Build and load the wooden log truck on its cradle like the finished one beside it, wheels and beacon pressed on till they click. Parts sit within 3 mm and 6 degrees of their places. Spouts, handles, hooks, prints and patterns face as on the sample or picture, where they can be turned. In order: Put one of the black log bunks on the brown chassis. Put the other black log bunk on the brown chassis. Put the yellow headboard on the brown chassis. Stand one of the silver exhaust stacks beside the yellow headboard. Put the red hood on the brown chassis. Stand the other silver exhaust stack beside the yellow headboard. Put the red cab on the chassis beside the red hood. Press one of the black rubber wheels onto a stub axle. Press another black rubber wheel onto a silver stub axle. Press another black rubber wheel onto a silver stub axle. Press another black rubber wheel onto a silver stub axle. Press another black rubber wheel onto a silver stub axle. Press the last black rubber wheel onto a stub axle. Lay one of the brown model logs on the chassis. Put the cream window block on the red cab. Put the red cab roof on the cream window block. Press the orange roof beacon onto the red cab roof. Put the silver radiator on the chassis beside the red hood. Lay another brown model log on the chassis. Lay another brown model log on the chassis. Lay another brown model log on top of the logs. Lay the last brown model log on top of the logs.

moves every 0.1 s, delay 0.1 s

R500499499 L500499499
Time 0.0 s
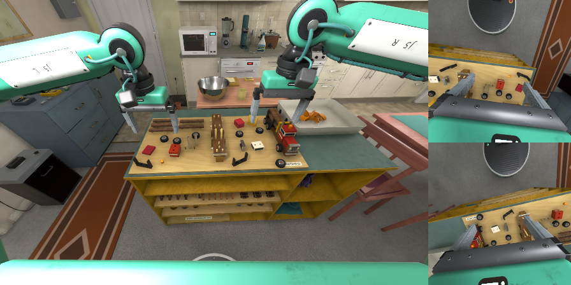C545 R543562335500600500400500500110e628522301 L457572333500600500400500500110e370531301

R500497499 L500497499
R500490498e499492501 L500490498e501492501
R500481498e499483501 L500481498e501483501
R500475498e499479501 L500475498e501479501
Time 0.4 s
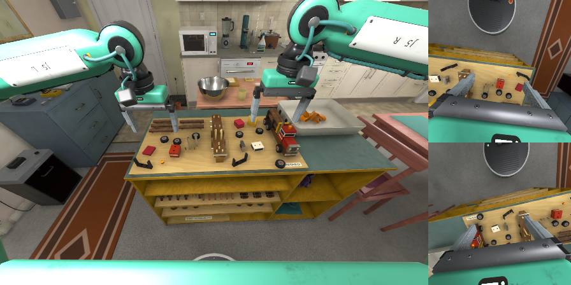C545 R543561335500600500400500500110e628522301 L457571333500600500400500500110e370531300

R500476498e499480501 L500476498e501480501
R500479499e499481502 L500479499e501481501
R500479500e499481502 L500479500e501480502
R500481499e499481502 L500481500e501480502
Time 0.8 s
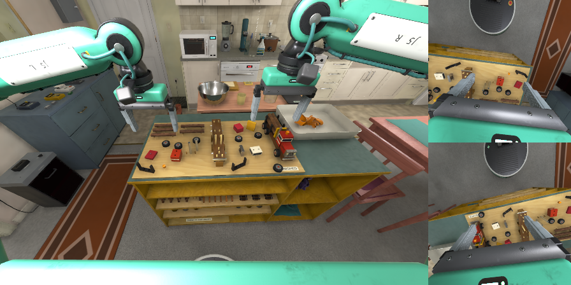C545 R543560335500600500400500500110e628522301 L457570333500600500400500500110e370530301

R500488498e500484501 L500487499e500484501
hold
hold
hold
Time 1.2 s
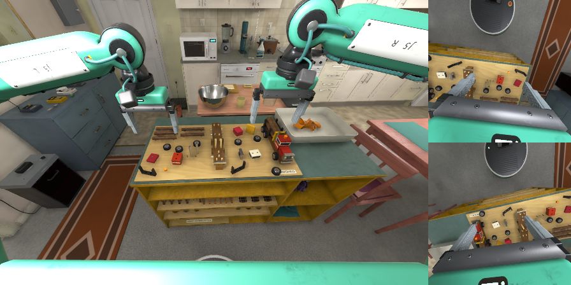C545 R543562335500600500400500500110e628522301 L457572333500600500400500500110e370531301

hold
R500498499
B502499500
B509497502
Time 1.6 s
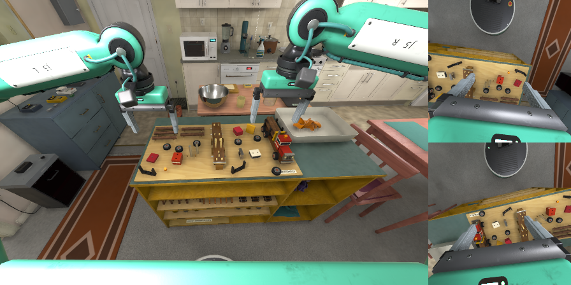C545 R543562335500600500400500500110e628522301 L457572333500600500400500500110e370531301

B519495504
B530492505
B539489506
L502501502 B545487508
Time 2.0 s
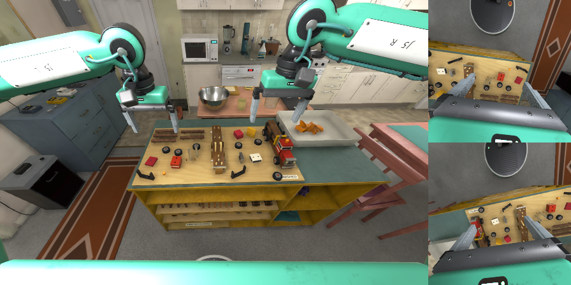C544 R543562336500600500400500500110e628523302 L457572334500600500400500500110e371531302

B548486508
B547486508
B543488508
B537490507
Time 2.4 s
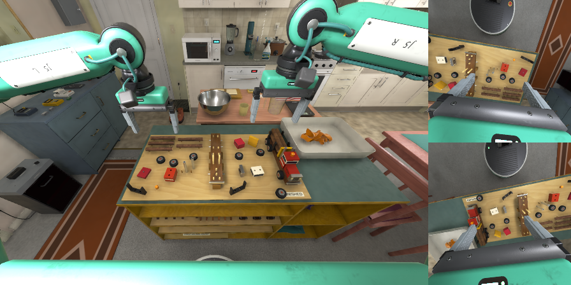C545 R543562334499600500400499500110e628522300 L457572332500600500400500500110e370531300

B528492505
B518494503
hold
hold
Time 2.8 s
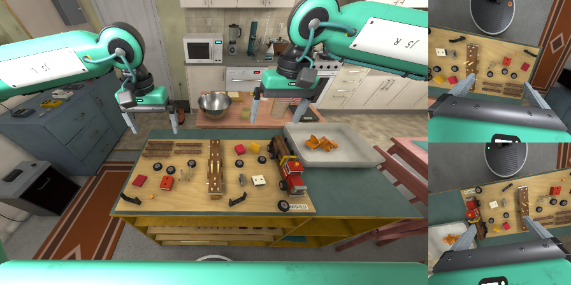C545 R543562334500600500400500500110e628522299 L457572332500600500400500500110e370531299

hold
hold
hold
hold
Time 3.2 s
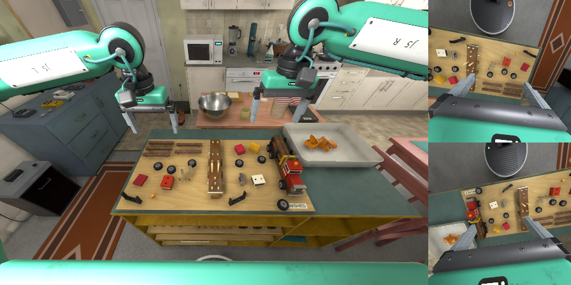C545 R543562335500600500400500500110e628522301 L457572333500600500400500500110e370531301

hold
hold
hold
hold
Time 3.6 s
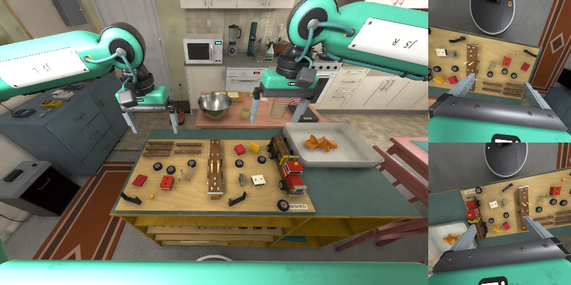C545 R543562335500600500400500500110e628522301 L457572332500600500400500500110e370531301

R498502498500500500490 L496501498500500500490
R497508497 L491505497
R494522494500498500500 L483517495500501500500
R492535492500496500500 L476530493500502500500
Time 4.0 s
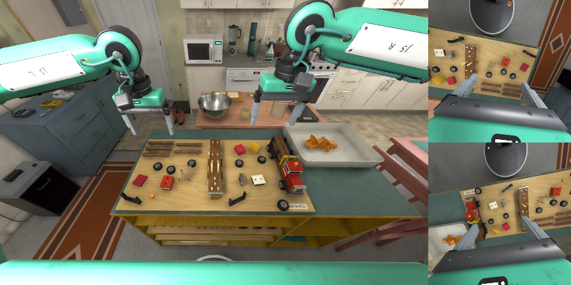C545 R541567334500600500400500499100e628524302 L453576331500600500400500500100e366534298

R491543491500494500500e499517509 L471539492500504500500
R491547490500493500500e498518510 L470543491500505500500
R491548490500492500500e497520511 L471543491500505500500
R491549491500491500500e496521512 L472543491500505500500
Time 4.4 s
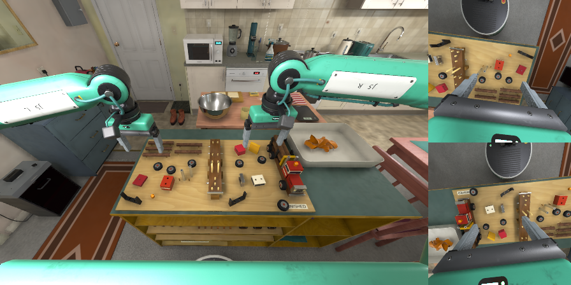C545 R537588330500600500401500489100e627532306 L440594328500600500400500507100e356545288

R491549491501491500500 L472543492500505501500
R491549491501491500500 L472543492501505501500
R491549490500491501500 L472543491501505500500e485517473
R492548490500492501500 L471543491500505500500e485514472
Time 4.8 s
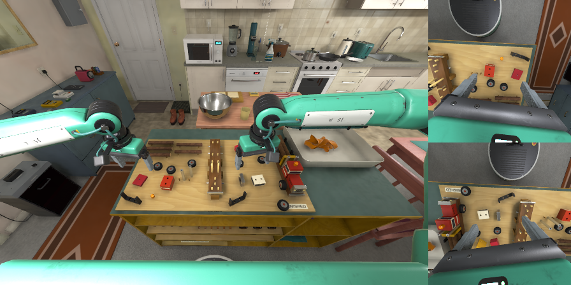C545 R533611326500600500403500475100e624543312 L427614325500600500401500515100e348554275

R492548491500492500500 L472543492500505500500e488515475
R491549491500491500500 L472543491500505500500e489512476
R492548491500492500500 L472543492500505500500
R492547491501492500500 L473542492500505501500
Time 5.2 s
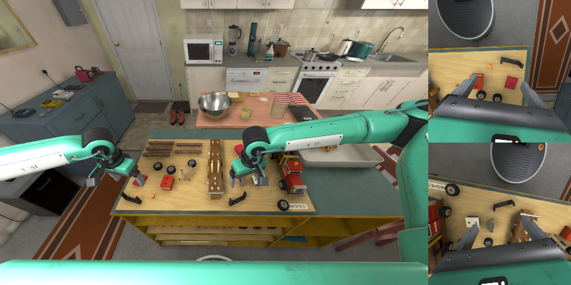C545 R530630323500600500407500464100e620552316 L416631322500600500402500522100e344559266

R493542493501494500500e488523508 L477538492500504501500e498505492
R495535494500497500500e490519506 L482533494e497506491
R498524496500499501500e494513503 L489523496
R500514498e497508501 L496514497
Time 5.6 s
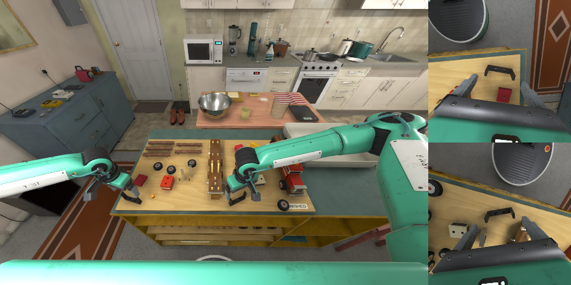C545 R527648321500600500410500457100e615563320 L406649319500600500404500526100e342563259

R501506498e499505500 L500505499
hold
hold
hold
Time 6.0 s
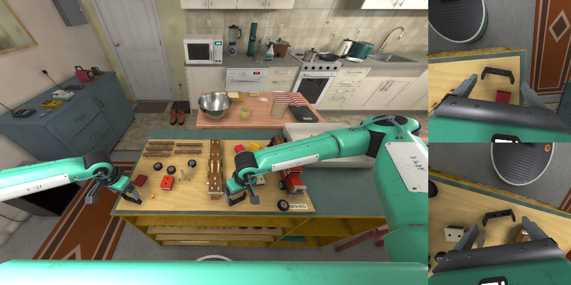C545 R527651320500600500410500457100e614565320 L406651319500600500404500526100e342563259

hold
hold
R502499499 L502498499
R502498499 L502497499
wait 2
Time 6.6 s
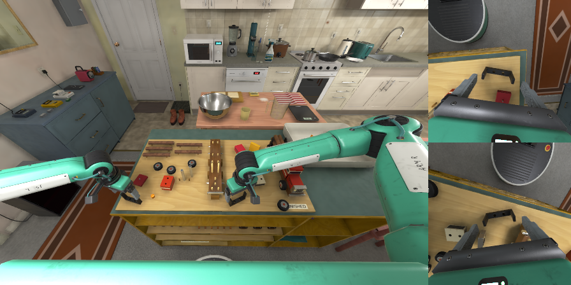C545 R527650321500600500410500457100e615565320 L406650319500600500404500526100e342563259

hold
R501507499
R502514500
R502520500
R501523500500500500500
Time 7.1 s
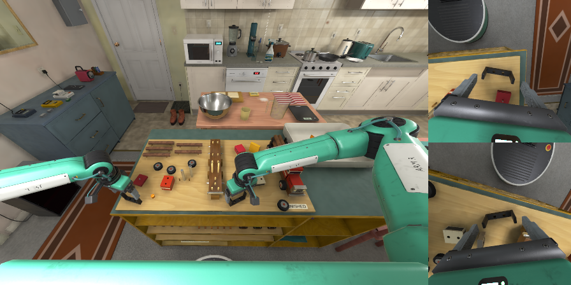C545 R527655321500600500410500457100e614568320 L406650319500600500404500526100e342563259

R501517499
R501509499500500500470
hold
R500501499
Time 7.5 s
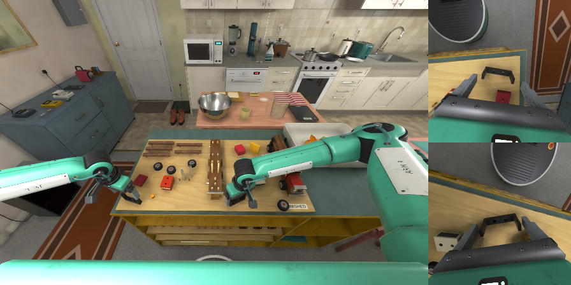C545 R527661321500600500410500457081e613571320 L406650319500600500404500526100e342563259

hold
hold
R501492499500500500490 L501499499
R501482499
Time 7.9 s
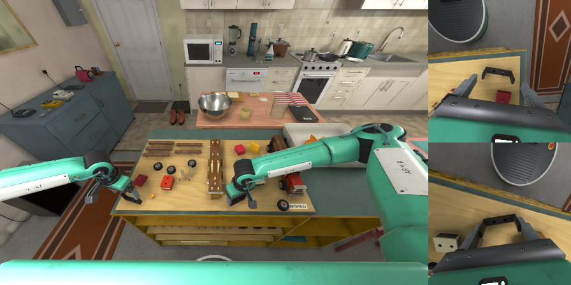C545 R527660321500600500410500457081e613571320 L406650319500600500404500526100e342563259

R501467499501501500500
R501455499501503500500
R501448499500505500500
R500447501499507500500e505468497
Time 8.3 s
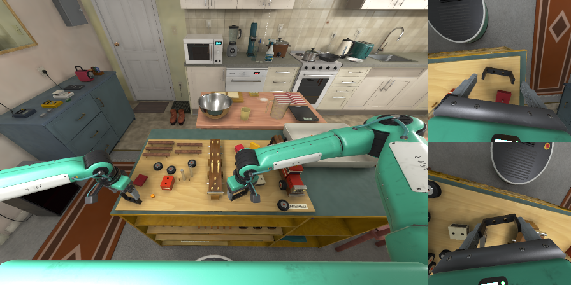C545 R527642321500600501408500461081e616561319 L406650319500600500404500526100e342563259

R496450510499507500500e498469500
R492456521500507499500
R486469533500508500500
R481481542500508500500
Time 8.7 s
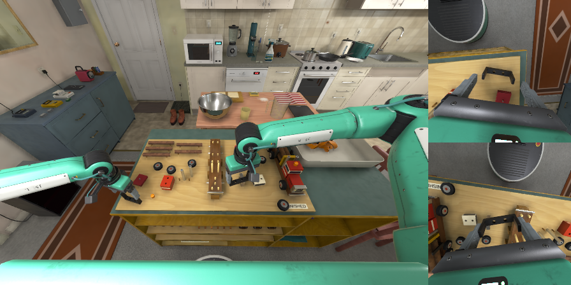C545 R523623330500600500404500472081e613550321 L406650319500600500404500526100e342563260

R479490547500508500500
R479495548501507500500
R479497548501507500500e469500514
R480498548501508501500e468500513
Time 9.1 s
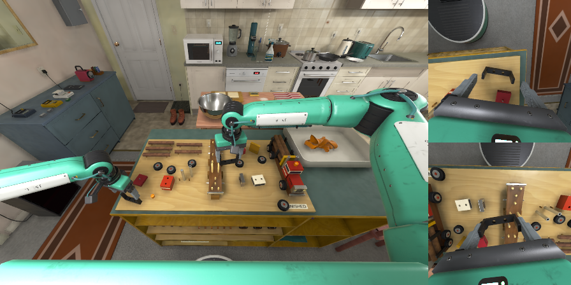C545 R513620351501600499401501483081e601549326 L406650319500600500404500526100e342563259

R480500548501508501500
R480504547501508500500
R483516541501507500500
R487530532501506500500
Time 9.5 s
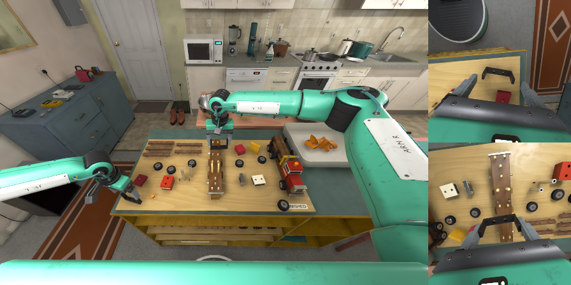C545 R504623372500600499400500495081e586552331 L406650319500600500404500526100e343563259

R493537519502505500500
R498538507502503500500
R501529501
R501517499
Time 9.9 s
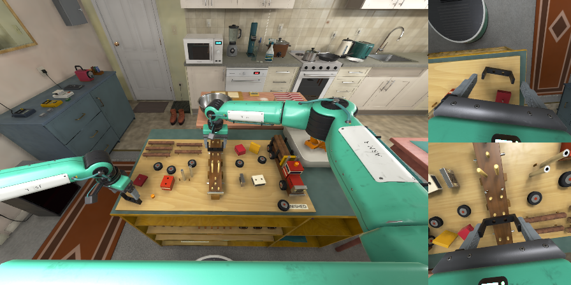C545 R502638377500600500400500500081e581561332 L406650319500600500404500526100e342563259

R501507498
hold
hold
hold
R502502499499500501500 L502506499
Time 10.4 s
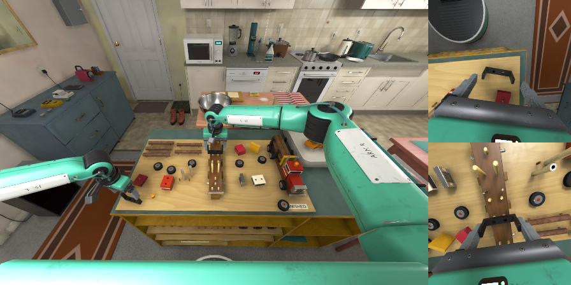C545 R502640377500600501400500500081e581562332 L406650319500600500404500526100e342563259

R502505500 L502513499
R501507500 L502519500
R501508499 L502522500
R501507499 L502516499
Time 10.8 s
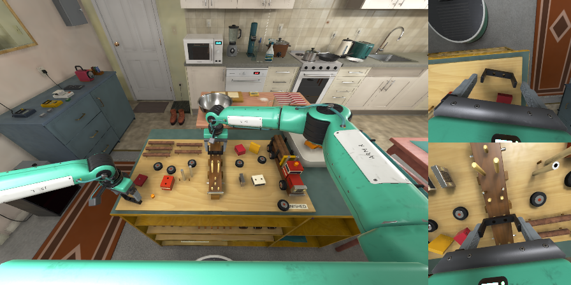C545 R502642378500600499400500500081e580564332 L407656319500600500404500526100e343564261

R501506499 L502508499501501500470
L501503499
L501500499500500500500
R501500499
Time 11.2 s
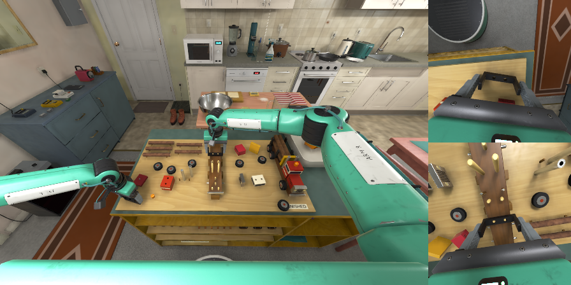C545 R502645378500600500400500500081e580565332 L407661319500600500404500527081e344566263

hold
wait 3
R501500499500500500513
hold
hold
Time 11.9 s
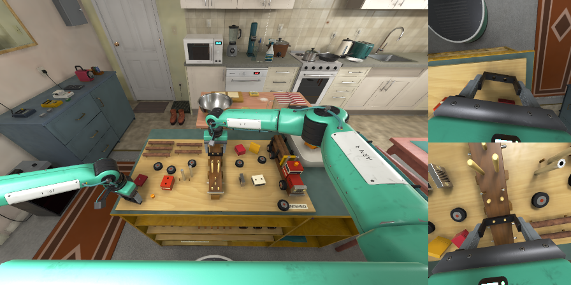C545 R502645378500600500400500500093e580566332 L407661319500600500404500527081e344566263

hold
hold
hold
R501491499 L501492500
R502483499 L503484501
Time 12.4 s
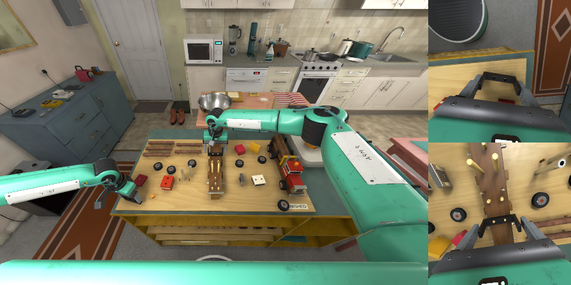C545 R502645377500600499400500500094e580566332 L407661319500600500404500527081e344566263

R503474499 L512476508
R506469500500501500482 L523471517500499500500
R518475505500504500500 L532474524500498500500
R532486510500507500500 L537480529500498500500
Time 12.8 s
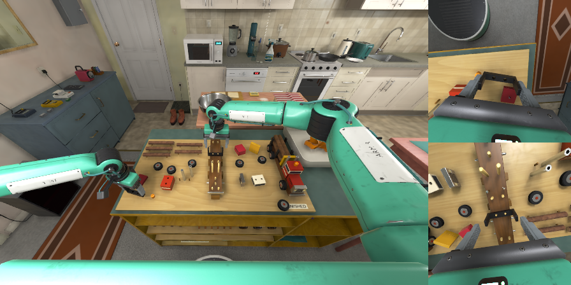C545 R504633378500600500400500502081e582560332 L414650325500600500403500526081e345565267

R542498513500511500500 L539484531500498500500e523498546
R547506514500515500500 L539485531500497500500e525495545
R549510514500517500500e525502493 L539485531501496500500
R548511514500516500500e523503492 L539486530501497500500
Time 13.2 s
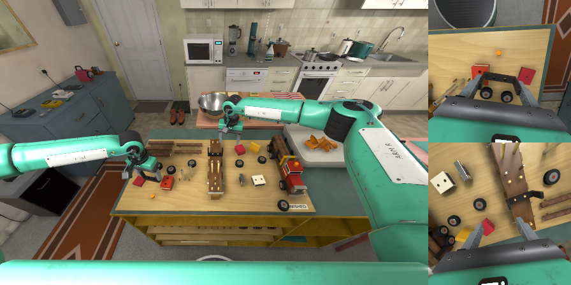C545 R525634385500600500403500524076e596559328 L432643341500600500402500521081e357563291

R547510515501516500500 L539486530500497500500
R548511515500517500500 L538486531500497499500
R549511515500516500500 L539485531501497499500
R547512514500515500500 L539486530501497500500
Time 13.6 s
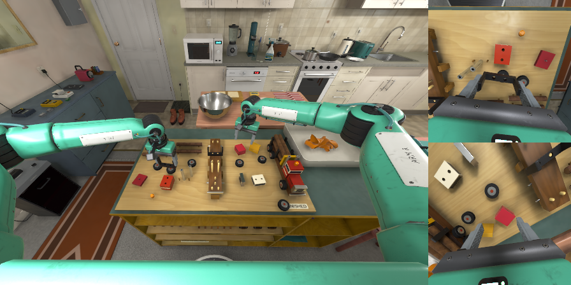C545 R546639392499600500412500547076e606561324 L449636355501600500401501516081e371561307

R541513512501512499500 L539486530501497500500
R533512509501508499500 L538486530500497500500
R520511505500504500500 L538485531500496500500e543495527
R508509502 L538486531501496500500e543494524
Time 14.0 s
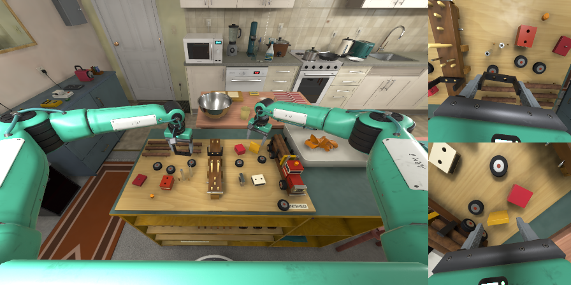C545 R560645397500600500419500559076e610564322 L466630369500600499401500511081e388560319

R502505500 L538486530501497500500
L537486530501497500500
L537485530501497500500
L537487530501497500500
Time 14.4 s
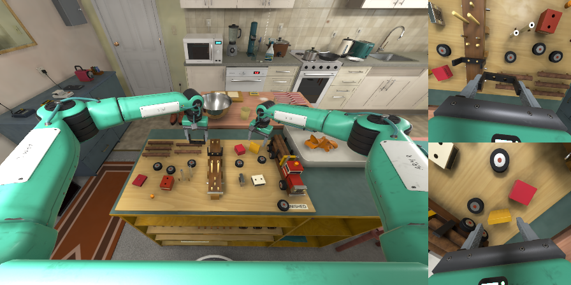C545 R561647397500600500419500559076e610565322 L483625383500600500400500506081e408558328

L538491530501497499500
L536496529500497499500
L530510525500498500500
L522524518501498500500
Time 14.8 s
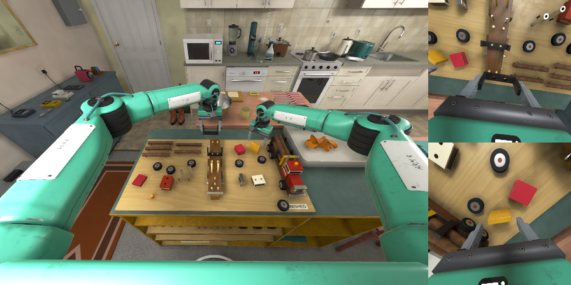C545 R561647397500600500419500559076e609565322 L499624396500600499400500502081e431560332

L510532509
L501533502
L498526500501500500500
L498515499
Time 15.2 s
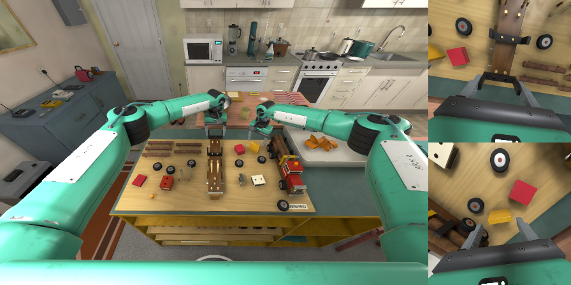C545 R561647397500600500419500559076e610565321 L502638399501600500400501501081e438568332

L499506498
hold
hold
L498499499
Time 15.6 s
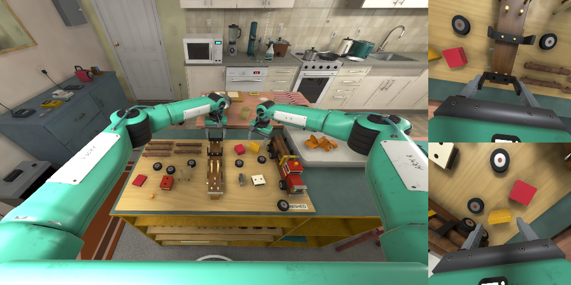C545 R561647397500600500419500559076e609565322 L502639399500600500400500500081e438569332

hold
hold
R498498498 L498499498
R497498498 L497499498
hold
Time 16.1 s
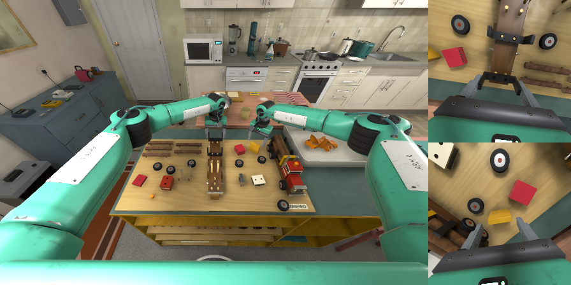C545 R561647397500600500419500559076e609565322 L502640399500600500400500500081e437569332

hold
hold
R499506499 L498502498
R500514499 L498505498499500500500
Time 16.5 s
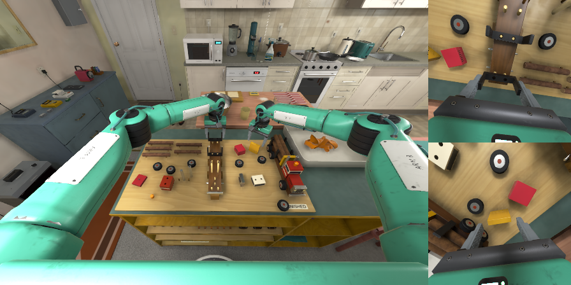C545 R560647397500600500419500559076e609566322 L502640399500600500400500500081e437569332

R500521499 L498507499
R499523499501500499500 L499507499
R500518498 L499507499
R500508499500500500470 L499506498
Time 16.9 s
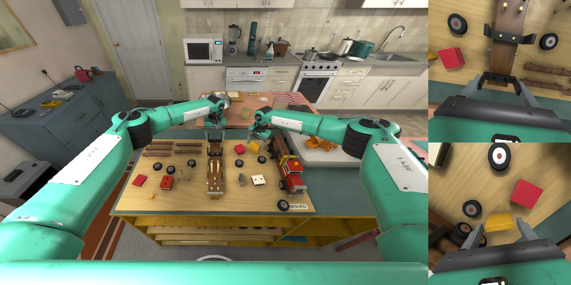C545 R561657397501600500419500559076e607571322 L501643399500600499400500500081e438571332

R499502499 L499503498
R498500498
R499500498
hold
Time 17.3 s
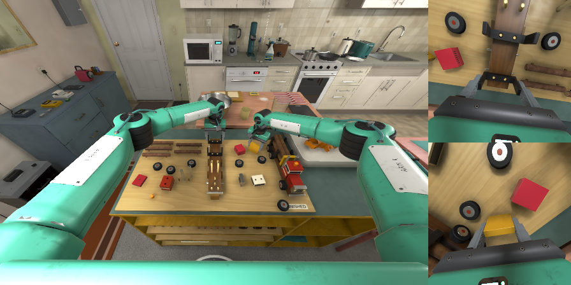C545 R561658397500600500419500559057e607571322 L501645399500600499400500500081e438572332

hold
R499500499
hold
hold
L499500498500500500513
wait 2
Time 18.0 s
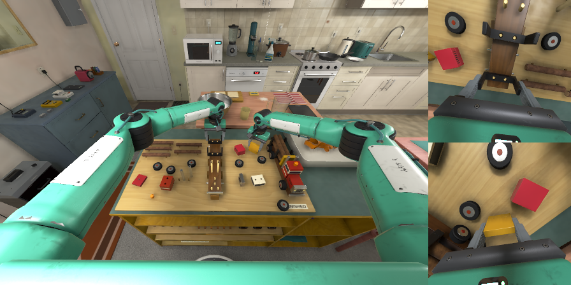C545 R561658397500600500419500559057e607571322 L501645399500600499400500501094e439572332

hold
L499498499
hold
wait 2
R499492499 L499492499
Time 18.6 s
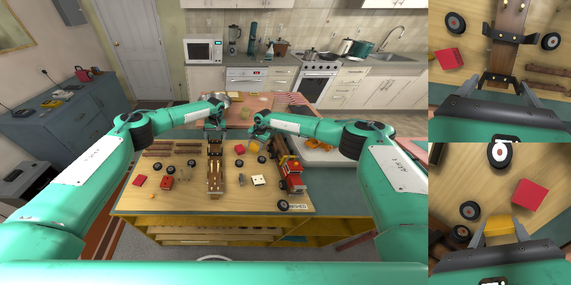C545 R561658397500600500419500559057e607571322 L501645399500600499400500500094e439572332

R497482498 L499484499
R491467495501498500500 L498476498
R484457490501495500500 L495472495501500500460
R474458484500492500500 L483476486500499500460
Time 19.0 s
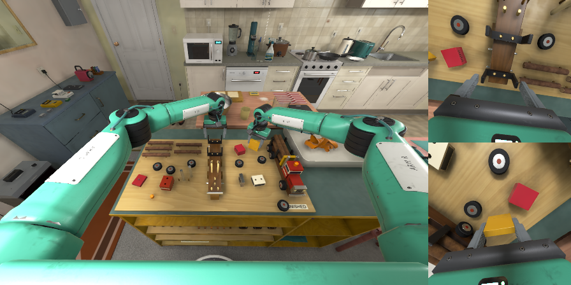C545 R557646395500600501417499556057e609565321 L501636399500600500400500500084e435566332

R463465479499489500500 L471485477500500500460
R456472477499488499500e487484507 L462491473500500500469
R455477475500488499500 L459495469
R455479474500488500500 L458496467
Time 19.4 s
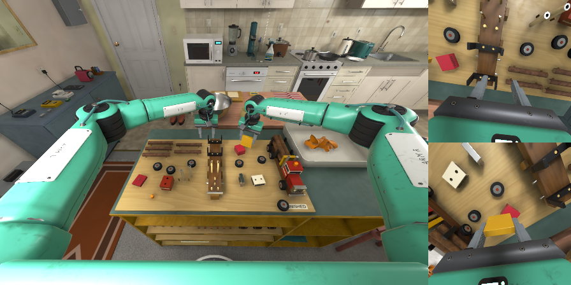C545 R540633386501600501408500540057e606557323 L486631388500600500400500500054e414563329

R456479474499488501500 L458496466
R456479475499488501500 L458496467
R455480475500487500500 L458497467e455494480
R455482474500487500500e472490510 L458497467
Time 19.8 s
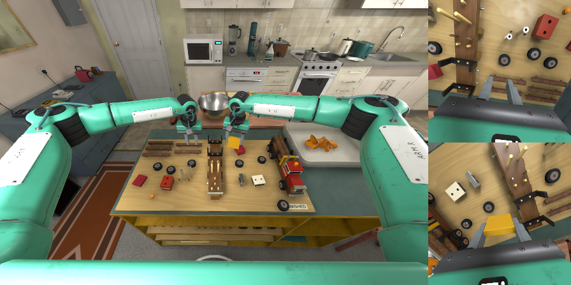C545 R520624375500600500402500522057e598553327 L468630373500600500400500500031e391559321

R456486475500488500500 L458496467
R462499478500490500500 L458497467500500500500
R471516482500491500500 L459498468
R484529490500493501500 L464499471
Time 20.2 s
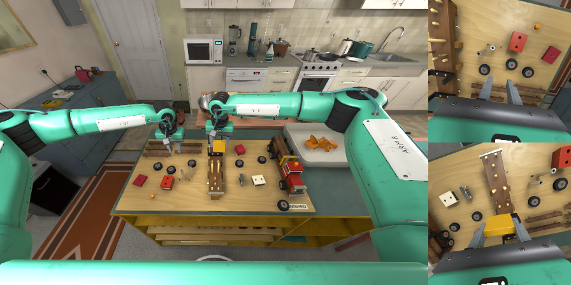C545 R503625365501600500400501505057e588553331 L450629359500600501400500500031e373558308

R494534496500495501500 L471502476
R500528498 L483505485
R501517499 L494506493
L499504497
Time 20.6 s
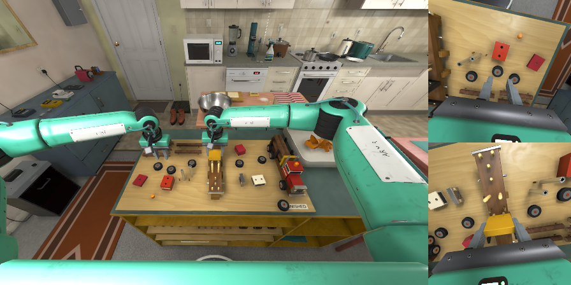C545 R501637365500600500400500501057e585559331 L441631352500600500400500500031e365559300

R501501499 L500501498
hold
hold
hold
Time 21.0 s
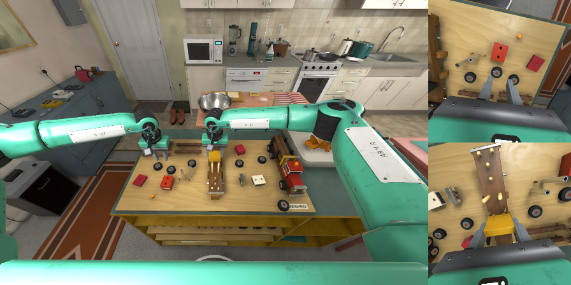C545 R501637365500600500400500501057e585560331 L441631352500600500400500500031e365559300

hold
R502499499 L502499499
R504499499 L504499499
hold
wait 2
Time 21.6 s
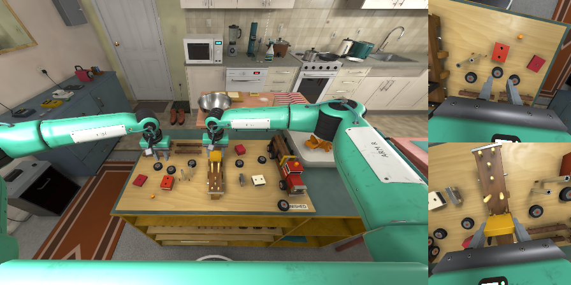C545 R502637365500600500400500501057e586560331 L441631352500600500400500500031e365559301

hold
R501502499
R501505500500499500500 L501499499
R501507500
R501508499
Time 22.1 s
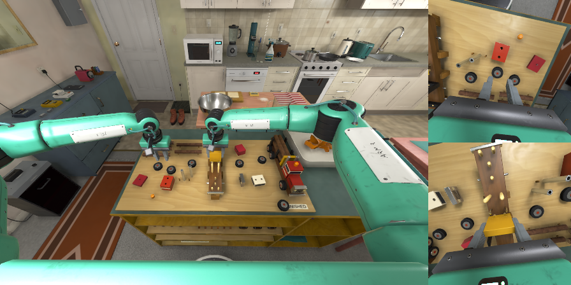C545 R502639365500600500400500500057e585561331 L441631352500600500400500500031e365559301

R501508499
R501506499
R501503499 L501499499
hold
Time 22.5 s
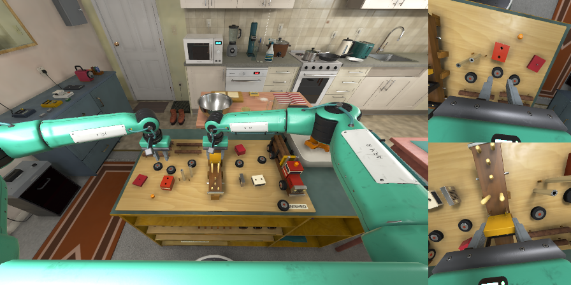C545 R502642365500600500400500500057e585563331 L441631352500600500400500500031e365559301

hold
R501500499500500500513
hold
hold
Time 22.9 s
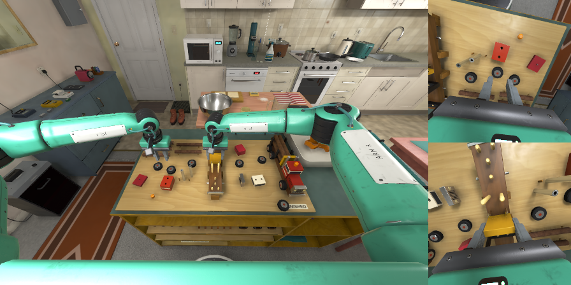C545 R502643365500600500400500500070e585563331 L441632352500600500400500500031e365559301

hold
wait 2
R501491499
R502483499 L502498499
R503474500 L506496499
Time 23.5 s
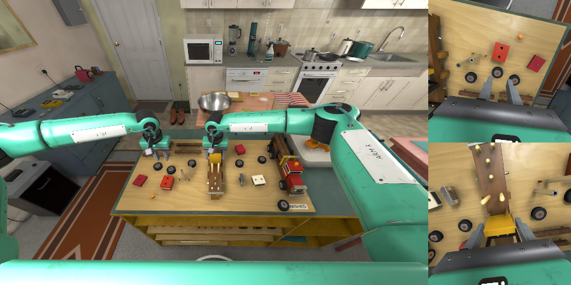C545 R502640365500600500400500500070e585561331 L441632352500600500400500500031e365559301

R505468502500500501496 L512495499
R515473511500498501500 L525499499
R527484521500495500500 L538505499
R535495529500493500500e514497496 L546511499e532505528
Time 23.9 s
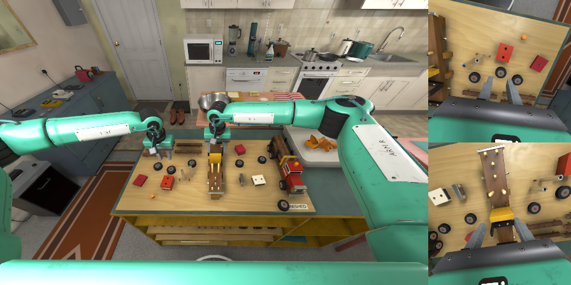C545 R507629369500600500400500498066e591556330 L449631353500600500400500500031e372560307

R539502532500492500500 L547514499
R540505532500491500500 L541515499
R539507531500491500500 L532515498
R537511531501491499500 L519512498
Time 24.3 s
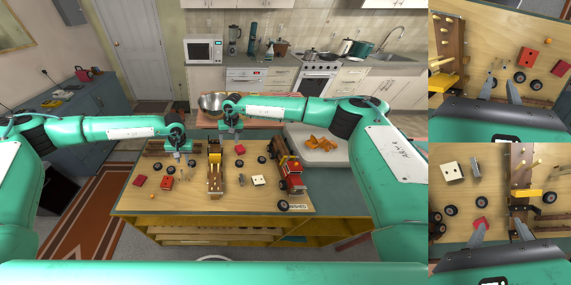C545 R523630383500600500401500485066e596558328 L468638352500600500400500500031e385564317

R535516529501491499500 L507509499
R530526525500491500500 L502505499
R523535519500491500500
R513538510501493500500 L500499499
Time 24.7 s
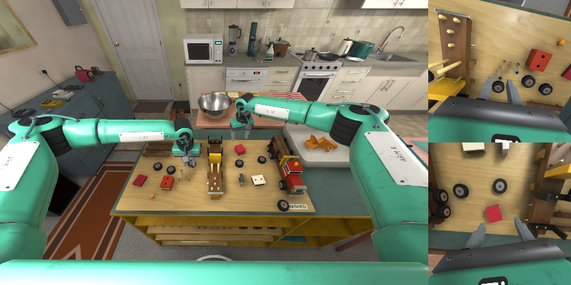C545 R538640396500600499404500471066e597565328 L471642352500600500400500500031e387566318

R505536502501495500500
R500525499
R499514498
R499505498
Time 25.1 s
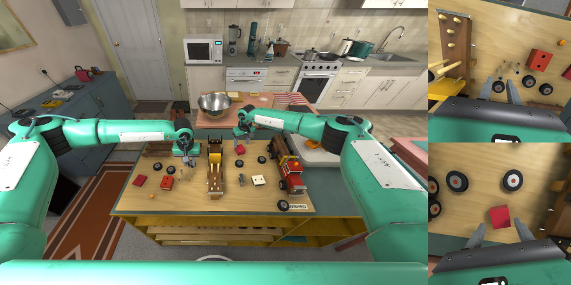C545 R540654398500600500406500465066e595572327 L471642352500600500400500500031e387565318

hold
R500499499
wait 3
R499499499 L499499498
hold
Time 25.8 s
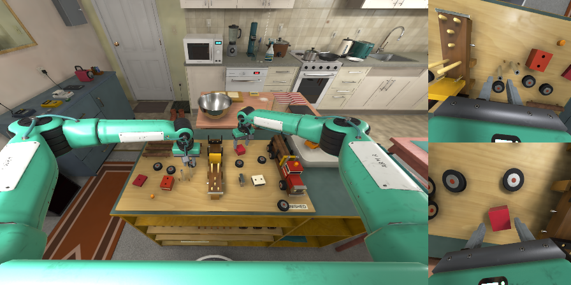C545 R540655398500600500406500465066e595572327 L471642352500600500400500500031e387565318

R499499498
L500499499
hold
hold
L500508499
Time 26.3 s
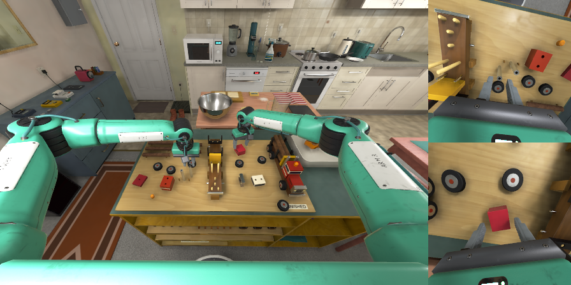C545 R539655398500600500406500465066e595572327 L471642352500600500400500500031e386565318

L500517499
L500524499
L500527499
L500520499
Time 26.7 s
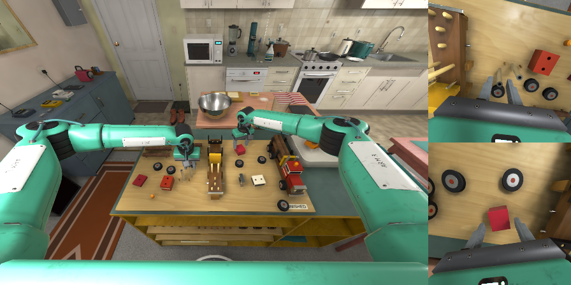C545 R539655398500600500406500465066e595572327 L471652352500600500400500500031e388571318

L500511499500500500469
L500504499
hold
hold
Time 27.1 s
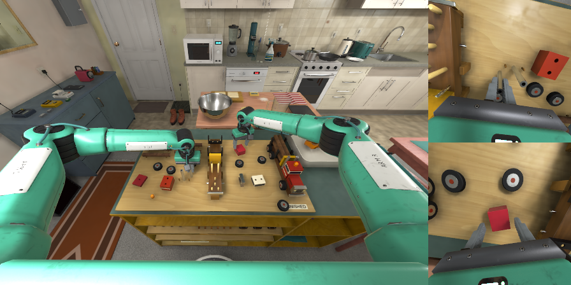C545 R539655398500600500406500465066e595572328 L471655352500600500400500500012e388572318

L500493499
L500484499
L500470499
L501458498e497476501
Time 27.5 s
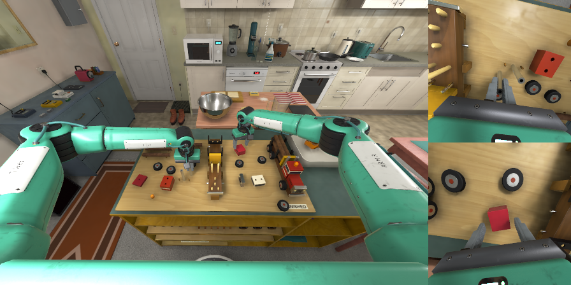C545 R539655397500600500406500465066e595572327 L471648352500600500400500500012e387569318

L502451498
L505450500
L516456502
R500499499 L529465503
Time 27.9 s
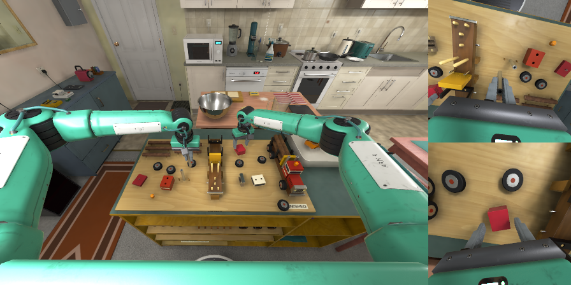C545 R540654398500600500406500465066e595572328 L474627353500600500400500500012e388558319

L540477506
L547489507
L550498506
L548503506
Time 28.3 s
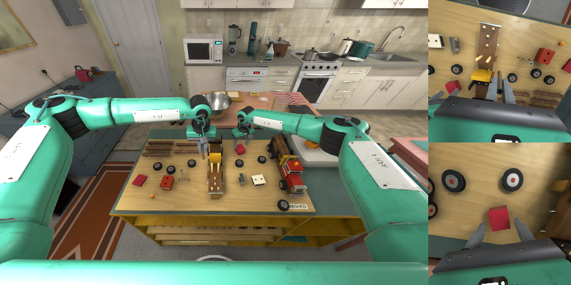C545 R539655398500600500406500465066e595572327 L494621356500600499400500500012e405556327

L539510505
L528515503
L514514501
L503511500
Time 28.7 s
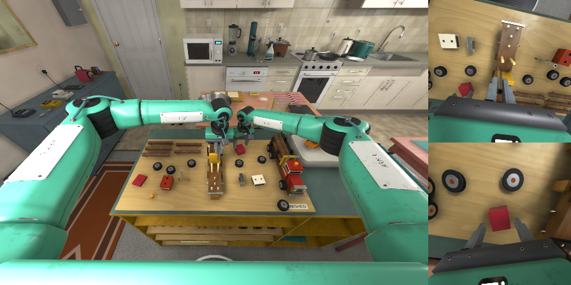C545 R539655397500600500406500465066e594572327 L507626358500600500400500500012e418559331

L499506499
hold
hold
R500505499 L499502499
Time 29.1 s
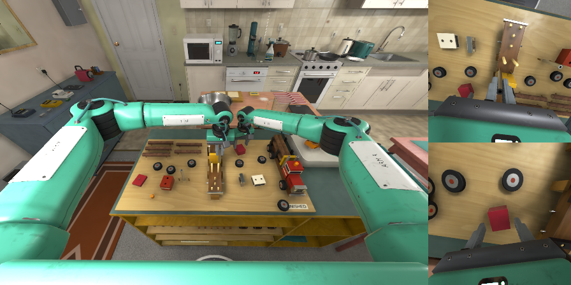C545 R539654398500600500406500465066e595572327 L507628358500600500400500500012e418560331

R500512499 L499505499
R499517499 L499508499500500499500
R500518499501499500500 L499509499
R500514499 L499512499e502505500
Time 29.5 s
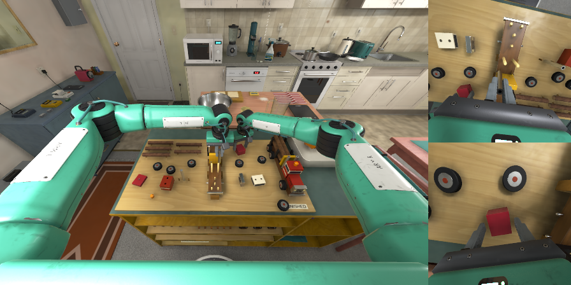C545 R539662398500600500407500464066e593576327 L507632358501600500400501500012e418562331

R500507499500500500470 L500515498
R500502499 L500514498
R499501498 L499511499
hold
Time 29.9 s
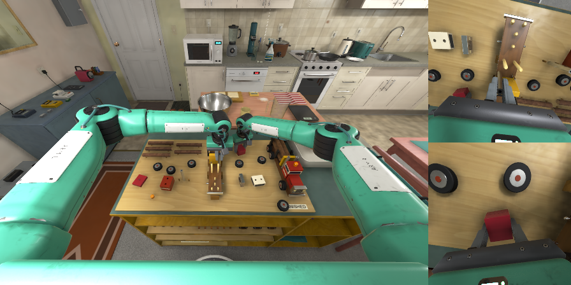C545 R539665398500600500407500465047e592577327 L507639358501600500400501500011e418566331

hold
L500500499
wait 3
L499499499500500500510
L499499499500500500506
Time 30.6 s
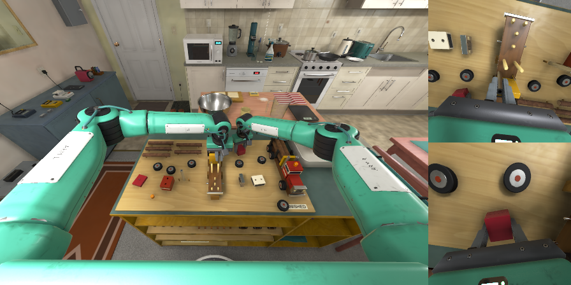C545 R539665398500600500407500464047e592577327 L507639358501600500400501500011e419566331

hold
L500499499
hold
hold
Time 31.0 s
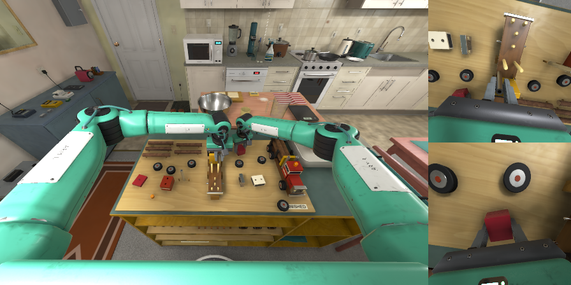C545 R539665398500600500407500464047e592577327 L507639358501600500400501500017e419566331

hold
hold
hold
hold
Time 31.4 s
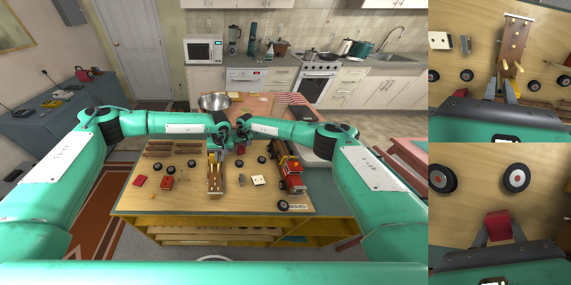C545 R539665398500600500407500464047e592577327 L507639358501600500400501500017e419566331

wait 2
R500492499 L499493499
R500481499 L499484499
R500465499501501500500 L499470499
R499453498500502500500 L497460498501500500514
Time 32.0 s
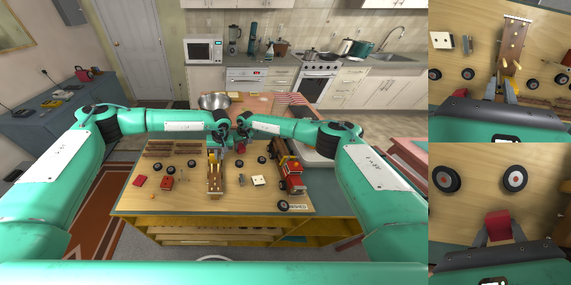C545 R539659397500600500406500465047e593575327 L506634358501600499400501500017e418564330

R497448493500504500500e506471502 L488460496
R492449487500505500500 L477467494500500500500
R485455477500505500500 L464479493
R478465467499505499500 L455491492
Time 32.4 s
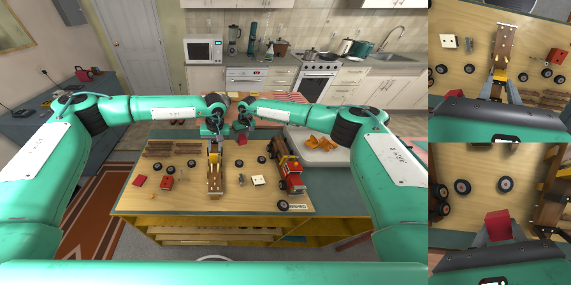C545 R535635392500600501404500471047e599560326 L497618356501600500400501500031e407554328

R475475460499506499500 L451501491
R473481456500506500500 L450505491
R472484454500506500500 L451506490e459500479
R473485454499506500500 L452506490
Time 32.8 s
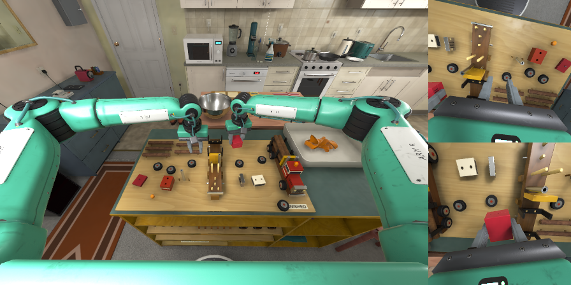C545 R524626374501600501402501480047e602553325 L475619353501600500400501500031e388554319

R473486454499505501500e494490502 L452506491
R472485455500505501500 L452507491
R471486454500506500500 L452509490
R472489455499506500500 L455511490
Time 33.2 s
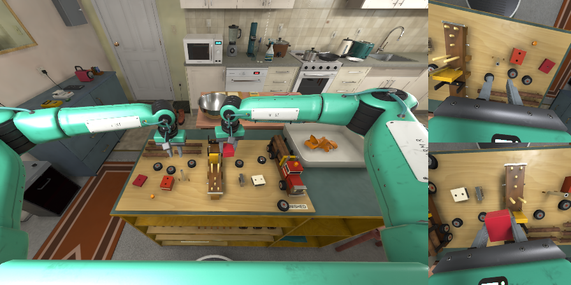C545 R514621356500600501401500487047e601550326 L457622349501600500400501500031e375555310

R474497458499505500500 L463515493
R478509462500505500500 L474518495
R486526473500505501500 L487516497
R492540485500504501500e490521505 L497511499
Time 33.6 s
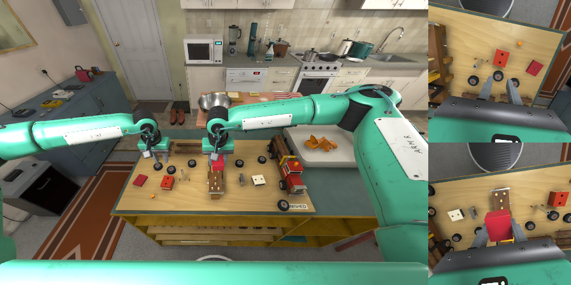C545 R503625338500600501400500497047e593551329 L442630347501600500400501500031e363560299

R498544493499503500500e491524504 L502505500
R500539497500502500500e494522503
R500527499
R501515499
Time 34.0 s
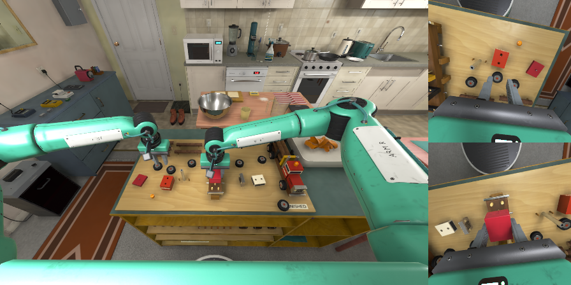C545 R501641336500600500400500500047e590560330 L442632347501600500400501500031e363560298

R501506498
R501501499
hold
hold
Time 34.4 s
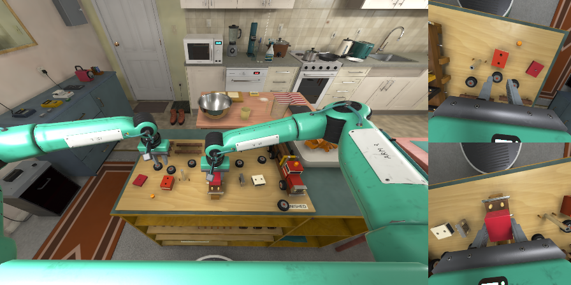C545 R501643337500600501400500500047e590561330 L442632347501600500400501500031e363560298

hold
hold
hold
R502499499 L502499499
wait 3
R501502499
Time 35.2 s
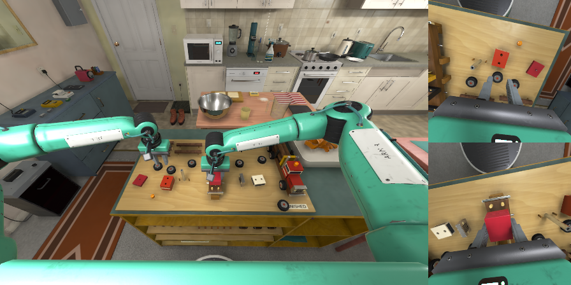C545 R502643337500600501400500500047e590561330 L442632347501600500400501500031e363560299

R501505500500501501500
R501507500
R502508499500500500500
R501508499
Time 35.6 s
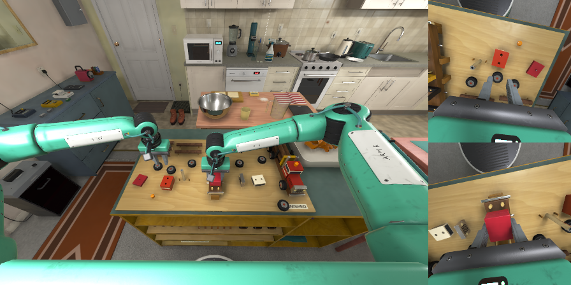C545 R502646337500600500400500501047e590563330 L442632347501600500400501500031e363560299

R501507499
R501504499
hold
hold
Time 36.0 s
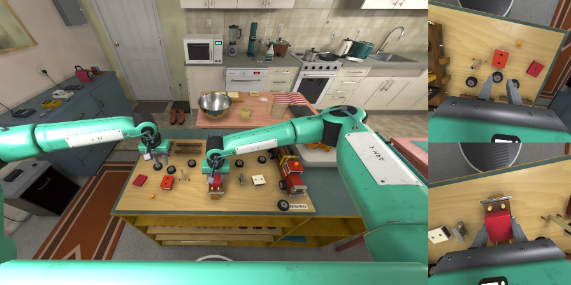C545 R502649337500600500400500501047e590564330 L442632347501600500400501500031e363560299

R501500499500500500513
hold
hold
hold
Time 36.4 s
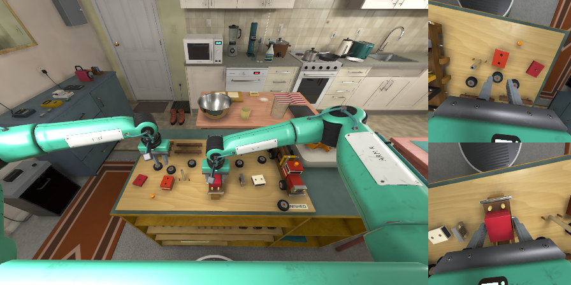C545 R502649337500600500400500501060e590564330 L442632347501600500400501500031e363560299

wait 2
R501491499 L506496498
R502481499 L512495498
R505469499500503500500 L525502499
R509461499500506500510 L537512499
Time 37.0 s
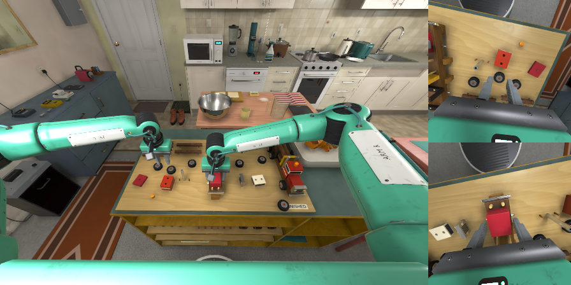C545 R502643337500600500400500501060e591562330 L446631347501600500400501500031e365560300

R518467501500511500500 L540518499e530509527
R524479502500516500500 L535520499e527508523
R527490503500519500500e524494491 L522517499e517510514
R527496502500519500500e524496490 L509512498e508508506
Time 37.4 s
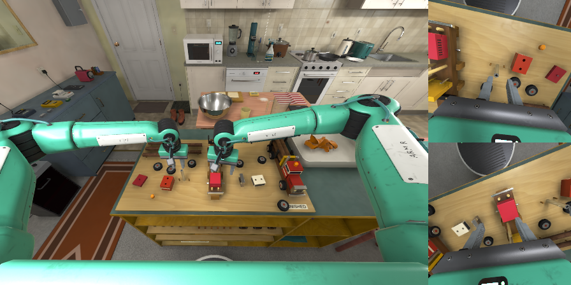C545 R511631338500600501403500525070e601553326 L461640347500600500400500500031e377564311

R526500502500519500500 L502505498
R526503502500518500500
R527504502500518500500
R528505502500519500500
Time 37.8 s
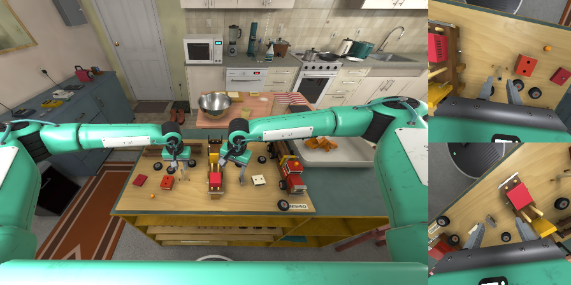C545 R522632340500600501412499548070e609553323 L462641347501600500400501500031e378565312

R527505503500519500500
R527504503500518500500
R527504502500518499500
R526504502500518499500
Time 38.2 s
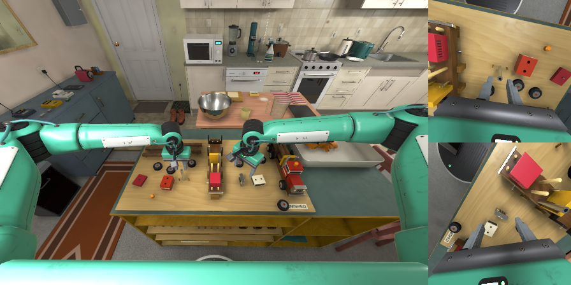C545 R535634341500600500432500573070e621555315 L462641347501600500400501500031e377565312

R526504502500519500500e517499487
R526504502500519500500e518499486
R526504502500518500500
R527505502500518500500
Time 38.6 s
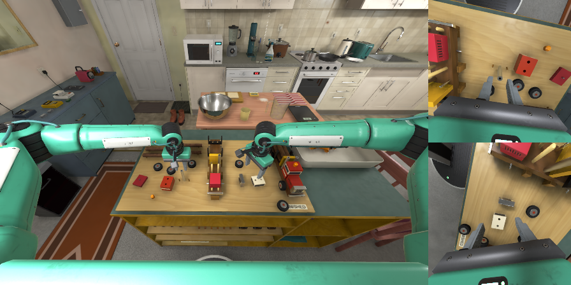C545 R547638343500600500456500590070e630557309 L462643347501600500400501500031e377566312

R527505503500518500500
R526505503500518500500
R529507503500516500500
R529510502500513499500
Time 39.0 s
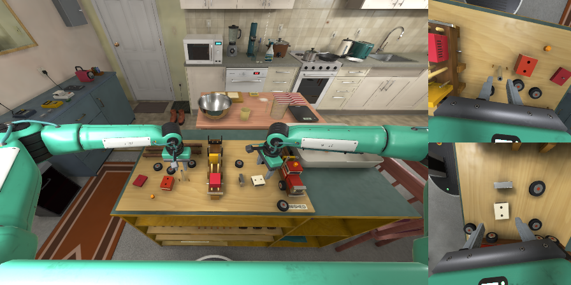C545 R558640345499600500479500598070e636558303 L462642347501600500400501500031e377566312

R521510501501508499500
R510509501
R503505500500500500500
hold
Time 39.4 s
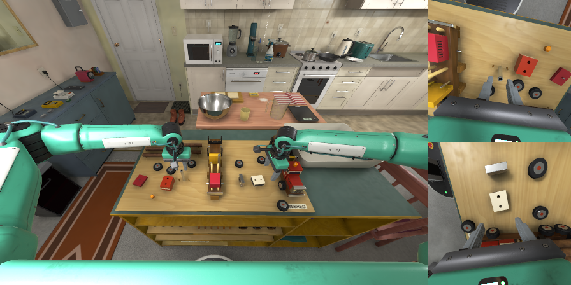C545 R566645346500600500489500599070e640561298 L462642347501600500400501500031e377565312

hold
hold
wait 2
R498499499 L499499499
L498500499
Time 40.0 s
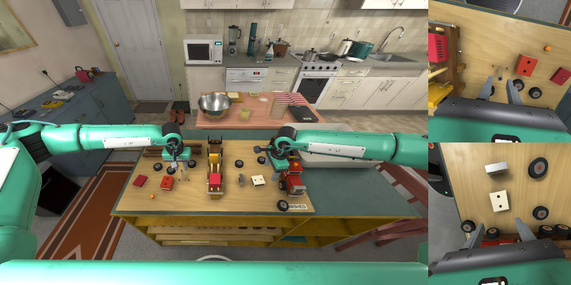C545 R566645346500600500489500599070e640561298 L462642347501600500400501500031e377565312

hold
R499499499
hold
hold
L500507499
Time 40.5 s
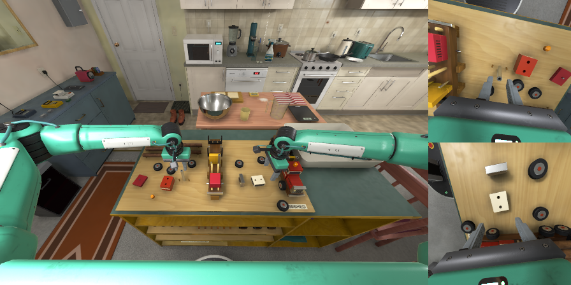C545 R565644346500600500489500599070e640561298 L461643347501600500400501500031e377566312

L500516500
L500524500
L500527499500500501500
L500519499
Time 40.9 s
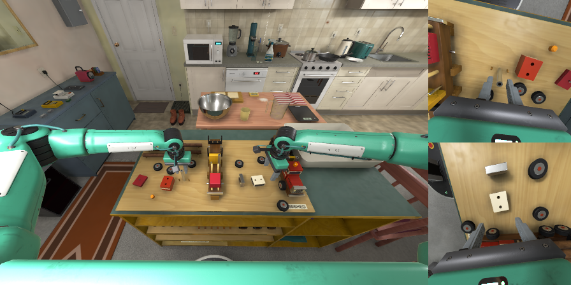C545 R565644346500600500489500599070e640561298 L462652347500600500400500500031e379571313

L499510499500500500469
L499504499
L500502498
hold
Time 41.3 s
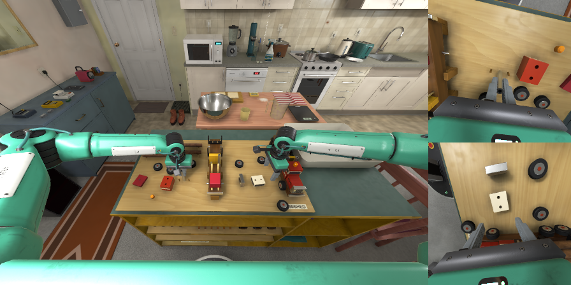C545 R565644346500600500489500599070e640561298 L462655347500600500400500500011e379572313

hold
L499495499
L500487499
L504475500
L510467502
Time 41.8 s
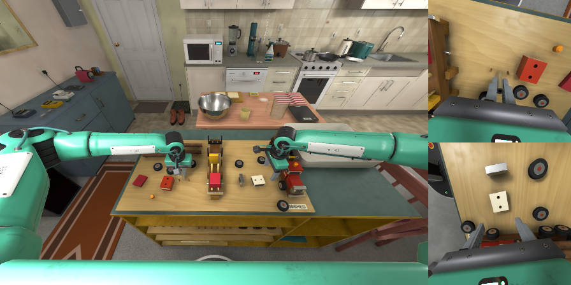C545 R565645346500600500489500599070e640561298 L462652347500600499400500500011e379570313

L522466506
L532469509
L539473511
L541477512
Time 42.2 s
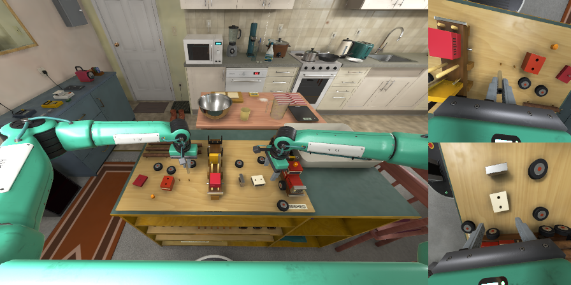C545 R565644346500600500489500599070e640561298 L473638351500600499400500500011e389564320

L541480512
L539481512
L533485510
L525492507
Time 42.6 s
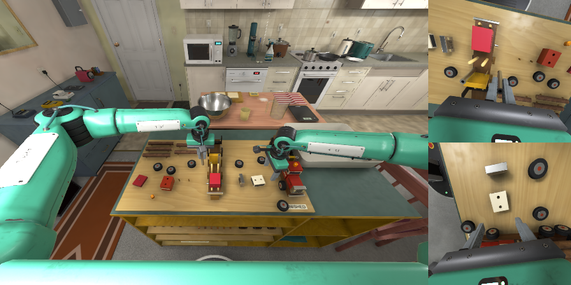C545 R565645345500600500489500599070e640561298 L491629356500600499400500500011e404562327

L515499503
L506503501
L501503500
hold
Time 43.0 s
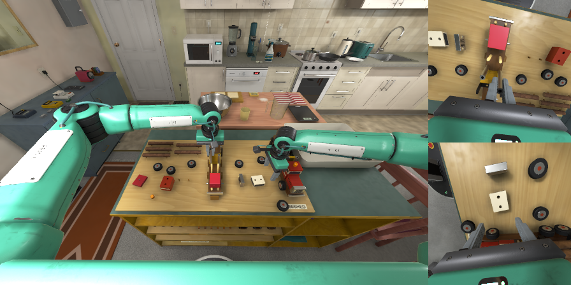C545 R565645345500600500489500599070e640561298 L496629358500600500400500500011e409562329

hold
hold
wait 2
L498499498
L497499498
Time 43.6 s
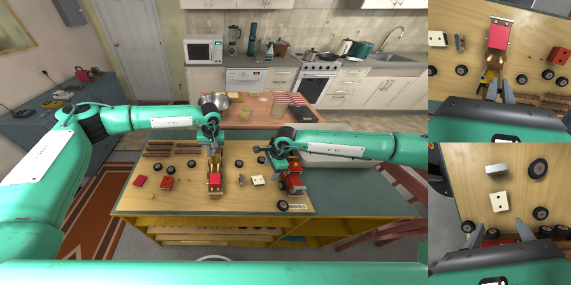C545 R565645345500600500489500599070e640561298 L497629358500600500400500500011e409562328

L498499499
hold
hold
L499502499
L499506500
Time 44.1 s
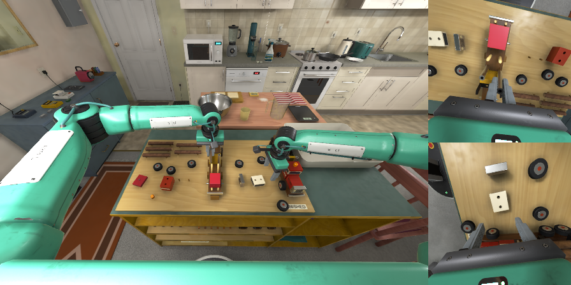C545 R565645345500600500489500599070e640561298 L496629358500600500400500500011e408563328

L499508500
L499508499
L499512499
L499516499
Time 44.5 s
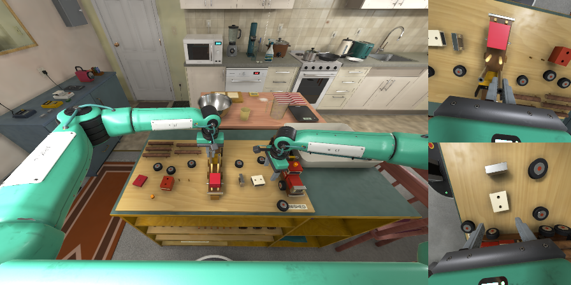C545 R565645345500600500489500599070e640561298 L496633359500600500400500500011e409565328

L499515499
L499510499
L499505499
hold
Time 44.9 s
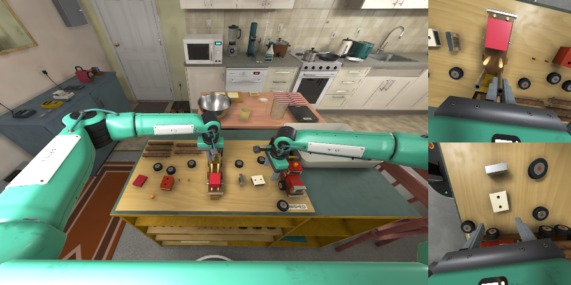C545 R565645345500600500489500599070e640561298 L496639359500600500400500500011e409568328

hold
hold
L499500499500500500510
L499500499500500500506
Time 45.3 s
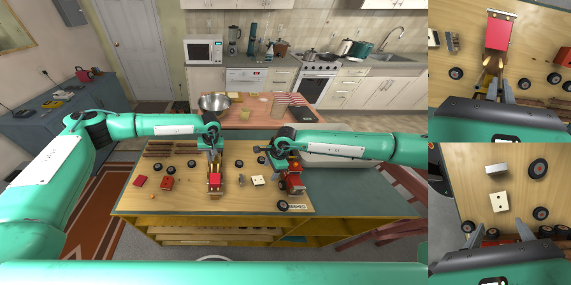C545 R565645346500600500489500599070e640561298 L496639359500600500400500500020e409568329

hold
hold
hold
hold
hold
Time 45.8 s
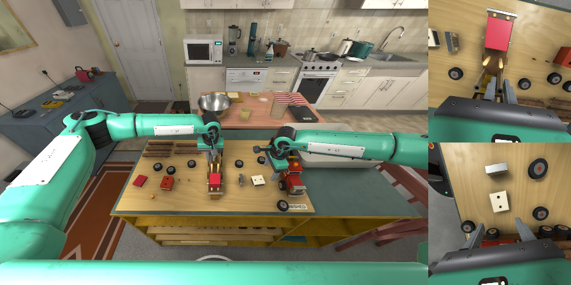C545 R565644345500600500489500599070e640561298 L496639359500600500400500500017e409568328

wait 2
L499492499e501495501
Re498498503 L499482499e500490501
L499468499500499499500e497484500
L497459498500498499540
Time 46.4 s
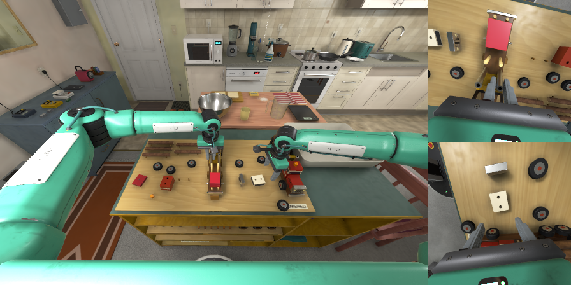C545 R565644345500600500489500599070e640559298 L496635359500600500400500500017e409564329

L489463495500494500540
L482475492500489500540
L477490492500485500540
L475503491500483500540
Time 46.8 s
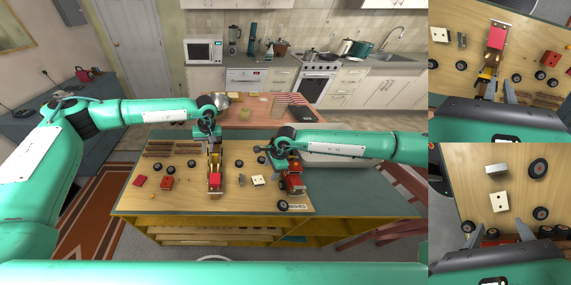C545 R565644345500600500489500599070e639559298 L491620357501600500401501487030e401557326

L476510491500482500535
L477512491500482500500
L478513492500482500500
L478513492500482500500
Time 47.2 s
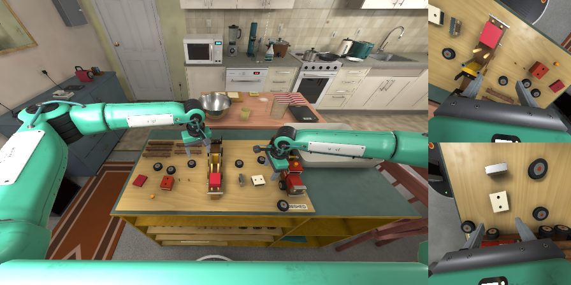C545 R565644346500600500489500599070e640559298 L481625353501600500408501460076e392560322

L478513492500482500500
L478514492500482500500
L479514491500482500500e484506490
L479514491500482500500e485505490
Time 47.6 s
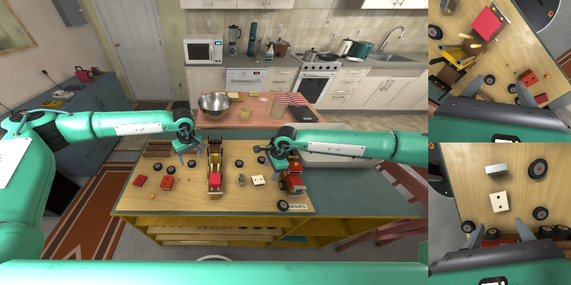C545 R565644346500600500489500599070e640559298 L472631350501600500423501436076e384563317

L478513492500482500500e484504489
L478513492500483500500e484508488
L478513492500483500500e485508488
L478514491500482500500
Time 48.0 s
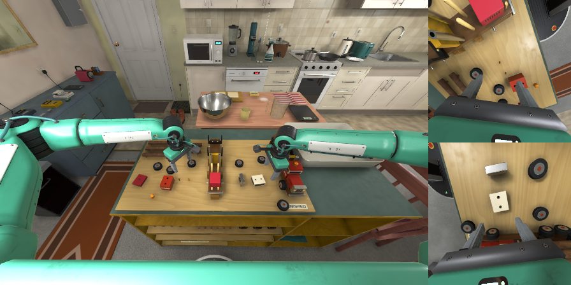C545 R565644346500600500489500599070e640559298 L462637347501600500443501418076e376565311

L479514492500482500500
L479513492500482500500
L479514491500482500500
L478515492500483501500
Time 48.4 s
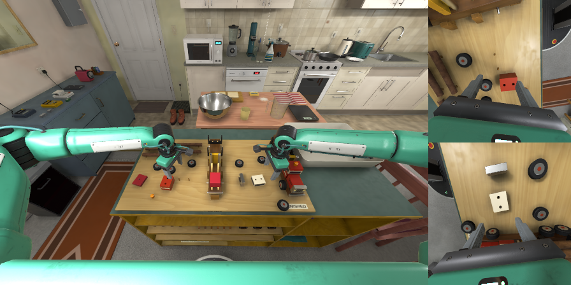C545 R565643346500600500489500599070e640559298 L454643344501600500465501406076e370567306

L477517491500485500500
L477520491500487500500
L484517494
L493512497500498500500
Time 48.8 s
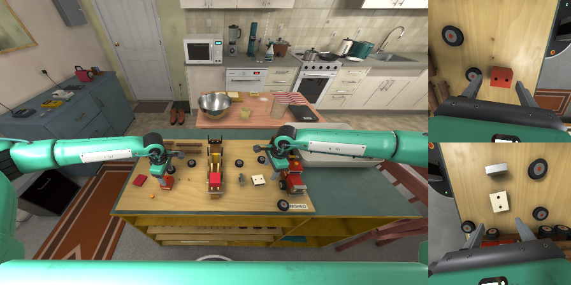C545 R565643346500600500489500599070e640559298 L443652340501600500489500401076e363571298

L498505498
hold
L500499499
hold
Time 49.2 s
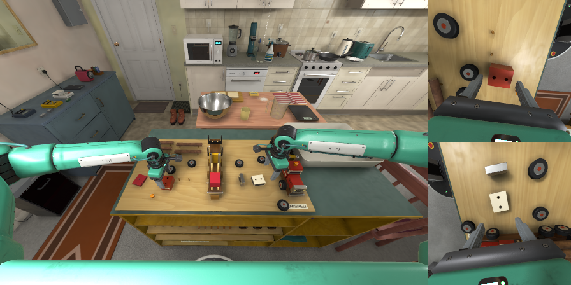C545 R565643346500600500489500599070e640559298 L442654340501600500490500401076e363572298

hold
hold
L501499499
L502499499
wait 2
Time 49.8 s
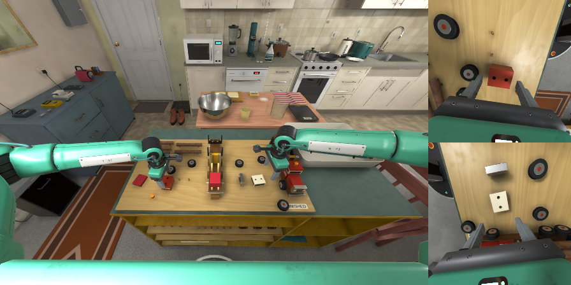C545 R565643346500600500489500599070e640559298 L443654340501600500490500401076e363572298

hold
L499506499
L499512499
L499517499
L500519499e505506504
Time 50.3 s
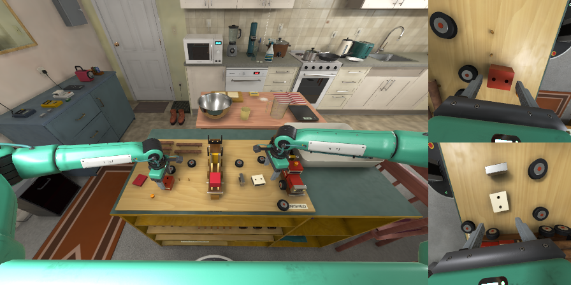C545 R565643346500600500489500599070e640559298 L442657340501600500490500401076e364573298

L500515498
L500507499500500500470
L500503499
hold
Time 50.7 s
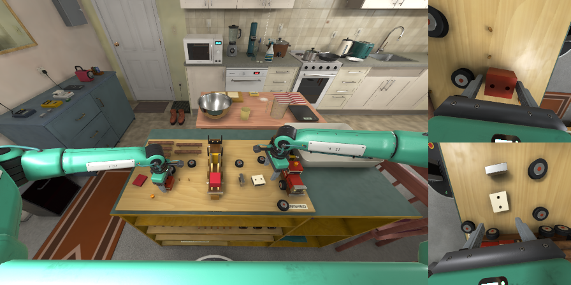C545 R565644346500600500489500599070e640559298 L442664340501600500490500401061e365576299

hold
hold
hold
L500492499
L501482499501501500500
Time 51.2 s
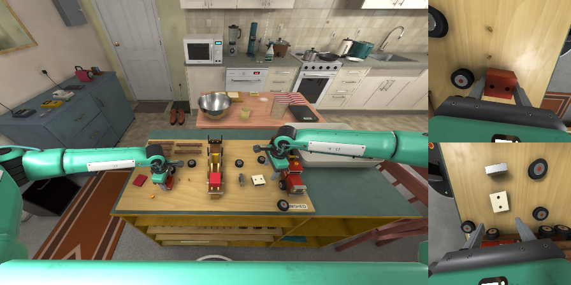C545 R565644346500600500489500599070e640559298 L443663340501600500490500401057e365575299

L506469500501506500500
L512462500500511500500
L517465501499515500500
L520472502500518500500
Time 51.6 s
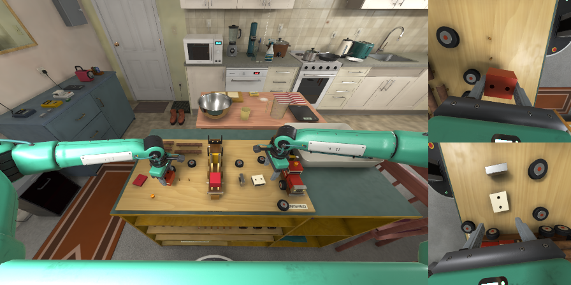C545 R565644346500600500489500599070e640559298 L446650340501600501478501402057e365571300

L522477503500518500500
L525479503500518500500
L526482503500519500500e522491520
L526483503500519500500e521489519
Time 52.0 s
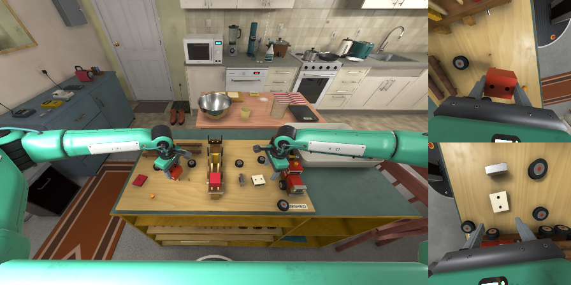C545 R565644346500600500489500599070e640559298 L458640342501600500448500414057e372565308

L527483503500518500500
L527483503500518500500
L527484503500519500500
L527484504500519500500
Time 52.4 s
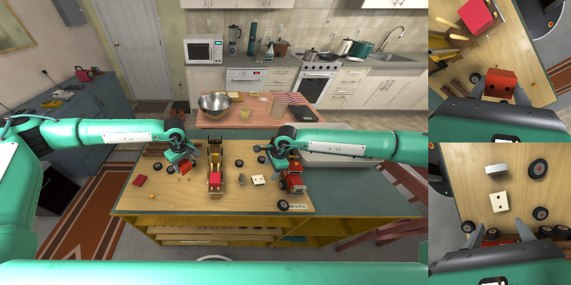C545 R565644346500600500489500599070e640559298 L470632344500600500426500433057e382562316

L527484503500518500500
L526484503501518499500
L526483503501519499500
L526483503500519500500
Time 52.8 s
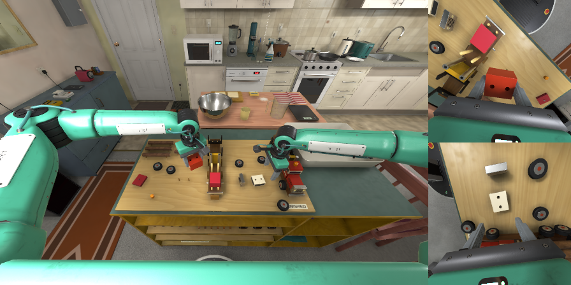C545 R565644346500600500489500599070e640559298 L482626346501600500410501457057e392559322

L527484503500518500500
L528486503500518500500
L529489503500518500500
L528495503500517500500
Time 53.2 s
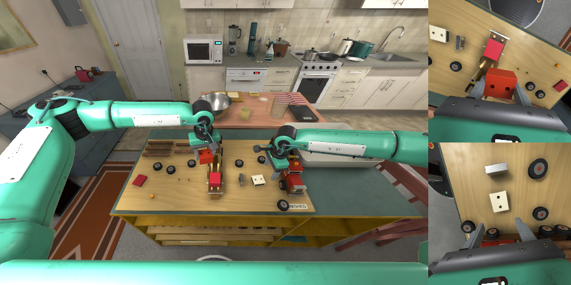C545 R565644346500600500489500599070e640559298 L494620348500600500401500484057e404556327

L522508502500514500500
L514519501501510499500
L506519500501505499500e507510502
L500514499e504506501
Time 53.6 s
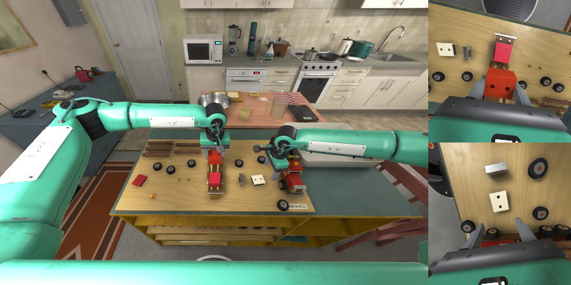C545 R565644345500600500489500599070e639559298 L501626349500600500400500500057e410560329

L499507498
L499501498500500500500
L499498499
hold
hold
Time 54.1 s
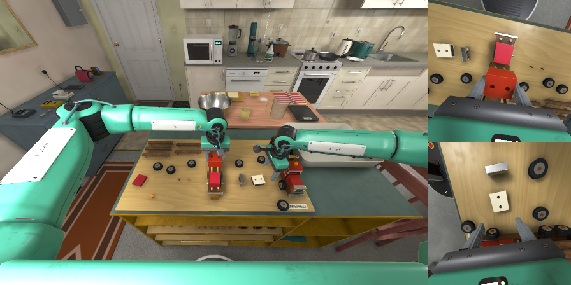C545 R565644345500600500489500599070e640559298 L502628349500600500400500500057e411560329

hold
L498499499
L497499499
hold
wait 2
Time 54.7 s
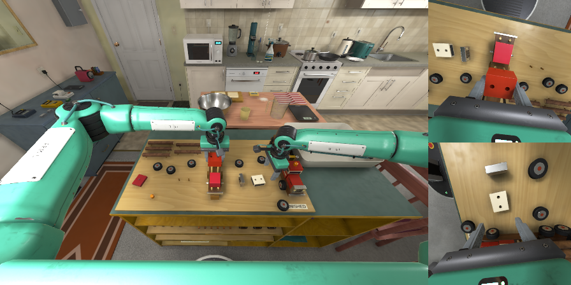C545 R565644345500600500489500599070e640559298 L501628349500600500400500500057e410560329

L500502499
L500505499499500501500
L499507499
L499508498
L499511498
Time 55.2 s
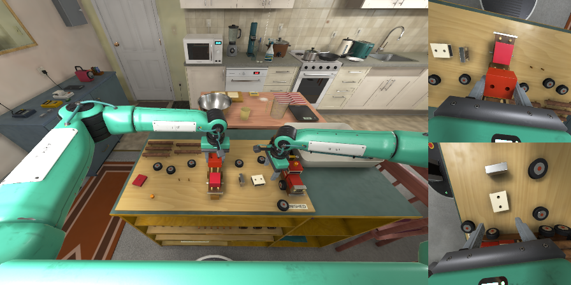C545 R565644345500600500489500599070e639559298 L501631349499600499400499500057e411562329

L499514499
L499518499
L499522499
L499523499
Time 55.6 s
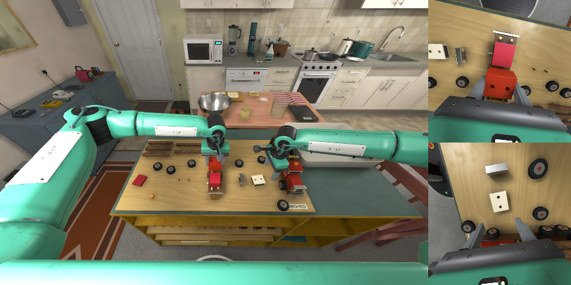C545 R565644345500600500489500599070e640559298 L501638349499600499400499500057e412567329

L499522499
L499517499
L499511499
L499504499
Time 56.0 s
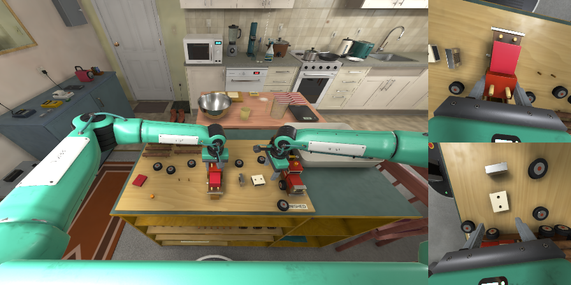C545 R565644345500600500489500599070e640559298 L501647349499600499400499500057e413571329

hold
hold
L499500499500500500513
hold
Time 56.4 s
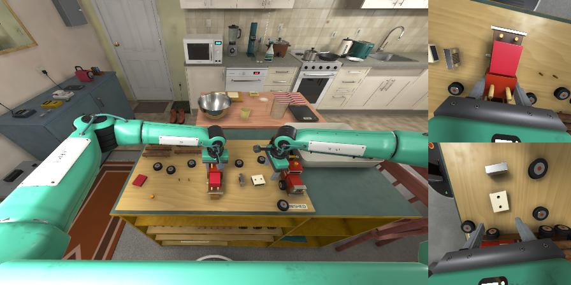C545 R565644346500600500489500599070e640559298 L501648349500600499400500500057e413571329

hold
hold
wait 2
R501497495500500500496 L499492499
R503496489500501498500 L499483499
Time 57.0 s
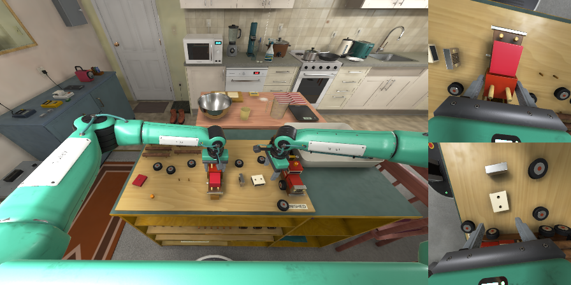C545 R565644345500600500489500599070e640559298 L501648349500600499400500500070e413571329

R507500481501502493500 L499470499
R510506476502502488500 L498460499501498500496
R511509474501503485500 L493457501504496500500
R512511474501503483500 L485460504507495500500
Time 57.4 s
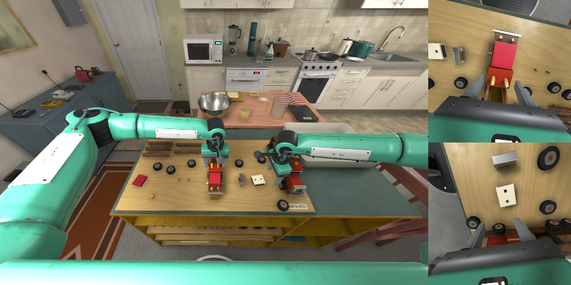C545 R569645337513599502491499600066e640559298 L501634349500600501400500498066e410562329

R512511475501503483500 L472473506509493500500
R511511475501503483500 L460488508510491501500e466487488
R511511475501503483500 L453502509510491501500e463493485
R511512475500503483500 L451510510511491502500
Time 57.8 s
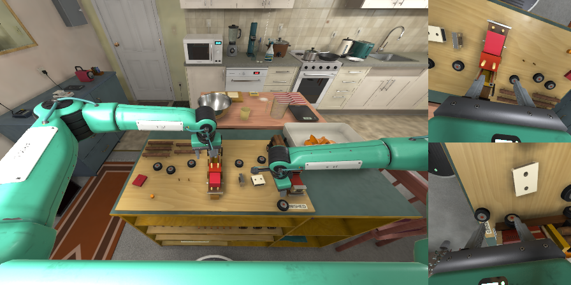C545 R575651326538593502496499600066e634562304 L487625353498599515401500486066e396556324

R510513475500503485500 L451514509511490503500
R509513478500503487500e483511515 L452514509511490503500
R506512485500502492500 L452514509511490503500
R503510493 L451514509512490503500
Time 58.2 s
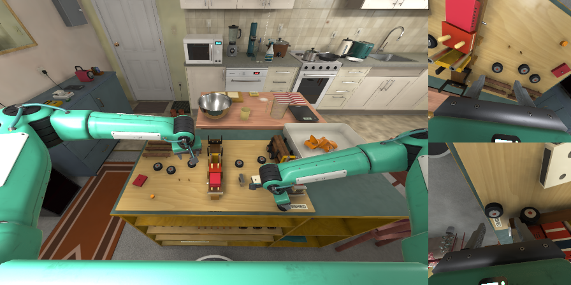C545 R579657316557583500500499600066e628566309 L466631357491595531404500471066e381558315

R501505497 L453517509511491504500
L457523508511491505500
L465532506511490505500
L473538505510491505500
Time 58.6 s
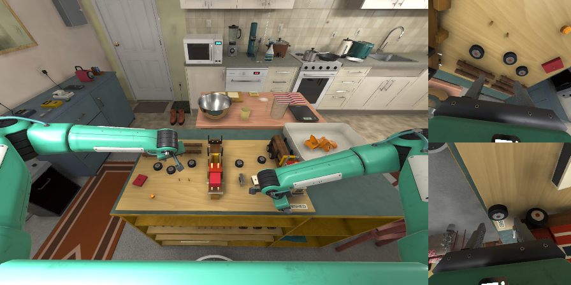C545 R580659316557582500501499600066e629567309 L446640361480587544409501458066e373564309

L485538503507494504500
L495533500504497502500
L500522499e508510505
L500513498e506504504
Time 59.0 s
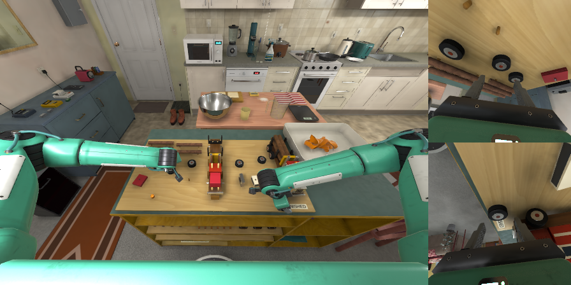C545 R580659316557582500501499600066e629567309 L440656362472582550413501450066e375572310

L500505498500499500500e503503502
L500501499
hold
hold
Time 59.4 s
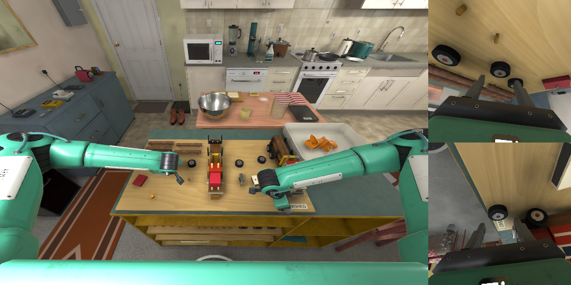C545 R580659316557582500501499600066e629567309 L440659362472582549414501450066e376573310

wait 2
L501499499
hold
L501499499
hold
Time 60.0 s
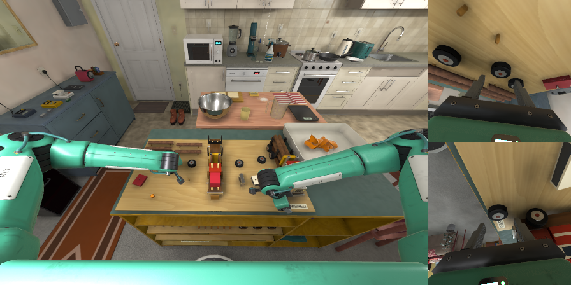C545 R580659316557582500501499600066e629567309 L441659362472582549414501450066e376573310

hold
hold
R500508498 L500508499
R501516498 L500516499500501500500
R501515499 L499515500
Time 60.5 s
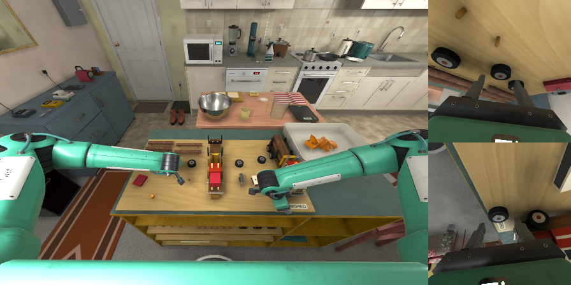C545 R580662315557582500501499600066e628569310 L441663363472582549413500450066e377575311

R501510499500499500460 L499510499500500500460
R501506499500499500460 L500505498501500500460
R500502499500500500460 L500501499501500500460
R500501499500500500490 L500500499500500500460
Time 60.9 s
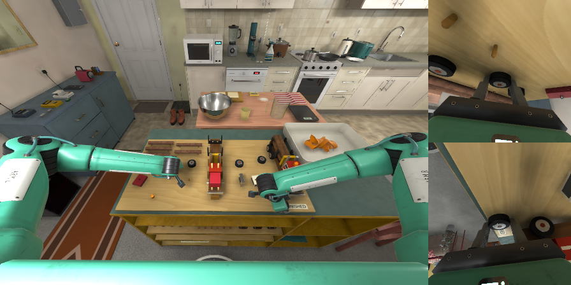C545 R581665316557582500500500600047e627571310 L441666363472582550413501450046e377577311

R500501499500500500490 L500500500500500500490
R500501499500500500490 L500500500500500500490
L500500500500500500490
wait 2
R500493499 L501492500
R499484501500501501500 L501484500499500499500
R494472508500501504500 L505476502495497496500
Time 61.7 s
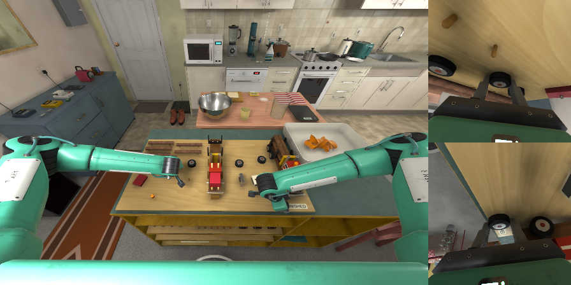C545 R580663316557582500500500600046e628569309 L441663363472582550413501450046e377575310

R487466515499502508500 L509473503491495493500
R481475523498503512500 L511478506489494490500
R477487529498504516500 L513486508489493488500
R476496531497504518500e502497498 L515492510489493488500
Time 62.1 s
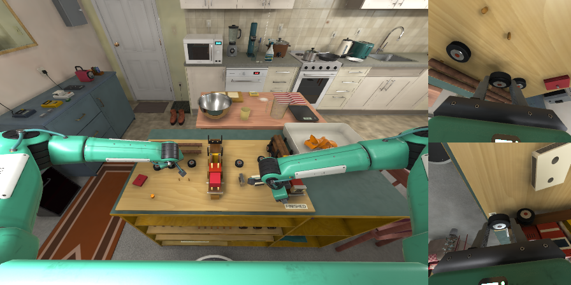C545 R574652324544589496504502600046e631563307 L445654365480591536418504444046e376570311

R476501531498504519500e501499499 L516495510489493488500
R475502531498504519500e500504500 L517497510489492487500
R475502530498504518500 L517498510490492487500
R475501530499503519500 L517499511491493486500
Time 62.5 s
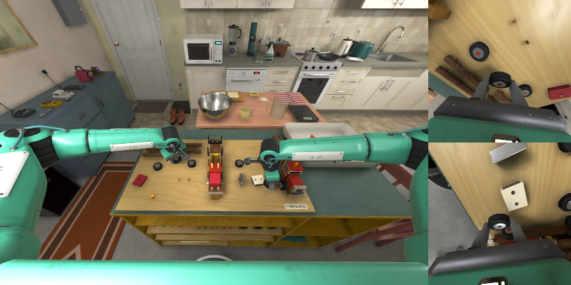C545 R563652338517598490509508599046e631564307 L452652370495598518426508433046e379571313

R475501531499503519500 L516501511492492486500
R475502531499503519500 L516501510492492486500
R474501531499503519500 L517500511492492486500
R475500530499502519500 L517500511493491486500
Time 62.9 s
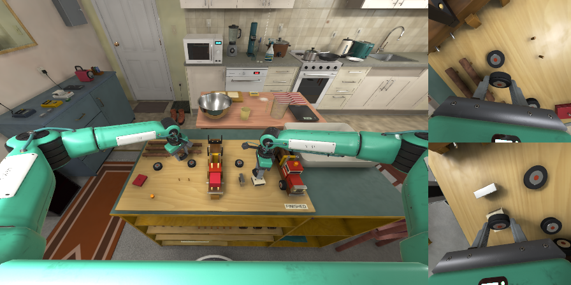C545 R553653351492599488510513599046e630568308 L459652375512599507436513425046e381575314

R475500530500502518500 L516500511494491486500
R475500531500502519500 L517500511494491485500
R474499531500502519500 L517499512494491485500
R475499531500502519500 L516499512494491485500
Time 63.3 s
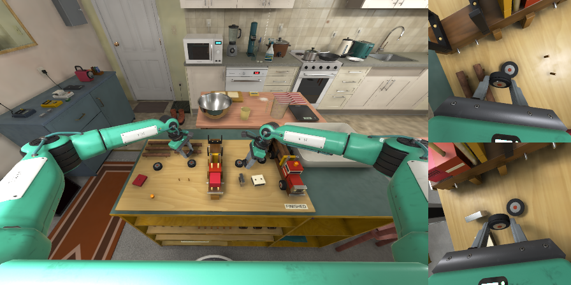C545 R540653367460591487508518598046e624578310 L468653381536593499452517414046e385583314

R475499532501501519500 L516499512495491485500
R475499532501501519500 L516499512496491485500
R475498532501501518500 L516499512496491486500
R475499533502501518500 L516499512496490486500
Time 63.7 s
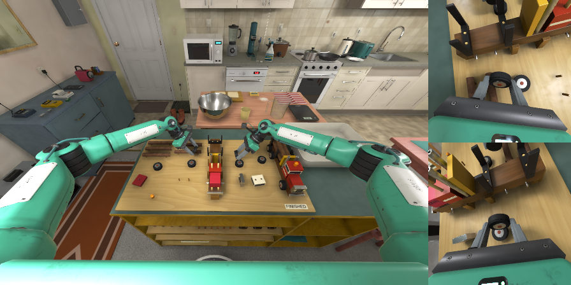C545 R531653380438578488505519598046e617587313 L474653386554584498467519408046e388588314

R475501533502501518500 L516499513497490485500
R477508531502501514500 L515500513497490485500
R480514527502500509500 L515502513497490485500
R488515515501500504500 L516506514498491486500
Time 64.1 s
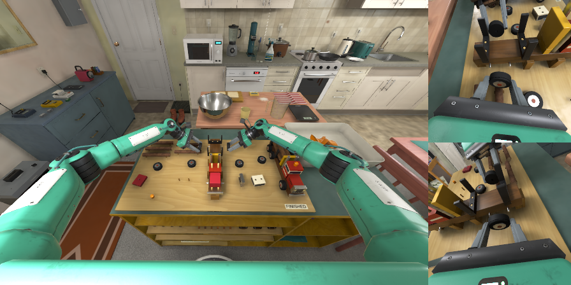C545 R520654395420560490501518598046e601598317 L481653392572570503485519403046e392596313

R495512503 L515511514499492488500
R500506498 L511512508500495493500
L505510501500498497500
L500505499
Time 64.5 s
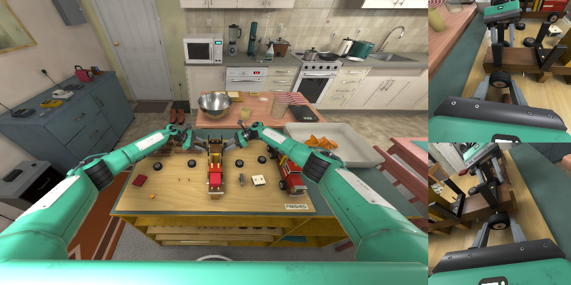C545 R517660399418557491501517598046e592601319 L487658398582556510500518402046e399606312

hold
L500500499
hold
hold
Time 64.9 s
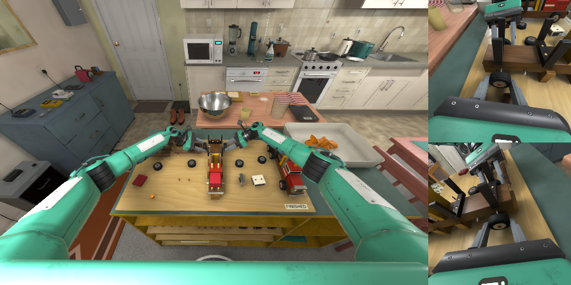C545 R517660399418557490501517598046e592601319 L487659399583556510500517402046e400606312

hold
R501498498
hold
hold
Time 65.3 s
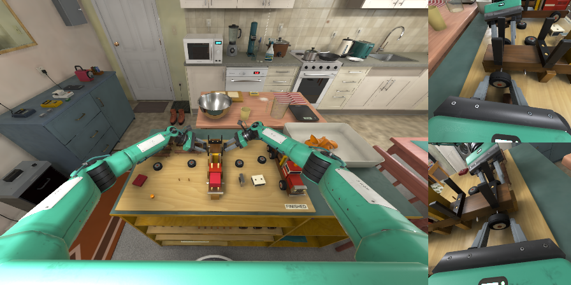C545 R517660399418557490501517598046e592601319 L487659398582556510500517402046e400606312

hold
R497498498 L504498499
R494497499 L507497499500499501500
R492497499 L508498499
R492498499 L508498498
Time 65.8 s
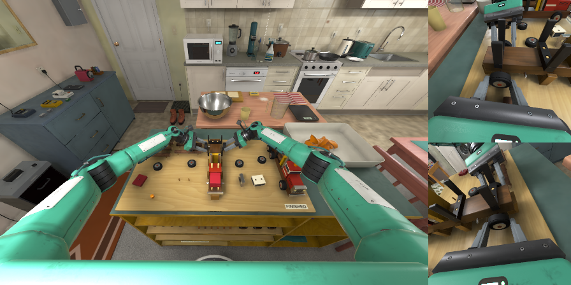C545 R515659399418557490501518598046e591601320 L489659399582557510501517402046e401606312

R492499498 L509498498
R492498498 L508498499500500499500
R491497499500500501500 L510497499
R489495500501500502500 L512496498500500498500
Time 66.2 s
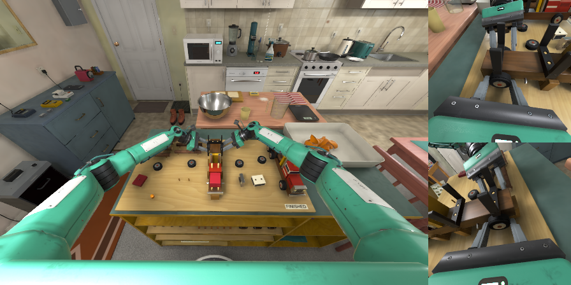C545 R512659399418557490501518598046e589601320 L493659399582556510501517401046e402606313

R485494499501500503500 L516494497500501497500
R481493500500500504500 L520493497500501496500
R480492500 L521493497
R482493500 L519493497
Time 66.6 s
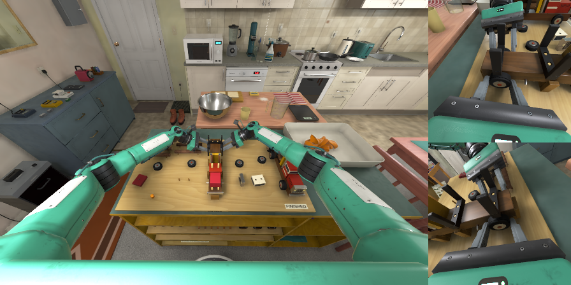C545 R511659399418556489500519598047e588601321 L493659399582556510501517401046e403606313

R490496499502501502500 L513496497500501498500
R496498499502500501500 L507499498500501499500
R497500499 L506500498
L505500498
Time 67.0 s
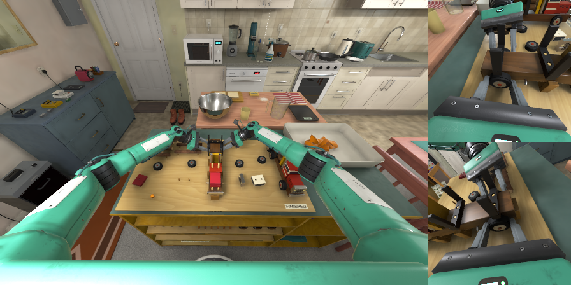C545 R511659399418556490500518598046e588601321 L493659399583555510501517401046e403607313

hold
hold
R500498499 L502498499500500500500
R502499498500500500500 L499498499
hold
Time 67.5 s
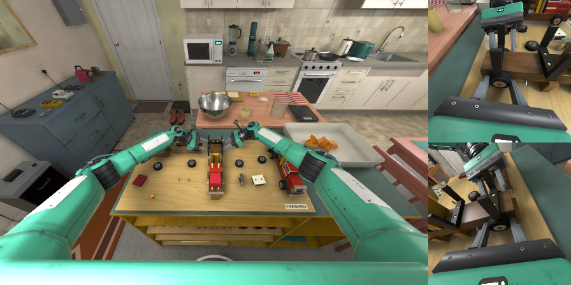C545 R511659399418556490500518598046e589601320 L493659398583556510501517401046e403606313

L498498499
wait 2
R501499498500500500510 L500498499500500501510
R500499498500499500506 L501498499500500501506
L502498499
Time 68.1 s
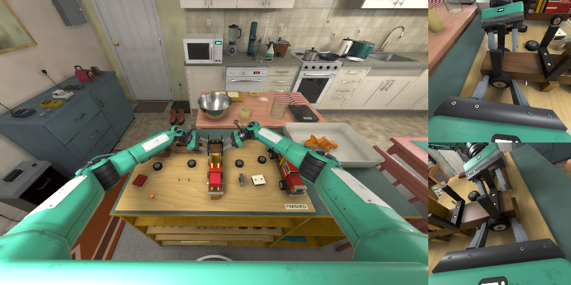C545 R511659399418556490500518598054e589601320 L493658399582556510501516401055e403606313

R499499499500500500500
hold
R500498498
hold
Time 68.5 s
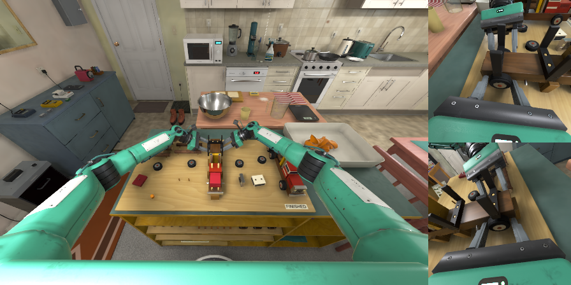C545 R511659399418556490500518598052e588601320 L493658399582556510500516401052e403606313

hold
hold
hold
hold
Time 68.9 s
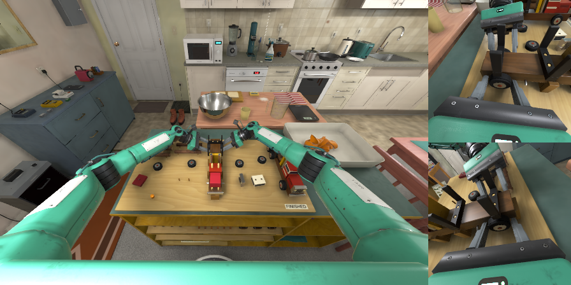C545 R511659399418556490500518598052e588601320 L493658399582556510500516401052e403606313

hold
hold
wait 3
R506494499 L495494498e498495501
R513489500 L488489497
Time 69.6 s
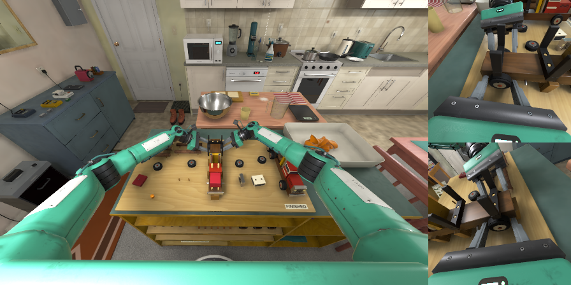C545 R511659399418556490500518598052e589601320 L493658398582556509500516401052e402605313

R519481500500500497500 L482484497501500501500
R520477499499500493514e515478505 L479482496501500503514
R518480497498500488500e513473507 L478485493501500507500
R516488494498500483500e508475508 L478493489501500510500
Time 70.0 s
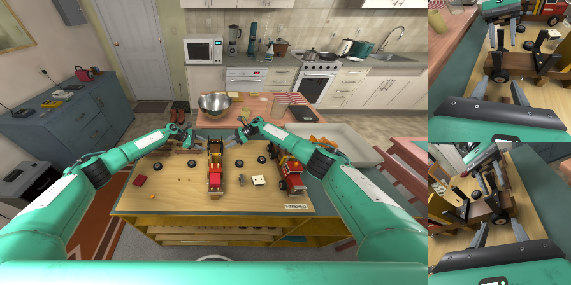C545 R519651399422562489502519598066e597592321 L485652397580559510500517402066e393600312

R516495492498499481500 L478498488501500514500
R518499491499499482500 L478500489501500517500
R519502491499499482500 L478502489501500518500
R520502491499499481500 L477503488501500518500
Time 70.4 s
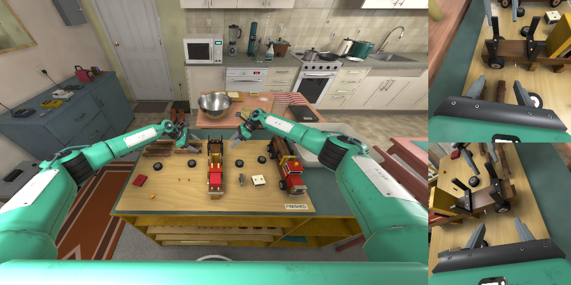C545 R527650396442581487506520598066e601583323 L475652393565575512496519402066e385590311

R519502491500499481500 L477502488500499518500
R519503491500498482500 L476502489500499518500
R519503491500498482500 L476502488500499518500
R519502491500498481500 L476502488500499518500
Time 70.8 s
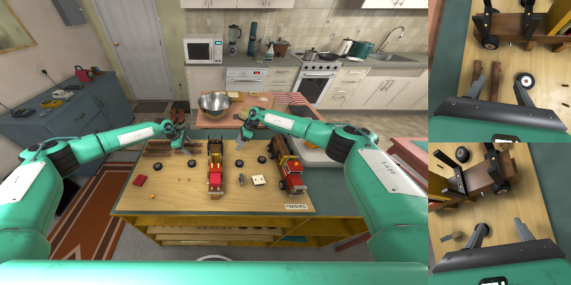C545 R535651393468594486510518598066e601575325 L465653388542590513492518402066e381580312

R520502491500498481500 L476501488499498518500
R519502492501498482500 L477501488499498517500e503483506
R519502492501497482500 L477501488499498517500
R520502492501497482500 L477500488498498518500
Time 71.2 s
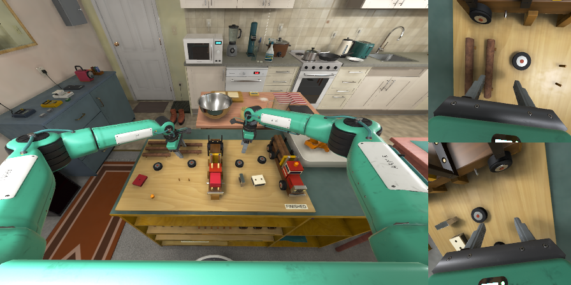C545 R544653390496599486512514598066e599569326 L454654383516598513491514401066e381573313

R520501492501497482500 L477500488498498518500
R519501492502497482500 L477500488498497518500
R519500492502497482500 L477499488498497518500
R519500492501497481500 L477499488498497517500
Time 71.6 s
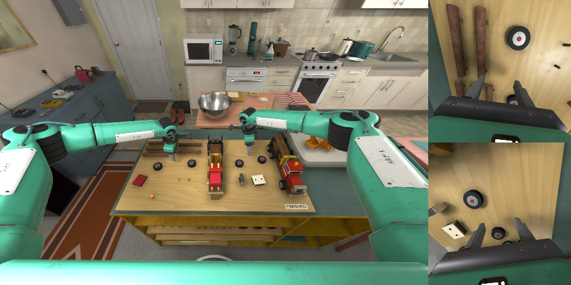C545 R552654387524597489510508599066e596564328 L443655378488599510492509401066e383568315

R519500492502496482500 L477499488498497517500
R518501492502496482500e484493505 L477499487498497518500
R519500493502496482500e484497505 L477499487498496518500
R519500493502496482500e485499504 L477499487498496517500
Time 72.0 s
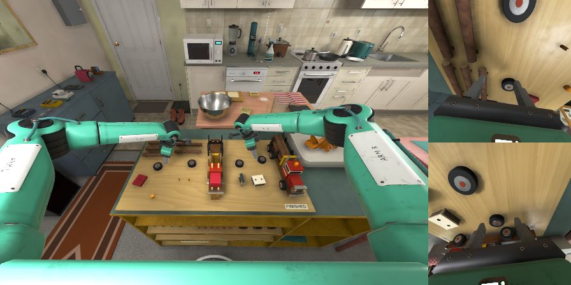C545 R560654384547588493507504600066e592562329 L434655373465594506494505400066e385566317

R521503491502496483500e488501503 L474501486498496515500
R521503491502496485500e493506502 L474503485498497512500
R516506492501497491500e499510500 L482506489499498507500
R509508494500499496500e501513499 L491507494500499503500
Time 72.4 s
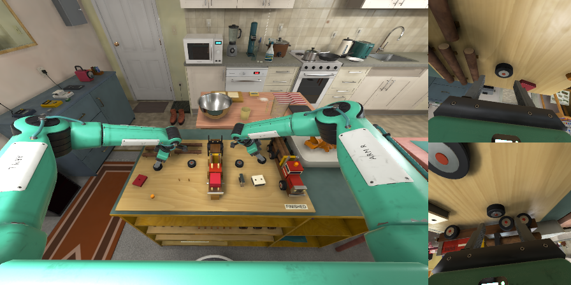C545 R570656381569572500501499600066e589562330 L422656367444583501499501400066e386566318

R504505497 L497504497
hold
hold
hold
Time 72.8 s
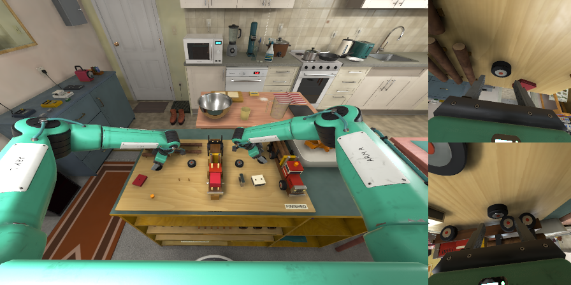C545 R571658380571571500500500600066e589565330 L420658366443582501500501400066e386567317

R500508498 L501508499
R501516498 L501517499
R501516499 L500516499
R501510500501500500460 L500510499500501500460
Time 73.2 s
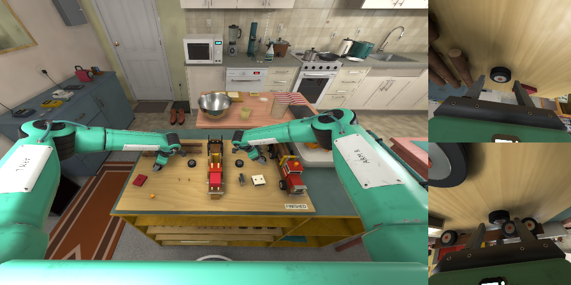C545 R571663380571571500501500600066e588568330 L420664366443582500500501400066e387570318

R500505499501500500460 L500505499500500500460
R500501498500500500460 L501502498500500500460
R500500499500500500460 L501500499500500500490
R501500499500500500490 L501500498500500499490
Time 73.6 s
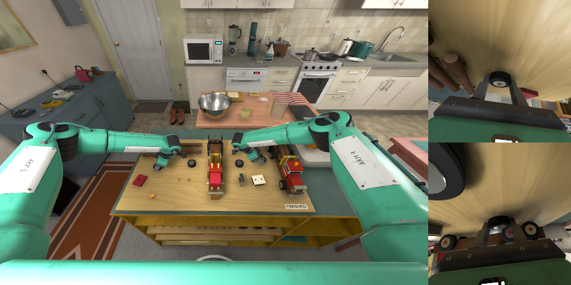C545 R571665380571571500501499600046e587569330 L420665367443582501500500400046e388571319

R501500499500500500490 L501500498500500499490
R501500499500500500490
hold
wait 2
R500493498 L501493499
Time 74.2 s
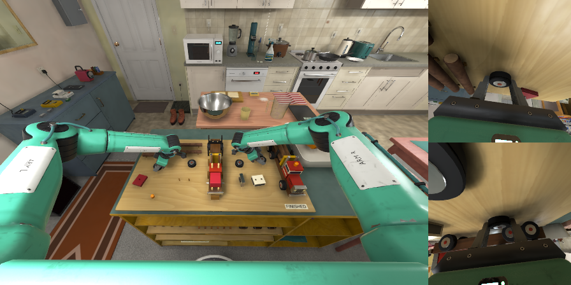C545 R571665380571571500501499600046e587569330 L420665367443582501500501400046e388571318

R497486496500500501500 L502485498
R488481489500500505500 L508474496500500495500
R480481480500500510500 L514470492500500489500
R478485478500500514500 L519476489500500485500
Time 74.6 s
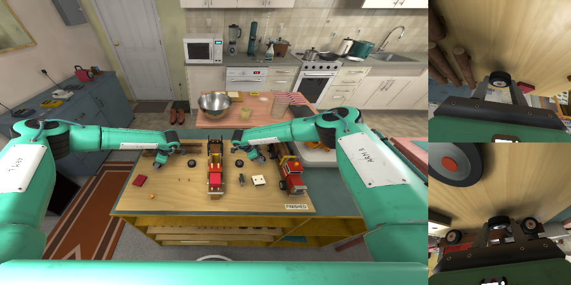C545 R566658375565576501500499600046e592563329 L424656365450587501500501400046e383566315

R478490480500500517500 L523486489500500483500
R479492482500500518500 L525493489499500483500
R479493483500500518500 L526496489499500482500
R479493483500500518500 L527499488500500482500e489505491
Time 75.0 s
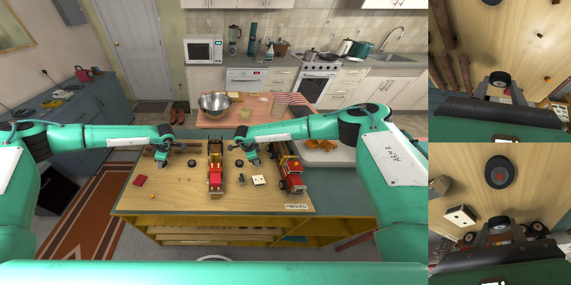C545 R556654368543590501500499600046e603560325 L435652360475597500499500400046e376565311

R478492482500500518500 L526500487500500482500e491505492
R478492482500500518500 L526500487500500482500
R479492482499500518500 L526501488500500482500
R478492482499500518500 L526502487500500482500
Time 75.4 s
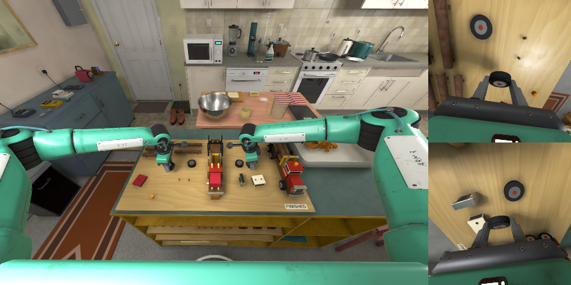C545 R548652361520598501500499600046e611560322 L445652356499600500500500400046e372567307

R478492482500500518500 L526500488500500482500
R478491482500501518500 L526500488500500482500
R479490482500501519500e518505487 L527500487499500482500
R479490482500500519500e518507486 L527499487500500482500
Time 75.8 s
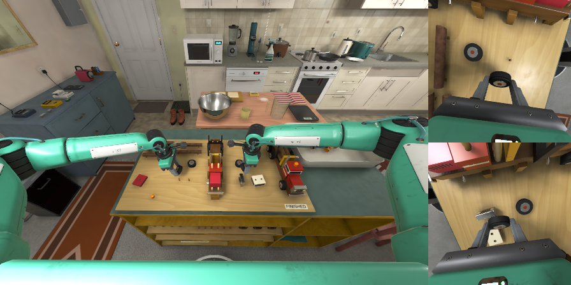C545 R537647352489599501501500600046e622563314 L458653350529596500500500400046e367574301

R478490482500500518500e516510487 L526499487500500482500
R477492482500500518500 L526499487500500482500
R478494482500500518500 L525499488500500482500
R478497482500500518500 L525498488500500482500
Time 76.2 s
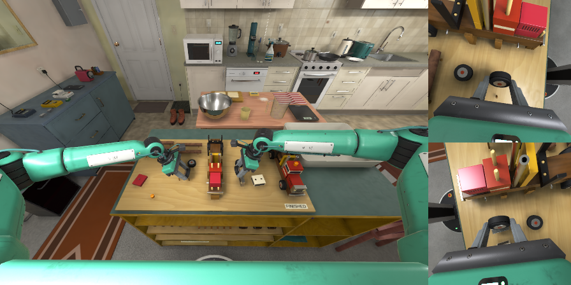C545 R527644345462593501501500600046e629568309 L470652345554584500499500400046e364581296

R479503482500499518500 L526499487500500482500
R482510485500500519500 L526500487500500482500
R486517489500500518500 L525502487500500482500
R491525494501500516500 L525507487500499485500
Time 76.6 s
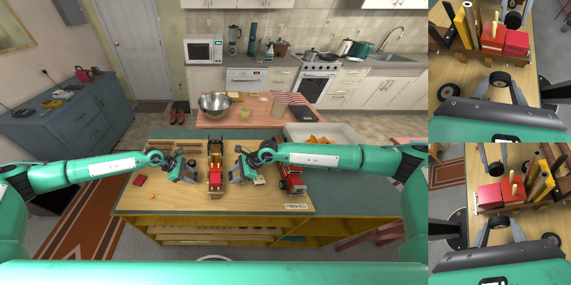C545 R518648339438579500500500600046e634578303 L481653340575566500499500400046e364590292

R495529497501500512500 L523513488500499488500e509524496
R498523499500501507500 L514514492500500493500
R499514499 L504511497
R500506498 L500505499
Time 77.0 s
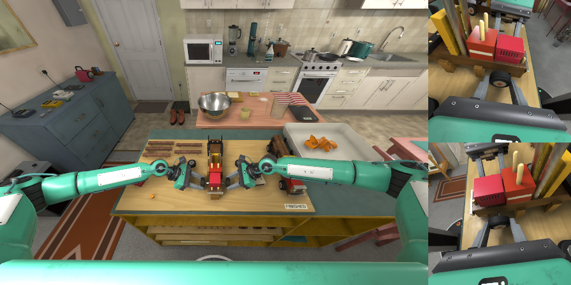C545 R517659338429571501501500600046e634588299 L487659337582557500500500400046e366598290

L500501499500500500500
hold
R500499499 L500499499
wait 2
R500499500
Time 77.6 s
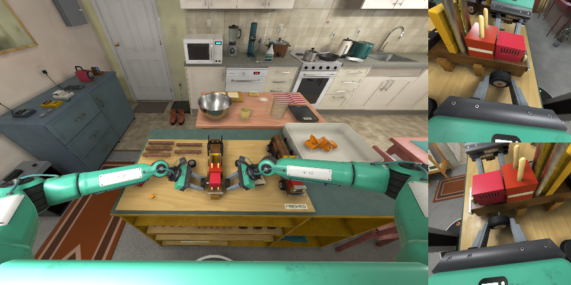C545 R517660338429571501501500600046e634588299 L487659337582557500500500400046e367598290

R499500500
hold
hold
hold
R497498499 L503499499
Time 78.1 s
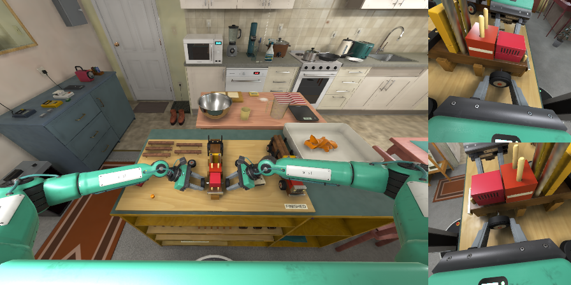C545 R517660339429571501501500600046e633588299 L487659337582557500500500400046e367598290

R494498499501500501500 L506499499
R492499499 L508499499
R492499499 L508499499
R492499499 L507499499
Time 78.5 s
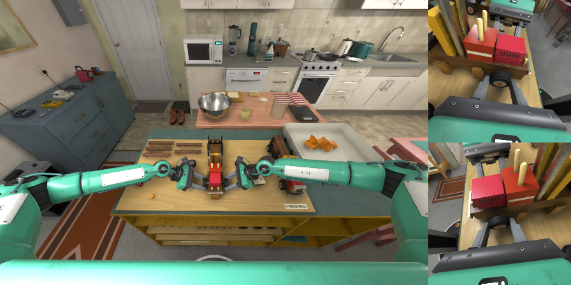C545 R514660339429570501501499600046e632589301 L490659337582557500500500400046e368599292

R492499499e493498508 L507499499500500499500
R490497499500500501500 L509498499
R487495499500500502500 L511496499500500498500
R483493499500500504500 L516494498501500497500
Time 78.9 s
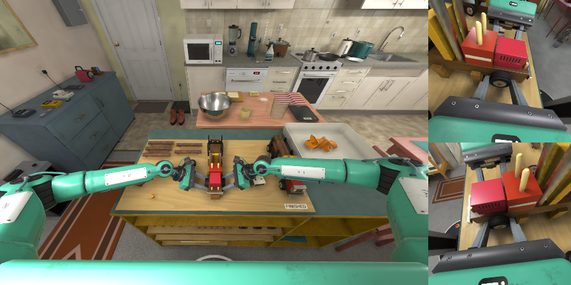C545 R512659339429571501501500600046e630588303 L492659337582557500500499400046e370599293

R478492499501499505500 L520493499501500496500
R478493499 L520494498
R481495499
R488498499501500503500 L512498499500500498500
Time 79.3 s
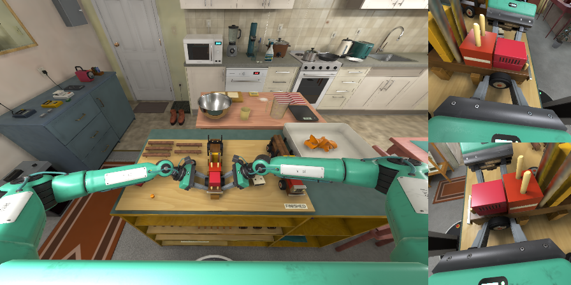C545 R511658339429570501501500600046e629588303 L493658338583556500500500400046e370599294

R494500499501500502500 L506500499500500499500
R496501499 L504501499
hold
R496498499500500501500
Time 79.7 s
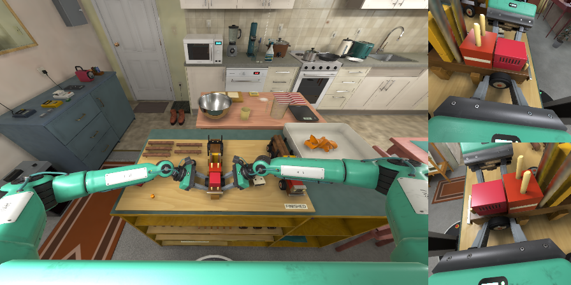C545 R511659339429570501501499600046e630588303 L493659337583556500500500400046e370600294

hold
hold
R499498499 L501498499
R501499499500500500500 L499499499500500500500
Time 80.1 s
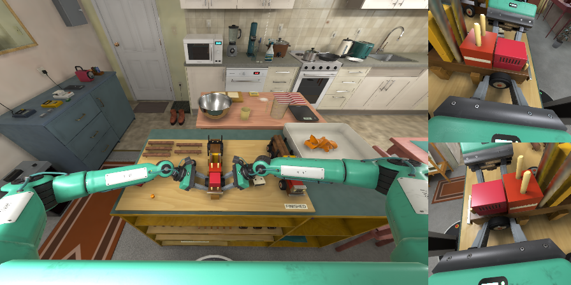C545 R511659339429570501501499600046e630588303 L493659337583556500500500400046e370600293

R502499499 L498499499
hold
hold
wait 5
R498499499 L499498499
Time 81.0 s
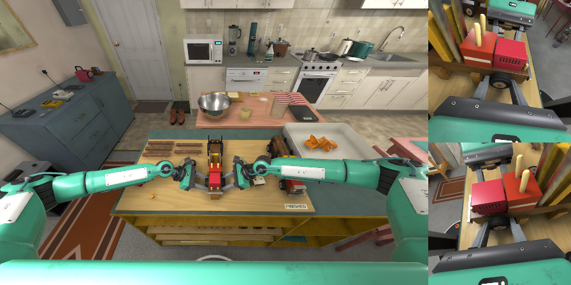C545 R511659339429570501501499600046e630588302 L493659337583556499500500400046e370600293

R496498498500501501510 L500497498500500500510
R497498498500501501506 L500497498500500500506
hold
hold
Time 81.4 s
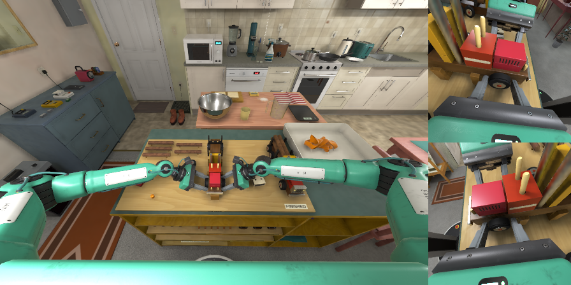C545 R511659338428570502501499600052e630588303 L493658337583557499499500400052e369600293

hold
hold
R504495499 L495496499
R510489499 L489491499
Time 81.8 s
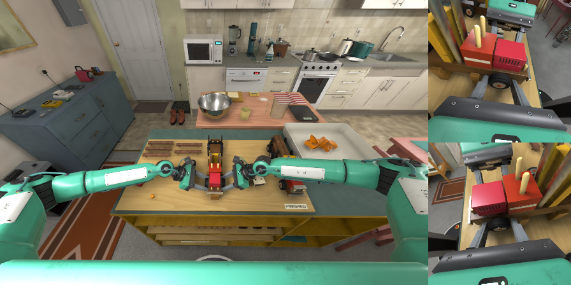C545 R511658338428570502501499600052e630588302 L492658337583556499499500400052e369599293

R516482498 L484486499
R518478498500500500460 L482483499500500500460
R513485499500500500460 L487487499500500500460
R506497499500499500460 L494495500500500500460
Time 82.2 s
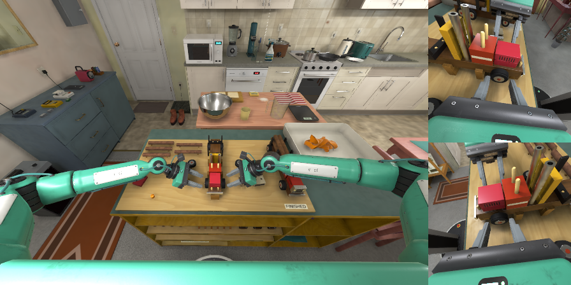C545 R518651339428570502502499600022e636584298 L485652337582557500500500400022e364595289

R504512500500500500478 L498508500500500500478
R504523499500500500500 L499519499
R503521498 L500518498
R501513499e497505502 L500511499e503505501
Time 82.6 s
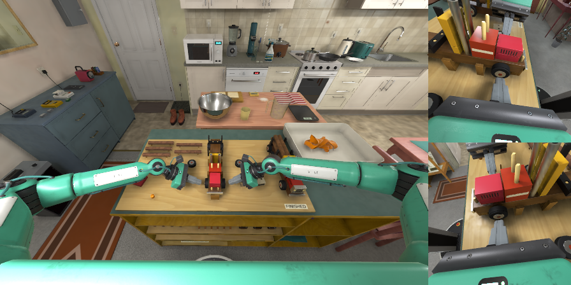C545 R520658338428570501501499600000e636588296 L485658337583556499500500400000e365599288

R500506499 L499505499e502502502
L499501499e501501501
Le502501501
hold
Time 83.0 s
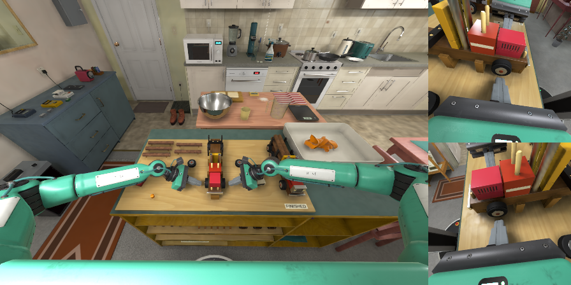C545 R520660339428570502501499600000e635587297 L484660337582557500500500400000e365599288

L501499499
R497499499 L503499499
R494498498500501500500 L505499499
R494498498 L506499499
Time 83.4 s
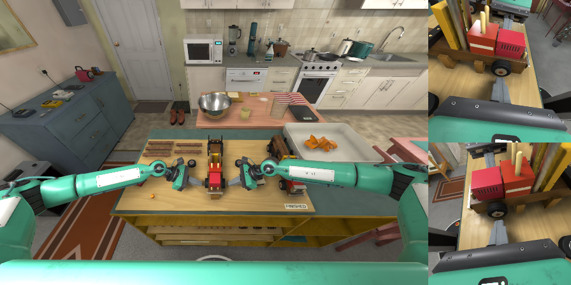C545 R518660338428570502502499600000e635588298 L486660337582557500500500400000e366599289

R494499499 L506499499
R494499499 L506499499
R494499499 L506499499
R491498499500500501500 L508497499500500499500
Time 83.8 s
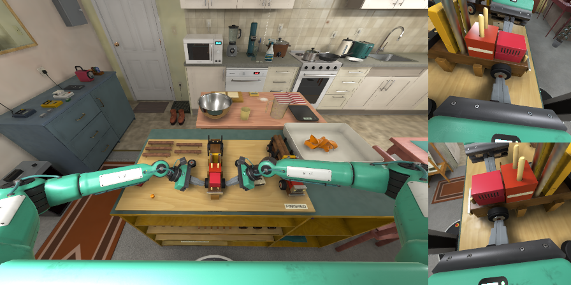C545 R516660338428570502502499600000e633588299 L488660337582557500500500400000e367599291

R487496499500500502500 L511496499500500498500
R483494499500499503500 L515495498500500497500
R478493498501499504500 L520494497500501496500
R478494497 L521495496
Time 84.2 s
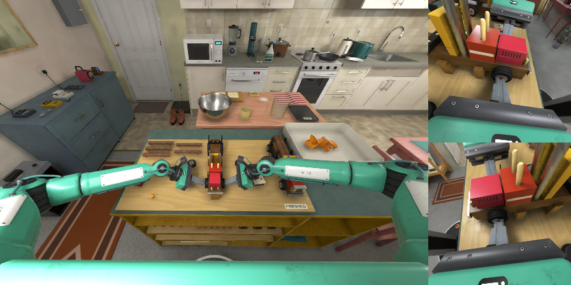C545 R515659339428569502502499600000e633588300 L489658338583555500500499400000e367600290

R479496496500499504500 L520497495
R486500496500499503500 L514500495500501499500
R495503496500499501500 L507503496500501500500
R502504497500499500500 L500503497
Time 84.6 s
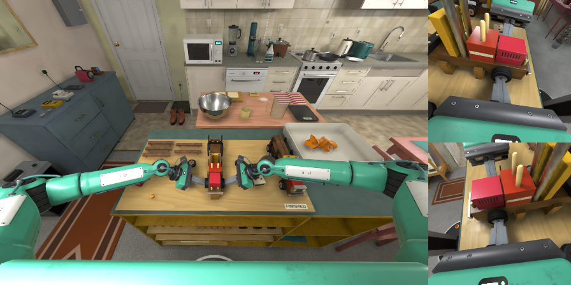C545 R515659339428570502502499600000e633588300 L489659338583556499500499400000e368600291

R509504498500499499500 L493503497500500500500
R513502499 L489501498
R512499499 L489499499
R507499499 L493499499
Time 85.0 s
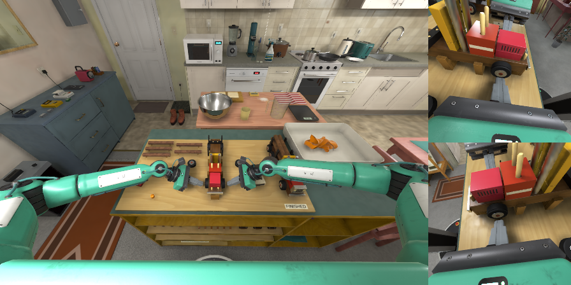C545 R519660339429570501501499600000e634588298 L486660337583556499500499400000e366600289

hold
hold
hold
R501492499501498499540
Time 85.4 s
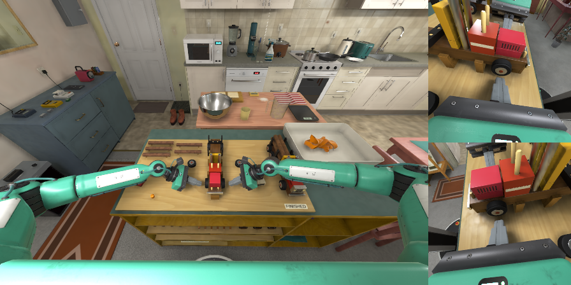C545 R520660339429570501501499600000e635588297 L484660337583556499500499400000e365600288

R502485499501497496540e499487507
R503484501500494492540e494482514 Le501497503
R503486502500490488538
R504489503501488486500
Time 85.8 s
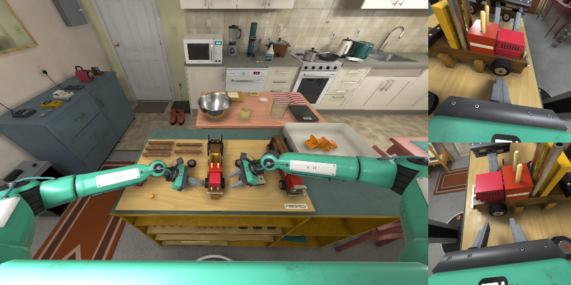C545 R521654340437578496491499600066e633581302 L484660337583556499500499400000e365599289

R506492504502488485500 L500499500501500501540
R506494506503488485500 L499495503501502502540
R506494507504488486500 L497492506500504504540
R507495508504488487500 L496493508500507508534
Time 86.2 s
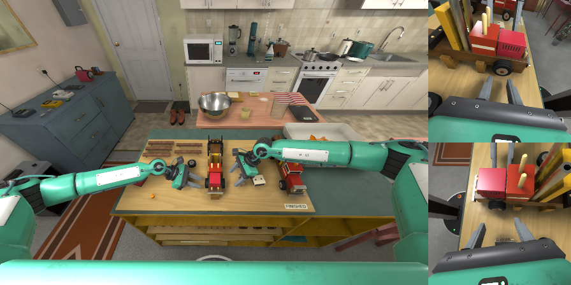C545 R523652342455589490475498597066e629576308 L484659338582558498498500400043e365598289

R508497510504488486500 L496496508501510512500
R507498510505489486500 L496498507502511514500
R507498510506489487500 L495499506502511514500
R508499511507488487500 L495499506503512514500
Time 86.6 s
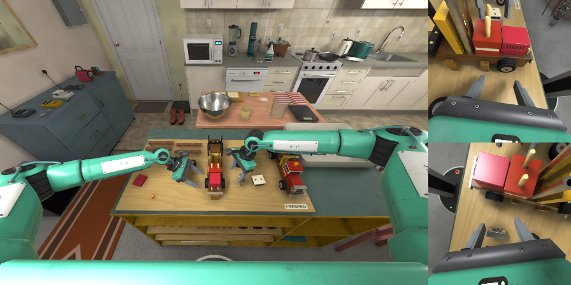C545 R527651347479597491456499590066e619568316 L482658342566574487481500402066e371590299

R507499511507488488500 L494499506504512514500
R507500511507489488500 L495500507505512514500
R507499512508489488500 L495500507505512514500
R507500512509488488500e481489511 L495499508505511513500
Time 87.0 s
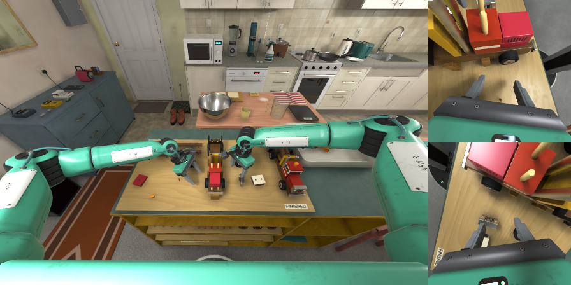C545 R530651353498600500440499580066e612564321 L479658346546587482463500407066e377584308

R506500512509488489500e482488510 L494499508506511513500
R506500512510489490500 L494499508507512513500
R506500513510489490500 L495499508507512512500
R506500513511488490500 L495499509508512512500
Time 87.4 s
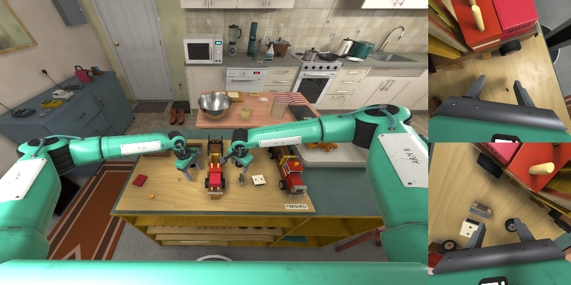C545 R532651359513598516427499568066e606559324 L476658350525595484447500415066e384579314

R505500513511488491500 L495499509508512512500
R505501512511488491500 L495498510509511511500
R505501513512489492500 L495499510510511510500
R504500513513489493500 L495499509510512510500e514486510
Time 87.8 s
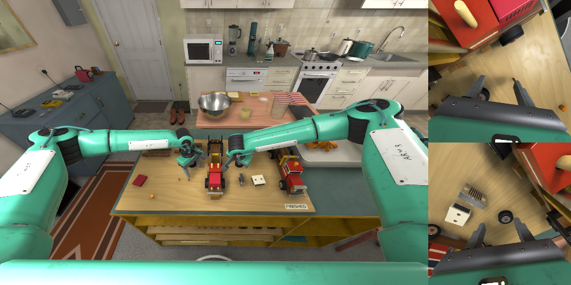C545 R535652365522591536415499553066e602557326 L474658355507600495432501426066e390574319

R503500512513488493500 L495498510510512510500e513486509
R503501512513488493500 L496497511511511510500e511490507
R503503513513489494500 L496498510511511509500
R503506513513489495500 L496498511511512509500
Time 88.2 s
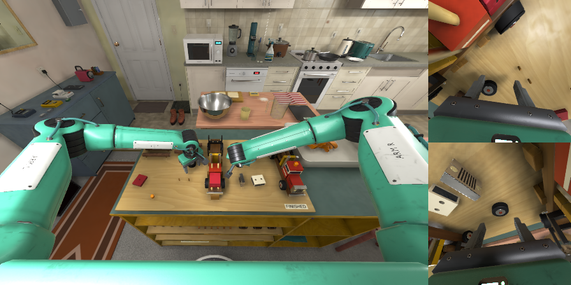C545 R536652371522579557407500537066e599557327 L472657360492599511420501440066e395569322

R503509512512489496500 L496498511512511508500
R502511507508493497500 L496498511513511507500
R500510502504497499500 L497497511513512507500
R499505499 L498497511513512506500
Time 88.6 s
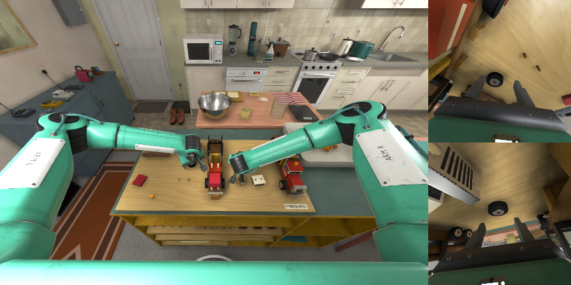C545 R536657375518571568403500526066e598561327 L470657365485594532411501455066e397566324

R500501499 L497498512513511505500
L497499513513511505500
L497500514512511504500
L498503511508507503500
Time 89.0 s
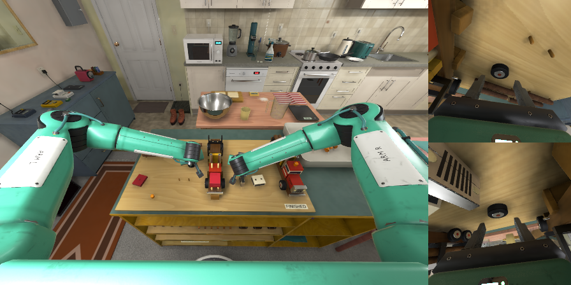C545 R536658375518570569403499526066e598561327 L469657371486584552404501472066e397565324

L498505506504503501500
L499504502
hold
hold
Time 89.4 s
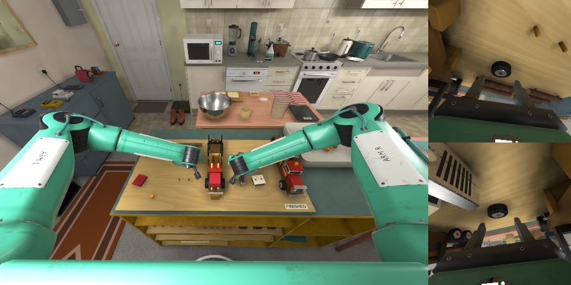C545 R537658375518570569403499526066e598561327 L468658373486582555403501474066e397567324

hold
R501508499 L500508499
R501517499 L500516499
R500516499 L500516499501500501500
R500510500500500499460 L500510500501500501460
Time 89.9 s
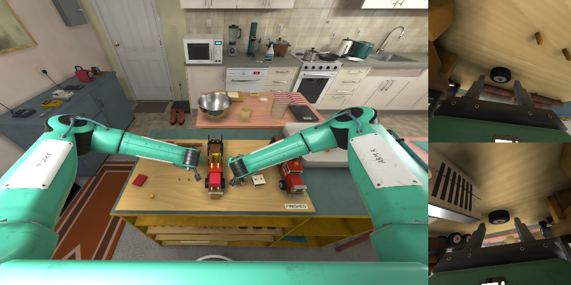C545 R537663375518570569404500526066e597565327 L468664373486582555403501474066e399570324

R500506499500500499460 L500505499500500500460
R499501498500500500460 L500501499500500500460
R500499498500500500460 L500500498500500500490
R500499499500500500490 L500500498500500500490
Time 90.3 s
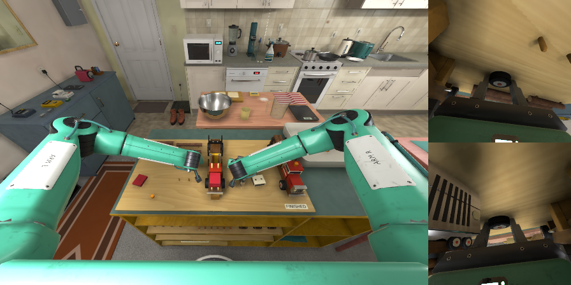C545 R537665375519570568404500526045e596566328 L468665374486582556403500474047e399571324

R500499500500500500490 L500500498500500500490
R500499500500500500490
R500499499
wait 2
R500492499 L500494499
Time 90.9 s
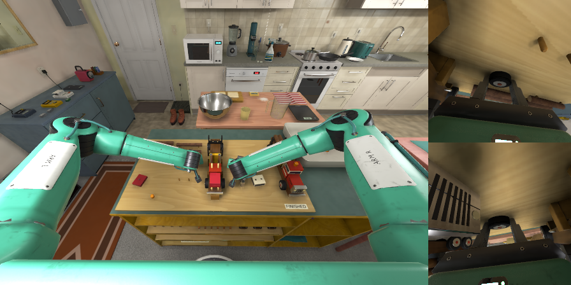C545 R537665375519570568404500526045e596566328 L468665373486582556403500474047e399571324

R499486499499500502500 L501487499499500498500
R497486499495500506500 L503485499495500493500
R496489499491501510500 L505488499491500489500
R495492501489501513500 L506492501490500487500
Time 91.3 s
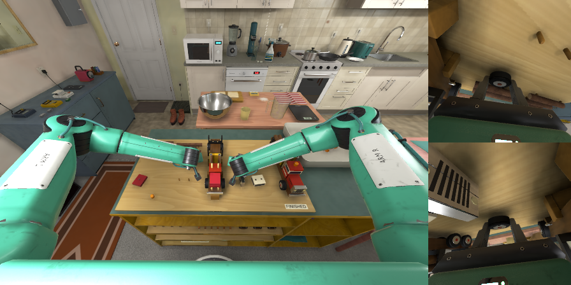C545 R536660375515575564404496527045e601562326 L469661373491586551404506474047e395568322

R494495501488501514500 L507494502490500485500
R493496501489502515500 L508495501491499484500
R492496501491503515500e511497495 L507496501491498484500
R492497502492503515500 L507497502492498484500e490503494
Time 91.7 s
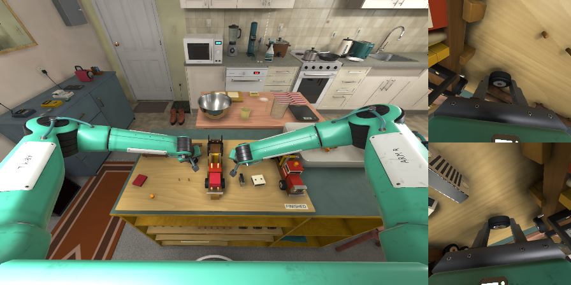C545 R533658376499586550407480532045e608559323 L473658374511592538407523471047e388568319

R492497502492503516500 L508497502492498484500
R493498502492504516500 L509497503493497484500
R492498502493505516500 L508498503493496484500
R492498503494505516500 L508498503494495484500
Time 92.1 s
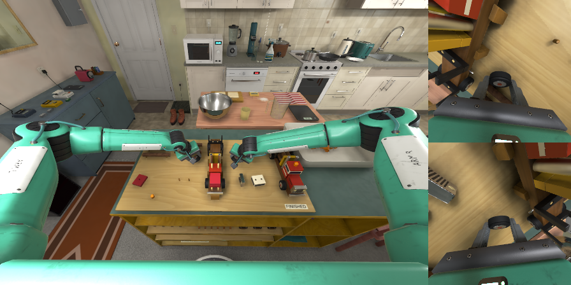C545 R529658377480589540416463540045e613561320 L476658376533590528417541463047e384571316

R492499503494505516500 L507498503494495484500
R492498503495506516500 L508498503494495484500
R492498503496506516500 L508498503495494484500
R493498504496507516500 L507498503496493484500
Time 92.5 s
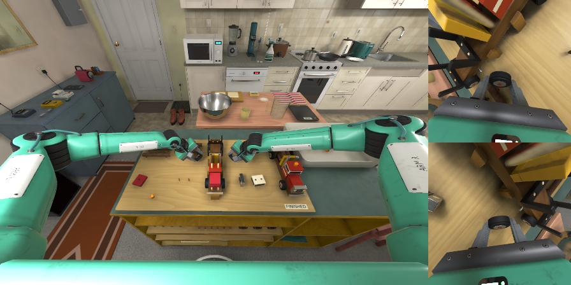C545 R526657379463586535429450550045e617565318 L479657378550584523430555454047e382576313

R493498503496508516500 L507498504496493484500
R492498503497508516500 L507498504496493485500
R493498504498508516500 L507498504496492485500
R494498504498508516500e503516495 L507498504496492484500
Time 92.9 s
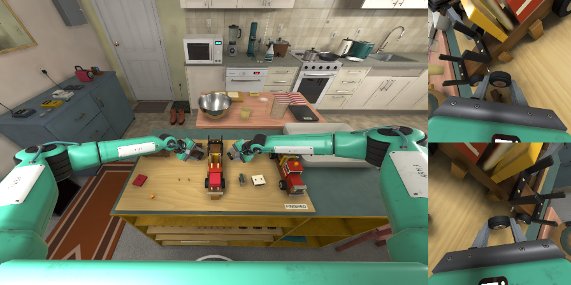C545 R522657382445576536452437561045e621573314 L483657380568569525453566442047e379588308

R494498504498509516500e503514495 L506498504497491485500
R494498504499510515500 L505498504497491485500
R493498504499510515500 L506498504497491485500
R493499504499510515500 L506500505497490485500
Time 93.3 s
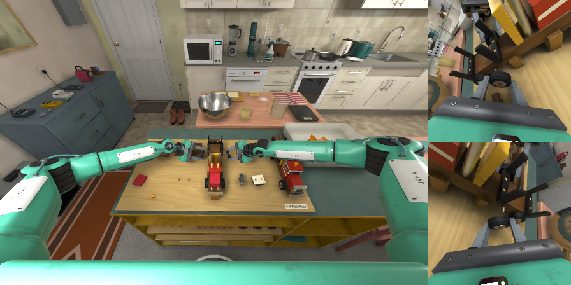C545 R520656384434562542478430568045e623581311 L485656383578554531478571433047e379599302

R493501504500509514500 L506501506498490486500
R495504504500507510500 L504504504499493490500
R497506503500504506500 L502506502499496495500
R498504500 L502504500
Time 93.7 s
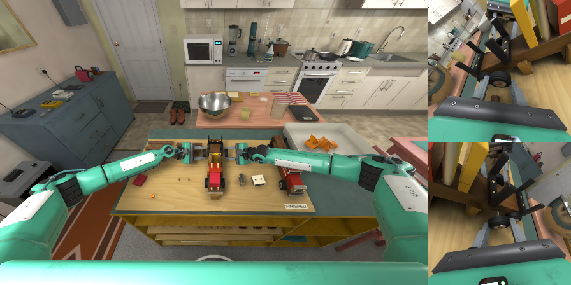C545 R518658387430551550499429570045e623593306 L487658386582540540499571429047e381609297

hold
L500499499
hold
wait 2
R499499498
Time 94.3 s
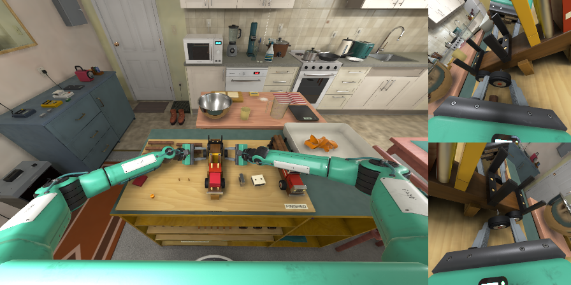C545 R517659387429550550500429570045e623594306 L488658386582540540500571429047e381610297

R499498497
hold
R499499498
hold
hold
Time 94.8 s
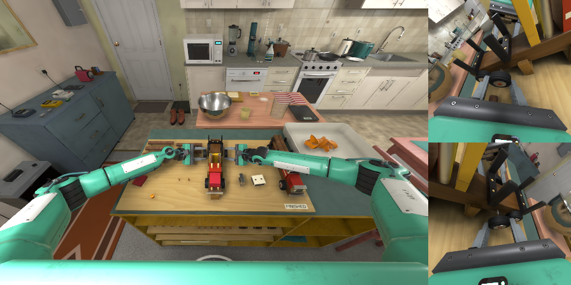C545 R517659387429550550500429570045e623594306 L488658386582540540500571429047e381610297

R496499498500501500500 L503499499
R493499498 L506499500
R491499499 L508499500
R491499499 L508499499501500500500
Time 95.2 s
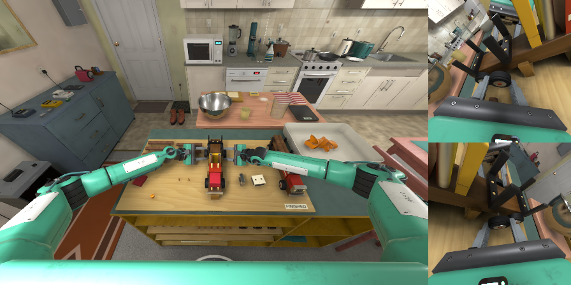C545 R515659387430550551500429570045e622598305 L490659386582540540500571429047e383610299

R492500498 L508498499
R491498498 L509498499
R489498497500499501500 L509498498500501499500
R487497495500498502500 L511497496
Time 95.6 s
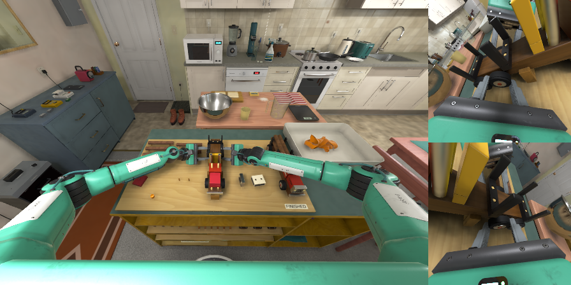C545 R512659387430550551500429571045e620601305 L492658386583540540500571430047e384610300

R481495493500497502500 L516496494500502498500
R476494492500496503500 L521495492500503497500
R475494492 L522495493500503497500
R478494492 L519496494
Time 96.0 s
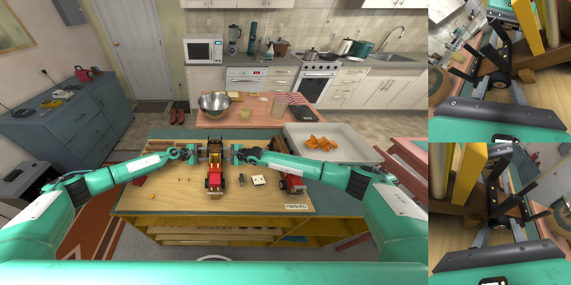C545 R511659386430551550500429571045e620601304 L493658385583539540501571429047e384610299

R485496494501498503500 L512497496500502499500
R492497496501499502500 L506498498500501500500
R493497496 L505498498
hold
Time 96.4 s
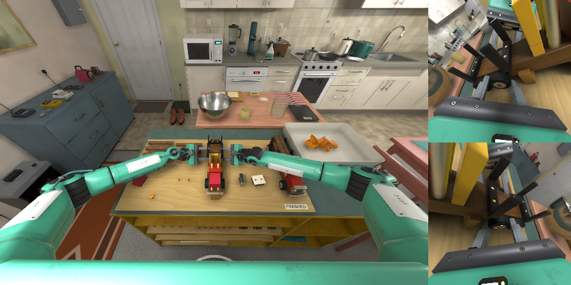C545 R511659386430550551500429570045e620602304 L493658385583540540501571429046e384610299

R493497496500499501500
hold
L504498498
hold
R496498497 L502498498
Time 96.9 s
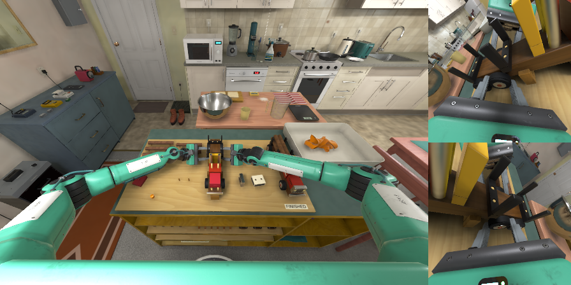C545 R511659387430550551500429571045e619602304 L493658385583539540501571429046e384610299

R500498498500500500500 L499499499500500500500
R501499498
hold
L498499499
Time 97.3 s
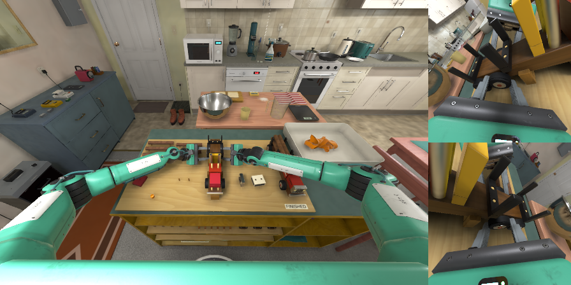C545 R511659387430550550500429571045e620601305 L493658386583539540501570429046e384610300

hold
R501499498500500500510 L498499499500500500510
R500499498500500500507 L499499499500500500506
R498499498 L501499499
R497499499
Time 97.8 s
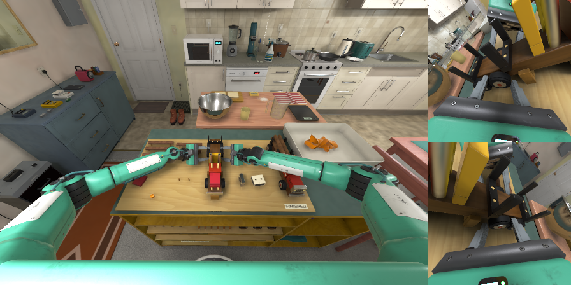C545 R511659387430550550500429571052e620601305 L493658386583539540501570429052e384610300

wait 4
R499499498
hold
hold
R504495494 L494496496
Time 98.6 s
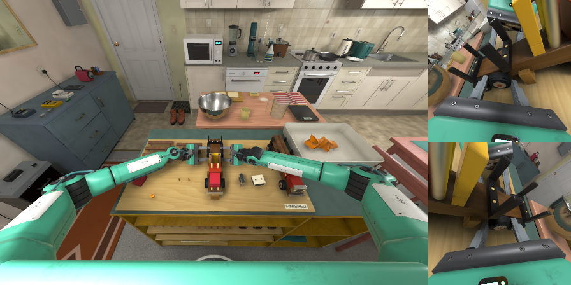C545 R511659387430550551500429571052e619602305 L493658386583539540501570429052e384610300

R510490490e511489498 L488493492e489491497
R515486486498497498500e515471504 L484490490499501503500e485481501
R516483485496495496524e514455511 L483489489496503506488
R512485489494492493500e506455515 L487491494494504509500
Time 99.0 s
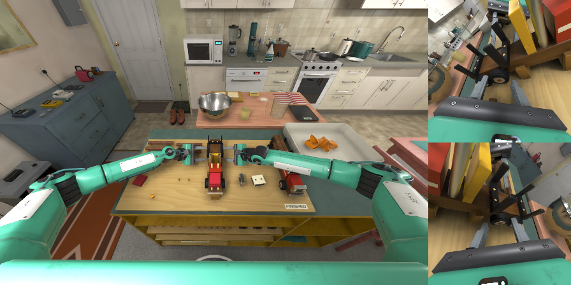C545 R517653382430554546495431572059e626591305 L487655382582544538497568427046e377602300

R505488492493490492500e499468513 L492493499493504511500
R503490492493488491500 L493495504493503513500
R506493489494486490500 L491498508493501516500
R508495486495485490500 L490500510493499517500
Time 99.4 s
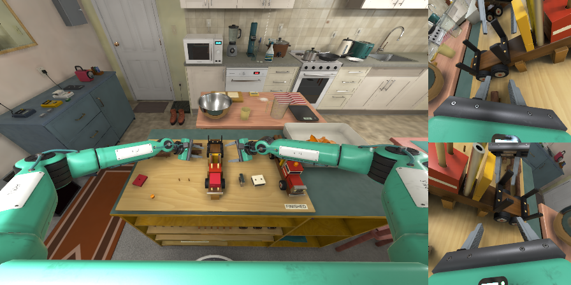C545 R519650379431566531477440576076e626582308 L483654383574560529483560422040e378589306

R510497485495485490500 L489500512493498516500
R512499485496485490500 L487500513493496516500
R512500486497485490500 L487500513493494516500
R513501485498485489500 L487500514492493515500
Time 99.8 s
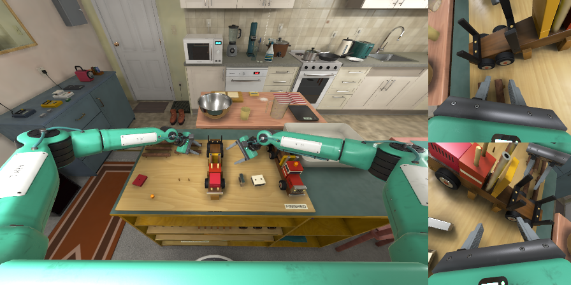C545 R525649373438578509448451570076e626578309 L477655390553581524474543414040e386571317

R513502485499485489500 L487500514492493515500e527479517
R514502485500486490500 L487500513493492514500e526483515
R515502485500485489500 L487500513493491514500e527490514
R515502485500485489500e495490506 L487501512492491513500e529494513
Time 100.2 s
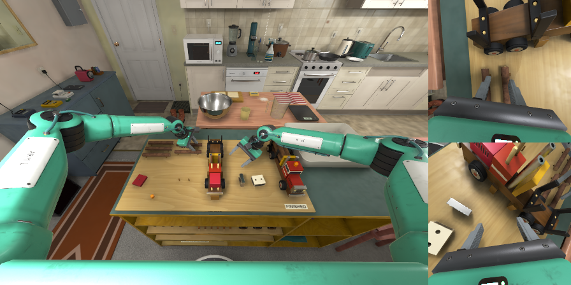C545 R530650367450586497429461558076e625575310 L472655396534592520476529407040e394564322

R514500486501485490500 L487499513491490512500
R515502485502485490500 L487500513491489512500
R516503485503485489500 L487501512492489512500
R517502486504485489500 L487500513492490511500
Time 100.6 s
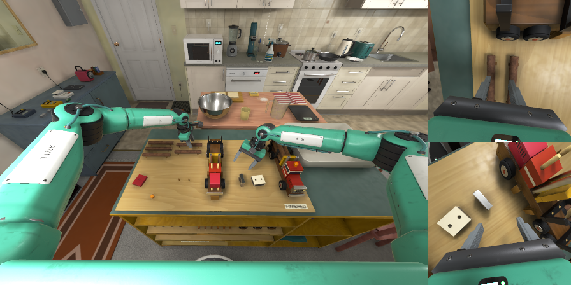C545 R538652360468594489410474536076e625570311 L465656403511599509490510401040e409562328

R516501486504485490500 L486502514492490509500
R516502485504485491500 L489505511494492507500
R516502486505485491500 L494507506
R516502486506485491500 L497505502
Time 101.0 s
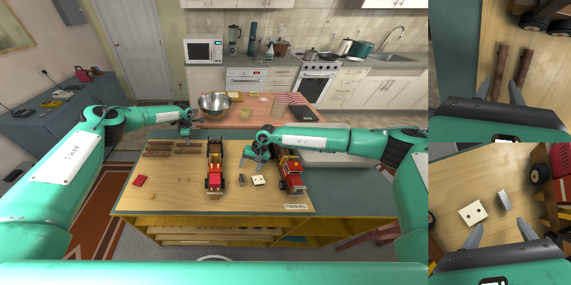C545 R545653354485598490402486512076e626567311 L461658408501600500500500400040e420567331

R516502486506485491500 L498502499500500500500
R518503485506486492500
R519505483506487494500e510494492
R516507485505491496500e508497493
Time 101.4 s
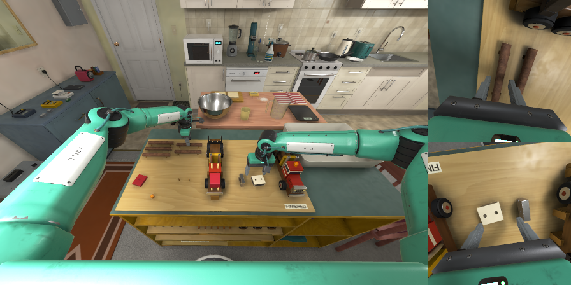C545 R554655348498600498401498489076e630564308 L461659408501600500500500400040e421568331

R509508491503496498500
R503507495
hold
hold
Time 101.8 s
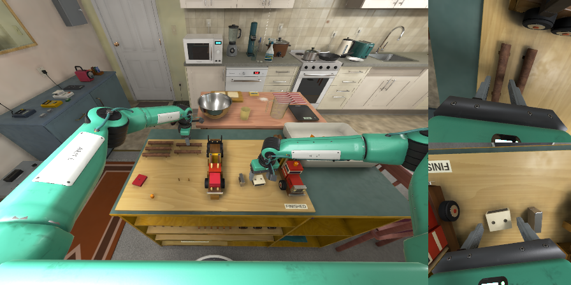C545 R556658346500600501401500486076e631564306 L461659408501600500500500400040e420567331

hold
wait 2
R500499500
L499498498
hold
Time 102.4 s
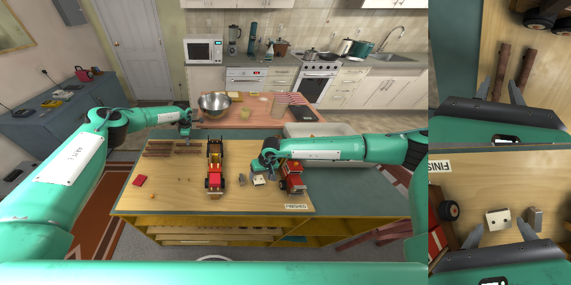C545 R556658346500600501401500486076e631564306 L461659408501600500500500400040e420567331

hold
R499499499 L499501499
L498508499
L499516498
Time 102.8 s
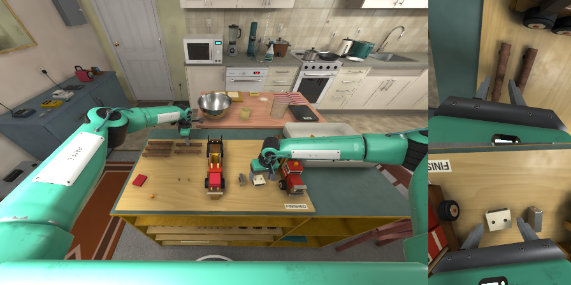C545 R556658346500600501401500486076e631564307 L460660408501600500500500400040e421569331

L499515498
L499510498501500500476
L499505499
hold
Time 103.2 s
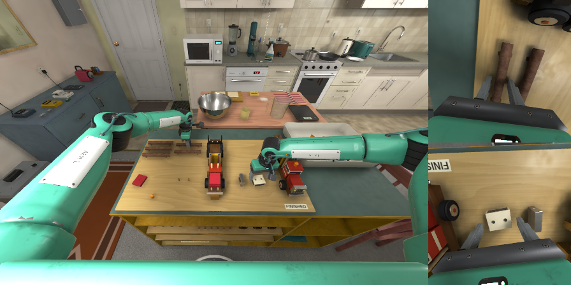C545 R556658346500600501401500486076e631564306 L460666408501600501500501400021e422572331

L499500498
hold
L499500498500500500494
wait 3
L499492498500500500490
L499483498500501500500
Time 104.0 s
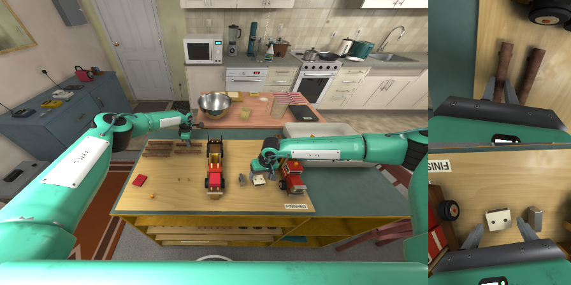C545 R556658346500600501401500486076e631564306 L460665408501600501500501400021e421571331

L500471499500506500500
L500464498500511500500
L500464498500514500500
L500470498499516500500
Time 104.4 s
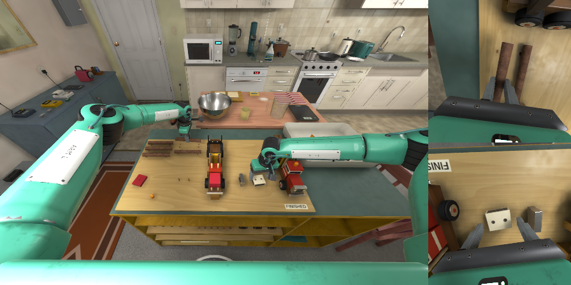C545 R556658346500600501401500486076e631564306 L460651408500600501485501401020e417563331

L503473497499518500500
L506474496500518500500
L510477494500518500500e504486500
L513478493500518500500
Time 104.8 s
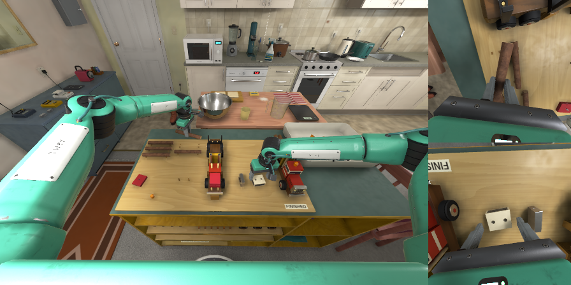C545 R556658346500600501401500486076e631564306 L463640407500600500459500409020e416556330

L517482491500517500500
L520486490500517500500
L521490489500518500500
L522492488500518500500
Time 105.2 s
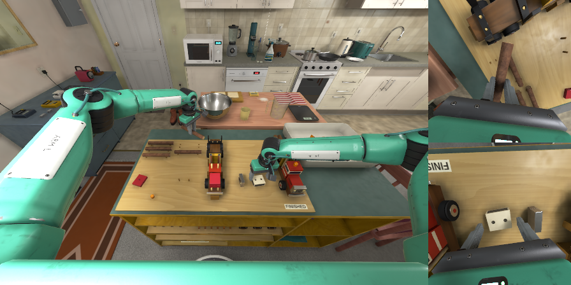C545 R556658346500600501401500486076e631564307 L472635403500600500435500424020e418552331

L522494488500518500500
L522495488500518500500
L523495489500517500500
L523495489500517500500
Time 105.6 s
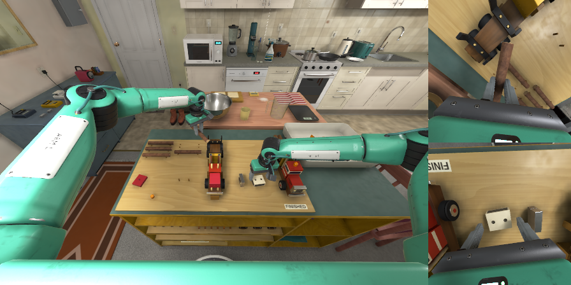C545 R556658346500600501401500486076e631564307 L482632399500600500417500444020e422551331

L523496488500518499500
L523496488500518499500
L522496488500518500500
L522496488500518500500
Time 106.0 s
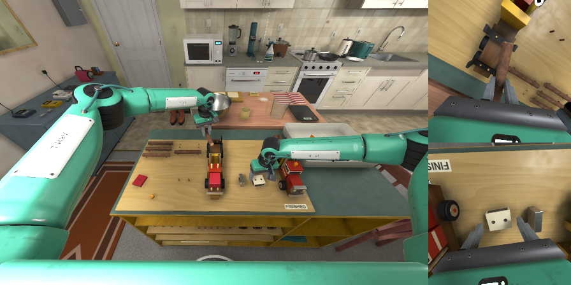C545 R556658346500600501401500486076e631564307 L493631394500600500405500470020e426551332

L523498488500517500500
L524500487500517500505
L523505488500515500500
L521510489500511500500
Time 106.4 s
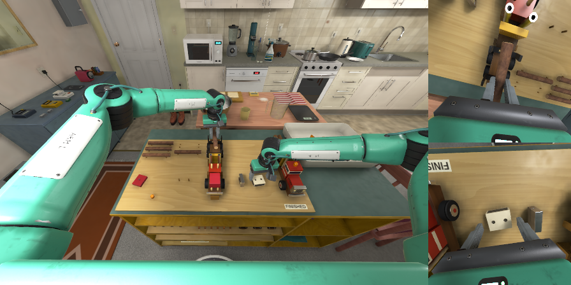C545 R556658346500600501401500486076e631564307 L503632389500600500400500495021e432552333

L513512493
L504510497500502500500
L499506498
hold
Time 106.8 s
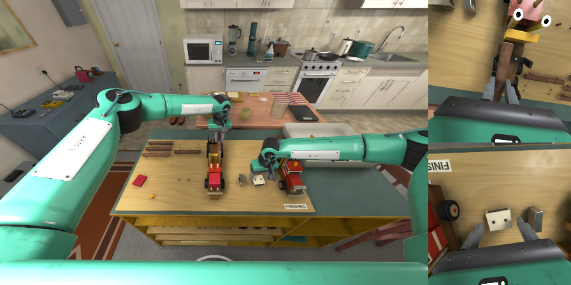C545 R556658346500600501401500486076e631564307 L507636387500600500400500500021e435555333

hold
hold
R500504499 L498501499500499499500
R500510500 L498504500e503503500
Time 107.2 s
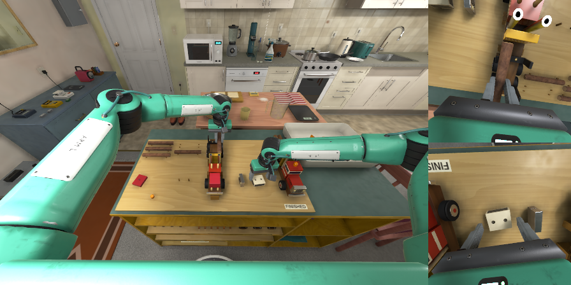C545 R556659346499600501401500486076e631564307 L507637387500600500400500500021e435555333

R499515500500500499500 L498508500
R499517499 L499510499
R499512499 L499512498
R499506499500500500469 L499511499
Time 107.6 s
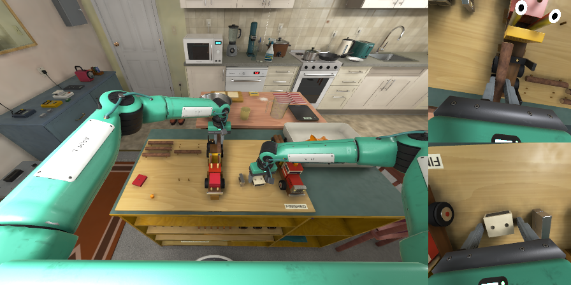C545 R556666346500600500401500486076e629568308 L507641388501600499400501499021e436557333

R499502498 L499510498
R499501499 L499508498
L499506499
L499505499
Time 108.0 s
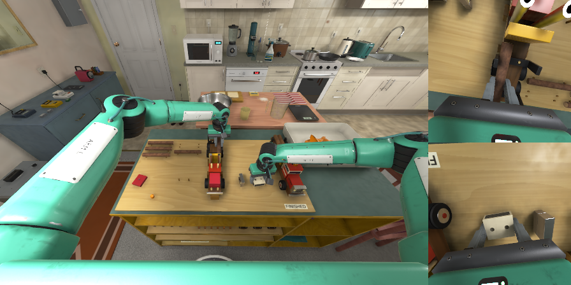C545 R556666346500600500401500486057e629569308 L507645388501600500400501499021e437560333

L499503499
hold
hold
L499499499501500500513
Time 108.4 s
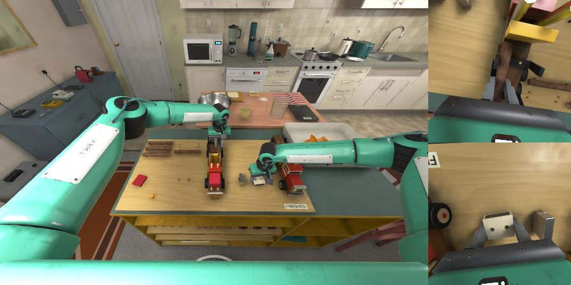C545 R556666346500600500401500486057e629569308 L507646388501600500400501499021e437560333

hold
L498499499500500500500
hold
hold
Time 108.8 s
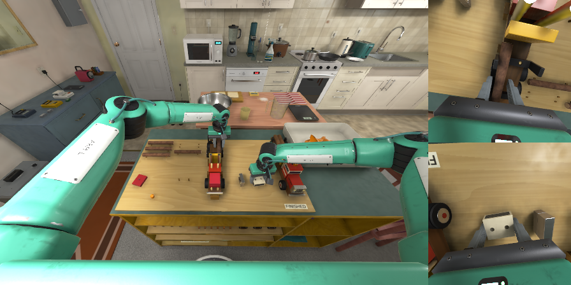C545 R556666346500600500401500486057e629569308 L507647388500600500400500499034e437560333

hold
L499491499
R500499499 L498481498
R499492499 L494470497500499500500
R498482499 L487463494500497500540
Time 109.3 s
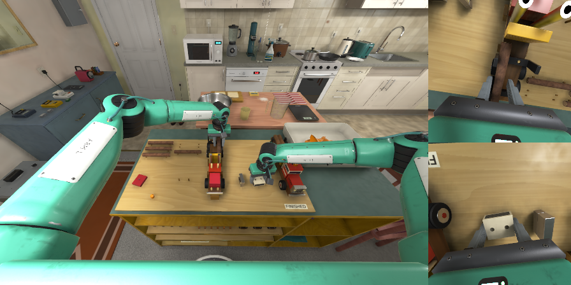C545 R556666346500600500401500486057e629568308 L506641387500600500400500499034e434555333

R492467499500501500500 L473469487500492499540
R484457499 L459481482500488500538e457480493
R472456501500502499500 L451495480500485500500e456484491
R463460502500503499500e478482520 L450504479499483500500
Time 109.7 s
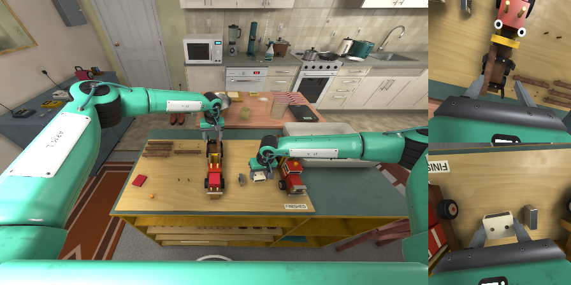C545 R551651347500600501401500487057e628561310 L493630382500600501401501485076e416546330

R458465503500504500500e472483522 L450508479499481500500
R455469503500504500500 L450508479500481500500
R455471502499503500500 L450507478500482500500
R454470502500503500500 L450507478499482500500
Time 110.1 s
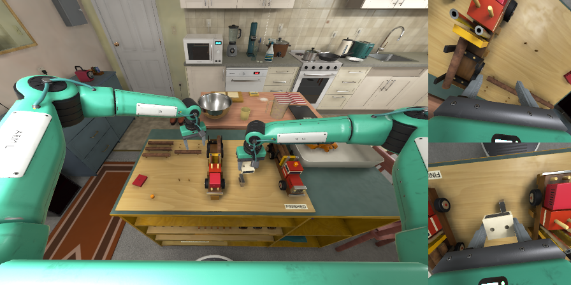C545 R533637348501600500400501493057e615555319 L471634373501600501409501458076e396543322

R454472502500504500500 L451507478499481500500
R454473503500504501500 L451508479500481500500
R456479503501503501500e462489515 L451507479500482500500
R460488502501502500500 L451507478500482501500e465500473
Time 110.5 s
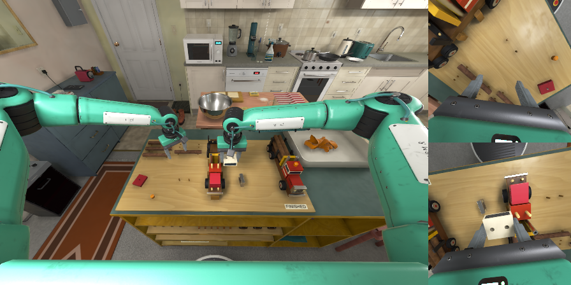C545 R512624349500600500400500498057e598549327 L449638363501600501425501434076e378544311

R472504501500502500500 L451507478500482501500e467503472
R484517500 L452507479499482500500e464513468
R495520499 L453508479499481500500e464518465
R500514499 L453509479500481501500
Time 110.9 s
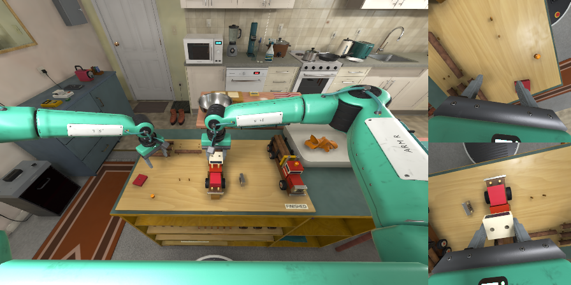C545 R501628350500600500400500501057e589552330 L428641354501600500447501415076e362547295

R502507499 L454514479500483501500e471519463
L457519481500485500500
L469526486500489500500
L483530492500494501500
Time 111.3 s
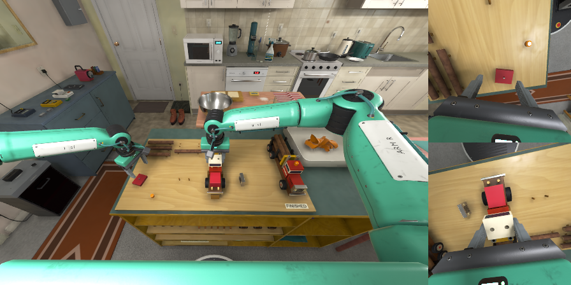C545 R502630350500600500400500501057e589553330 L409646347501600501468501405076e352552283

L494525496
L500515499
L502506499500500500500
L501501498
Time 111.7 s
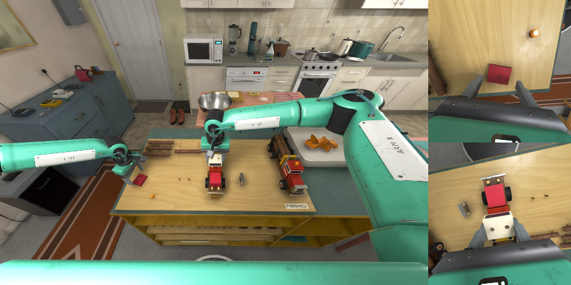C545 R502630350500600500400500501057e590552330 L405657345501600500473500404076e352557282

hold
hold
hold
R501499499
R502499499 L502499500
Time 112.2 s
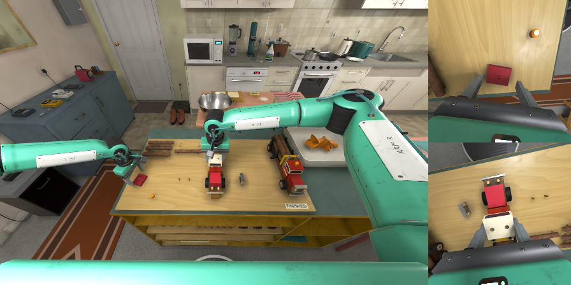C545 R502630350500600500400500501057e590552330 L405658345501600500473500404076e352557282

L503499500
R502499499
hold
hold
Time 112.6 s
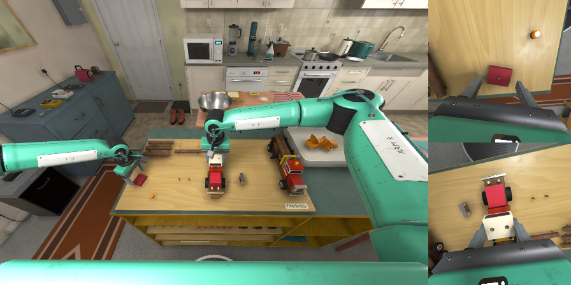C545 R502630350500600500400500501057e590552330 L405658345501600500473500404076e352557283

R501502498 L500504499
R501506498500500501500 L501510499
R501508498 L501514499
R501509499 L501515499
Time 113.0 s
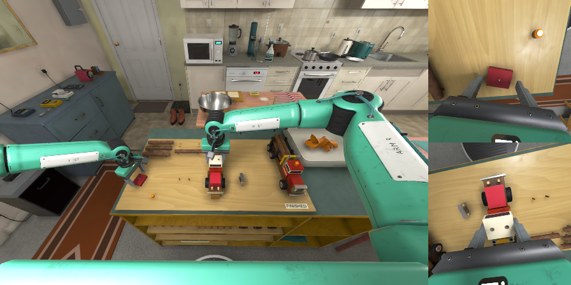C545 R502632350500600500400500500057e590553330 L405661345501600500473500404076e353558284

R501512499 L501512499
R501514499 L501506500500500500470
R501513499 L501502499
R501510499 L501500499
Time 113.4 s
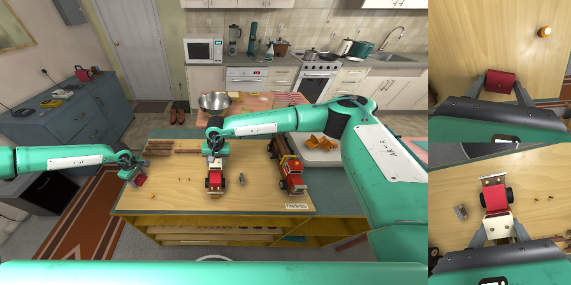C545 R502638350500600500400500501057e589557330 L405666345501600500473500404057e354560285

R501505499
hold
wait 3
R501500499500500500513
hold
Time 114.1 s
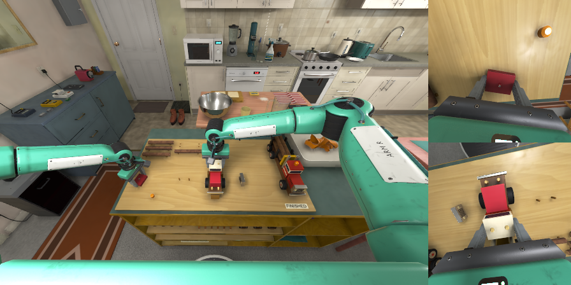C545 R502639350500600500400500500057e589558331 L405666345501600500473500404057e354560286

hold
hold
hold
hold
R501491499
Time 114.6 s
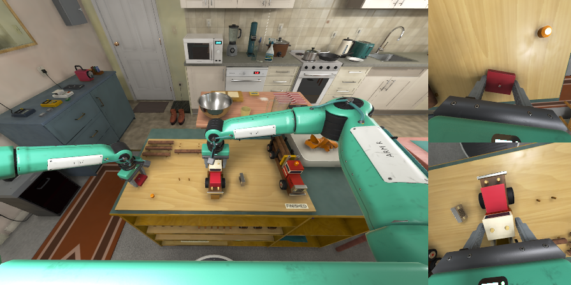C545 R502640350500600500400500500070e589558331 L405666345501600500473500404057e354560285

R502481499500501500500 L501499499
R502467499500503500500 L502493499
R502458498500507500500 L506485499e501493502
R508459498501512500500 L519477499501503501500e505490509
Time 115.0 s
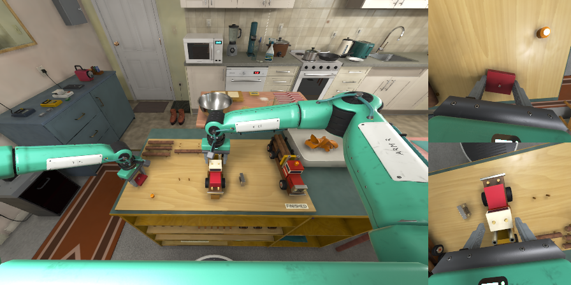C545 R502627350500600500400500506070e591552330 L406664345501600500473500404057e354559285

R516468497500516500500e505488497 L534474500501506501500e510490516
R524482497500518500500e521491492 L542475501500511500500e515492520
R530493498500519501500e525493490 L545477502499516500500e518491523
R531501497500519501500 L545478501500518500500e521492526
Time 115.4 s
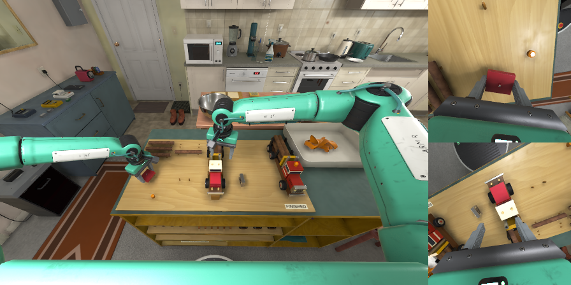C545 R511619350500600500405500532070e600546326 L423654346500600500458500409057e359555293

R530507496500519500500 L544479500500518500500e520491524
R529510495500518500500 L543480500500518500500e523492525
R529511496500518500500 L543480501500517500500e526492526
R530511497500519500500 L543480500500517500500e527491525
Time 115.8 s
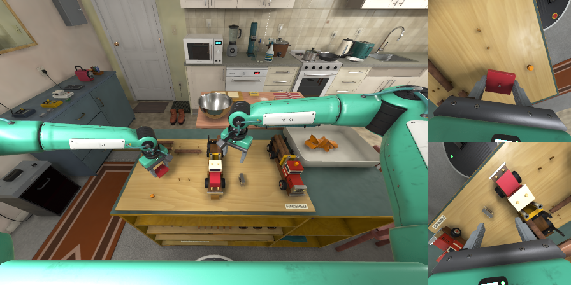C545 R524622348499600500419499558070e611548321 L442645347500600500435500424057e368551304

R529511497500519500500 L543480500500518499500
R529511496500518500500 L543479500500518499500
R529512496500518499500 L542480501500518500500
R529512496500518499500 L542480501500518500500
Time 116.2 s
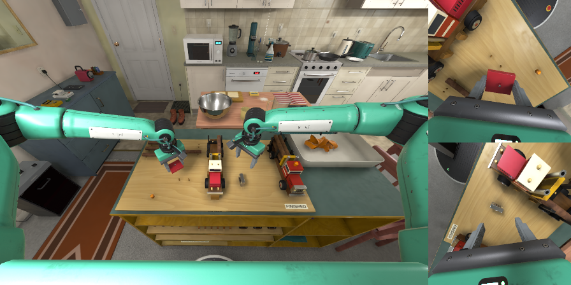C545 R536627347499600501436499577070e619550316 L458637347500600500418500443057e377548311

R528511496500518500500 L542480501500518500500e534489520
R528511497500519500500 L542480500500518500500
R528511497500519500500 L542480500500518500500
R528511496500518500500e518503484 L542481500500518500500
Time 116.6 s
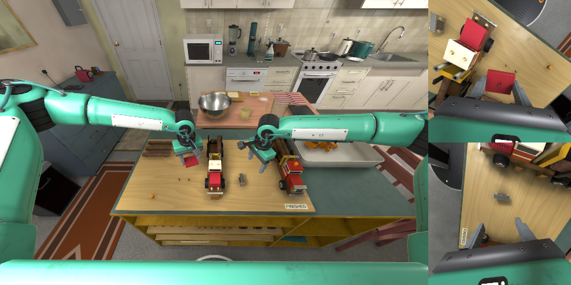C545 R550634346500600500464500593070e630553308 L479628348500600500404500471057e395543322

R529512496500518500500 L542482501500517499500
R530515497500515500500 L541487500500515499500
R529517497500512500500 L539496500500513500500
R520514498501507499500 L528509500500509500500
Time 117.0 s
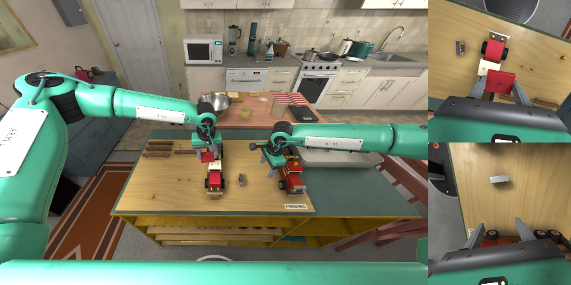C545 R563641346499600500487500599070e639557299 L498623349500600500400500495057e410542328

R509511498 L514520500500505500500
R501505498 L503520500501502499500
R498500499500500500500 L499514499501501499500
L499506498
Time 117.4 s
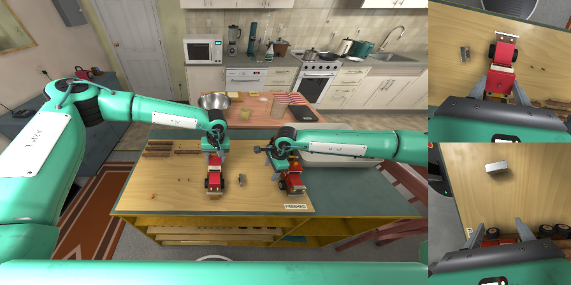C545 R566644345500600501489499599070e640558298 L502631349500600500400500500057e415547329

hold
hold
hold
L498499499
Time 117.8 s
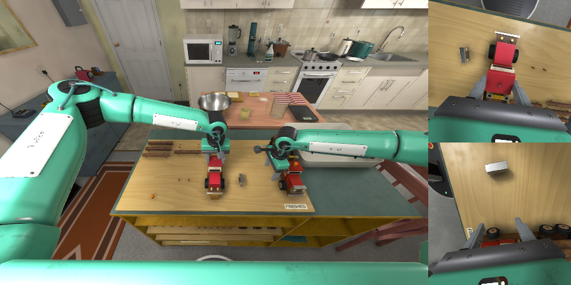C545 R566644345500600501489499599070e640558298 L502632349500600500400500500057e415548330

hold
R498499499 L497499499
R497499499 L496499498
R497499499
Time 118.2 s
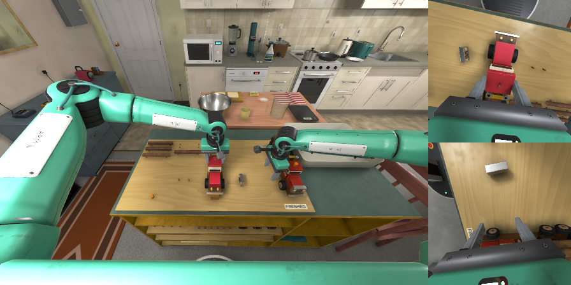C545 R565644345500600501489499599070e639558298 L501632349500600500400500500057e414548329

L498500499
hold
hold
hold
L499501498
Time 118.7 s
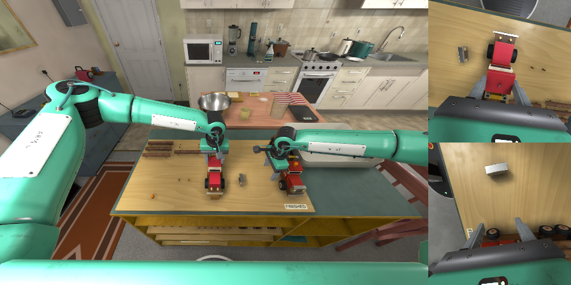C545 R565644345500600501489499599070e639558298 L501632349500600500400500500057e414548329

L499504498
L500505499500500501500
L500506499
L499505499500500500500
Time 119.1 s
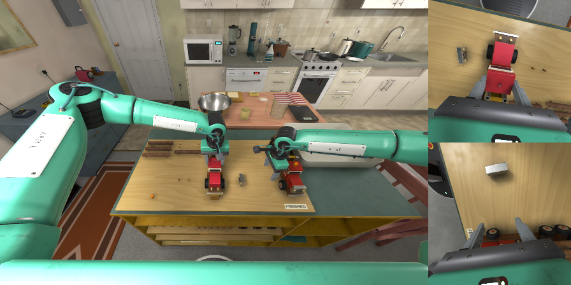C545 R565644345500600501489499599070e639558298 L501634349499600500400499500057e415549330

L498504499e500501500
L498502499
L499500499
hold
hold
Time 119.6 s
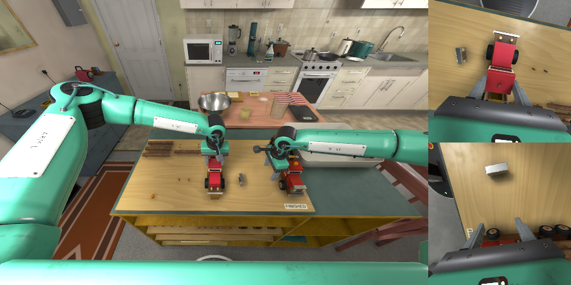C545 R565644345500600501489499599070e639558299 L501635349500600500400500500057e415549330

L499500499500500500513
hold
hold
hold
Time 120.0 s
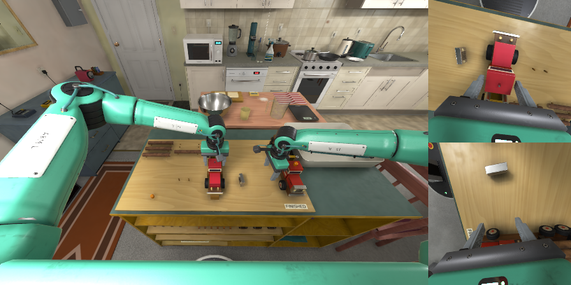C545 R565644345500600501489499599070e639558298 L501635349500600500400500500070e415549330

hold
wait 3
L500499499
hold
hold
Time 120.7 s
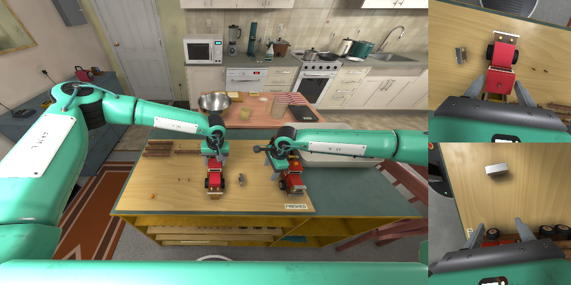C545 R565644345500600501489499599070e639558298 L501635349499600500400499500070e415549330

hold
L499492499
L498484499
L495475497
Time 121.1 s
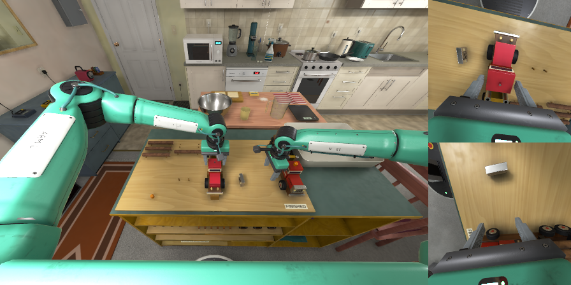C545 R565644345500600501489499599070e639558298 L501632349500600500400500500070e415547330

L489470495500500500465
L478478492
L467492488
R498498499 L459507486e466501488
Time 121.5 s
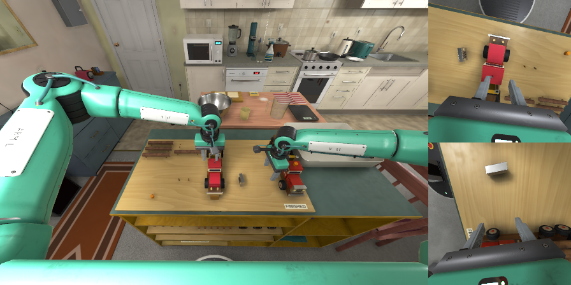C545 R565644345500600501489499599070e639558298 L492624346500600500400500500035e405542326

L456517486e463505486
R499499499 L456521485e464510485
L456522484e463511483
L457522485e463511481
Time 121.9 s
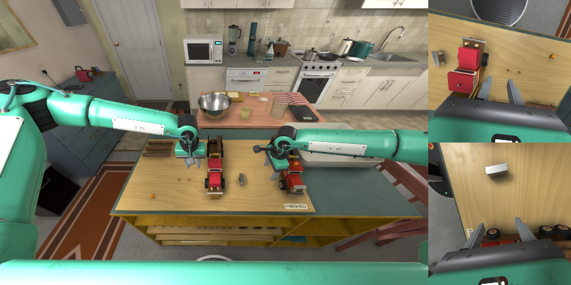C545 R565644345500600501489499599070e639558298 L473632339500600500400500500035e388545318

L457521485500500500500e465511479
L457521485e466512477
L457522485e468512476
L457522484e468509474
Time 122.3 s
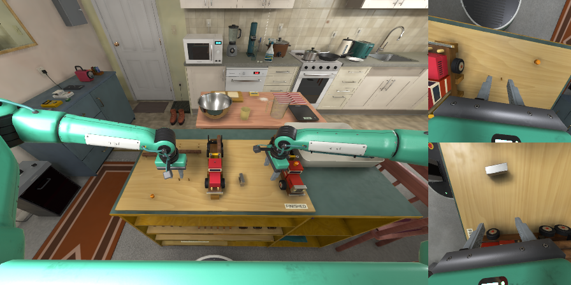C545 R565643345500600501489499599070e640558298 L454642333500600500400500500035e372550308

L457521485
L457522485
L459523485
L465521487e476517471
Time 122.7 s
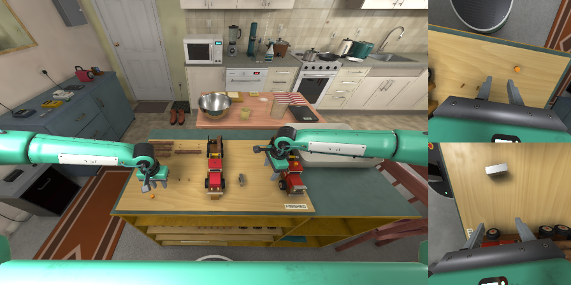C545 R565644345500600501489499599070e640558299 L436653327500600500400500500035e359555294

L472519490e481518476
Re497498503 L483514494
L493509497
L499505499
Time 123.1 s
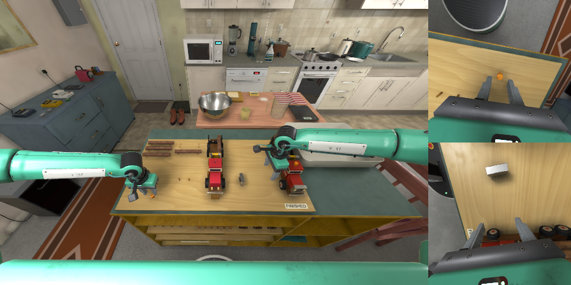C545 R565643346500600501489499599070e640557299 L428659324500600500400500500035e354560287

hold
hold
hold
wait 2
L501499499
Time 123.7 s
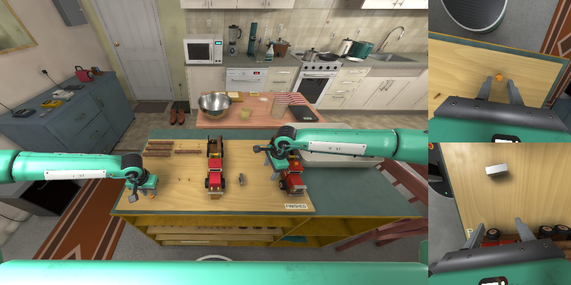C545 R565644345500600501489499599070e640557299 L428660324500600500400500500035e354560287

hold
hold
hold
L501509499
L501517500
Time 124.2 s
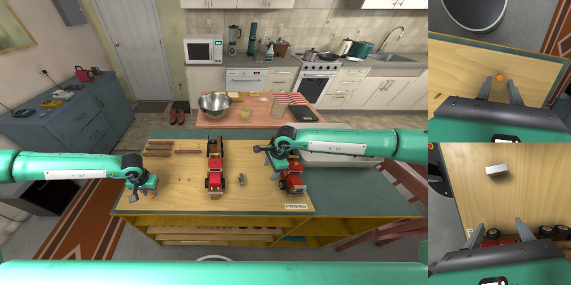C545 R565643345500600501489499599070e639557299 L428660324500600500400500500035e355561288

L500516500500500499500
L500510499500500499465
L500505499
L500502499
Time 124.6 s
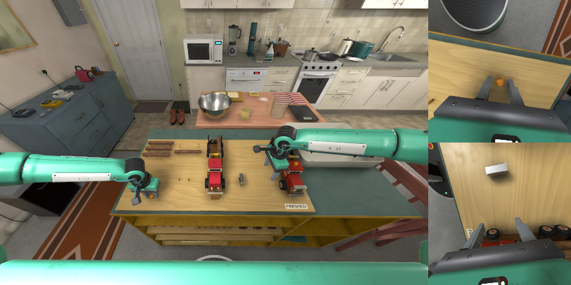C545 R565644345500600501489499599070e640557299 L428667324501600500400501500025e356563289

hold
hold
hold
hold
L500493499
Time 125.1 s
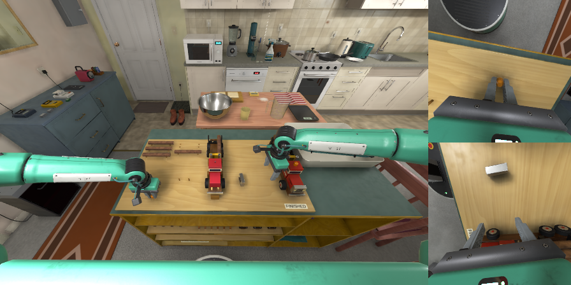C545 R565644346500600501489499599070e639557299 L428667324501600500400501500015e356563289

L501483499
L507470501
L516461504
L528461508
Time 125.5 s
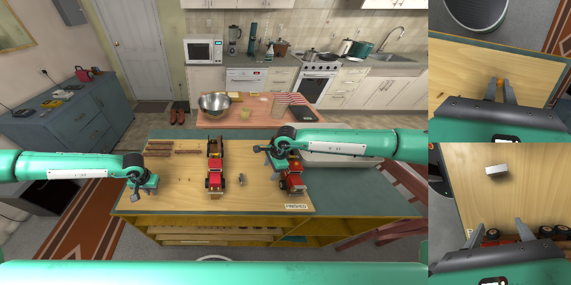C545 R565643345500600501489499599070e640557299 L431655325501600500400501500015e355559289

L537467511e522485529
L543475514e530488536
L546479515e534491537
L547482514e537492536
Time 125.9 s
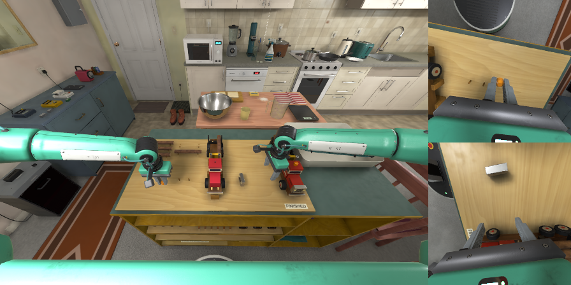C545 R565644345500600501489499599070e639557299 L449643331500600499400500500015e367554303

L547482514
L547482514
L547482514
L547482514
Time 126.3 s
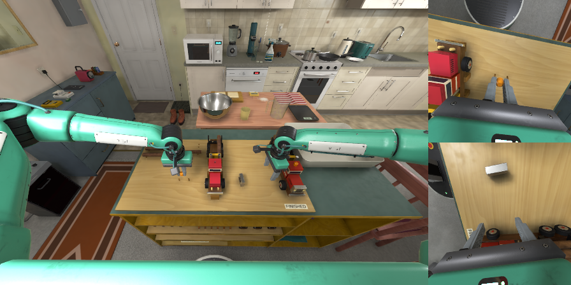C545 R565644345500600501489499599070e639557299 L467637337500600499400500500015e380551314

L546482514
L546482514e543492520
L545483514
L541486512
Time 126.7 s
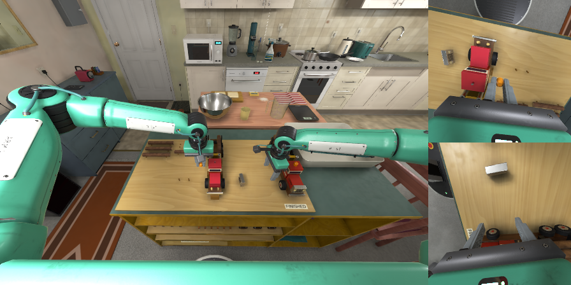C545 R565644345500600501489499599070e639557299 L491628345500600499400500500015e403547326

L534491510
L521498506
L509504503
hold
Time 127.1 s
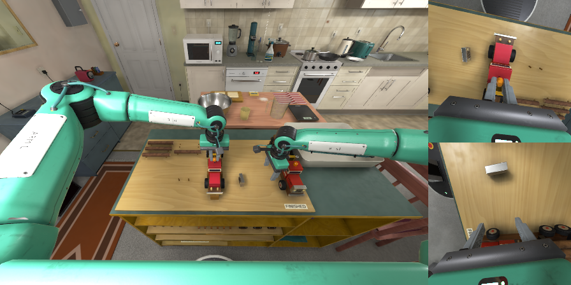C545 R565644345500600501489499599070e639557299 L501626348500600499400500500015e412548329

hold
hold
hold
L499500499
hold
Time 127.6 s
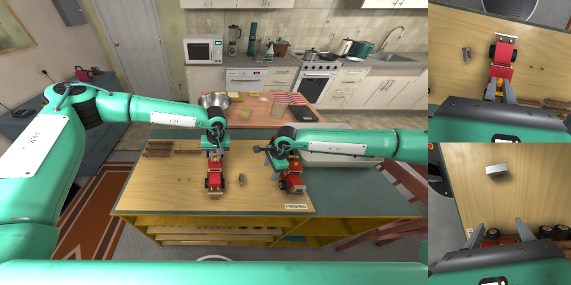C545 R565644345500600501489499599070e639557299 L502627349501600500400501500015e413548329

hold
L498500498
hold
hold
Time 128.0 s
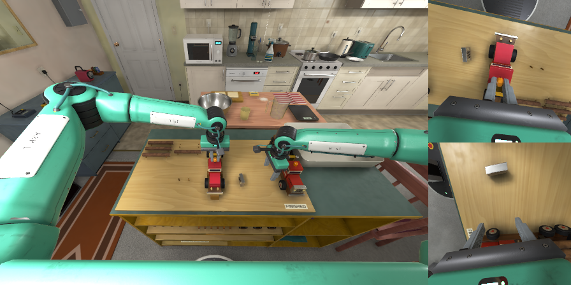C545 R565644345500600501489499599070e639557299 L501628348501600500400501500015e413549329

hold
L498503500500500501500
L498507500
L499509499
L499509499
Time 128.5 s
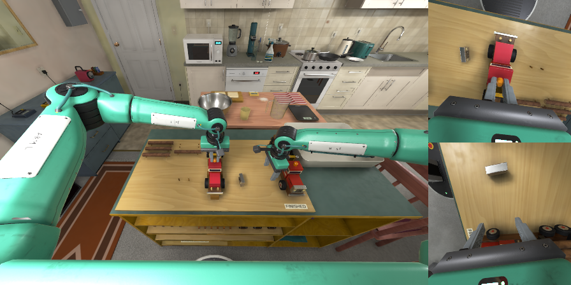C545 R565644345500600501489499599070e639557299 L501630349500600500400500500015e413550330

L499509499
L499508499
L499512499
L499514499
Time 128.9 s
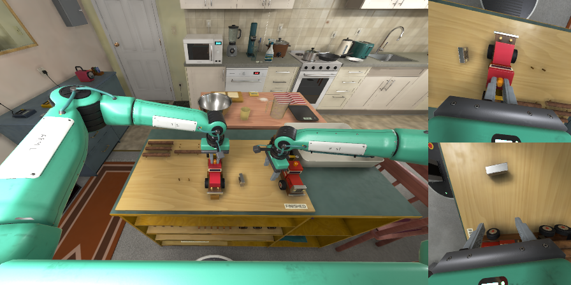C545 R565644346500600501489499599070e639557299 L501632349500600500400500500015e414551330

L498515499
L498514499
L498509499
L499504499
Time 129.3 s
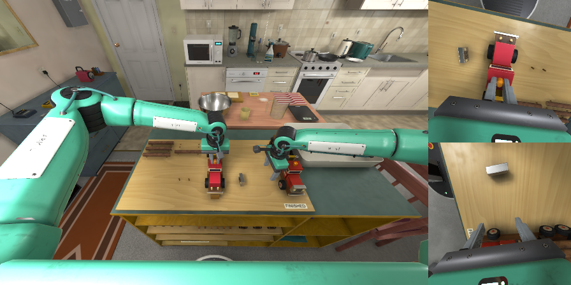C545 R565644346500600501489499599070e639557300 L501632350500600500400500500015e414552331

hold
L499503499
hold
hold
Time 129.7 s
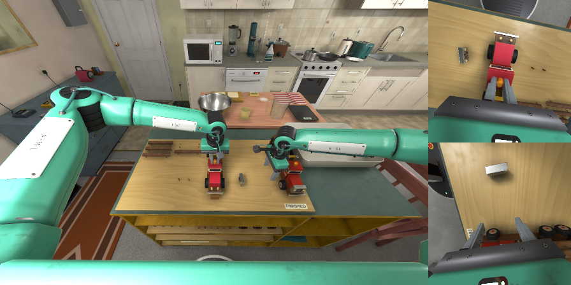C545 R565644346500600501489499599070e639557299 L501632349500600500400500500015e413551330

L499500499
L499497499
L499496499
hold
hold
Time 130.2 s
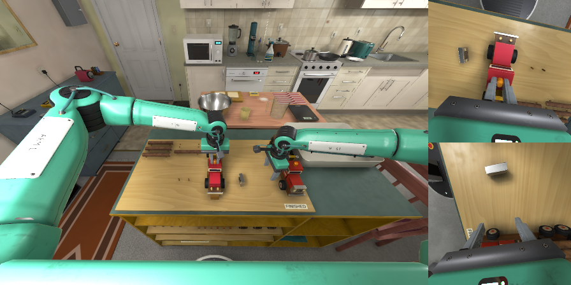C545 R565644345500600501489499599070e639557299 L501631349500600499400500500015e413551330

hold
hold
hold
L499501499
L499503499500500500514
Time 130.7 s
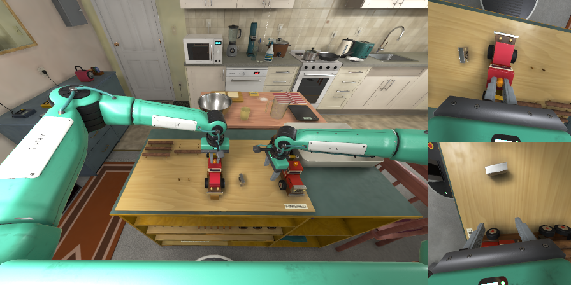C545 R565644345500600501489499599070e639557299 L501631349500600499400500500015e413551330

hold
hold
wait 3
L499493499e502495500
R498499499 L498484499e500489499
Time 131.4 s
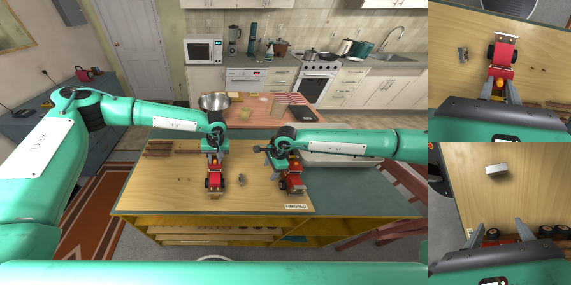C545 R565644345500600501489499599070e639557299 L501632349500600499400500500029e414550330

R494496499 L494478502501499500500
R488494499 L486478506501498500511
R475499499 L473488514500493500500
R462506500 L463500520500488500500
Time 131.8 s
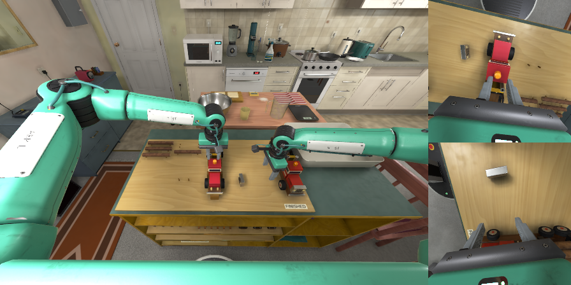C545 R561643345500600501489499599070e635557303 L497623351499600500400499497040e407546328

R454511500 L462508521500484499500
R454514500 L465510519500483499500
R460515499e467510526 L468510517500482500500
R468515498e471508521 L469510516500482501500
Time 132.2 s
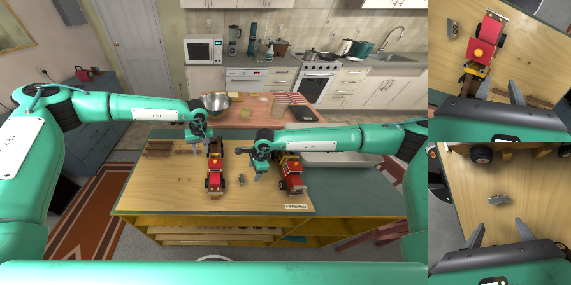C545 R545647345500600501489500599070e626561312 L483626359500600500403500476040e400548324

R481512499e481509512 L469510516500482501500e487504494
R492509499 L469510517500482500500
R498505499 L470509517501482500500
L469511517501482500500
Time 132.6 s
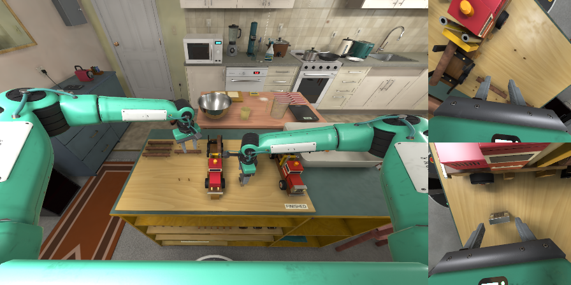C545 R535653345500600501489499599070e617564318 L468631368500600500415500447040e391550320

L469510517500483500500
L469510517500482500500
L469511517501482500500
L469510517501482500500
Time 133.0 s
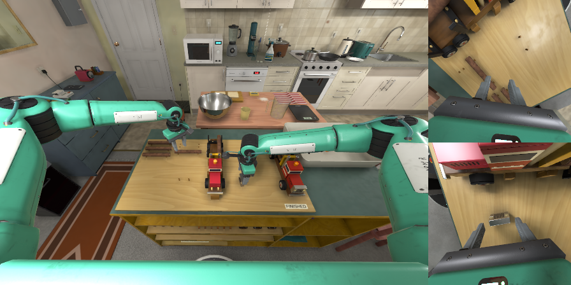C545 R535653345500600501489499599070e617564318 L454637376500600500433500426040e385554317

L469510517500482501500
L469510517500483501500
L470510517500483500500e498507499
L470510517501482500500e500506499
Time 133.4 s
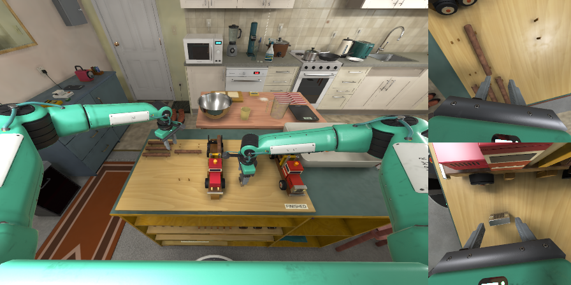C545 R535654345500600501489499599070e617564318 L440642384500600500456500410040e383557316

L469510517501482500500e500507501
L469510517500482500500
L468511518500482500500
L468515517501483500500
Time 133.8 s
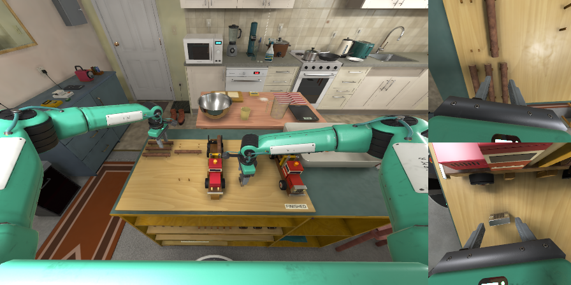C545 R535654345500600501489499599070e617564318 L426647393500600500483500401040e382561316

L471520515501487500500
L477522512501492500500
L488518507
L497512501500499501500
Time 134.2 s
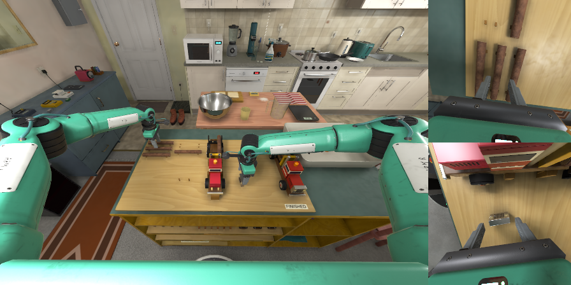C545 R535654345500600501489499599070e617564318 L414656399501600500500500400040e385567317

L501505499
hold
hold
hold
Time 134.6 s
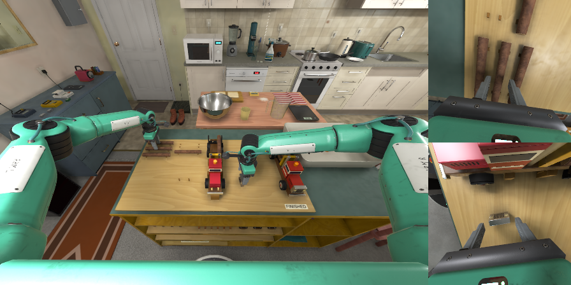C545 R535654345500600501489499599070e617564318 L414659400500600500500500400040e385568317

L500499499
hold
R502500499
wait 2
R501499499
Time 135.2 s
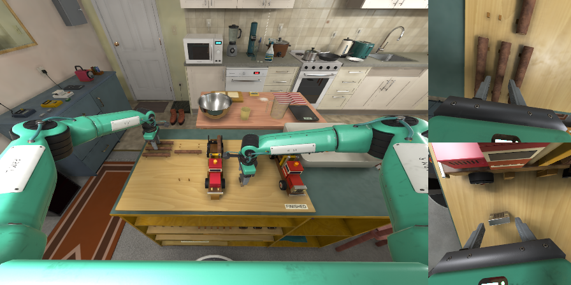C545 R536654345500600501489499599070e617564318 L414659400500600500500500400040e385568317

hold
R501500499
R501508499
R501516498
R500516498
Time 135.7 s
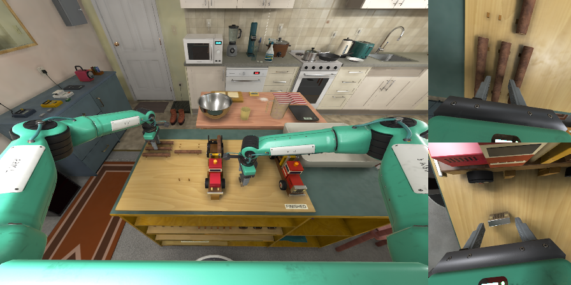C545 R536658345500600501489499599070e617566318 L414659400500600500500500400040e385568317

R500512499500500500470
R500506499
R500502499
hold
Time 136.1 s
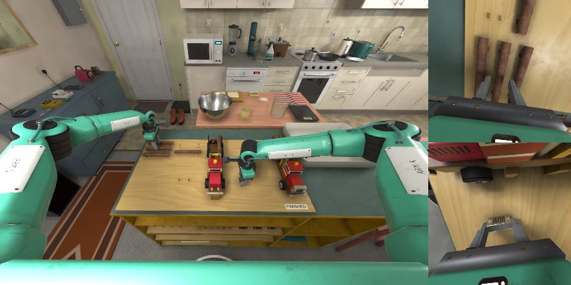C545 R536661345500600501489499599051e616568318 L414659400500600500500500400040e385568317

hold
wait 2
R500493499
R500485499500499500500
R500474499500494500500
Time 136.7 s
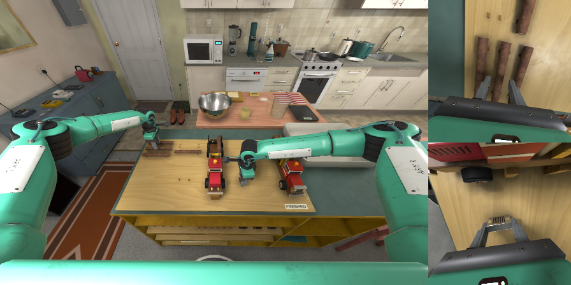C545 R536659345500600501489499599051e617567318 L414659400500600500500500400040e385568317

R500467499500488500500
R498469497500485500500
R495475496500483500500e498485502
R493478495500482500500e495485503
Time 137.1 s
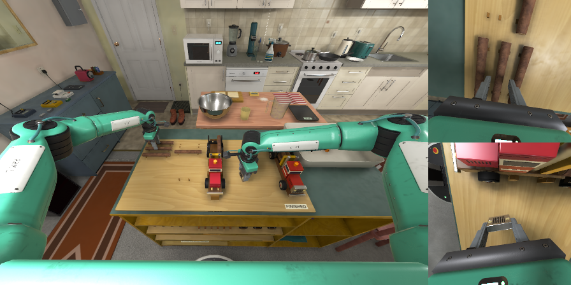C545 R535647345500600501470499596051e618559318 L414659400500600500500500400040e385568317

R491479495500482500500
R488480493500482500500
R487482492499483500500
R486484491500483500500
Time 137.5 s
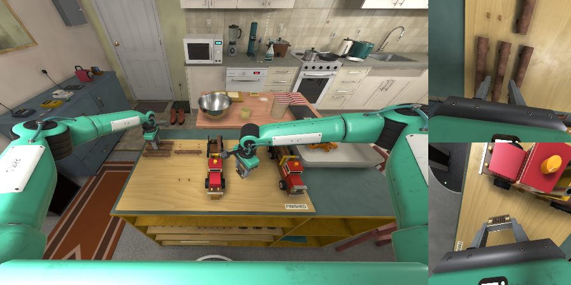C545 R530638342500600501445499584051e615554319 L414659400500600500500500400040e385568317

R484485490500482500500
R483487490500482500500
R482489490500483500500
R482489490500483500500
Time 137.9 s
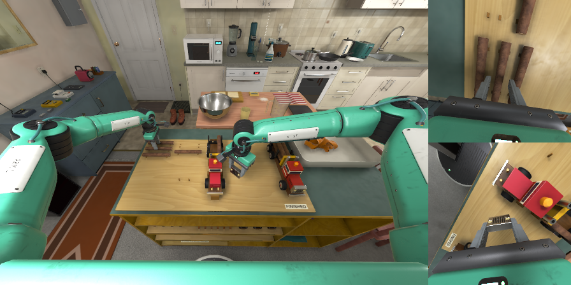C545 R523632339500600500424500566051e610552322 L414659400500600500500500400040e385568317

R481489489500482500500
R482490489500482500500
R482491489500483500500e484493507
R481492489500483501500
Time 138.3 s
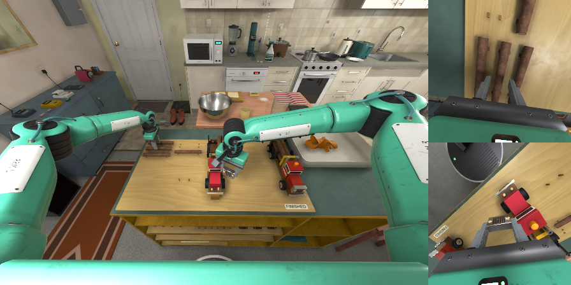C545 R515628335500600500411500545051e605550324 L414659400500600500500500400040e385568317

R481493488500482500500
R481497488500482500500
R481502489500483500500
R485513491500485500500
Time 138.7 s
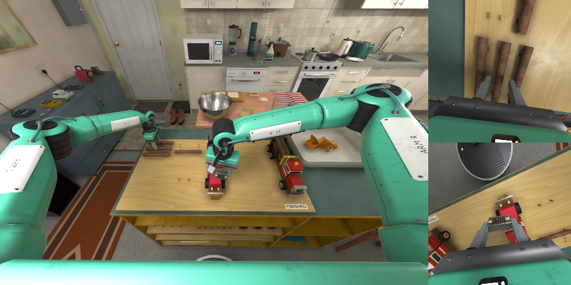C545 R506626330500600500401500516051e594548328 L414659400500600500500500400040e385568317

R490521493500487501500
R496519496500493501500
R500513498500498500500
R501506499
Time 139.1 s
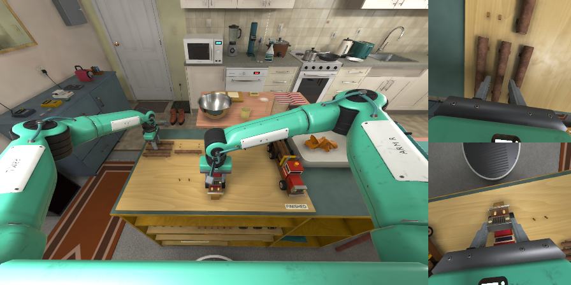C545 R502633327500600500400500501051e591553329 L414659400500600500500500400040e386568317

hold
hold
R501502498501500500500 L502508499
R501505498 L502516499
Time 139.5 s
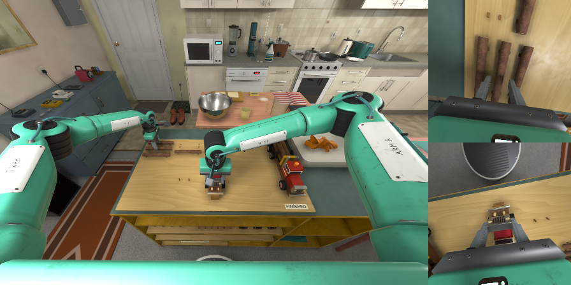C545 R502635327500600500400500501051e590554330 L414659400500600500500500400040e386569317

R500509499501500501500 L502515498501501500500
R500512499 L501510498501501500476
R501513498 L501505498500500500500
R501511499 L501501499
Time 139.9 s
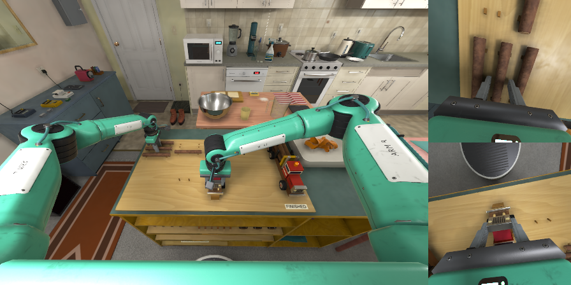C545 R501640327499600501400499501051e590557330 L415666399500600501499501400021e387572317

R501509499
R501508499
R501507499 L501500499500500500494
R501506499
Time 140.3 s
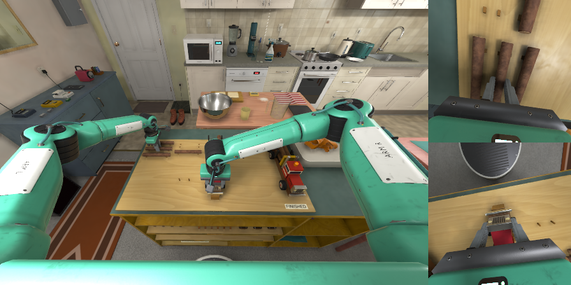C545 R501644327499600502400499501051e590560330 L415666400500600500500500400021e387572318

R501503499
hold
hold
R501501499500500500513
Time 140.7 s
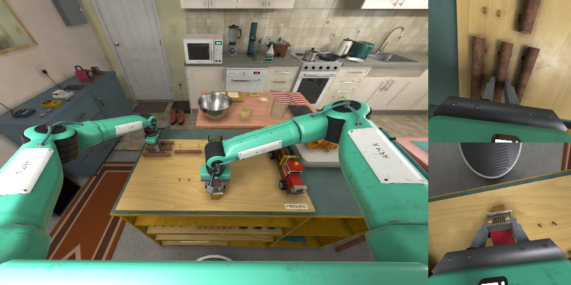C545 R502645327500600502400500501051e589560330 L415666400500600500500500400021e388572318

hold
hold
hold
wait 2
R501492499e500493501 L502493499500500500490
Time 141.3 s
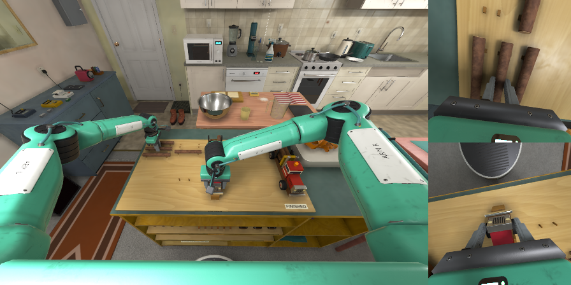C545 R502646327500600502400500501064e589561330 L415666400500600500500500400021e387572318

R502483500 L506485498501501500500
R505471501 L518477497503504500500
R511464502 L530475495504507500500
R523469508 L535476495506511499500
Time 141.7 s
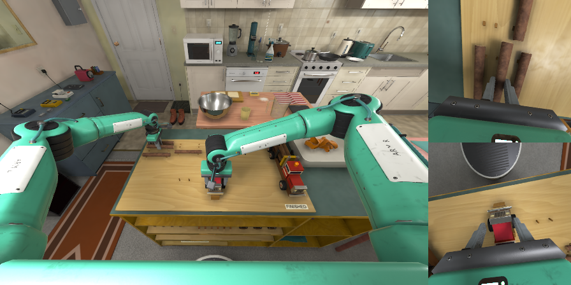C545 R504634328500600502400500501064e593553329 L422658399501600504494504400020e386567317

R536480514 L534481496508514499500
R543492518 L531485497508515499500e500489500
R546501519499500500500 L529487497508515498500
R547505520 L529486497508516497500
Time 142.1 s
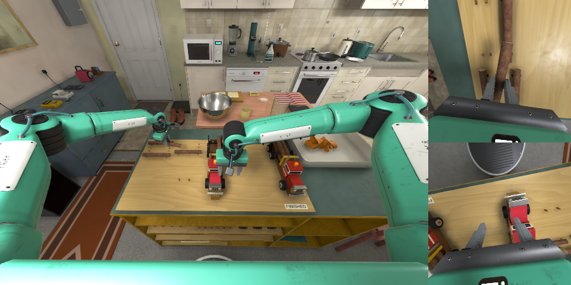C545 R521630336499600501400499501064e610551322 L435651398505599516472516405020e384562317

R547506520 L529486496508516497500
R547507519e531502479 L529485496508515496500
R546508518500500499500 L530486496508515495500
R540508517 L530486496507516495500
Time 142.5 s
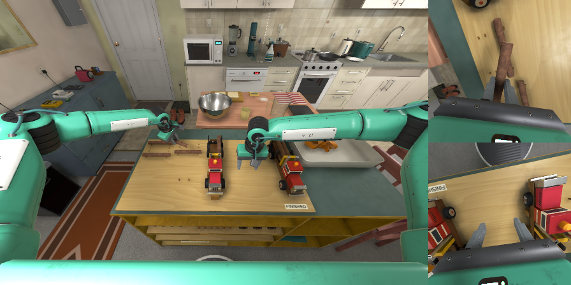C545 R542633345499600501400499501064e625551312 L449645397515595525452530418020e382561316

R533509513 L529486496507516495500
R520509508 L529486496507515495500
R508508503 L530486495507515494500e504501503
R502505500 L530486494506516493500
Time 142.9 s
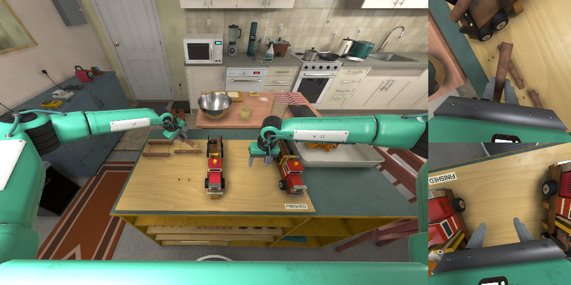C545 R551637350500600500400500501064e630554308 L462639395529591530436542435020e382561316

L529485494505516493500
L529485494505515493500
L530486494505515493500
L531486494505516493500
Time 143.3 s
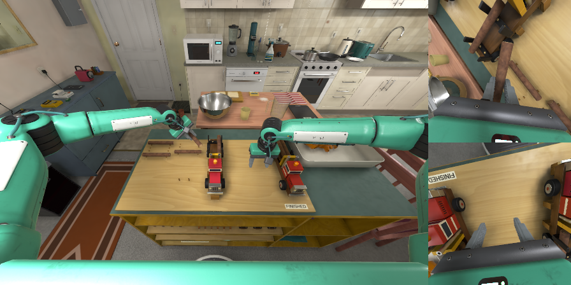C545 R552638350500600501400500501064e630554308 L475633393545585528428553455020e383563316

L531485494504516492500
L530486493503515491500
L529487493503515491500
L530490492503516492500
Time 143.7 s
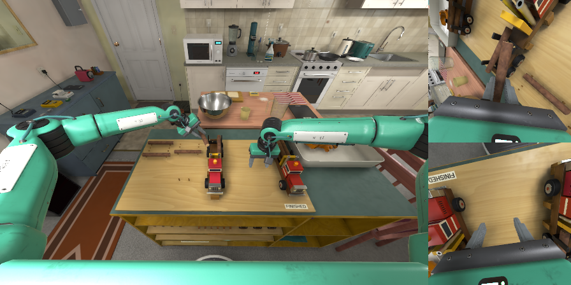C545 R552638350500600501400500501064e630554308 L489627391562576519427565476020e386569318

L531495492503516492500
L529506492502515491500
L524518492501515491505
L514527494500512493500e520531502
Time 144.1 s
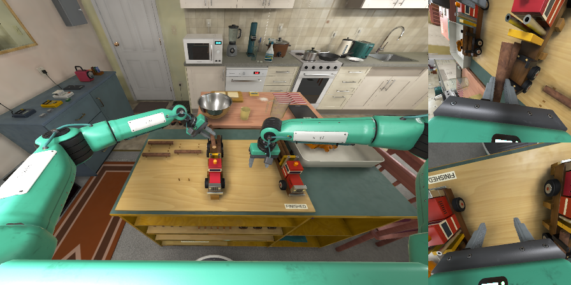C545 R552638350500600501400500501064e630554308 L500628388573568507432573493021e392577320

L505531497500508495500e516526500
L501524498
L500515498
L499505498
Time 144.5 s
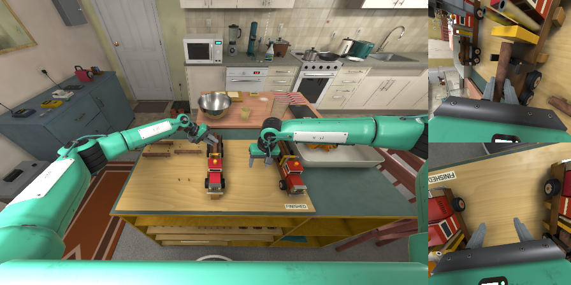C545 R552638349500600501400500501064e630554308 L503640387577564500436577500021e398589319

L499501498
hold
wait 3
R499499499 L500497499
hold
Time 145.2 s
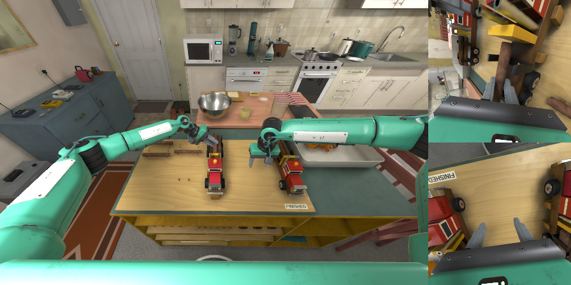C545 R552638350500600501400500501064e630554308 L503641387577564500436577500021e398589319

R499499499
hold
hold
L500502500500501500500
L499505500
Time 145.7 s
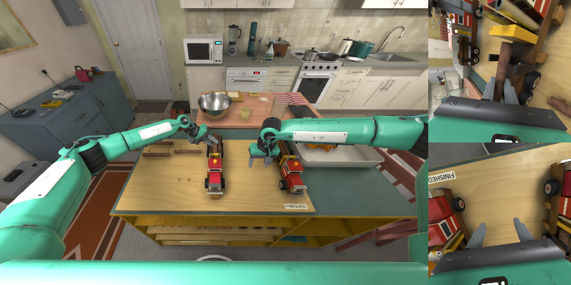C545 R551638350500600501400500501064e630554308 L503641387577564500436577500021e398589319

L499507500
L499508500
L499507499501500500500
L500506499
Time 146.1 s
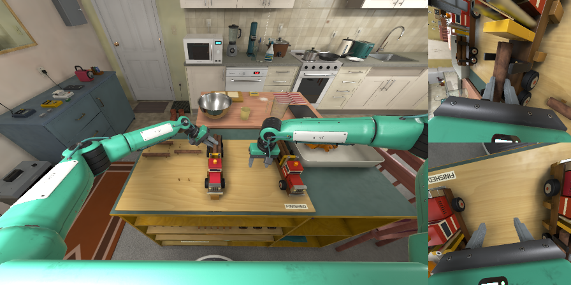C545 R551638350500600501400500501064e630554308 L503644388577564499436577500021e399591319

L500503499
hold
hold
L499500498500500500510
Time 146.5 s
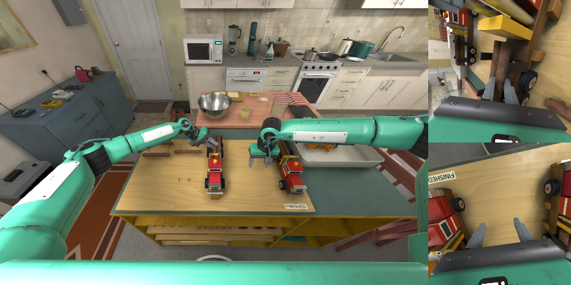C545 R551638350500600501400500501064e630554308 L503646388577564499436577501021e400592319

L499500498500500500505
hold
L500499499
hold
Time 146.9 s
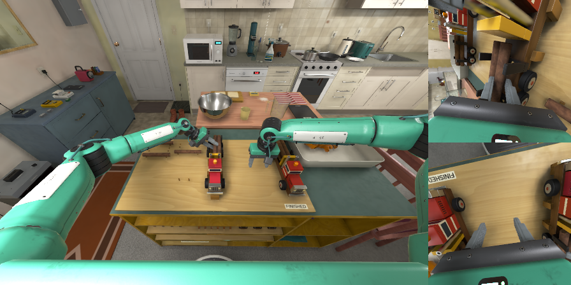C545 R551638350500600501400500501064e630554308 L503646388577564499436577501026e400592319

hold
hold
L494494499
L487488499
L483482499500499501500
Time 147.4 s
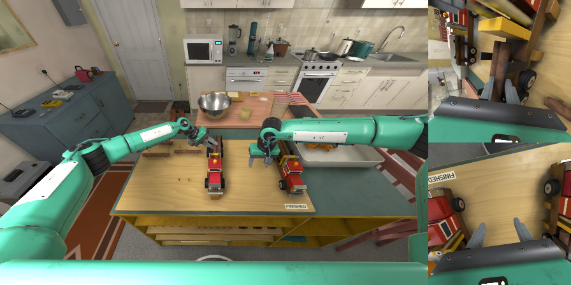C545 R551638350500600501400500501064e630554308 L500644388577564499436577501026e397591318

L481480501500498501514
L477487505500494503500
L473497508500490506500
L471503510499487507500
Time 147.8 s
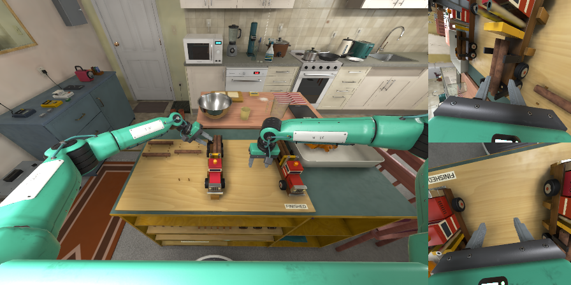C545 R551638350500600501400500501064e630554308 L492639390574567505433574496040e392587317

L472504511499485508500
L473505510498484509500e491479500
L473505509498483509500
L473505509498483509500
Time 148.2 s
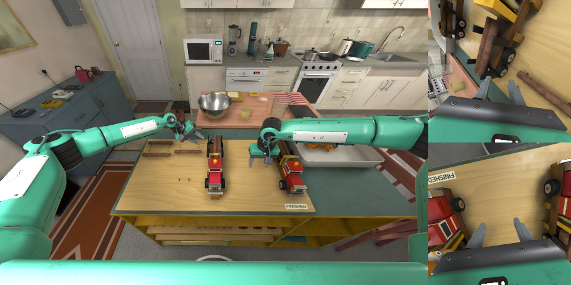C545 R551638350500600501400500501064e630554308 L478641395560577521427564475040e384576315

L472505509497484508500
L472505508496484508500
L473505508495484508500
L473505508495484508500
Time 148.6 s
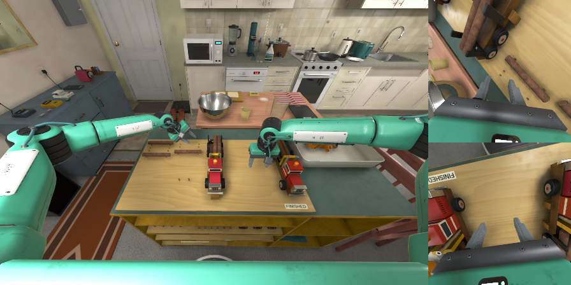C545 R551638350500600501400500501064e630554308 L466644399544585529429553453040e383570315

L473505507495484507500
L473505506494484507500
L473504507494484507500
L473504507493483506500
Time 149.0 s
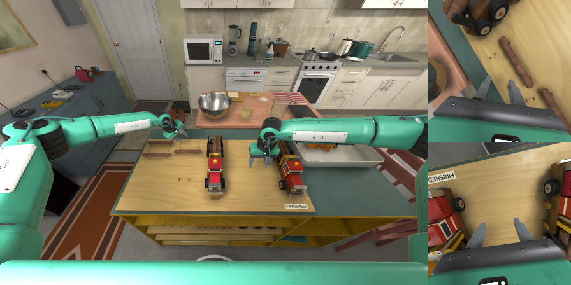C545 R551638350500600501400500501064e630554308 L454647403527592530438540433040e384566316

L473505506493483506500
L474505505493484505500
L474504505493484505500
L473504505492484504500e513498508
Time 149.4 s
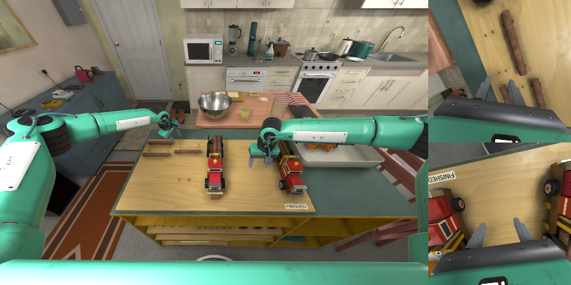C545 R551638350500600501400500501064e630554308 L442649406513596524455527415040e386565318

L474504505492484504500e514501508
L474504505492484504500e515504508
L475505504491484503500
L474505505491484502500
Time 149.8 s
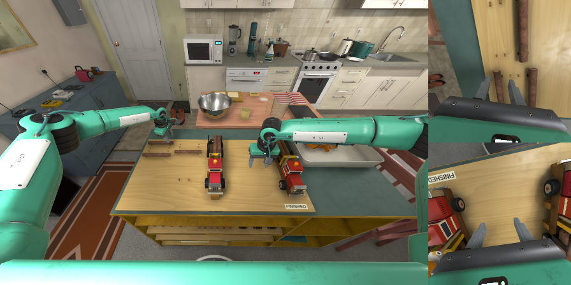C545 R551638350500600501400500501064e630554308 L430652409503599513477513404040e392565321

L474506505492485501500
L471507506493486501500
L470509507494489501500
L479510504497494500500
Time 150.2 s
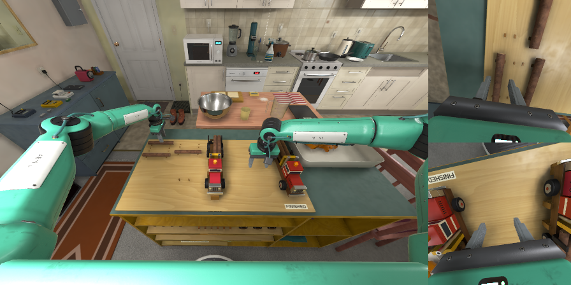C545 R551638350500600501400500501064e630554308 L417656412501600501498501400040e399571324

L490509501
L496505499500500501500
hold
hold
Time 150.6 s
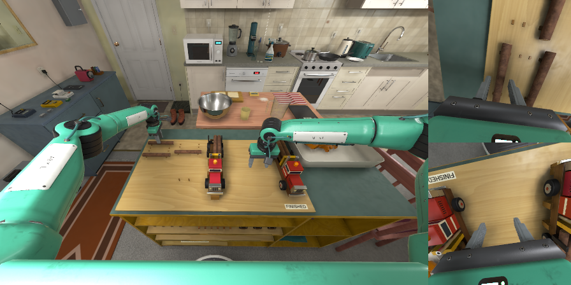C545 R551638350500600501400500501064e630554308 L414659413501600500499500400040e401574324

hold
hold
L500507498
L500515497
L500515496
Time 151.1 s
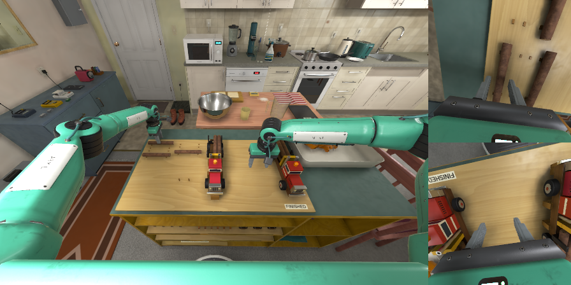C545 R551638350500600501400500501064e630554308 L414662413500600500499500400040e402576325

L500509497501499500476
L501505498
L500501498
hold
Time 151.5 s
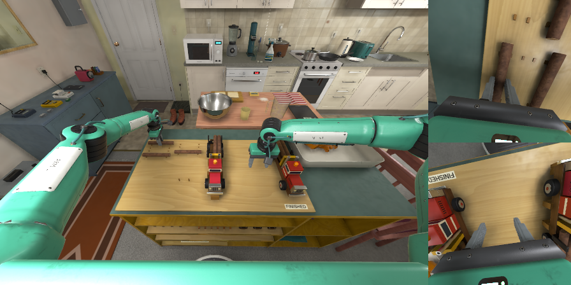C545 R551638350500600501400500501064e630554308 L414666412500600501500501400021e403578324

hold
L500500498500500500494
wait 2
L501492498500500500490
L503484497500501500500
L512475495503505500500
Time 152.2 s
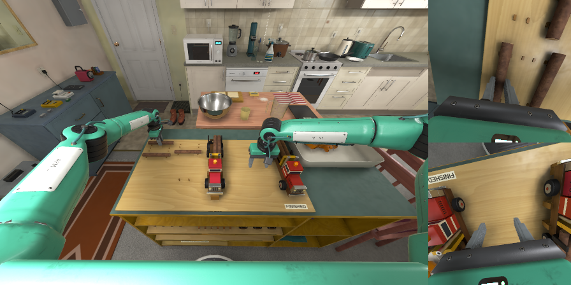C545 R551638350500600500400500501064e630554308 L415664412500600501500501400020e401576324

L521471492505508500500
L525475491506512499500
L526484493508515498500
L525489494508515498500
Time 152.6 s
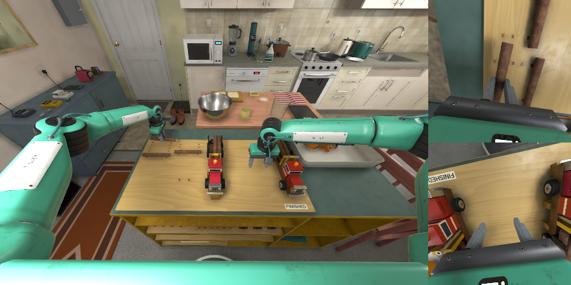C545 R551638350500600501400500501064e630554308 L424654410502600509485509402020e392567321

L524489494508515498500
L525489493508515497500
L526490492508515497500e494495497
L526490492508516496500e495497498
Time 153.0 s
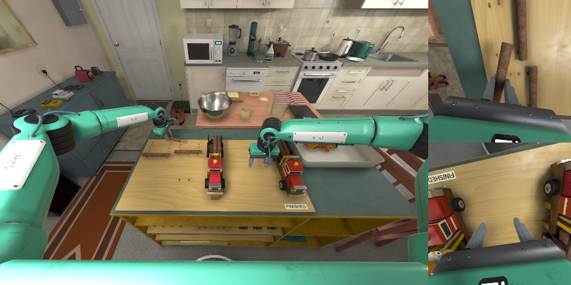C545 R551638350500600500400500501064e630554308 L435649407508598520463522410020e387563318

L526490493508516496500
L526491493507515495500
L526490492507515495500
L525491491507515495500
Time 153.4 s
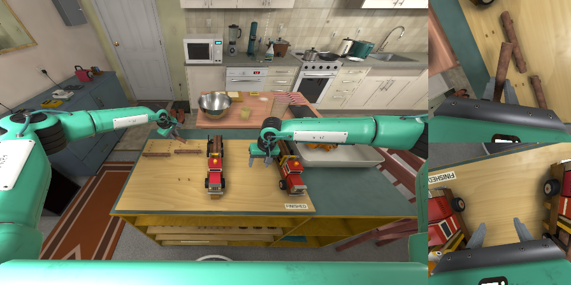C545 R551637350500600501400500501064e630554308 L447645405520594528445535424020e383563316

L526491491506516494500
L527490492506516493500
L527489492506515493500
L526490491505515493500
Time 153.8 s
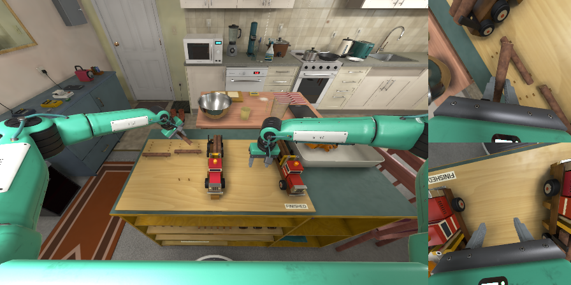C545 R551637350500600501400500501064e630554308 L459641401536588531433547443020e381565315

L526490490505516493500
L527490490504516493500
L527490490504515492500
L526490490504515492500e506513502
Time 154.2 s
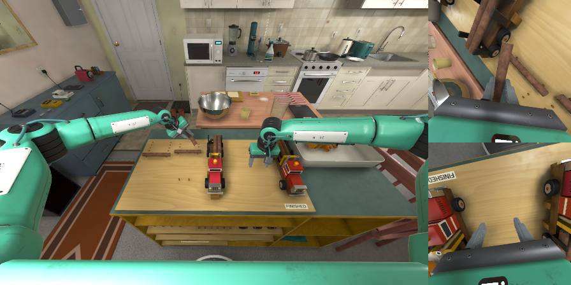C545 R551637350500600501400500501064e630554308 L471637398552581526427558464020e382571315

L526490489503515492500e508512503
L526489489502516491500
L527490489502516491500
L529491487501515492500
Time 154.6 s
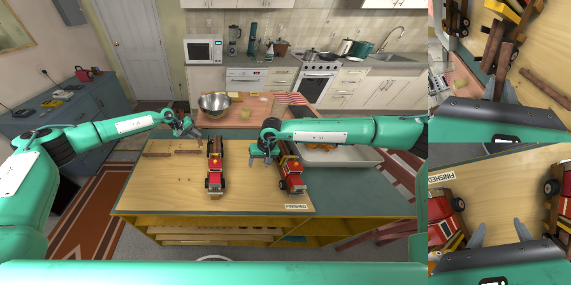C545 R551638350500600501400500501064e630554308 L481633394565574517428567482020e384575315

L529493487501515492505
L528498488501512493500
L524505490500507496500
L514509493500503498500
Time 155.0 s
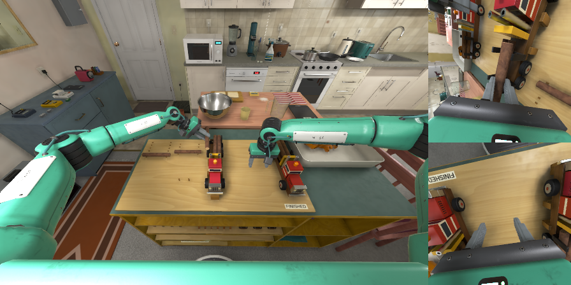C545 R551638350500600501400500501064e630554308 L495632389576565502435576499021e392584318

L505510497
hold
L499501498
hold
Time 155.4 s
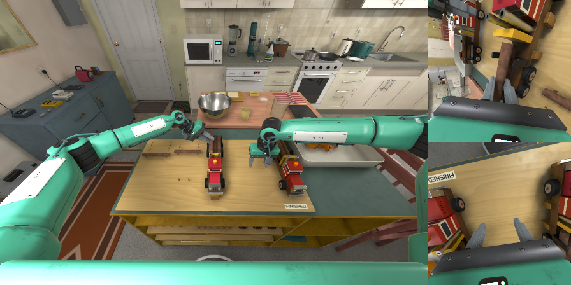C545 R551638350500600501400500501064e630554308 L497635388577564500436577500021e393586318

L500499499500501500500
hold
hold
L499501498
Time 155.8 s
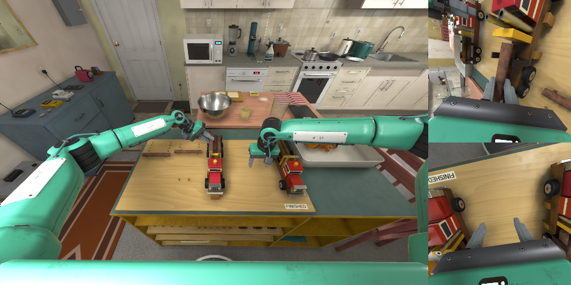C545 R551638350500600501400500501064e630554308 L497635388577564500436577500021e394586318

L498504498
L499508499
L500511499
L500513499
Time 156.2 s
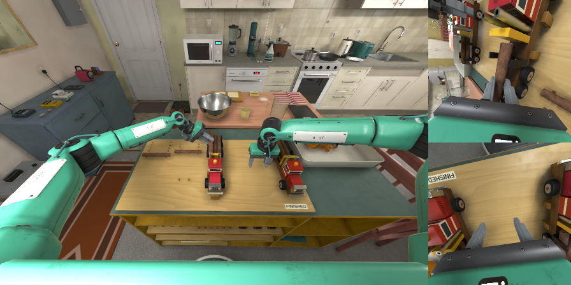C545 R551638350500600501400500501064e630554308 L497638388577564499436577500021e394588318

L500512499
L500510499
L499508499
L499507499
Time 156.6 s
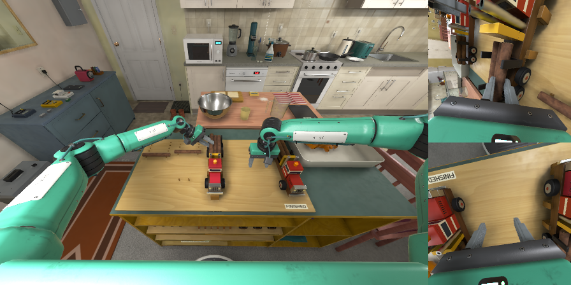C545 R551638350500600501400500501064e630554308 L497644388577564499436577500021e395591317

L499506499
hold
hold
L500500498500500500510
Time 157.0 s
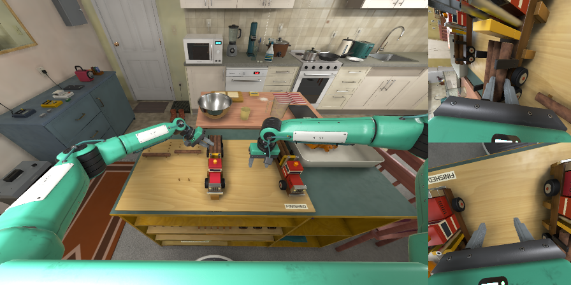C545 R551638350500600501400500501064e630554308 L497646388577564500436577500021e396592317

L500500498500500500505
hold
hold
L500498499
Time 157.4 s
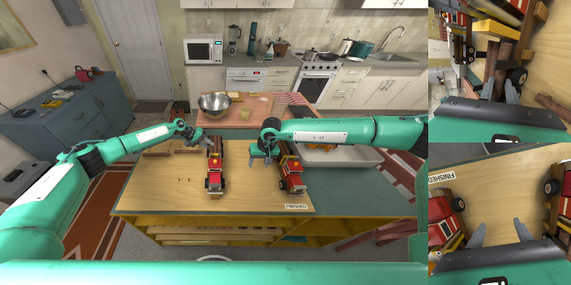C545 R551638350500600501400500501064e630554308 L497646387577564499436577500026e396592317

hold
hold
hold
L494494499e498494501
L487488499
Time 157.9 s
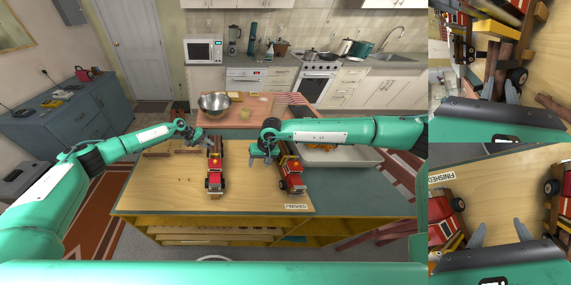C545 R551638350500600501400500501064e630554308 L496645388577564500436577500026e395591317

L484483499500499501500
L483481499500497502514
L478487500500493503500
L474497501499490505500
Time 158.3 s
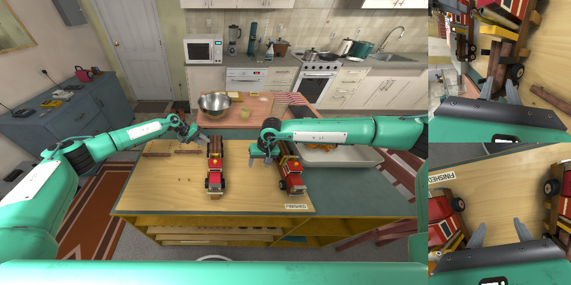C545 R551638350500600501400500501064e630554308 L490639388575566502434576498039e390587316

L473502502499487507500
L474504502499485509500
L474504501498484509500
L474505500498484509500
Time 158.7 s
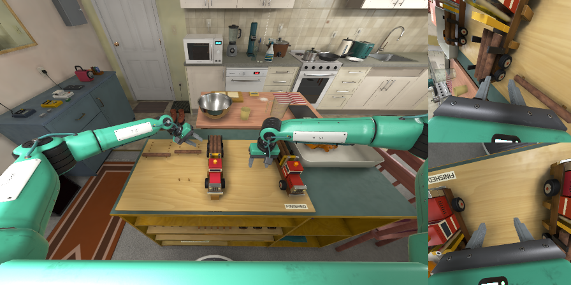C545 R551638350500600501400500501064e630554308 L478640389566574516428567482040e381580312

L475506500497484509500
L475505501496484508500e495479500
L475505501496484508500e497483500
L474505500496484508500e498487500
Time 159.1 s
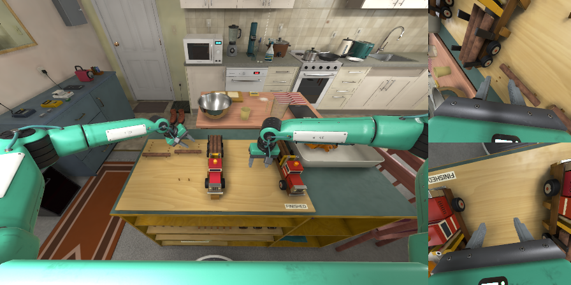C545 R551638350500600500400500501064e630554308 L465643390548583527428555458040e376569310

L474506499495484508500e500489501
L474505499495484507500e500491501
L475504498494484507500e501490502
L475505498493484506500
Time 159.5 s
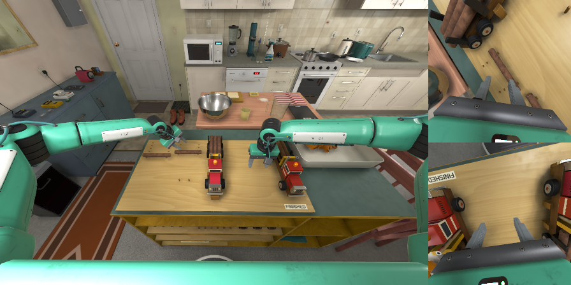C545 R551638350500600501400500501064e630554308 L455647390533589530434545439040e375566310

L475504499493484506500
L475504498493484506500
L475505497493484505500
L475505497493484505500
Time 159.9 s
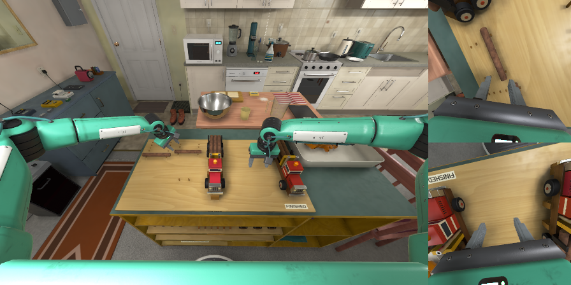C545 R551638350500600501400500501064e630554308 L442649389517595526451531419040e375562310

L475505498492484505500
L476504497492484504500
L477504497492484503500
L477504497492484503500
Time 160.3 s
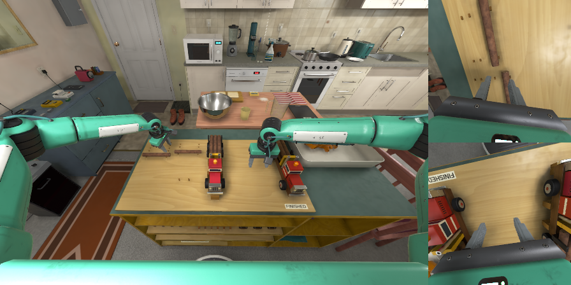C545 R551638350500600501400500501064e630554308 L431651388506599516472517406040e375561310

L476505497491484502500
L476506496491485501500
L473508496493487501500e503504503
L472510497494489501500
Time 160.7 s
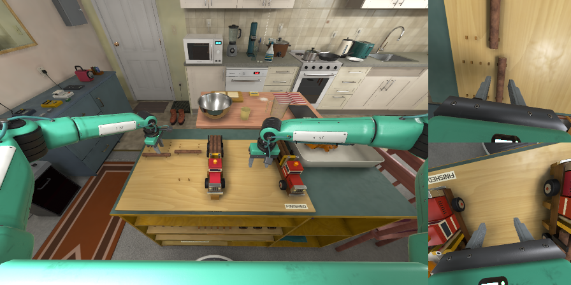C545 R551638350500600501400500501064e630554308 L420655387501600504494504400040e375562311

L480510498497493500500
L490509498499497500500
L497504499
hold
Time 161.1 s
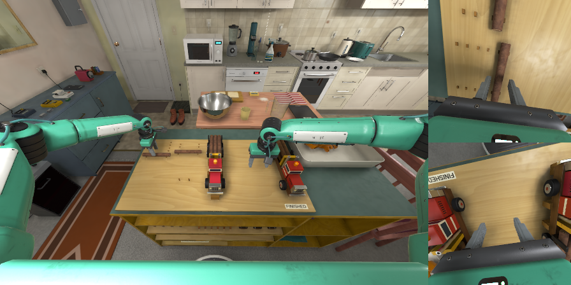C545 R552637350500600501400500501064e630554308 L414658387501600501501501400040e375565310

hold
L500499498
L500501499
L500508499
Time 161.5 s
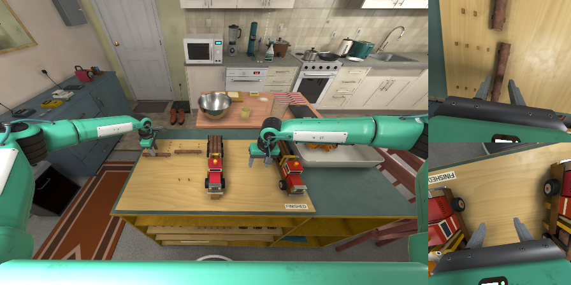C545 R551638350500600501400500501064e630554308 L414659387501600501501501400040e375565310

L500516499
L500516499
L500510499500501501476
L500505499
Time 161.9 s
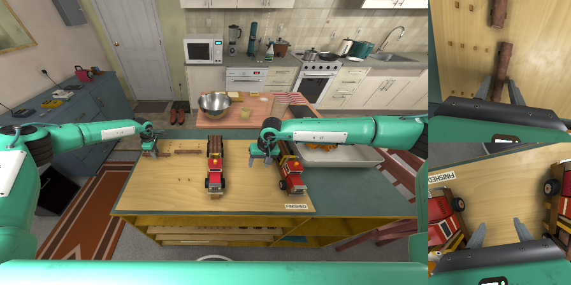C545 R551638350500600501400500501064e630554308 L414665387500600500500500400029e377568311

L500502499500500500500
hold
hold
L502494499500500500490
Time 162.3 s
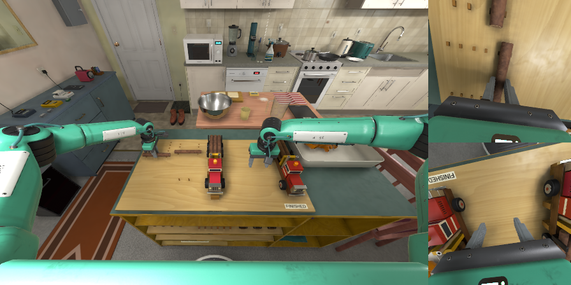C545 R551638350500600501400500501064e630554309 L414665387500600500500500400021e377569312

L506486499500501500490
L520477499500504500490
L535474498500508500500
L540477499500514500500
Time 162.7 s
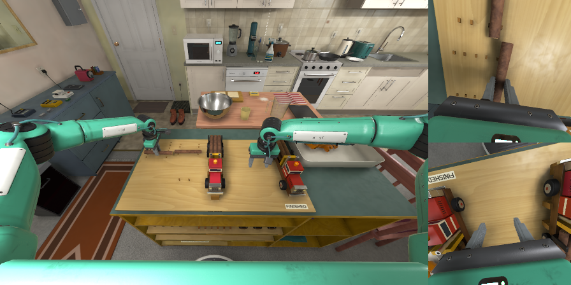C545 R552637350500600500400500501064e630554308 L421659387500600500495500400020e378566312

L538482499500517500500
L535484499500518500500e518491512
L534485499500519500500
L534485499500519500500
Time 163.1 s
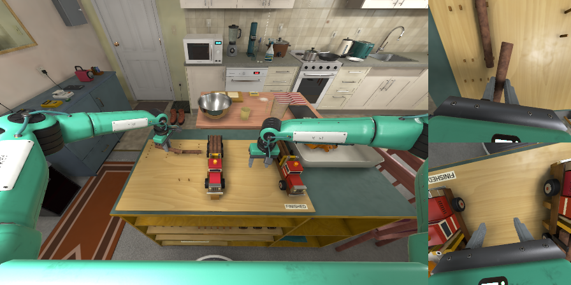C545 R551638350500600501400500501064e630554308 L437652387500600500469500405020e383562316

L534485499500518500500
L534485499500518500500
L534485499500519499500
L533485499500519499500
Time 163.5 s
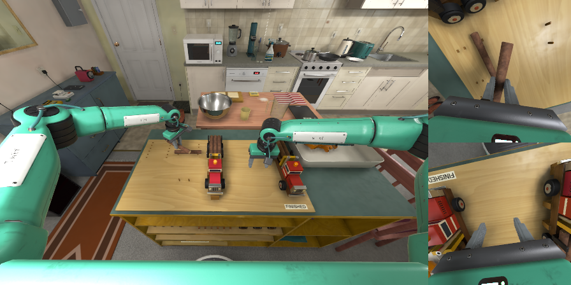C545 R551638350500600501400500501064e630554308 L454645387500600500440500420020e393559322

L533485499500518500500
L534485499500518500500
L534485498500519500500
L534485498500519500500
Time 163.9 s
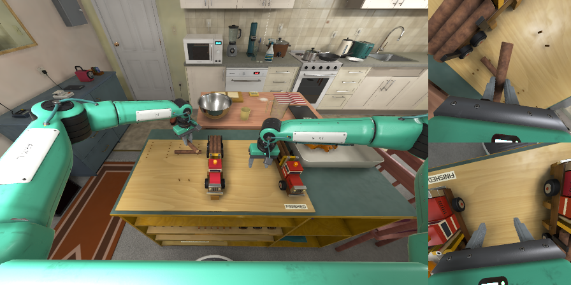C545 R551638350500600501400500501064e630554308 L469639387500600500420500440020e402557326

L533485499500518500500
L533485499501518500500
L533486499501519500500
L533486499500519500500e530495507
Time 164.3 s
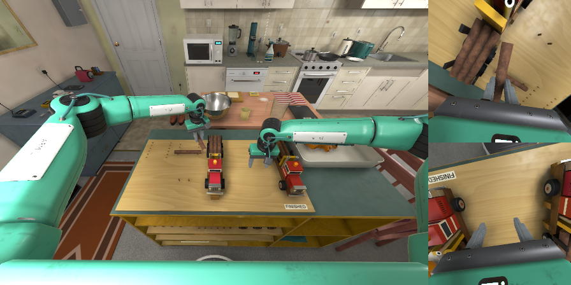C545 R551638350500600501400500501064e630554308 L484633387500600500406500466020e413556330

L534487499500518500500
L536490498500518500500
L535497498500517499505
L527510499500512499500
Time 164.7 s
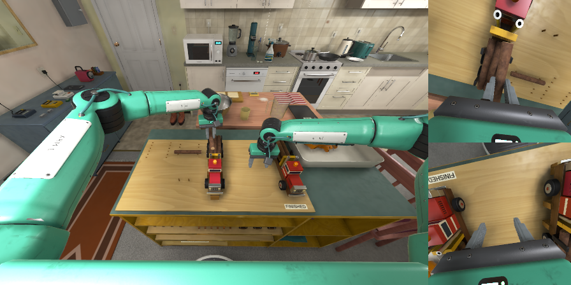C545 R551638350500600501400500501064e629554308 L500629387500600500400500493021e426555332

L516521499500507500500
L506521499
L500514499501501500500
L498506498
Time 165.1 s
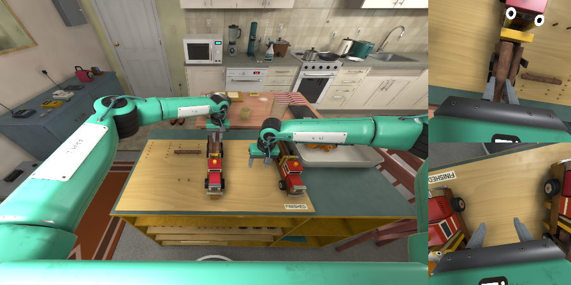C545 R551638350500600501400500501064e629554308 L504637387500600500400500500021e431559333

hold
hold
hold
L498501500
L498504501499500499500
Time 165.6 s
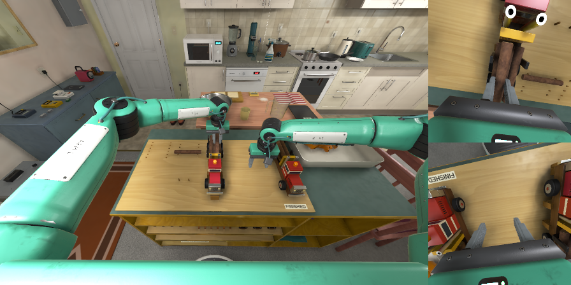C545 R551638350500600501400500501064e629554308 L504638387500600500400500500021e431560333

L498506500
L499506499
L499506499
L499505499
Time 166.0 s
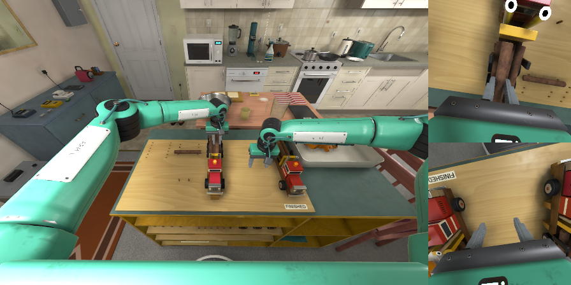C545 R551638350500600501400500501064e629554308 L504641388501600499400501500021e432563333

L499503499
hold
hold
L498500498500500500513
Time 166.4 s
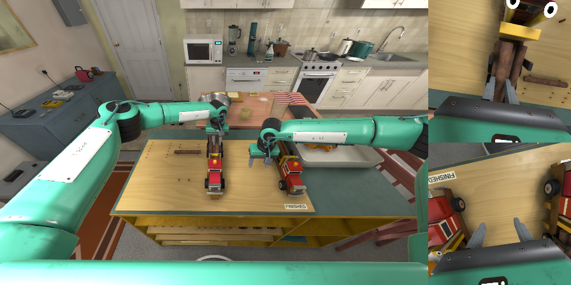C545 R551638350500600501400500501064e629554308 L504642388501600500400501500021e432563333

hold
hold
hold
hold
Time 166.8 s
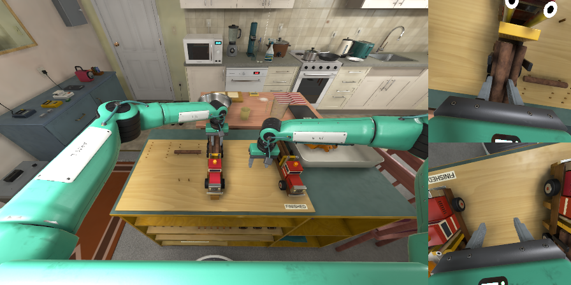C545 R551638350500600501400500501064e629554308 L504642388500600500400500500034e432563333

hold
L499491499
L499482499500499500500
L495472500500496500500
L490468500500492500506
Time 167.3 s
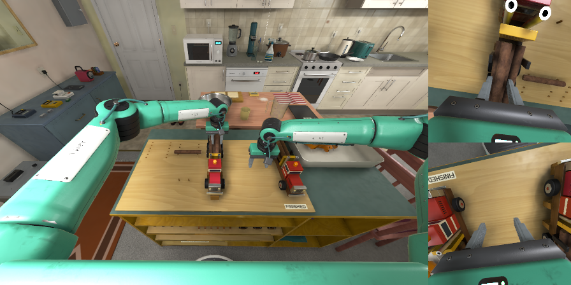C545 R551638350500600501400500501064e629554308 L504639388500600500400500499034e431561333

L484475501500488500500
L480487501500484500500
L478497501500482500500
R499499499 L478502502500482500500
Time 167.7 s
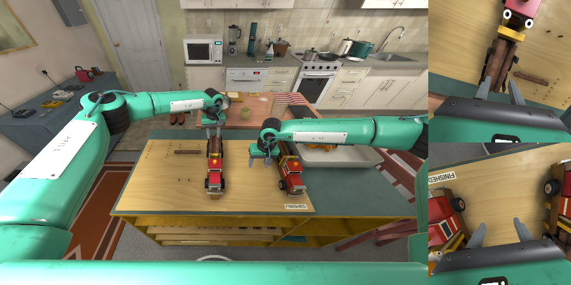C545 R551638350500600501400500501064e629554308 L497629389500600500402500478040e423555332

L479505502500482500500
L480507501500482500500e490500498
L480508501500482500500e490503498
L480507501500482500500e490504498
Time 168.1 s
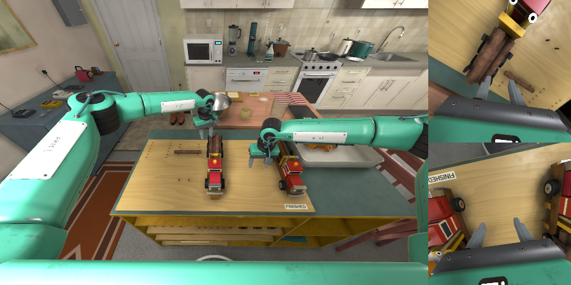C545 R551638349500600501400500501064e630554308 L488631390500600500412500452040e417555331

L481508501500483500500
L480508502500483500500
L480509501500482500500
L481509501500482500500
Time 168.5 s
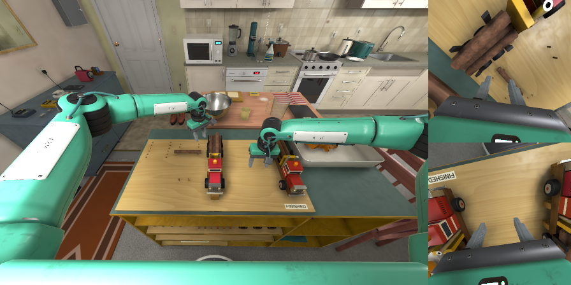C545 R551638350500600501400500501064e630554308 L481635391500600500426500432040e413556330

L480509501500482500500
L480509501500482500500
L481510501500482500500
L483511501500483500500
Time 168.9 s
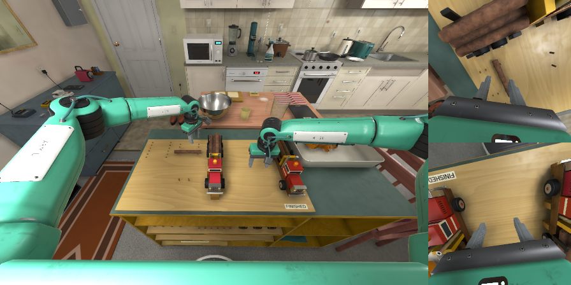C545 R551638350500600501400500501064e630554308 L471640392501600500451500413040e407558328

L483512501500483500500
L484513501501482500500
L485515500501482500500
L487517500500483500500
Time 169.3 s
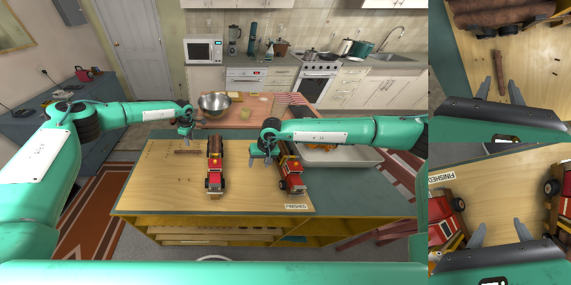C545 R551638350500600501400500501064e630554308 L464646393501600500477500403040e403561327

L490521500500484500500
L494525500500487500500
L497521499500492500500
L499513499
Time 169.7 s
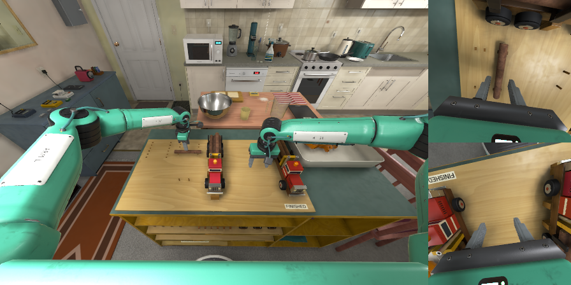C545 R551638350500600501400500501064e630554308 L460656393501600500499500400040e404567326

L499506499
hold
hold
hold
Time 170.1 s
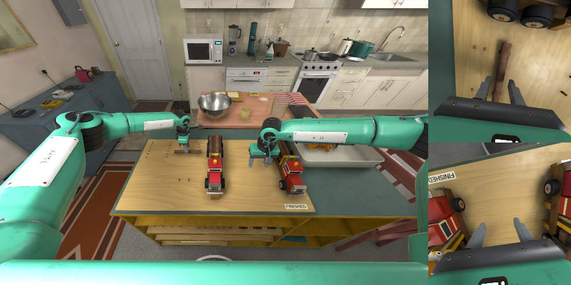C545 R551638350500600501400500501064e630554308 L460659393501600500500500400040e404568326

L500508498
L500516498
L500515498
L500510499500500500476
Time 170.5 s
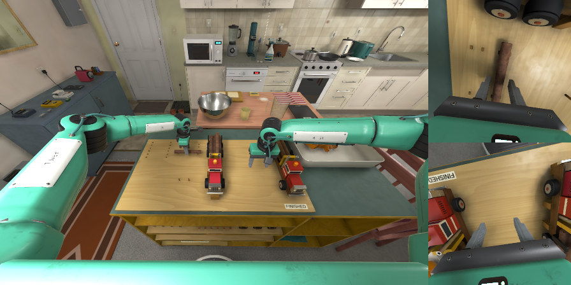C545 R551638350500600501400500501064e630554308 L460664393501600500500500400040e405571326

L500505499
L500502498
hold
L499499499
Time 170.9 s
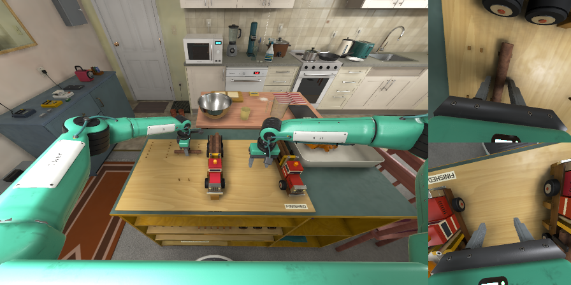C545 R551638350500600501400500501064e630554308 L460666393501600500500500400040e406572327

hold
hold
hold
L500499498500500500494
Le505499502
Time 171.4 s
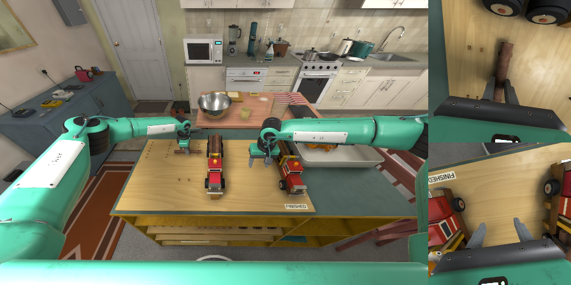C545 R551638350500600501400500501064e630554308 L460666393501600500500500400021e406572327

hold
hold
L499491499501500500490
L499482500501501500500
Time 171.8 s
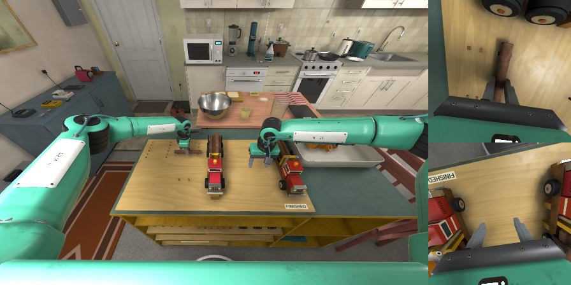C545 R551638349500600500400500501064e630554308 L460665393501600500500500400020e406570327

L500474500502506500500
L501470499504512500500
L500472500505515499500
L500477501505517499500
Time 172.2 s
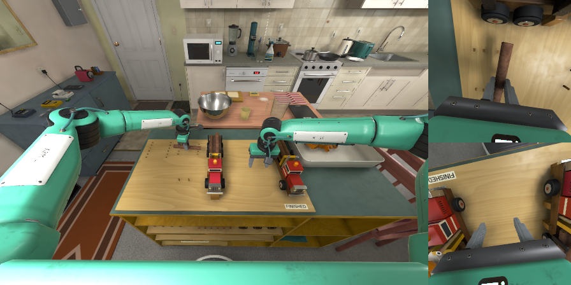C545 R551638350500600501400500501064e630554308 L460653394502600505484506401020e401563326

L501479501506517499500
L502480500506517498500
L504480500505517498500
L506480499505517497500
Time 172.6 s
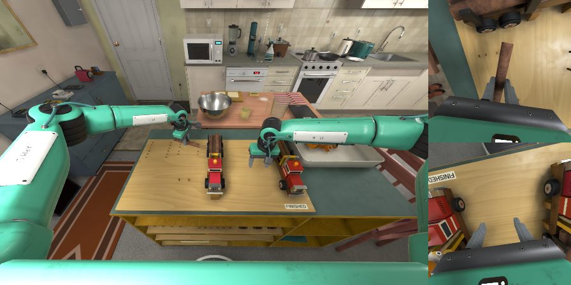C545 R551638350500600501400500501064e630554308 L462644394506599513459514410020e396559324

L510481498505518497500
L512483498505518497500
L515485497504517496500
L516486497504517496500
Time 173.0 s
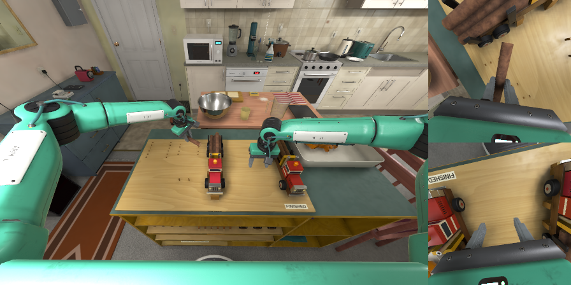C545 R551638350500600501400500501064e630554308 L467637394516597517437523426020e393557322

L517489496504517496500
L519490496504517495500e502502501
L520492495504517495500
L520493495504517495500
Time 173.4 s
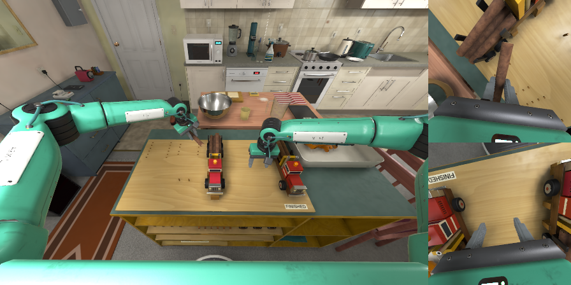C545 R551638350500600501400500501064e630554308 L474634393525595518424531443020e393558322

L520495495503517495500
L521496495502517495500
L521496495502517494500
L521496494502517494500
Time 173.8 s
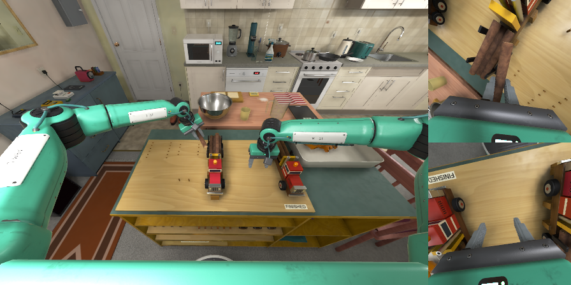C545 R551638350500600501400500501064e630554308 L485632391538591513414540470020e395563323

L520498494502517494500
L521500494501517494505
L522505493501516495500
L522509493501514496500
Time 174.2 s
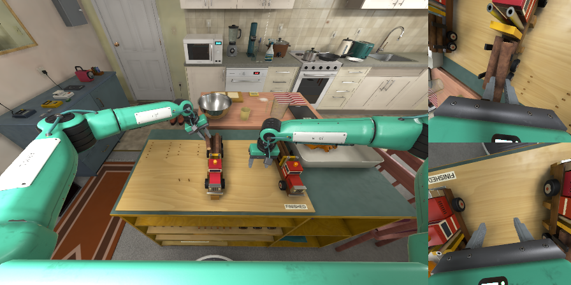C545 R551638350500600501400500501064e630554308 L495633389548588503413548493021e399569324

L513511496500508497500
L504510498
L500505498
L499501498
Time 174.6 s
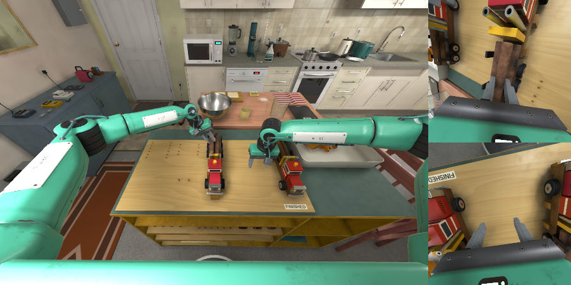C545 R551638349500600501400500501064e630554308 L498637388551586500414551500021e402573325

hold
hold
L500502499
L500504499500501501500
L499506498
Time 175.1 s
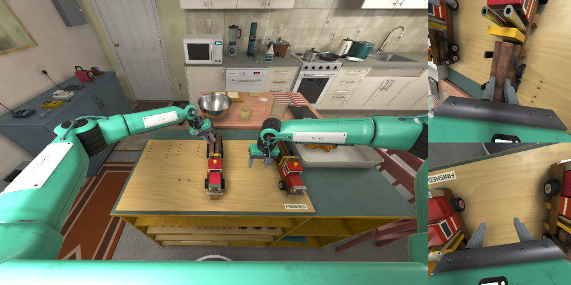C545 R551638350500600501400500501064e630554308 L498638388550586500414550500021e403574325

L499507499
L499507499
L500505499
hold
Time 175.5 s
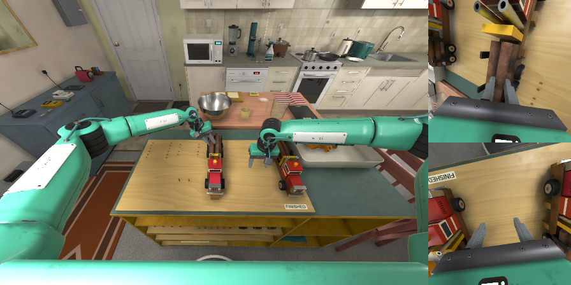C545 R551638350500600501400500501064e630554308 L498641388550587499413550500021e403575325

L500500498
hold
hold
hold
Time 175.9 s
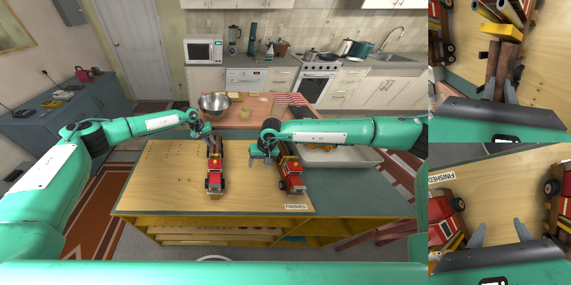C545 R551638350500600501400500501064e630554308 L498642388550587499413550500021e403575325

hold
L499500499500500500510
L499500499500500500505
hold
hold
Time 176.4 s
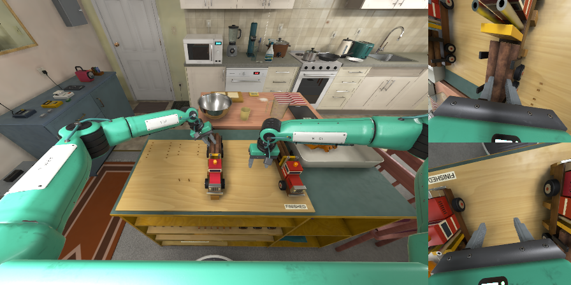C545 R551638350500600501400500501064e630554308 L498641388550587499413550500026e403575325

hold
hold
L496494499
L491487499500500500540
L489481498500500501540e494488500
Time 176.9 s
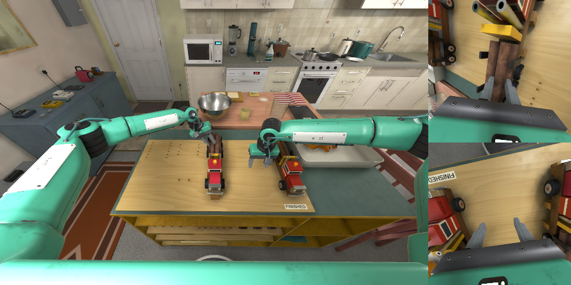C545 R551638350500600500400500501064e629554308 L497640388550587499413550500026e403575325

L487480496500500503540e495483501
L476486491500500508540
L464494486500500513528
L455499482501500516500
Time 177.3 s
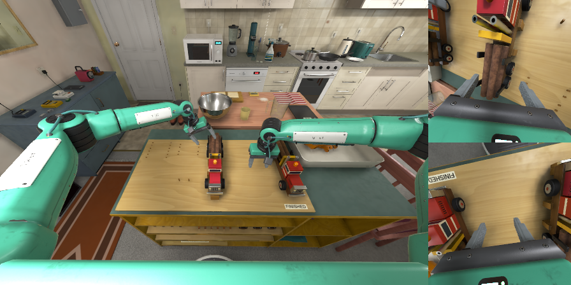C545 R551638350500600501400500501064e630554308 L488633385542591499409542500100e398567324

L450500480501500518500
L448501480500500519500
L450502480499500518500
L454504481500500516500e487486492
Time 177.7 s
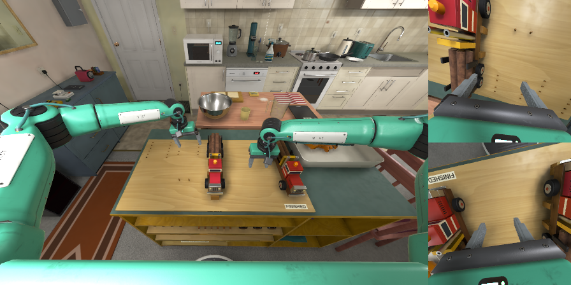C545 R551638350500600501400500501064e630554308 L464634376513599500401513500100e386557318

L460505484500500513500e488489492
L474507489500500507500
L488508494499500503500
L496505498
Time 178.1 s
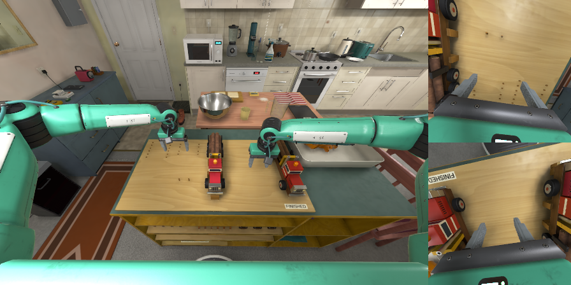C545 R551638350500600501400500501064e630554308 L452637371501600500400501500100e382554315

hold
hold
hold
hold
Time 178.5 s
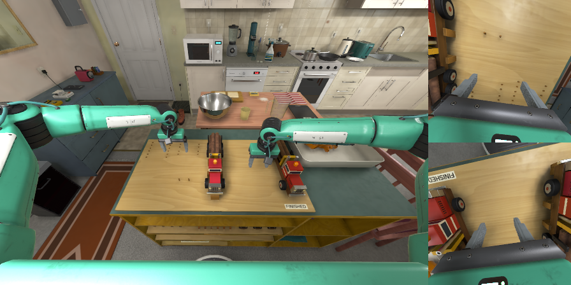C545 R551638350500600501400500501064e630554308 L452638371500600499400500500100e382554315

hold
hold
hold
hold
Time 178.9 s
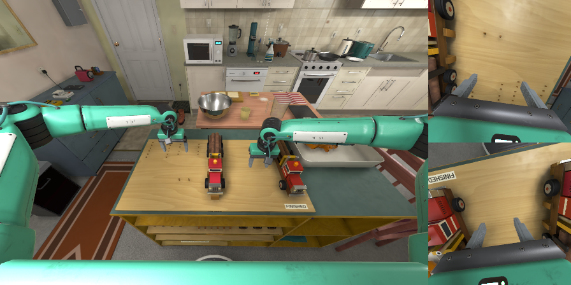C545 R551638350500600501400500501064e630554308 L452638371500600499400500500100e382554315

hold
hold
hold
hold
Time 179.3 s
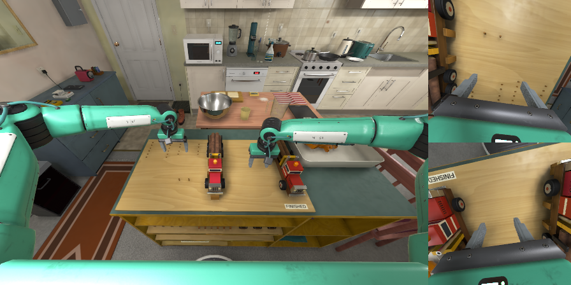C545 R551638350500600501400500501064e630554308 L452638371500600499400500500100e382554315

done
